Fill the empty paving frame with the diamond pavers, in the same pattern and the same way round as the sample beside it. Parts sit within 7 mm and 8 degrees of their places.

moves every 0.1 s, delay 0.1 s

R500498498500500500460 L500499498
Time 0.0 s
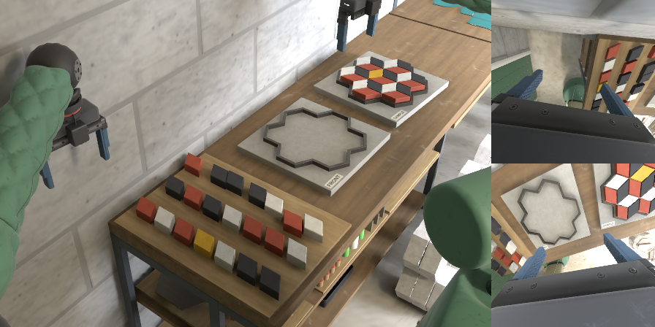C539 R567669583500600500571500570110e683643540 L418673461500600500571500570110e422636335

R497500493500500500460 L500499493
R491503484500499500460 L499499484
R483507472500498500460 L499499472
R476510462500498500478e485493503 L498499461
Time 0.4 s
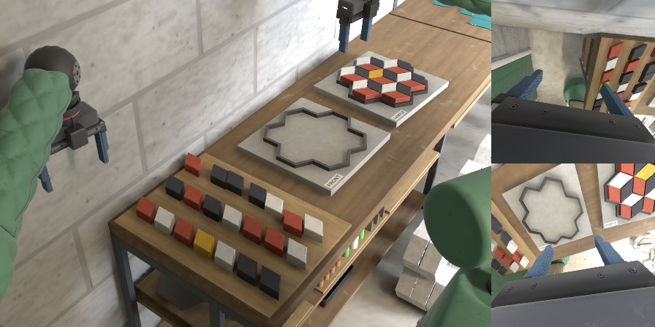C539 R564670580500600500571500571067e682643540 L418673457500600500571500570110e422637333

R474512457500498500500e483490502 L498499459
R473514454500498500500e481490503 L498498463
R472515455500497500500e478490504 L499498474
R472516456e476489504 L500499482
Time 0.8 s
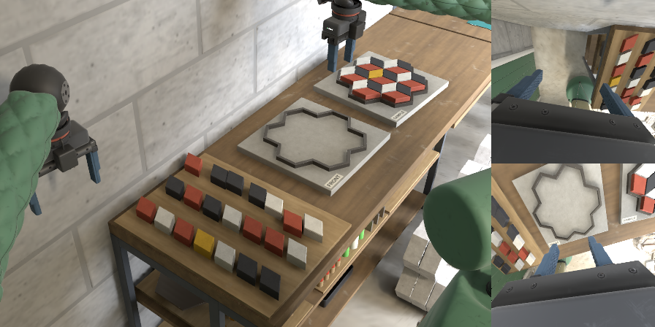C539 R554676563500600500569500573056e678640540 L417673442500600500571500570110e422641319

R472516456500498500500e474489504 L500499489
R473515456500497501500e473489504 L501499494
R473516456e471489504 L501498496
R474516456499498501500e468488503
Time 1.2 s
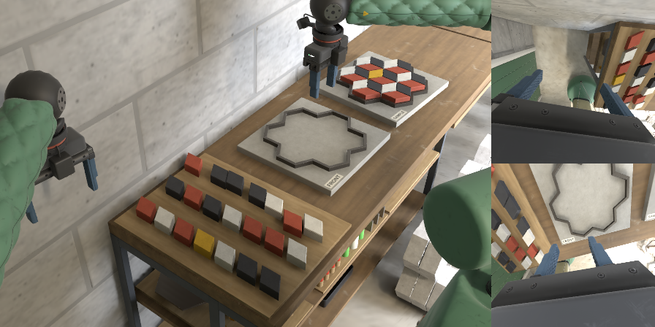C539 R542683545500600501566499575056e669635541 L416674439500600500571500570110e422642315

R473517456499497500500e465488503
R473517456e463488502
R474517457500498500500e462489502
R474518457500497501500e459491502
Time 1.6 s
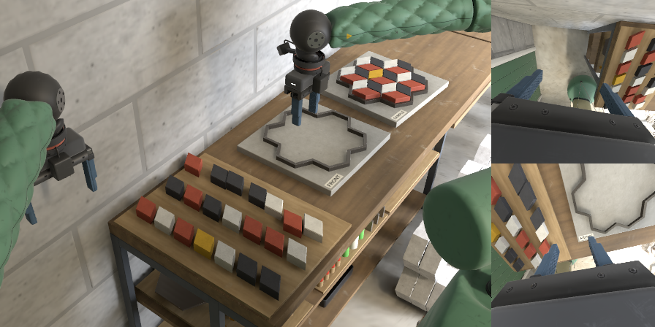C539 R530691527500600500564500577056e658630542 L416673438500600500571500570110e422642314

R474519457500497501500e457491501
R475520459500498501500e456492500
R478520463499498500500e458494500
R482518470499498500500e464497501
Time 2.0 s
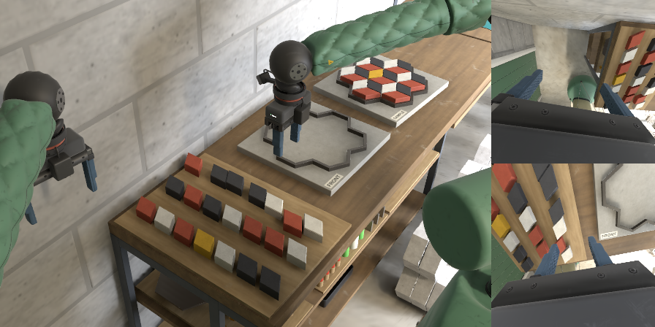C539 R519699510500600501561499579056e642625541 L416673438500600500571500570110e422642314

R488515479e472501501
R493512487500499501500e481503502
R498509493e487504502
R500504497
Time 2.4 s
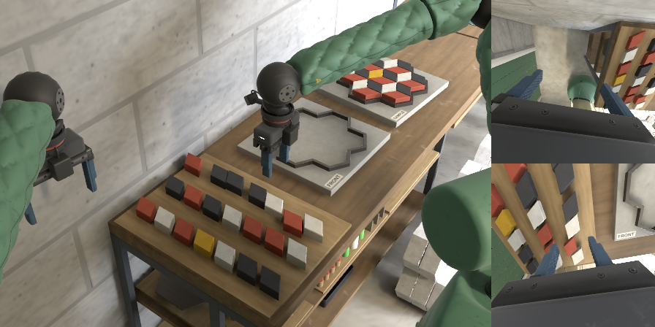C539 R514706502500600501559499580056e632624541 L416673438500600500571500570110e422642314

hold
R501500500
hold
hold
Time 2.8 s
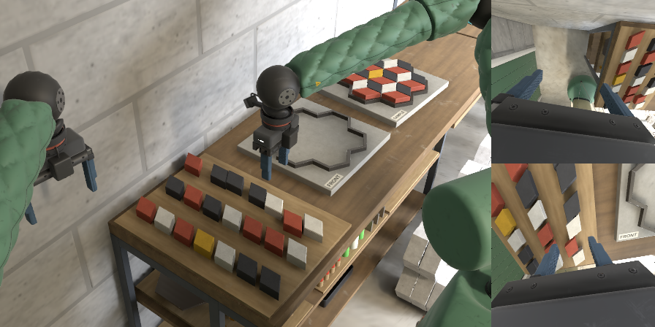C539 R514707502500600500559500581056e631624541 L416673438500600500571500570110e422642314

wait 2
R502498500
R503497500 L503497500
L504497500
hold
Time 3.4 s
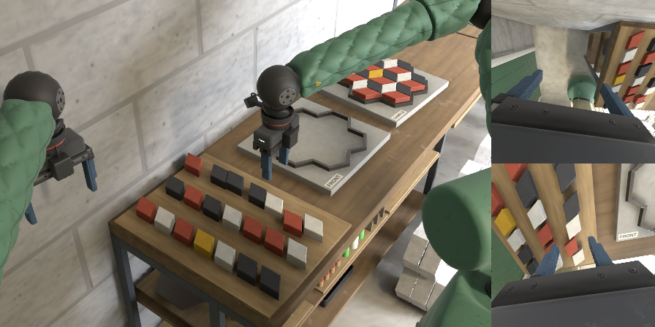C539 R514706502500600500559500581056e631624541 L416673438500600500571500570110e422642314

L502498500
hold
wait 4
R502511501
R502523501
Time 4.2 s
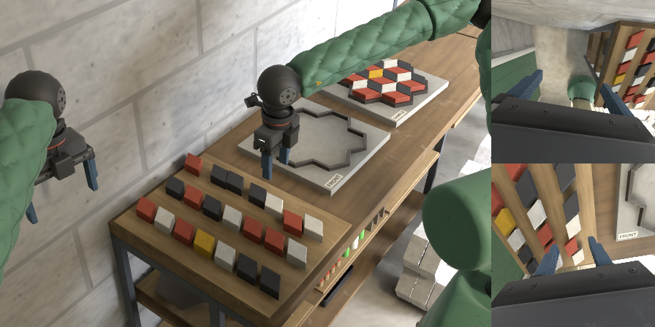C539 R514707502500600500559500581056e631625542 L417673438500600500571500570110e422642314

R501532502500501500500e487513508
R501533501e487512507
R501527500500501500500e488511506
R501519500e491508505
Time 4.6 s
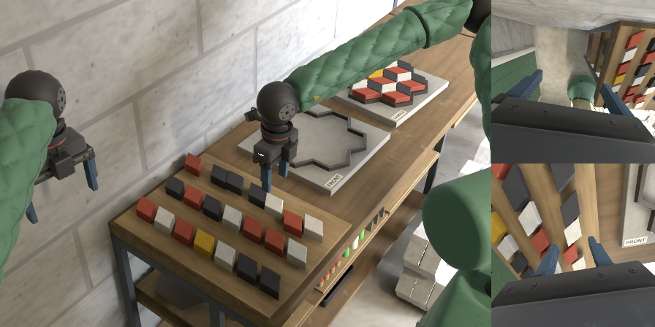C539 R514718502500600500560500580056e628628544 L417673438500600500571500570110e422642314

R501509500500501501500
R501504500
hold
hold
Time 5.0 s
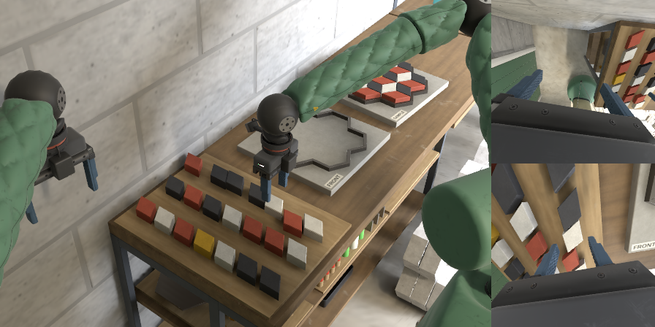C539 R514724502500600500561500579056e627630545 L417673438500600500571500570110e422642314

hold
R502508500
R502517500
R502520500
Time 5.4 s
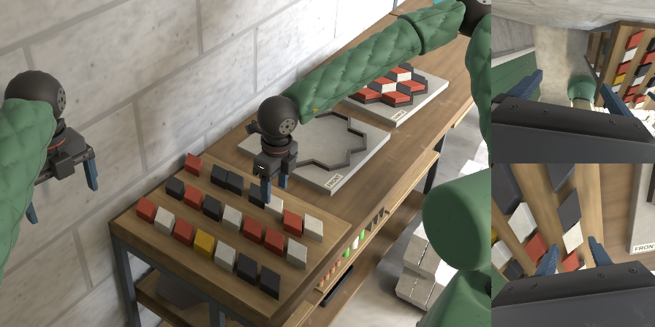C539 R514726502500600500561500579056e627630545 L417673438500600500571500570110e422642314

R501516500
R501510500
R501504499e493502501
hold
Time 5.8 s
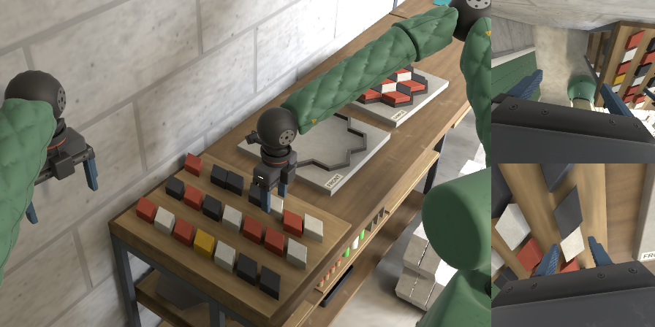C539 R514733503500600500561500579056e625634547 L417673438500600500571500570110e422642314

hold
hold
R502499501500500500460
R502499500500500500460
R501499500500500500460
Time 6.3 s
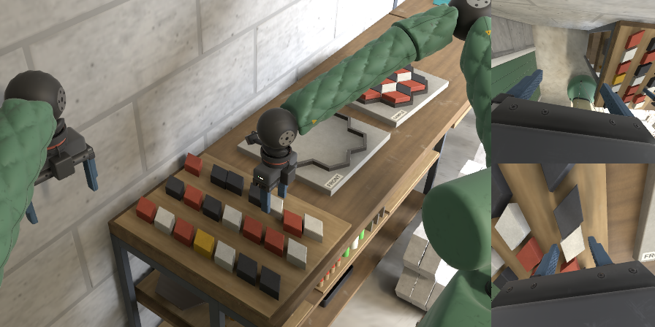C539 R514733503500600500561500579056e624633546 L417673438500600500571500570110e422642314

R501499500500500500460
R501499500500500500490
R501499500500500500490
R501497500500500500490
R501492500
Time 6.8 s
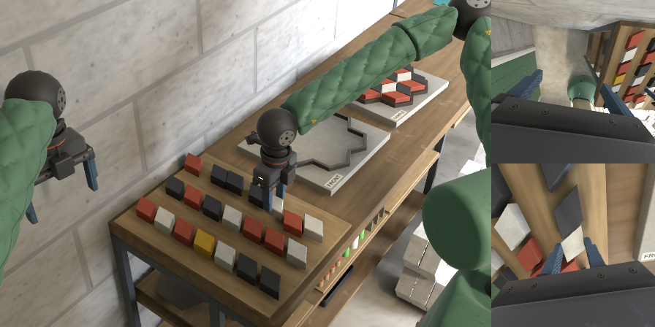C539 R514733503500600500561500579041e624633546 L417673438500600500571500570110e422642314

R502484500
R502474499
R501470499e504492496
R501473500e502492496
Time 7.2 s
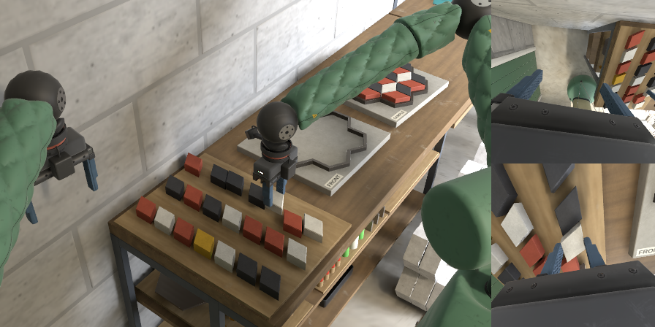C539 R514727503500600500561500579041e626632546 L417673438500600500571500570110e422642314

R501482500e500496498
R501491500e497500500
Re496502501
hold
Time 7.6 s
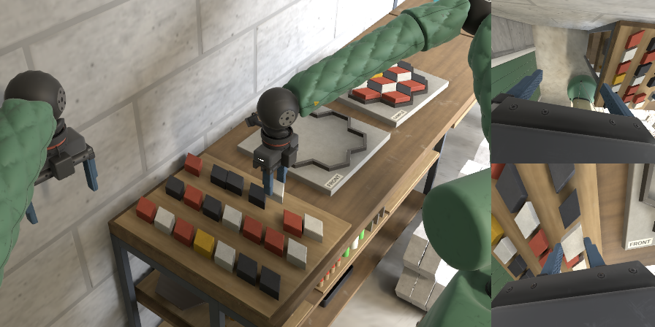C539 R514720502500600500561500579041e628629544 L417673438500600500571500570110e422642314

hold
R503492508500503500500
R505486519500507500500
R508484534500512500500e517503502
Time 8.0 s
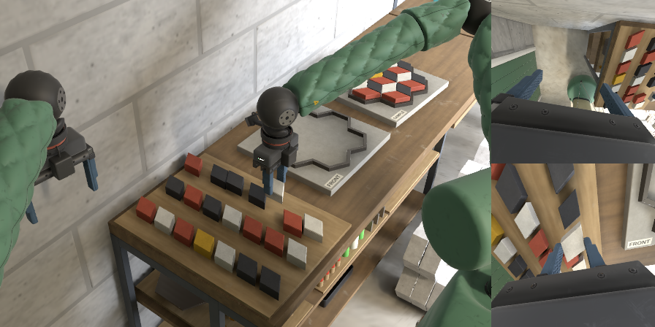C539 R514719504500600500562500578041e629628544 L417673438500600500571500570110e422642314

R511487545500516500500e520504502
R512489551500518500500e521507503
R511491552500518500500
R511493554500518500500e518524512
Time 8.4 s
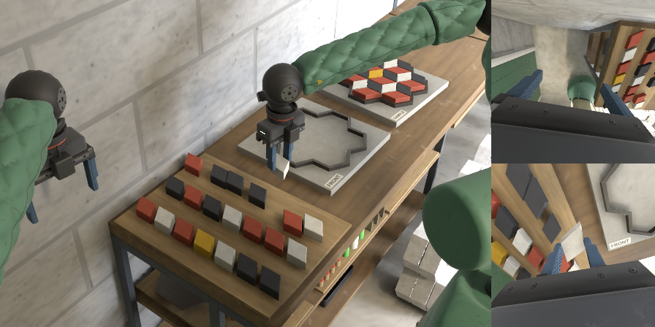C539 R518714520500600500577500564041e639630544 L417673438500600500571500570110e422642314

R511495553501517500500e515526512
R512496553501517500500e512518508
R512496553501518500500
R511496552500517500500e507521509
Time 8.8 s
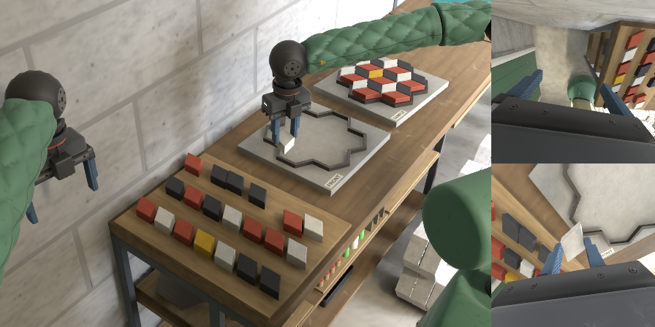C539 R523712545500600500592500540041e649638548 L417673438500600500571500570110e422642314

R512498554500518500500e505524509
R512499554500518500500e502518507
R511499553501518500500e498509504
R511500552501517500500e496505503
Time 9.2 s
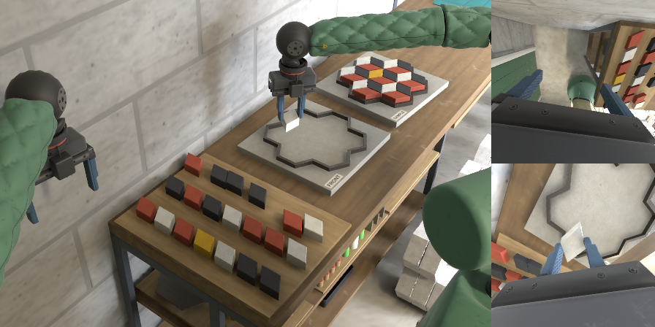C539 R527712567500600499599500515041e653646550 L417673438500600500571500570110e422642314

R511502550501517500500e493505503
R509502543501515500500e492510505
R507504536501512500500e492520509
R505505524501508500500e493518508
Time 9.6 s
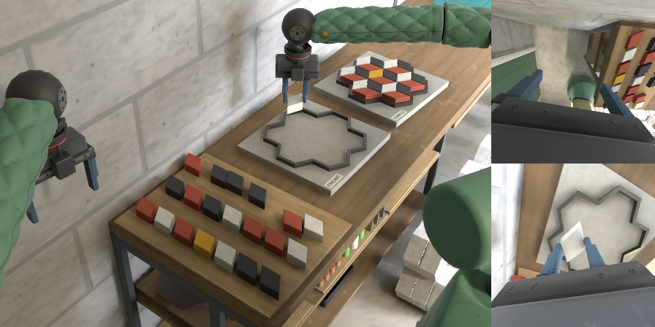C539 R531713585500600499600500495041e653648551 L417673438500600500571500570110e422642314

R504506514500506500500
R502502506
R501500501
R500499499
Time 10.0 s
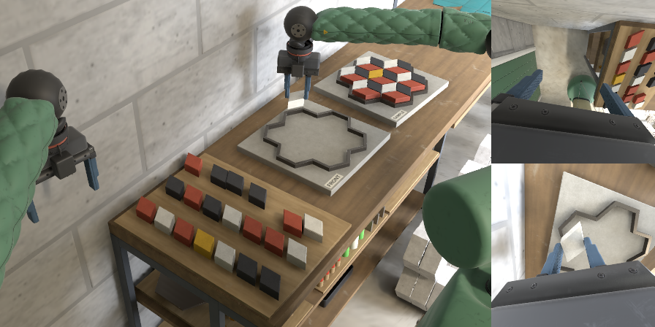C539 R533716593500600499599500486041e653652553 L417673439500600500571500570110e422642314

R500499499500501500500
hold
hold
hold
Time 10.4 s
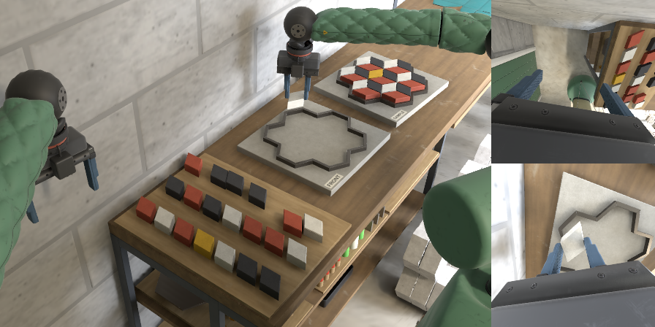C539 R532716593500600499599500485041e653652553 L417673438500600500571500570110e422642314

hold
R500497498
R499497498
hold
R500498498
hold
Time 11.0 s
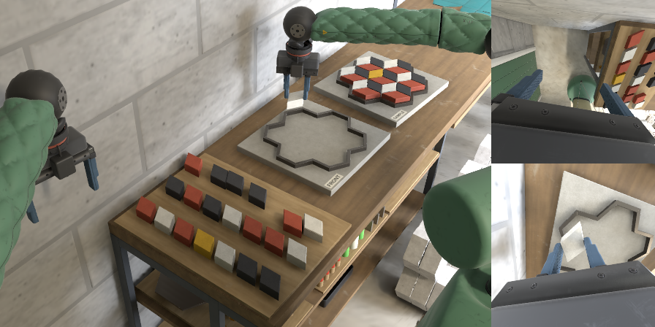C539 R532716593500600499599500485041e653652553 L417673438500600500571500570110e422642314

hold
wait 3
R501508499501499501500
R501517500
R501517500
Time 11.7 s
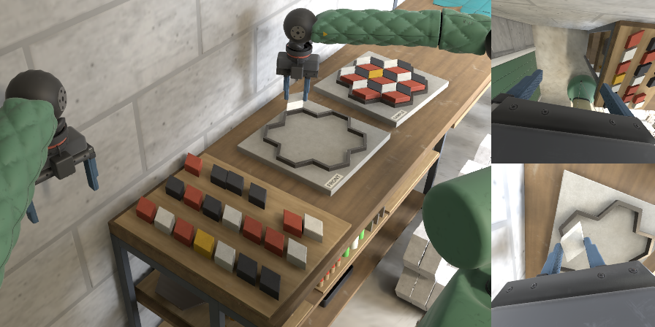C539 R532718593499600500599501486041e653653553 L417673438500600500571500570110e422642314

R501510500
R501508499
R501510498
R501510499
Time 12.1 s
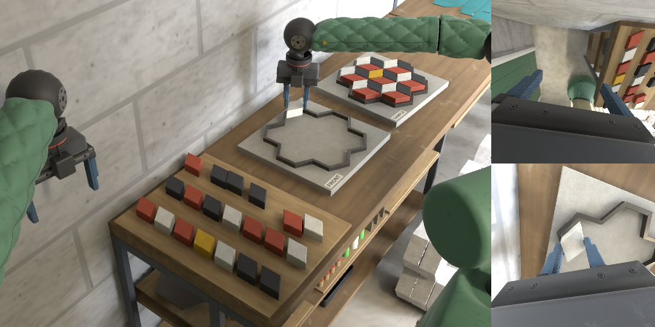C539 R532724593499600500599501486041e653656554 L417673438500600500571500570110e422642314

R501508499e490502502
R500506500
R499505501
R499504501
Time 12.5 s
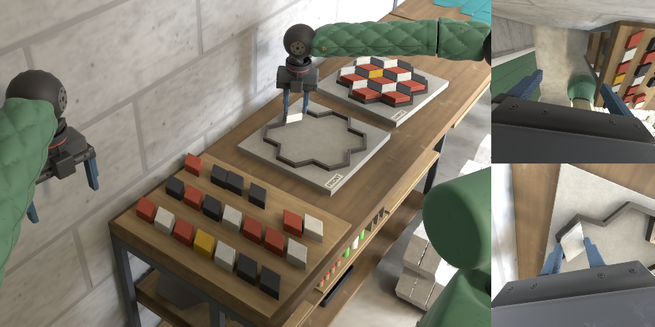C539 R532728593499600500599501486041e653656554 L417673438500600500571500570110e422642314

R500502500
hold
R501499499
hold
hold
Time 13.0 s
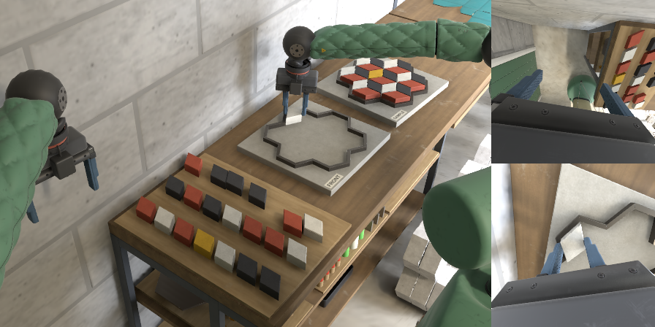C539 R532729593499600500599501486041e653657554 L417673438500600500571500570110e422642314

R500498499500500500515
hold
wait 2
R501497499
R501492499
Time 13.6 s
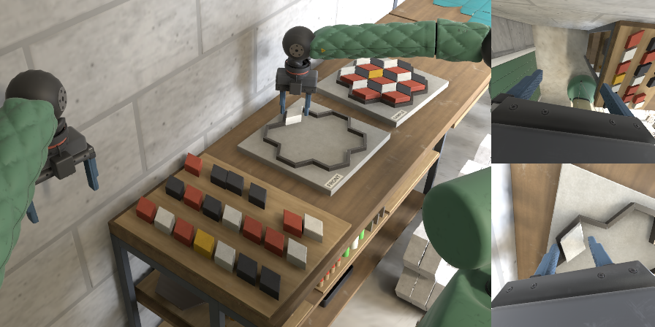C539 R532729593499600500599501486056e652657554 L417673438500600500571500570110e422642314

R500485498
R498480492500496500500
R495479482500492500500
R490480466500486500500e489491499
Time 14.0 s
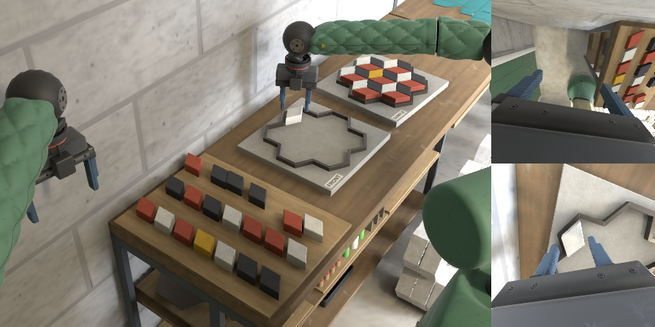C539 R531725592499600500599501487056e653656554 L417673438500600500571500570110e422642314

R485482453500482500500e487490499
R483486445500480500500e484490499
R482491443500480500500e482492500
R482494443500480500500e480493500
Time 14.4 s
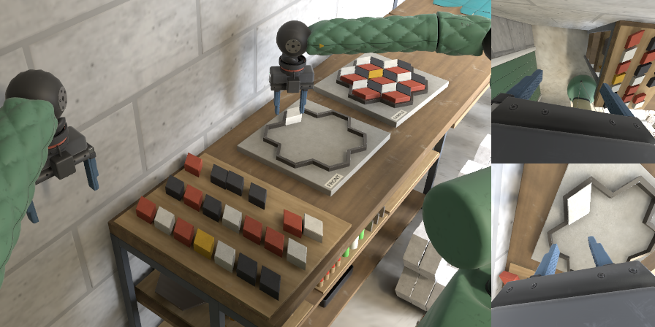C539 R526718575499600500599501511056e651652553 L417673438500600500571500570110e422642314

R482495442500480500500e477492500
R483497443499480500500
R483498443499480500500
R482500444500480500500e470496501
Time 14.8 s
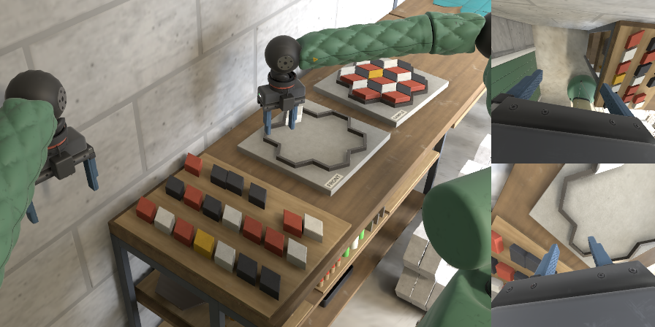C539 R518717552499600500592500539056e645648552 L417673438500600500571500570110e422642314

R482502444500480500500e467495500
R482504443499480500500e464494499
R483507444499480500500e463497499
R486507453500483500500e466499499
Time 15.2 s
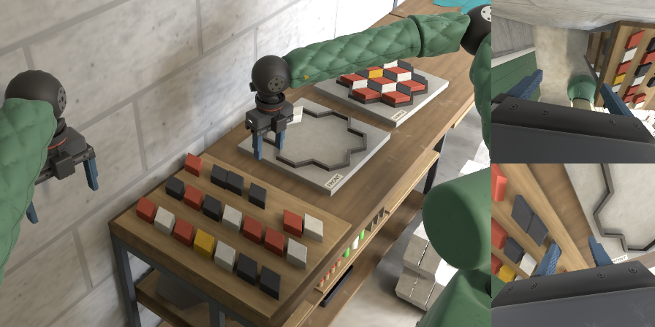C539 R510718529500600500577500563056e634645552 L417673438500600500571500570110e422642314

R490509463500486500500e471502500
R494509475499490500500
R497509484499493500500
R499506494
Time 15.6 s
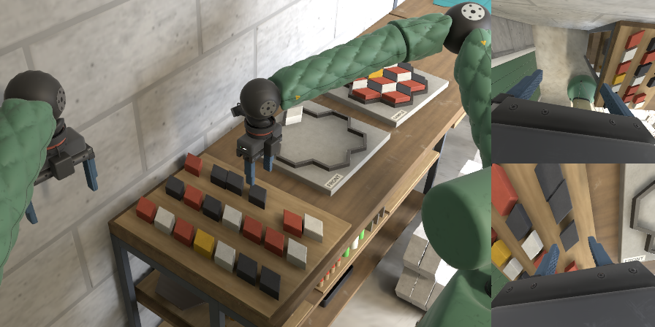C539 R505722513500600500562500578056e624644551 L417673438500600500571500570110e422642314

R500503498500498501500
hold
R501499500500500500500
hold
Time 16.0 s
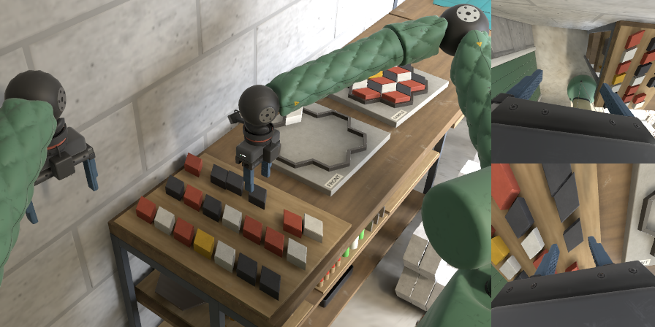C539 R504724511500600500559500580056e622645552 L417673438500600500571500570110e422642314

hold
R502499500
hold
hold
R503499501
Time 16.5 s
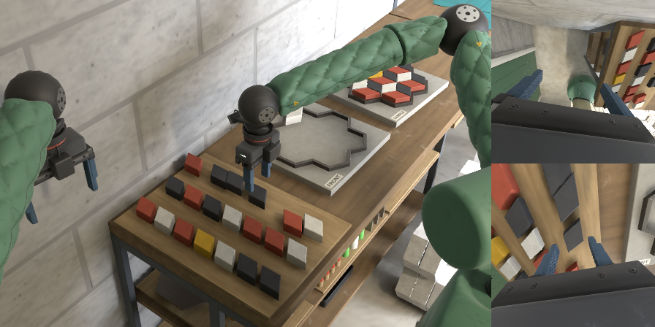C539 R504724511500600500560500580056e622645552 L417673438500600500571500570110e422642314

hold
hold
hold
R501508500
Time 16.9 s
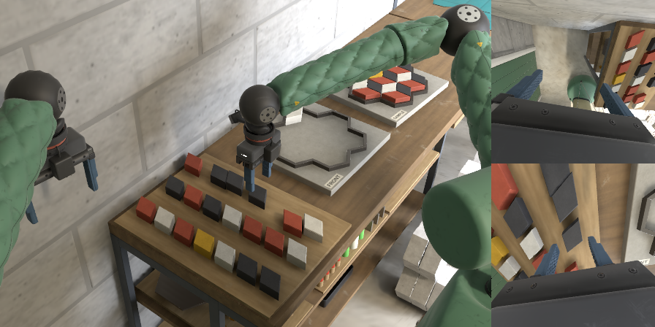C539 R505724512500600500560500580056e622645552 L417673438500600500571500570110e422642314

R501517500
R501520500e492510503
R501516500e492508502
R501509500e494506502
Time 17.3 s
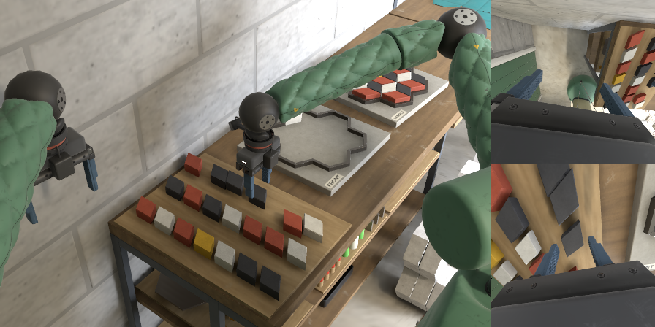C539 R505730512500600500560500580056e621648553 L417673438500600500571500570110e422642314

R502504499e495505502
hold
hold
hold
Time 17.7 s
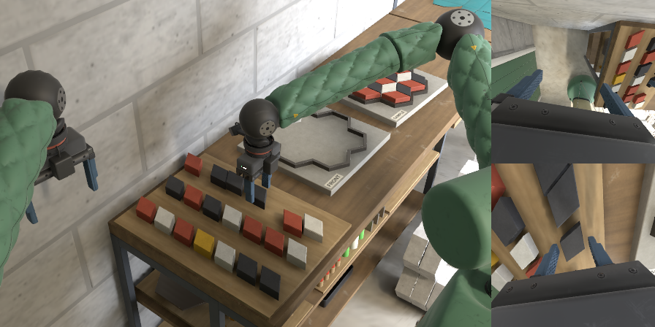C539 R505733511500600500560500580056e621648553 L417673438500600500571500570110e422642314

R501499501500500500460
R501499500500500500460
R501499500500500500460
R501499500500500501490
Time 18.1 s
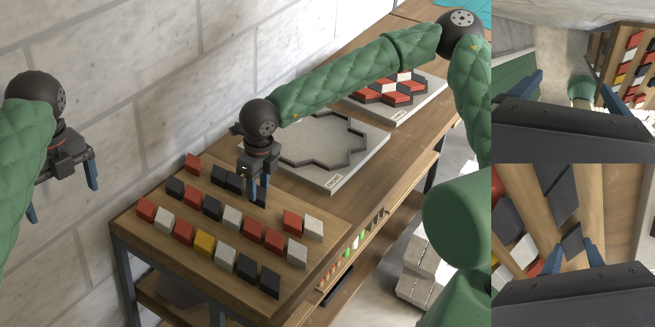C539 R505733512500600500560500580041e621649553 L417673438500600500571500570110e422642314

R501497500500500501490
R501492500500500500490
R501484500
R501474499
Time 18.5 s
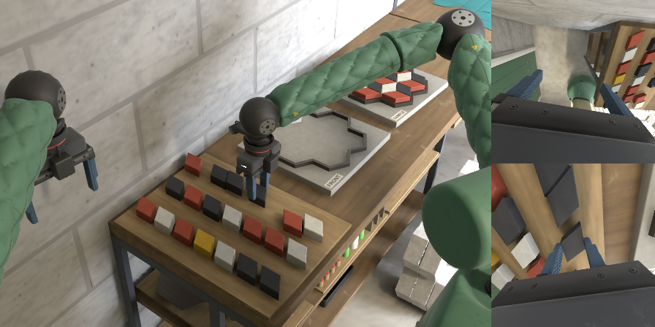C539 R504731512500600500560500580041e621648553 L417673438500600500571500570110e422642314

R502470499e501490496
R502472500e500490496
R502481500
hold
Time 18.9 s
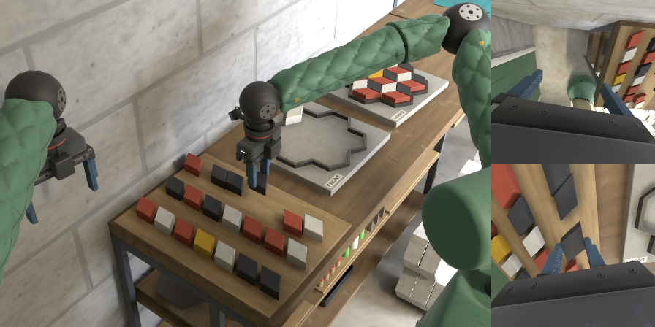C539 R505720511500600500560500580041e623643551 L417673438500600500571500570110e422642314

R501497500
hold
hold
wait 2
R501499500
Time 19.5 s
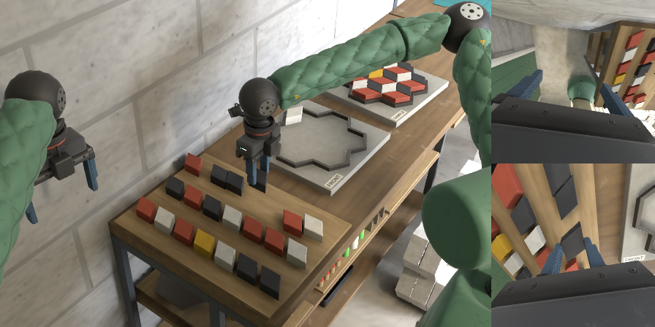C539 R505720511500600500560500580041e623643551 L417673438500600500571500570110e422642314

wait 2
R501498500
hold
R502497501
R506492508
R510487518
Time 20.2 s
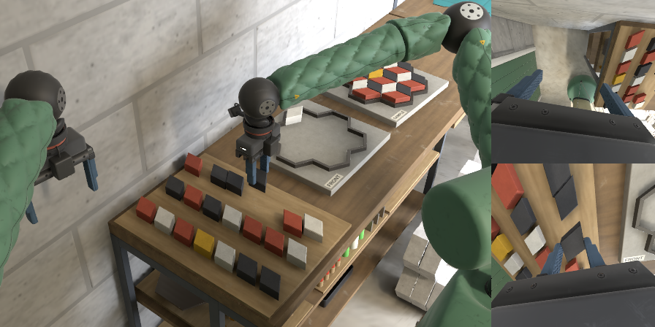C539 R505719512500600500560500580041e623643551 L417673438500600500571500570110e422642314

R517486534e523506503
R524489546e531509504
R528492553500501500500e534512504
R527493554e531514504
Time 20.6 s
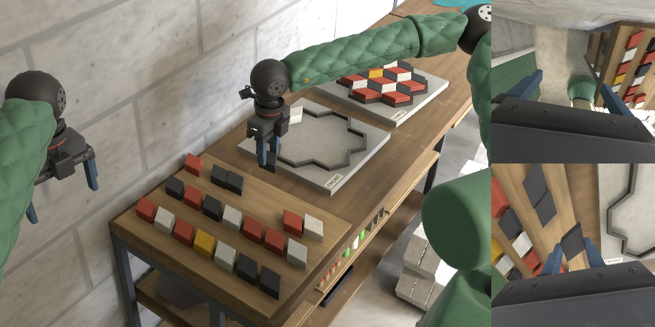C539 R513715530500600499560501580041e638646552 L417673438500600500571500570110e422642314

R526496553e528514503
R527497554e526515503
R527499553501501500500e524515502
R527500554e522515502
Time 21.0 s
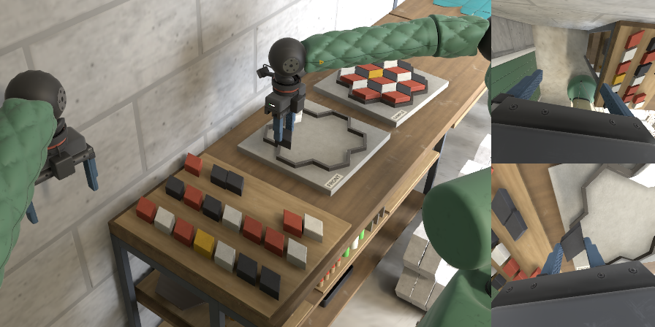C539 R523714549500600499561501580041e648650553 L417673438500600500571500570110e422642314

R526501552e518513501
R526501552e515512501
R526503552e512512501
R525505551501501500500e509513502
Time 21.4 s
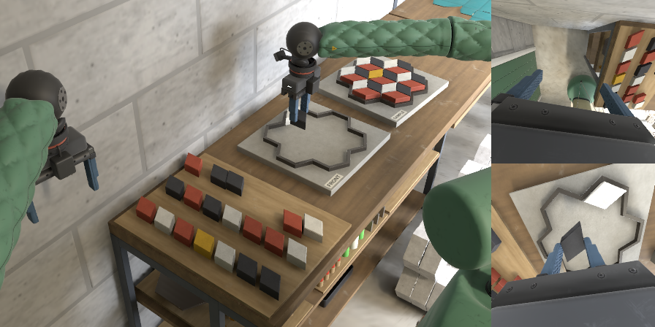C539 R534715571500600500561501579041e659656553 L417673438500600500571500570110e422642314

R522506543e505510502
R517506534e502508502
R512506524e498506502
R507505514
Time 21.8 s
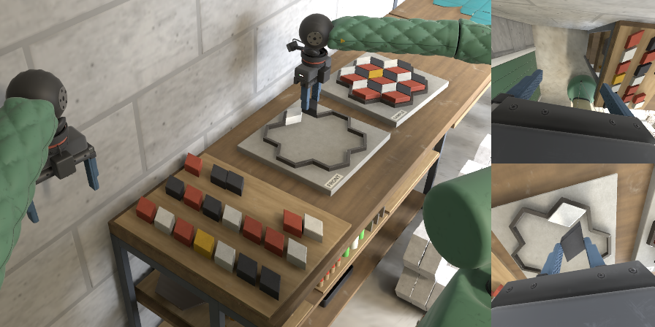C539 R542718588499600500562500579041e664660553 L417673438500600500571500570110e422642314

R504504506
hold
R501500499
hold
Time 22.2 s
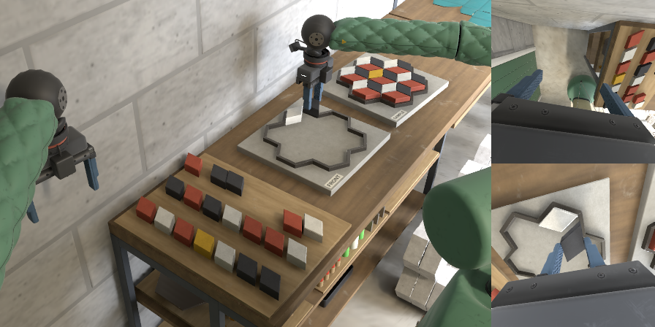C539 R544720591500600500562500579041e665662553 L417673438500600500571500570110e422642314

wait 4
R499497498
R498497498
hold
hold
hold
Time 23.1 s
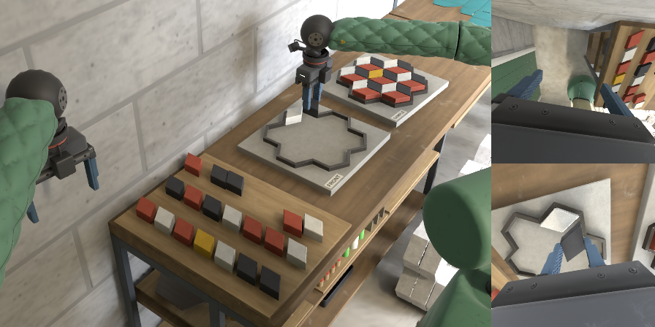C539 R543720591500600500562500579041e665662553 L417673438500600500571500570110e422642314

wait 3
R501502498
R500506498500501500500
R500510499
R500511499
R501510499
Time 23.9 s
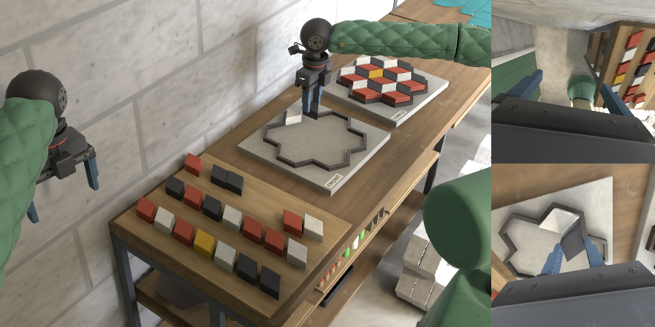C539 R543723591500600500562500578041e665663553 L417673438500600500571500570110e422642314

R500508499
R500506500
R499506501
R500504501
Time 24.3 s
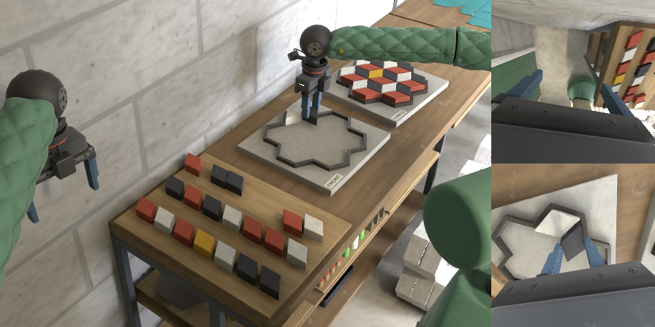C539 R543728591500600500562500578041e664664554 L417673438500600500571500570110e422642314

R500502500
hold
hold
hold
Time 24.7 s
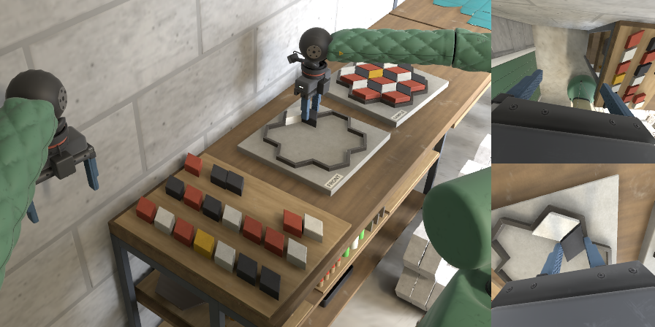C539 R543729592500600500563500578041e664665554 L417673438500600500571500570110e422642314

R500498499500500500515
hold
hold
hold
hold
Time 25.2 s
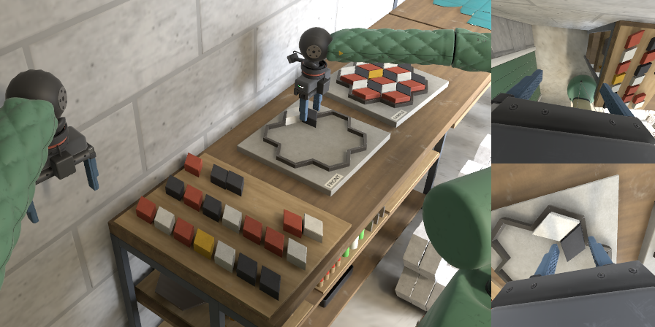C539 R543729592500600500562500578056e664665554 L417673438500600500571500570110e422642314

hold
R500495499
R500488499e492495501
R499482495e492491500
R496480489
R489482477
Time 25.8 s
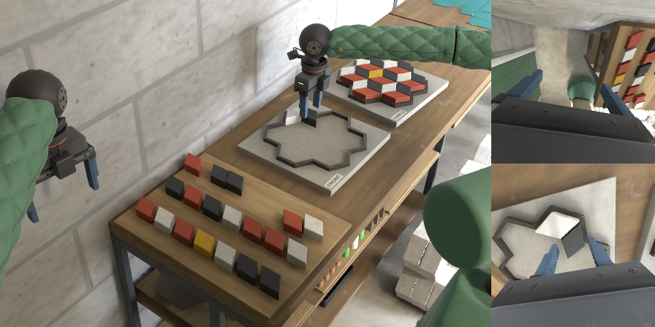C539 R542726591499600500563500578056e664663553 L417673439500600500571500570110e422642314

R481483464500499500500
R476485454e478489502
R475488451e476486501
R475491450e474486501
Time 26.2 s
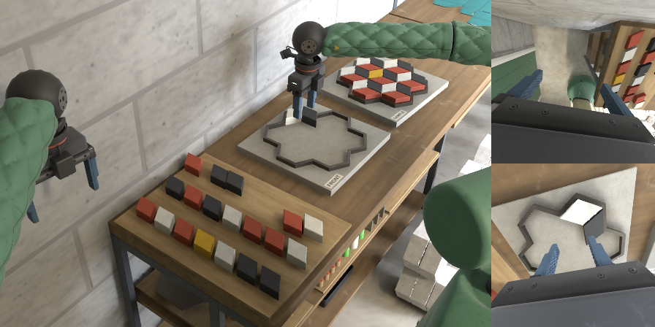C539 R536720579500600500562500579056e660659553 L417673438500600500571500570110e422642314

R475494451e472489502
R475494450e470490502
R475495450e468491502
R476497452e467490501
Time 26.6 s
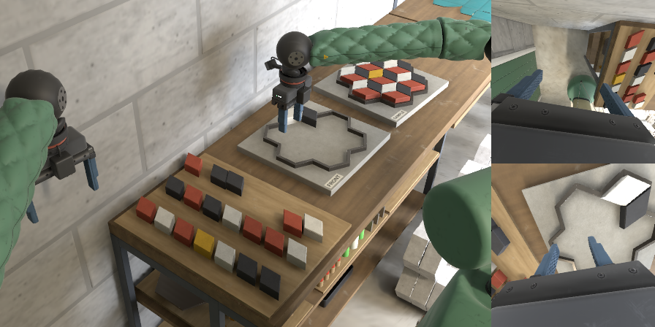C539 R524717556500600501562500579056e649653553 L417673438500600500571500570110e422642314

R475497451499499500500e464489500
R475498451e463490499
R475499451e460490498
R476500453e461491498
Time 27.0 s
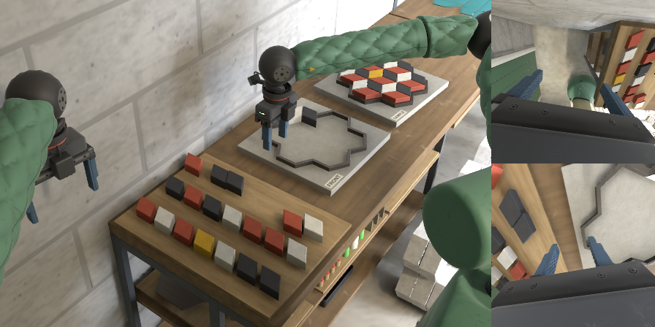C539 R514716539500600500561500579056e640649553 L417673438500600500571500570110e422642314

R476500451e459491497
R476501452e458493496
R475502451e455493494
R476504452500499500500e455495493
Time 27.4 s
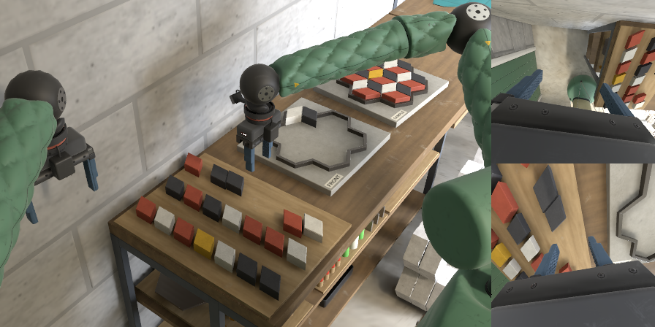C539 R503717519500600500561500579056e625643551 L417673438500600500571500570110e422642314

R476506452e453496492
R479507457e458498492
R483507464e464499493
R488508473e471502495
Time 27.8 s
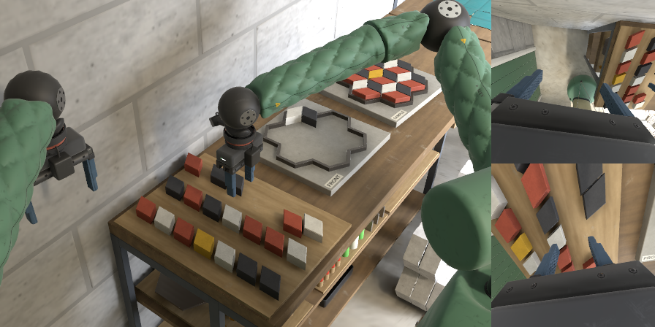C539 R492720498500600500561499580056e604640547 L417673438500600500571500570110e422642314

R492507483e479504497
R496507490
R499504496
R501501499
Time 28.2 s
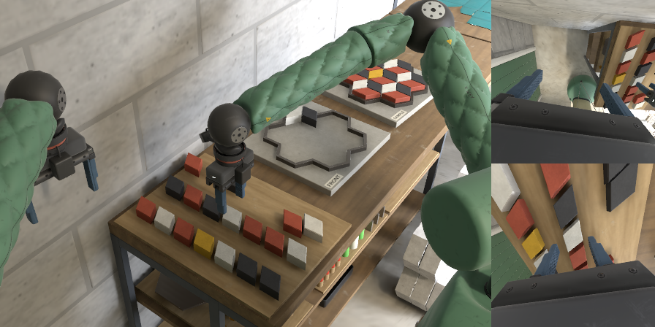C539 R489724491500600500561500580056e599640546 L417673438500600500571500570110e422642314

hold
hold
hold
hold
hold
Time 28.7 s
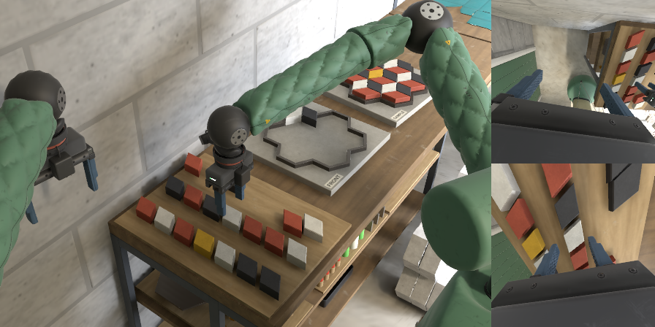C539 R489724491500600500561500580056e599640546 L417673438500600500571500570110e422642314

R502499501
hold
R502499501
hold
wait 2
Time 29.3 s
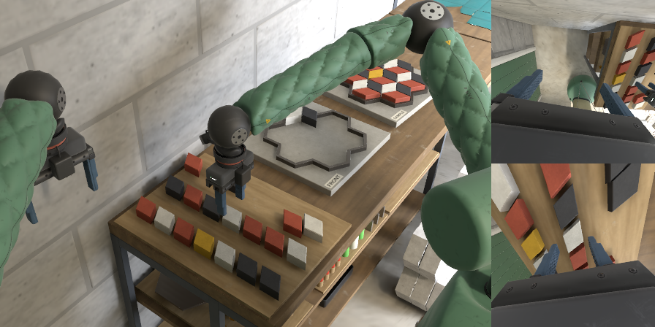C539 R489724492500600500561500580056e600640546 L417673438500600500571500570110e422642314

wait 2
R502507500
R502516500500499501500
R502520500
R502515501
R502509500e493506501
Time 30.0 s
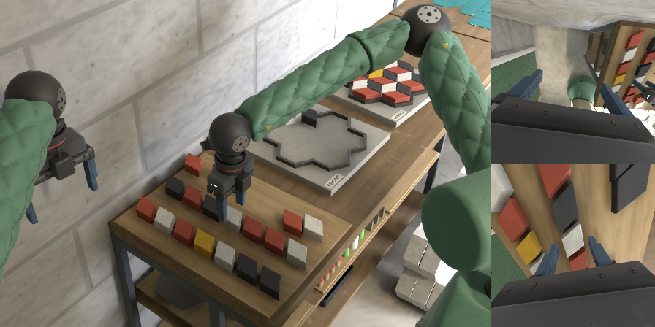C539 R489730492500600500560500580056e599643547 L417673438500600500571500570110e422642314

R502504500
R501500499500500500500
R501500500
hold
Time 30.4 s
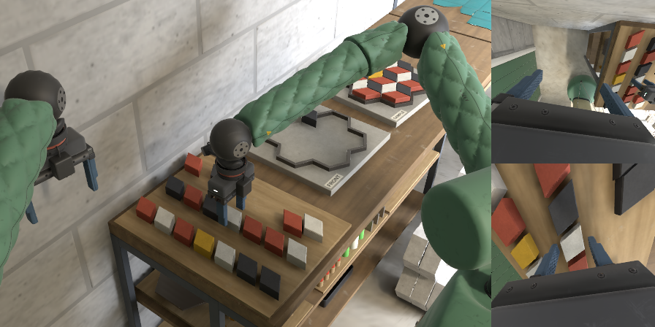C539 R489733492500600500560500580056e598644547 L417673438500600500571500570110e422642314

R501499500500500500460
R502498500500500500460
R502498500500500500460
R502499500500500500460
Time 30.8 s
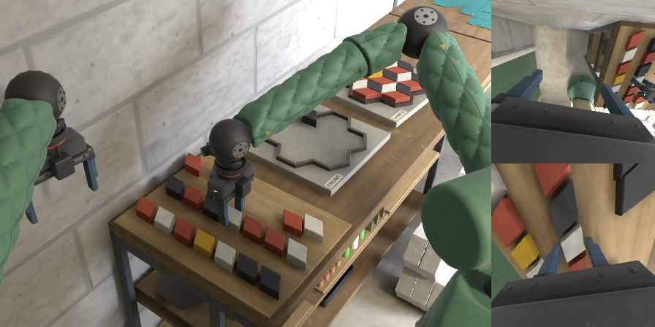C539 R489733492500600500560500580042e598644547 L417673438500600500571500570110e422642314

R501498500500500500490
R501494500500500500490
R501488500500500500490
R501479499
R502471499e502491496
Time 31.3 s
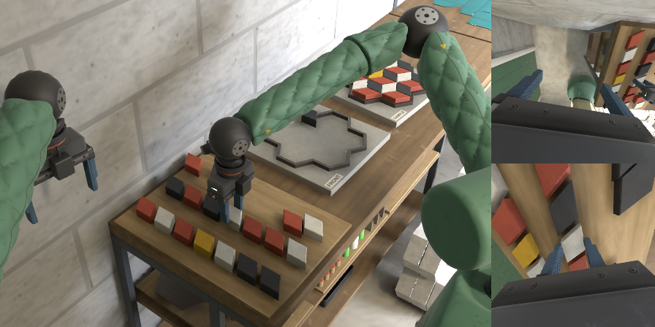C539 R489730492500600500560500580041e599643547 L417673438500600500571500570110e422642314

R502470500e502490496
R501476500e501493497
R501487500
hold
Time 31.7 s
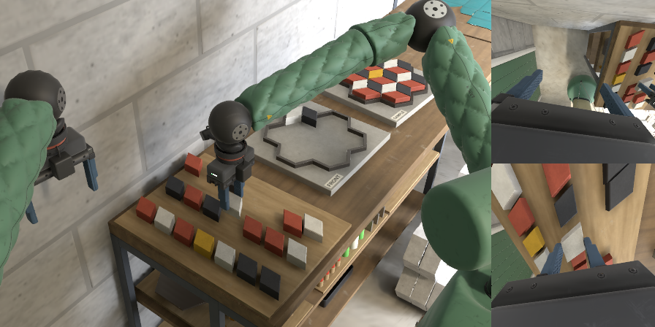C539 R489721492500600500560500580041e601639546 L417673438500600500571500570110e422642314

hold
hold
R506493507500503501500
R512488517500506501500
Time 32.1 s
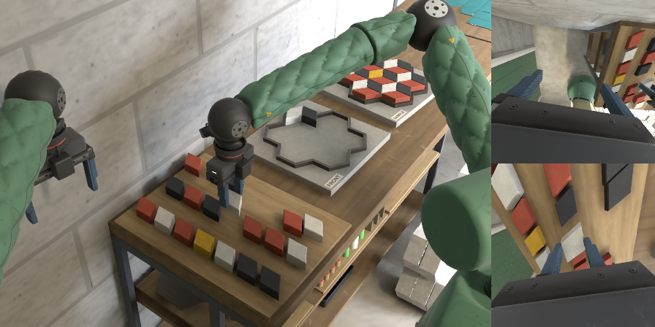C539 R489720492500600500560500580041e601638545 L417673438500600500571500570110e422642314

R521486531500510500500
R528489540500513500500e535504508
R532492546500515500500e541505509
R532494546500514500500e539508508
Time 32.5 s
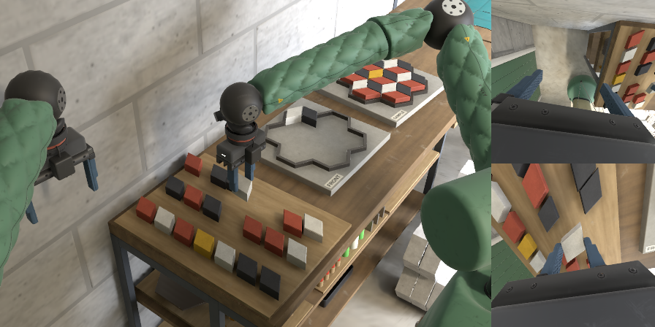C539 R496716503499600500570500572041e614639548 L417673438500600500571500570110e422642314

R531496546500514499500e537510507
R530497546500514500500e536510505
R530496546500514500500e534510504
R531497546501514500500e534512504
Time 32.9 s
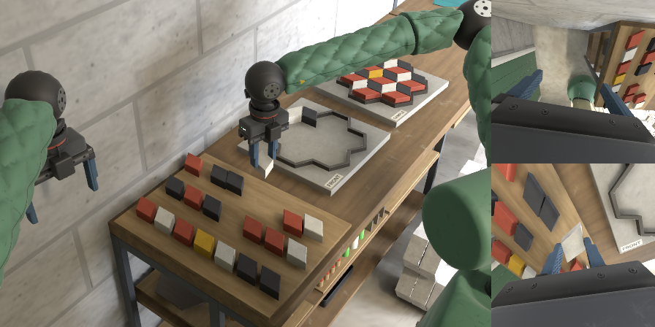C539 R509714522499600499583501556041e632641550 L417673438500600500571500570110e422642314

R532498546501515500500e532513503
R532499546500514500500e530513502
R531499546500514500500e528513501
R531500547500515500500e526513501
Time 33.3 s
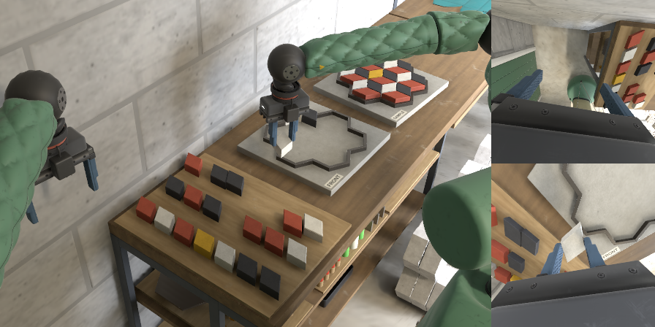C539 R522714541499600500593501538041e648646551 L417673438500600500571500570110e422642314

R531501546501515500500e524513500
R531501545501514500500e521512500
R531502545500514499500e520513500
R531501546500514500500e517512500
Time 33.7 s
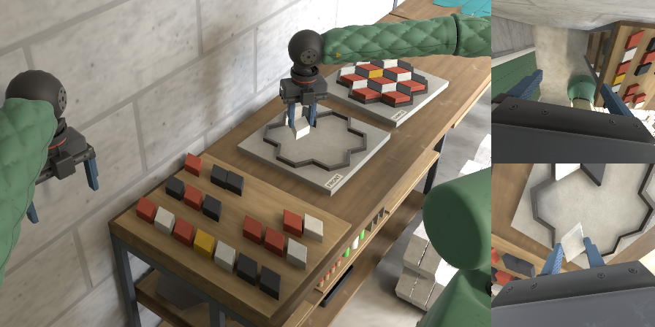C539 R534715560499600500598501518041e661651550 L417673438500600500571500570110e422642314

R530503545500514500500e515513500
R530504544501514500500e512512500
R526505538501512500500e508509500
R521505531501510500500
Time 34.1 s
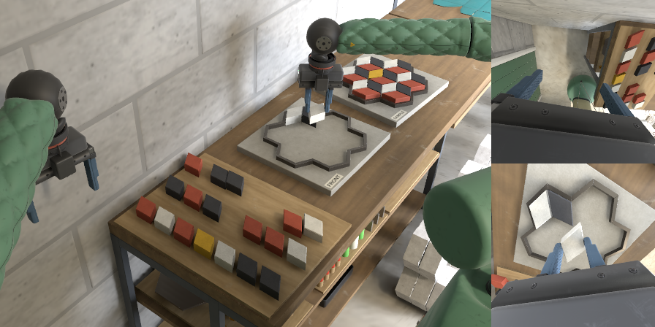C539 R547717579499600500600501498041e671657550 L417673438500600500571500570110e422642314

R514505520500507500500
R509504513500505500500
R504503506
R502501502501501500500
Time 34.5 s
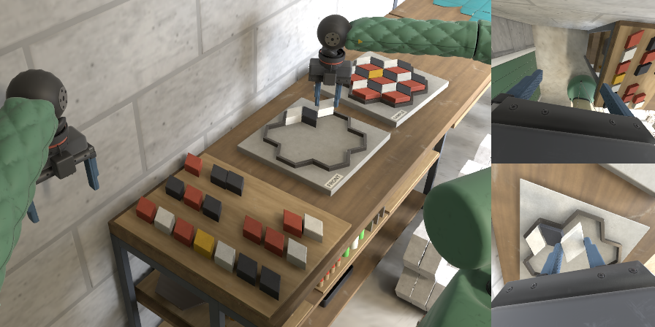C539 R554720590499600500599501486041e675660549 L417673439500600500571500570110e422642314

hold
hold
hold
hold
hold
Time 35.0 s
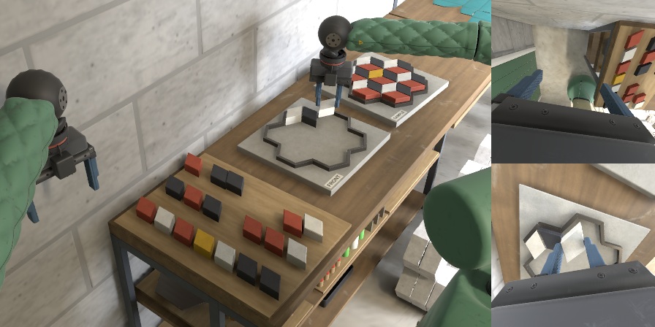C539 R554721590499600500599501486041e675660549 L417673438500600500571500570110e422642314

R499498497
R498497497
hold
hold
hold
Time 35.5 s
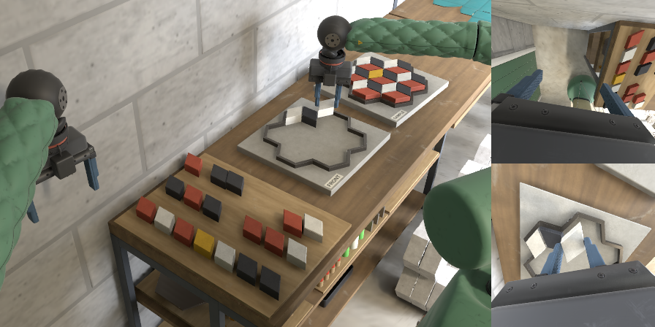C539 R553720590499600500599501486041e674660549 L417673438500600500571500570110e422642314

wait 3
R501502498
R501506498
R501510499
R500511499
R500510499
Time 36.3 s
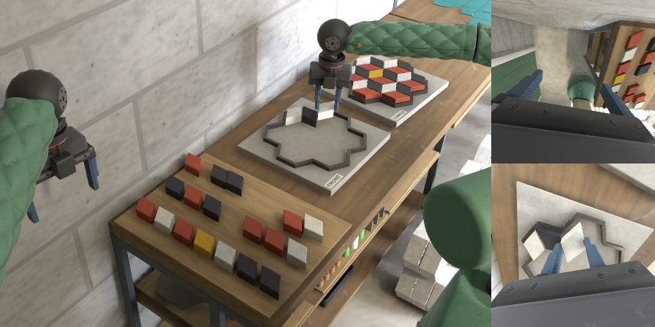C539 R554723590499600500599501486041e675661550 L417673438500600500571500570110e422642314

R500507499
R500504500
R499502501
R499500500
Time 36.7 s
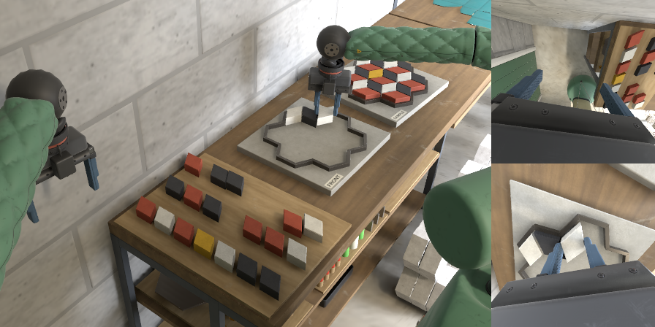C539 R554727590499600500599501486041e674662550 L417673438500600500571500570110e422642314

hold
hold
hold
R500498499500500499515
hold
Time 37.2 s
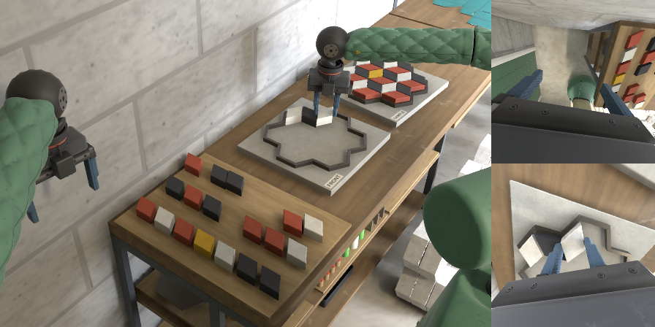C539 R553728590499600500599501486041e674663550 L417673438500600500571500570110e422642314

hold
hold
R501495499
R501488499
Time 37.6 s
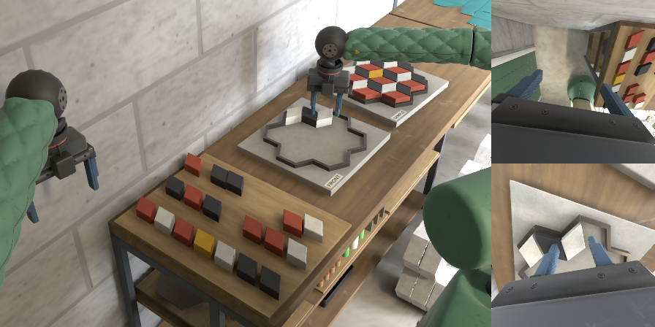C539 R553728590500600500599500486056e673662550 L417673438500600500571500570110e422642314

R499482495500499500500
R495480488500496500500
R489481475500492500500
R482483460500489500500
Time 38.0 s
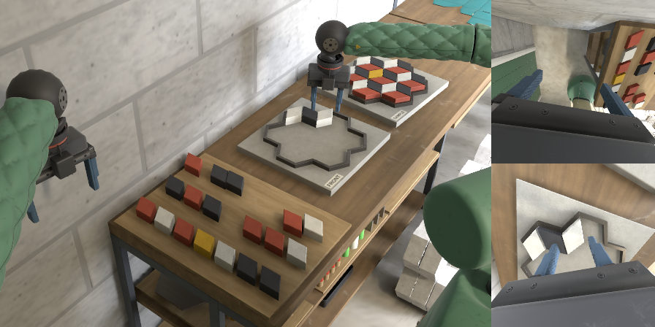C539 R552723589500600500599500488056e673661550 L417673438500600500571500570110e422642314

R477486451500487500500
R475489447500485500500e478487503
R476492447500485500500e476486503
R476494447500486500500e474487503
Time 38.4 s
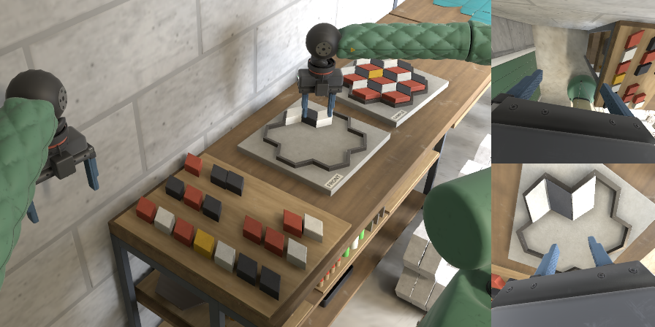C539 R544717571500600500600500506056e669657550 L417673438500600500571500570110e422642314

R476496447499486500500e472489504
R475497447499486500500e469489504
R475497447499486501500e467489503
R476498447500486501500e465488502
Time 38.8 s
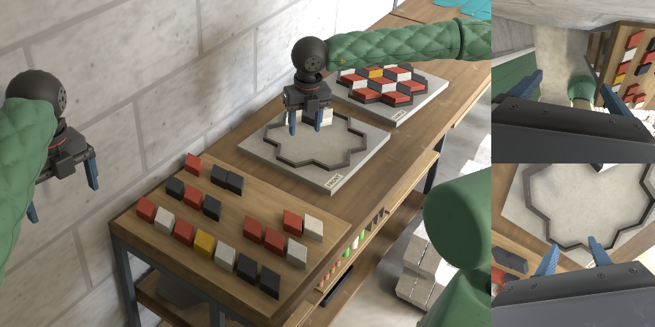C539 R533716550500600500597500526056e660652551 L417673438500600500571500570110e422642314

R477498448500486500500e463489502
R476499448500486500500e460490502
R476501448499486500500e458491501
R476501448499485500500e456491500
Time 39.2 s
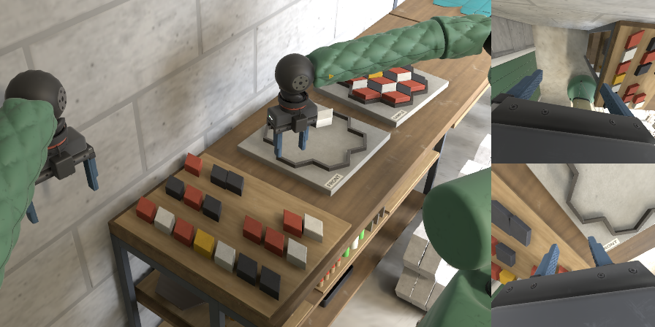C539 R522716526500600501588500547056e643645551 L417673438500600500571500570110e422642314

R477502447499485500500e454491499
R477503447500486501500e452492497
R477504448500486501500e451494496
R477506449499486500500e449497495
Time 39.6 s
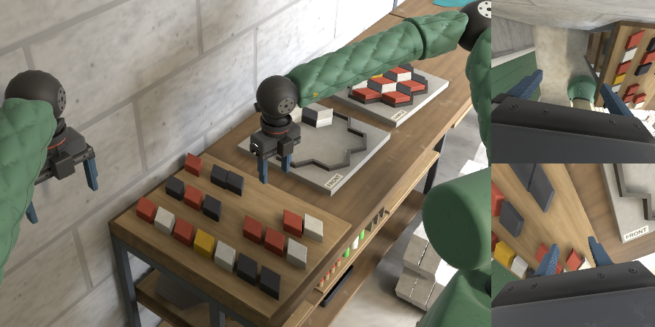C539 R513717507500600500578500562056e629641551 L417673438500600500571500570110e422642314

R479507454499487500500e452499495
R483508462499489501500e459501495
R488508472500492501500
R493508481500494500500
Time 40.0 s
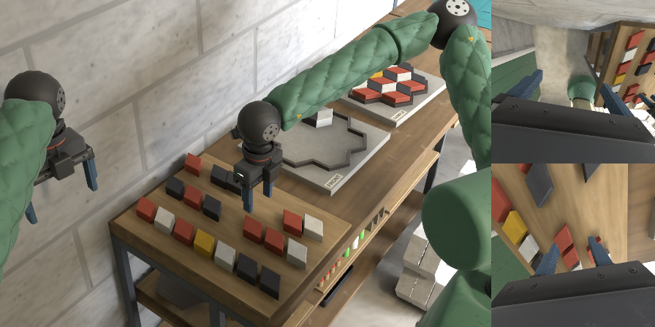C539 R503721486500600500564500577056e609639548 L417673438500600500571500570110e422642314

R497506489
R499504495499498501500
hold
hold
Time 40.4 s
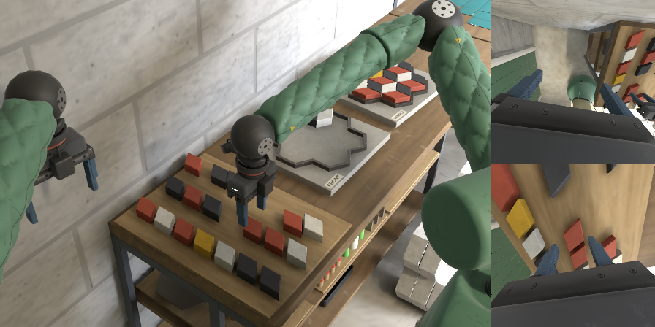C539 R501724482500600500561500579056e605640547 L417673438500600500571500570110e422642314

R502499500
hold
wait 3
R502499501
R503499502
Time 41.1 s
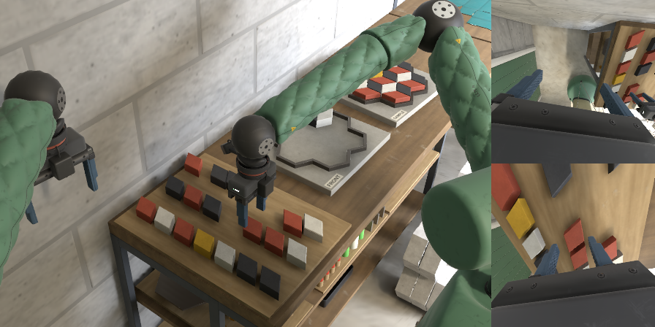C539 R501724482499600500561501580056e606640548 L417673438500600500571500570110e422642314

hold
R502499500
hold
hold
hold
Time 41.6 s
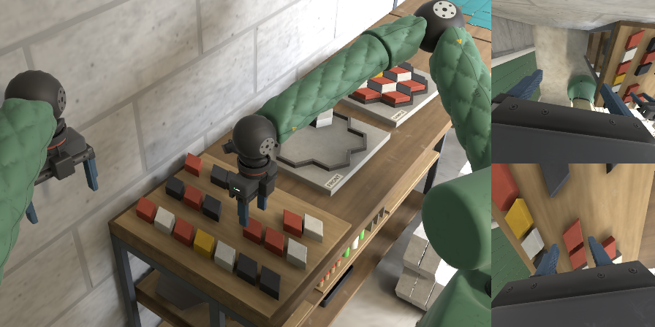C539 R501724483499600500561501580056e606641548 L417673438500600500571500570110e422642314

R501499500
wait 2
R501507500
R501516500501500499500
R501519500e489509501
R501516500e491508501
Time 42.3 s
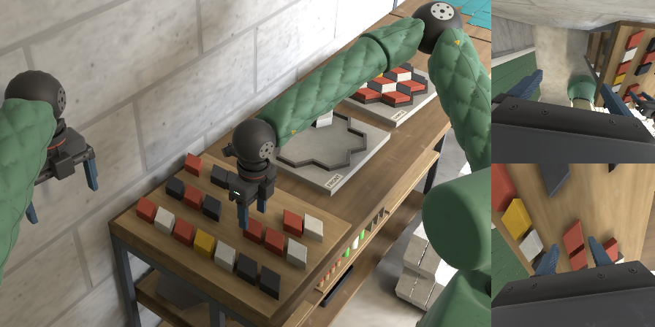C539 R501727483500600500561500580056e605642548 L417673438500600500571500570110e422642314

R502510500e495507502
R502504500
hold
R501499500
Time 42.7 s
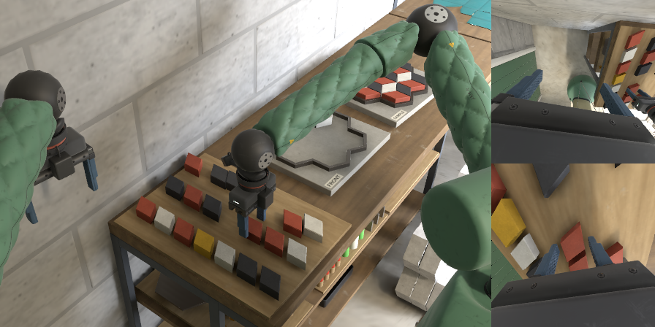C539 R501732483500600500561499580056e603643548 L417673438500600500571500570110e422642314

R501499500500499500460
R501499500500499500460
R501499500500500500460
R501499500500501501490
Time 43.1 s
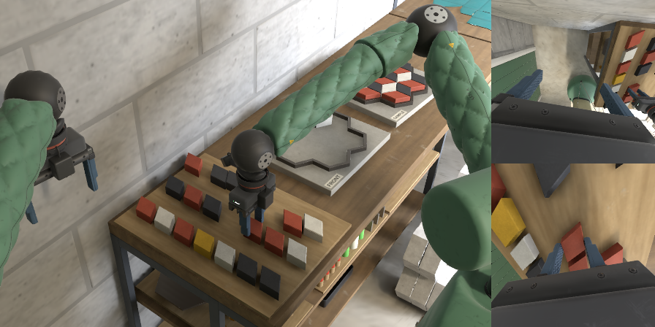C539 R501733483501600500560499580041e603644548 L417673438500600500571500570110e422642314

R501496500500500501490
R502492500500500500490
R502484500
R501475499
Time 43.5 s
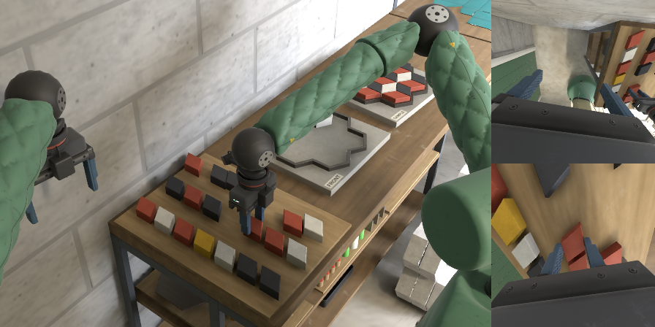C539 R501730483500600500560499580041e604643548 L417673438500600500571500570110e422642314

R501470499e503490497
R502473500e503491497
R501482500e501496499
R501491500e498501500
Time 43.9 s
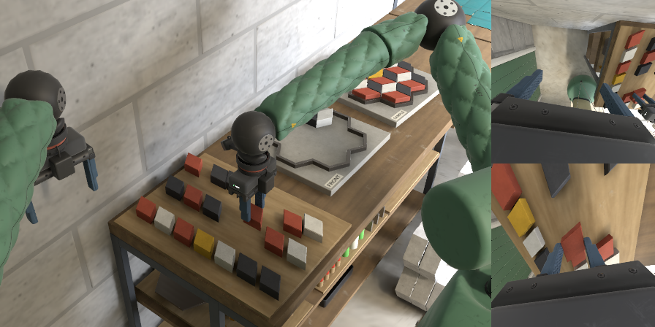C539 R501721483500600500560499580041e606639547 L417673438500600500571500570110e422642314

Re496502500
hold
hold
R503495504500504500500
R505491510500508501500
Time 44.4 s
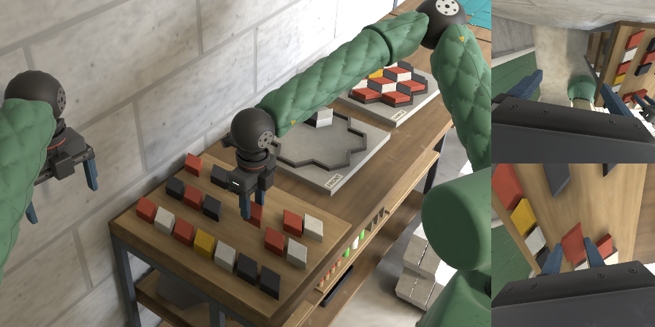C539 R501719483500600500560499580041e607638547 L417673438500600500571500570110e422642314

R508489520500513501500
R511490527500517500500e520500504
R512491532500519500500e522500503
R512493531500519500500e521502503
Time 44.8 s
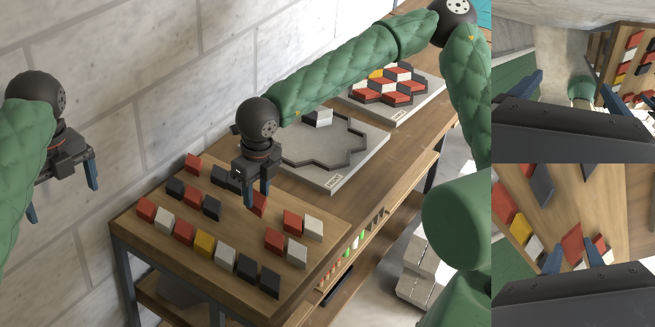C539 R504716492500600500575500566041e616637548 L417673438500600500571500570110e422642314

R512495532500519500500e521505504
R512495532500519500500e519504504
R513496533500519500500e520505504
R513497533500519500500e518505503
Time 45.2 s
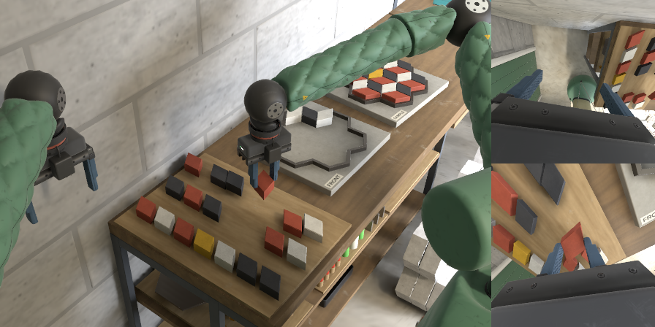C539 R508714503500600500589500546041e624637549 L417673438500600500571500570110e422642314

R512498532500519500500e516505502
R512497532501519500500
R512497532501519500500
R512498532500519500500
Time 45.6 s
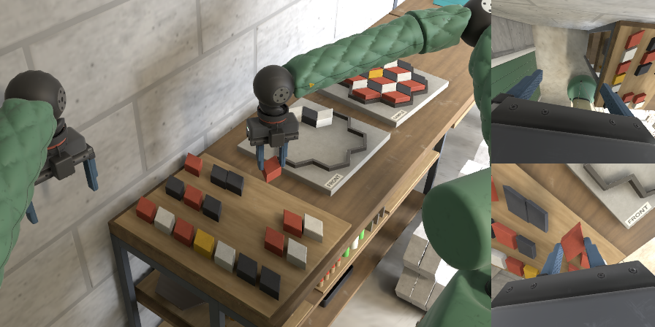C539 R513714517500600500598500520041e634639549 L417673438500600500571500570110e422642314

R512499531500519500500e513505502
R512498532500519500500e512504501
R512498532501519500500e511504501
R513499532501519500500e511506502
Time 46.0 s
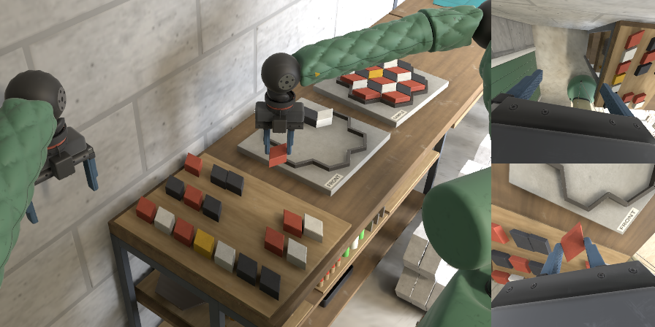C539 R518714531500600500599500490041e643641550 L417673438500600500571500570110e422642314

R513499532500519500500e510506502
R512499531500519500500e508505501
R512500532500519500500e507505501
R512500531501519500500e506505501
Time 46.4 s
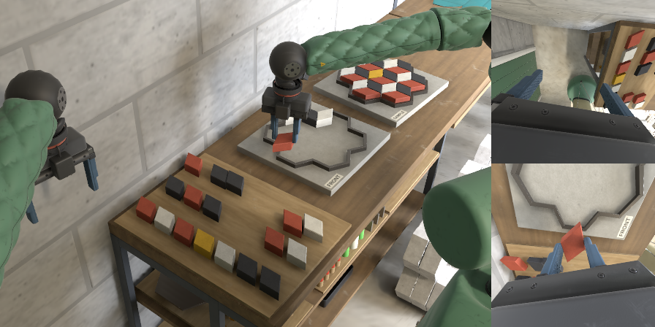C539 R522714543500600500594500466041e648642550 L417673438500600500571500570110e422642314

R512500532501520500500e505505502
R512500531500519500500e504505502
R511500532500519500500e503505502
R511501532501519500500e503512504
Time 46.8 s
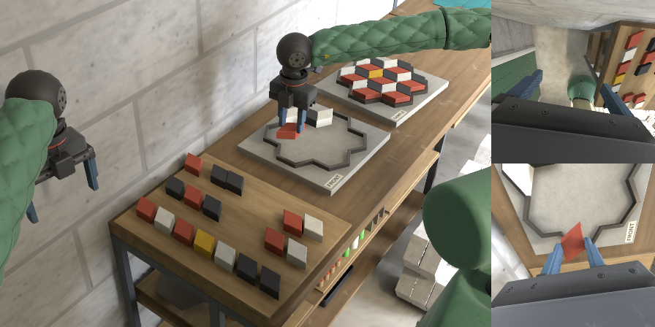C539 R527715556500600500581499442041e653644550 L417673438500600500571500570110e422642314

R512502532501519500500e504520507
R512503531500519500500
R511503531500519501500
R511503530501518500500
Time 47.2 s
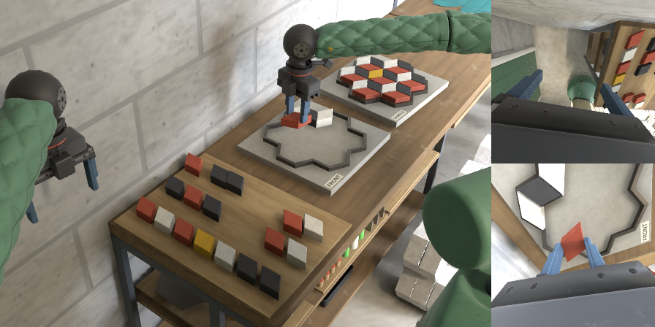C539 R531716570500600500562500422041e657650551 L417673438500600500571500570110e422642314

R510504526501516500500
R508504519500513500500
R506504513500509500500
R503503508500506500500
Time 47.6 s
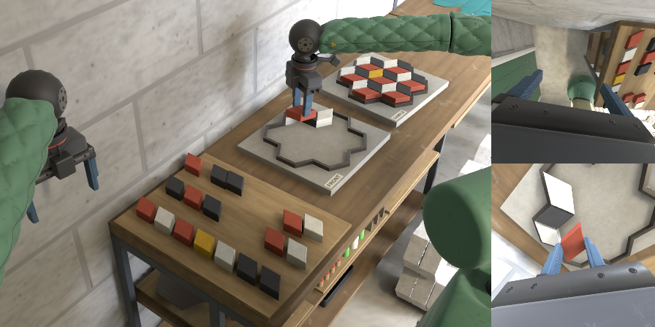C539 R535719581500600500543500410041e659652551 L417673438500600500571500570110e422642314

R501502503501504500500
R501500500
R501499499
hold
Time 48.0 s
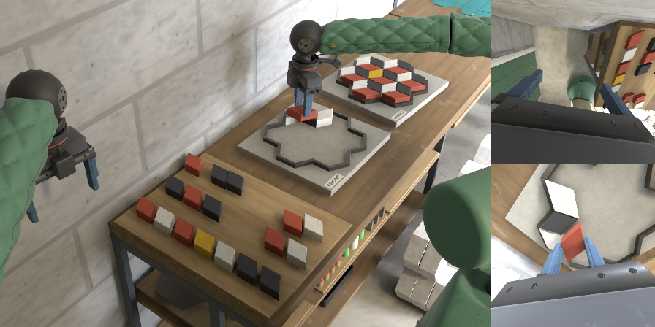C539 R536720583500600500537500407041e659653552 L417673438500600500571500570110e422642314

hold
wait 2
R500497498e491497501
R499497498
hold
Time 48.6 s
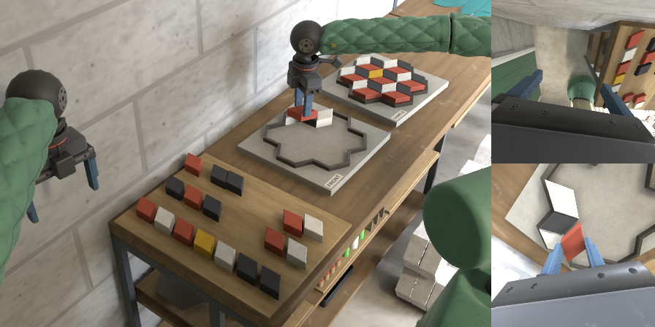C539 R536720583500600500537500407041e659652552 L417673438500600500571500570110e422642314

hold
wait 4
R501502499
R501506499
R502510499499500500500
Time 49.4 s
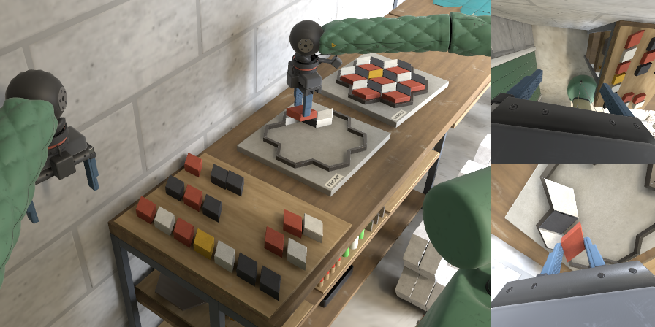C539 R536721583500600500537500407041e659652551 L417673438500600500571500570110e422642314

R501511499
R501510499
R501507499e493509504
R501505500e494513505
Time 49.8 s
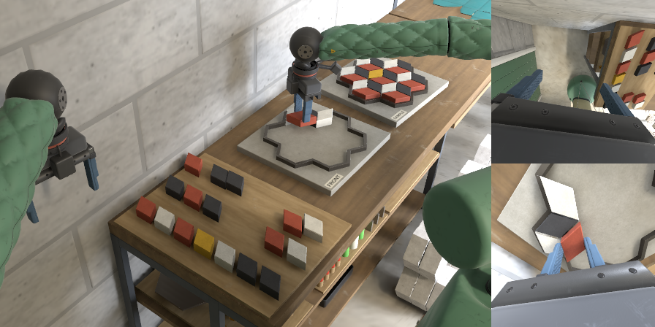C539 R536726583500600499537499407041e658654552 L417673438500600500571500570110e422642314

R500504500e494513505
R500501500e493508504
hold
hold
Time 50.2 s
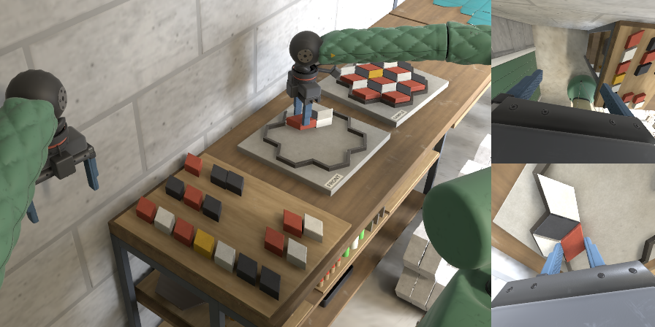C539 R536728583500600499537499407041e659658553 L417673438500600500571500570110e422642314

hold
R500498499501500500515
hold
R500498499500500500500
R501498499
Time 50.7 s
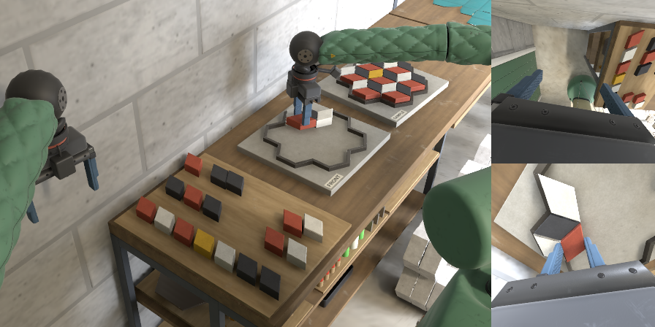C539 R536728583500600500537500407045e659658553 L417673438500600500571500570110e422642314

hold
hold
R500495499
R500488499
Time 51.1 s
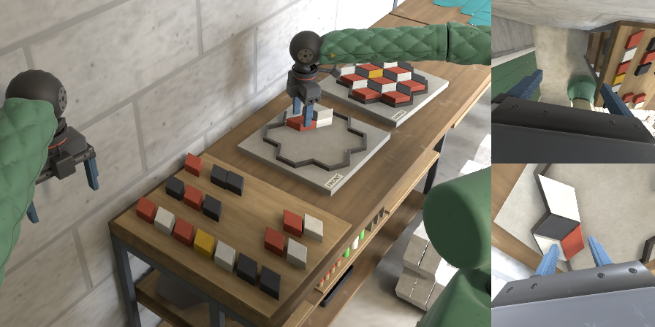C539 R536728583500600500537500407056e659658553 L417673438500600500571500570110e422642314

R499483496500498500500
R497482490500494500500
R493484480500489500500
R489485469500484500500
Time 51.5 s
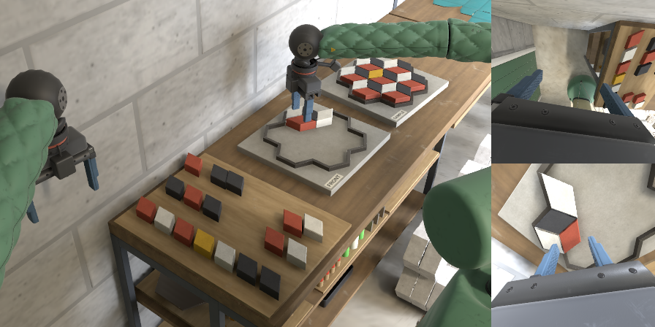C539 R535722581500600500542500409056e659657553 L417673438500600500571500570110e422642314

R485488462500481500500e484492501
R484490459500480500500e481492501
R483492457500479500500e480492501
R483494457500479500500e479493501
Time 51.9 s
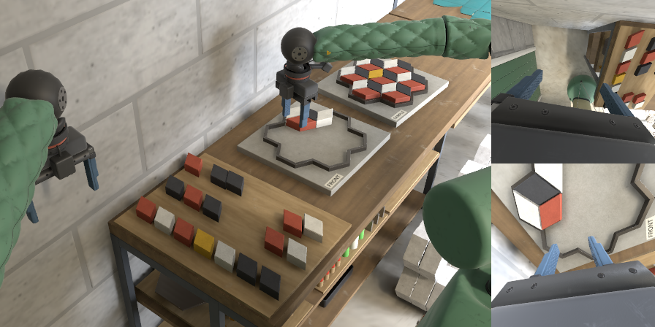C539 R529718566500600500565500424056e655654553 L417673438500600500571500570110e422642314

R484494458500480500500
R484495457500480500500
R484496458499480500500
R484497458499480500500e473495501
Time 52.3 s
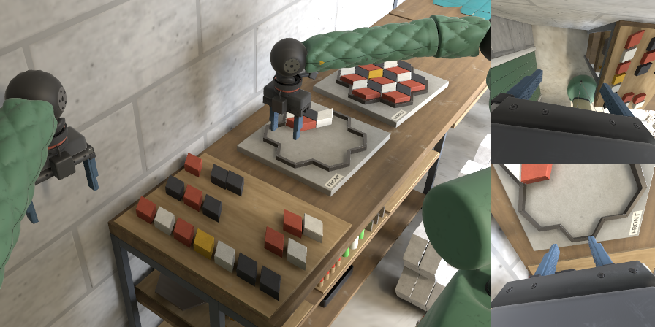C539 R521716548500600501584500446056e649651553 L417673438500600500571500570110e422642314

R484498458499480500500e472495501
R483497457500479500500e470493500
R483498457500479500500e471496501
R484498458500480501500e468496499
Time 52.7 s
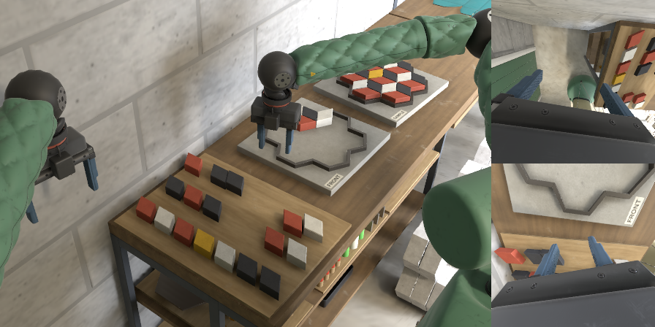C539 R514716531501600500596499472056e640648553 L417673438500600500571500570110e422642314

R484499458499480501500e468497499
R484499458499480500500
R484500457500479500500
R484501457500479500500
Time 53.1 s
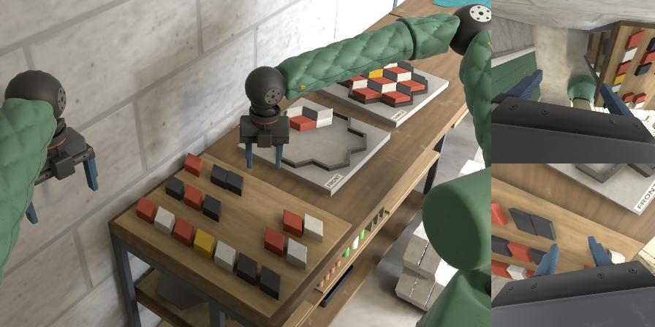C539 R507716514500600500600500501056e628645552 L417673438500600500571500570110e422642314

R484501458500480500500e464497496
R485501458499480500500e463497495
R485501458499480500500e461500494
R485501459500480500500e462503495
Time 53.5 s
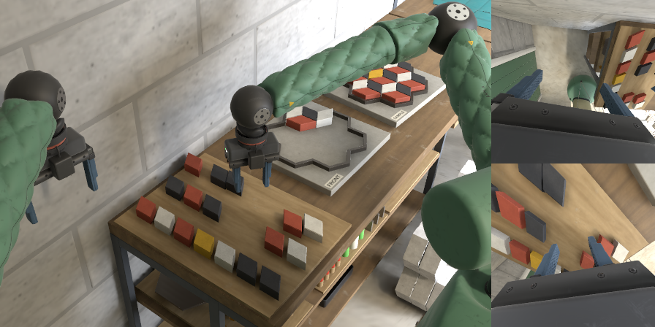C539 R500717497501600500595499530056e615643550 L417673438500600500571500570110e422642314

R484503459500480501500e461503493
R484503459500480501500e460503492
R485504459499480500500e459505491
R485505459499480500500e459506490
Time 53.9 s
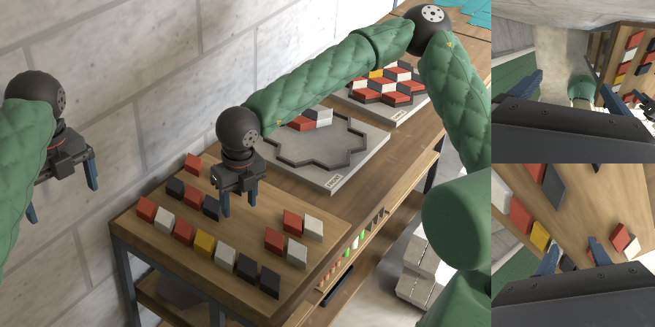C539 R493718480500600501583499556056e600643547 L417673438500600500571500570110e422642314

R486506462500481500500
R489507469500484501500
R492507478500488501500
R496507485499492500500
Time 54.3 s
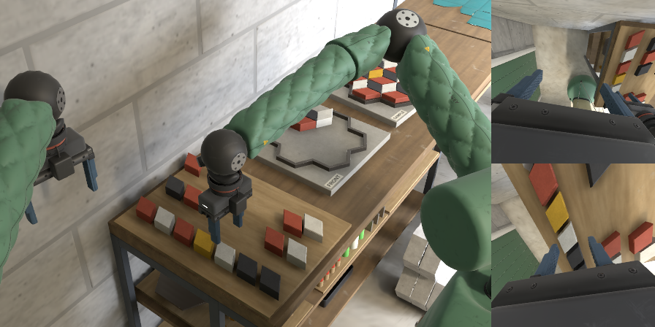C539 R486722465500600501565500576056e583644543 L417673438500600500571500570110e422642314

R498505492500495500500
R500503497
R501501499500499500500
hold
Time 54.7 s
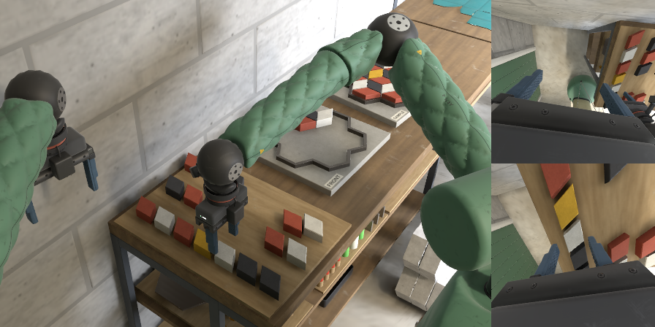C539 R485724463500600501561499579056e581646542 L417673438500600500571500570110e422642314

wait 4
R502499501
hold
hold
hold
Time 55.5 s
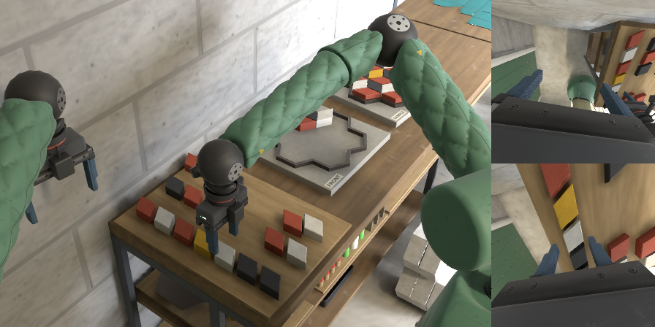C539 R486724463500600500561499579056e581646542 L417673438500600500571500570110e422642314

R502508500
R502516500e494510502
R502520500e493512502
R501515500500500501500e494510501
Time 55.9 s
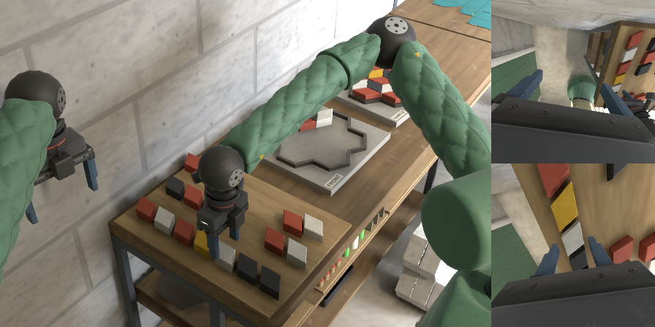C539 R486728463501600500561499579056e580648543 L417673438500600500571500570110e422642314

R501510500
R501504500
hold
R502499499
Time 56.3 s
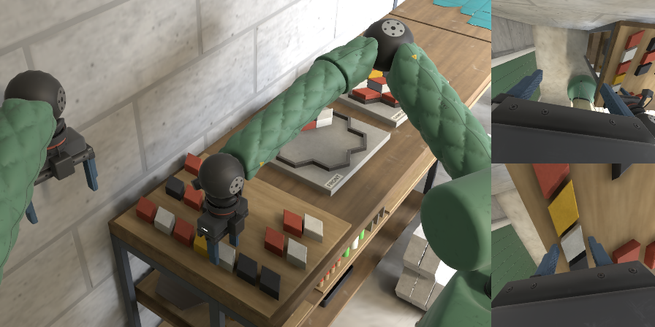C539 R486733463500600500561500579056e579649543 L417673438500600500571500570110e422642314

R502498499500500500460
R501499500500500500460
R501499500500500500460
R501499500500500500460
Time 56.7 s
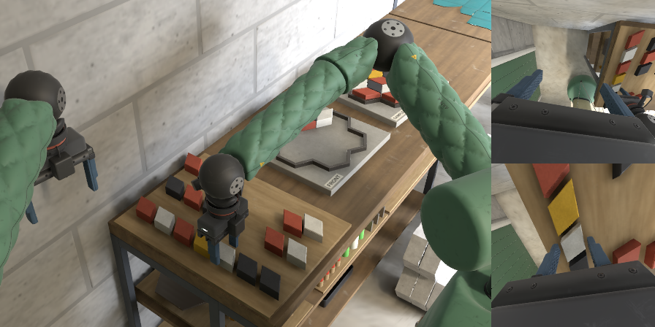C539 R486733463500600500561500579041e579650543 L417673438500600500571500570110e422642314

R502498500500500500490
R501498500500500500490
R501498500500500501490
R501494500
R502488500
R502478500
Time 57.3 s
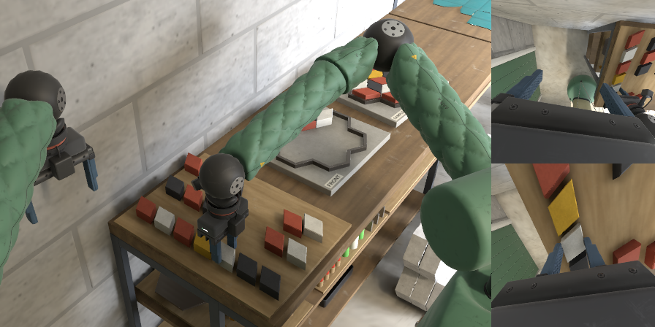C539 R486731463500600500561500579041e580649543 L417673438500600500571500570110e422642314

R502471500
R501471500e502490497
R501477499e500492497
R501487500e498498498
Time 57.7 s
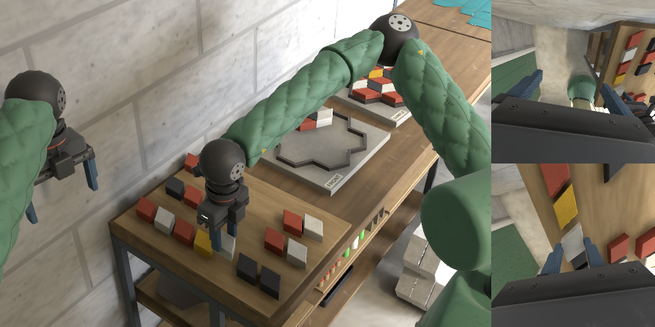C539 R486722463499600500561500579041e582645542 L417673438500600500571500570110e422642314

Re497502499
hold
hold
R504493508500503500500
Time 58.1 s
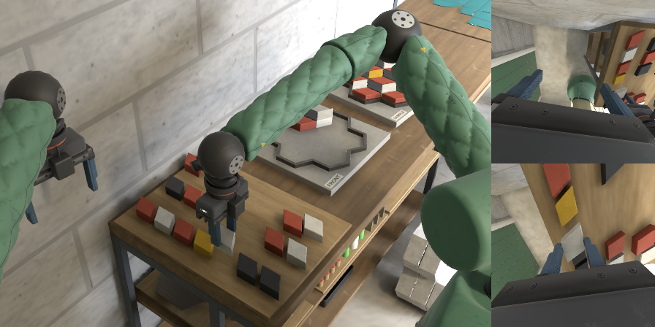C539 R486720463500600500561500579041e582643542 L417673438500600500571500570110e422642314

R508488519500506500500
R512487535500510500500
R515490546500512500500e534504514
R516492554500514500500e538505514
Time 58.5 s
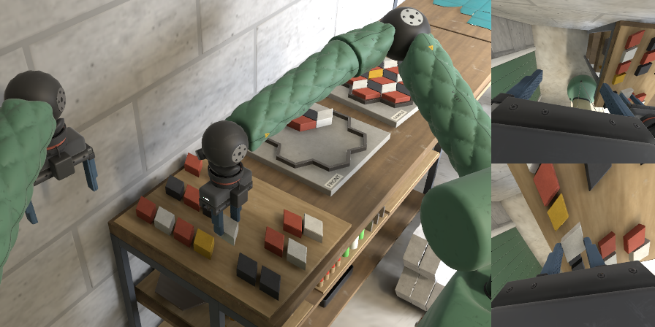C539 R489716473500600500569500572041e593643546 L417673438500600500571500570110e422642314

R516493554500514500500e537507513
R516495554500515500500e536509512
R516496554500515500500e534509511
R517497554500514500500e532510509
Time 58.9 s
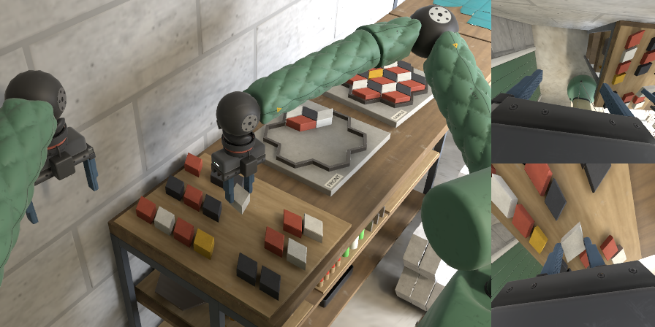C539 R494714492500600500581500559041e606645550 L417673438500600500571500570110e422642314

R517497553501514500500e530510508
R517498554501514500500e528511507
R516498554500514500500e526510506
R516500553500514500500e523511505
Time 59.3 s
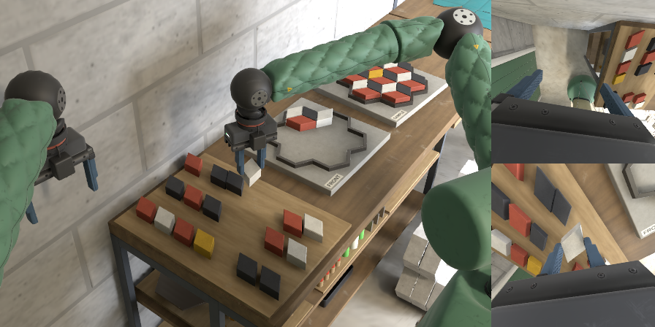C539 R501714514500600500591500541041e621648553 L417673438500600500571500570110e422642314

R516500553501514500500e521512505
R516500554501514500500e520511504
R516501553500514500500e517509503
R517501553500515500500e515510503
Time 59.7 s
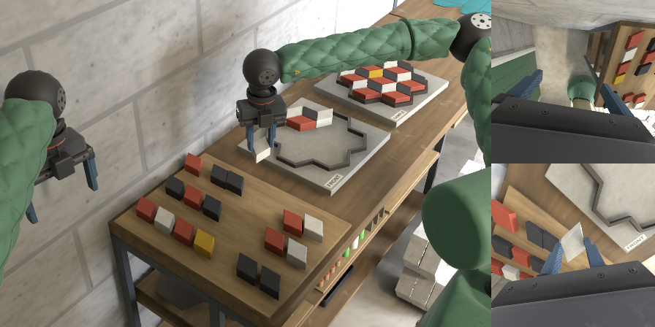C539 R507714536500600500597500523041e633652554 L417673438500600500571500570110e422642314

R516501553501514500500e513510503
R517504554501514500500e511510503
R516505552501514500500e506511503
R513505544500512500500e504508502
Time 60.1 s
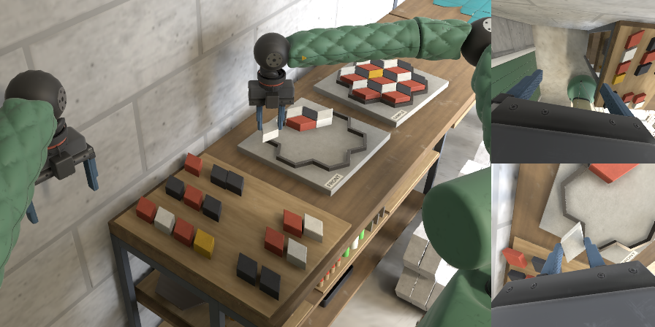C539 R515716561500600500600500500041e642656555 L417673438500600500571500570110e422642314

R511506535500510500500
R508505524501507500500
R505505515501505500500
R502503507
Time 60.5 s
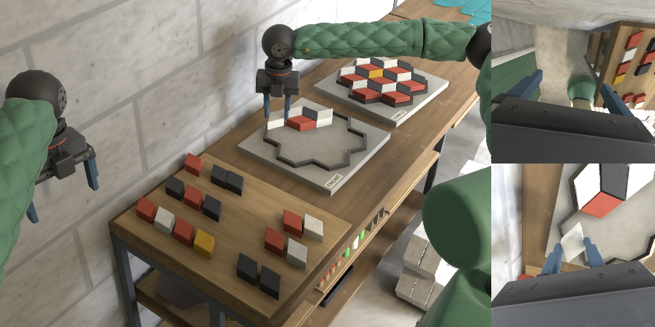C539 R518719574500600500599500487041e644658556 L417673438500600500571500570110e422642314

R501501503
R501499500
hold
hold
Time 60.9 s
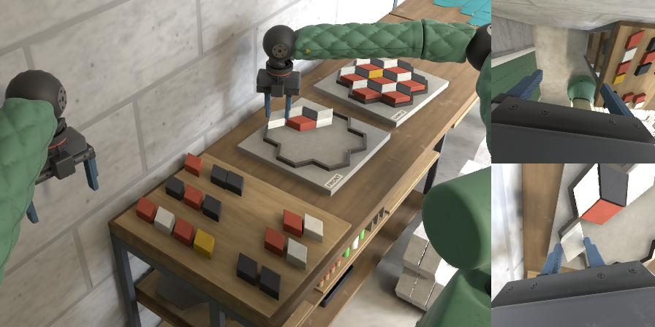C539 R519721576500600500599500485041e644658556 L417673438500600500571500570110e422642314

R501498499500501500500
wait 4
R500498499
hold
R500498499
hold
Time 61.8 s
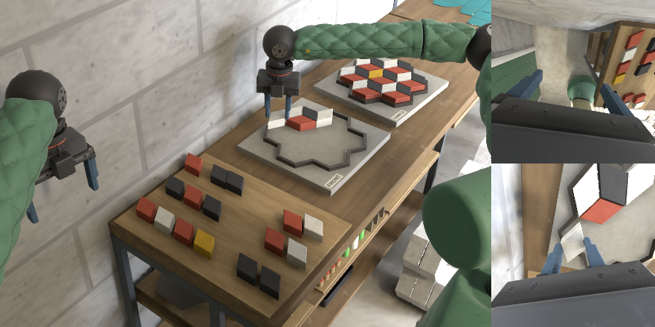C539 R519721576500600500599500485041e644658556 L417673438500600500571500570110e422642314

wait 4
R501502499
R501506499500500501500
R501510500
R501510500
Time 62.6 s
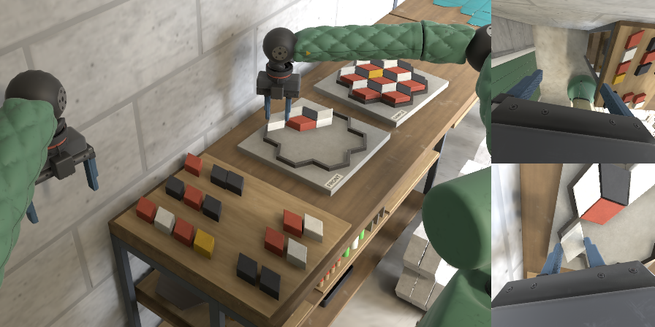C539 R519723576499600500599501484041e644659556 L417673438500600500571500570110e422642314

R501510500
R501508499
R500507499
R500506499
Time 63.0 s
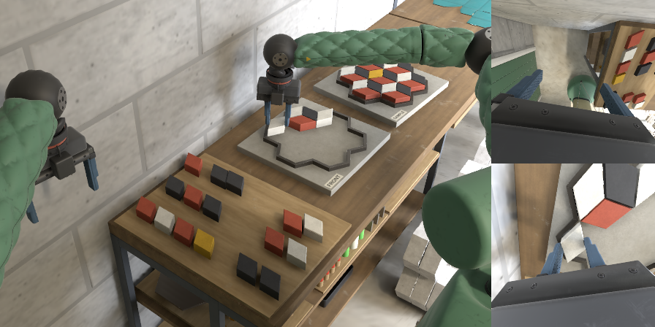C539 R519727576499600500599501485041e645661557 L417673438500600500571500570110e422642314

R500504500
R500502500
hold
hold
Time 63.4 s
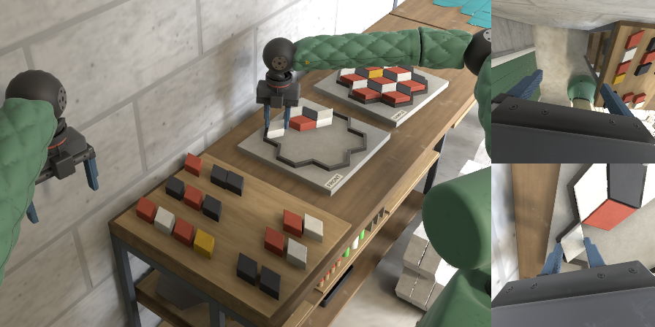C539 R518729577499600500599501485041e644662557 L417673438500600500571500570110e422642314

R501498499
hold
R501498499500500500515
hold
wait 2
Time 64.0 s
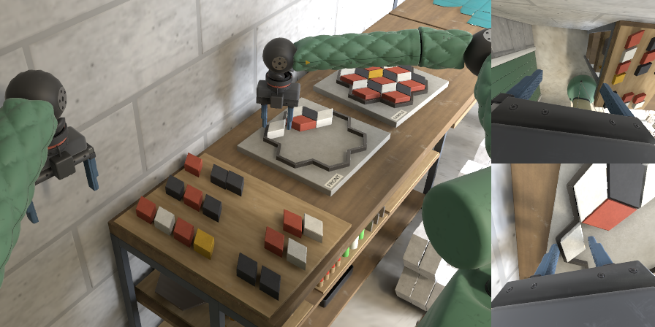C539 R518729577499600500599501485056e644662557 L417673438500600500571500570110e422642314

hold
R501492499e492496500
R501485498500499500500
R499480491500497500500
R498481480500494500500
R495483464500490500500
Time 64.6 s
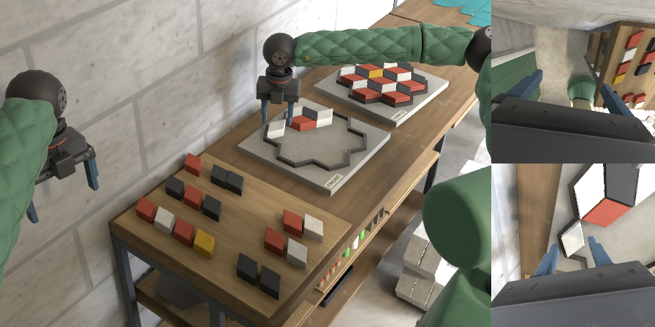C539 R518725575499600500599501486056e644660556 L417673438500600500571500570110e422642314

R493484450500487500500e488491498
R491487442500486500500e485490498
R491490441500486500500e483492499
R491493439500486500500e480493499
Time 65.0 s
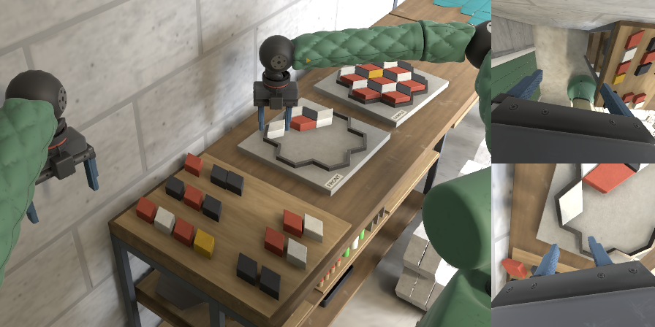C539 R515719558499600500600501502056e643656555 L417673438500600500571500570110e422642314

R491494441500486500500e478493499
R492495441499486500500e475492498
R491496439499485500500
R492497441500486500500
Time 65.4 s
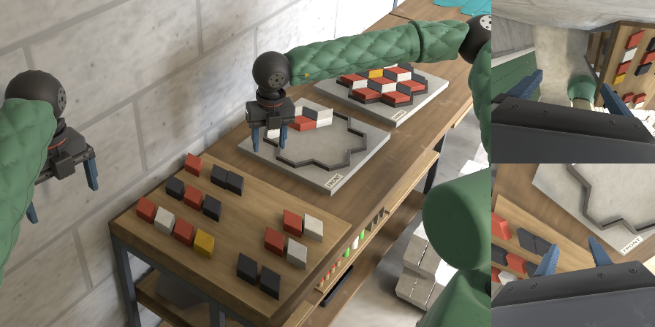C539 R511717530499600500597500525056e634651554 L417673438500600500571500570110e422642314

R492498441500486500500
R492499442499486500500e466493496
R492499442499486500500e463491494
R492500441499486500500e460492493
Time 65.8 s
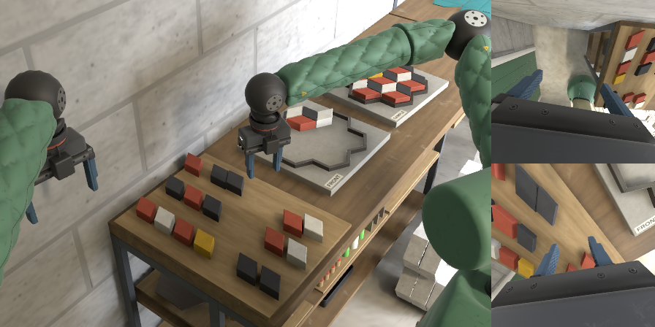C539 R506717506500600500590500544056e622647552 L417673438500600500571500570110e422642314

R492501440500486500500
R491502440500486500500
R492503440499485500500e455496490
R492504442499485500500e454497488
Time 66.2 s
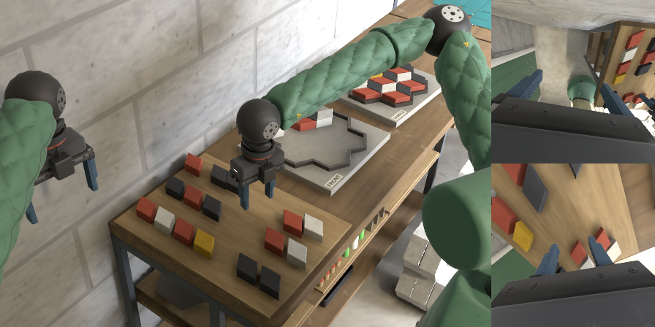C539 R503717484500600501581500559056e609644550 L417673438500600500571500570110e422642314

R493506442499486500500e452498486
R493507450500488500500e455501487
R495508460500490500500e464503490
R497508473499493500500e474506493
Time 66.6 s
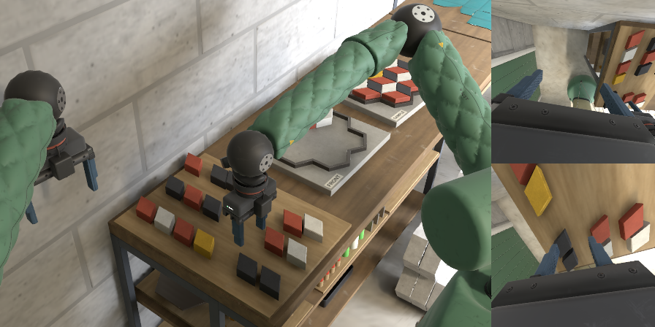C539 R499720462500600501567499574056e591641544 L417673438500600500571500570110e422642314

R499507484499496501500
R500505492
R501503497500499500500
R501501499500499500500
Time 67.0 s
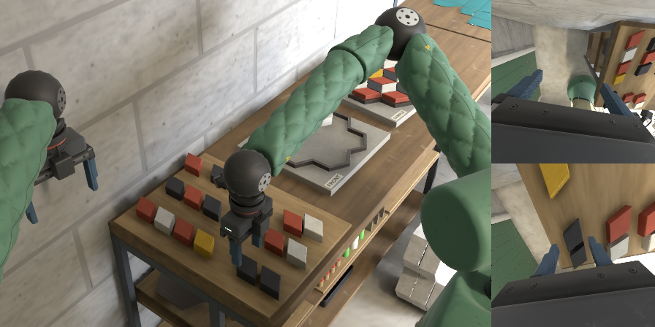C539 R498723453500600500562500579056e584642542 L417673438500600500571500570110e422642314

R501499500
hold
hold
hold
hold
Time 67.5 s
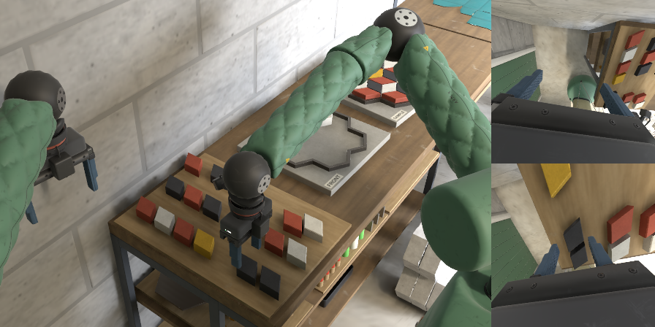C539 R498724453500600500561500579056e583642542 L417673438500600500571500570110e422642314

R502499501
hold
hold
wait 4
R501508500
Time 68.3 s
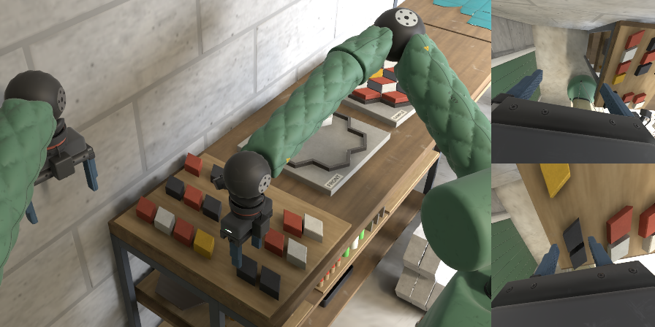C539 R498724454500600500561500579056e584643542 L417673438500600500571500570110e422642314

R501516500
R502520500
R501515500500499500500
R502510499
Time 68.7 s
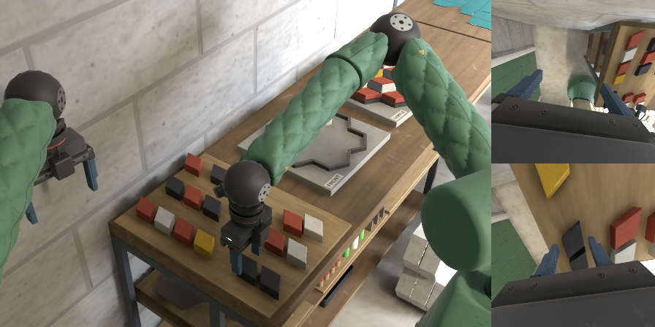C539 R498730454500600500561500579056e582646543 L417673438500600500571500570110e422642314

R502504499500500500500
hold
R501499500
R501499500500500500460
R501499500500500500460
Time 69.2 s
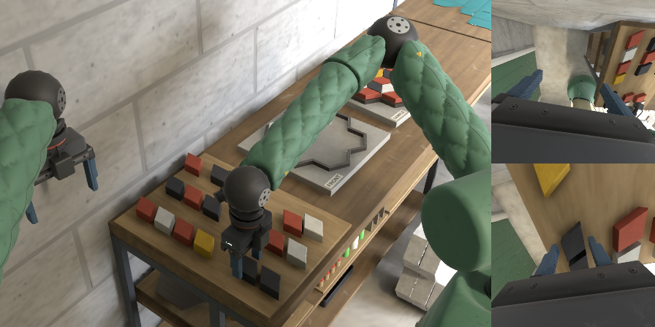C539 R498732453500600500561500579056e581647543 L417673438500600500571500570110e422642314

R501499500500500500460
R501499500500500500460
R501499500500500500490
R501499500500500501490
R502498500500500501490
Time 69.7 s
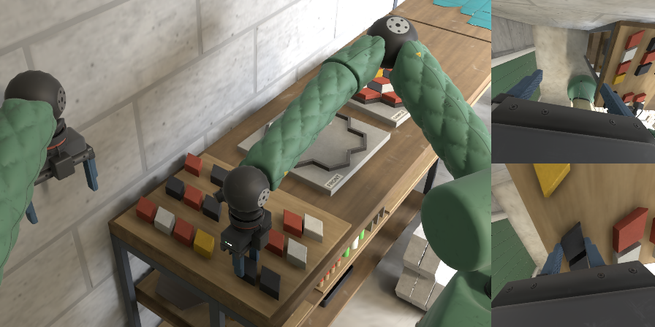C539 R498733453501600500561500579041e581648543 L417673438500600500571500570110e422642314

R502494500e499499499
R501489500e500496499
R501479500e502493498
R502471500e505491498
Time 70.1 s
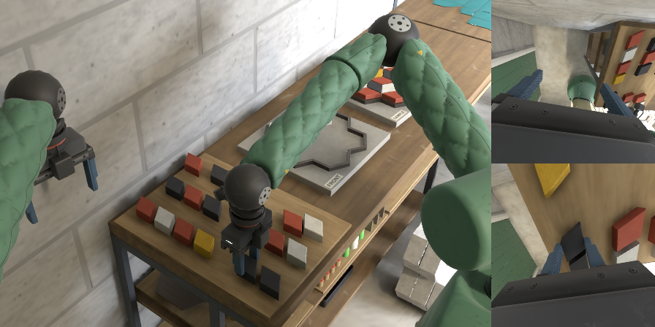C539 R498730454500600500561500579041e582645542 L417673438500600500571500570110e422642314

R502470500e506491498
R501476500e503494498
R501487500
hold
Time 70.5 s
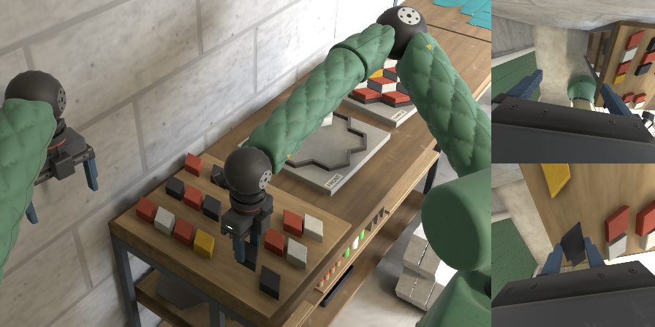C539 R498721454500600500561500579041e585641542 L417673438500600500571500570110e422642314

hold
hold
R504493509
R507488521
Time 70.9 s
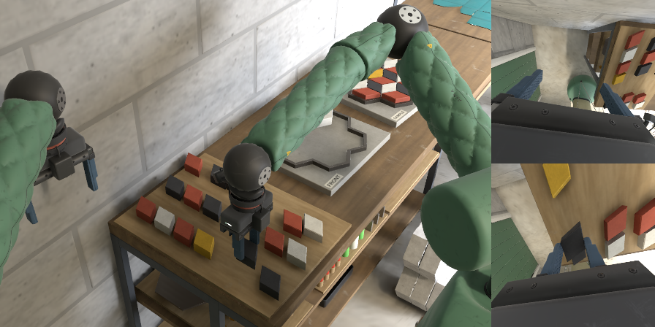C539 R498720454500600500561500579041e585641542 L417673438500600500571500570110e422642314

R511487537e532507514
R514489550e541510517
R516492557e545514518
R516494556e542516516
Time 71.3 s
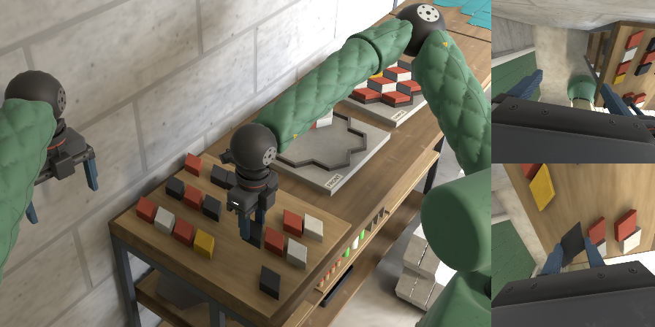C539 R502715470499600500561501579041e603643548 L417673438500600500571500570110e422642314

R516495558e542516514
R515496556e539516512
R516497557501501500500e538516510
R516498557e536517509
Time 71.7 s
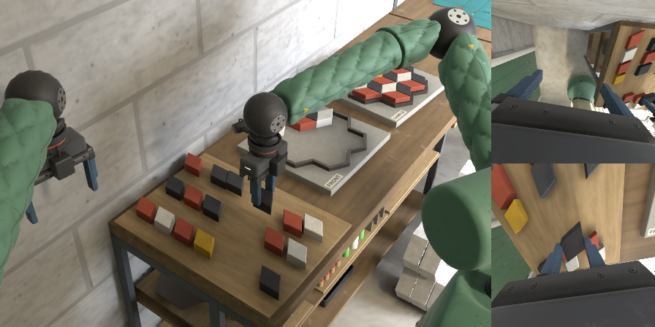C539 R507714491500600500561500579041e617648552 L417673438500600500571500570110e422642314

R516498556e533516507
R515499556e530515505
R515499556e528515504
R516499557500501500500e526514503
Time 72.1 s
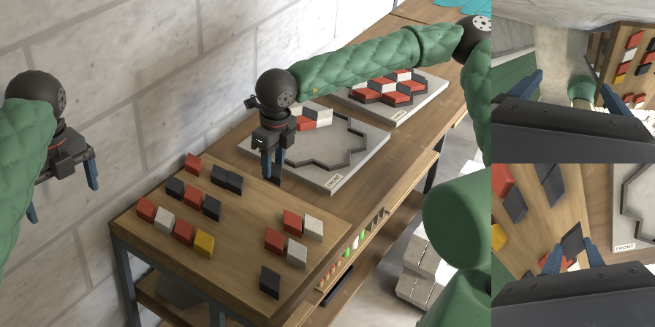C539 R514714514500600500561500579041e633654555 L417673438500600500571500570110e422642314

R516500558e524514503
R516501558e520513502
R516502556
R515502556
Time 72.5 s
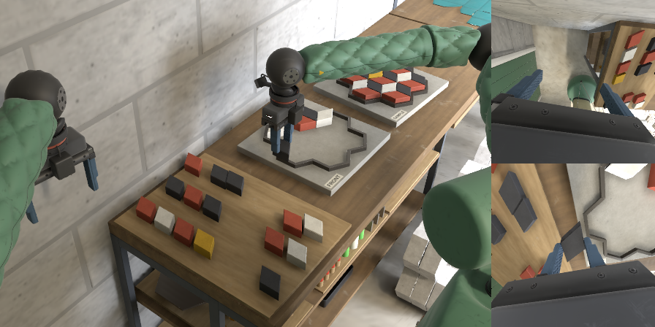C539 R521715541500600500562501578041e648660556 L417673438500600500571500570110e422642314

R515503556
R515504554e508509501
R513505547e505507501
R510505537e502505501
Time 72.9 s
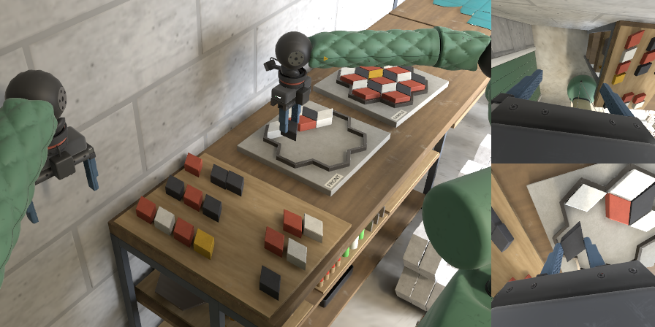C539 R527717564500600499562501578041e654664556 L417673438500600500571500570110e422642314

R507505525e498506502
R505505517501501500500
R502503508
R501502502
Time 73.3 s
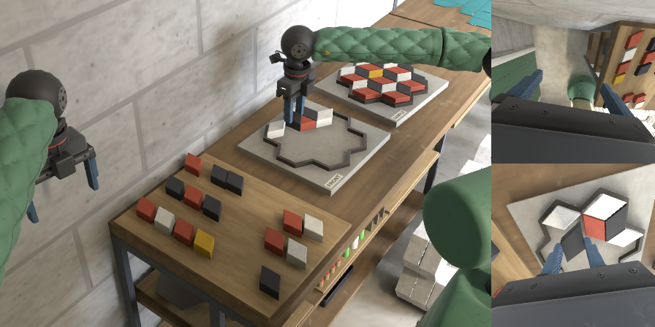C539 R530719573500600500562500578041e656666556 L417673438500600500571500570110e422642314

hold
hold
hold
hold
hold
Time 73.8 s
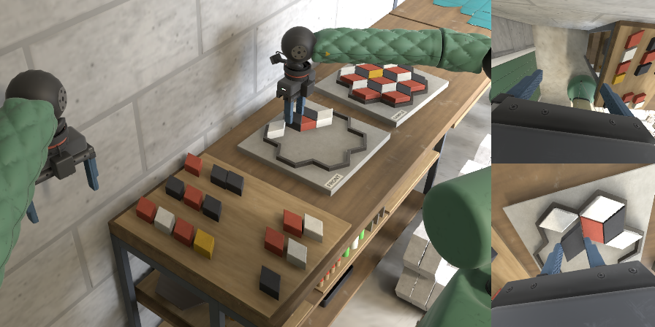C539 R530720574500600500563500578041e656666556 L417673438500600500571500570110e422642314

R499498499
R499498498
hold
hold
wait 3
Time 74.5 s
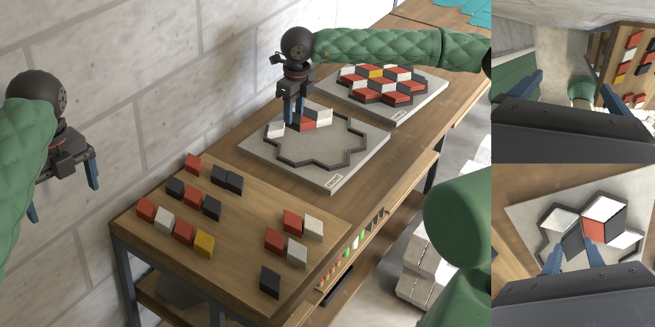C539 R529720574500600500563500578041e655666556 L417673438500600500571500570110e422642314

hold
R501502500
R501506500
R501510500
R500511499
R500510499
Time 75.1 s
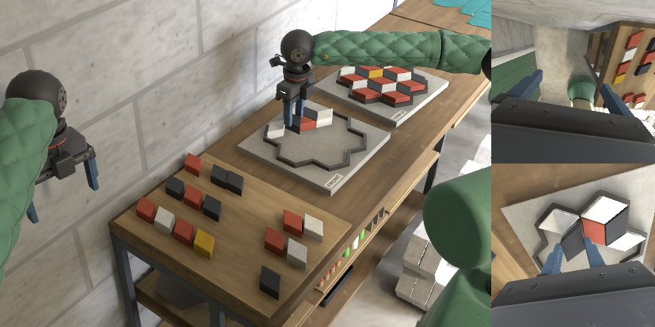C539 R529723574500600500563500578041e655667556 L417673438500600500571500570110e422642314

R500507499
R500505501
R500503501
R500501501
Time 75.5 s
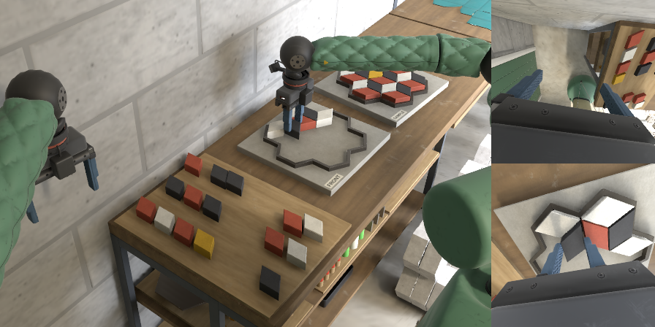C539 R529727574500600500563500578041e655669557 L417673438500600500571500570110e422642314

hold
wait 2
R500498499500500500515
hold
hold
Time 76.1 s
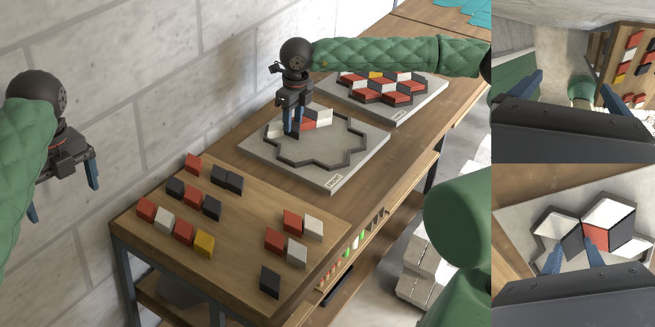C539 R529728575500600500563500578041e655669557 L417673438500600500571500570110e422642314

R501498499
hold
hold
R501495499
R501489499
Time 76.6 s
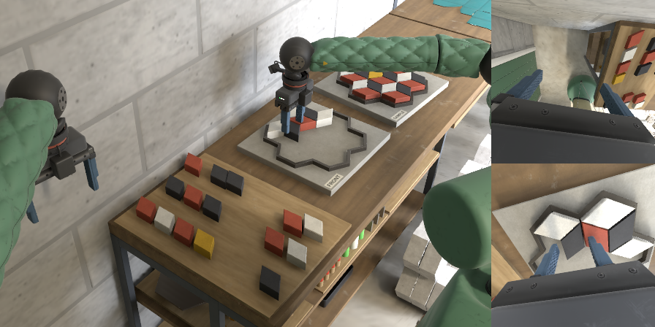C539 R529728575500600500563500578056e655669557 L417673438500600500571500570110e422642314

R499482496e490493500
R495479492e488491500
R488479482e483488500
R480481470500499500500
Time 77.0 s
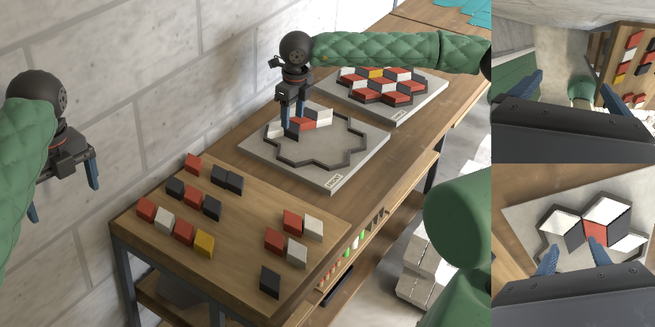C539 R528722573500600500563500578056e654667556 L417673438500600500571500570110e422642314

R474484460
R470489456
R471494457e464491501
R471496456e462490500
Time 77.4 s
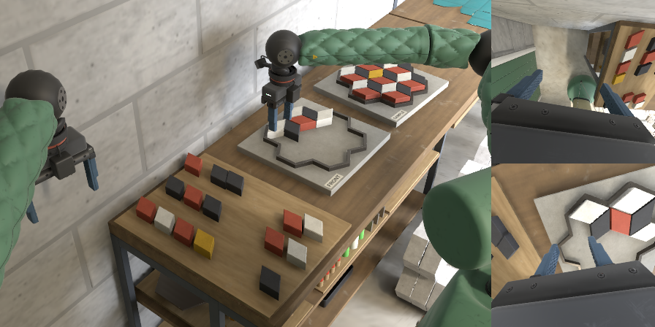C539 R518716559500600500562500578056e645662557 L417673438500600500571500570110e422642314

R471498455e461490499
R470500455
R471503456500499500500
R472506457
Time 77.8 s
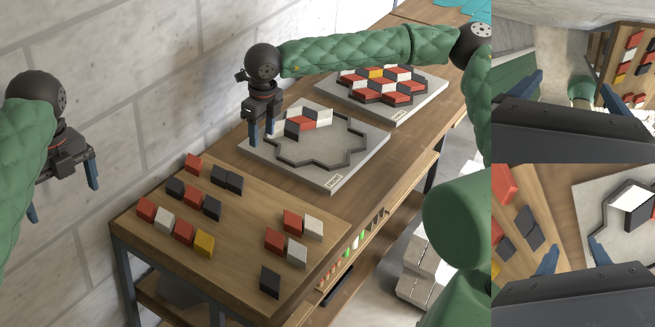C539 R505716541500600500562500578056e631657556 L417673438500600500571500570110e422642314

R475509462e461498497
R478510468
R485510477
R492510486
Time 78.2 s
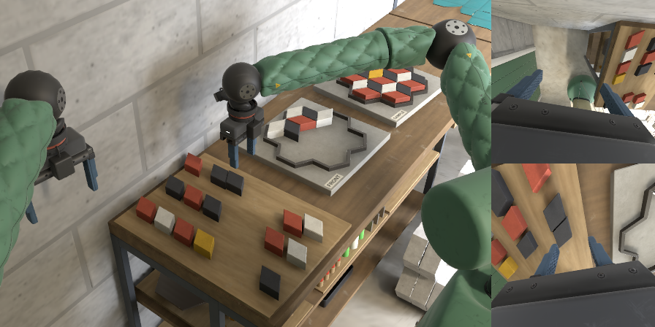C539 R494720526500600501561499579056e617656555 L417673438500600500571500570110e422642314

R497508493
R500505498
R501502499
hold
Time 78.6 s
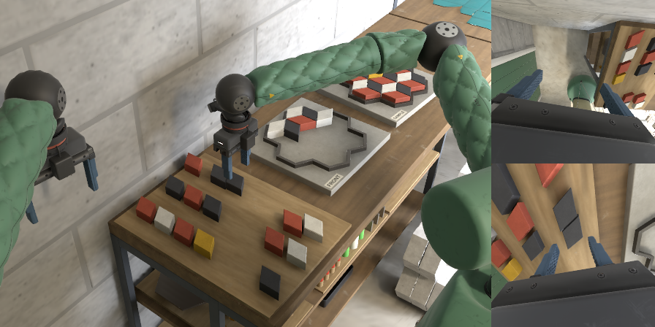C539 R492723522500600500561500579056e613657555 L417673438500600500571500570110e422642314

hold
hold
hold
hold
R502499501
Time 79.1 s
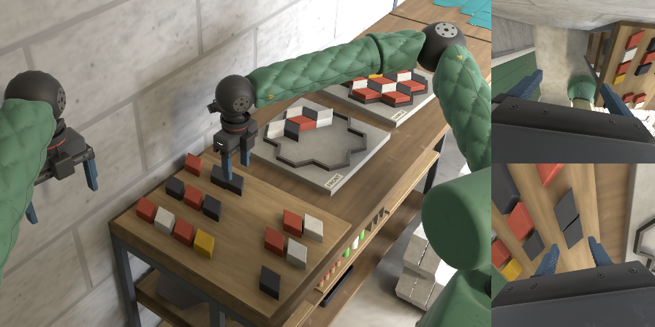C539 R492724522500600500561500579056e613657555 L417673438500600500571500570110e422642314

R503499501
R503499501
hold
hold
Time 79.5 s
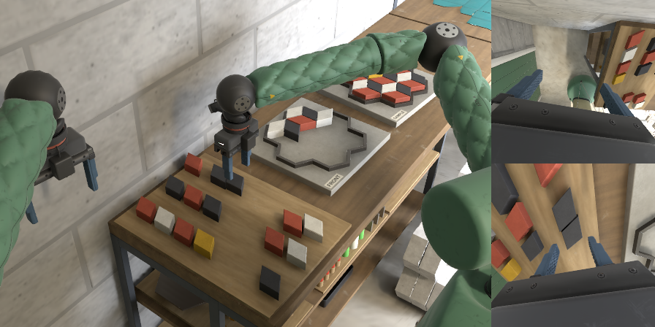C539 R492724522500600500561500579056e614657555 L417673438500600500571500570110e422642314

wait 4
R500502501
R498505502
R498508502499499500500
R499509501
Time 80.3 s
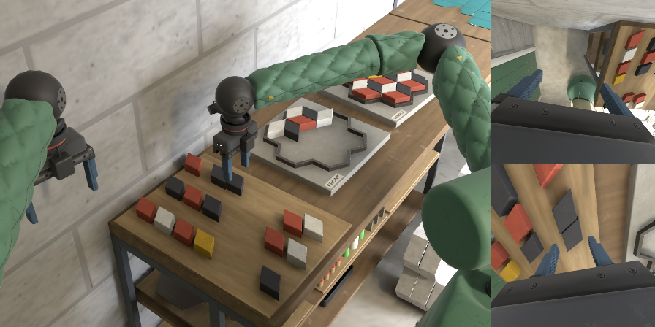C539 R491725523500600500561500579056e613658555 L417673438500600500571500570110e422642314

R501508501
R501506500
R501508500e494504500
R501510500
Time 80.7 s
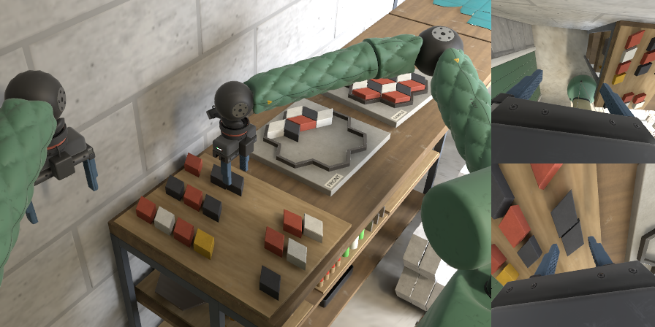C539 R491729523500600499561500580056e613660556 L417673438500600500571500570110e422642314

R501508500
R502504500
R502501500
hold
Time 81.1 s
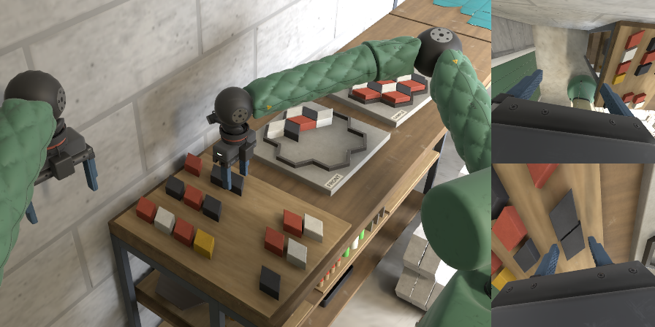C539 R491732523500600499561500580056e612661556 L417673438500600500571500570110e422642314

hold
R501498500500500501460
R501498500500500501460
R501499500500500500460
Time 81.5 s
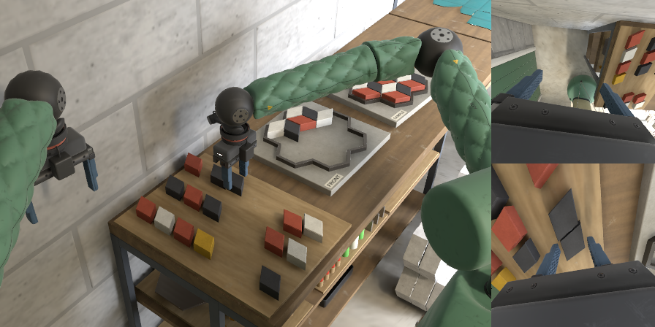C539 R491732523500600500561501580043e612661556 L417673438500600500571500570110e422642314

R501499500500499500490
R501496500500499500490
R501492500500500500490
R501484500
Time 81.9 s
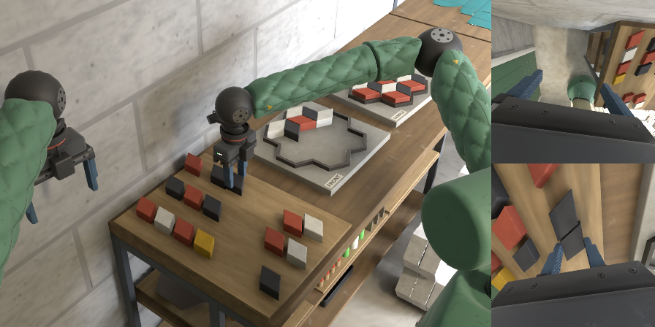C539 R491732523500600500560500580041e612661556 L417673438500600500571500570110e422642314

R502474500
R502469500
R501473499e496490497
R501481500
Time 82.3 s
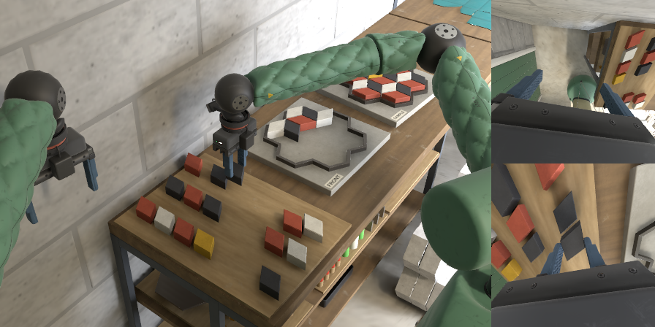C539 R491723523500600500560500580041e613658555 L417673438500600500571500570110e422642314

R501491500
hold
hold
hold
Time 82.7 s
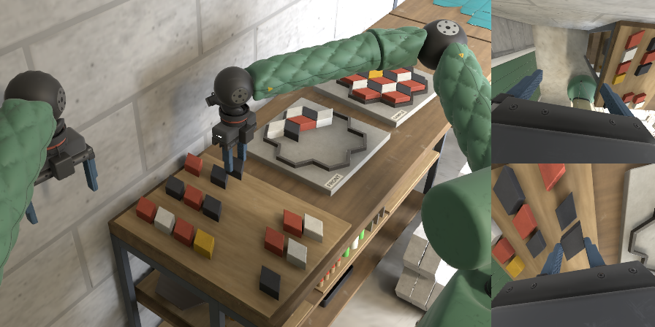C539 R491720523500600500560500580041e613656555 L417673438500600500571500570110e422642314

R509492506
R517487513
R529485525
R539488533e538505504
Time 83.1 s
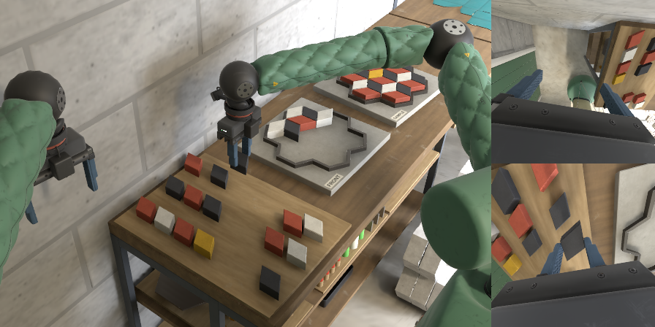C539 R497716528500600500560500580041e621656556 L417673438500600500571500570110e422642314

R544492538500501500500e542506503
R546494539e545510503
R545496539e542512502
R544497539e541511500
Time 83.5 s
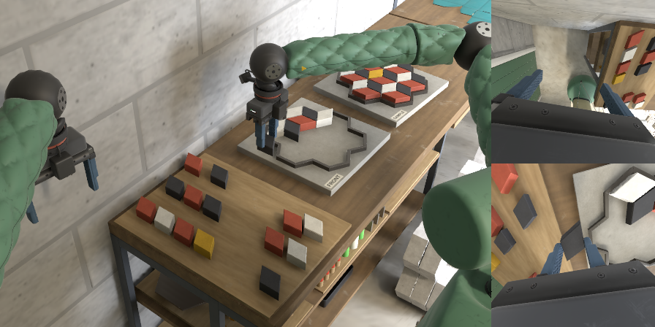C539 R513714542500600500561501579041e636658556 L417673438500600500571500570110e422642314

R544498538
R545498539
R544499538501501500500e536514497
R544501539e536512495
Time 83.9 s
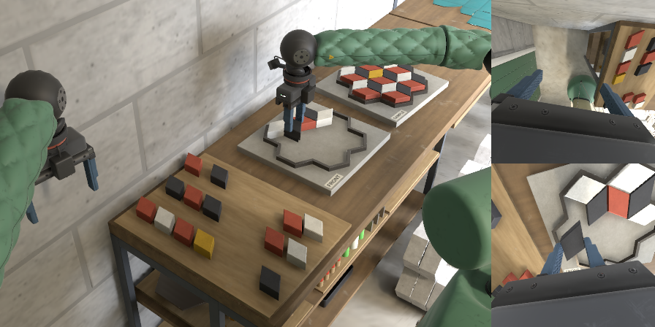C539 R530714558500600500561501579041e655663555 L417673438500600500571500570110e422642314

R544501538e532514495
R544502538e530513494
R543503538500501500500
R542504536
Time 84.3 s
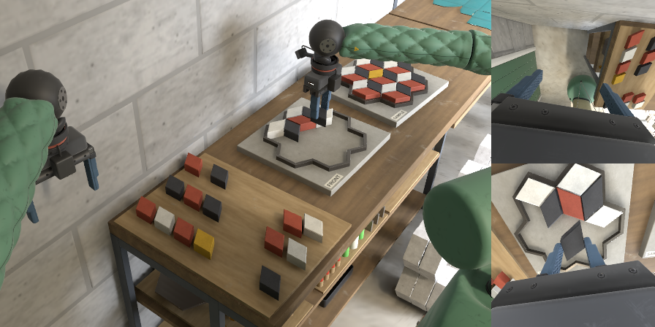C539 R548715574499600500561500579041e672668552 L417673438500600500571500570110e422642314

R537505532
R530506526
R520506517
R513505510
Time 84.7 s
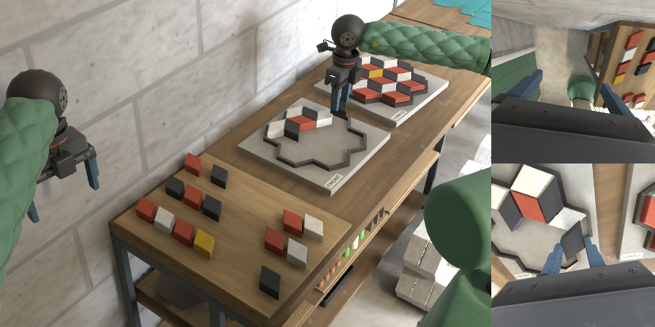C539 R563719587499600500562501578041e684675549 L417673439500600500571500570110e422642314

R506503504
R503501501e497497501
hold
R500498498
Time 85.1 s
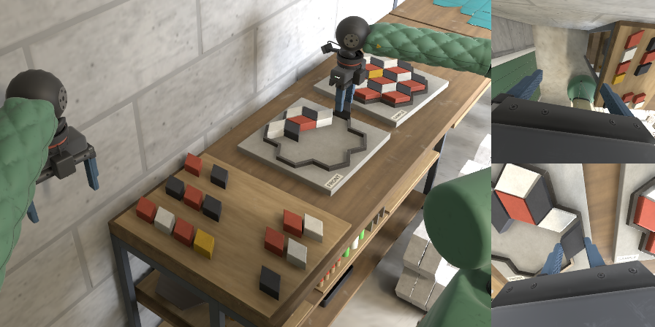C539 R565720589499600500562500578041e686675548 L417673439500600500571500570110e422642314

hold
hold
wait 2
R499497498
R498497497
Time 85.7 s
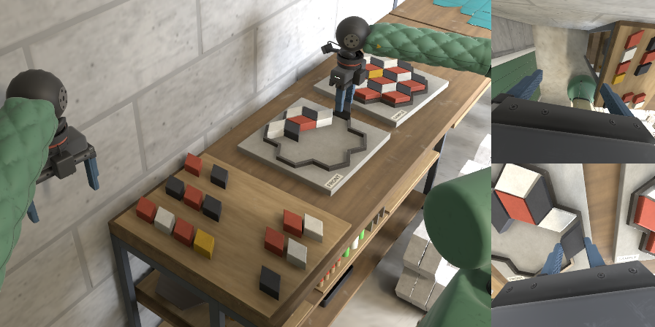C539 R565720588500600500562500578041e686675548 L417673439500600500571500570110e422642314

hold
hold
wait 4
R500501499
R500506499
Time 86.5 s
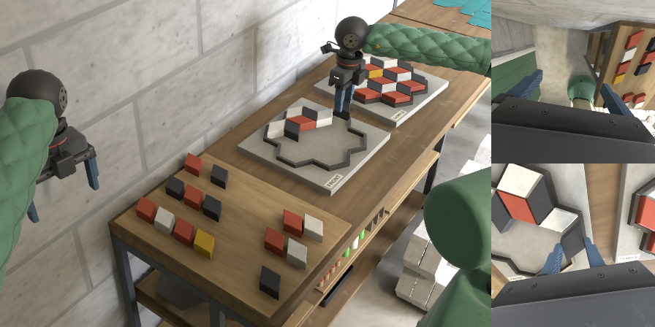C539 R565720588499600500562500578041e685675548 L417673439500600500571500570110e422642314

R499510499
R499511498
R499509498
R500507499
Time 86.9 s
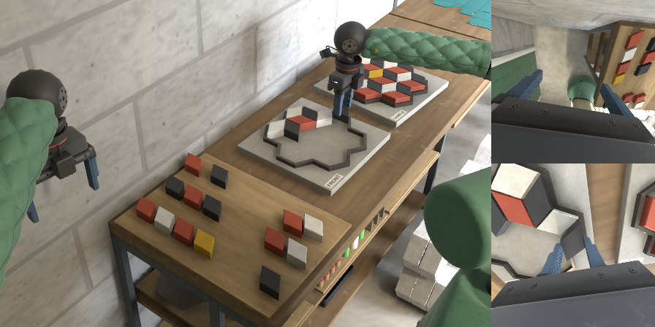C539 R564724588500600500562500578041e685676549 L417673439500600500571500570110e422642314

R500506499
R500505499
R500504499
R500502499
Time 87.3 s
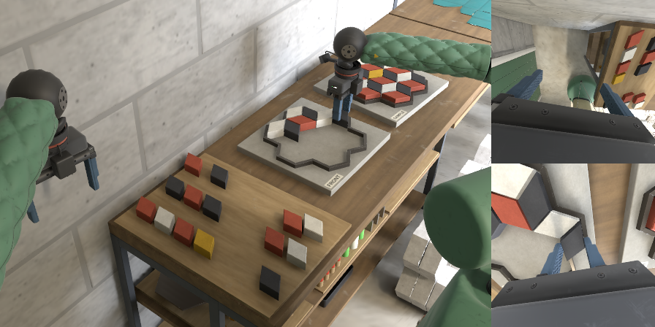C539 R564728588499600500562500578041e685677549 L417673438500600500571500570110e422642314

hold
hold
hold
R500498498500500500515
hold
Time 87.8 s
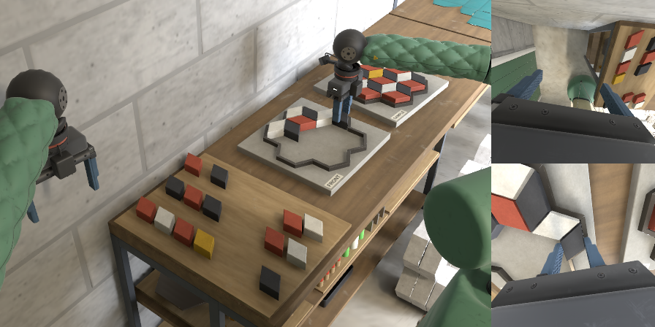C539 R564729588499600500562500578041e685678549 L417673438500600500571500570110e422642314

hold
R500498499
R500495499
R500488499
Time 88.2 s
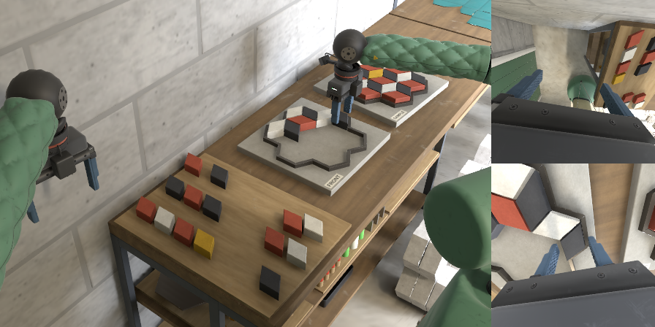C539 R564729588500600500562501578056e685678549 L417673438500600500571500570110e422642314

R496482497
R489479493
R476480487e474486508
R461482480e462481511
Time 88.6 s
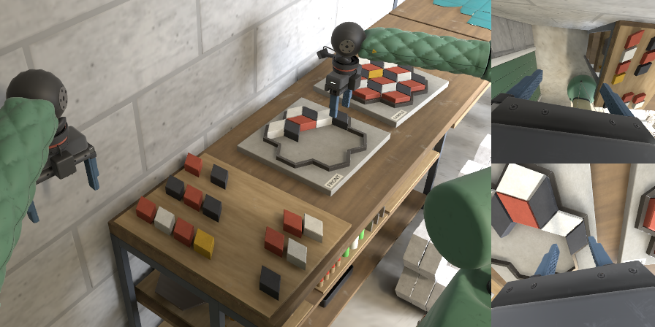C539 R561723587499600500562501578056e683676549 L417673438500600500571500570110e422642314

R451485476
R447489474
R446491473
R448493473e447484509
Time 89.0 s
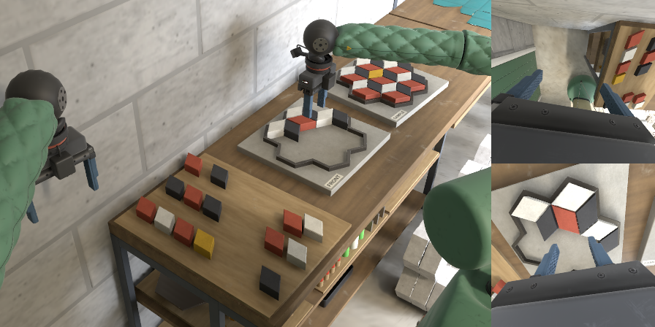C539 R541718578500600500562500578056e668669554 L417673438500600500571500570110e422642314

R446494472500499500500
R447495473
R447497474
R447499474e443492502
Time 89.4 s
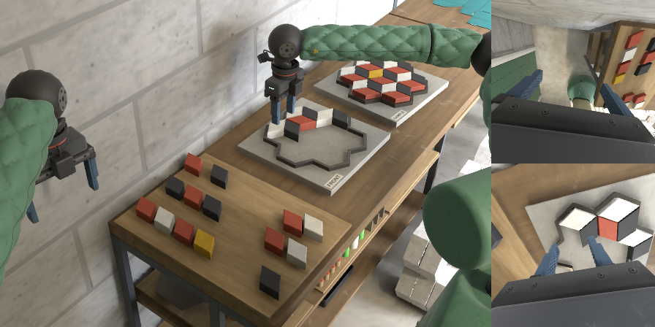C539 R519716567500600500562500579056e648663557 L417673438500600500571500570110e422642314

R447499474e442492500
R447499473e441493498
R448500474e441497496
R448502474500499501500e441499494
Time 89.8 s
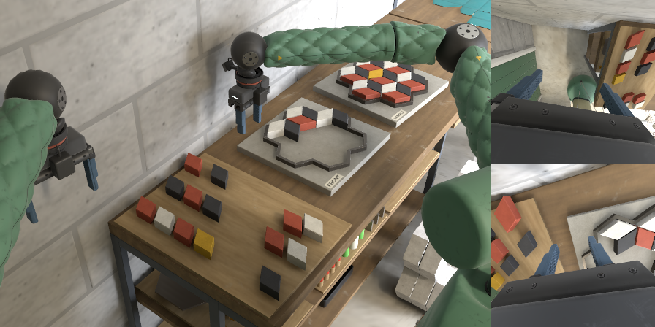C539 R497716557500600500562500579056e626659557 L417673438500600500571500570110e422642314

R448504474e440501492
R447505474
R452507477
R462507481
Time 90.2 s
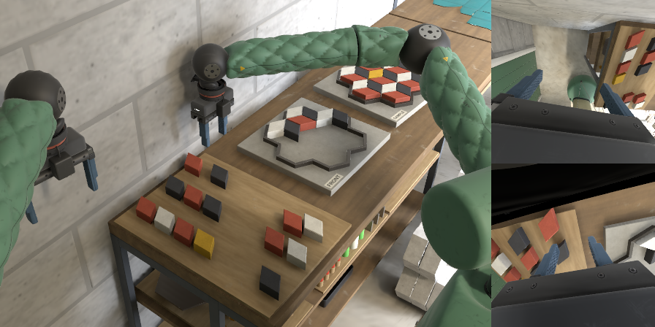C539 R475719546500600500561500579056e604658554 L417673438500600500571500570110e422642314

R473508486
R483508491
R491507495
R496505498
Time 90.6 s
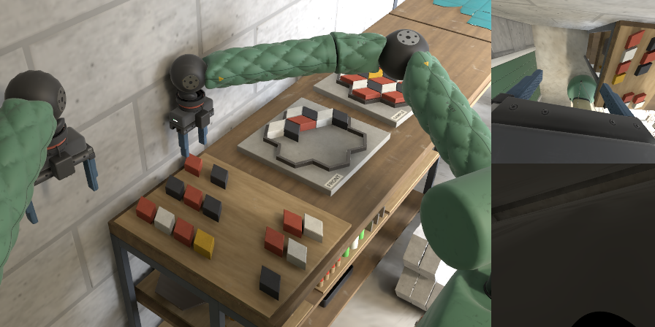C539 R464722541499600500561501579056e591660551 L417673438500600500571500570110e422642314

R498503500500499499500
hold
hold
hold
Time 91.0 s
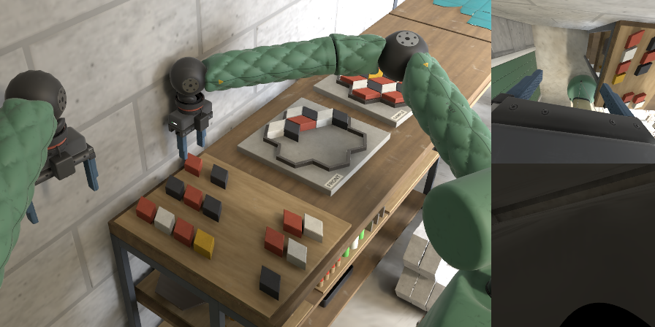C539 R463723541498600501561501579056e591661551 L417673438500600500571500570110e422642314

hold
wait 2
R500510501499499496500e485504496
R500519502499499495500e483510497
R500524503e484513498
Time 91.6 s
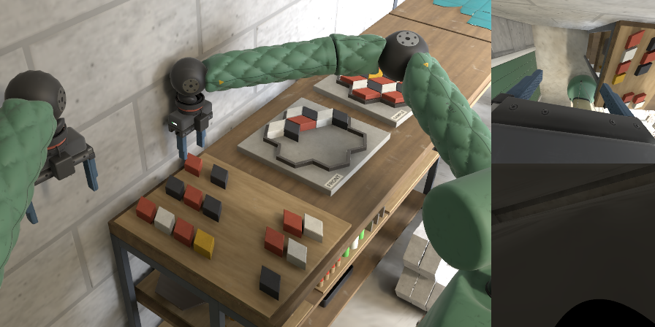C539 R463724541497600501561501580056e591660551 L417673438500600500571500570110e422642314

R501522503
R501515503
R501510503
R500505502496499496460
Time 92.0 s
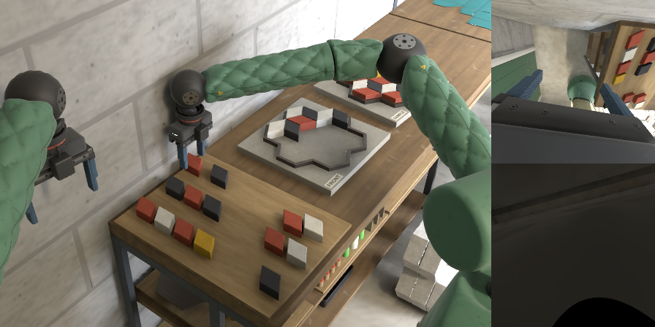C539 R463731541498600502561499580056e590663551 L417673438500600500571500570110e422642314

R500504502496500496460
R500504502496500496460
R501504502497499495460
R501504502497499495480
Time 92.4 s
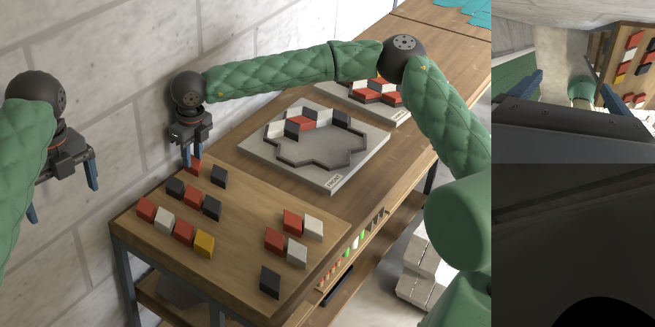C539 R463731541497600502561500580017e590663551 L417673438500600500571500570110e422642314

hold
R500503502
R500500502
R500494502
R500482502
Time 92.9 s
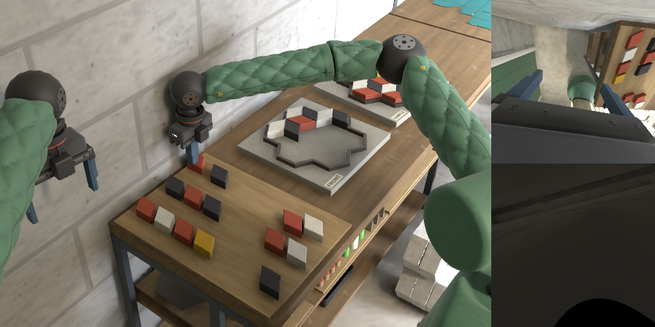C539 R463731541498600502561499580000e590663551 L417673438500600500571500570110e422642314

R500470503
R499463503
R499464503
R498475503
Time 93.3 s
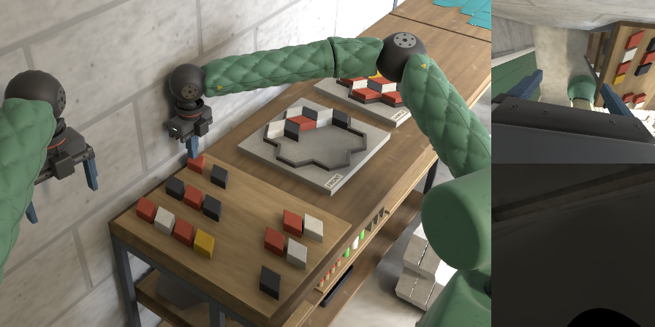C539 R464724541499600501561500579000e590660551 L417673438500600500571500570110e422642314

hold
hold
R498497503499499498540
R498503503499500498540
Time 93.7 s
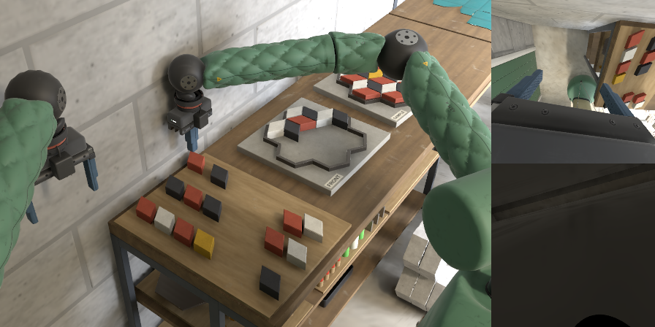C539 R464721541500600500561500580000e590659550 L417673438500600500571500570110e422642314

R499506503498500497540e487505497
R499508503498499497535
hold
R500507502
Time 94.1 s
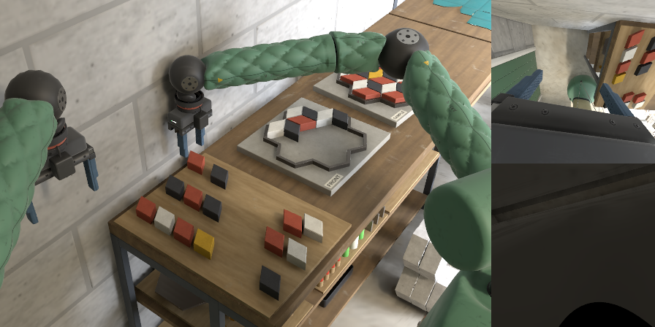C539 R463722541498600502561500580056e590659551 L417673438500600500571500570110e422642314

hold
hold
hold
hold
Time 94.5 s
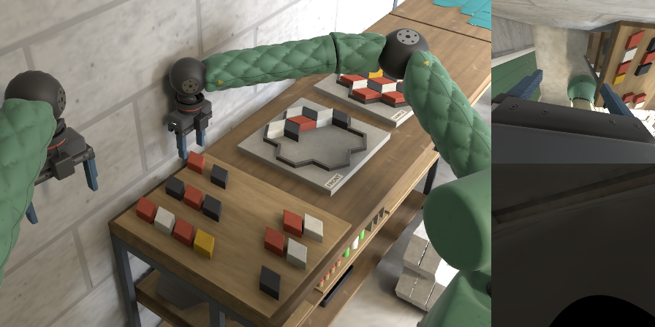C539 R463723541497600502561500580056e591659551 L417673438500600500571500570110e422642314

hold
hold
R503504505496499494500
R505504508496498494500
R506505510496498494500
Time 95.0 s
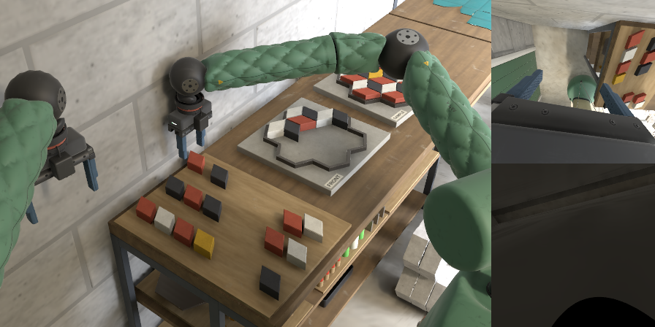C539 R463723541498600502560500580056e590659551 L417673438500600500571500570110e422642314

R505506510495499495500
R504506509
hold
R502504507
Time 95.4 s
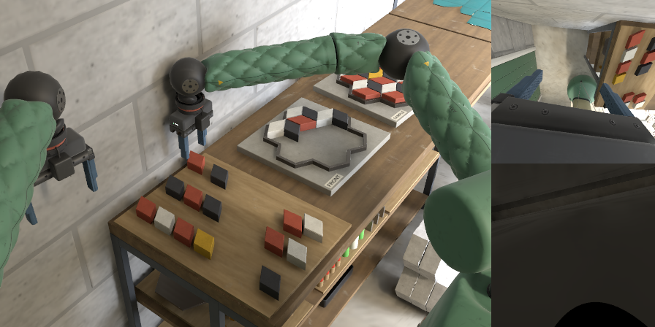C539 R464723542499600503558498581056e591660551 L417673438500600500571500570110e422642315

hold
hold
R501512507493501495500
R501521508
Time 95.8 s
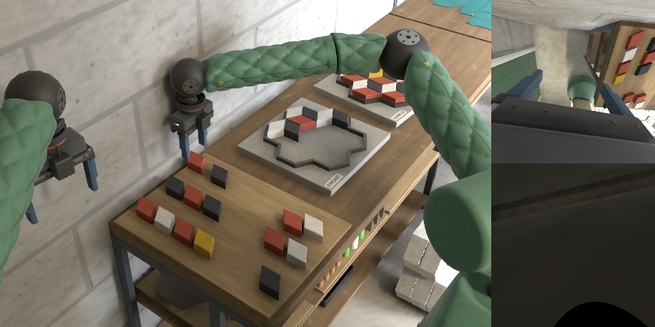C539 R465724542499600504558498581056e591660551 L417673438500600500571500570110e422642315

R501527508
R501526506
R500519503492500494500
R500514503492500493460
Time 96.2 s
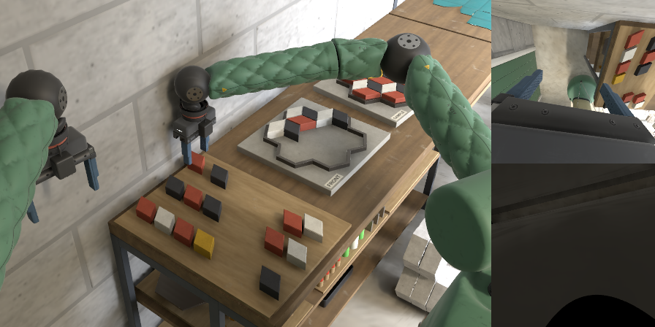C539 R465731544497600503559499581056e592664552 L417673438500600500572500570110e422642315

R500510503493500493460
R499508503494499493460
R500508503494499493461
hold
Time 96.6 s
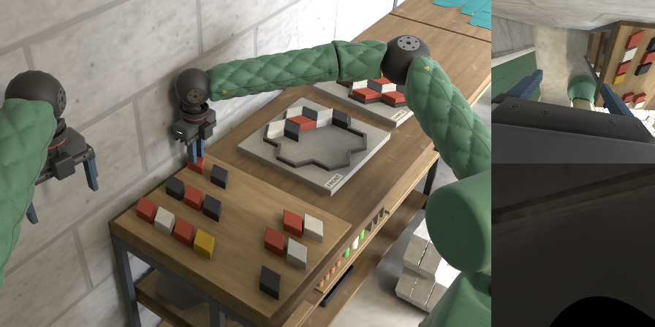C539 R465731544497600502560500580016e592664552 L417673438500600500571500570110e422642315

hold
R499506503
R499503503
R499497503
R499485503
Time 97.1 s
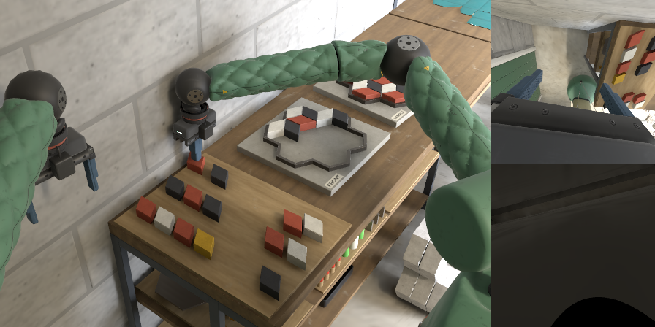C539 R465731544497600502560500580000e592664552 L417673438500600500571500570110e422642315

R499473503e484493493
R498463503e485488492
R497458504e484486491
R503500498500500499510
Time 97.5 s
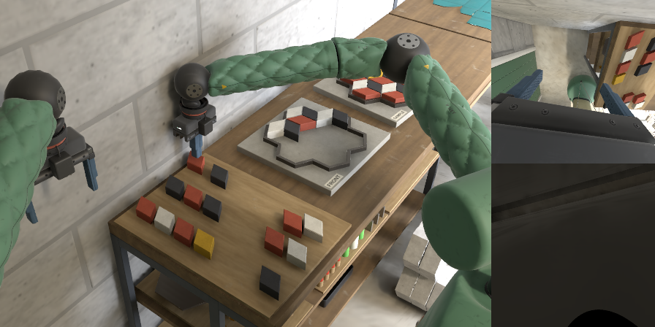C539 R466728543499600500560501580000e593663552 L417673438500600500571500570110e422642314

R502502499501500500505
hold
R502498499
hold
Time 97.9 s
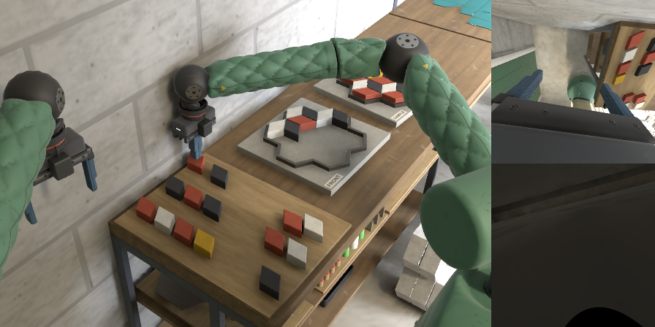C539 R465729543499600501560500580000e593663552 L416673438500600500571500570110e422642314

R503497499499499499540
R502495501498499499540
R501493502498499498540
R501492503498499497540
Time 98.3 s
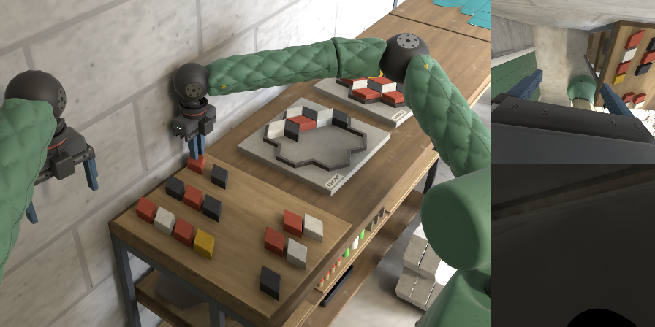C539 R466728543500600499560501580023e593663552 L417673438500600500571500570110e422642314

R500490505498499497522
R499489506498499497500
R498489506497499497500
R498490506
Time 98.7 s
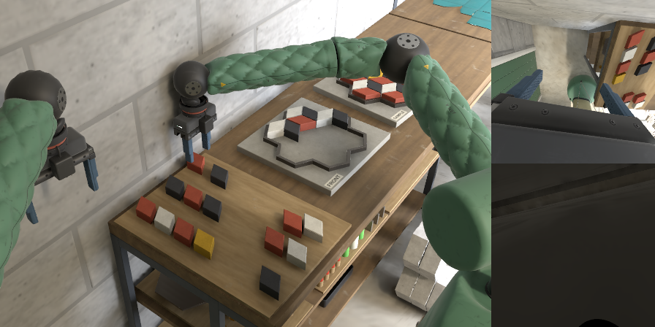C539 R467727543501600499559500581056e592663552 L417673438500600500571500570110e422642314

hold
hold
hold
hold
hold
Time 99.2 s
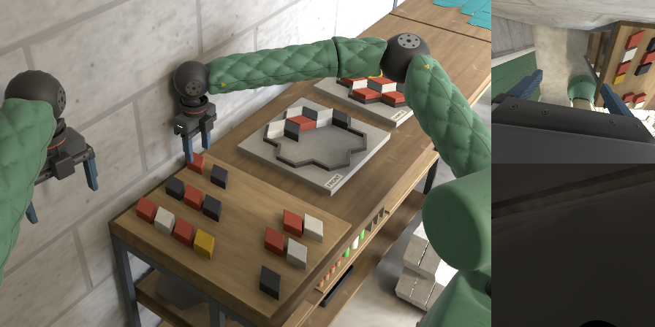C539 R466727544500600499558500581056e593663552 L417673438500600500571500570110e422642314

hold
R496494505
R494498506
R494501506
R495504506496499495500
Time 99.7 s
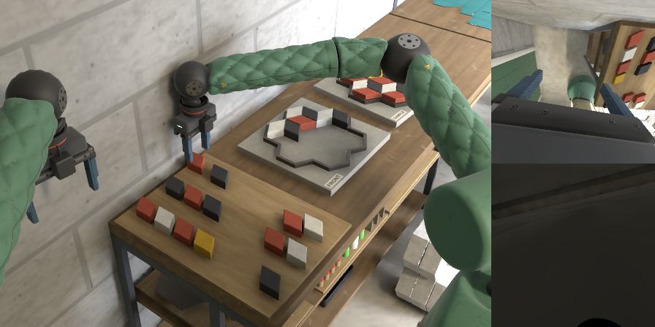C539 R466727544499600500559501581056e592663552 L417673438500600500571500570110e422642314

R496509505
R497513505
R497515504
R498516504494498492460
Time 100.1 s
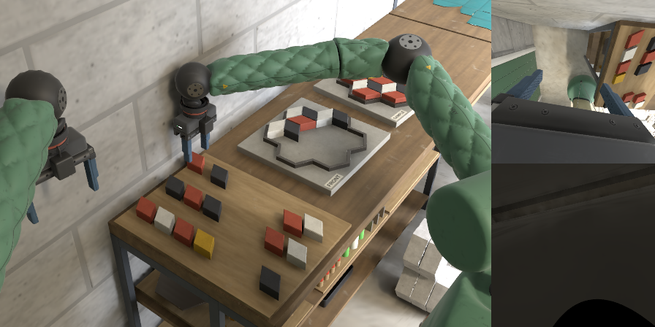C539 R465729544497600502560501580056e593664553 L417673438500600500571500570110e422642315

R498512504494498492460
R499511504494498491460
R499510503493498491467
hold
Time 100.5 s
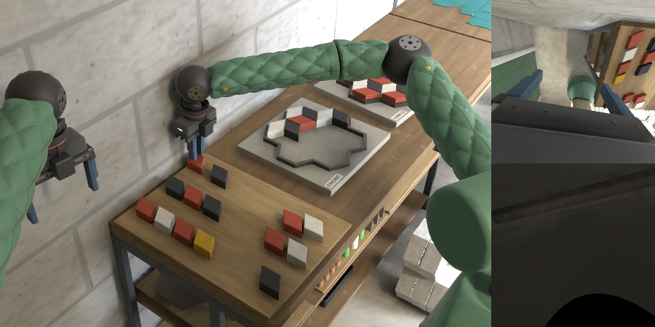C539 R465729544496600502560500580014e593664553 L417673438500600500571500570110e422642315

hold
R499508504
R499505504
R499499504
R498487504e480496492
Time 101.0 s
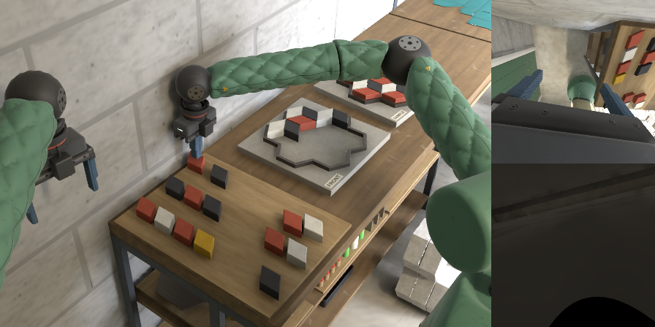C539 R465729544497600501559501580000e593665553 L417673438500600500571500570110e422642315

R498475504
R497467505
R496462507
R502497499500500500510
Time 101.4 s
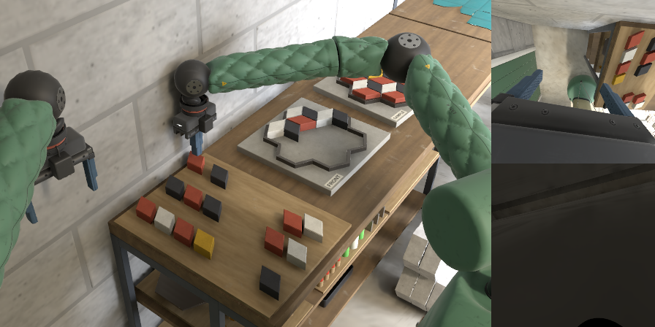C539 R466726543498600499560502580000e593662552 L417673438500600500571500570110e422643315

R502501498500500500505
hold
hold
hold
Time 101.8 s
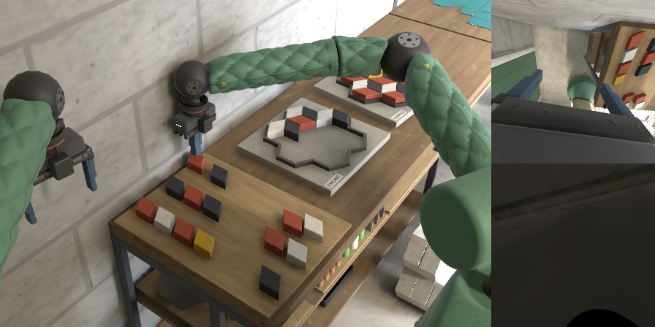C539 R465727543498600499560502580000e593662552 L416673438500600500571500570110e422642314

R503498500500499500540
R504497500502499502540
R505496499504499504540
R504496499505499505540
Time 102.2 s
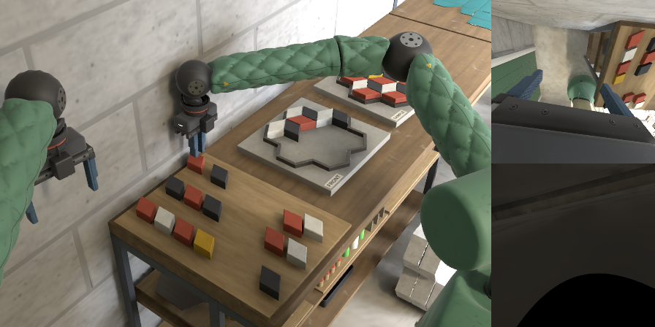C539 R466726543497600501559501581025e594662552 L417673438500600500571500570110e422642314

R503496500505499505520
hold
R501498500501500502500
hold
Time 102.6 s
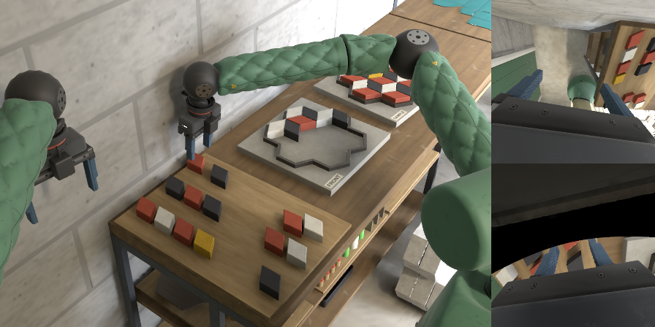C539 R467725543491599506558500581056e598661553 L417673438500600500571500570110e422642314

hold
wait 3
R502499501
R503500502
hold
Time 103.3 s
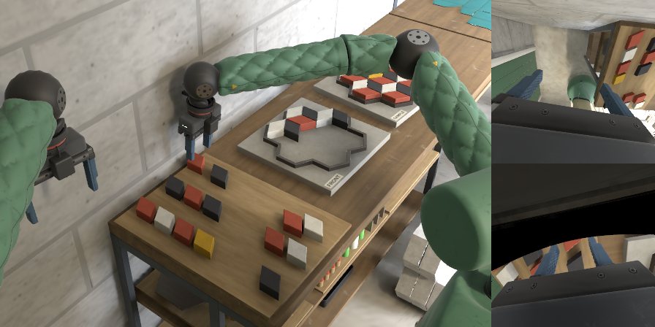C539 R467725543491599506558500581056e598661553 L417673438500600500571500570110e422642314

hold
hold
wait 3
R499502498501500500500
R497505497501501500500
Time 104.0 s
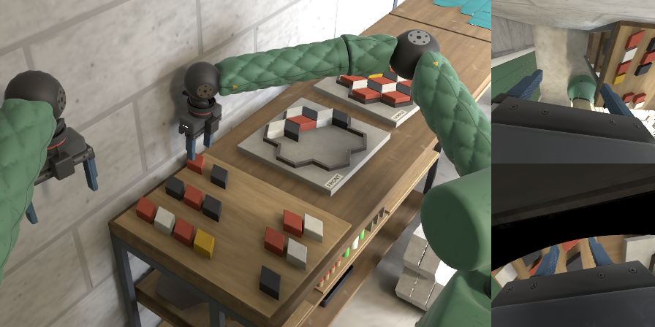C539 R467726543491599506558500581056e599661553 L417673438500600500571500570110e422642314

R497509498
R499510500
R501511501
R501509500
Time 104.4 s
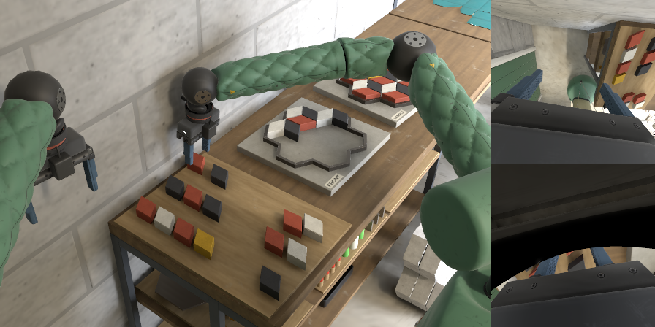C539 R466729543491599507559499581056e597663553 L417673438500600500571500570110e422642314

R501505500
R500502500
R501500500
R501500500500500500460
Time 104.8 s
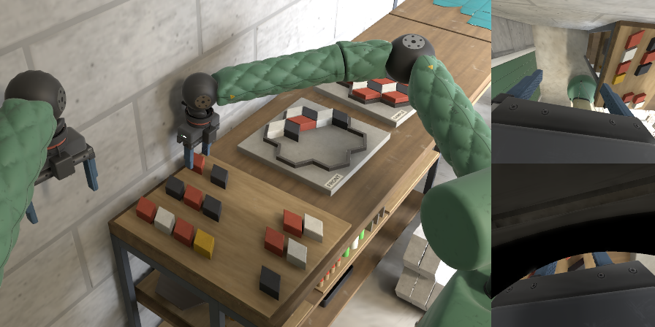C539 R466732543491599507559500581056e596664554 L417673438500600500571500570110e422642314

R502499500500500500460
R501498500500500500460
R502498500500500500460
R501498500500500500490
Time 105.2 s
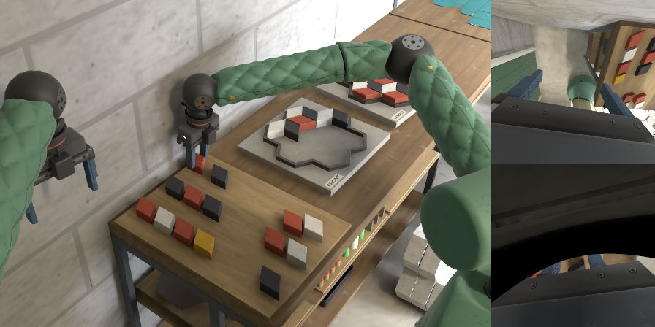C539 R466732543491599507559500581041e596664554 L417673438500600500571500570110e422642314

R501498500500500500490
R501496499500500500490
R502492499e495499498
R504483498e499495498
R507473496e502492498
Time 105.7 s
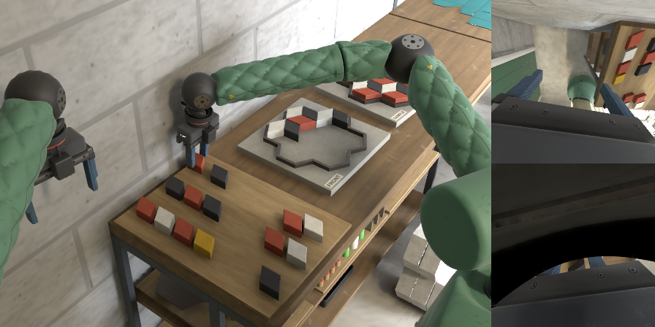C539 R466732543492599507559499581041e596663553 L417673438500600500571500570110e422642314

R509469494e502491498
R510473494e502491498
R508481495
hold
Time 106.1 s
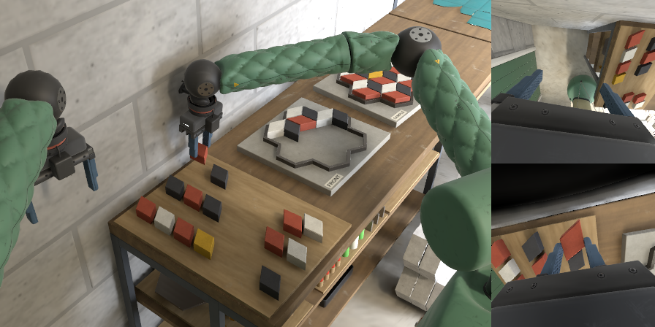C539 R469721541491599507559499581041e599658553 L417673438500600500571500570110e422642314

hold
hold
R502498500
hold
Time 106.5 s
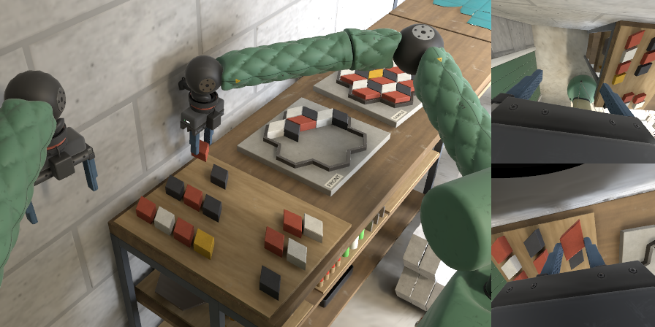C539 R469720540492599507559499581041e600657552 L417673438500600500571500570110e422642314

hold
R502497500
hold
hold
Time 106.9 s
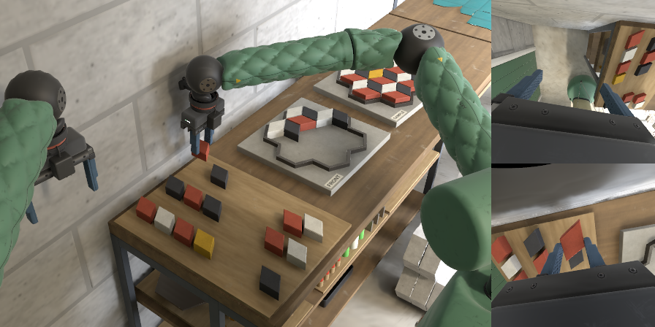C539 R469719540492599507559499581041e600657553 L417673438500600500571500570110e422642314

hold
R505494501500504501500
R510490504500508501500
R518488508500513500500
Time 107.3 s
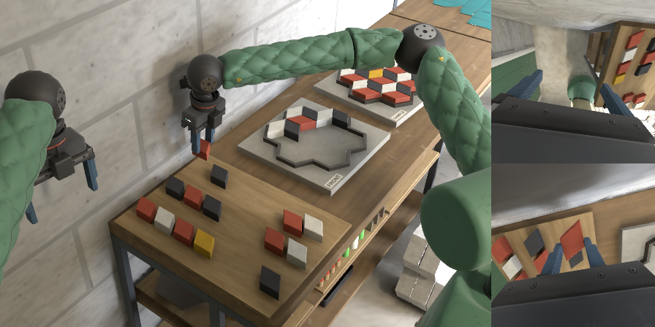C539 R470718541491599507562500579041e601657553 L417673438500600500571500570110e422642314

R525490511500517500500
R528492512500519500500
R529494513500520500500e518497502
R529495513500519500500e516496501
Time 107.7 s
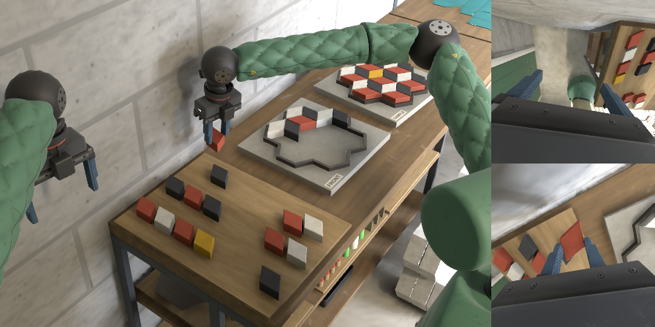C539 R481715546494599509581500559041e611654554 L417673438500600500571500570110e422642314

R529495512500519500500
R529496512500519500500
R529496513500519500500
R530497514500520500500
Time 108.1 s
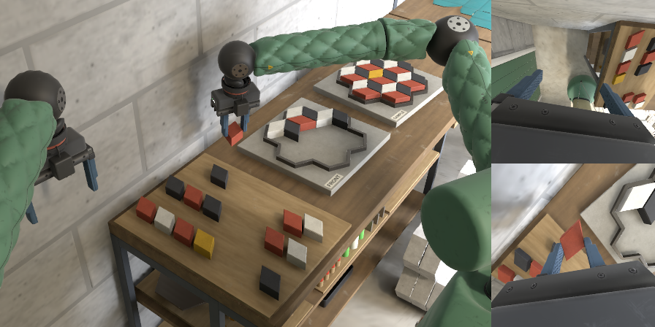C539 R491714550496599511593500538041e619653554 L417673438500600500571500570110e422643314

R529497513500519500500
R529497513500519500500e517501501
R529498512500519500500e517500500
R529498512500520500500e517501500
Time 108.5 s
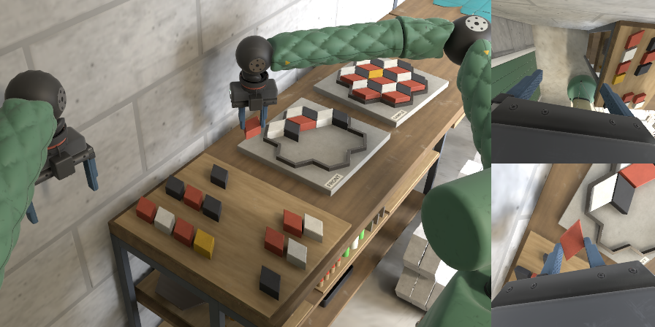C539 R503713556499599511599500511041e629653555 L417673438500600500571500570110e422643314

R529499512500520500500e517503501
R529498513500519500500e517504501
R530499513500519500500e518503500
R529499512500519500500
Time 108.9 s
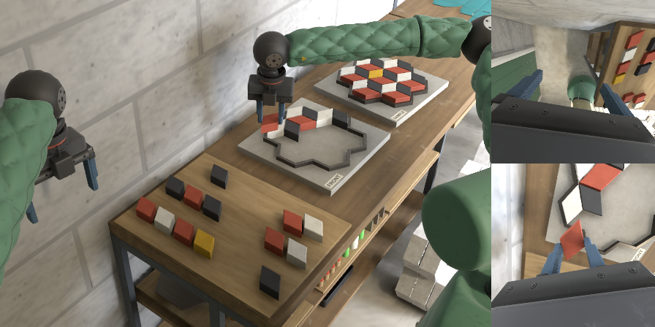C539 R515713561502599511599500483041e640653554 L417673438500600500571500570110e422642314

R529499512500520500500
R529499512500519500500
R529500512500519500500
R529500512500519499500
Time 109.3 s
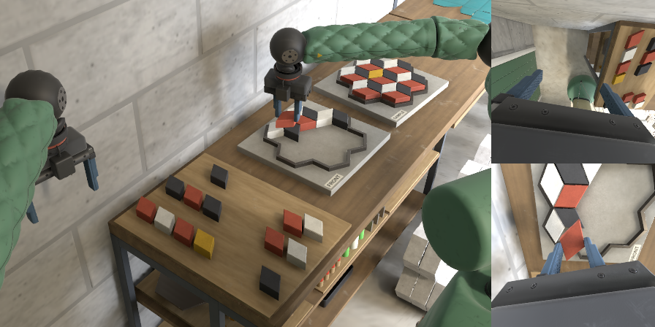C539 R526714566505599510590500457041e649655554 L417673438500600500571500570110e422643314

R528500511500519499500
R529501512500520500500e516504498
R529501512500520500500
R528501512501519500500
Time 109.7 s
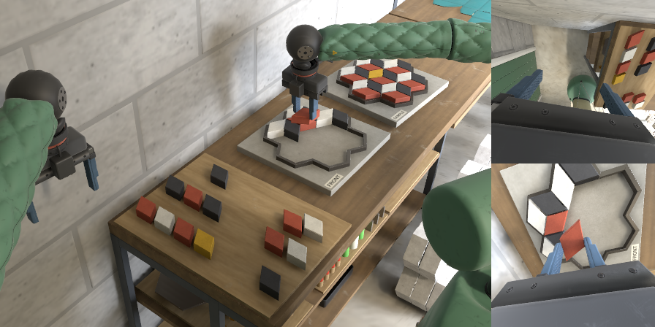C539 R539715572508599508572500431041e661657552 L417673438500600500571500570110e422643314

R527502511501519500500
R528503511500519500500
R527503511500519500500
R523504509500516500500e511505498
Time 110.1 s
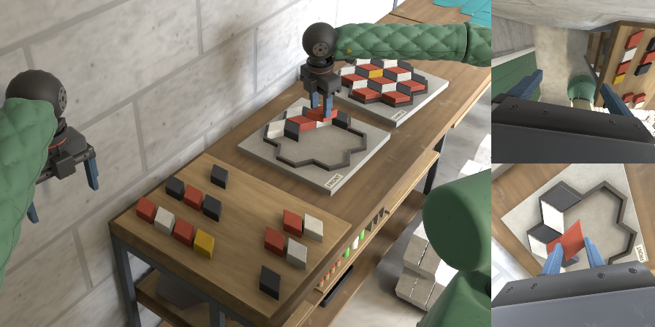C539 R549716576509599506554500416041e668660551 L417673438500600500571500570110e422643314

R518504507500513500500
R512504504500509500500
R508504502500507499500
R504502500
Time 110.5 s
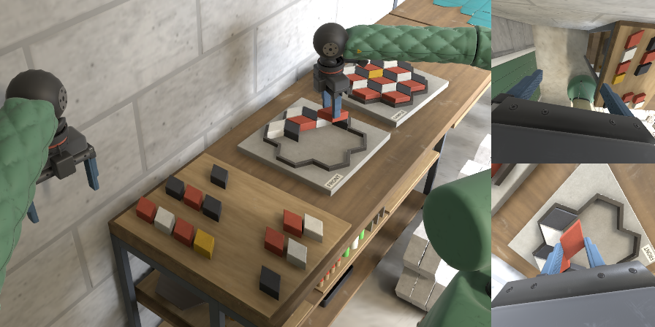C539 R556719579511599504538500407041e674663550 L417673438500600500571500570110e422643314

R501500499500502500500
hold
hold
hold
hold
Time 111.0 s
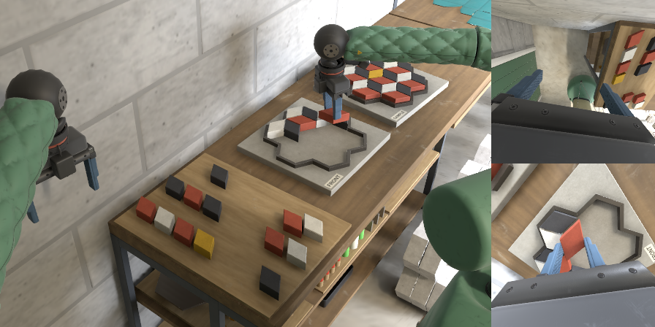C539 R556720579511599504536500407041e675663550 L417673438500600500571500570110e422643314

hold
R499498498
R498498498
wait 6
R501503499501500500500
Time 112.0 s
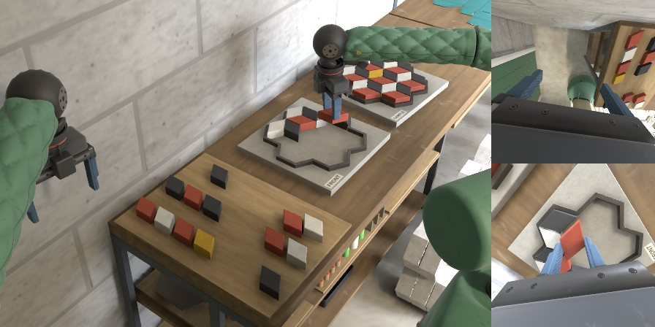C539 R556720579511599504536500407041e674663550 L417673438500600500571500570110e422643314

R501507499
R501511500
R500511500
R500510499
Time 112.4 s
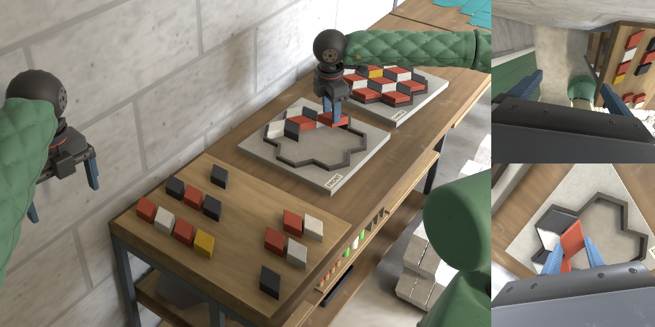C539 R556724579511599505536500407041e674665550 L417673438500600500571500570110e422643314

R500507498
R501504499
R501502500500500501500
R501500500
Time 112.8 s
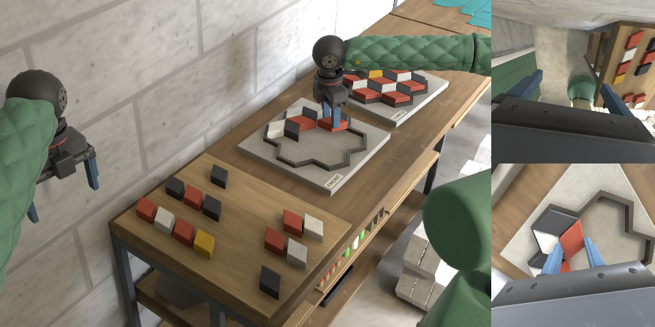C539 R556727579511599505536500407041e674666551 L417673438500600500571500570110e422643314

hold
hold
R500498499500500500515
hold
hold
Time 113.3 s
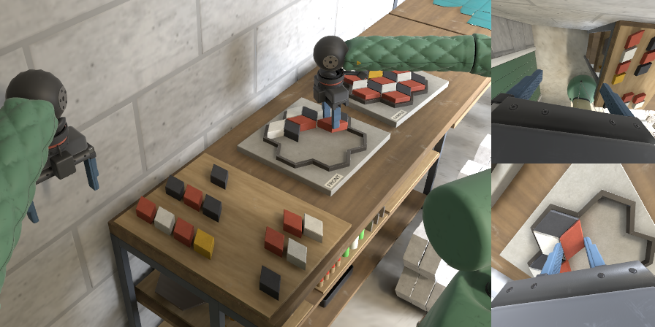C539 R556728579510599505536501407041e675666551 L417673438500600500571500570110e422643314

hold
R501497499
R501491499e493494501
R500485498
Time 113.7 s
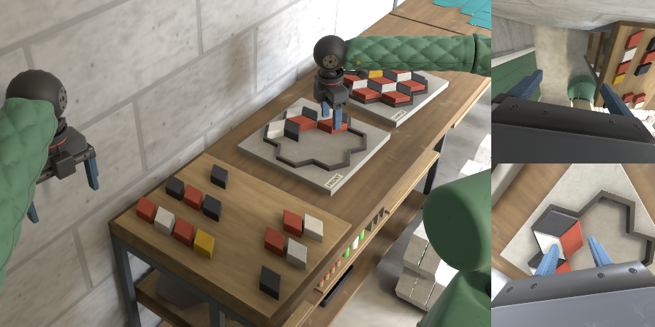C539 R556727579510599504536500407056e675666551 L417673438500600500571500570110e422643314

R496483496500496500500
R492485493500492500500
R484485487500487500500
R477486481500483501500
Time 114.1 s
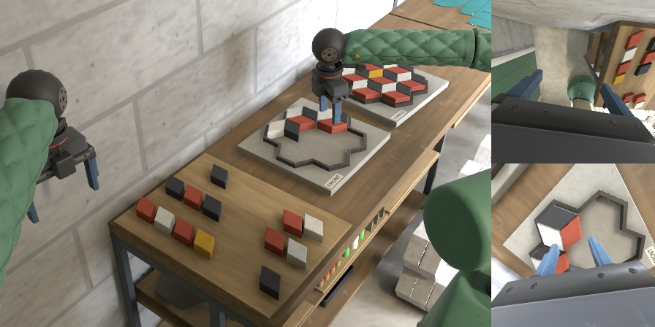C539 R553721577509599505546500411056e672663551 L417673438500600500571500570110e422643314

R472489477500481501500e473489505
R471491477499481501500e471488505
R471492476499481501500
R471494476499481501500
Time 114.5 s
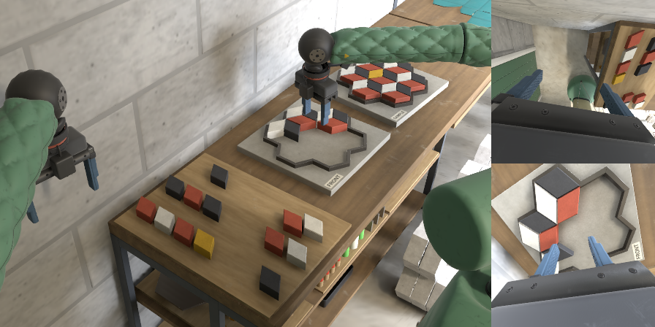C539 R542717569507600506565500424056e666659552 L417673438500600500571500570110e422643314

R471496476499481500500
R471496476499481501500e468493504
R471496476499481501500e469492503
R471496476499480501500
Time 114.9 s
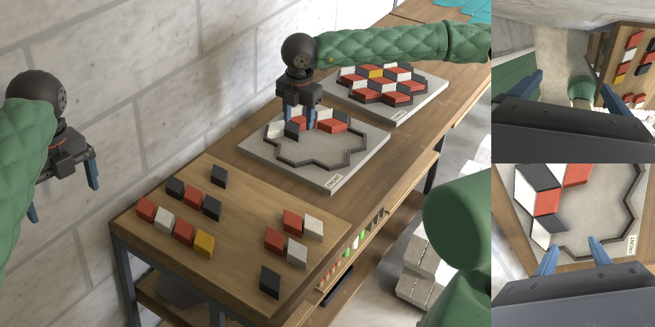C539 R529716559504600507585500448056e653655553 L417673438500600500571500570110e422643314

R471497476499480500500
R471498476499481501500
R471498477499481501500e466497502
R472498477499481501500e466496501
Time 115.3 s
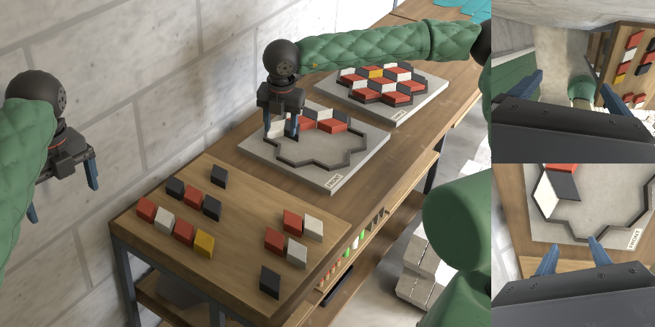C539 R518716550502600506595500470056e645654554 L417673438500600500571500570110e422643314

R472498476499481500500
R471499476499481500500
R471500477499481500500
R472500477499481500500e464500499
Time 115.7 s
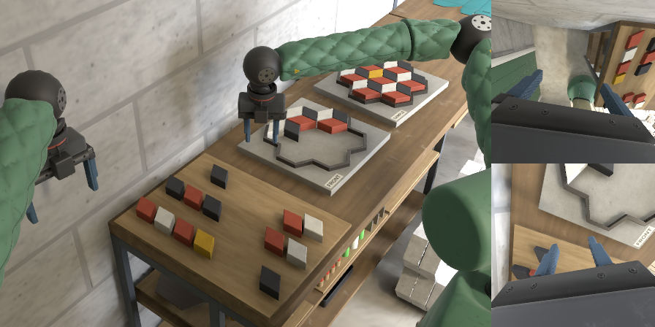C539 R504715540500600505600500500056e629653555 L417673438500600500571500570110e422643314

R472500476499481500500e464500498
R473500477499481500500e464502498
R473501477499481500500e464505498
R472501477499481500500e463505497
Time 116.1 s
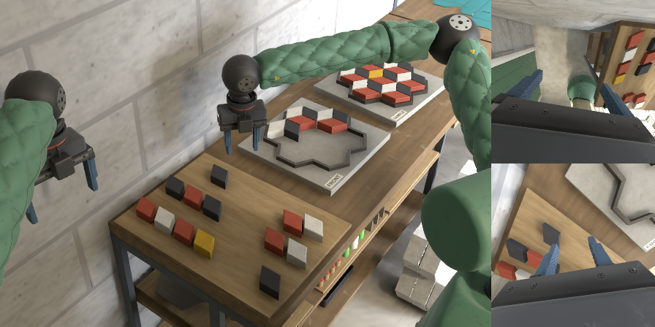C539 R493716532500600504597499524056e619652554 L417673438500600500571500570110e422643314

R473502477498481500500e463506496
R473502477498481500500e464507496
R472503477499481500500e462508495
R473504477499481500500e462508494
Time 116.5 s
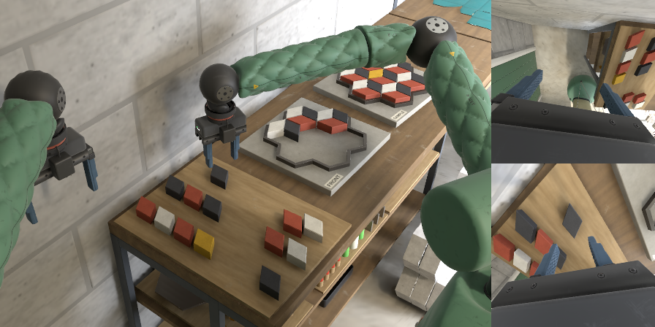C539 R481717522500600502587499550056e606653552 L417673438500600500571500570110e422643314

R473504477499481500500e462509493
R474505479499482500500e464509492
R478507481500484500500
R483507485500487500500
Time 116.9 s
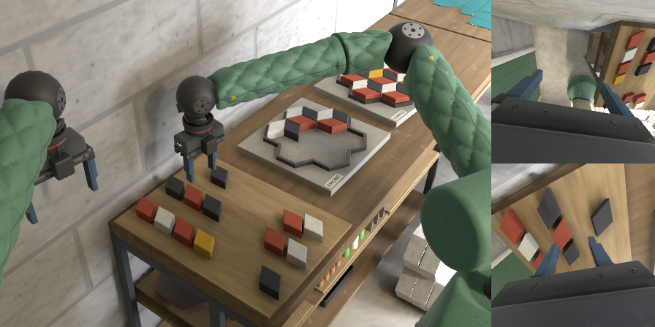C539 R470720513500600500571500571056e592654549 L417673438500600500571500570110e422643314

R490506490500491500500
R495506495500494500500
R498504498500496500500
hold
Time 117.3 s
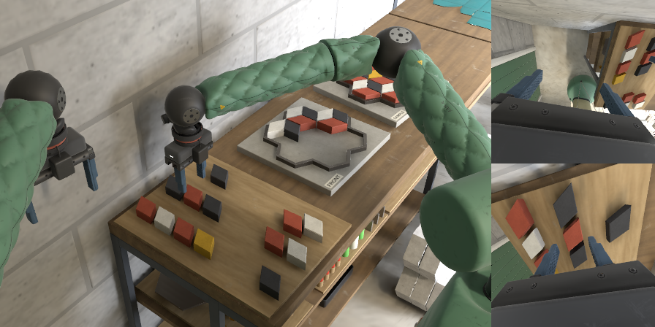C539 R465723510501600501561499579056e586657548 L417673438500600500571500570110e422643314

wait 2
R502499500
hold
R503500501
R503499501
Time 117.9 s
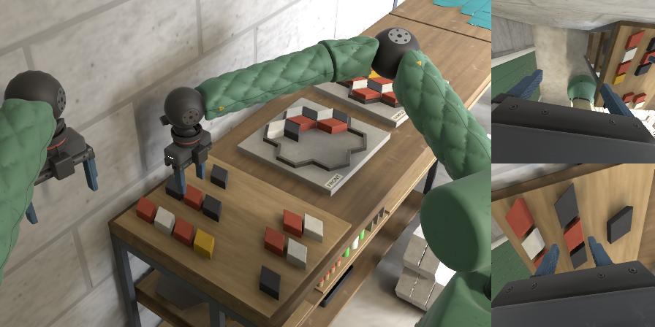C539 R465724509501600501560499580056e585657548 L417673438500600500571500570110e422643314

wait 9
R501498500
hold
hold
hold
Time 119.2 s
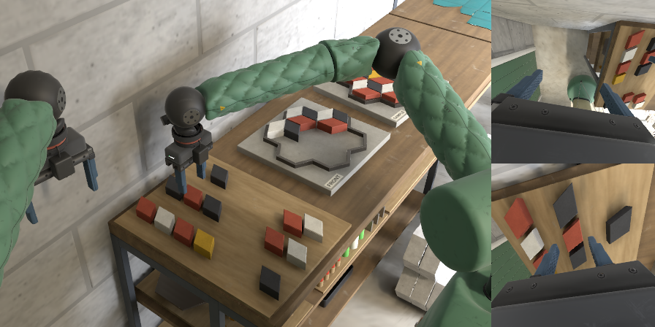C539 R465724510501600501561499580056e586657548 L417673438500600500571500570110e422643314

R501508500499500501500
R501516500
R501520500
R501516500
R501511500
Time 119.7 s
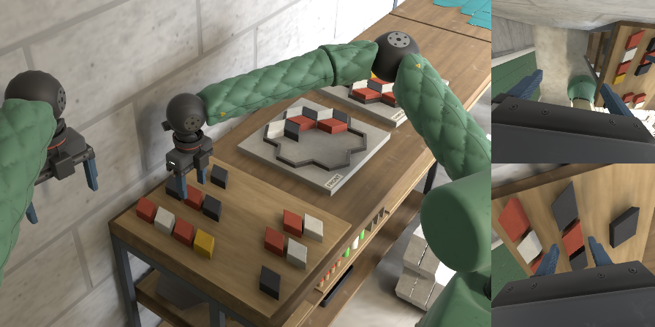C539 R465729510500600500561500580056e585660549 L417673438500600500571500570110e422643314

R501504500
hold
hold
R502499500500500500460
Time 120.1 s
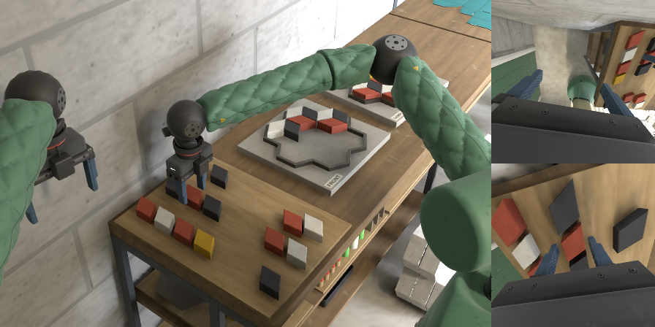C539 R465732510500600500561500580056e585662549 L417673438500600500571500570110e422643314

R502499500500500500460
R501499500500500500460
R501498500500500501460
hold
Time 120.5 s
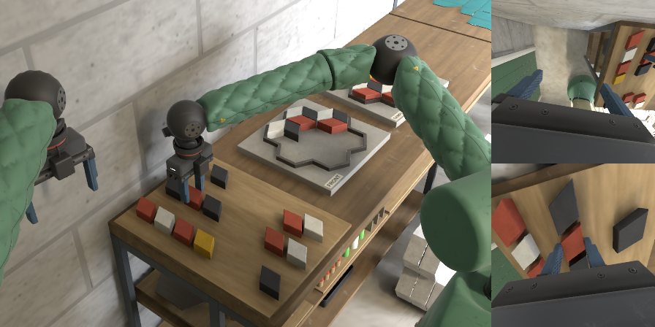C539 R465733510500600500561500580041e585662549 L417673438500600500571500570110e422643314

hold
R501496500
R501492500
R502484500e496494497
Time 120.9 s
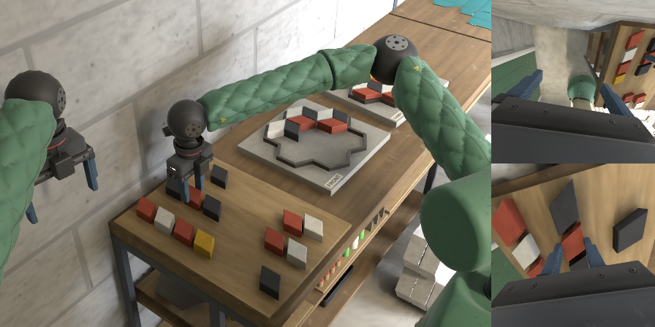C539 R465732510499600500561501580041e585662549 L417673438500600500571500570110e422643314

R502474499
R501469499
R501472500
R501481500
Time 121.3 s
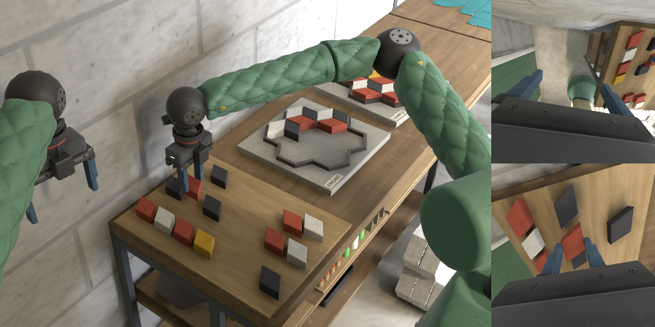C539 R465723510499600500561501580041e586658548 L417673438500600500571500570110e422642314

hold
hold
hold
hold
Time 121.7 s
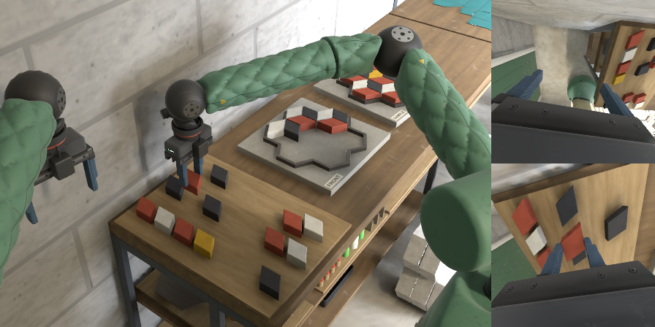C539 R465720510499600500561501580041e586656548 L417673438500600500571500570110e422642314

R504494502500503500500
R507490505500508500500
R512489511500513500500
R516490515500517500500e512496503
R519491518500519500500e515495503
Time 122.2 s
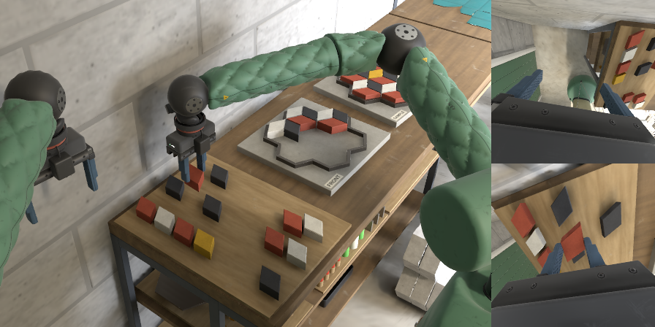C539 R467717512499600500568500573041e589655548 L417673438500600500571500570110e422642314

R520492518500520500500
R520495518500519500500
R520495518500519500500
R520496519500519500500
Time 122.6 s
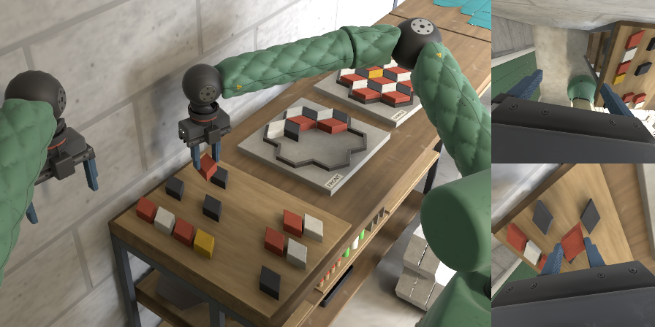C539 R475715519499600500585500552041e598652550 L417673438500600500571500570110e422643314

R520496518500519500500
R520497518500519500500e515499503
R520497518500519500500e516499503
R520498519500520500500e515500503
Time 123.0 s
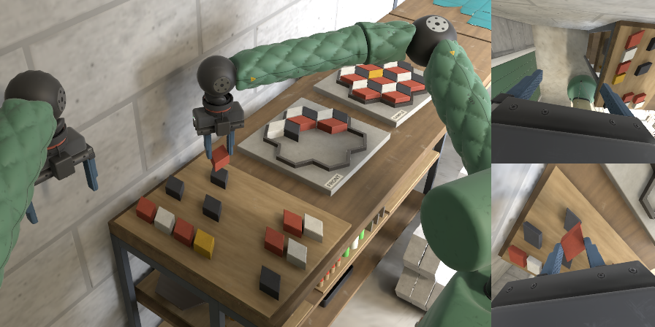C539 R482714527499600500596500527041e607651552 L417673438500600500571500570110e422643314

R520498518500519500500e515502503
R520498519500519500500e515502503
R519498518500519500500e514503503
R520498519500520500500e514502502
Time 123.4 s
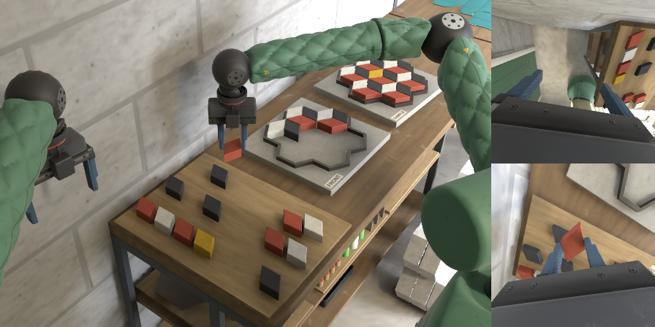C539 R490714534500600500600500500041e616650553 L417673438500600500571500570110e422643314

R520499518500519500500
R520499519500519500500
R520499518500519500500
R520500518500519500500
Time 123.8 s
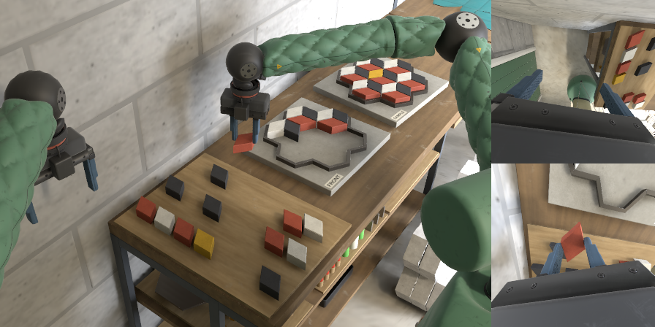C539 R498714542500600500596500472041e624650554 L417673438500600500571500570110e422643314

R520500518500519500500
R520500519500519500500e513501501
R520500518501519500500
R520500518501519500500
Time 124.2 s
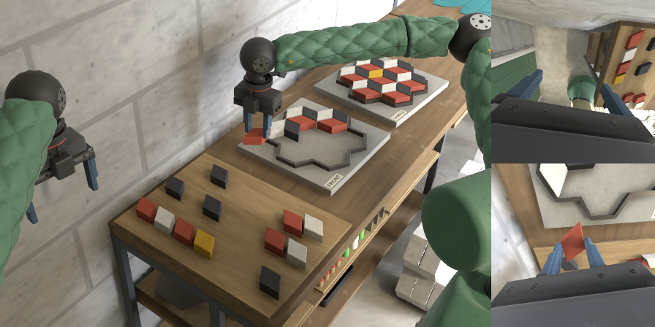C539 R505715549500600500585500448041e632651554 L417673438500600500571500570110e422643314

R520502518500519500500
R519502518500519500500
R519502518500519500500
R519503517500519500500e510503500
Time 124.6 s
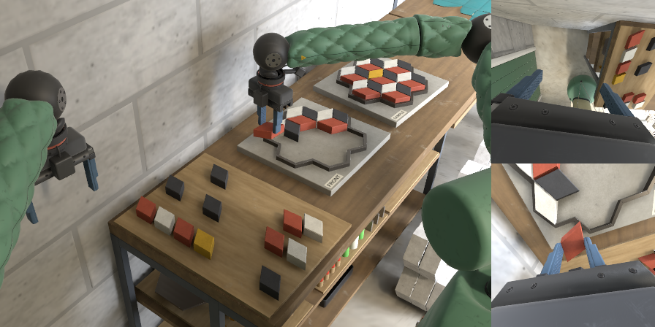C539 R513716557500600501568501426041e640652554 L417673438500600500571500570110e422642314

R519504517500519500500e510503500
R516504514500516500500e507503500
R512505511500513500500
R508504507500509500500
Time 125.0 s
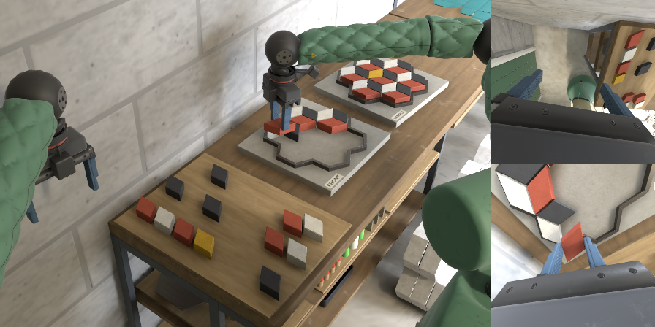C539 R520718564500600500547500411041e647653554 L417673438500600500571500570110e422643314

R505503504501506500500
R503502501501504500500
R502501499500502500500
R501499499
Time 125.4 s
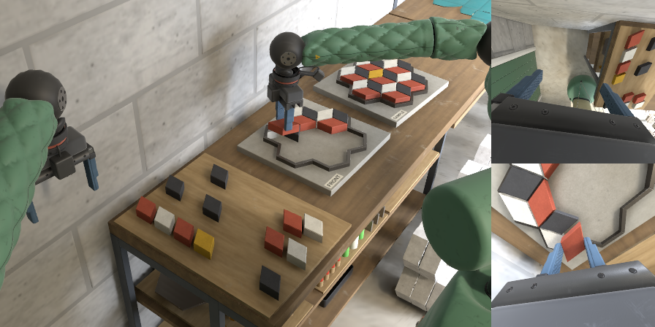C539 R523720566500600501537501407041e649654554 L417673438500600500571500570110e422643314

hold
hold
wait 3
R500498498
hold
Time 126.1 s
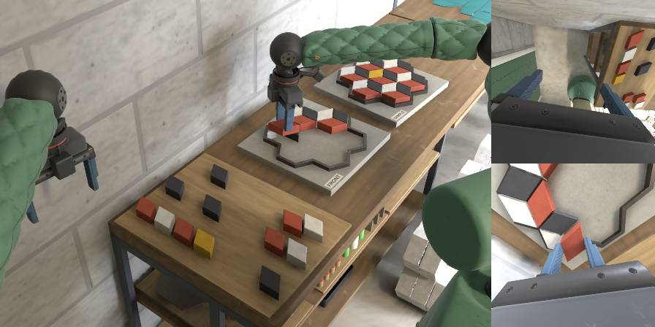C539 R523720566500600501537500407041e649654554 L417673438500600500571500570110e422643314

hold
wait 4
R501502499
R501507499
R501511500
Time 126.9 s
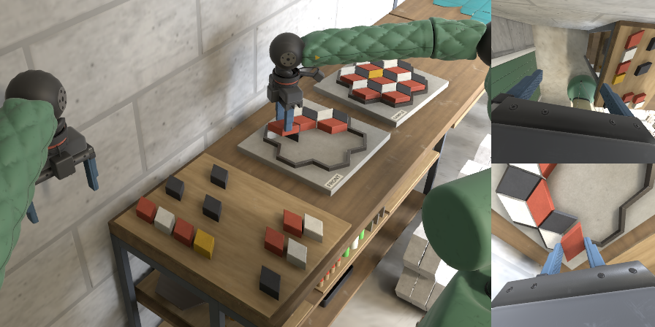C539 R523721566500600501537501407041e649655554 L417673438500600500571500570110e422643314

R501511501
R501510501
R501507500
R501505499
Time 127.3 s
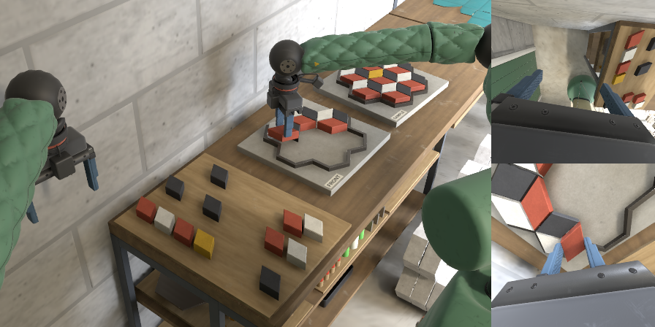C539 R523726566500600500537500407041e648657555 L417673438500600500571500570110e422643314

R501503499
hold
hold
hold
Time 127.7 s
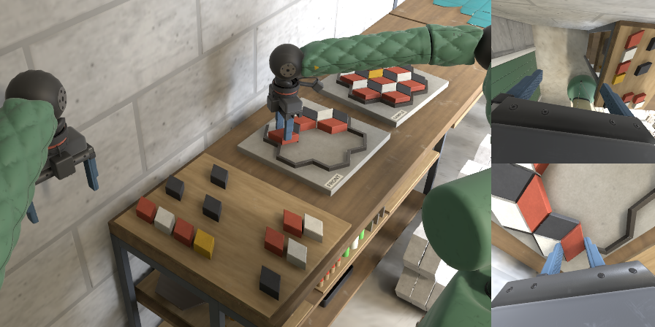C539 R523728566500600501537500407041e648657555 L417673438500600500571500570110e422643314

R501499500500500500515
hold
hold
R500498499
hold
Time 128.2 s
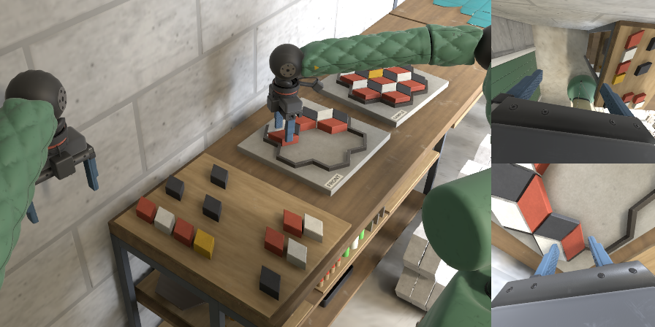C539 R523728566500600500537500407056e648658555 L417673438500600500571500570110e422643314

hold
R501495499
R501488499
R500484497500498500500e494494499
R498483494500495500500e492493499
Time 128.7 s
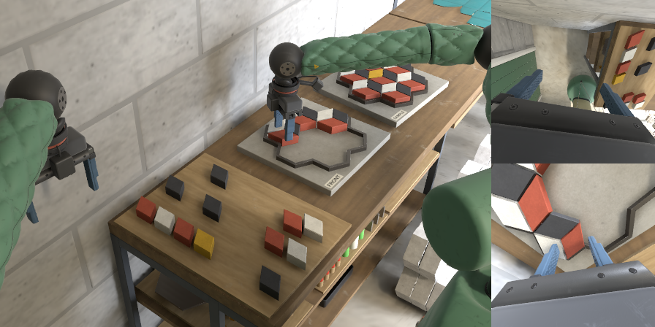C539 R523725566500600500537500407056e648656554 L417673438500600500571500570110e422643314

R495485487500490500500e489495500
R490486479500485500500e485495500
R487488472500482500500e481495500
R485489469500481500500e479494500
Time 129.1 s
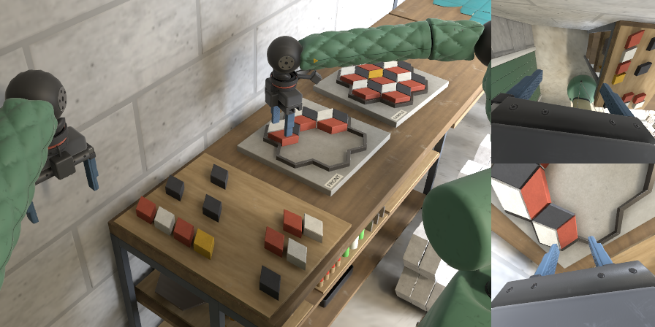C539 R520721561500600500549500413056e647654554 L417673438500600500571500570110e422643314

R485492468500480500500
R485494469500481500500
R485495469500480500500
R486495469500480500500
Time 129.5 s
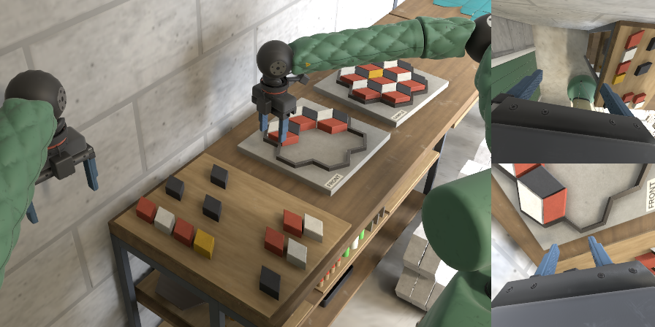C539 R514717549500600501571501429056e640651554 L417673438500600500571500570110e422643314

R486496469499481500500e476497500
R485496468499481500500e475496499
R485497468500481500500
R486498469500481501500
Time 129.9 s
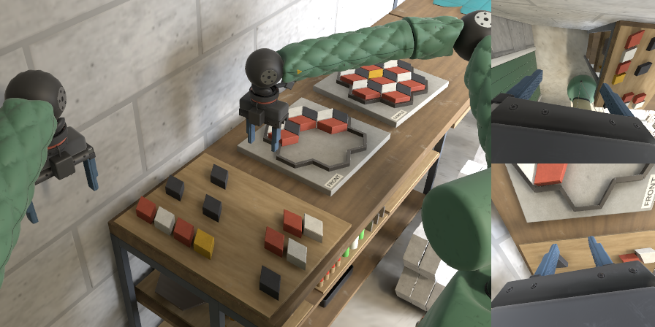C539 R507716536500600500587500452056e632649553 L417673438500600500571500570110e422643314

R485497468500481501500
R486498469500481500500
R486499469500481500500e471497497
R485499469500481500500
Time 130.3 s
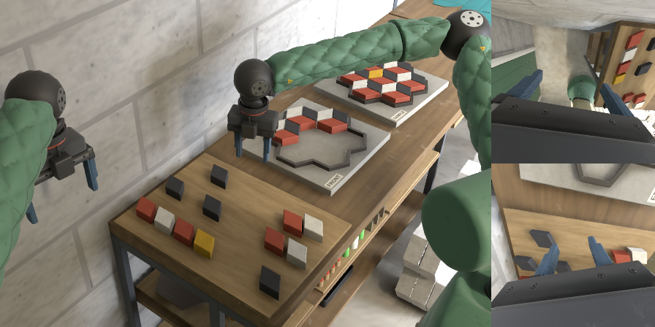C539 R501716524500600501597500477056e623649553 L417673438500600500571500570110e422643314

R485499469500481500500
R486500469499480500500
R486500469499480500500
R486500469500481500500e470502496
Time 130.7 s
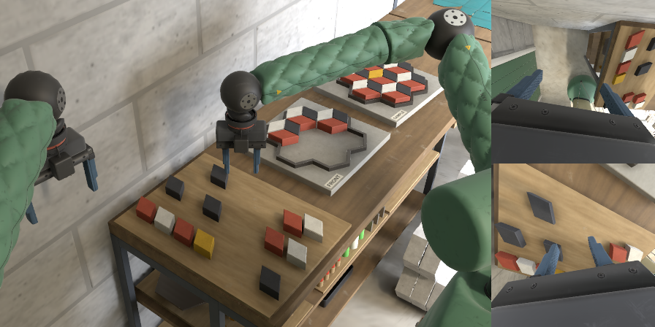C539 R493716510500600500600500508056e611648551 L417673438500600500571500570110e422643314

R485500468500481501500e469501494
R486501469500481501500e471503495
R487502469500481500500e469506495
R486502469500481500500e468506494
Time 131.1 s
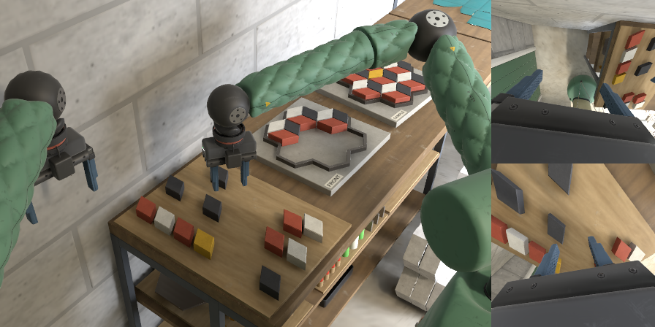C539 R487717498499600500595500531056e603647549 L417673438500600500571500570110e422643314

R486503470499481500500e468507493
R485503469499481500500
R486503470500481500500
R486505469500481501500
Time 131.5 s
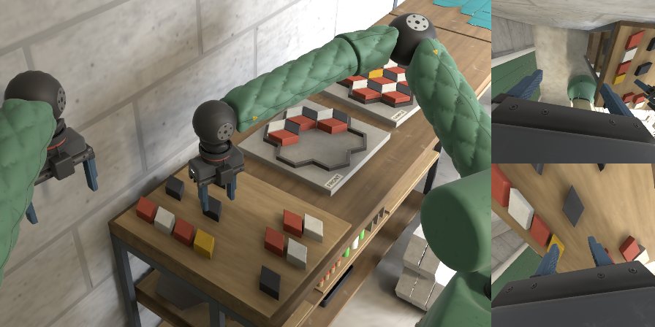C539 R481718486500600500583500556056e591648547 L417673438500600500571500570110e422643314

R488507473500483501500
R490507477500485500500e475508493
R493507483500488500500e480507494
R496506490499492500500
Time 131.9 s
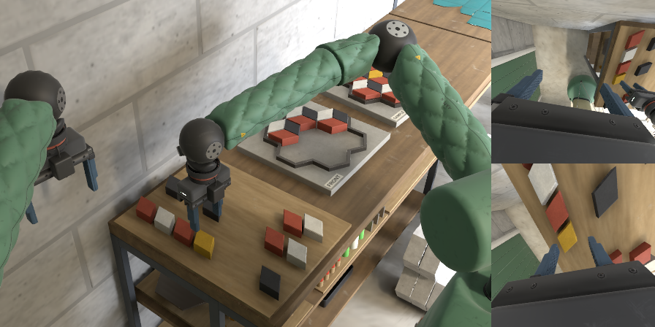C539 R475722474500600500565500576056e579651543 L417673438500600500571500570110e422642314

R499505495499495500500
R501502499
R501500499500499501500
hold
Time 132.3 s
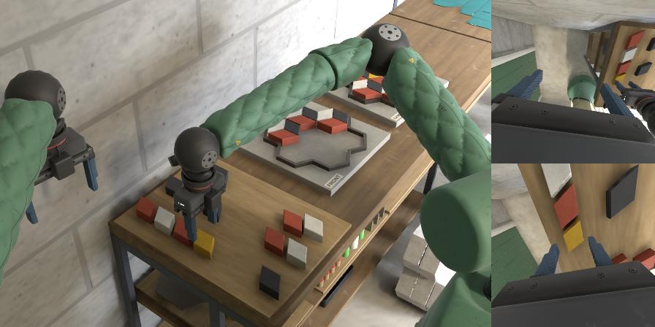C539 R474724472500600499560500580056e577652543 L417673438500600500571500570110e422642314

hold
hold
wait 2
R502499501
hold
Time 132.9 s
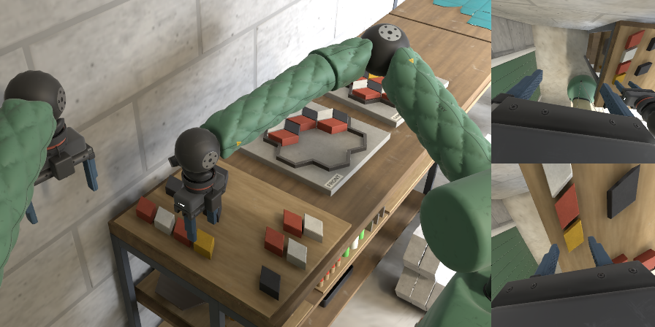C539 R474724472499600499560501580056e577652543 L417673438500600500571500570110e422642314

R502499501
hold
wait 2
R502507500
R502516500
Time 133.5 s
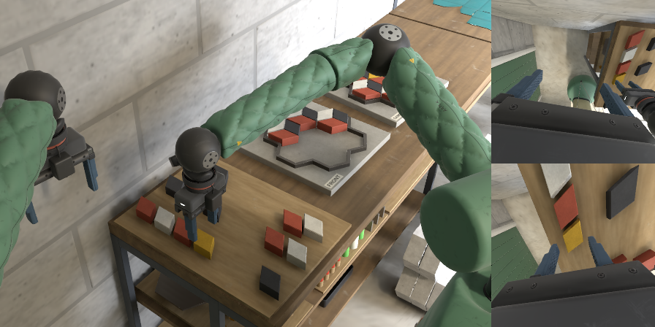C539 R474724472499600499560501580056e578652543 L417673438500600500571500570110e422642314

R502519500
R501515500
R501510500
hold
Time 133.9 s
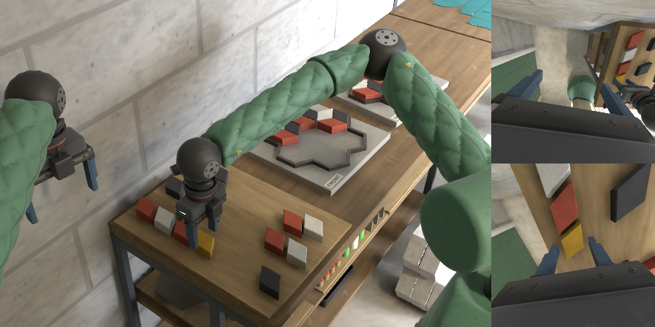C539 R474731472499600499560501580056e577656544 L417673438500600500571500570110e422642314

R502501499
hold
R501499500500500500460
R501498500500500500460
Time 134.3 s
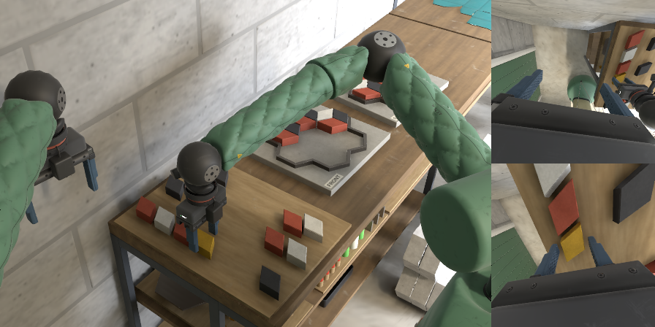C539 R474733472499600499560501580056e576657544 L417673438500600500571500570110e422642314

R501498500500500500460
R502499500500500500490
R502496500500500500490e496499498
R502492500500500500490
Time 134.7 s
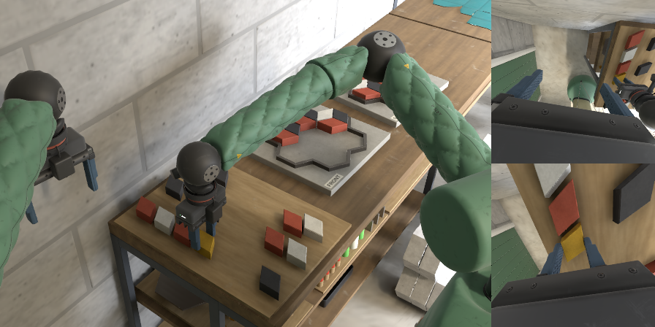C539 R474733472500600500560501580041e576657544 L417673438500600500571500570110e422643314

R501484500
R501474500
R501470500
R501473500
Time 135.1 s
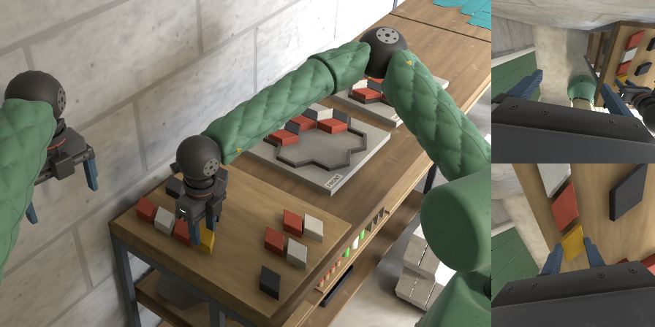C539 R474727472500600500560501580041e577654543 L417673438500600500571500570110e422642314

R501481500
R501490500
hold
hold
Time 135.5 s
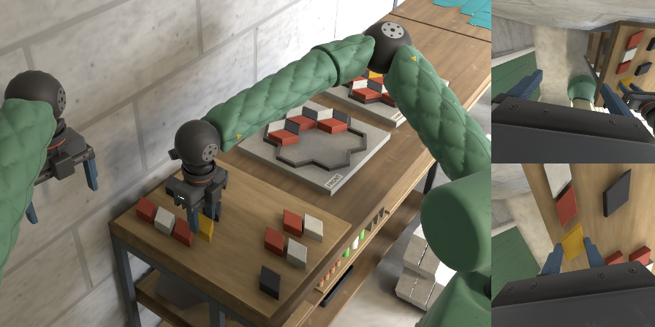C539 R474719472500600500560501580041e578651543 L417673438500600500571500570110e422642314

R507493508500503500500e505498501
R513488517500506500500
R522486531500510500500
R529489542500513500500
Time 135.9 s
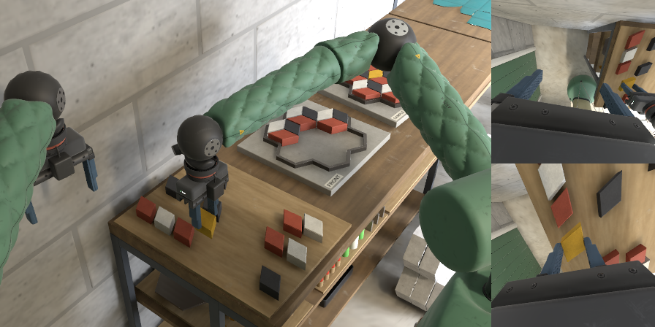C539 R477717476500600500564500577041e586649545 L417673438500600500571500570110e422642314

R532492547500514500500e544503516
R533494549500515500500e545503514
R532495548501515500500e543505512
R532496548501515500500e542508511
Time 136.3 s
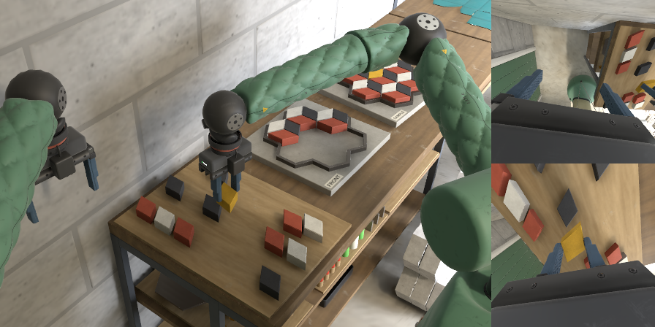C539 R488715493499600499577501564041e601649550 L417673438500600500571500570110e422642314

R532496548500514500500e542509510
R532497547500514500500e541511509
R533499549500514500500e541511507
R532499547500514500500e538511505
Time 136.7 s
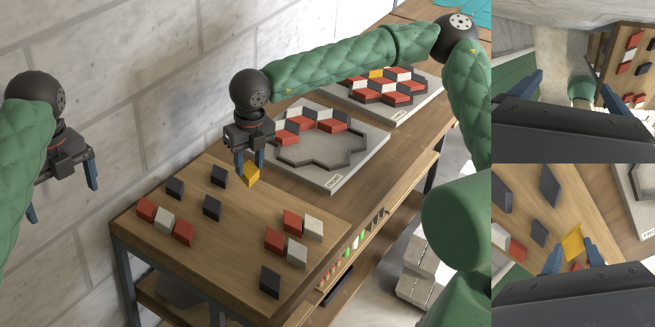C539 R501714513499600500588501547041e621652554 L417673438500600500571500570110e422642314

R532499547500514500500e537509503
R533500548501515499500
R532500548501515500500
R532500549500515500500
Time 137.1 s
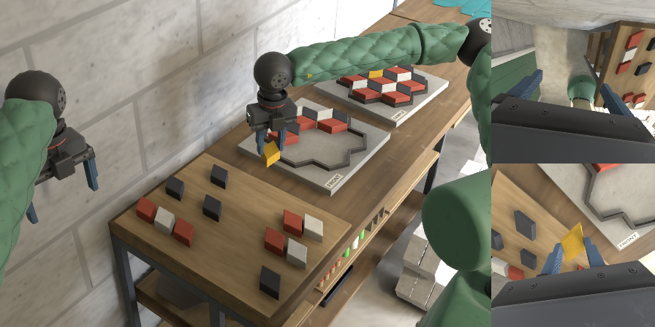C539 R514714532500600500596500528041e639655555 L417673438500600500571500570110e422643314

R532502548500514500500e530512500
R533503548500514500500e528511499
R532503547501514500500e527510498
R531504545500514500500e521513499
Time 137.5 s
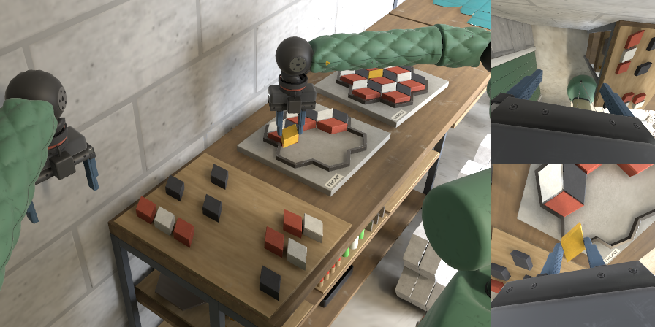C539 R527715552499600500600501508041e654660555 L417673438500600500571500570110e422643314

R526505539500512500500e516511499
R521505531500510500500e510509500
R515505522501507500500e505506500
R510505514501505500500
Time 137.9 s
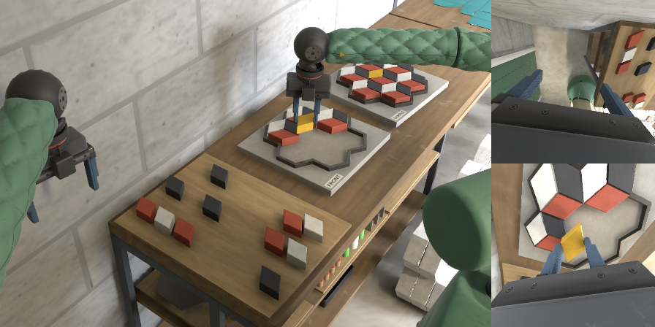C539 R538718569499600499600501490041e664665554 L417673438500600500571500570110e422643314

R505503506
R502501501500501499500
hold
hold
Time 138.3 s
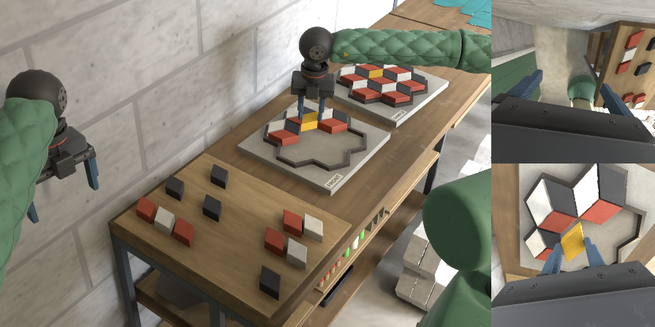C539 R541720573500600500599500485041e666666553 L417673438500600500571500570110e422643314

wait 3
R500498498
R499498498
hold
hold
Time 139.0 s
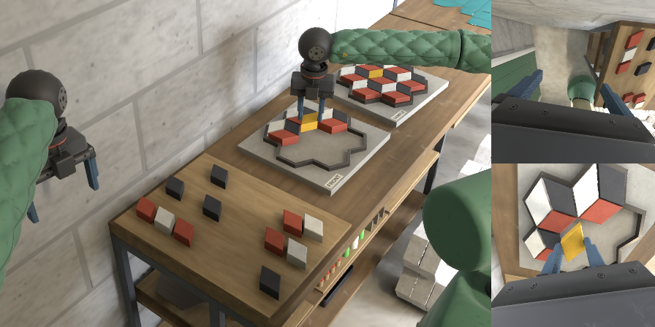C539 R540720573500600500599500486041e666666553 L417673438500600500571500570110e422643314

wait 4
R500502499
R500506499
R501510499
R501510499
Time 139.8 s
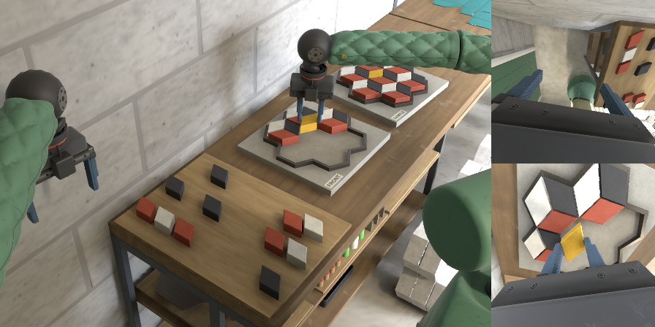C539 R540722573500600500599500486041e666667554 L417673438500600500571500570110e422643314

R501509499
R500507500
R500505501
R499503501
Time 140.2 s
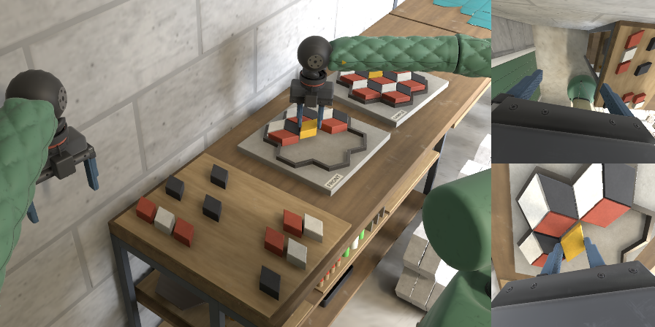C539 R540727573500600500599500486041e666669554 L417673438500600500571500570110e422643314

hold
R500499499
hold
hold
R500498499500500501515
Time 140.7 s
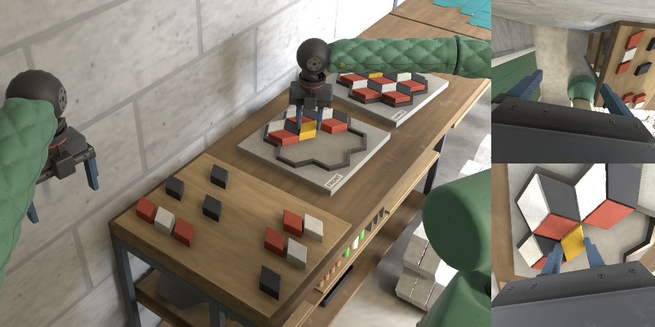C539 R540728573500600500599500486041e665669554 L417673438500600500571500570110e422643314

hold
hold
R501498499
R501497499
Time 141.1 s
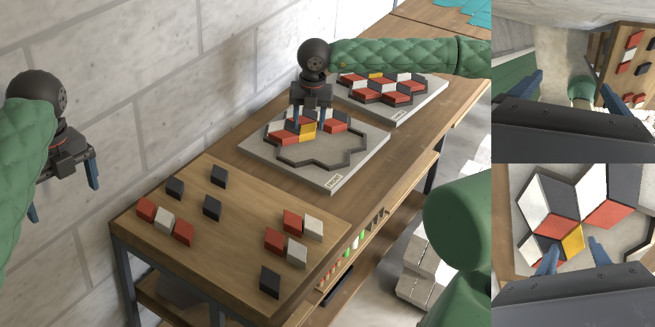C539 R540728573499600500599501486056e666669554 L417673438500600500571500570110e422643314

R501492499
R499485498
R494480495e487489501
R487479489
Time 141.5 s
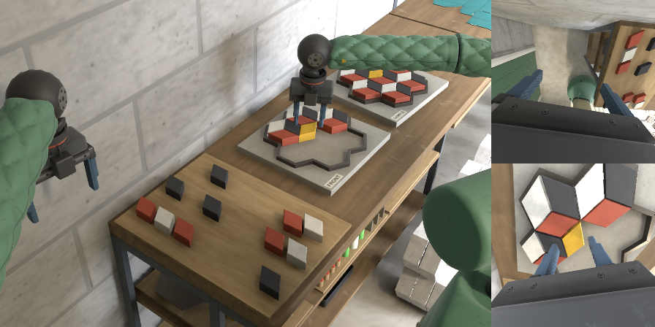C539 R539723573499600500599501485056e665667554 L417673438500600500571500570110e422643314

R473479479
R461483470
R454488465e450484505
R454491464e448484503
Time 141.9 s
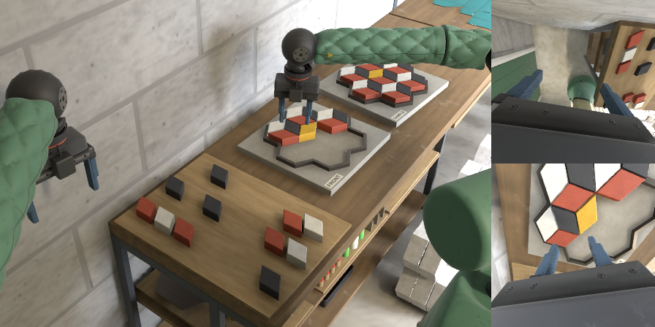C539 R527717564499600500599501486056e656663555 L417673438500600500571500570110e422643314

R453493463e446487502
R453497463e445491501
R453500463e444492499
R453502463e442493497
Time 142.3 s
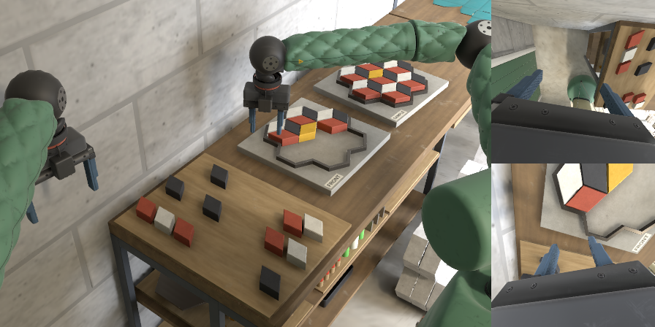C539 R507716550500600500599500485056e637656556 L417673438500600500571500570110e422643314

R455504465e444497496
R455506465500499500500e444499495
R462509470e450501494
R470510476
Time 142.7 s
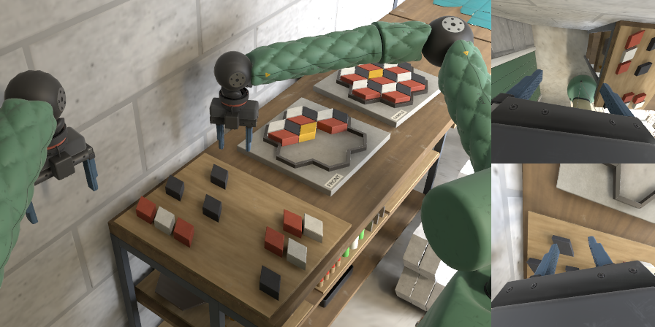C539 R486719534500600500599500486056e611653553 L417673438500600500571500570110e422642314

R482511486
R489510491
R496506496
R499502499
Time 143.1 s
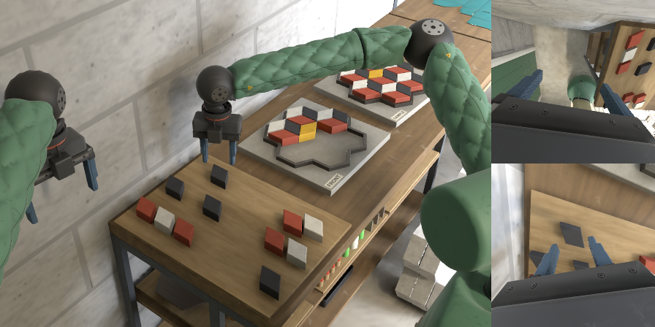C539 R480723530500600500599500486056e605654552 L417673438500600500571500570110e422642314

R501500500
hold
hold
hold
hold
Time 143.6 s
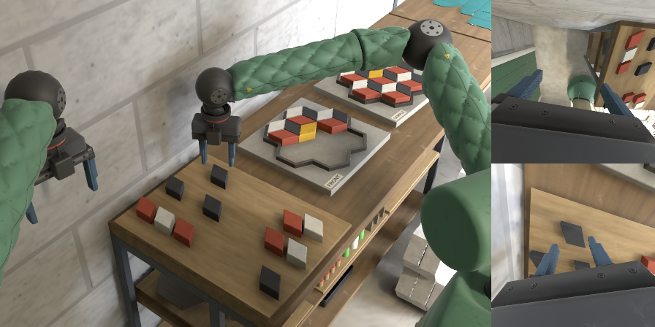C539 R480724529500600500599500486056e604654552 L417673438500600500571500570110e422643314

hold
R502499501
R503499502
hold
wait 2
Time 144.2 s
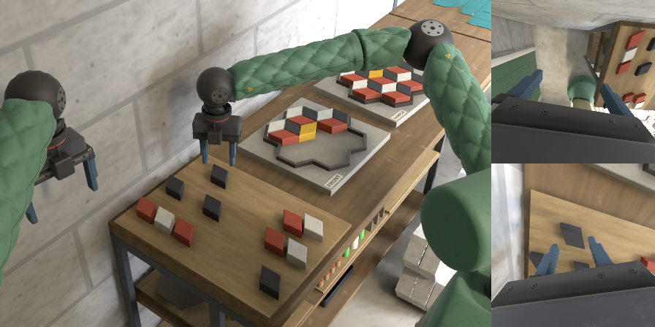C539 R480724530500600500599500486056e605655553 L417673438500600500571500570110e422643314

R501507499
R501516500
R502520500
R502517500
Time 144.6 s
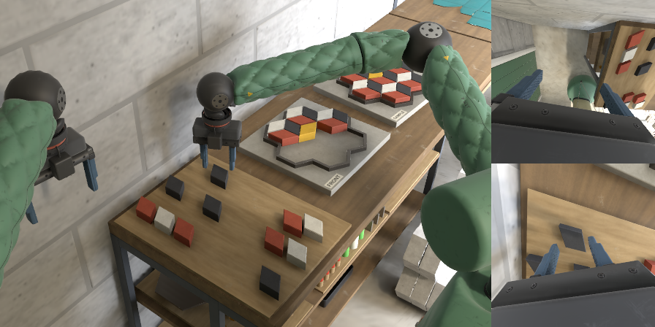C539 R480728530500600500599500486056e604656553 L417673438500600500571500570110e422643314

R501510500
R501504500
hold
R502499500500500500460
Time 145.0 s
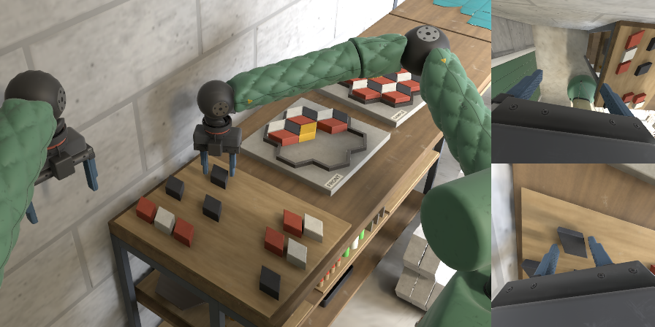C539 R480732530500600500599500486056e604659554 L417673438500600500571500570110e422643314

R502499500500500500460
R501499500500500500460
R501499500500500500490
R501498500500500500490
R502495500500500500490
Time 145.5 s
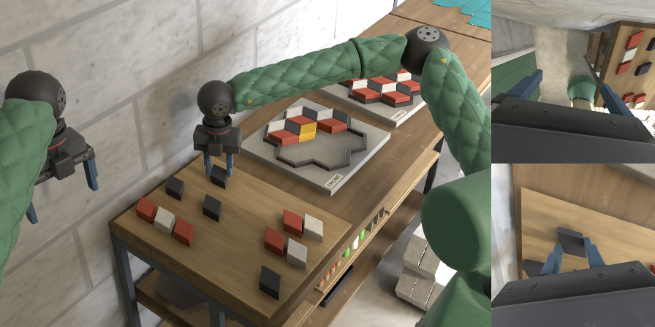C539 R480732530500600500599500486041e604659554 L417673438500600500571500570110e422643314

R502489500e496497498
R501478499e497492497
R501470499e497491497
R501470499e497492497
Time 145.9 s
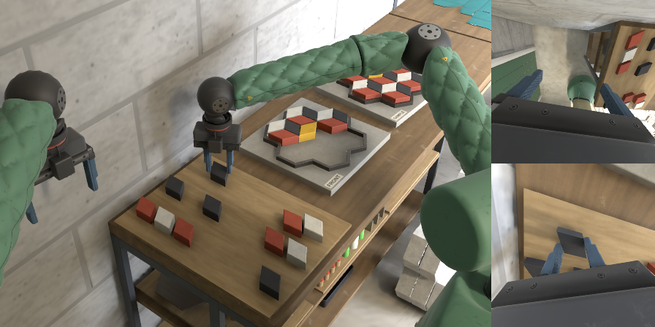C539 R480727530500600500599500486041e605655553 L417673438500600500571500570110e422642314

R502478500e496494497
R501486501e495498498
hold
hold
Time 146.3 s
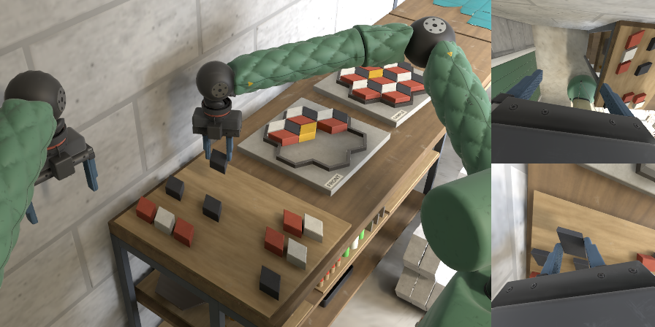C539 R481719530500600500599500486041e605652552 L417673438500600500571500570110e422643314

hold
R509493503
R518487509
R532485518
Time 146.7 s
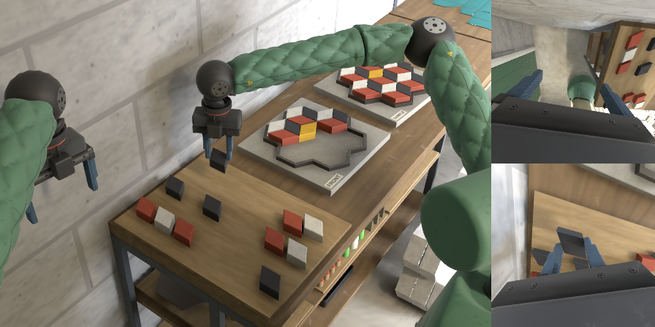C539 R482718531500600500599500486041e609652553 L417673438500600500571500570110e422643314

R542488524e537505507
R548491528500501501500e544507507
R549493528e544507505
R549496528e544510504
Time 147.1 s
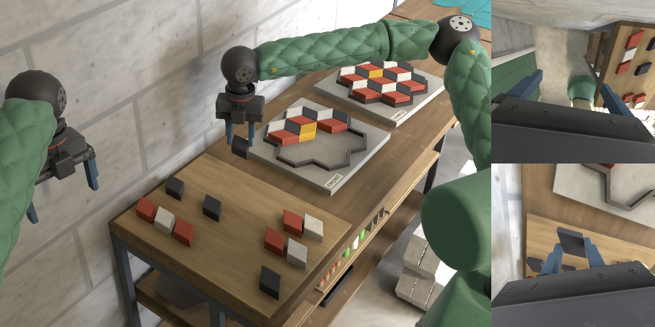C539 R496714539499600500599501486041e623653554 L417673438500600500571500570110e422642314

R547497528e541511503
R547499528e541513502
R548500528e541513500
R548501527e541513498
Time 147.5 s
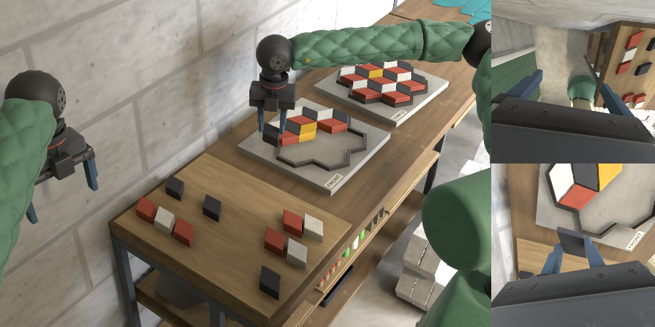C539 R518714552499600500599501485041e648658555 L417673438500600500571500570110e422643314

R550501528
R548503527
R546505526
R540506523500501499500e529513495
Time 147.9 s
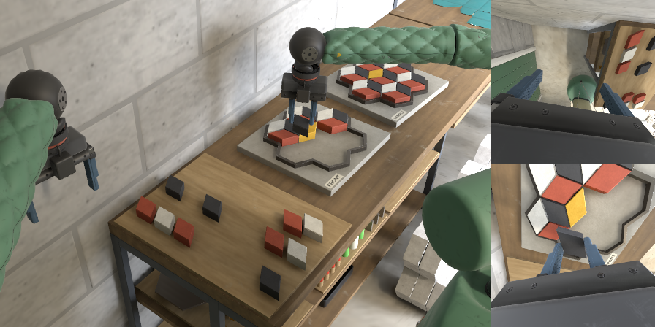C539 R536715562499600500599501485041e663663553 L417673438500600500571500570110e422643314

R531506518e521509496
R522506512e512508498
R514506507e508506499
R507504503
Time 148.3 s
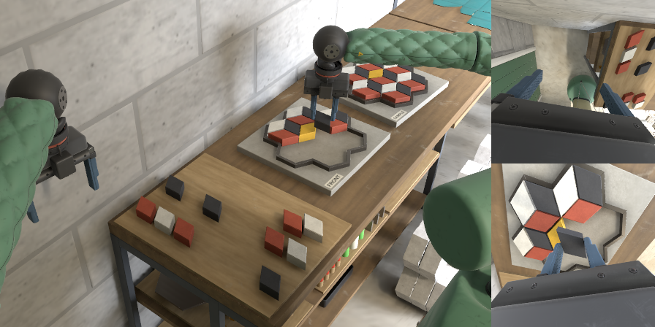C539 R549718570499600500599501485041e675668551 L417673438500600500571500570110e422643314

R503501501
hold
hold
R500498498
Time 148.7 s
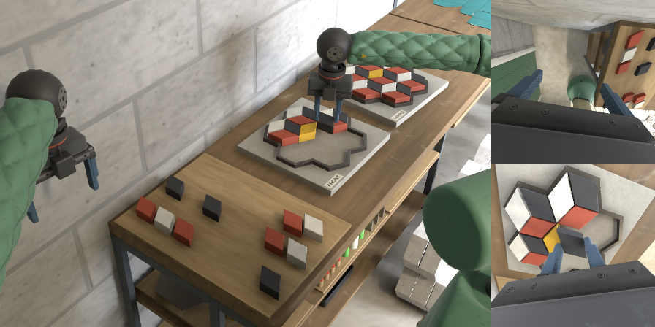C539 R551720571500600500599500485041e677669551 L417673438500600500571500570110e422643314

hold
hold
R500498499
R499498498
R498498498
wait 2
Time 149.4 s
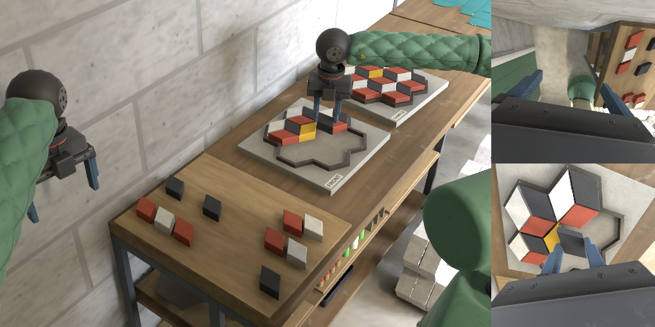C539 R551720571500600500599500485041e676669551 L417673438500600500571500570110e422643314

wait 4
R501502498
R501506498
R501509499500500501500
R500510499
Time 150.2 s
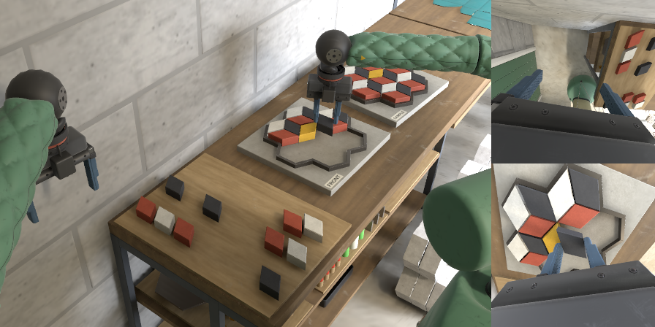C539 R551722571500600500599500485041e676669551 L417673438500600500571500570110e422643314

R500509499
R500508499
R500506500
R499504501
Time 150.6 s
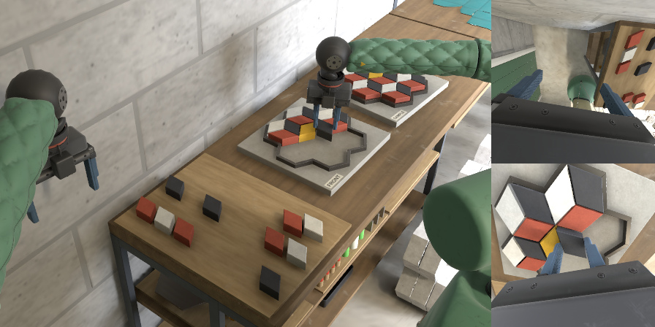C539 R551726571499600500599501485041e677671551 L417673438500600500571500570110e422643314

R499501501
hold
R500498499
hold
R500498499501500500515
hold
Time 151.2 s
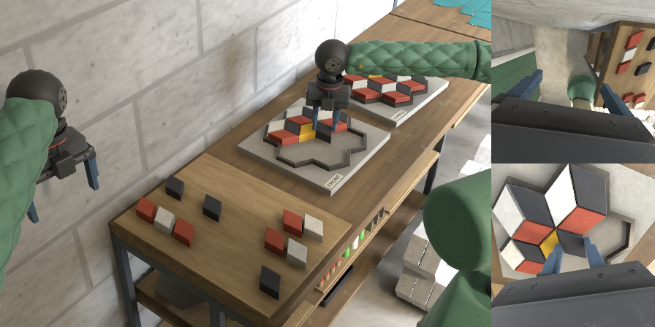C539 R551728572499600500599501485041e676672551 L417673438500600500571500570110e422643314

hold
hold
R501498499
R501492499
R500485497
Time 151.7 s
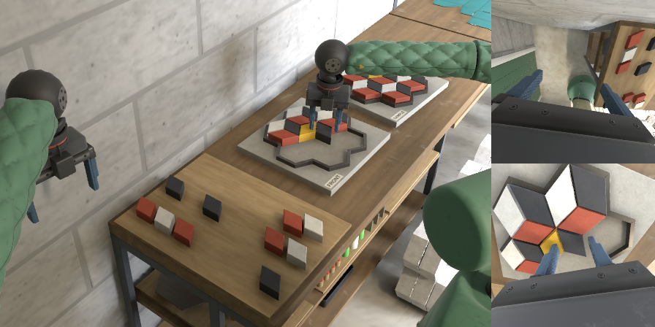C539 R551728572499600501599501485056e676672551 L417673438500600500571500570110e422643314

R498480491500497500500
R496480481500493500500e491490501
R492482464500489499500e489489502
R489484451500486499500e486490503
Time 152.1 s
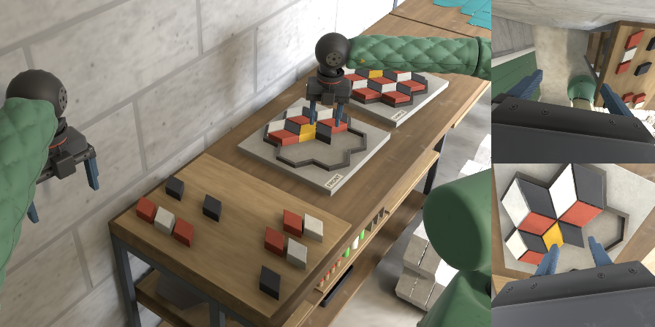C539 R550721568499600501599501489056e676670551 L417673438500600500571500570110e422643314

R487488443500484500500e484489503
R487491441499483500500
R487493441499484500500
R487495442499485500500
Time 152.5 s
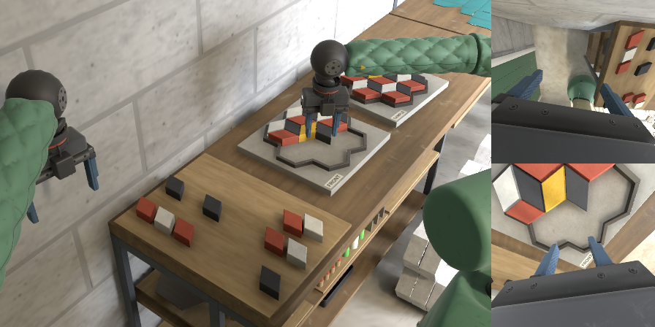C539 R545717547499600501599501511056e671665551 L417673438500600500571500570110e422643314

R487497441500484500500e472488505
R487498442500484500500e469486504
R487498441499484500500e466486504
R487499442499484500500e463488504
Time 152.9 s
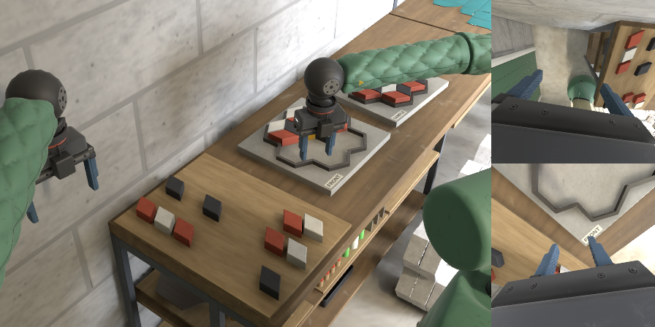C539 R538716521499600501594500535056e659659553 L417673438500600500571500570110e422643314

R487500441500484500500e459488504
R488502443500484500500e457488502
R488503443499484500500e454488501
R487503442499484500500e450488500
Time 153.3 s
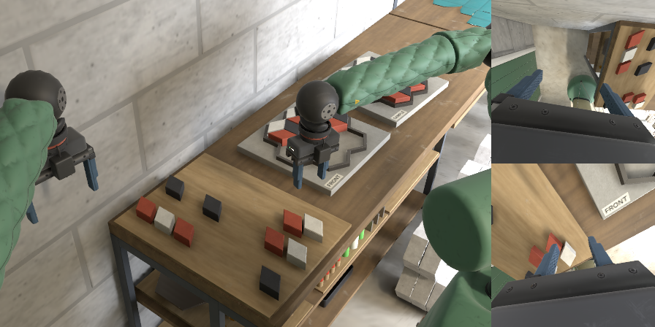C539 R533716497500600501583500555056e642652554 L417673438500600500571500570110e422643314

R487505443499484500500e446490498
R488507444499484500500e446492497
R490508452499486500500e451495496
R493508461500489500500
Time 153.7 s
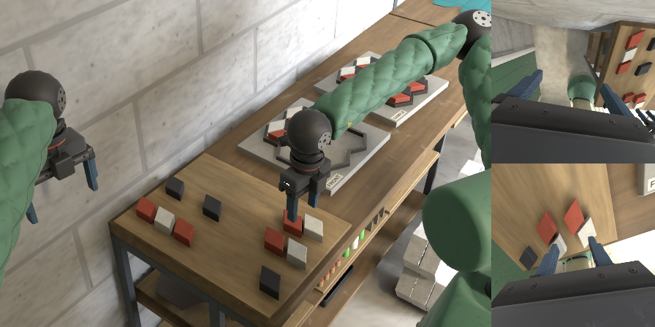C539 R527719477500600500571500571056e627648553 L417673438500600500571500570110e422643314

R496509474500493500500
R498508484499495501500
R500506493499497501500
R501503497
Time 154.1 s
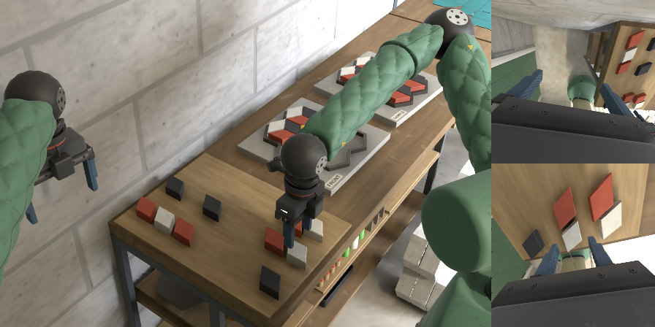C539 R525723465500600500561500579056e614647552 L417673438500600500571500570110e422642314

hold
hold
hold
hold
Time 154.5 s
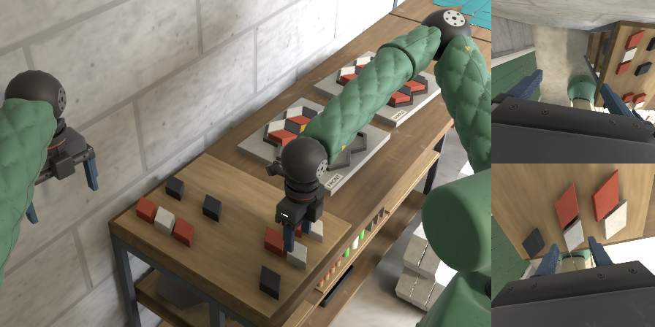C539 R525724464500600500560500580056e613648552 L417673438500600500571500570110e422643314

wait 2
R502499501
hold
R502499501
R502499500
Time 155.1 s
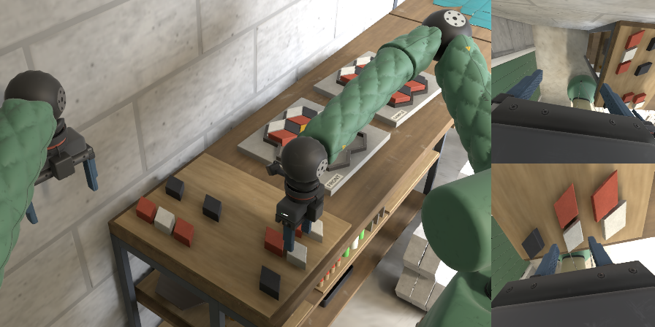C539 R525724464500600500561500580056e613648552 L417673438500600500571500570110e422643314

hold
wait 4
R501508500
R501516500
R502520500e492511502
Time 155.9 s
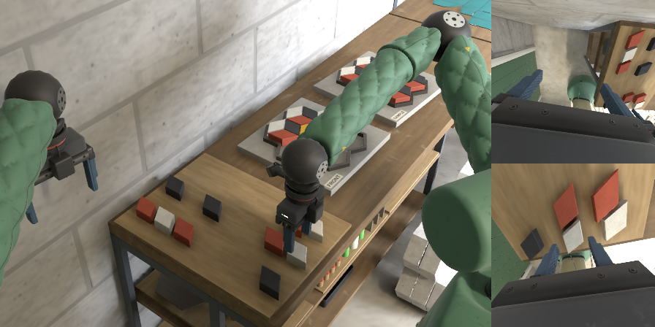C539 R525726464500600500560500580056e613649552 L417673438500600500571500570110e422643314

R502516500
R502510500
R501504500
R501501500
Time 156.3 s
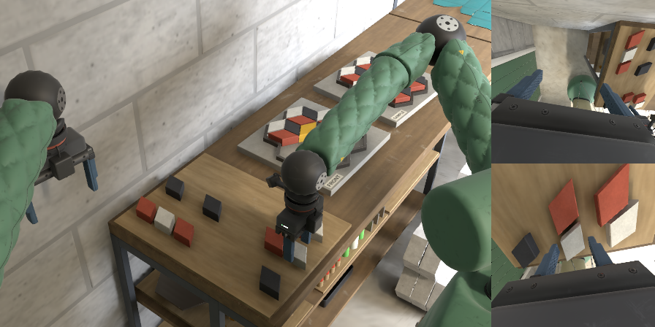C539 R525732464500600500560500580056e611652553 L417673438500600500571500570110e422643314

hold
hold
R501499500500500500460
R501499500500500500460
R501499500500500500460
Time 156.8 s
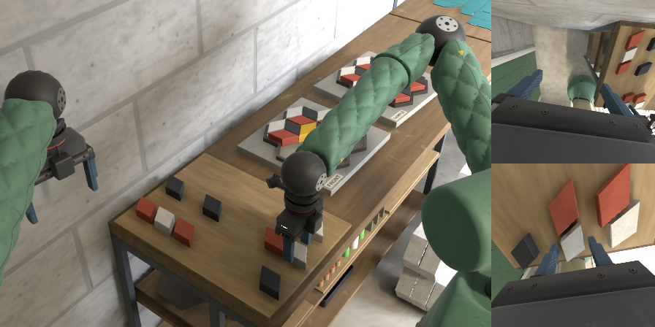C539 R525732464500600500561500580056e611652553 L417673438500600500571500570110e422643314

R501499500500500500490
R502496500500500500490
R502492500500500500490
R501484499
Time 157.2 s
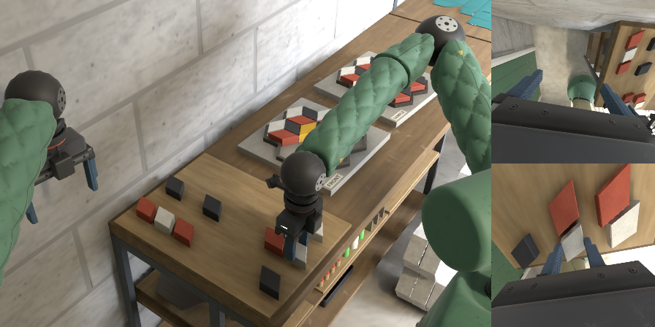C539 R525732464500600500560500580041e611652553 L417673438500600500571500570110e422643314

R501474499
R501470499e505488496
R502473500e505489496
R501481500e503494498
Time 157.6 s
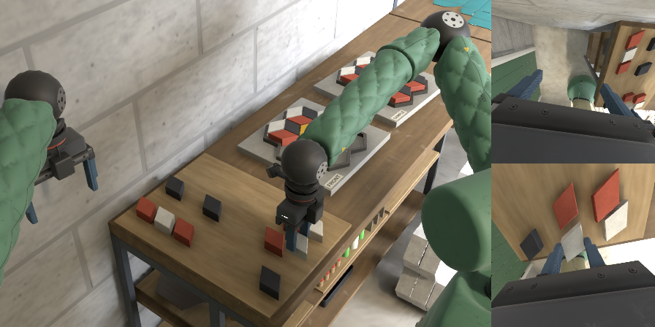C539 R525724464500600500561500580041e613648552 L417673438500600500571500570110e422643314

hold
hold
R501499500
hold
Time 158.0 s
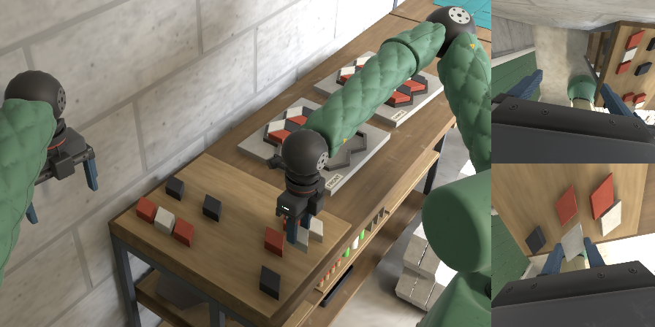C539 R525719464500600500560500580041e614646551 L417673438500600500571500570110e422643314

R502495504500502500500
R502490512500505500500
R502487526500509500500
R502488541500514500500e532506505
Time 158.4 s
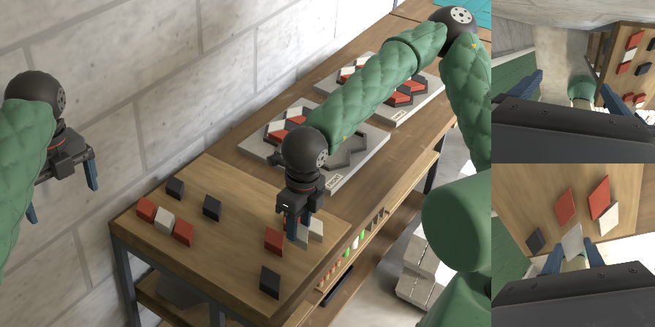C539 R525717468500600500564500577041e619646552 L417673438500600500571500570110e422643314

R502491551500517500500e537509506
R502492555500518500500e536511506
R502495555501518500500e532513506
R502497555501518500500e528512504
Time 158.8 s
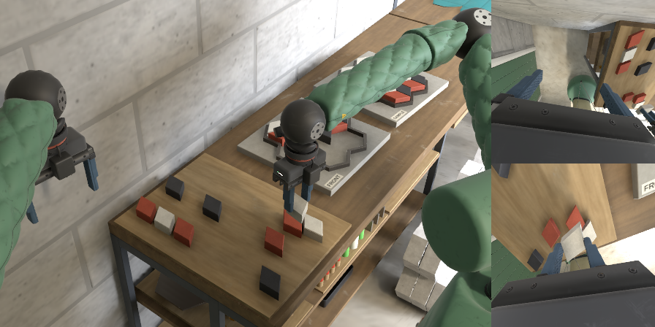C539 R525714485500600499578500562041e631648553 L417673438500600500571500570110e422643314

R502498553501518500500e525512503
R502498553501518501500e522511502
R502499553501518501500e519511502
R502500553501517500500e515510502
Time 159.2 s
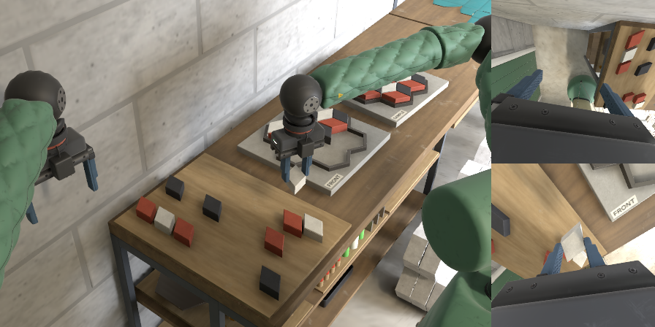C539 R526714508500600500592500540041e644653554 L417673438500600500571500570110e422643314

R502501554500517500500e512511502
R502502554500517500500e509510502
R502503554501518500500e507509502
R501504553501518500500e503508502
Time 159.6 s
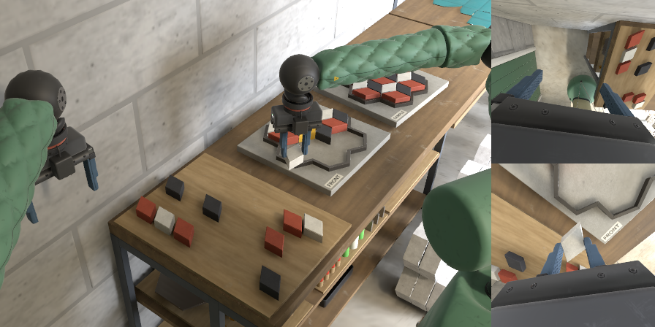C539 R527715530500600499599500516041e651657554 L417673438500600500571500570110e422643314

R501506548501516500500e500507502
R502506540501514500500
R501506530501511500500
R501506519501507500500
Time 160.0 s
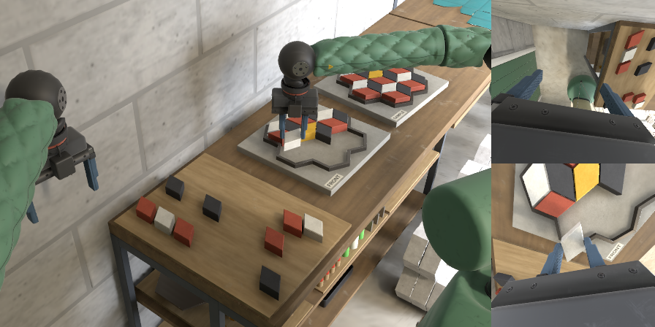C539 R527718550500600500600500493041e654659554 L417673438500600500571500570110e422643314

R500505510500504500500
R500503504500502501500
hold
R501499499
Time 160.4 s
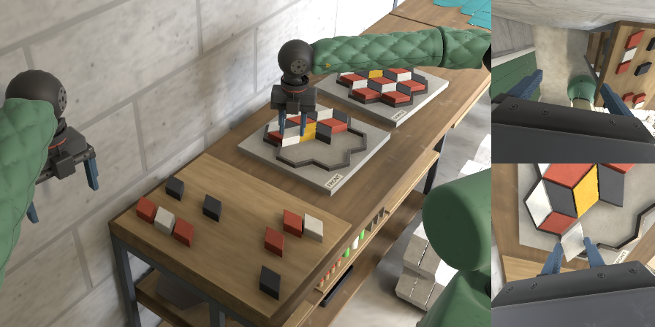C539 R527720556500600500599500485041e654661555 L417673438500600500571500570110e422643314

hold
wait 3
R500498498
hold
hold
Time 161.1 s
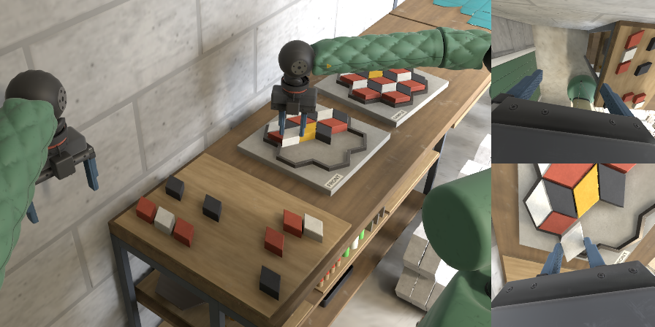C539 R527721556499600500599501485041e654661555 L417673438500600500571500570110e422643314

hold
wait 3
R500502499
R500506500
R501510500
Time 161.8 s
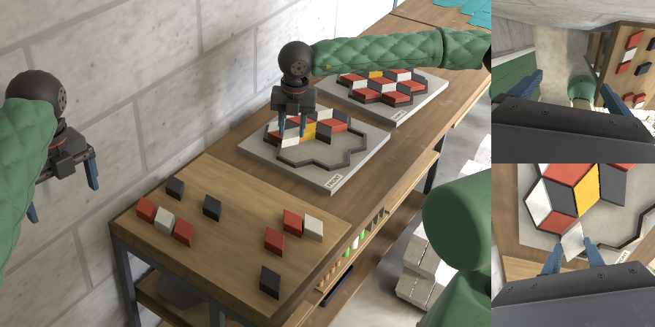C539 R527721556499600500599501486041e654661555 L417673438500600500571500570110e422643314

R501511500
R501510499
R501508500
R500505500
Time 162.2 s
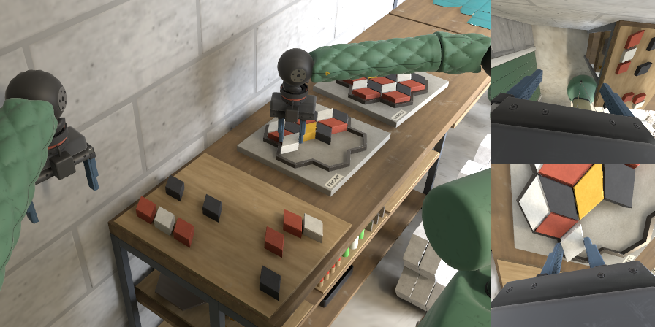C539 R527726556499600500599501486041e654663556 L417673438500600500571500570110e422643314

R498503500e490498501
Re490497501
hold
hold
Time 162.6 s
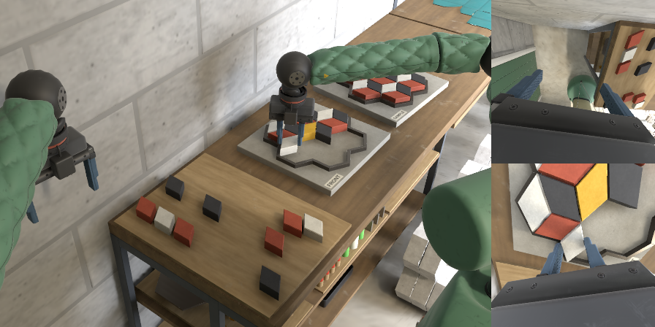C539 R526728556499600500599501486041e653663556 L417673438500600500571500570110e422643314

hold
R501498500500500500515
hold
hold
R501499499
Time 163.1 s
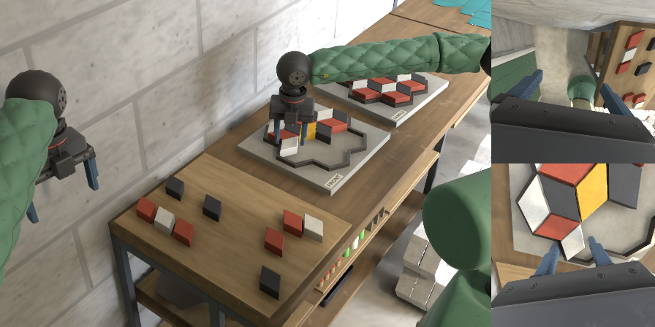C539 R526728557499600500599501486056e653663556 L417673438500600500571500570110e422642314

R501498499
R501492499
R500485498
R499480492
R498479483
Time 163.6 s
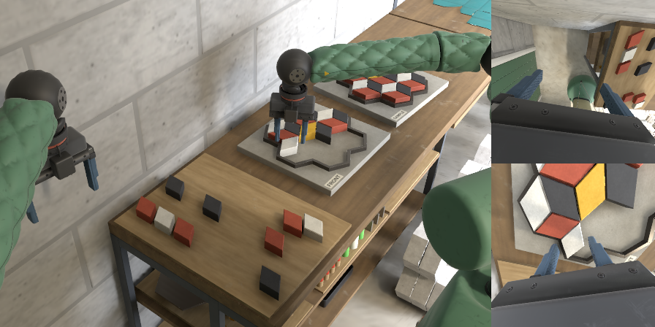C539 R526725556499600500599501485056e653662555 L417673438500600500571500570110e422642314

R496480466
R493483451e483488499
R492488444e478485498
R492491443e476485498
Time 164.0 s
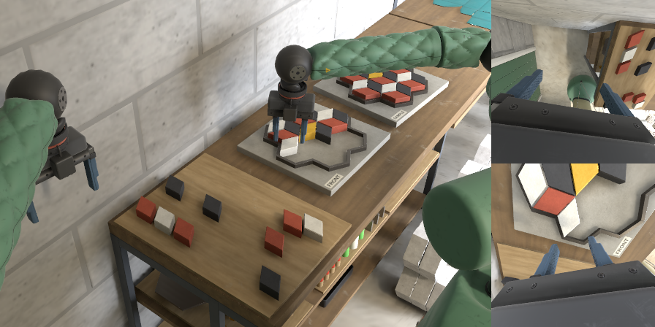C539 R524718541499600500599501486056e649656554 L417673438500600500571500570110e422643314

R492494442
R492496442
R492498442499499500500
R492500442e466487497
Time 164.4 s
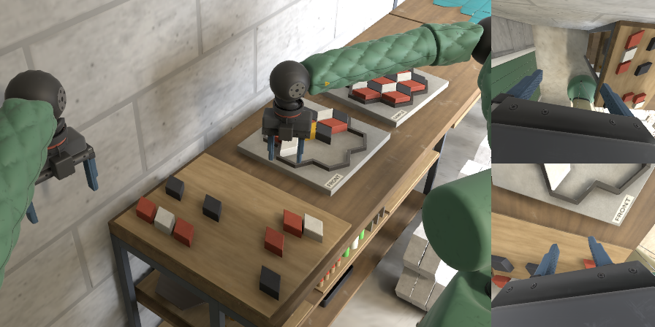C539 R520716521499600501599501485056e642652554 L417673438500600500571500570110e422643314

R492501442
R492502442
R492505442e458490495
R493507445e457490493
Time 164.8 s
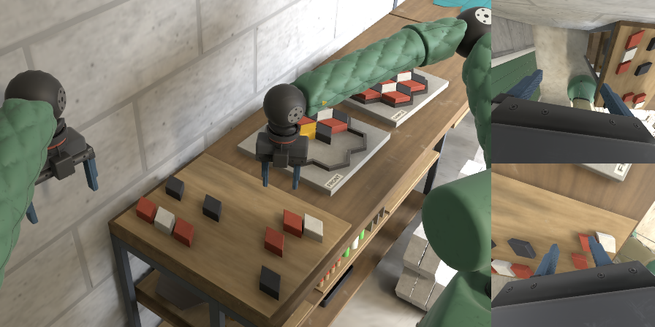C539 R516717494500600501599500486056e625645552 L417673438500600500571500570110e422643314

R494509451e459493493
R496510462e467498495
R498510475
R499508485
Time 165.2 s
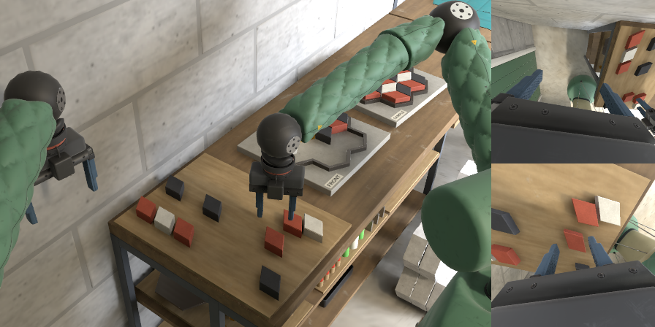C539 R513721477500600500599500486056e614642549 L417673438500600500571500570110e422643314

R500506493
R501503497500499500500
R502501500
hold
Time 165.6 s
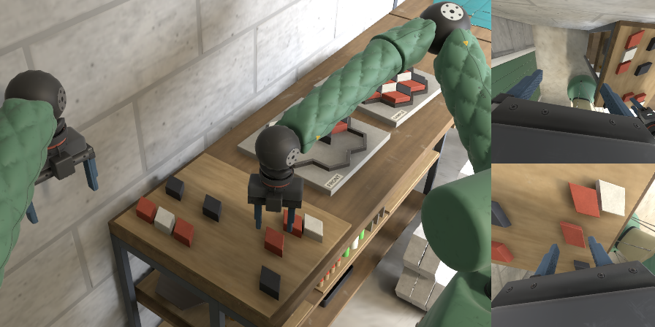C539 R513724473500600500599500487056e610642549 L417673438500600500571500570110e422642314

hold
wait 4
R502499501
hold
hold
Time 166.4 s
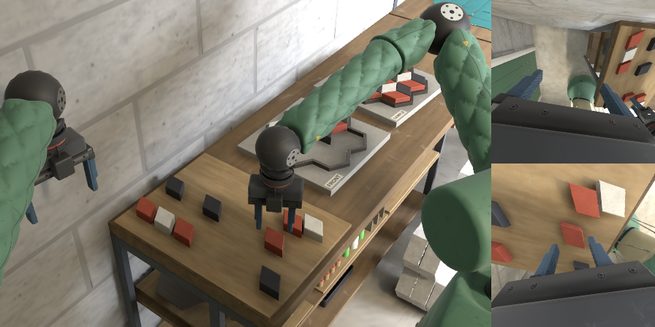C539 R513724474500600500599500487056e610643549 L417673438500600500571500570110e422643314

hold
R501508499
R501516499
R502520500
R502515501e494508502
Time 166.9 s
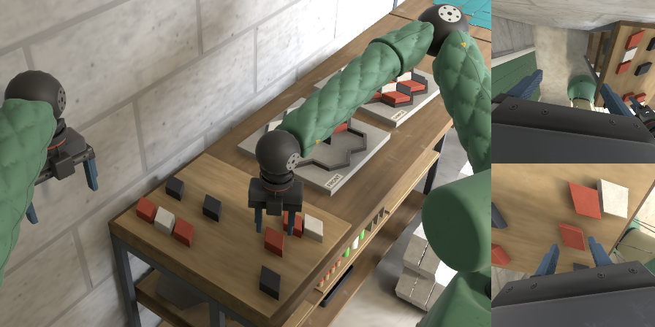C539 R513728473500600500599500487056e609646550 L417673438500600500571500570110e422643314

R502510500
R501504499
R501501500
hold
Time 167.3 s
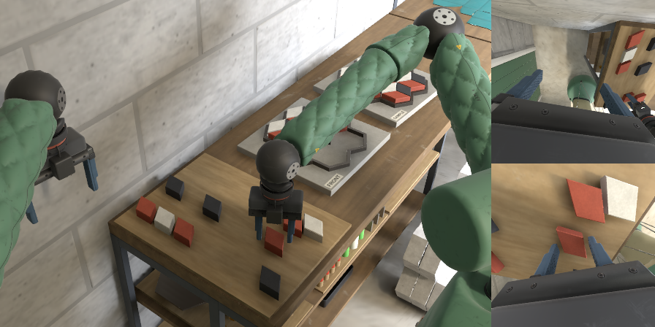C539 R513732473500600500599500487056e608646550 L417673438500600500571500570110e422643314

R501499500500500500460
R501499500500500500460
R501499500500500500460
R501498500500500500460
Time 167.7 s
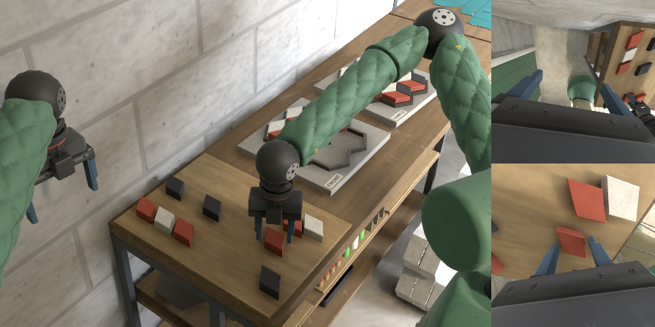C539 R513733473500600500599500487048e608646550 L417673438500600500571500570110e422643314

R501498500500500500490
R502498500500500500490
R502498500500500500490
R501494500
R501489500
R501479500
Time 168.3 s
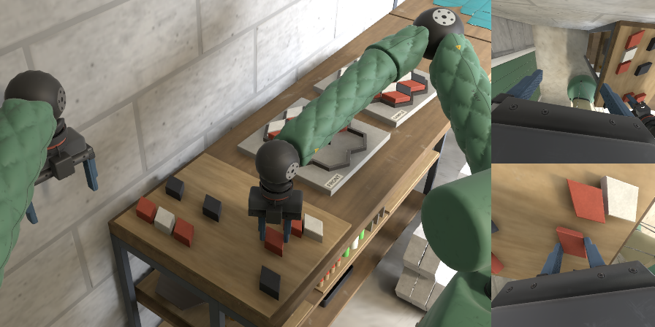C539 R513731474500600500599500487041e608646550 L417673438500600500571500570110e422643314

R502471499
R501471499e505490497
R501477499e502492497
R501487500e499498499
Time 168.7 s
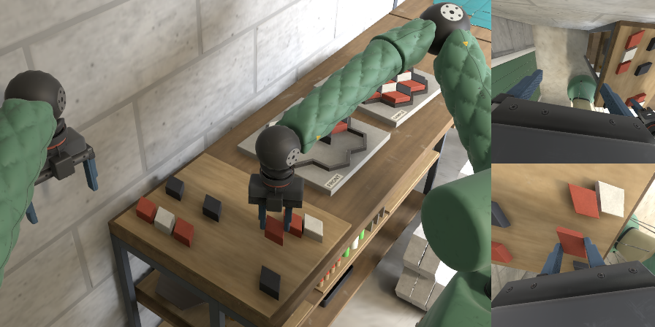C539 R513722473500600500599500487041e611642549 L417673438500600500571500570110e422643314

Re499501501
hold
hold
R504493508500497501500
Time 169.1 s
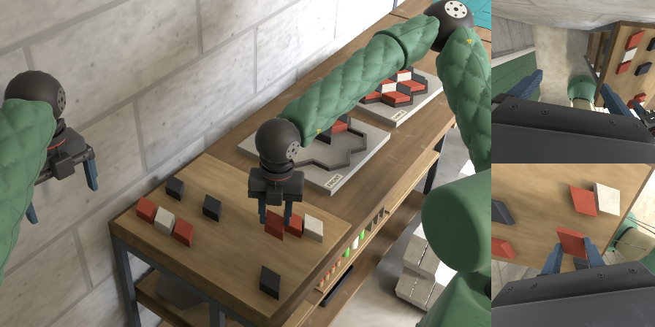C539 R513719473500600500599500487041e611641548 L417673438500600500571500570110e422643314

R508488518500493501500
R514486534500489500500
R517488546500485500500e539517511
R519491553500483500500e543520510
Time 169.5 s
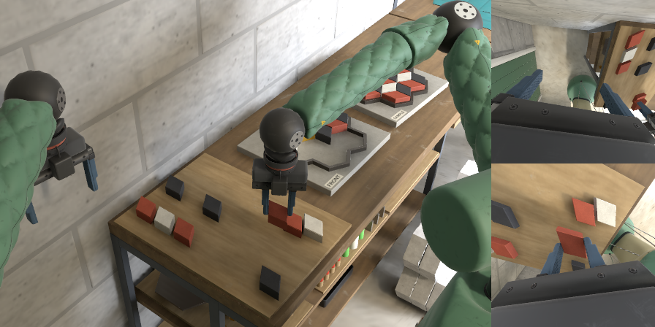C539 R516716483500600500600500499041e624645552 L417673438500600500571500570110e422642314

R519494553500483500500e541520508
R519497552501483499500e537521507
R519497552501483500500e536522506
R519498552501483500500e534523505
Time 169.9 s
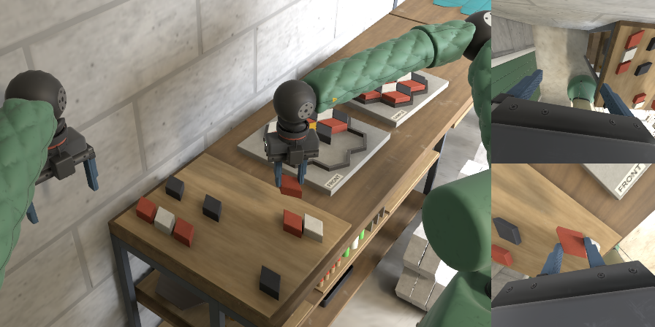C539 R523714502500600500598500520041e638651554 L417673438500600500571500570110e422643314

R519499553500483500500e532521503
R519500554500483500500e529519501
R520500553501483500500e527517500
R519501551501483500500e523516500
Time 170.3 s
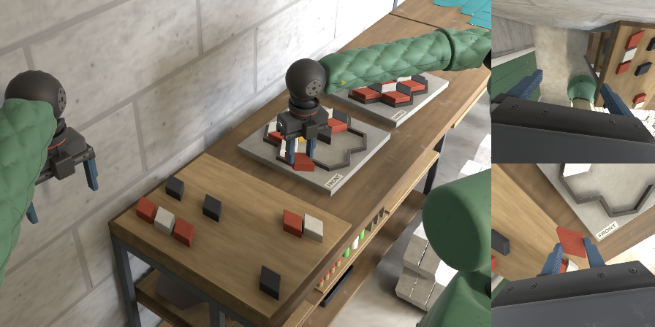C539 R531714524500600499590501543041e654659554 L417673438500600500571500570110e422643314

R519502552501483500500e520517500
R518504552500483500500e518516500
R518506551501484500500e515513499
R516506543501486500500
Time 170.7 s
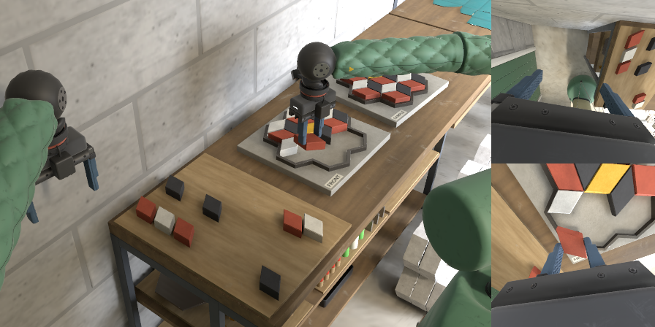C539 R538715546500600499577501564041e665666554 L417673438500600500571500570110e422643314

R513506534501488500500
R508505524501491500500
R505505514501494500500
R503504506
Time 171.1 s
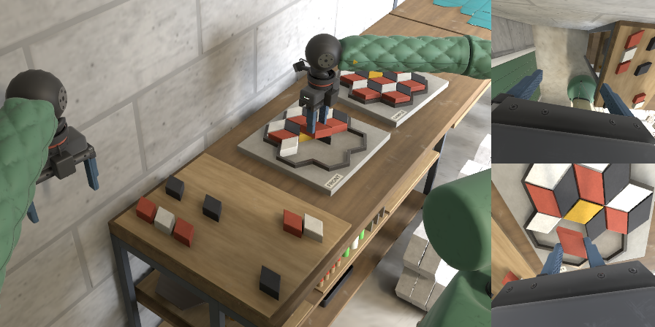C539 R544719561500600500565500576041e670670553 L417673438500600500571500570110e422643314

R501502502500499500500
hold
hold
hold
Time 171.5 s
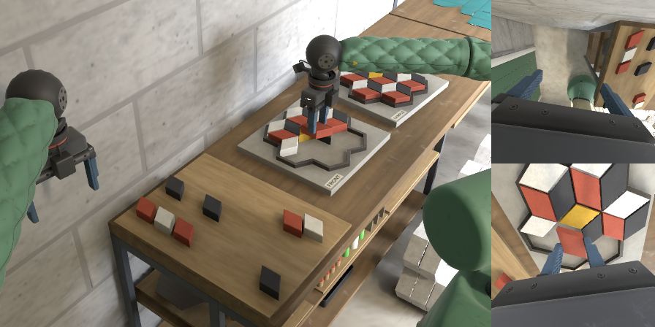C539 R544720563500600500563500578041e671671553 L417673438500600500571500570110e422643314

hold
hold
R500497498
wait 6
R500502498
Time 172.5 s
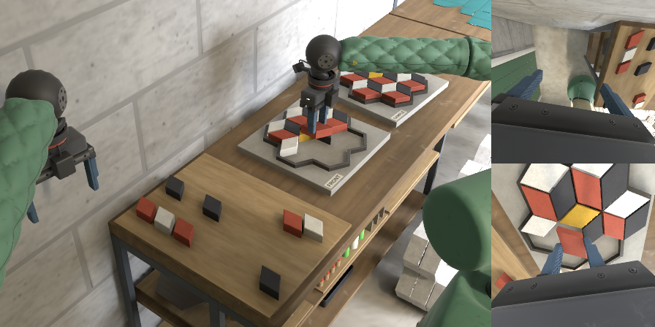C539 R544720563500600500563500578041e671671553 L417673438500600500571500570110e422643314

R500507498
R500510499
R500511500
R500510499
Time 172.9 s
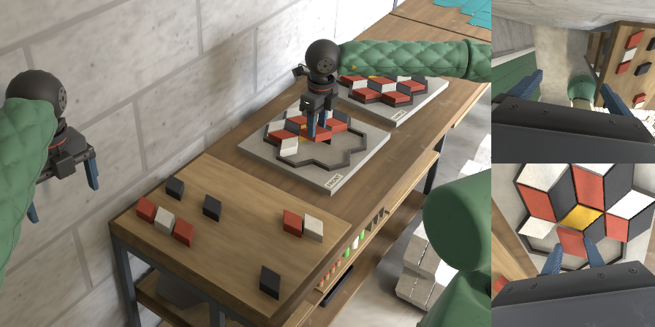C539 R544724563500600500563500578041e670672553 L417673438500600500571500570110e422643314

R500508499
R500504500
R500503501
hold
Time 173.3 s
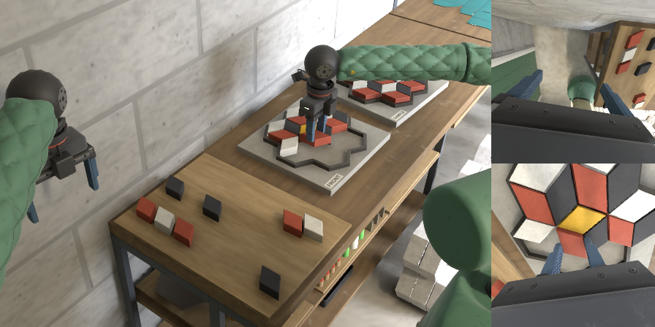C539 R544727563500600500563500578041e670673554 L417673438500600500571500570110e422643314

hold
hold
R501498499500500500515
hold
hold
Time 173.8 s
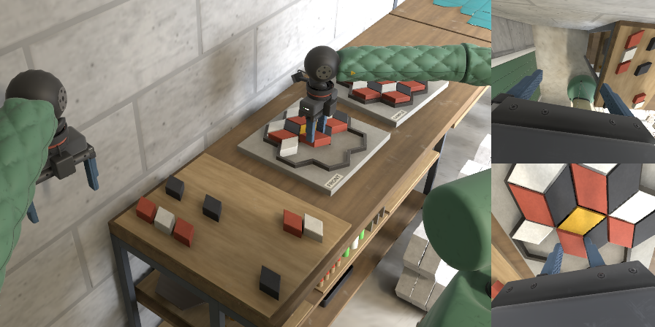C539 R544728563500600500563500578042e670674554 L417673438500600500571500570110e422643314

hold
R500498499
R500492499
R500485498e491493501
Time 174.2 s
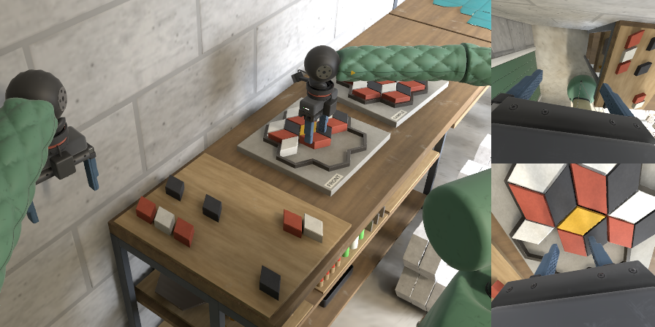C539 R544728563500600500563500578056e670674554 L417673438500600500571500570110e422643314

R495480494e489488501
R489479487e481489503
R477481477500499500500e471487505
R467484468
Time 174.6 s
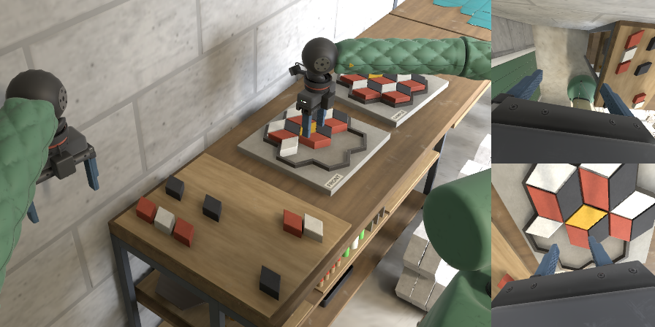C539 R541720560500600500563500578056e668670554 L417673438500600500571500570110e422643314

R461487462
R461491460
R462494461e452486504
R461495461e450485502
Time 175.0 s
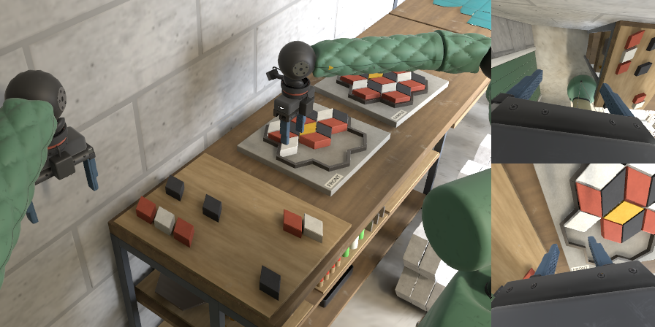C539 R525716545500600500562500578056e653664556 L417673438500600500571500570110e422643314

R460496461500499500500e448487501
R461498462e448492500
R461499461e448493499
R461501461e447494497
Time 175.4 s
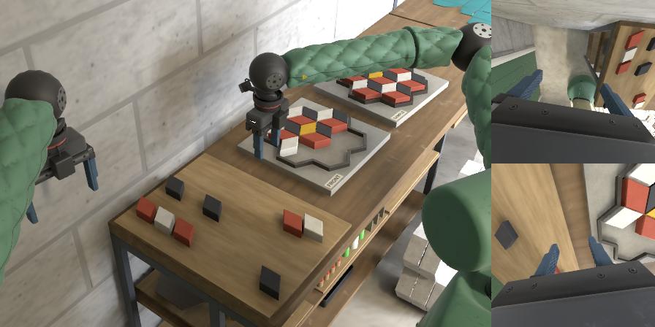C539 R506716528500600500561499579056e629657556 L417673438500600500571500570110e422643314

R462502462e448495495
R462503462e447497493
R462505462e447499492
R463507463500499501500e449500491
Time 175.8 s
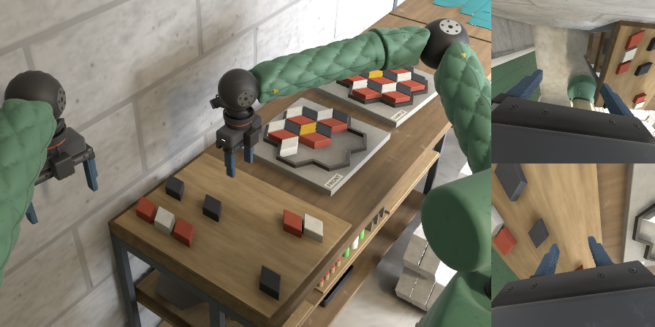C539 R491717514501600500562499579056e614655554 L417673438500600500571500570110e422643314

R469508469e456502491
R476509475e463505492
R485509484e474507495
R491508491
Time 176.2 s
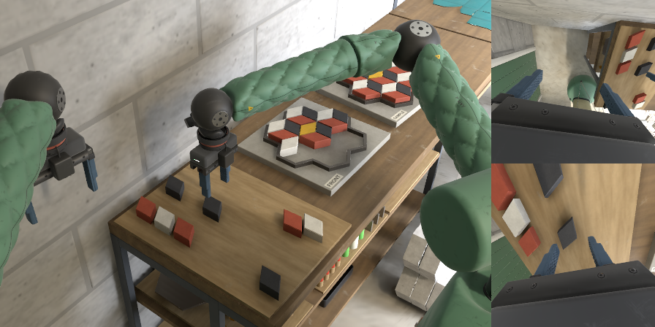C539 R478722501500600500561500579056e595654550 L417673438500600500571500570110e422642314

R497505496
R500502498
R501500499
hold
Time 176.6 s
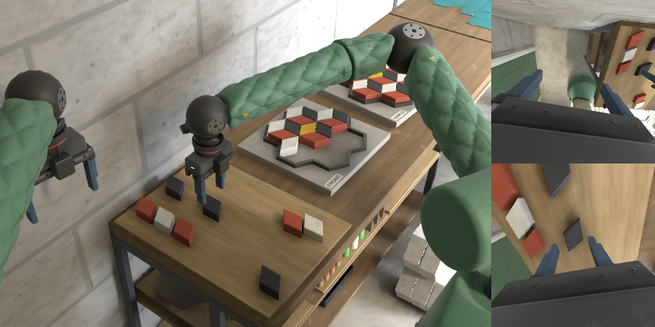C539 R477724500500600500561500579056e593655550 L417673438500600500571500570110e422642314

hold
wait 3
R502499501
R503499501
hold
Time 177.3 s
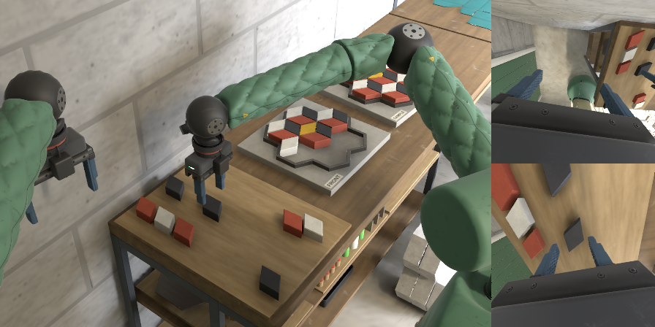C539 R477724500500600500561500579056e593655550 L417673438500600500571500570110e422642314

hold
hold
R501507500
R501516501
R501520501
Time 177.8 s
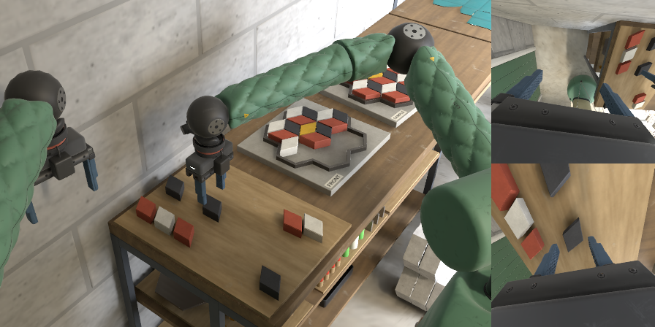C539 R477725501500600500561500579056e593656550 L417673438500600500571500570110e422642314

R501517500
R502510499
R502503500
R502500500
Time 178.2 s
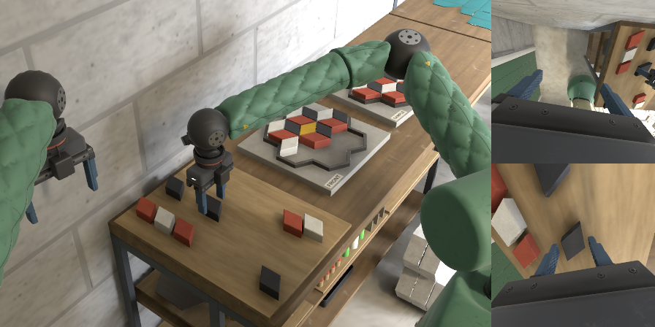C539 R477732501500600500561500579056e592660551 L417673438500600500571500570110e422642314

hold
R501499500499500500460
R501499500499500500460
R501499500500500500460
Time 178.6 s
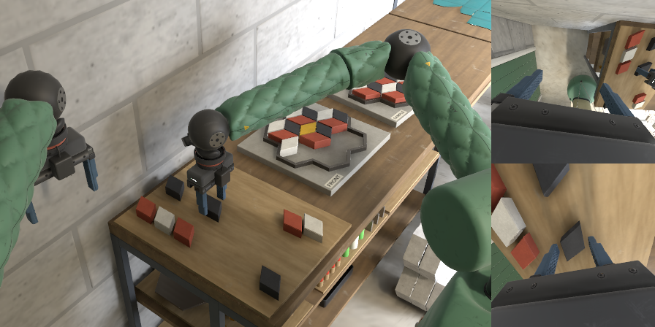C539 R477732501500600499561500579041e593660551 L417673438500600500571500570110e422642314

R501499500500500500490
R501497500500500500490
R501492500500500500490e496498498
R501484500e497494497
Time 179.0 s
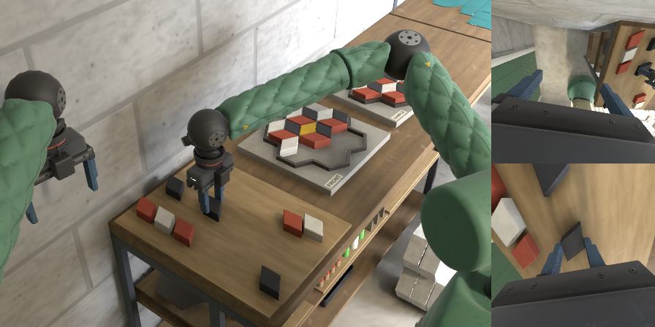C539 R477732501500600500561500579041e592660551 L417673438500600500571500570110e422642314

R501473499e499491497
R502469499e499491497
R502473500e498492497
R501482500
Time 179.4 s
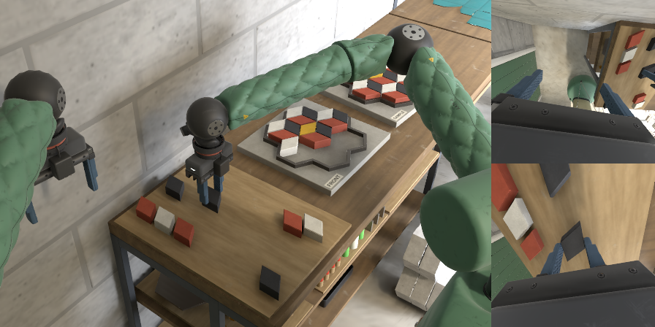C539 R477722501500600500561500579041e594654550 L417673438500600500571500570110e422642314

hold
R501497500
hold
hold
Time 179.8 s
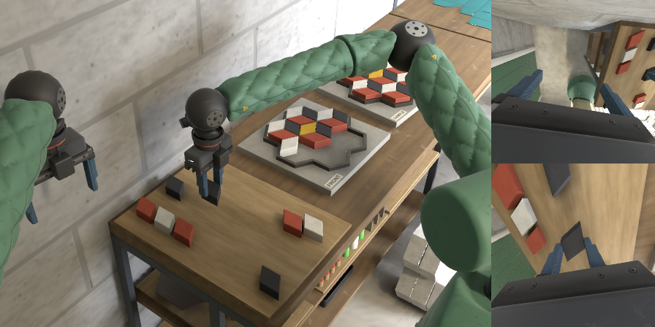C539 R477719501500600500561500579041e594653549 L417673438500600500571500570110e422643314

R508492505
R516487512
R527485523
R536488532e538503510
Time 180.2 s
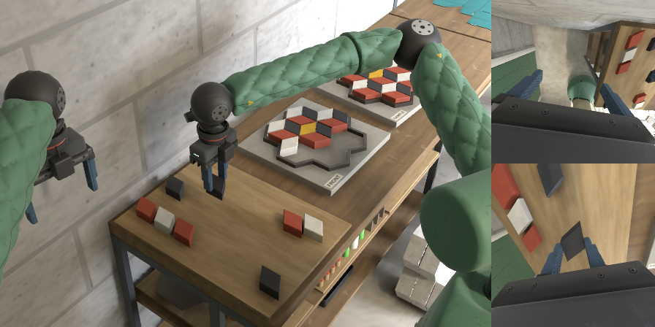C539 R483716505500600500561500579041e601653551 L417673438500600500571500570110e422642314

R541491537e544504510
R542494536500501500500e543507509
R541496536e542510508
R541497536
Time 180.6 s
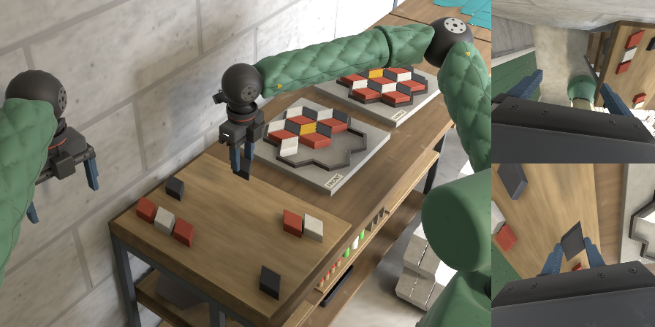C539 R499714520500600500561500579041e621655555 L417673438500600500571500570110e422643314

R540499536
R542500537e542514504
R542501537e541513502
R542501537501501500500e540512500
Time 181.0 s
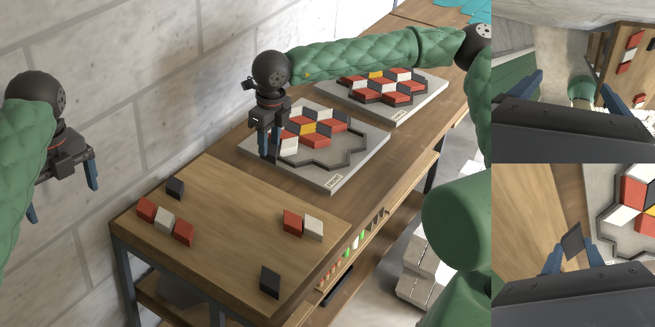C539 R516714535500600500561500579041e641660556 L417673438500600500571500570110e422643314

R541503535e538513499
R539505534e536516499
R534506530e529516499
R527507524e521511498
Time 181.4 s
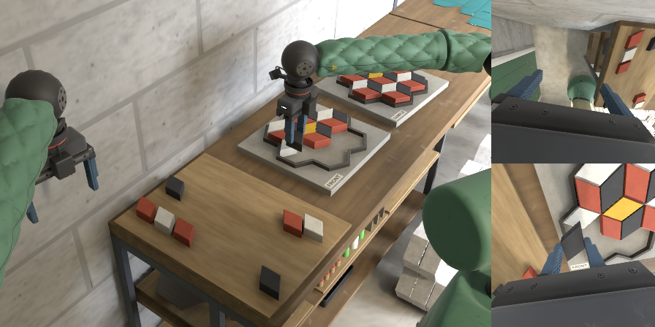C539 R530716548500600500562500578041e655664556 L417673438500600500571500570110e422643314

R519506516
R511506509
R506504504
R502502501
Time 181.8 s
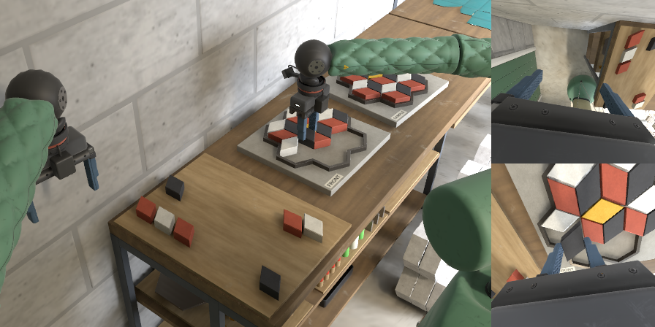C539 R537720555500600500562500578041e664668554 L417673438500600500571500570110e422643314

hold
hold
R501498499
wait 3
R499498498
hold
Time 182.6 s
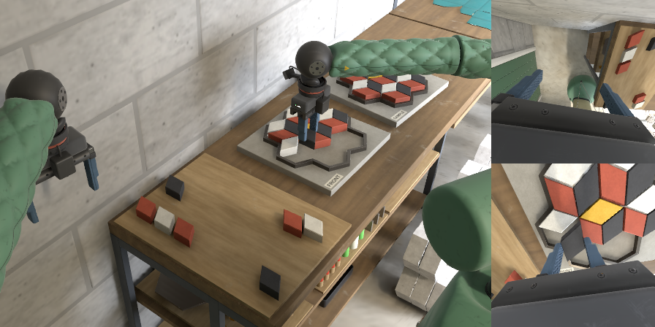C539 R537720554500600500562500578041e664668554 L417673438500600500571500570110e422643314

hold
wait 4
R500502499
R500506499
R500510499
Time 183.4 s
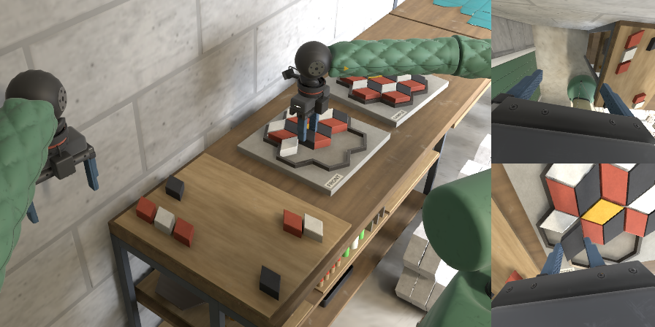C539 R537721554500600500562500578041e664668554 L417673438500600500571500570110e422643314

R500511500
R501510500
R501508500
R501505499
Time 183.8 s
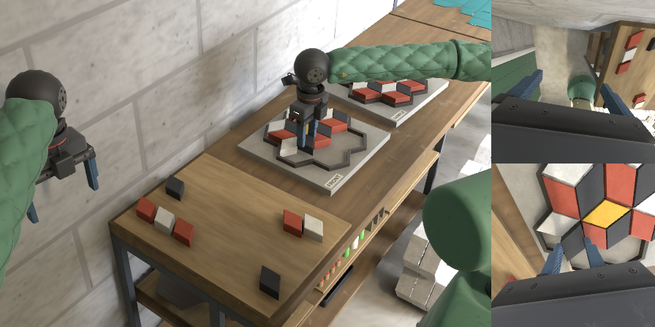C539 R537725555500600500562500578041e664670555 L417673438500600500571500570110e422643314

R500504499
hold
hold
hold
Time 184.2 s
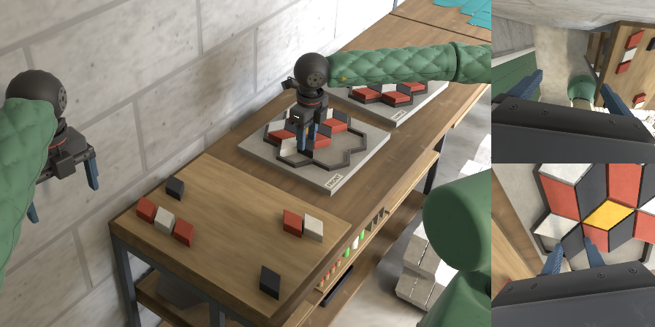C539 R537728555500600500562500578041e664671555 L417673438500600500571500570110e422643314

R501499499500501500515
hold
R501498499500500500500
hold
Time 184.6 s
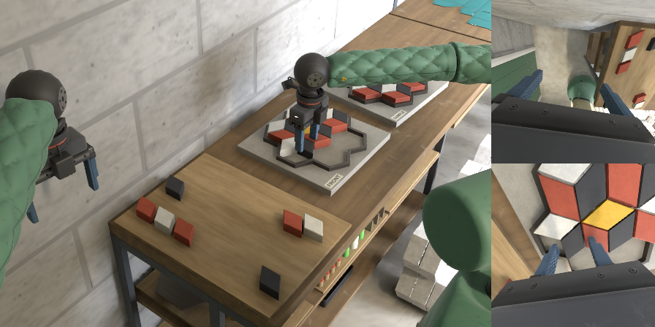C539 R537728555500600500563500578056e664671555 L417673438500600500571500570110e422643314

R500497499
R500492499
R500486498
R501480492e494492500
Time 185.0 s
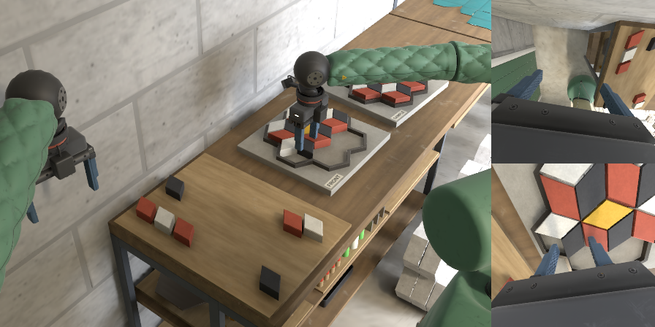C539 R537725554500600500562500578056e664671555 L417673438500600500571500570110e422643314

R501478483e494488499
R501479467500499500500
R500483452
R500487444500499500500
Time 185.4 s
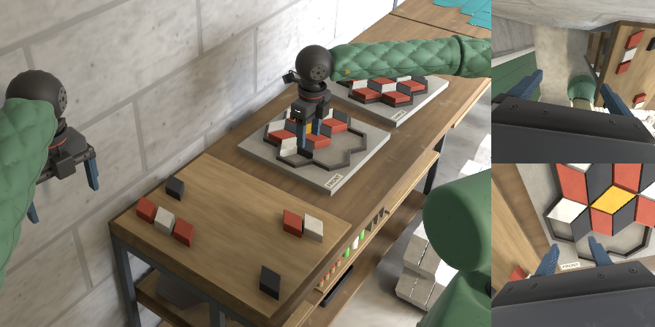C539 R537718545500600500562500579056e663667554 L417673438500600500571500570110e422643314

R500492442500499500500
R500495442499498500500e482489501
R500497441e479487501
R501500442499499500500e477488501
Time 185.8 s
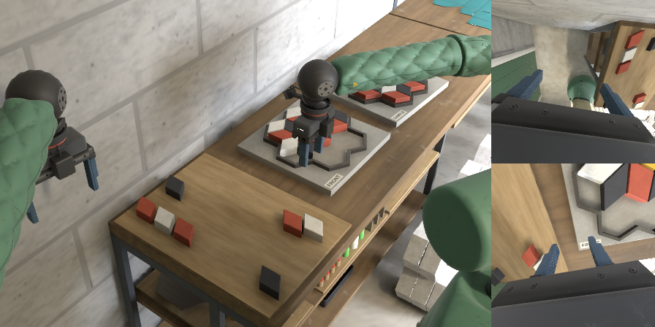C539 R536716522500600500560500580056e659663554 L417673438500600500571500570110e422643314

R501502441
R501505442499499500500
R501507444499498500500
R501510452e469492501
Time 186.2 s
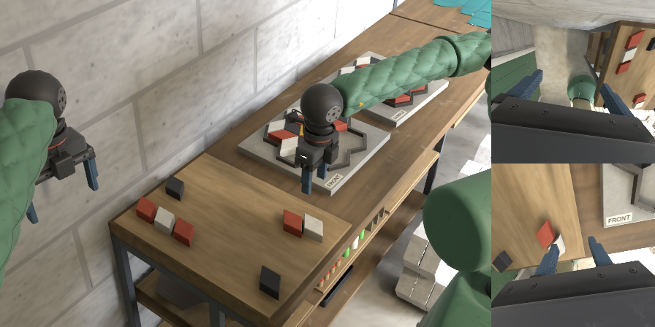C539 R536717498500600500559500581056e650658555 L417673438500600500571500570110e422643314

R501511462
R501510474
R501510484
R501507493500499500500
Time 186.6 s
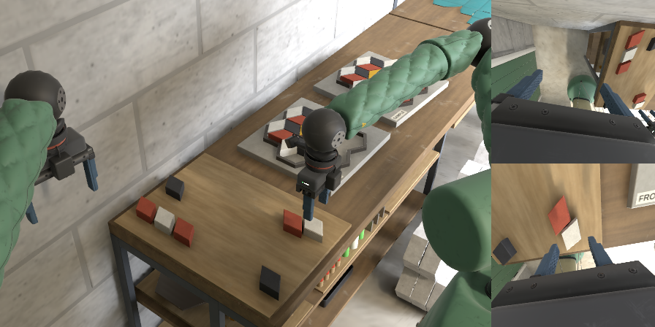C539 R536722484500600500558500581056e640655555 L417673438500600500571500570110e422643314

R501504498
hold
hold
hold
hold
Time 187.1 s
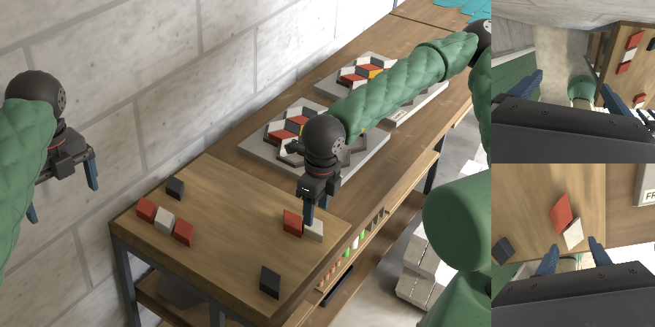C539 R536724483500600500558500582056e638656555 L417673438500600500571500570110e422643314

hold
R502499501
hold
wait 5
R502508500
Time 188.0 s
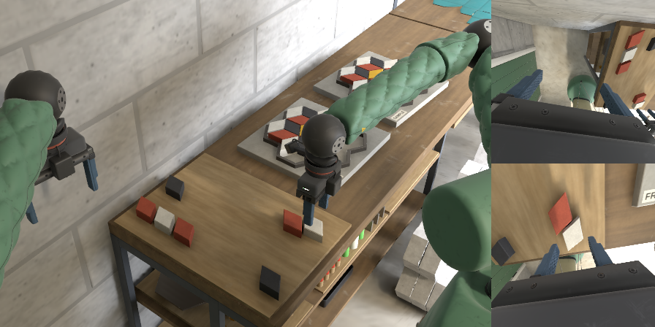C539 R536724483500600500558500582056e638656555 L417673438500600500571500570110e422643314

R502517500
R502520500e496511504
R501516500e496508503
R501510500
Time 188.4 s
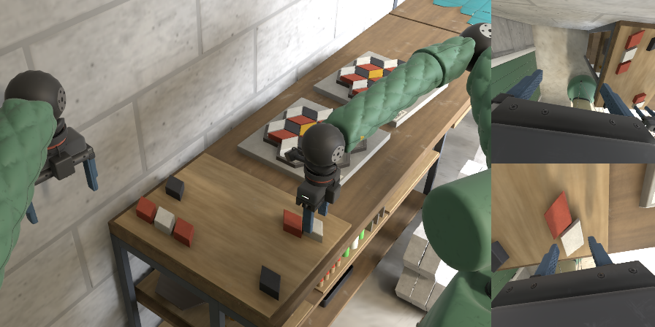C539 R536731484500600500558500582056e637659556 L417673438500600500571500570110e422643314

R501505499
hold
hold
R501499500499500500460
R501499500499500500460
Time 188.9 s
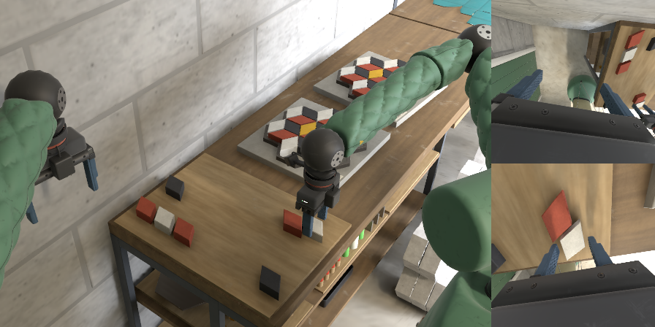C539 R536732483500600500558500582056e637660557 L417673438500600500571500570110e422643314

R501499500500500501460
R501499500501500501460
R501499500500500500490
R501499500500500500490
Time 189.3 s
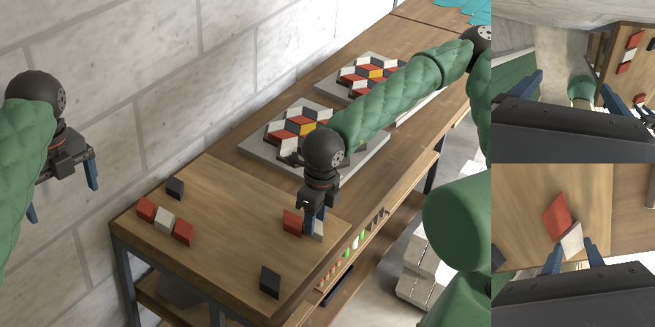C539 R536732483499600500558500582041e637660557 L417673438500600500571500570110e422643314

R501498500500500500490
R501494500
R502489500
R502479499
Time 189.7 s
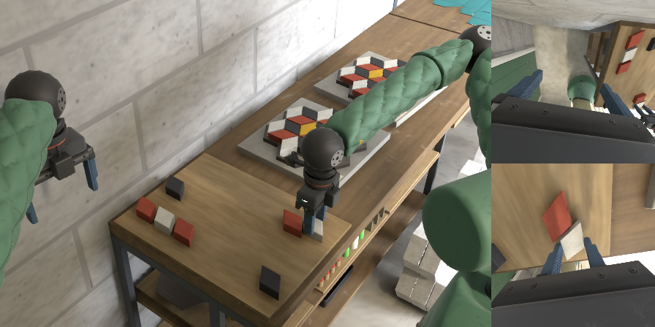C539 R536732483500600500558500582041e637660557 L417673438500600500571500570110e422643314

R501471499e503488497
R501471500e502487496
R501477500
R501487500
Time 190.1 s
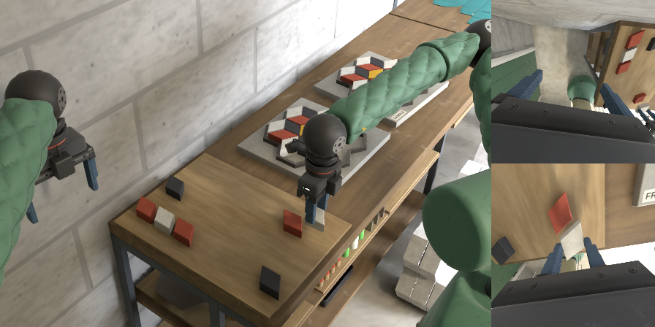C539 R536722483500600500558500582041e639655555 L417673438500600500571500570110e422643314

R501495500
hold
hold
R504493507500504500500
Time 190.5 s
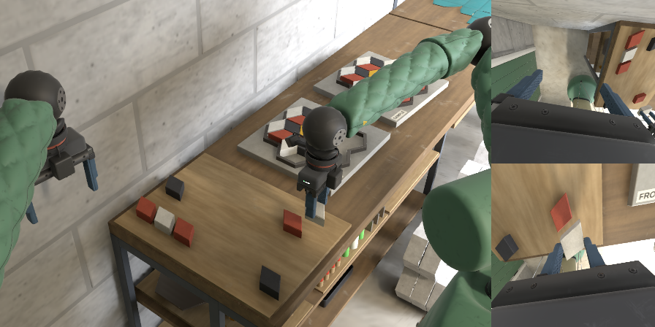C539 R536719483500600500558500582041e640654555 L417673438500600500571500570110e422643314

R506488517500508500500
R510486532500513500500
R514489543500516500500e537509498
R516492549500518500500e540511497
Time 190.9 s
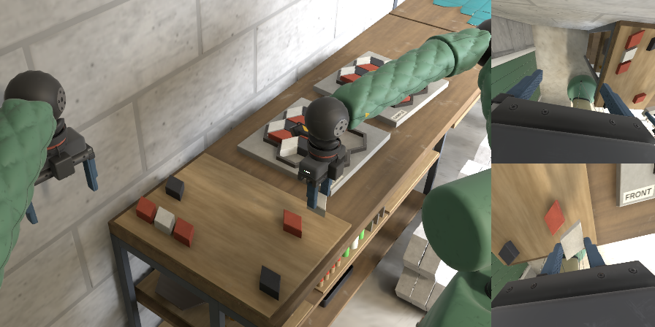C539 R538716490500600500566500575041e647655554 L417673438500600500571500570110e422643314

R516494550501518500500e537513497
R515495551501518500500e533515497
R515497551501518500500e531515497
R515498551501519500500e527515497
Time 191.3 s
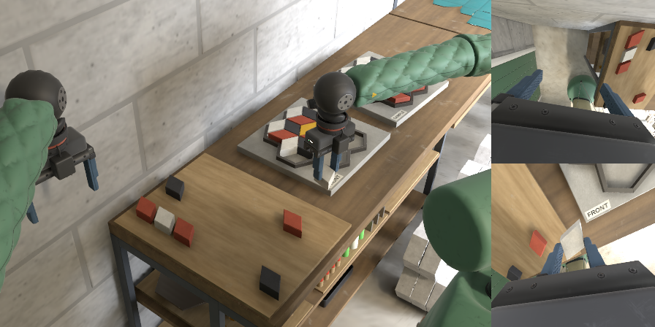C539 R545714513500600499584500554041e667662552 L417673438500600500571500570110e422643314

R515499550501519500500e523512496
R515499550501519500500e520511496
R515500549501518500500e517512497
R515501549500518500500e514511497
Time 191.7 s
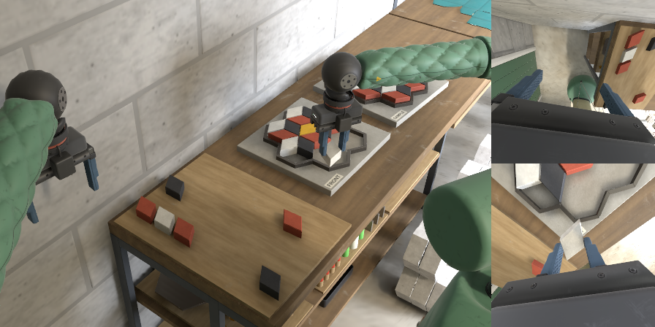C539 R551714532500600500595500532041e676666550 L417673438500600500571500570110e422643314

R515503549500518500500e513509497
R515504551501518500500
R514504548501518500500
R512506541501516500500
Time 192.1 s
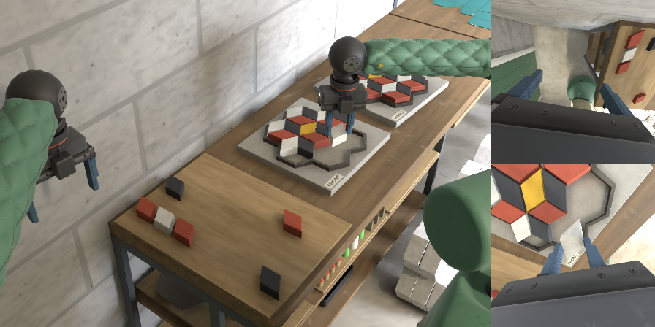C539 R558716555500600500600500504041e684671548 L417673438500600500571500570110e422643314

R509506532501513500500
R506506521501509499500
R504505513500506500500
R502503506500503500500
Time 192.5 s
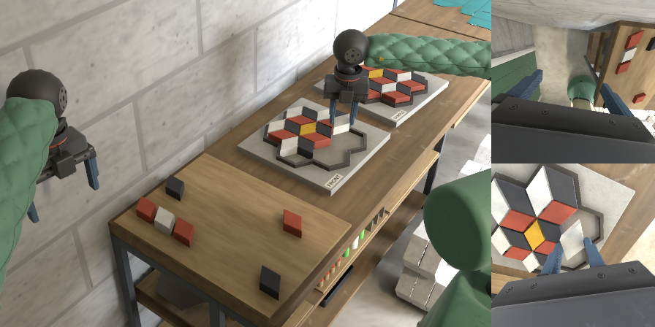C539 R561719567500600500599500488041e686673548 L417673439500600500571500570110e422643314

R501501502
hold
hold
hold
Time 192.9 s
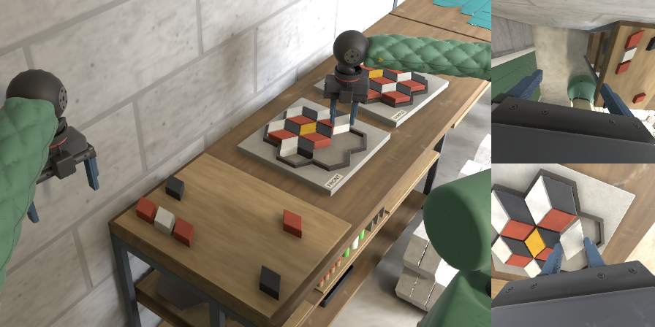C539 R562720569500600500599500485041e686674548 L417673438500600500571500570110e422643314

hold
R500498498
R499498497
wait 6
R500501499
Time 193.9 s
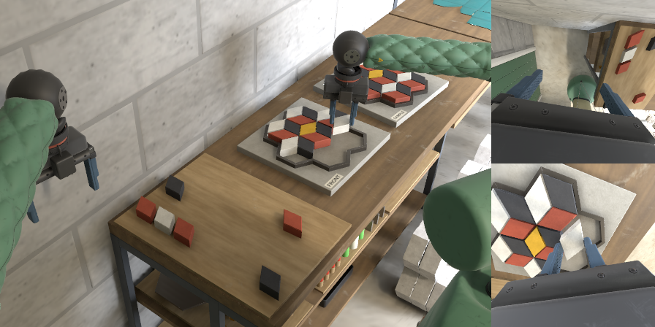C539 R561720568500600500599500485041e686674548 L417673438500600500571500570110e422643314

R501506499e495499502
R501510499e495500502
R500510499e496500502
R500510499
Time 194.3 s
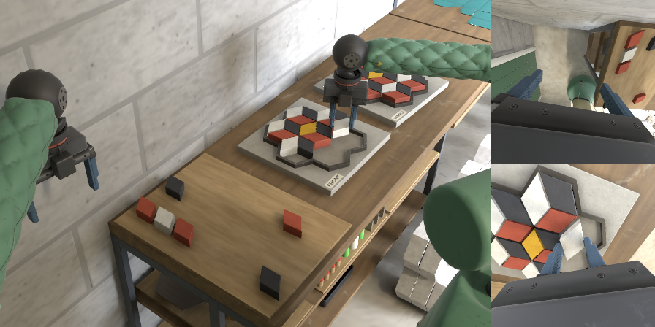C539 R561724568500600500599500485041e686674548 L417673438500600500571500570110e422643314

R500507499
R500505500
R499502501
hold
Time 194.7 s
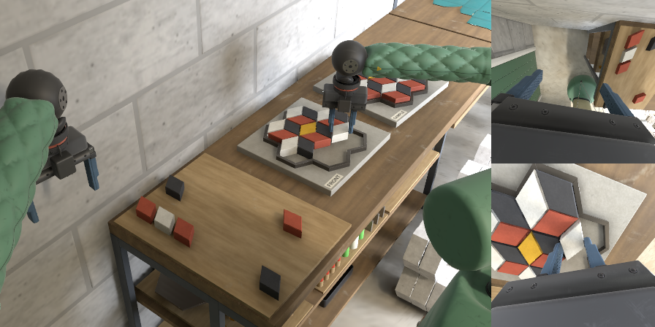C539 R561727569500600500599500485041e686675548 L417673438500600500571500570110e422643314

hold
hold
R500499499501501500515
hold
R500498498500500500500
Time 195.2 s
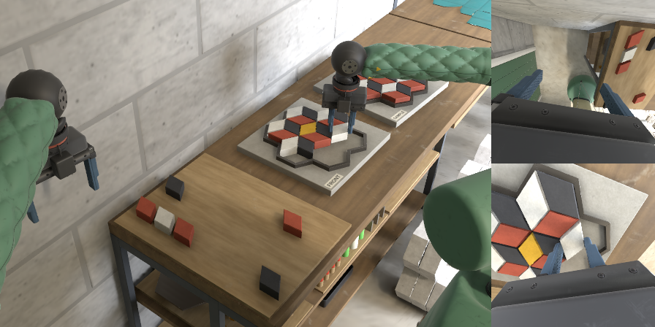C539 R561728569500600500599500485045e686675548 L417673438500600500571500570110e422643314

R500498498
R500495499
R500488499
R497482497500499500500
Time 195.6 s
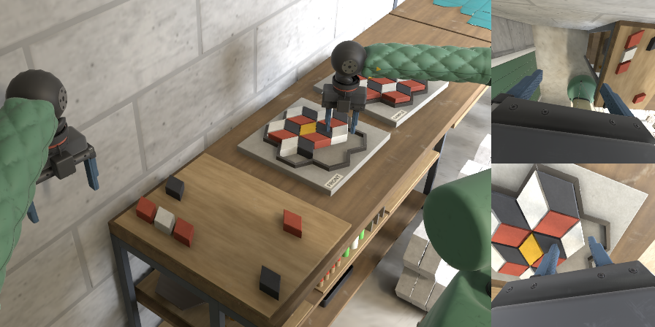C539 R561727569500600500599500485056e686675548 L417673438500600500571500570110e422643314

R490480493500496500500
R477482488500492500500
R462484481500488500500e460482512
R451486476500486500500e450478513
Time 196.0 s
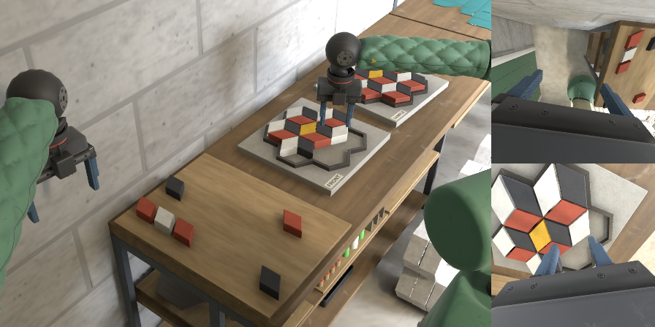C539 R552719565500600500600500495056e678670551 L417673438500600500571500570110e422643314

R449489474500486500500e447480512
R449491474500486500500e445484511
R449493474500485501500e445487510
R450496475500485501500e444489508
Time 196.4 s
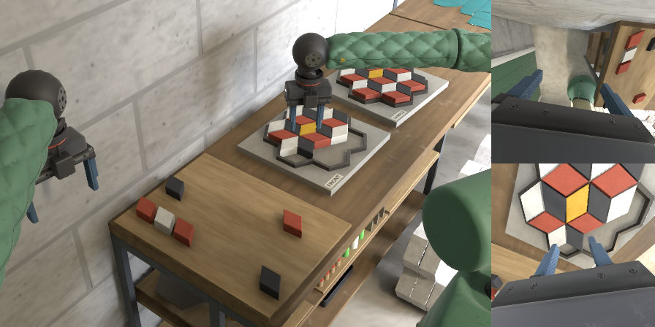C539 R531716555500600500599500515056e658663555 L417673438500600500571500570110e422643314

R450497474500486501500e443488505
R450497475501486500500
R449497474501486500500
R449499474500485500500
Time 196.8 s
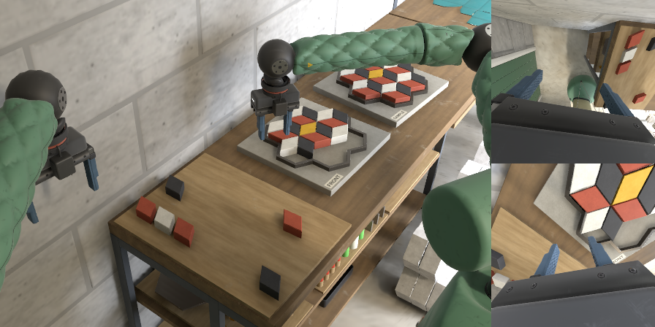C539 R510715545501600500594499535056e636658556 L417673438500600500571500570110e422643314

R449500475499485501500e441497498
R449500476500486501500
R451501476500486501500
R450502474500485501500
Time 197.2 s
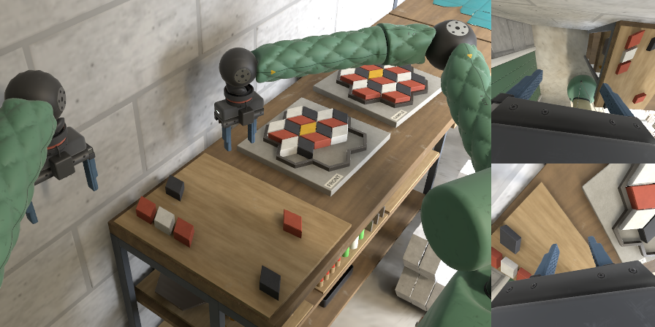C539 R491716536500600500586500552056e619656555 L417673438500600500571500570110e422643314

R451502476500486501500e442502489
R450504475500486501500
R451505476500486501500
R456508478500487500500
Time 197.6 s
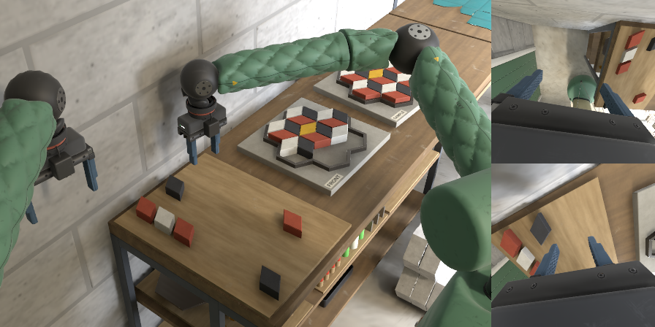C539 R469718526500600499573500568056e597656551 L417673438500600500571500570110e422643314

R463508482500489500500
R473508487500491501500e466509489
R483508491500494501500
R491506495500496501500
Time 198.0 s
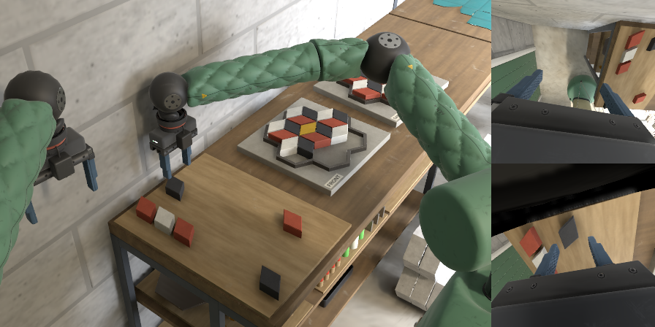C539 R454722519500600499562500579056e578659546 L417673438500600500571500570110e422642314

R497504498
hold
hold
hold
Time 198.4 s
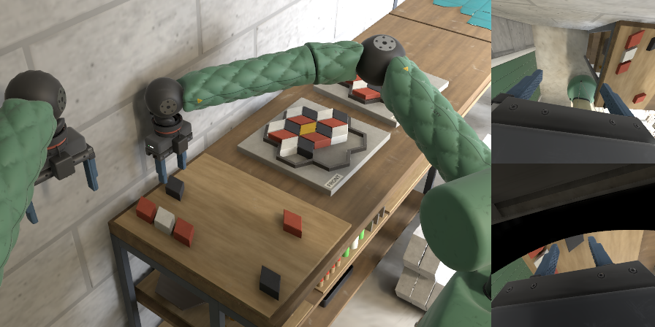C539 R453724519500600499560501580056e577660546 L417673438500600500571500570110e422642314

hold
hold
R502499500
R503499501
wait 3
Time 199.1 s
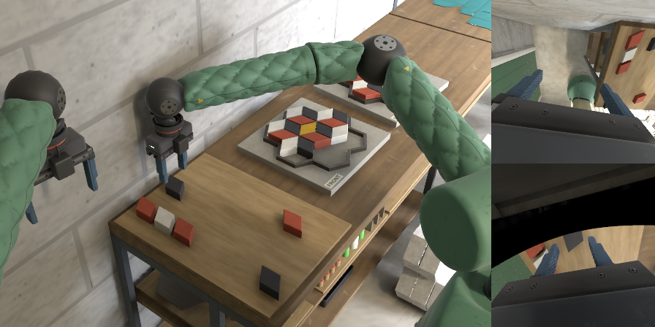C539 R453724519500600499560501580056e578660546 L417673438500600500571500570110e422642314

R501507500
R502516500501500500500
R502520500
R501516500
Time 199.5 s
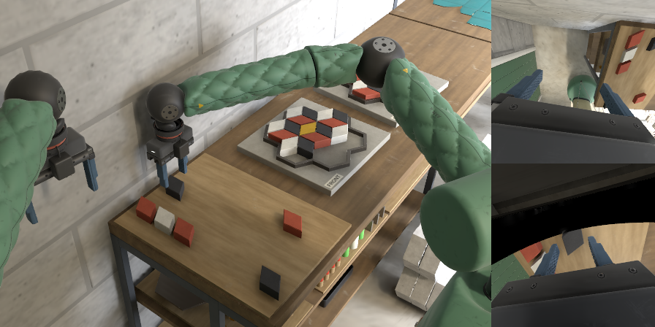C539 R453728519500600500560500580056e577662546 L417673438500600500571500570110e422642314

R501510500
R501504500
hold
hold
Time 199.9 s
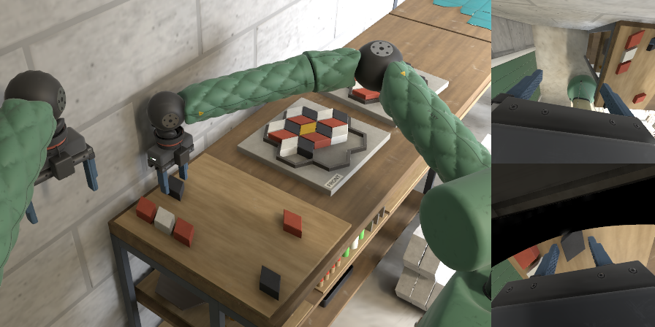C539 R453733519500600500560500580056e577665547 L417673438500600500571500570110e422642314

R502498500500500500460
R502498500500500500460
R501498500500500500460
R501499500500500500490
R501498500500500500490
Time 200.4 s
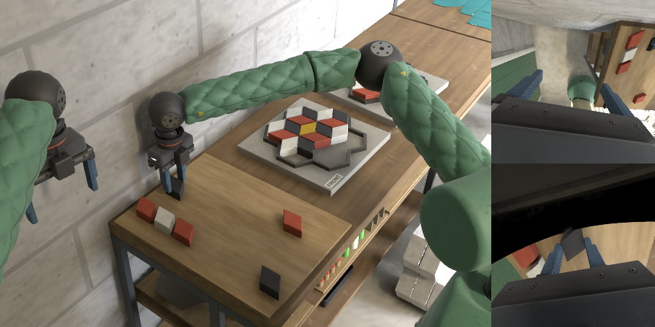C539 R453732519500600500560500580041e577665547 L417673438500600500571500570110e422642314

R502494500500500501490
R502488500
R502478500e495493496
R501471500e493489494
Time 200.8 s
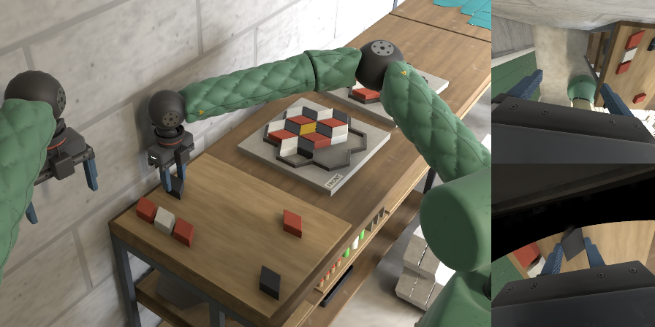C539 R453730519499600500560500580041e578663546 L417673438500600500571500570110e422642314

R501470500
R501476500
R501486500
hold
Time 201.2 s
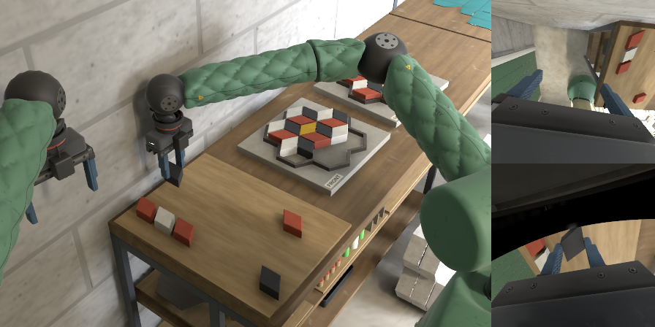C539 R453720519499600500560500580041e578658545 L417673438500600500571500570110e422642314

hold
hold
hold
R511493503
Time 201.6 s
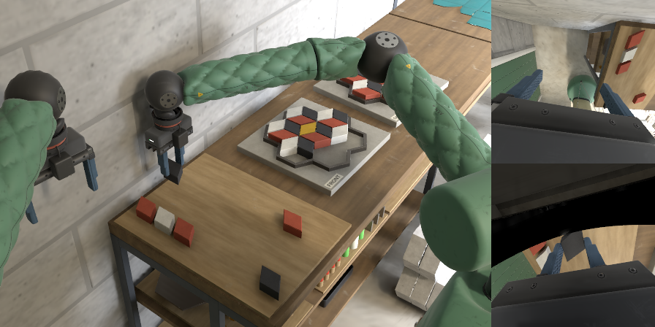C539 R453719519499600500560500580041e578658545 L417673438500600500571500570110e422642314

R521488507
R536486515
R546489519e537501514
R552492522e543500514
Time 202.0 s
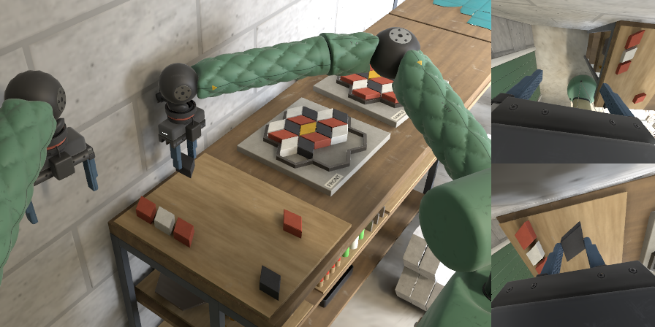C539 R463716523499600500560500580041e586657548 L417673438500600500571500570110e422642314

R552493521
R551495521500501499500
R551496521
R552497522e546507509
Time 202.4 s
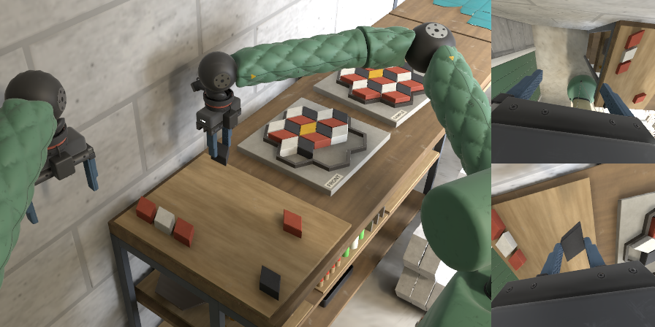C539 R484714532499600500561500579041e607657554 L417673438500600500571500570110e422643314

R552497522e547506507
R553497522e548507505
R554498522e548511504
R552499521e546512502
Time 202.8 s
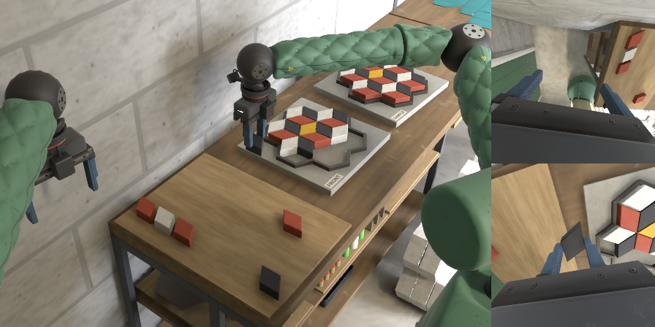C539 R505714540499600500561500579041e629659557 L417673438500600500571500570110e422642314

R553499522500501500500e547512500
R551500521e545513498
R551500521e544513496
R551500521e544515495
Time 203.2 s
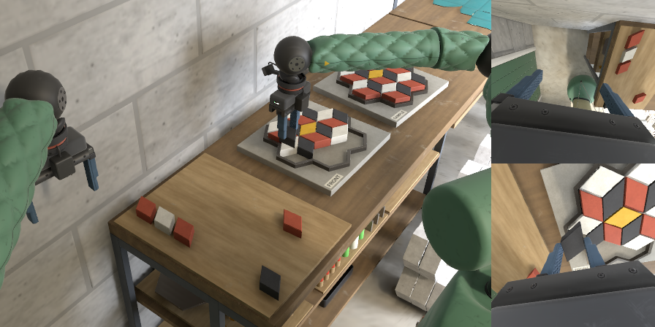C539 R526714549499600500562500579041e651663556 L417673438500600500571500570110e422643314

R552500521e543515493
R553501521500501499500e543517492
R552503521e542517490
R551503521e542516488
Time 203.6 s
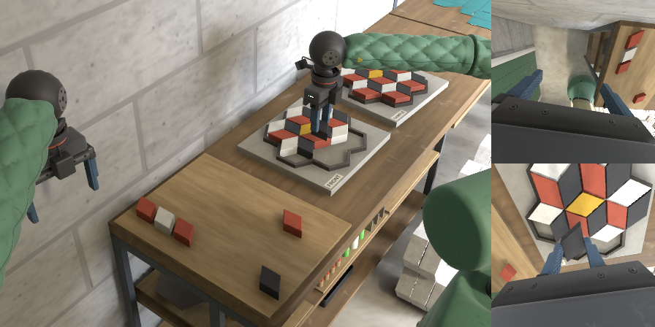C539 R548715558500600500562500578041e672670553 L417673438500600500571500570110e422643314

R549504520
R543504518
R534505513
R523505508
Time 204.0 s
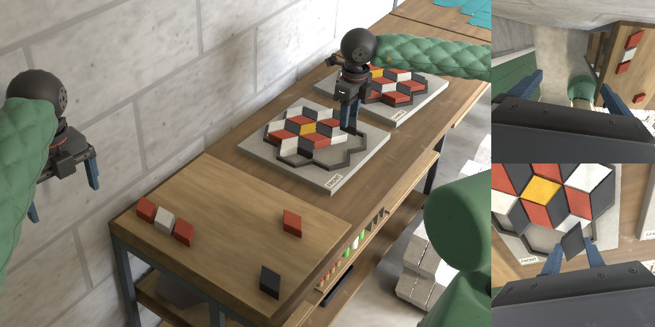C539 R567718566500600500562500578041e690677547 L417673438500600500571500570110e422643314

R516504505
R508503502
R503501500
hold
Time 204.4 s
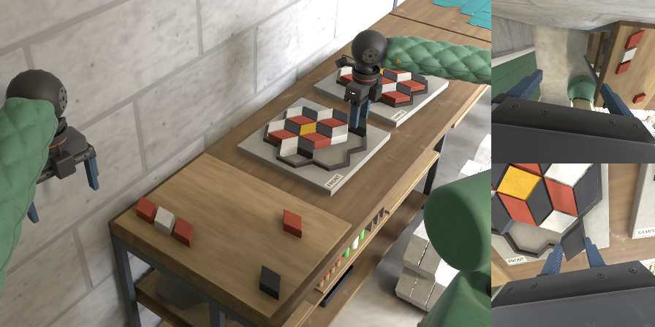C539 R572720568500600500562500578041e696681544 L417673438500600500571500570110e422643314

R500498499
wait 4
R500498498
R499498497
hold
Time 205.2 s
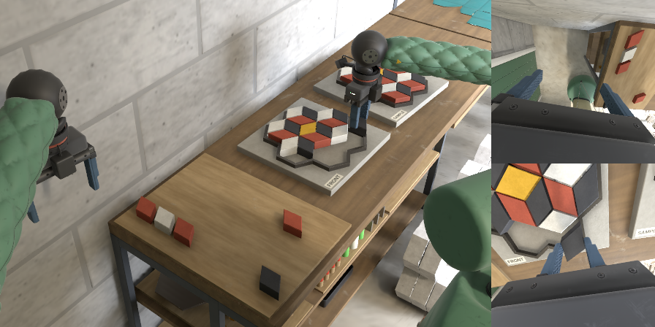C539 R573720568500600500562500578041e696681544 L417673439500600500571500570110e422643314

hold
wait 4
R499502499
R499506499
R499509499
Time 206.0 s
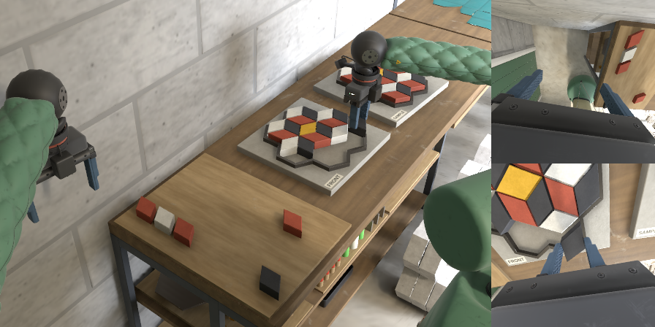C539 R572721568500600500562500578041e695681544 L417673438500600500571500570110e422643314

R499510499
R499509498
R500508498
R500505499e496497502
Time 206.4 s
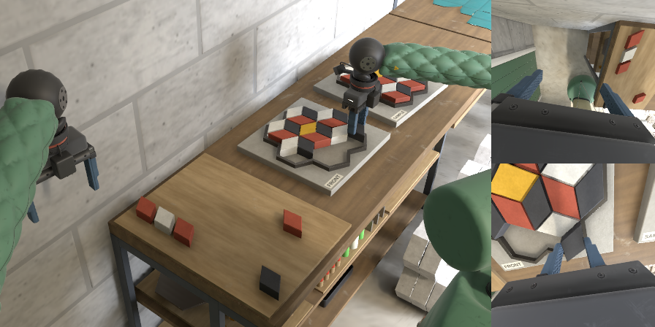C539 R572725568500600500562500578041e695682544 L417673439500600500571500570110e422643314

R500504499
hold
R500499499
hold
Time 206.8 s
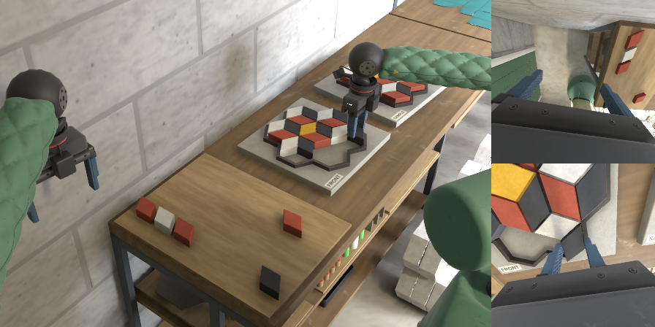C539 R572728568500600500562500578041e696682544 L417673438500600500571500570110e422643314

hold
R501498499500501500515
hold
hold
hold
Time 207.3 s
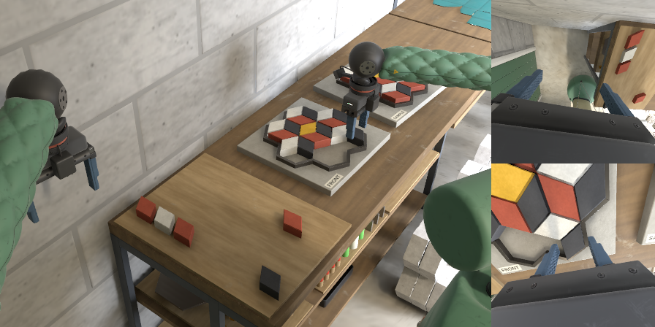C539 R572728568500600500563500578056e696682544 L417673438500600500571500570110e422643314

R500497498
R500492498
R499485498
R496480493501503500500
R491480484500506500500
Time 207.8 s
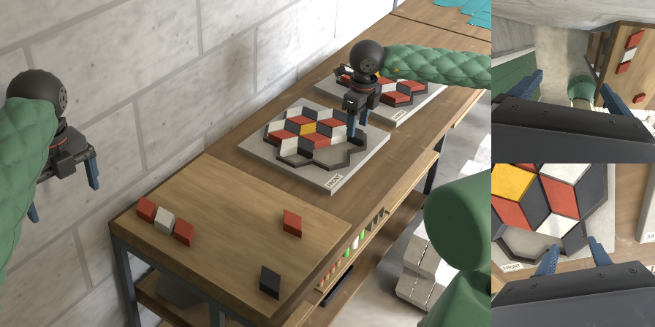C539 R572725568500600500563500578056e696681544 L417673439500600500571500570110e422643314

R483481470500511500500
R477484458500514500500e478484509
R473487451500516500500
R472490450500516500500
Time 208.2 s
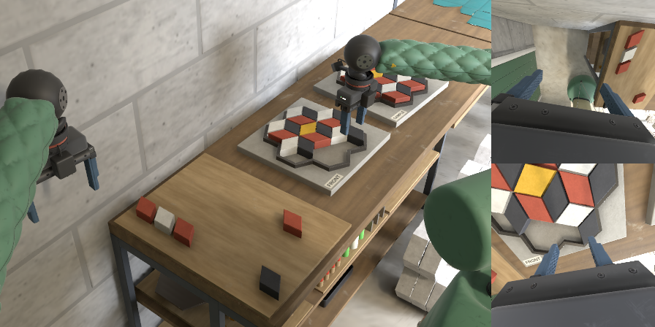C539 R565718558500600501573500568056e691677546 L417673438500600500571500570110e422643314

R472494451500516500500
R471496449499516500500e464481511
R472497450499516500500
R472497450499516501500
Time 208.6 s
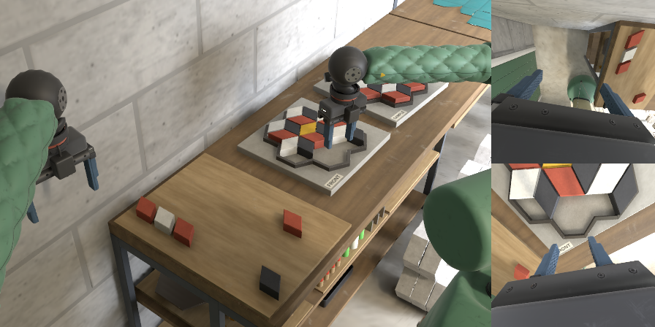C539 R552716535500600500588499547056e675668551 L417673439500600500571500570110e422643314

R472499450500516501500
R472501450500515500500e454482509
R472502450499515500500e451479506
R473503451499516501500e451481504
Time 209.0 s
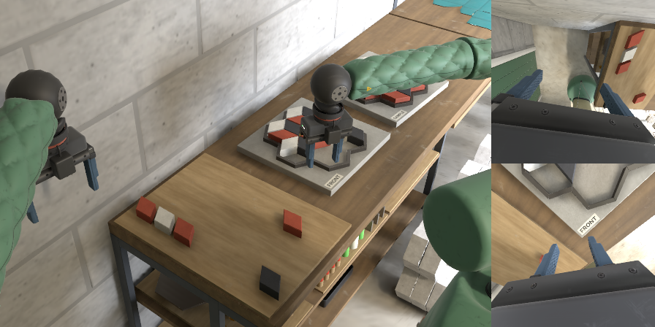C539 R540716515501600501596499526056e658660554 L417673438500600500571500570110e422643314

R473505451499516501500e449483503
R473506452500516500500e445483502
R477508459500514500500e450487500
R482509468500511501500e460493499
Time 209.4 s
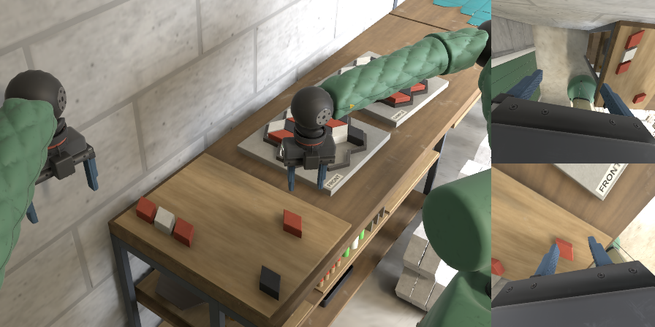C539 R529719496501600501600499504056e637652554 L417673438500600500571500570110e422643314

R489509478499508501500e473499500
R494508487499505501500e482502501
R498506494
R500503498500501500500
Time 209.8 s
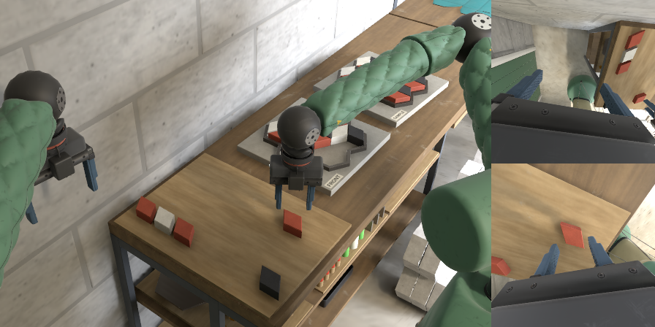C539 R524722488500600500600500494056e630651554 L417673438500600500571500570110e422643314

R501501499
hold
hold
hold
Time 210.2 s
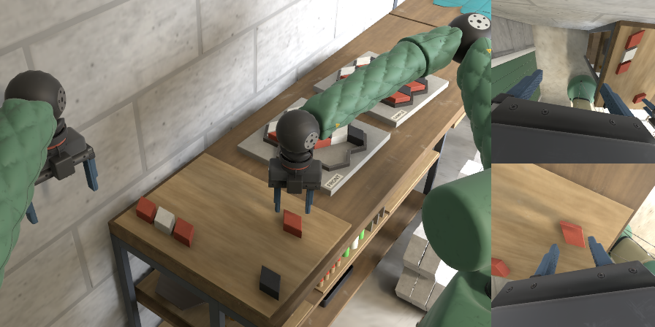C539 R524724487500600500600500493056e629651554 L417673438500600500571500570110e422643314

hold
hold
R502499501
R503500502
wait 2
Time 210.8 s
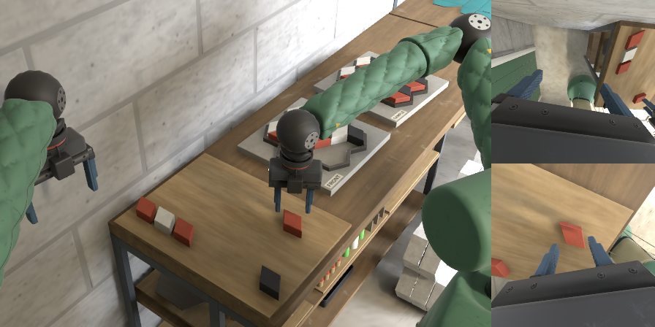C539 R524724488500600500600500493056e629652554 L417673438500600500571500570110e422643314

hold
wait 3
R502507500500501501500
R502516500
R502520500
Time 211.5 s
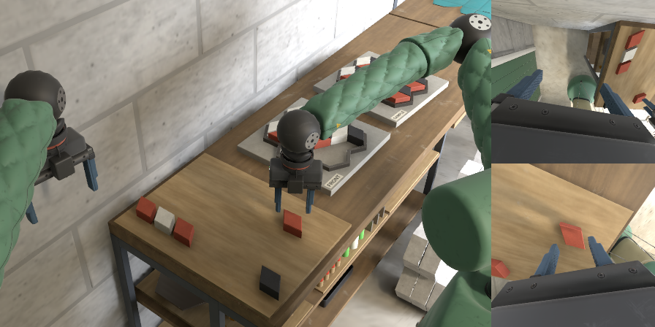C539 R524725488500600500600500492056e630652555 L417673438500600500571500570110e422643314

R501516500
R501510499
R501505499
hold
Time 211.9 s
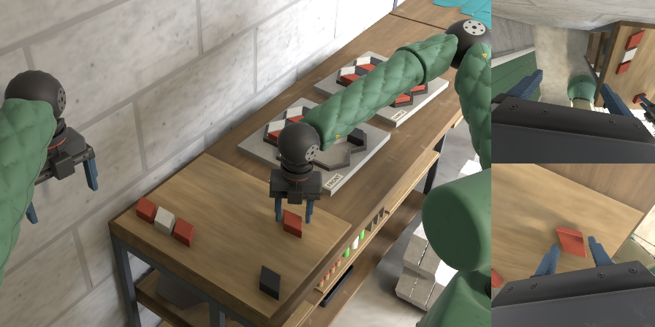C539 R524732488500600500600500492056e628656556 L417673438500600500571500570110e422643314

hold
R502498500500500500460
R502499500500500500460
R501499500500500500460
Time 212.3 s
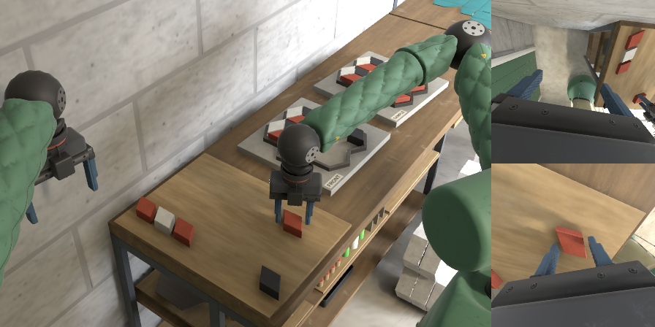C539 R524732487500600500600500492050e628656556 L417673438500600500571500570110e422643314

R501499500500500500490e498500500
R501498500500500500490e498500500
R501495500500500500490e499499500
R501489500e500498500
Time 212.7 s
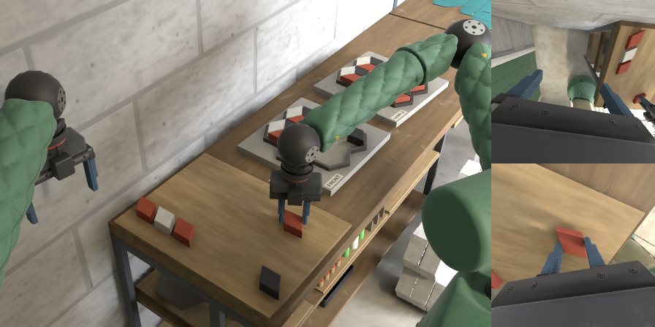C539 R524732487500600500600500492041e628656555 L417673438500600500571500570110e422643314

R501479500e502494499
R502471500e502491497
R501470500e502490497
R501477499e502494499
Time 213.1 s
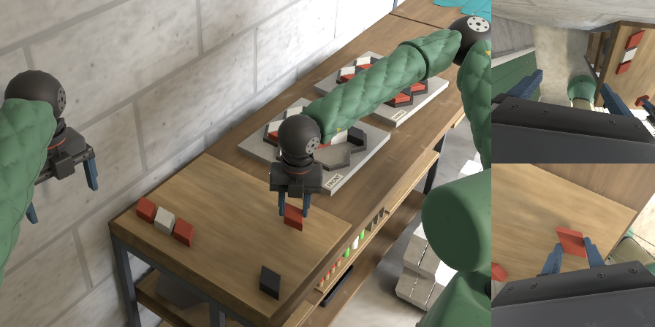C539 R524725488500600500600500492041e630653555 L417673438500600500571500570110e422643314

R501487499e500498500
Re498499500
hold
hold
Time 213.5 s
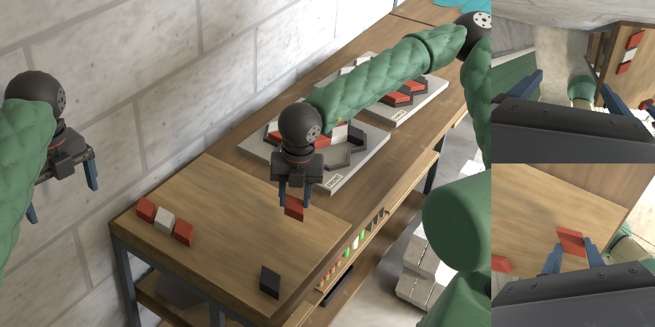C539 R524720487500600500600500492041e631650554 L417673438500600500571500570110e422643314

R502493505500496501500
R503488513500492501500
R504486525500488500500
R505489534500484500500
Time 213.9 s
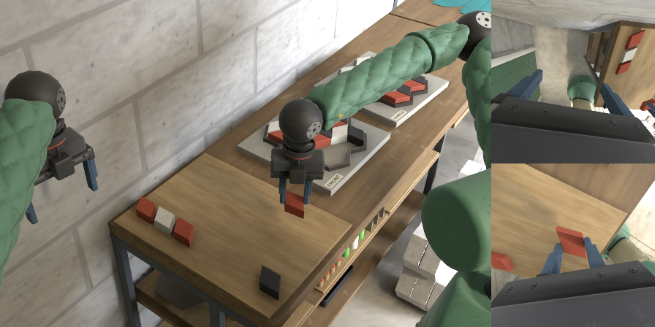C539 R524717490499600500600501497041e633650554 L417673438500600500571500570110e422643314

R505492539500482500500
R505495540500482500500e518513503
R505497540501482500500
R505497539501482500500
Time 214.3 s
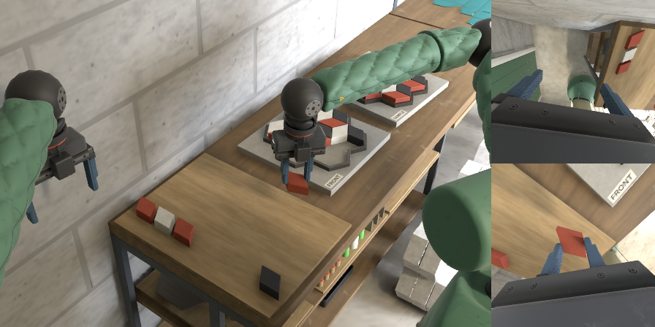C539 R526714507500600499597501524041e644656555 L417673438500600500571500570110e422642314

R505499539501482500500
R505499539500482500500
R505501540500482500500e510511501
R505502539501482500500
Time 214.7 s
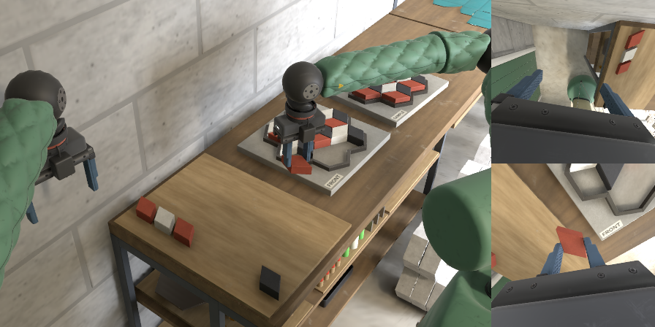C539 R528714521499600500589501546041e650661556 L417673438500600500571500570110e422643314

R505503538501482500500
R504505537501483500500
R504506533501485500500
R503507526500487500500
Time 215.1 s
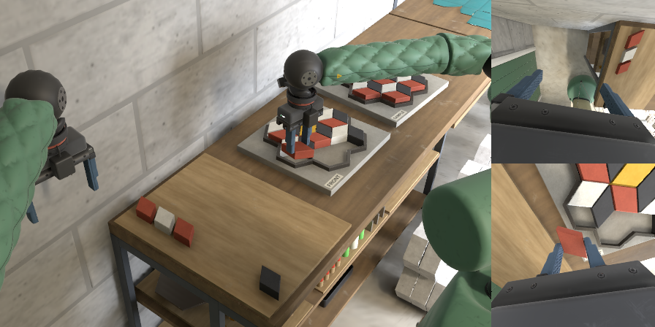C539 R530716537500600500574500567041e655665556 L417673438500600500571500570110e422643314

R502506517500491500500
R502505509501494500500
R501503504501497500500e496501501
R501501501e496499501
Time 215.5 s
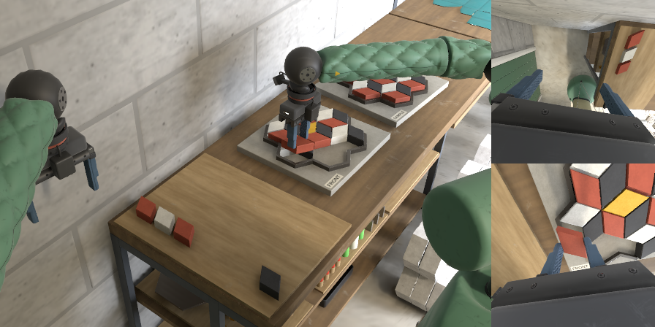C539 R530720546500600500564500577041e657669556 L417673438500600500571500570110e422643314

R500499499500499500500
R501499499
hold
hold
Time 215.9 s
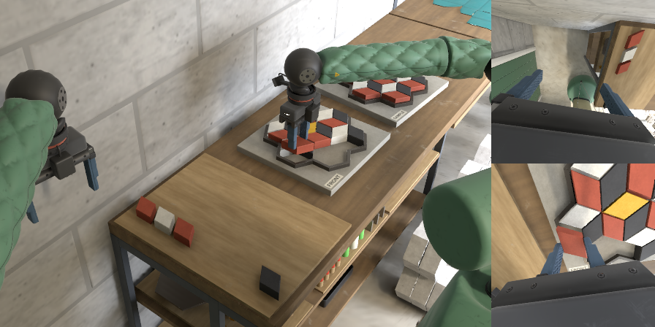C539 R531720546500600500563500578041e657668556 L417673438500600500571500570110e422643314

hold
hold
R500498498
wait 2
R500498499
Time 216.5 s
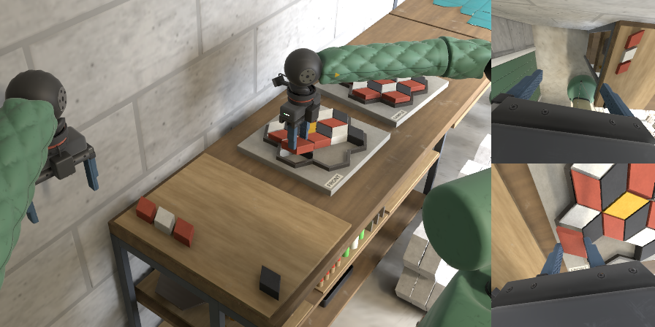C539 R530720546500600500563500578041e657668556 L417673438500600500571500570110e422642314

hold
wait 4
R501502499
R501506500
R501510500
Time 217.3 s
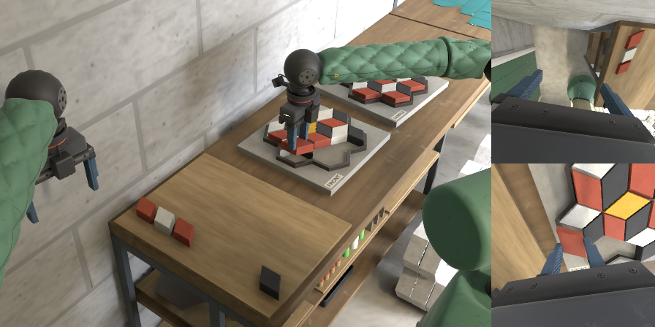C539 R530721546500600500563500578041e656668556 L417673438500600500571500570110e422642314

R501511501
R501510500
R501508500
R501505499
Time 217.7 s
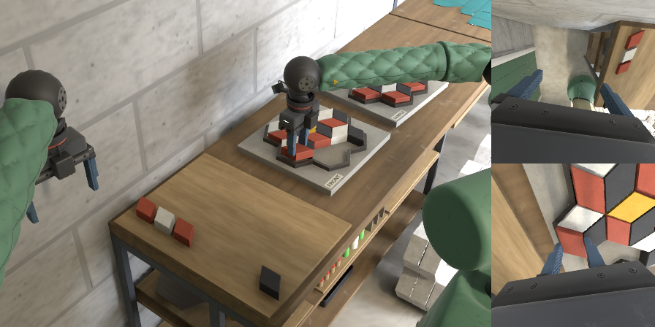C539 R530726546500600500563500578041e657670557 L417673438500600500571500570110e422643314

R500504499
hold
hold
hold
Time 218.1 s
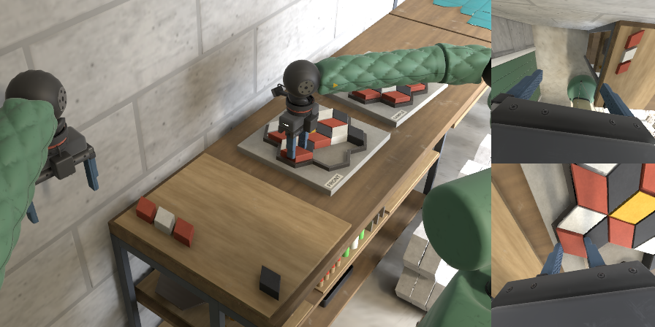C539 R530728546500600500563500578041e656671557 L417673438500600500571500570110e422642314

R501499499500500501515
hold
hold
R501498500
R501497500
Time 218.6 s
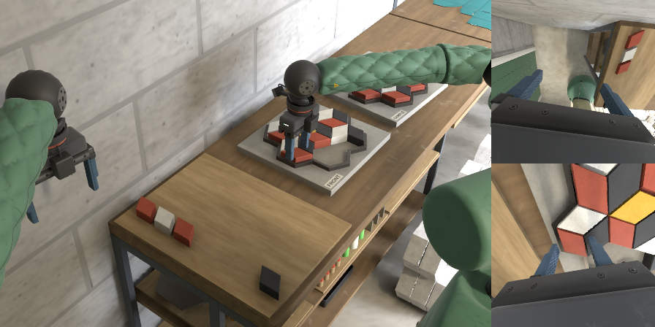C539 R530728546499600500563500578056e657672557 L417673438500600500571500570110e422642314

R501492499
R499485498
R494481495e487490500
R486480489
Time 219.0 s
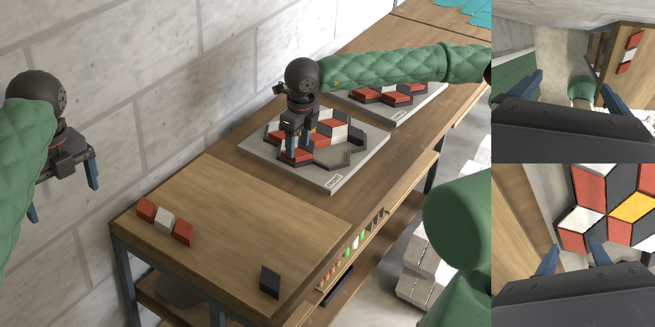C539 R530725546499600500563500578056e657671557 L417673438500600500571500570110e422642314

R473481479
R461484471e450486503
R454488466e443486502
R452491465e440487500
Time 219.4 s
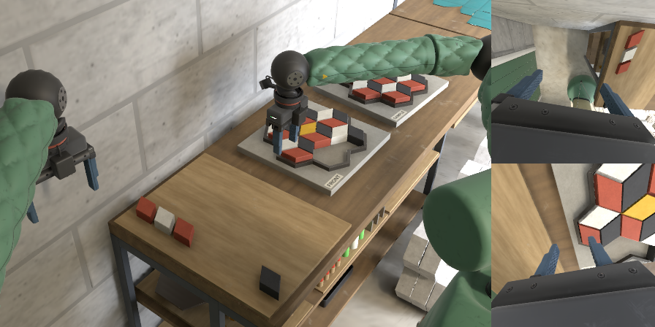C539 R520718539499600500563500578056e645665557 L417673438500600500571500570110e422643314

R453494465e440490498
R454495465e441491495
R455497466e442494493
R453498466e440495491
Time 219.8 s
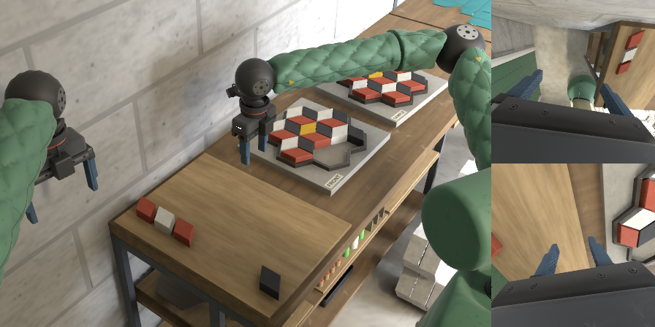C539 R500716525500600500563500578056e623659556 L417673438500600500571500570110e422643314

R453499466499499500500e440497489
R454500466e441499487
R455502466e443501485
R454503466e443502483
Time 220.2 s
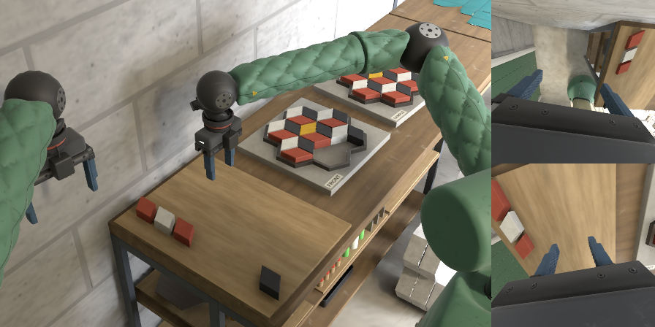C539 R477716509500600500562500578056e594656550 L417673438500600500571500570110e422643314

R453505465e442504480
R456506468e447506480
R463508473
R470509478
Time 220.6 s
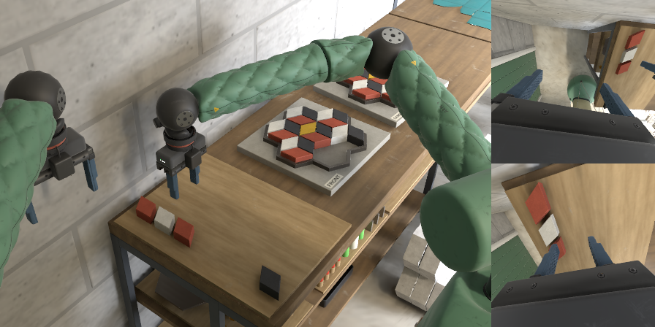C539 R460719497500600499562500578056e578656544 L417673438500600500571500570110e422643314

R481509486
R489508491
R496506496
R499503498
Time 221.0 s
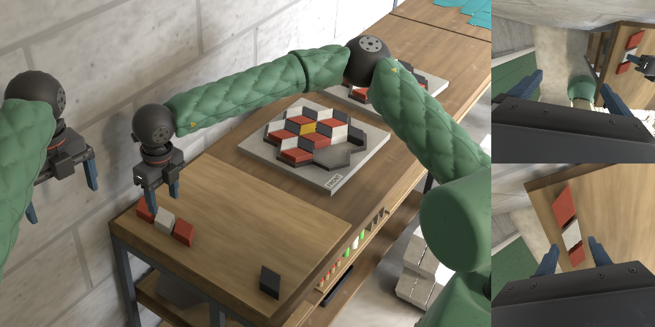C539 R450723490500600500562500578056e567658540 L417673438500600500571500570110e422642314

hold
hold
hold
hold
hold
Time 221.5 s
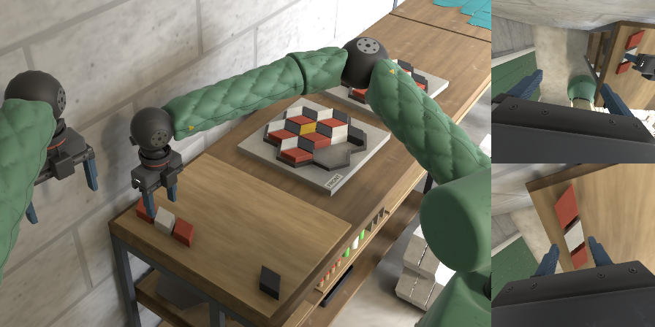C539 R450724490500600500562500578056e566659540 L417673438500600500571500570110e422642314

R503498501
hold
hold
hold
R501508500
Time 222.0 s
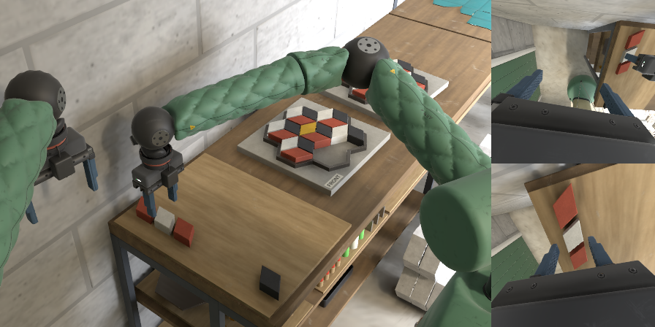C539 R450724490500600500562500578056e567659540 L417673438500600500571500570110e422642314

R501517500
R501520500500499500500
R501516500e493510499
R502509500
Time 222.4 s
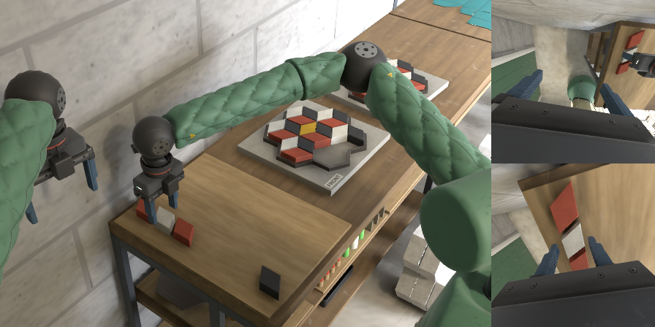C539 R450730490500600500561500579056e566662540 L417673438500600500571500570110e422642314

R502503500
R502500500
hold
R501499500500500500460
R501499500500500500460
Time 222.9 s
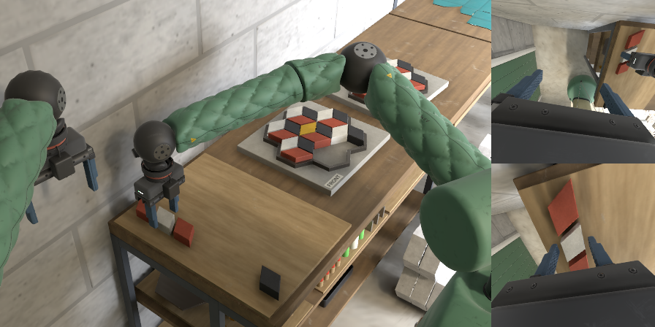C539 R450732490500600500561500579056e566662541 L417673438500600500571500570110e422642314

R501499500500500500460
R501498500500500501460
R502498500500500501490
R502498500500500500490
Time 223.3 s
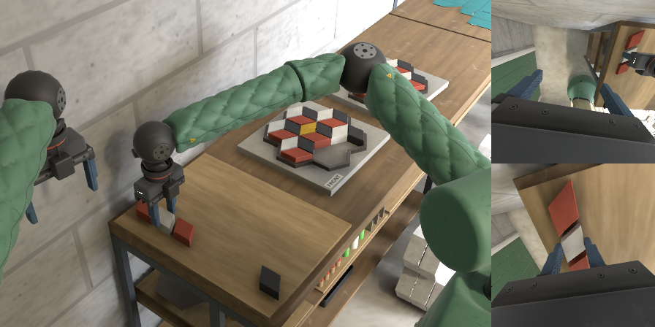C539 R450733490499600500561501579041e566662541 L417673438500600500571500570110e422642314

R501496500500500500490
R501492500
R501483500
R502473500
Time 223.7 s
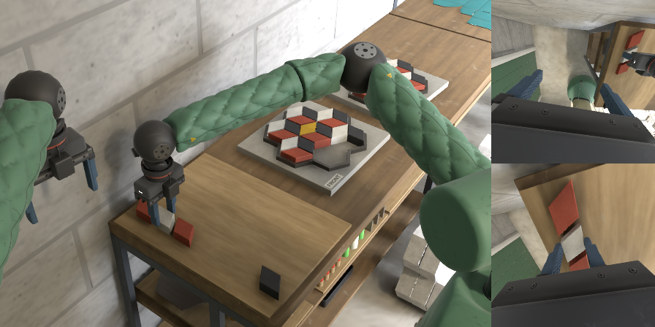C539 R450732490500600500561501579041e566662541 L417673438500600500571500570110e422642314

R502470499
R501473499
R501481500
hold
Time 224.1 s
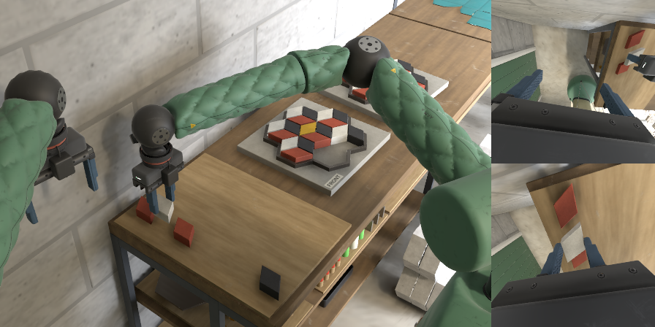C539 R450720490499600500561501579041e567657540 L417673438500600500571500570110e422642314

hold
hold
hold
R509493505500503500500
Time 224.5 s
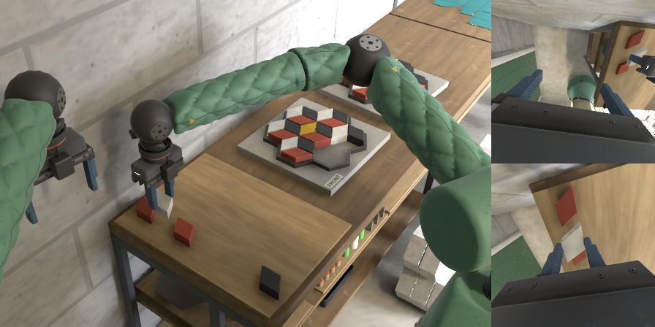C539 R450720490500600500561501579041e567657540 L417673438500600500571500570110e422642314

R518488511500506500500
R532486520500510500500e528493512
R542488526500513500500
R547490530500514500500
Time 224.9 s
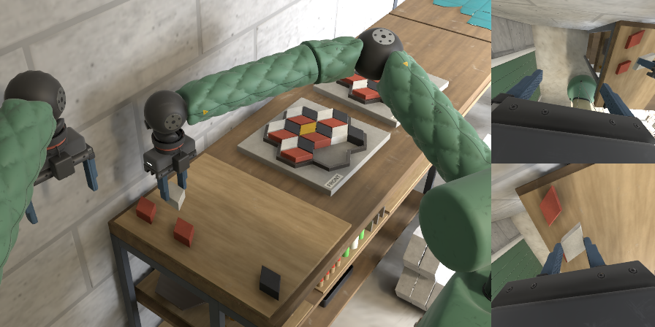C539 R459716496499600500569501572041e574655543 L417673438500600500571500570110e422642314

R548494530500514500500
R547496530500514499500e544501515
R547496530500515499500e545500513
R547496530500514500500e546503512
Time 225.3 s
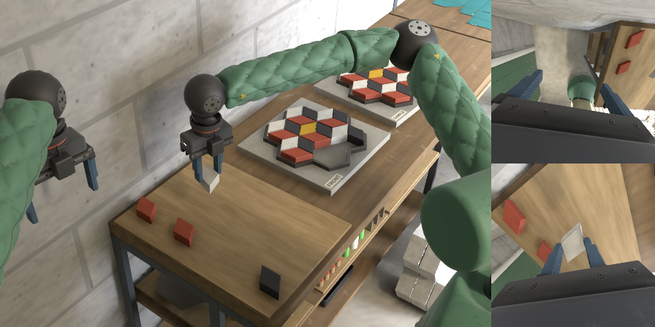C539 R478714508499600500582501557041e595653550 L417673438500600500571500570110e422642314

R548498530500514500500e546506511
R549498531500514500500e547508510
R548499530500514499500e546508508
R547499530500514499500e546508506
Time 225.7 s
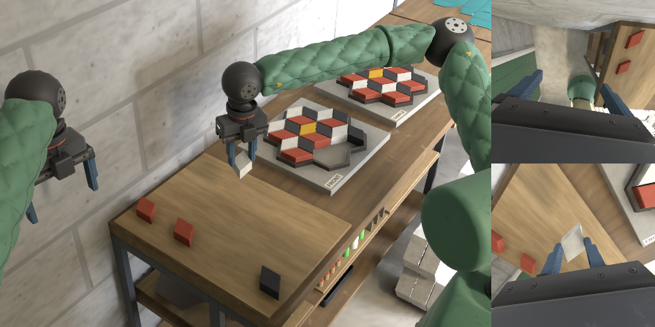C539 R497714520499600500592501539041e617654554 L417673438500600500571500570110e422643314

R546500529500514500500e546509504
R548500531500515500500e549512503
R548501530500514500500e547513501
R547502530500514500500e545513499
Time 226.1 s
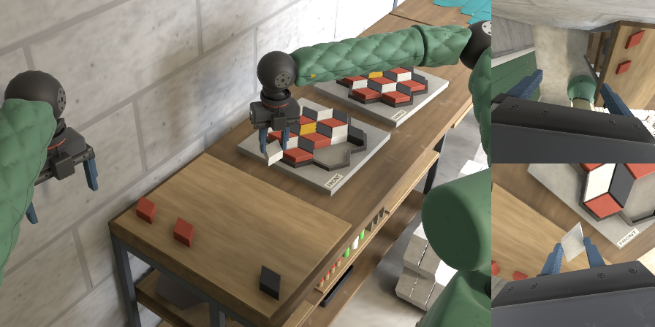C539 R519715534499600500599501517041e644658556 L417673438500600500571500570110e422643314

R548502530500514500500e545514497
R548503530500514500500e544514495
R545504528500514500500
R539505524500512499500
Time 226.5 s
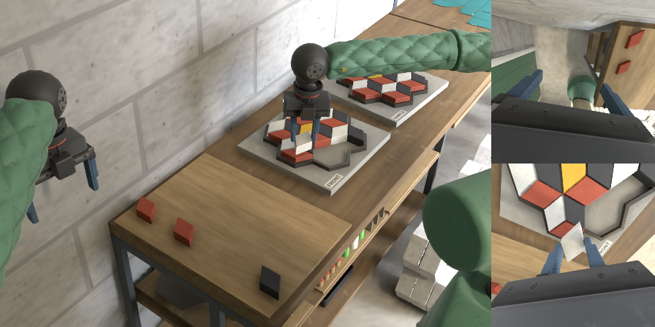C539 R536716545499600500600501499041e660662554 L417673438500600500571500570110e422643314

R531505519500510499500
R521506513500507500500
R514505509500505500500
R507503504
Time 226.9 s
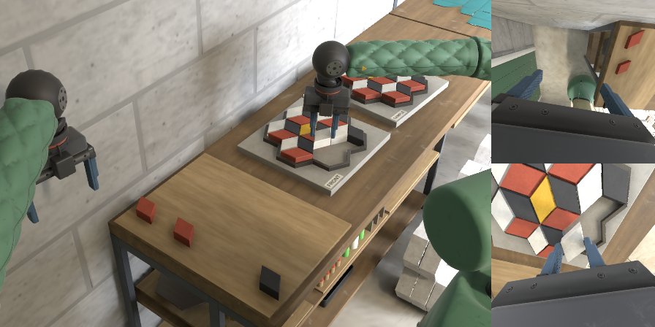C539 R547719553499600500599501486041e674668552 L417673438500600500571500570110e422643314

R503501501
hold
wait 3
R500498498
R499498497
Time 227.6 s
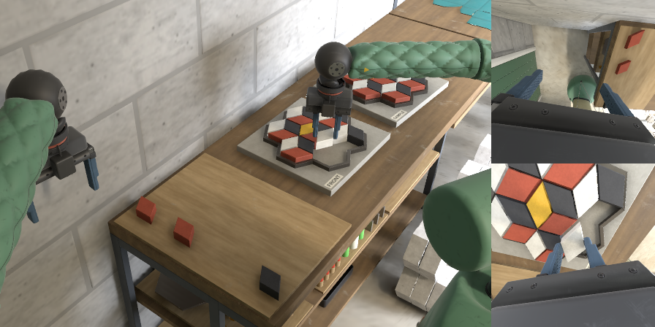C539 R549720553500600500599500485041e675670551 L417673438500600500571500570110e422643314

hold
hold
hold
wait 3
R500503499500501500500
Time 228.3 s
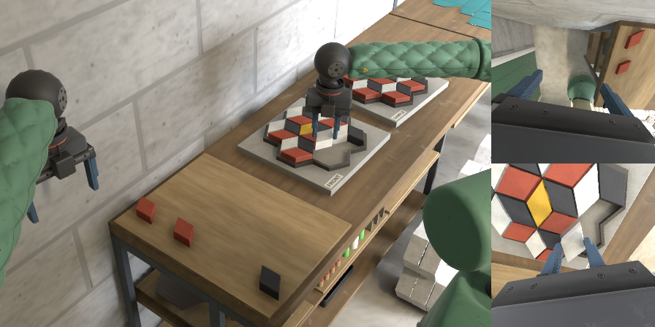C539 R548720553500600500599500485041e675669551 L417673438500600500571500570110e422643314

R500507499
R501510499e495501502
R501511499e496501502
R501509499e495502502
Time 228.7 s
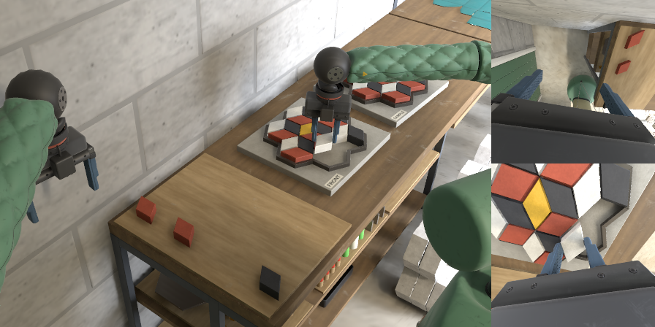C539 R548724553500600500599500484041e675670551 L417673438500600500571500570110e422643314

R500508499e496502502
R499504500
R498502500
R498500500
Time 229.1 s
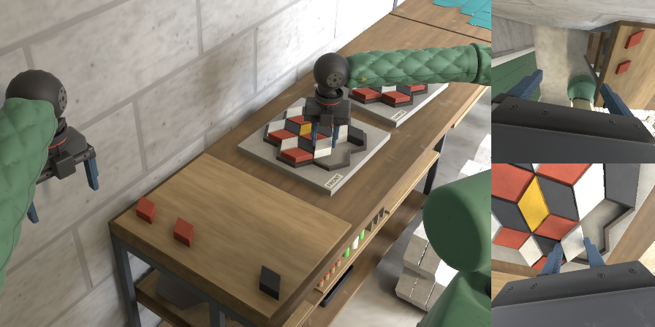C539 R548727553500600500599500484041e675671551 L417673438500600500571500570110e422643314

hold
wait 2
R501499499500500500515
hold
hold
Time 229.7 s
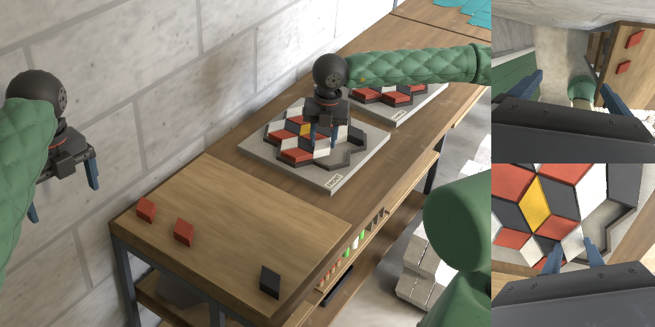C539 R548728553500600500599500484041e674671552 L417673438500600500571500570110e422643314

hold
R500498499
hold
R500495499
R501488499
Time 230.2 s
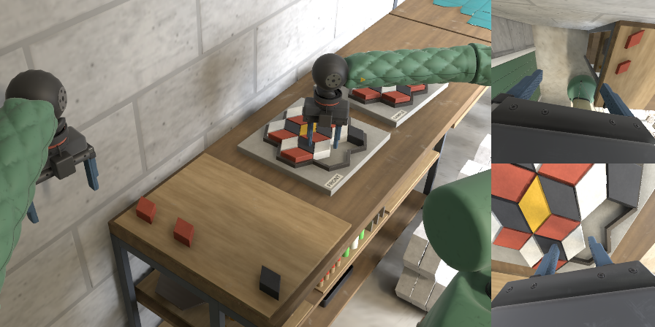C539 R548728553500600500599500484056e674671552 L417673438500600500571500570110e422643314

R497482496
R491480491
R480481481
R467483470e460483508
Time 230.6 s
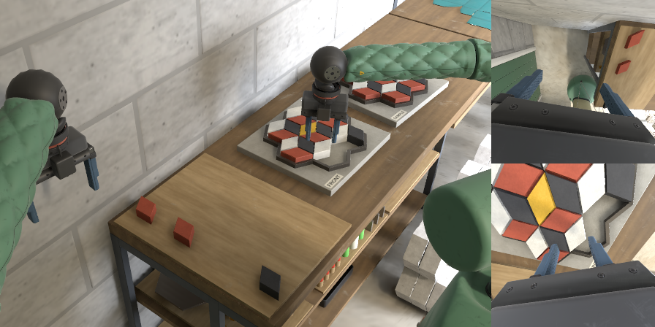C539 R545721551499600500599501484056e673669552 L417673438500600500571500570110e422643314

R458487463e450479508
R455490461500499500500e446479507
R456493460e445483505
R455493459e441483503
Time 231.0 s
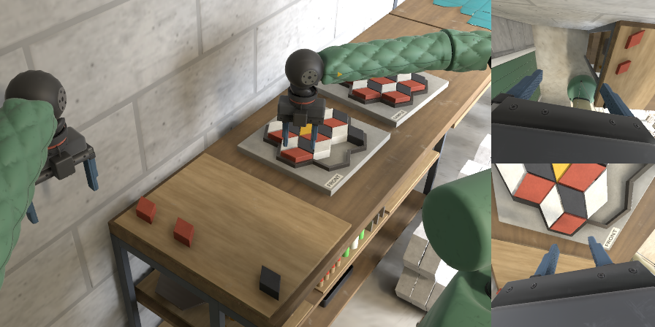C539 R528717537500600500599500485056e656661554 L417673438500600500571500570110e422643314

R455496460e441485501
R456497461
R456498460
R456498460e440492495
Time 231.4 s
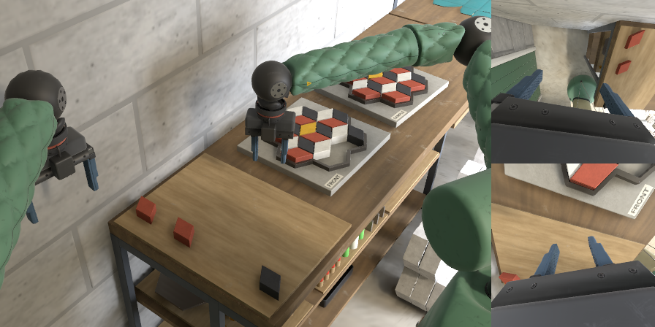C539 R509716521500600500599500485056e634654555 L417673438500600500571500570110e422643314

R456499461500499501500e440491492
R456501461e440494490
R457502462e441497488
R457503461e440500486
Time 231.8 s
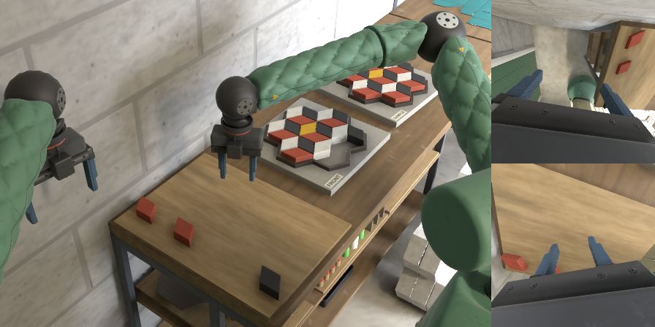C539 R488716503500600500599500486056e605649551 L417673438500600500571500570110e422643314

R456504461e440500483
R457506461e441502481
R461507465e447504482
R467508471e454507484
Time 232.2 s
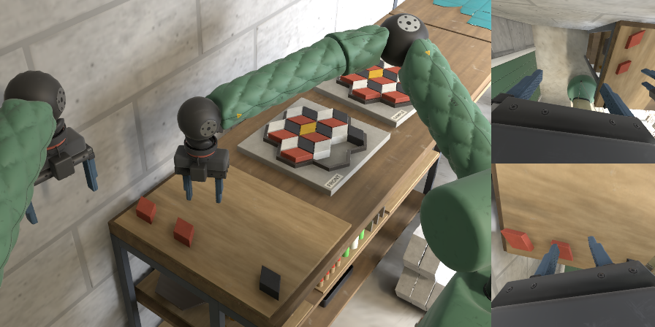C539 R472719489500600500599500486056e587647545 L417673438500600500571500570110e422643314

R477508479e466508488
R486509486
R493506493
R498504497
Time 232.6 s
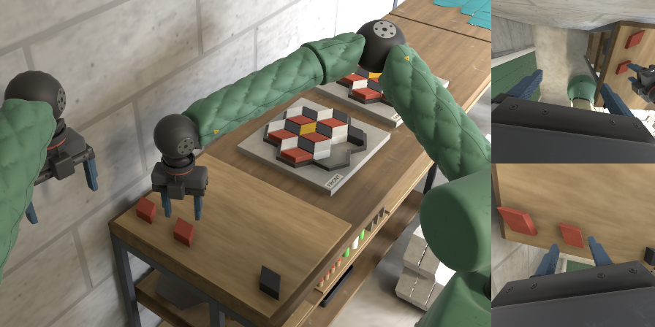C539 R462723481500600500599500486056e574648540 L417673438500600500571500570110e422642314

R500501499
R501500500500499500500
hold
hold
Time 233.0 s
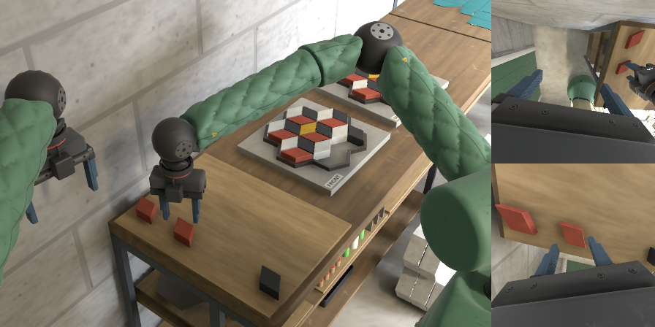C539 R462724481500600500599500486056e572649540 L417673438500600500571500570110e422642314

hold
hold
hold
R503498501
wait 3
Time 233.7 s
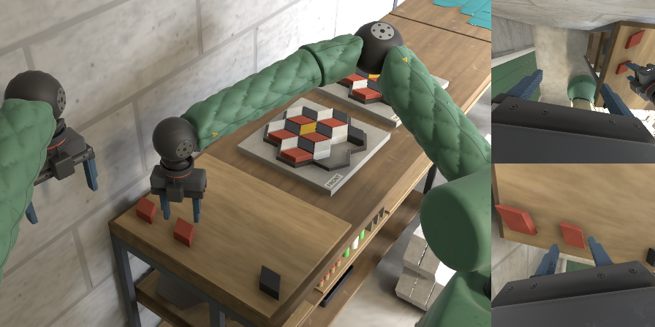C539 R462724481500600500599500487056e573649540 L417673438500600500571500570110e422642314

R502508500
R502517500
R501520500
R501515500
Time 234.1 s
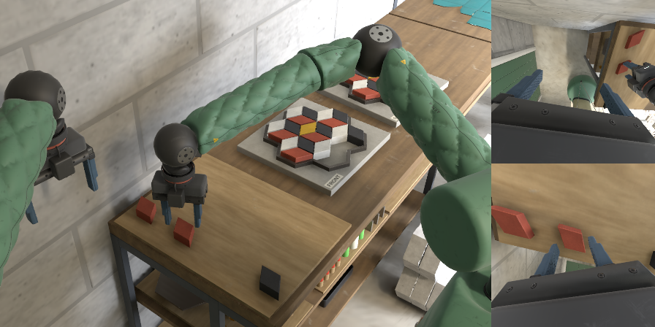C539 R462729481500600500599500486056e572651540 L417673438500600500571500570110e422642314

R501509500
R502504500
hold
hold
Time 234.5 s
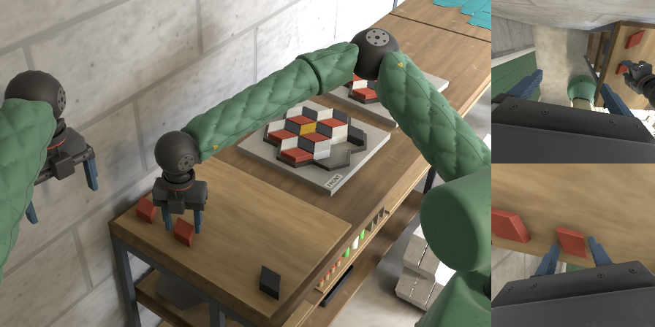C539 R462733481500600500599500487056e572654541 L417673438500600500571500570110e422642314

R501499500500500500460
R501499500500500500460
R501499500500500500460
R501498500500500501490
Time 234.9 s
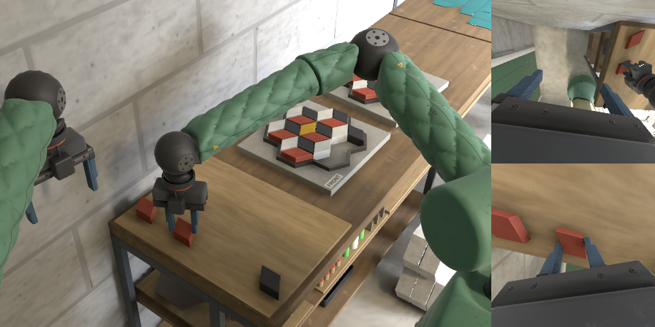C539 R462733481500600500599500487041e571654541 L417673438500600500571500570110e422642314

R501497500500500501490
R501494500500500500490
R501488499
R502479499e498492496
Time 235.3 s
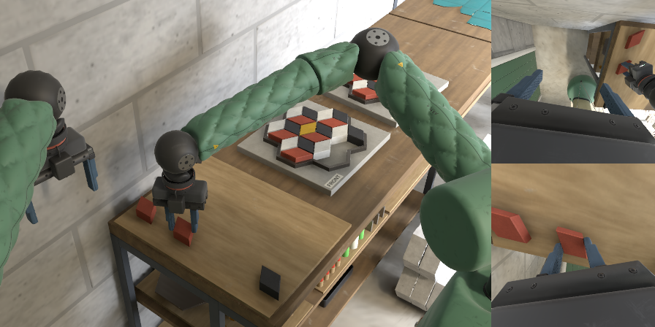C539 R462732481500600500599500487041e572654541 L417673438500600500571500570110e422642314

R502471500
R501470500
R501476500
R501486500
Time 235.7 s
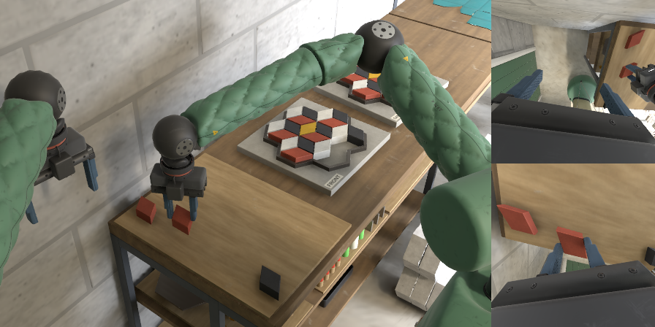C539 R462721481500600500599500487041e573648539 L417673438500600500571500570110e422642314

hold
hold
hold
R509493505500498500500
R518488512500495500500
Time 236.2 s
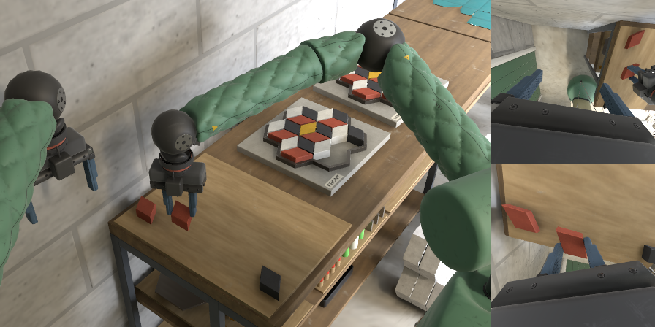C539 R462720481500600500599500487041e573648539 L417673438500600500571500570110e422642314

R531486523500491501500e530502514
R540489530500489500500e539505518
R546492535500488500500e546508520
R546494534500488500500e545511519
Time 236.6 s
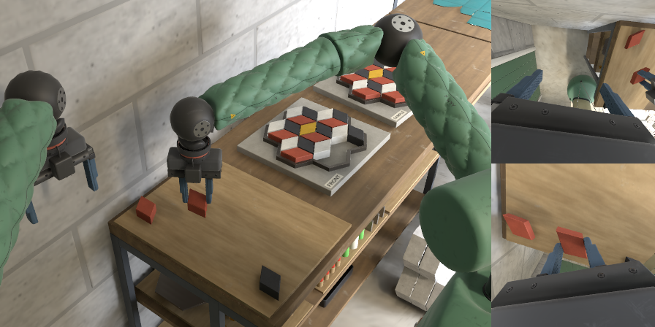C539 R475715491499600500600501500041e592648547 L417673438500600500571500570110e422642314

R545495534500487500500e547513518
R545496534500487499500e547513516
R546497535500487499500e548515514
R545497534500488499500e548513511
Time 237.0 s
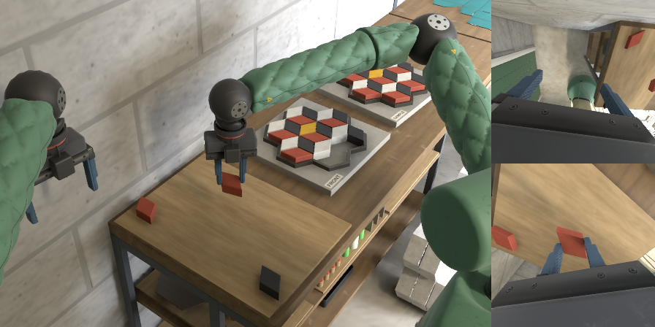C539 R493714505499600500598501518041e613652553 L417673438500600500571500570110e422642314

R546498535500487500500e549515509
R546498534500487500500e548516507
R545498534500488500500e547517505
R546499535501488499500e547516503
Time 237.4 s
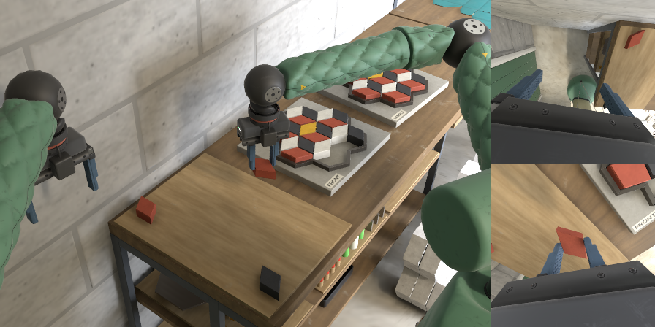C539 R509714517499600500594501533041e630656556 L417673438500600500571500570110e422643314

R546500534501487499500e547516501
R546500534500487500500e547518499
R545501533500488500500e545518497
R544501534500488500500
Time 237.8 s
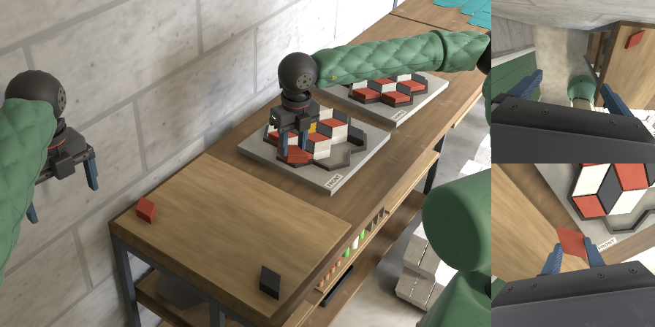C539 R528714531499600500587500550041e652662556 L417673438500600500571500570110e422643314

R545502534500487500500
R545503534500487499500
R545503533501488499500e540518491
R543504532501488500500e537514489
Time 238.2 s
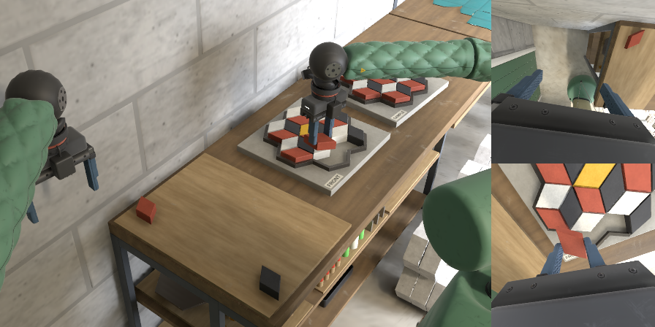C539 R546716545499600500576501565041e672671553 L417673438500600500571500570110e422643314

R538505528500489500500
R529505522500492500500
R521505516501494499500
R513504510501496500500
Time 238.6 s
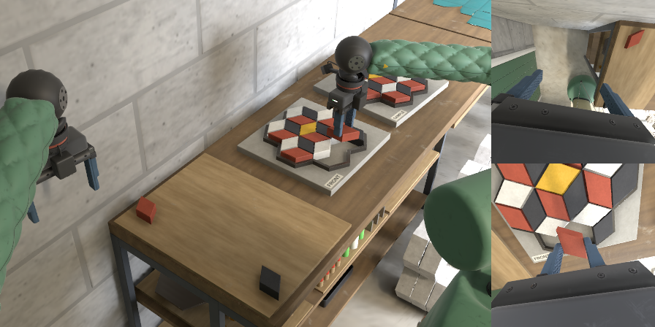C539 R563719558499600500565501576041e689678547 L417673438500600500571500570110e422643314

R506502504500498500500
R503501501500499500500
hold
hold
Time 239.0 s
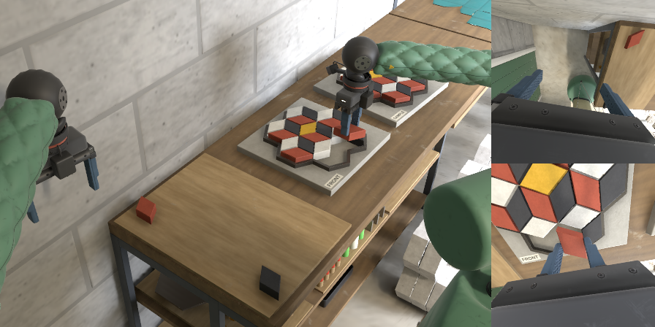C539 R565720560499600500563500578041e691679546 L417673439500600500571500570110e422643314

hold
hold
R500498498
R498498497
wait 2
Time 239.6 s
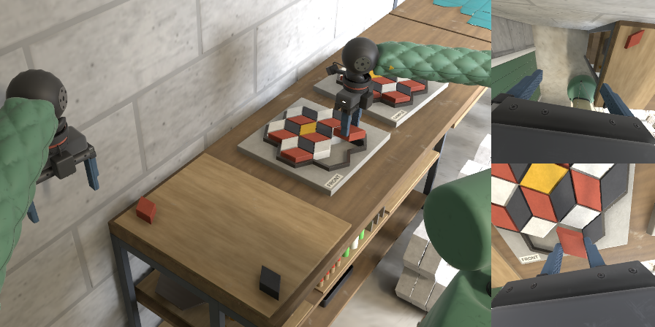C539 R565720560499600500563500578041e691679546 L417673438500600500571500570110e422643314

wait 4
R500502498
R500506498
R500510499
R500510500
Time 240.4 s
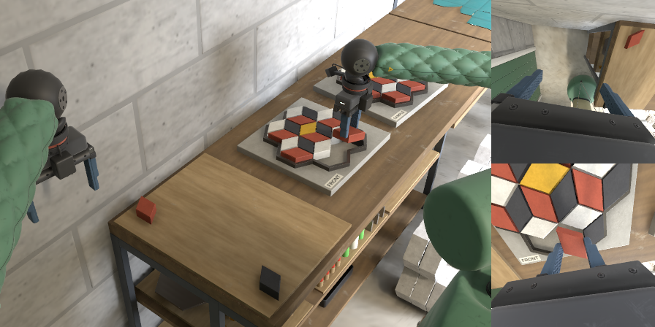C539 R565722559500600500563500578041e690680547 L417673438500600500571500570110e422643314

R500509500
R500507500
R500505499
R500503499
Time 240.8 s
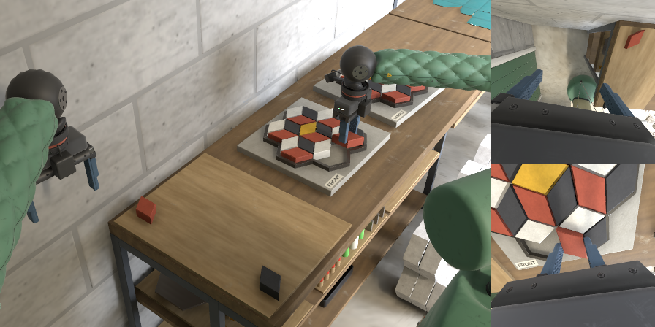C539 R565726560499600500563500578041e691681547 L417673439500600500571500570110e422643314

hold
hold
hold
R500499498500500500515
hold
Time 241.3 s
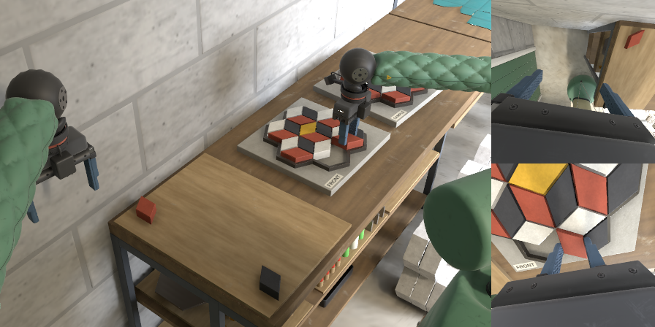C539 R565728560499600500563500578041e691681547 L417673438500600500571500570110e422643314

hold
hold
R501494499
R501488499
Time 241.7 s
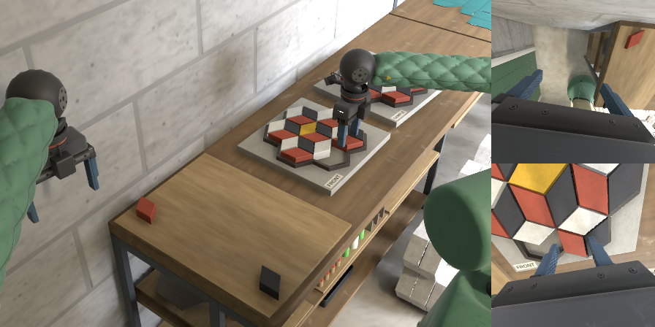C539 R565728560499600500563500578056e691681547 L417673438500600500571500570110e422643314

R498483495e493490502
R495481488e489488503
R489481476
R483483462
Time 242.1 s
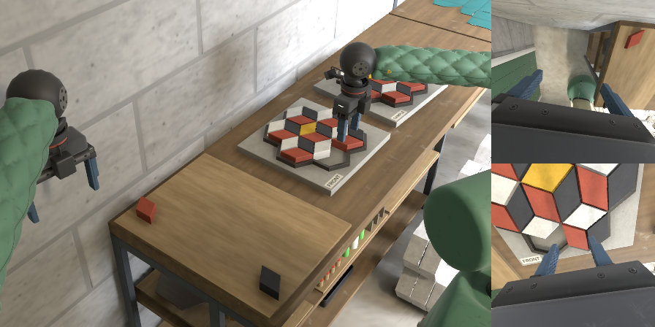C539 R564722557499600500563500578056e690679547 L417673438500600500571500570110e422643314

R478487452500499500500
R476490449
R476492447e466485511
R477494449e464481509
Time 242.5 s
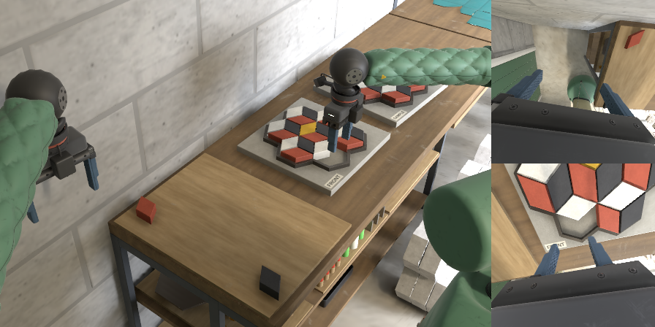C539 R553717536500600500562500578056e678673551 L417673438500600500571500570110e422643314

R477495448
R477497447
R476496448500499500500
R477498449e453482507
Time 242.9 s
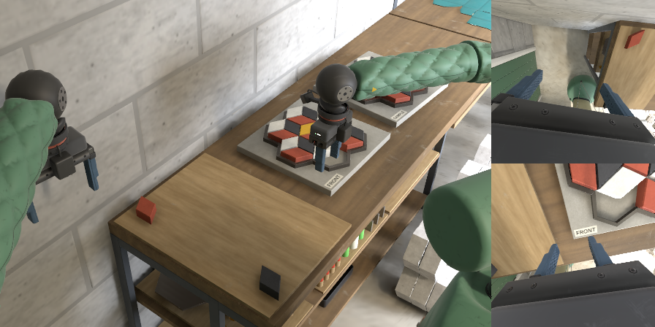C539 R545716517500600501562500578056e667667553 L417673438500600500571500570110e422643314

R477498448e451480505
R477499448e448481503
R477499449e446485502
R477500449e444486500
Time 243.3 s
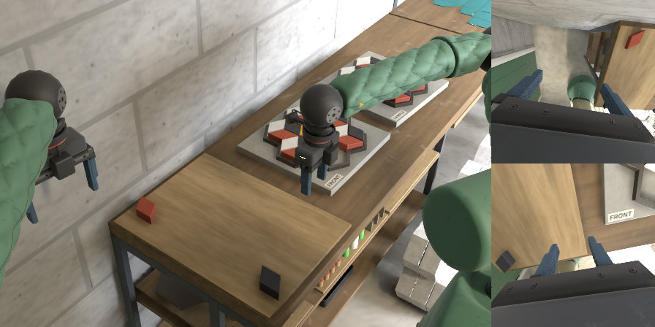C539 R535716497500600501561499579056e648659555 L417673438500600500571500570110e422643314

R477501449499499501500e443486497
R477501449e442487495
R477502448e439487492
R478503450e440489490
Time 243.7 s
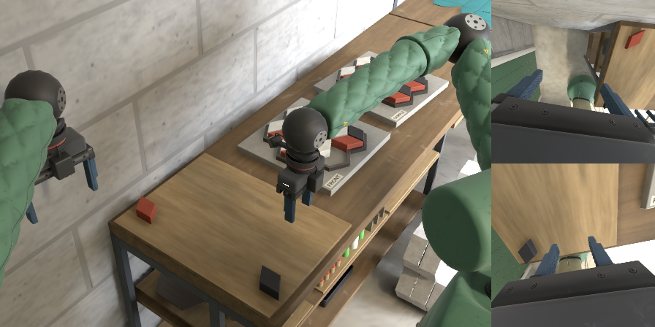C539 R524716476500600501561500579056e625651554 L417673438500600500571500570110e422643314

R478505449e439490487
R478506451e440492484
R480507453e442495483
R484507462e453499485
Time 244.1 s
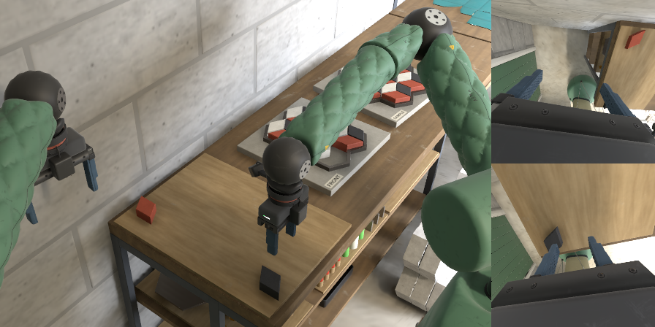C539 R515719455500600501561500579056e601645548 L417673438500600500571500570110e422643314

R489507473499499500500e466503489
R493508482
R497506490
R499504496500500501500
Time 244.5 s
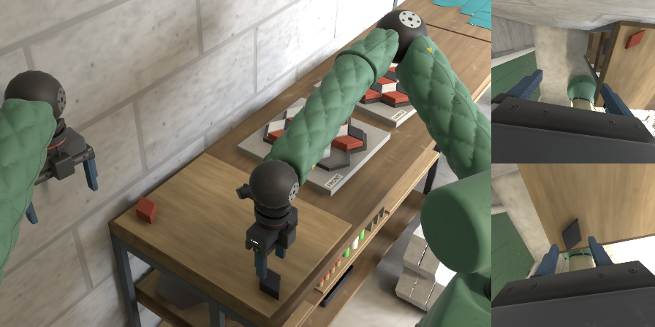C539 R510723445500600500560500580056e585644543 L417673438500600500571500570110e422643315

hold
hold
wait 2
R502499500
R503499501
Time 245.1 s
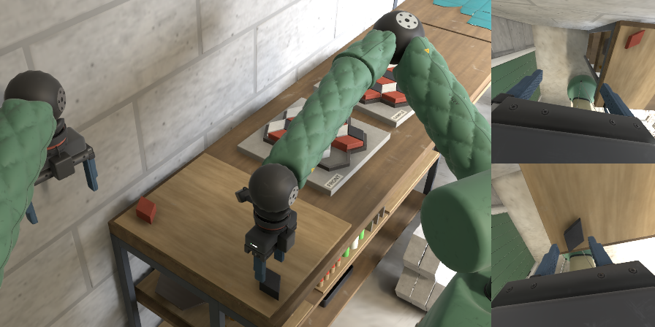C539 R509724444500600500560500580056e584645543 L417673438500600500571500570110e422643314

hold
R502499501
hold
hold
R501508499
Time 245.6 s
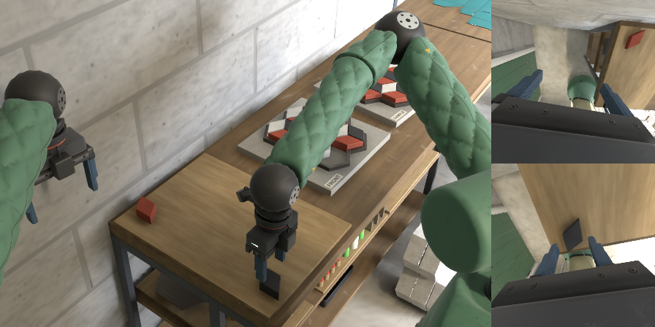C539 R510724445500600500560500580056e584645543 L417673438500600500571500570110e422643314

R501516499
R502520500
R501516501e494511502
R501510500
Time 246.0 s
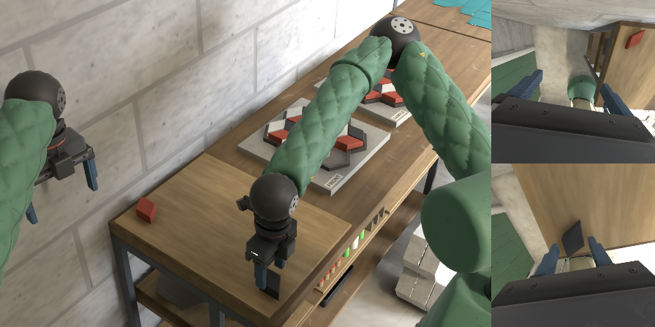C539 R510730444500600500560500580056e583648543 L417673438500600500571500570110e422643314

R501504500
R502501500
hold
R502499500500500500460
R501499500500500500460
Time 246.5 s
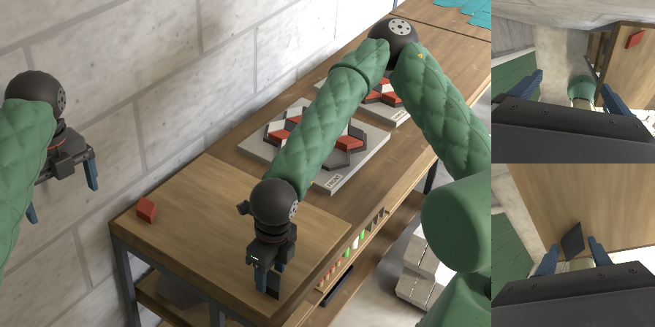C539 R510733445500600500560500580056e582649544 L417673438500600500571500570110e422642314

R501499499500500500460
R501498499500500500460
R501498500500500500490
R501498500500500500490
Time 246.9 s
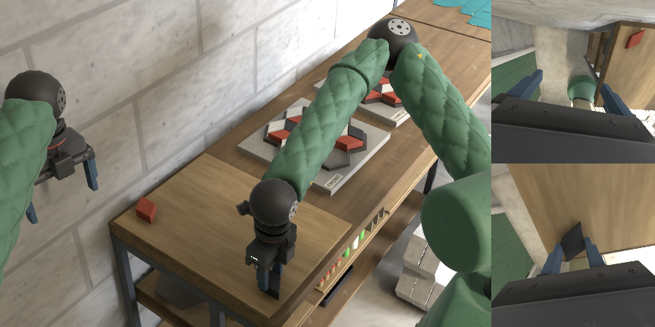C539 R510733444500600500560500580041e581649543 L417673438500600500571500570110e422643314

R502498500500500500490
R502494500
R501489500
R501479500
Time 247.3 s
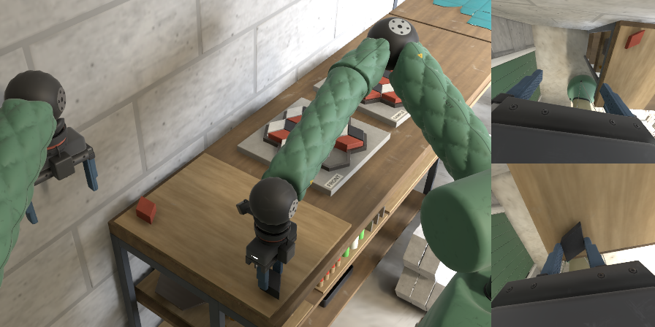C539 R510731444500600500560500580041e582649543 L417673438500600500571500570110e422643314

R501471500e507489499
R501471500e507489499
R501477499e504493499
R501487499e502498501
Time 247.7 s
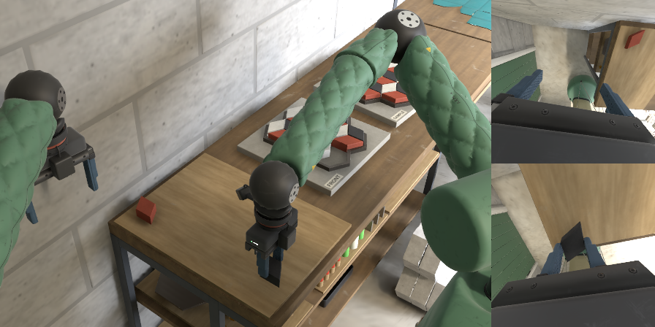C539 R510722445500600500560500580041e585644543 L417673438500600500571500570110e422642314

hold
hold
R502499500
hold
hold
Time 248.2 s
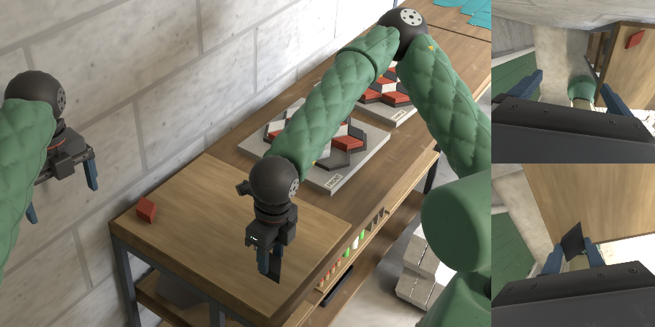C539 R510720444500600500560500580041e585642542 L417673438500600500571500570110e422642314

R505493508
R509488519
R516487533e539508517
R521489544e550510519
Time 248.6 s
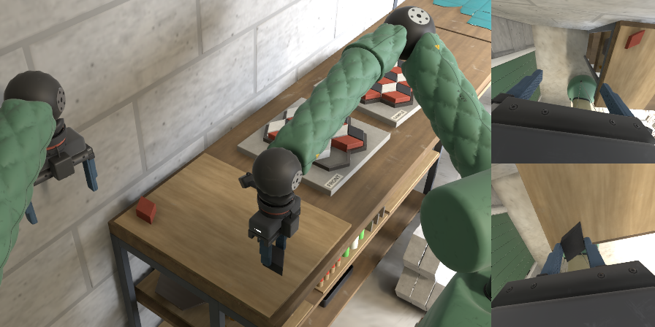C539 R512717449500600500560500580041e590643544 L417673438500600500571500570110e422642314

R524492550500501500500e556515520
R524494551e556517518
R524496551e555519515
R524496551e554519512
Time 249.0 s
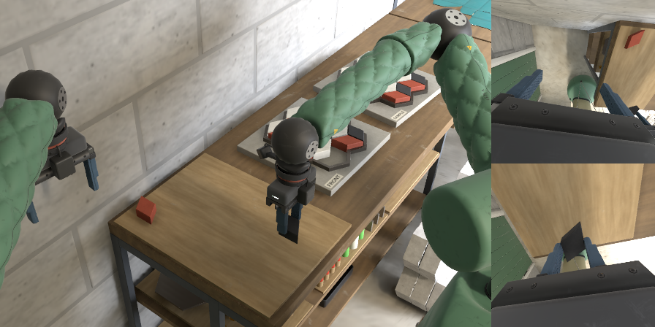C539 R521715470500600500560500580041e613647551 L417673438500600500571500570110e422643314

R524497550e553520510
R524497551e552520507
R524498552e549521504
R523499550500501500500e546520502
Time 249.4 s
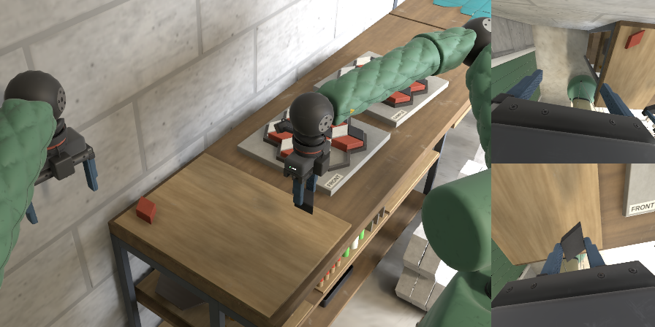C539 R531714490500600500560500580041e636655555 L417673438500600500571500570110e422643314

R524499551e545521500
R524500550501501500500e541519498
R524501551e540519497
R523501550e535518496
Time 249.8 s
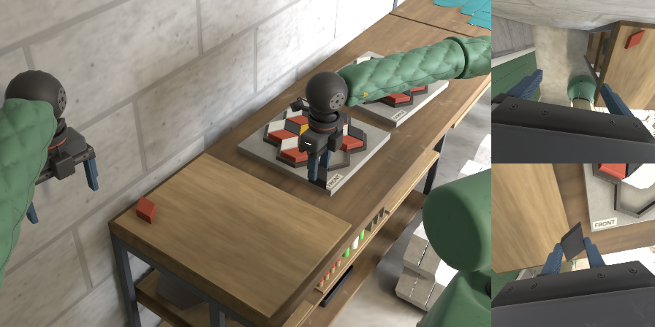C539 R540714511500600500561500579041e657663555 L417673438500600500571500570110e422643314

R524501551e534518495
R523502550e529515494
R523503550
R522504548
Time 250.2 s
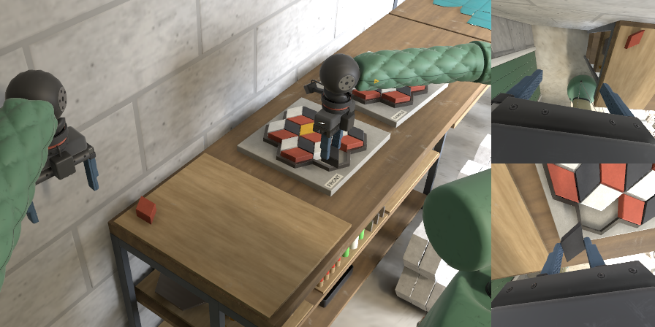C539 R550716532500600500561500579041e673669552 L417673438500600500571500570110e422643314

R519505542
R515506534501501500500
R510505522
R507505513
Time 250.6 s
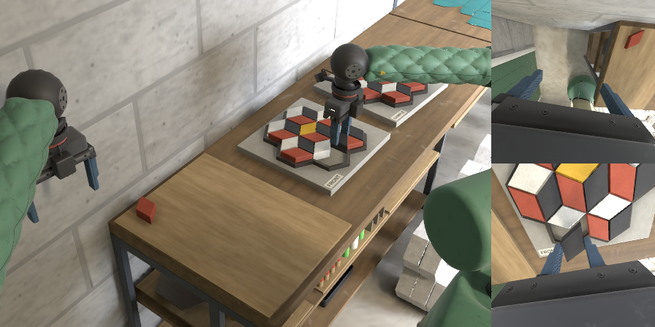C539 R557719549500600500562500578041e683676549 L417673438500600500571500570110e422643314

R503503506
R501501502
R500499499
hold
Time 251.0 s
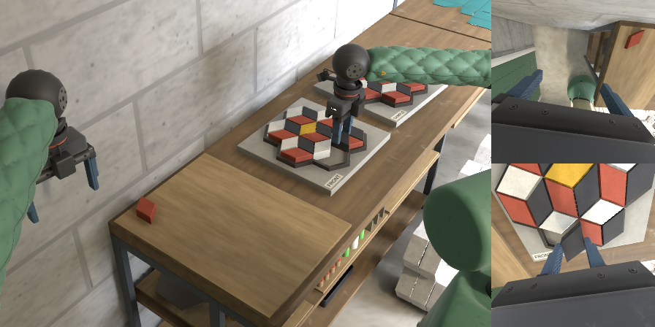C539 R559720552500600501562500578041e685677549 L417673438500600500571500570110e422643314

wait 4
R499498498
hold
hold
hold
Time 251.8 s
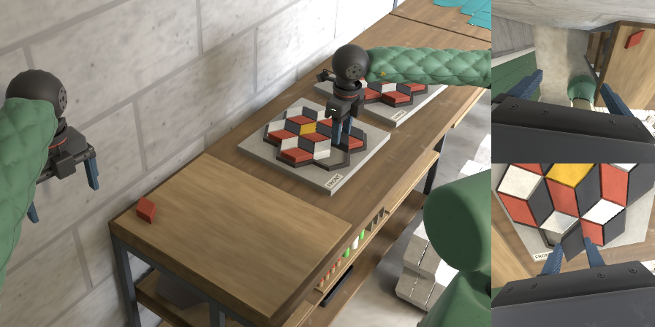C539 R558720551500600501562500578041e684677549 L417673438500600500571500570110e422643314

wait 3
R500502499e494498502
R500506499e495499502
R500509499e495500502
R500511499
R500510500
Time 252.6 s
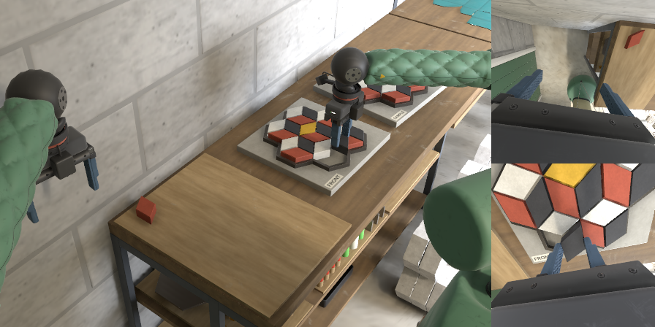C539 R558723551500600501562500578041e684677549 L417673438500600500571500570110e422643314

R501508500
R501504499
R500503498
hold
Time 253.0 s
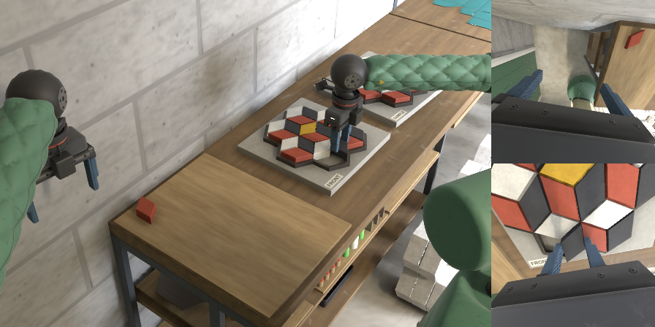C539 R558727552500600501562500578041e685678549 L417673438500600500571500570110e422643314

hold
hold
R501499499500500500515
hold
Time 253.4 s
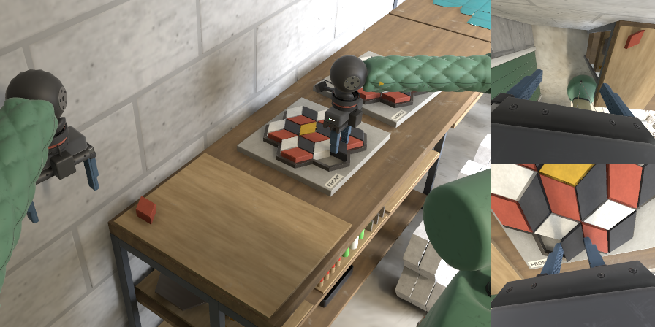C539 R558728551500600501562500578041e685679549 L417673438500600500571500570110e422643314

hold
R500498499
R500497499
R500491499
R499485498
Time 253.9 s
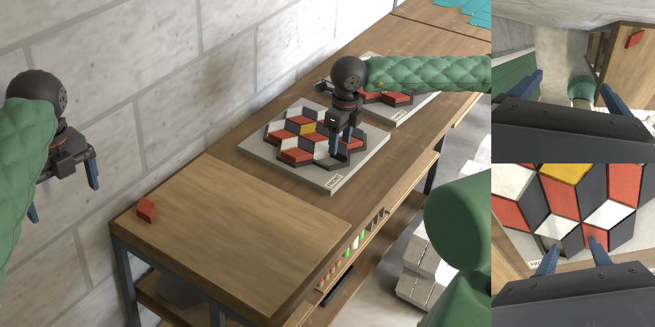C539 R558728551500600501562500578056e685679549 L417673438500600500571500570110e422643314

R493482495
R484482492
R468483485e462484512
R455484479e449479514
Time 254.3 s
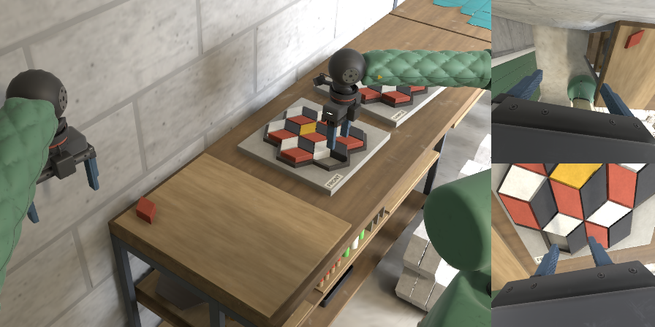C539 R554721549500600500562500578056e677674551 L417673438500600500571500570110e422643314

R449488477e443478513
R448491475
R449493476
R449494476
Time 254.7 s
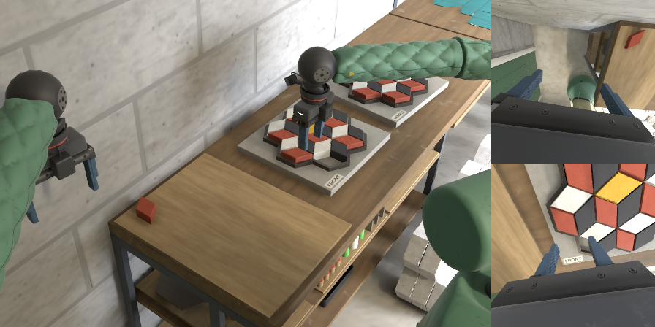C539 R535717542500600501562499578056e661668555 L417673438500600500571500570110e422643314

R450496476e440488505
R449496476e440487502
R448497476e438490500
R449498476e440494498
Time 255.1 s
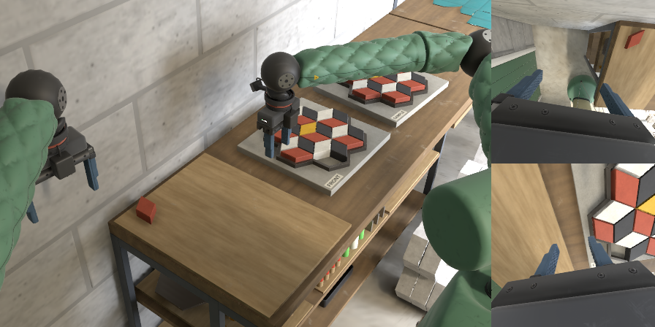C539 R514716532500600501562499578056e638662557 L417673438500600500571500570110e422642314

R448499476499499501500e439494495
R450499477
R449499477
R449500477
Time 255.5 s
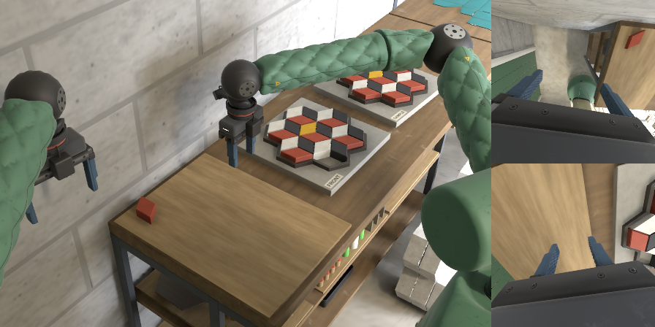C539 R489716522500600500562500579056e609658555 L417673438500600500571500570110e422643314

R450501477e441500486
R451502477e443500484
R450502477e441502481
R450504477e442506480
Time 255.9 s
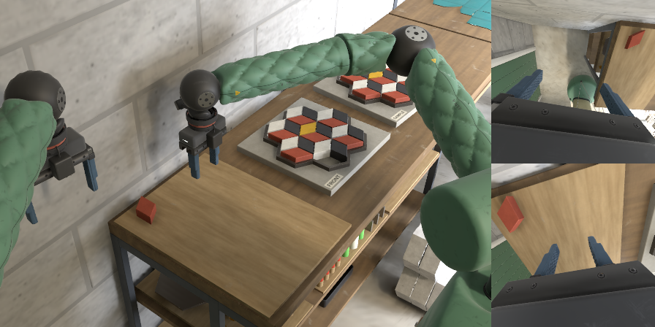C539 R470717513500600500562500579056e592657550 L417673438500600500571500570110e422643314

R450505477e444508478
R451506478e445509476
R458507481
R467507485
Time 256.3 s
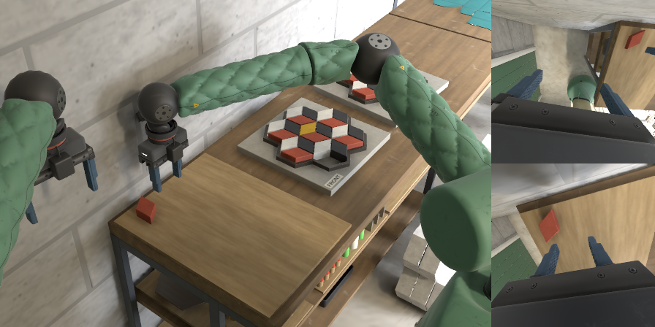C539 R449719504500600500561500579056e570658542 L417673438500600500571500570110e422642314

R478507490
R487507493
R495505497
R499503499
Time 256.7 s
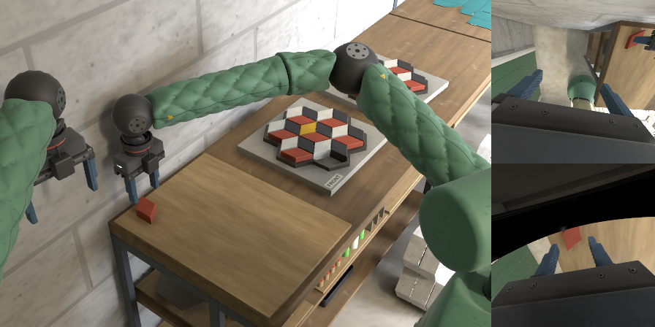C539 R438723499500600500561500579056e559661536 L417673438500600500571500570110e422642314

hold
hold
hold
hold
hold
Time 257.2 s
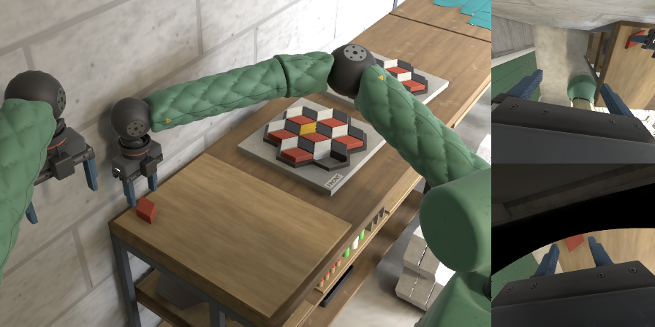C539 R437724499500600500561501579056e559661536 L417673438500600500571500570110e422642314

R503498501
hold
hold
R502499500
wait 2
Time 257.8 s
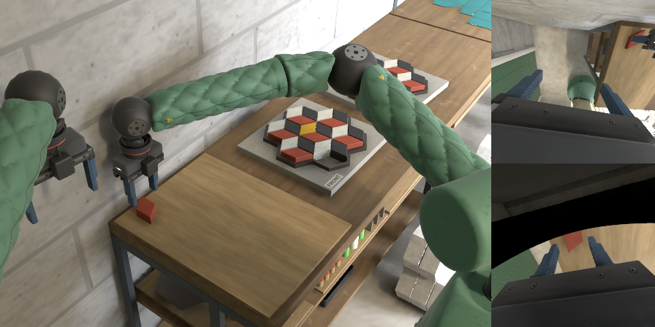C539 R438724499500600500561501579056e560661537 L417673438500600500571500570110e422642314

R501498500
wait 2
R502508500500499500500
R502517499501498500500
R502520499
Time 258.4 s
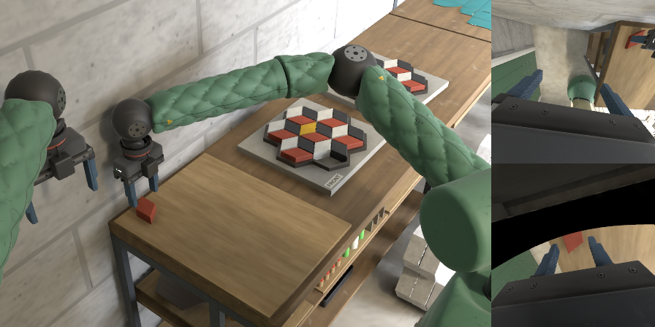C539 R438726499500600500561500579056e560662537 L417673438500600500571500570110e422642314

R501515499
R501509500
R502504500
hold
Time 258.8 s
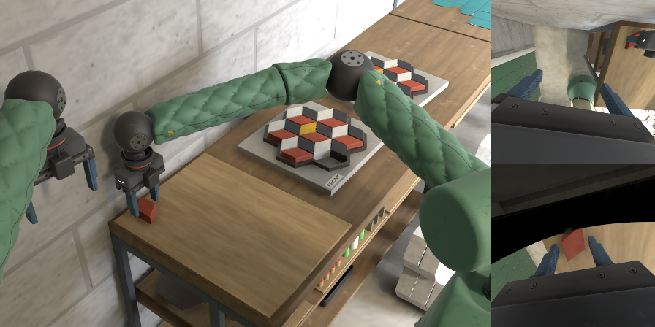C539 R438732499500600501560500580056e559665537 L417673438500600500571500570110e422642314

hold
R501498500500500500460
R501498500500500500460
R501498500500500500460
R501498500500500500460
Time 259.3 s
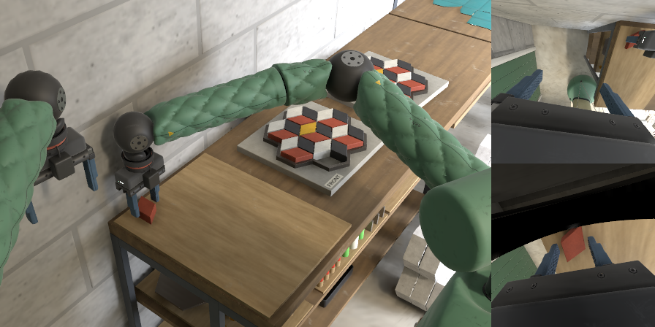C539 R438733499500600501560500580044e559666537 L417673438500600500571500570110e422642314

R501498500500500500490
R502498500500500500490
R502498500500500500490
R502494500
R501488500
R501478500e496493495
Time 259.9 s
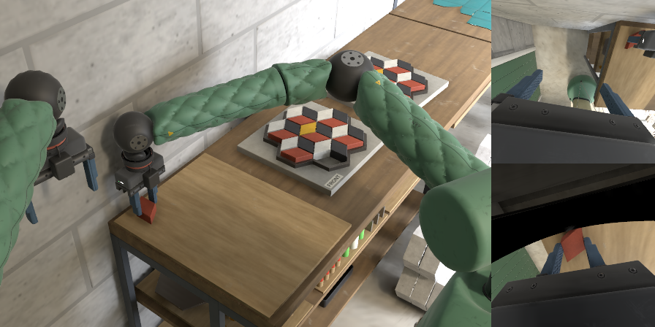C539 R438732499500600501560499580041e559666537 L417673438500600500571500570110e422642314

R501471499e496490494
R501470499e495491494
R502477500e496496496
R502487500e495501497
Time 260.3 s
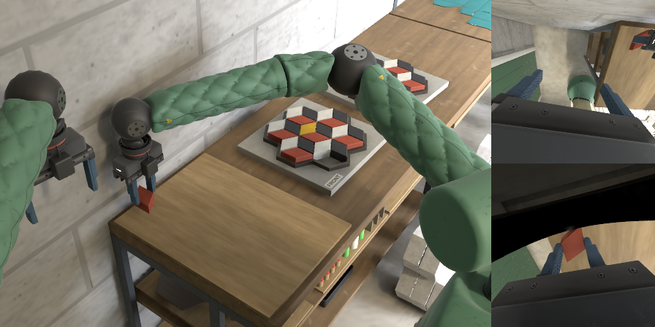C539 R438723499500600501560500580041e559660536 L417673438500600500571500570110e422642314

R501495500e494504497
R501498500e493505497
Re494505498
hold
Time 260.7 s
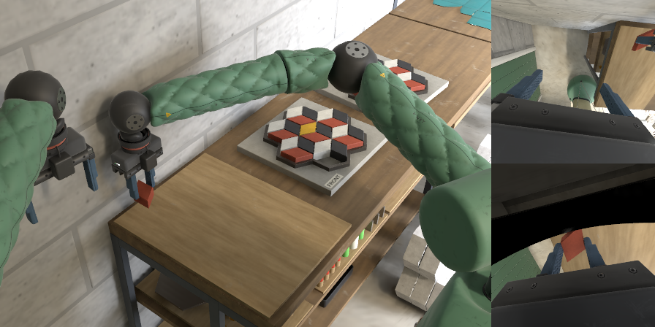C539 R438720499500600501560499580041e560659536 L417673438500600500571500570110e422642314

hold
R507494502500504500500
R514490505500508500500
R524488509500513501500
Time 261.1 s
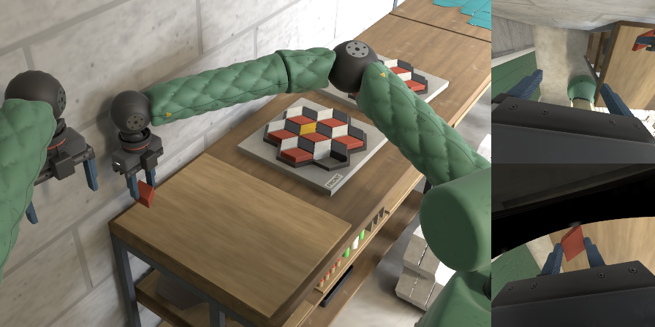C539 R439719499500600501562499579041e560659536 L417673438500600500571500570110e422642314

R532489512500517500500
R537491514499519500500e527495513
R537494514499519500500e529495513
R536495514500519500500
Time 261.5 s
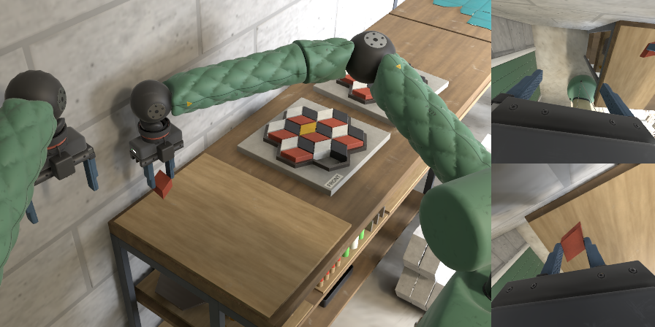C539 R450715504500600500578500563041e572655541 L417673438500600500571500570110e422642314

R537495513500519499500
R538496514500519499500
R538496515500519500500
R538496515500519500500e531498510
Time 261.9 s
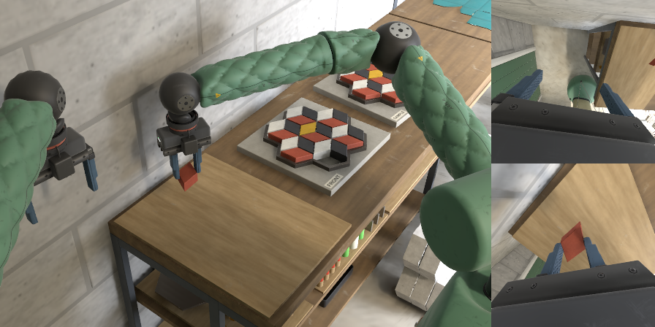C539 R465714509500600500592500540041e586652547 L417673438500600500571500570110e422642314

R538497514500519500500e531499509
R538497514500519500500e531499508
R538498514500520500500e532500507
R538498514499520500500e532502507
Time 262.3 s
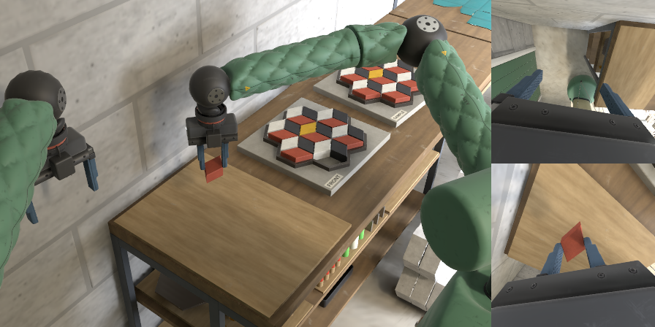C539 R480714515500600501599500514041e602651551 L417673438500600500571500570110e422642314

R537498514500519500500e532502506
R536499514500518500500e531502505
R538499514500519499500e532503505
R538499514500519499500e533504504
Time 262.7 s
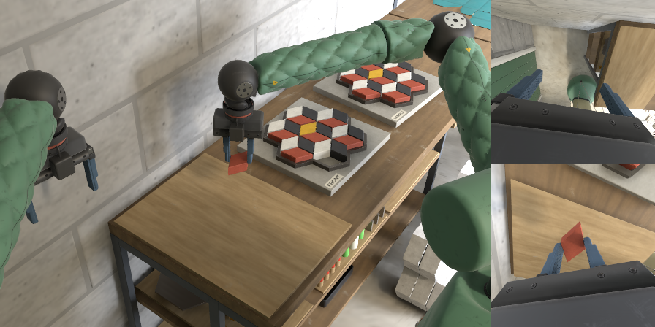C539 R495714521500600501599500486041e617650553 L417673438500600500571500570110e422643314

R537499515500519500500e533504503
R538500515500519500500e534506502
R537499514500519500500e533506502
R537500514500519500500e533507501
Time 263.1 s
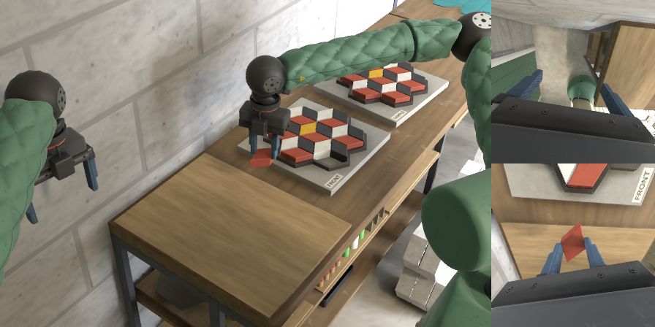C539 R510714527500600500592500460041e634651554 L417673438500600500571500570110e422643314

R537501514500519500500e534508500
R537501514500519500500e533509499
R537501514500519500500e533510498
R537501513500519500500e533509497
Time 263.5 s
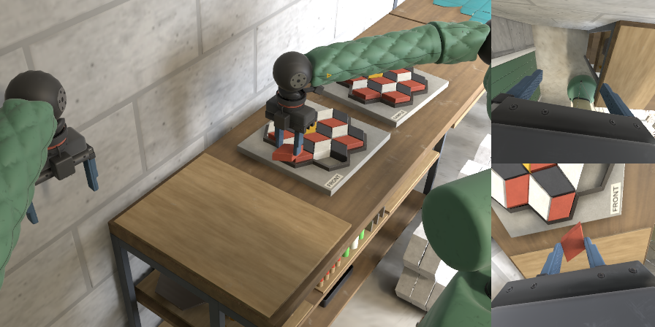C539 R525715533500600500577500436041e650654553 L417673438500600500571500570110e422643314

R537502513500519500500
R536502513500519499500
R536504514499519499500
R530504512500516500500
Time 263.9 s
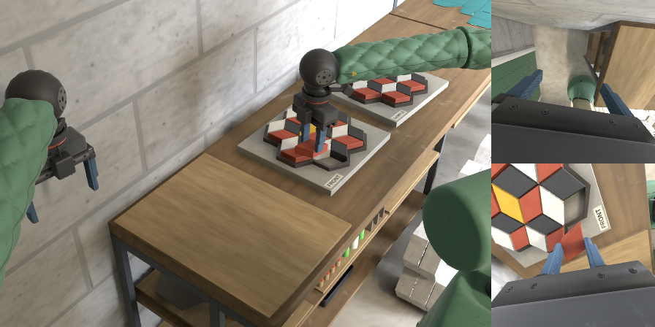C539 R542717539500600500554500416041e669660551 L417673438500600500571500570110e422643314

R525505509500513500500
R516504505500509500500
R510504503500506500500
R505502501e500499500
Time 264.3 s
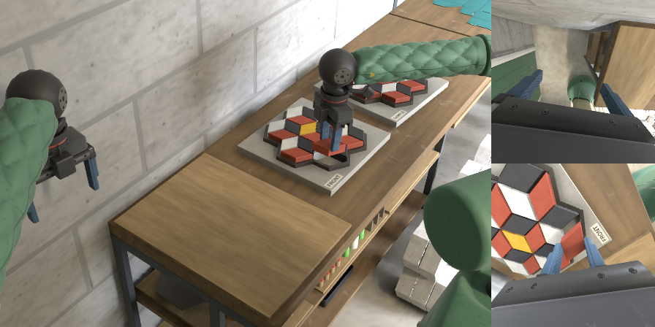C539 R550719542500600499540499408041e677664549 L417673438500600500571500570110e422643314

R503501500500502500500
hold
hold
hold
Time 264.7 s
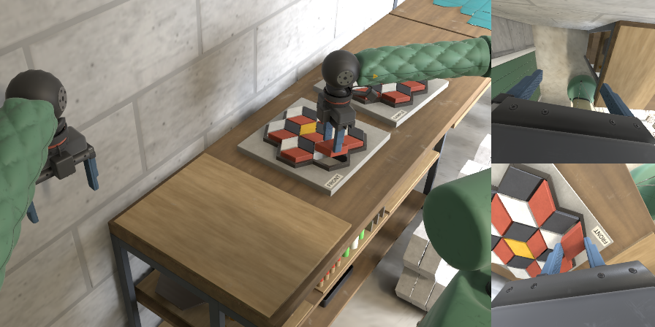C539 R552720543500600499537499407041e678664549 L417673438500600500571500570110e422643314

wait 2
R499498498
hold
R499498498
hold
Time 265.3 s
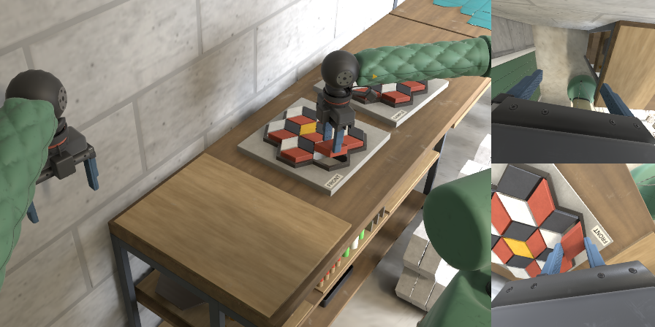C539 R551720543500600499537499407041e678664549 L417673438500600500571500570110e422642314

hold
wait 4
R501502499
R502507499501500500500
R502510499
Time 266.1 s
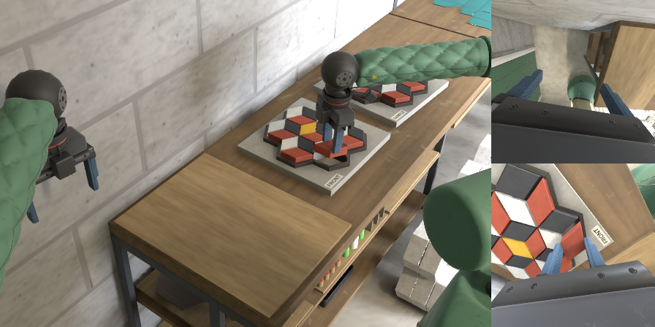C539 R551721543500600499537500407041e678664549 L417673438500600500571500570110e422642314

R501511500
R500509500
R500508499
R500506499
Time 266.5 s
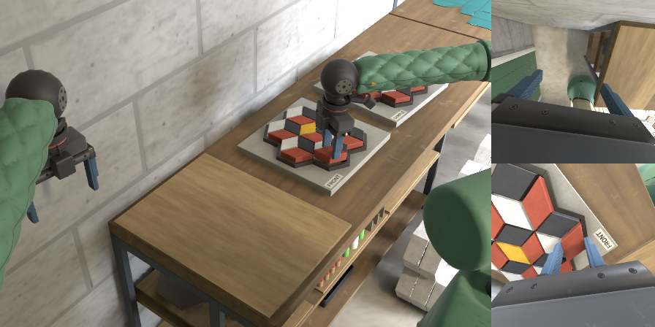C539 R552726543500600500537500407041e678666550 L417673438500600500571500570110e422643314

R501504499
hold
hold
R500498499
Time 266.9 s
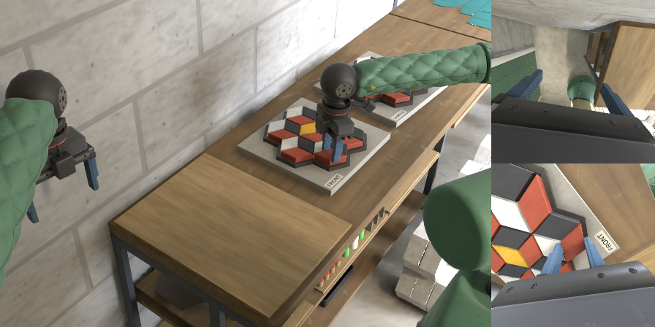C539 R552728543500600500537500407041e678667550 L417673438500600500571500570110e422643314

hold
R500498499500500500515
hold
hold
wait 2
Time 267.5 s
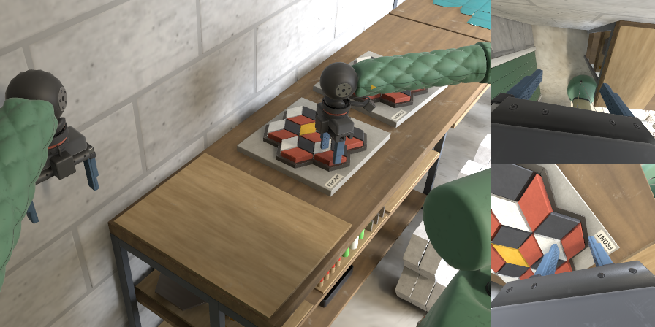C539 R552728543500600500537500407056e678667550 L417673438500600500571500570110e422642314

R501492499
R500485500500500500540
R498477502500500500540e493490500
R495472507500500500533e490487500
R489464517e484484501
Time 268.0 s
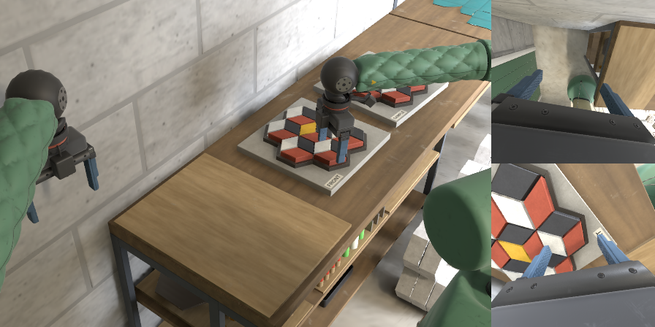C539 R551722544500600500537500407106e677663549 L417673438500600500571500570110e422643314

R484459527e478483503
R479456534e473481504
R479460535e471483504
R481467531e472485503
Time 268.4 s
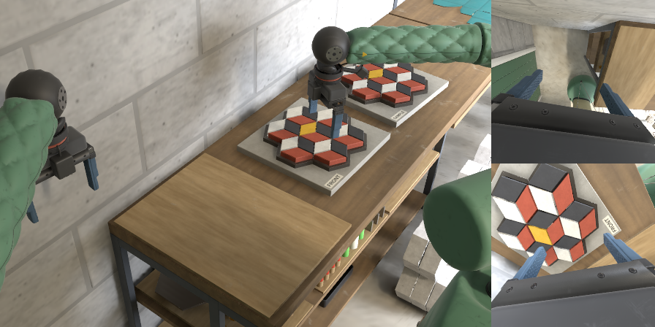C539 R545708554500600500537500407110e672658550 L417673438500600500571500570110e422642314

R484474525e475488503
R489481518e480490502
R493488511e485495502
R497494506
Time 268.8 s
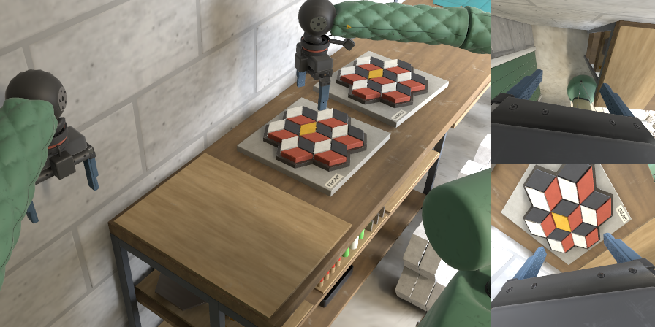C539 R538696565500600500537500407110e663652550 L417673438500600500571500570110e422643314

hold
hold
hold
hold
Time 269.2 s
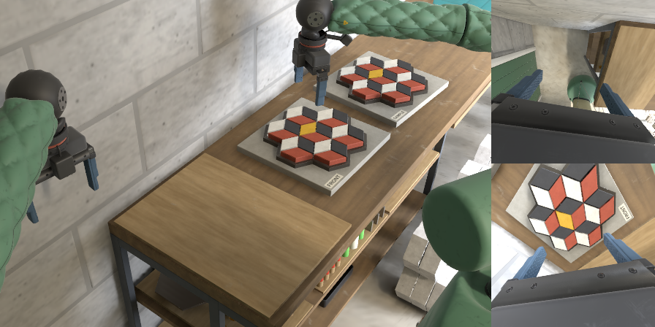C539 R537696566500600500537500407110e663652550 L417673438500600500571500570110e422643314

hold
hold
hold
hold
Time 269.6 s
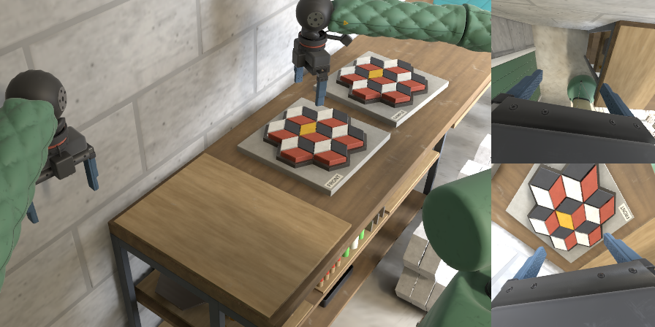C539 R537696566500600500537500407110e663652550 L417673438500600500571500570110e422643314

hold
hold
hold
hold
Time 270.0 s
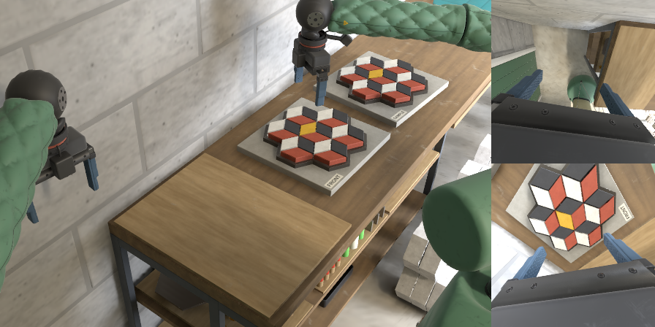C539 R537696566500600500537500407110e663652550 L417673438500600500571500570110e422643314

done
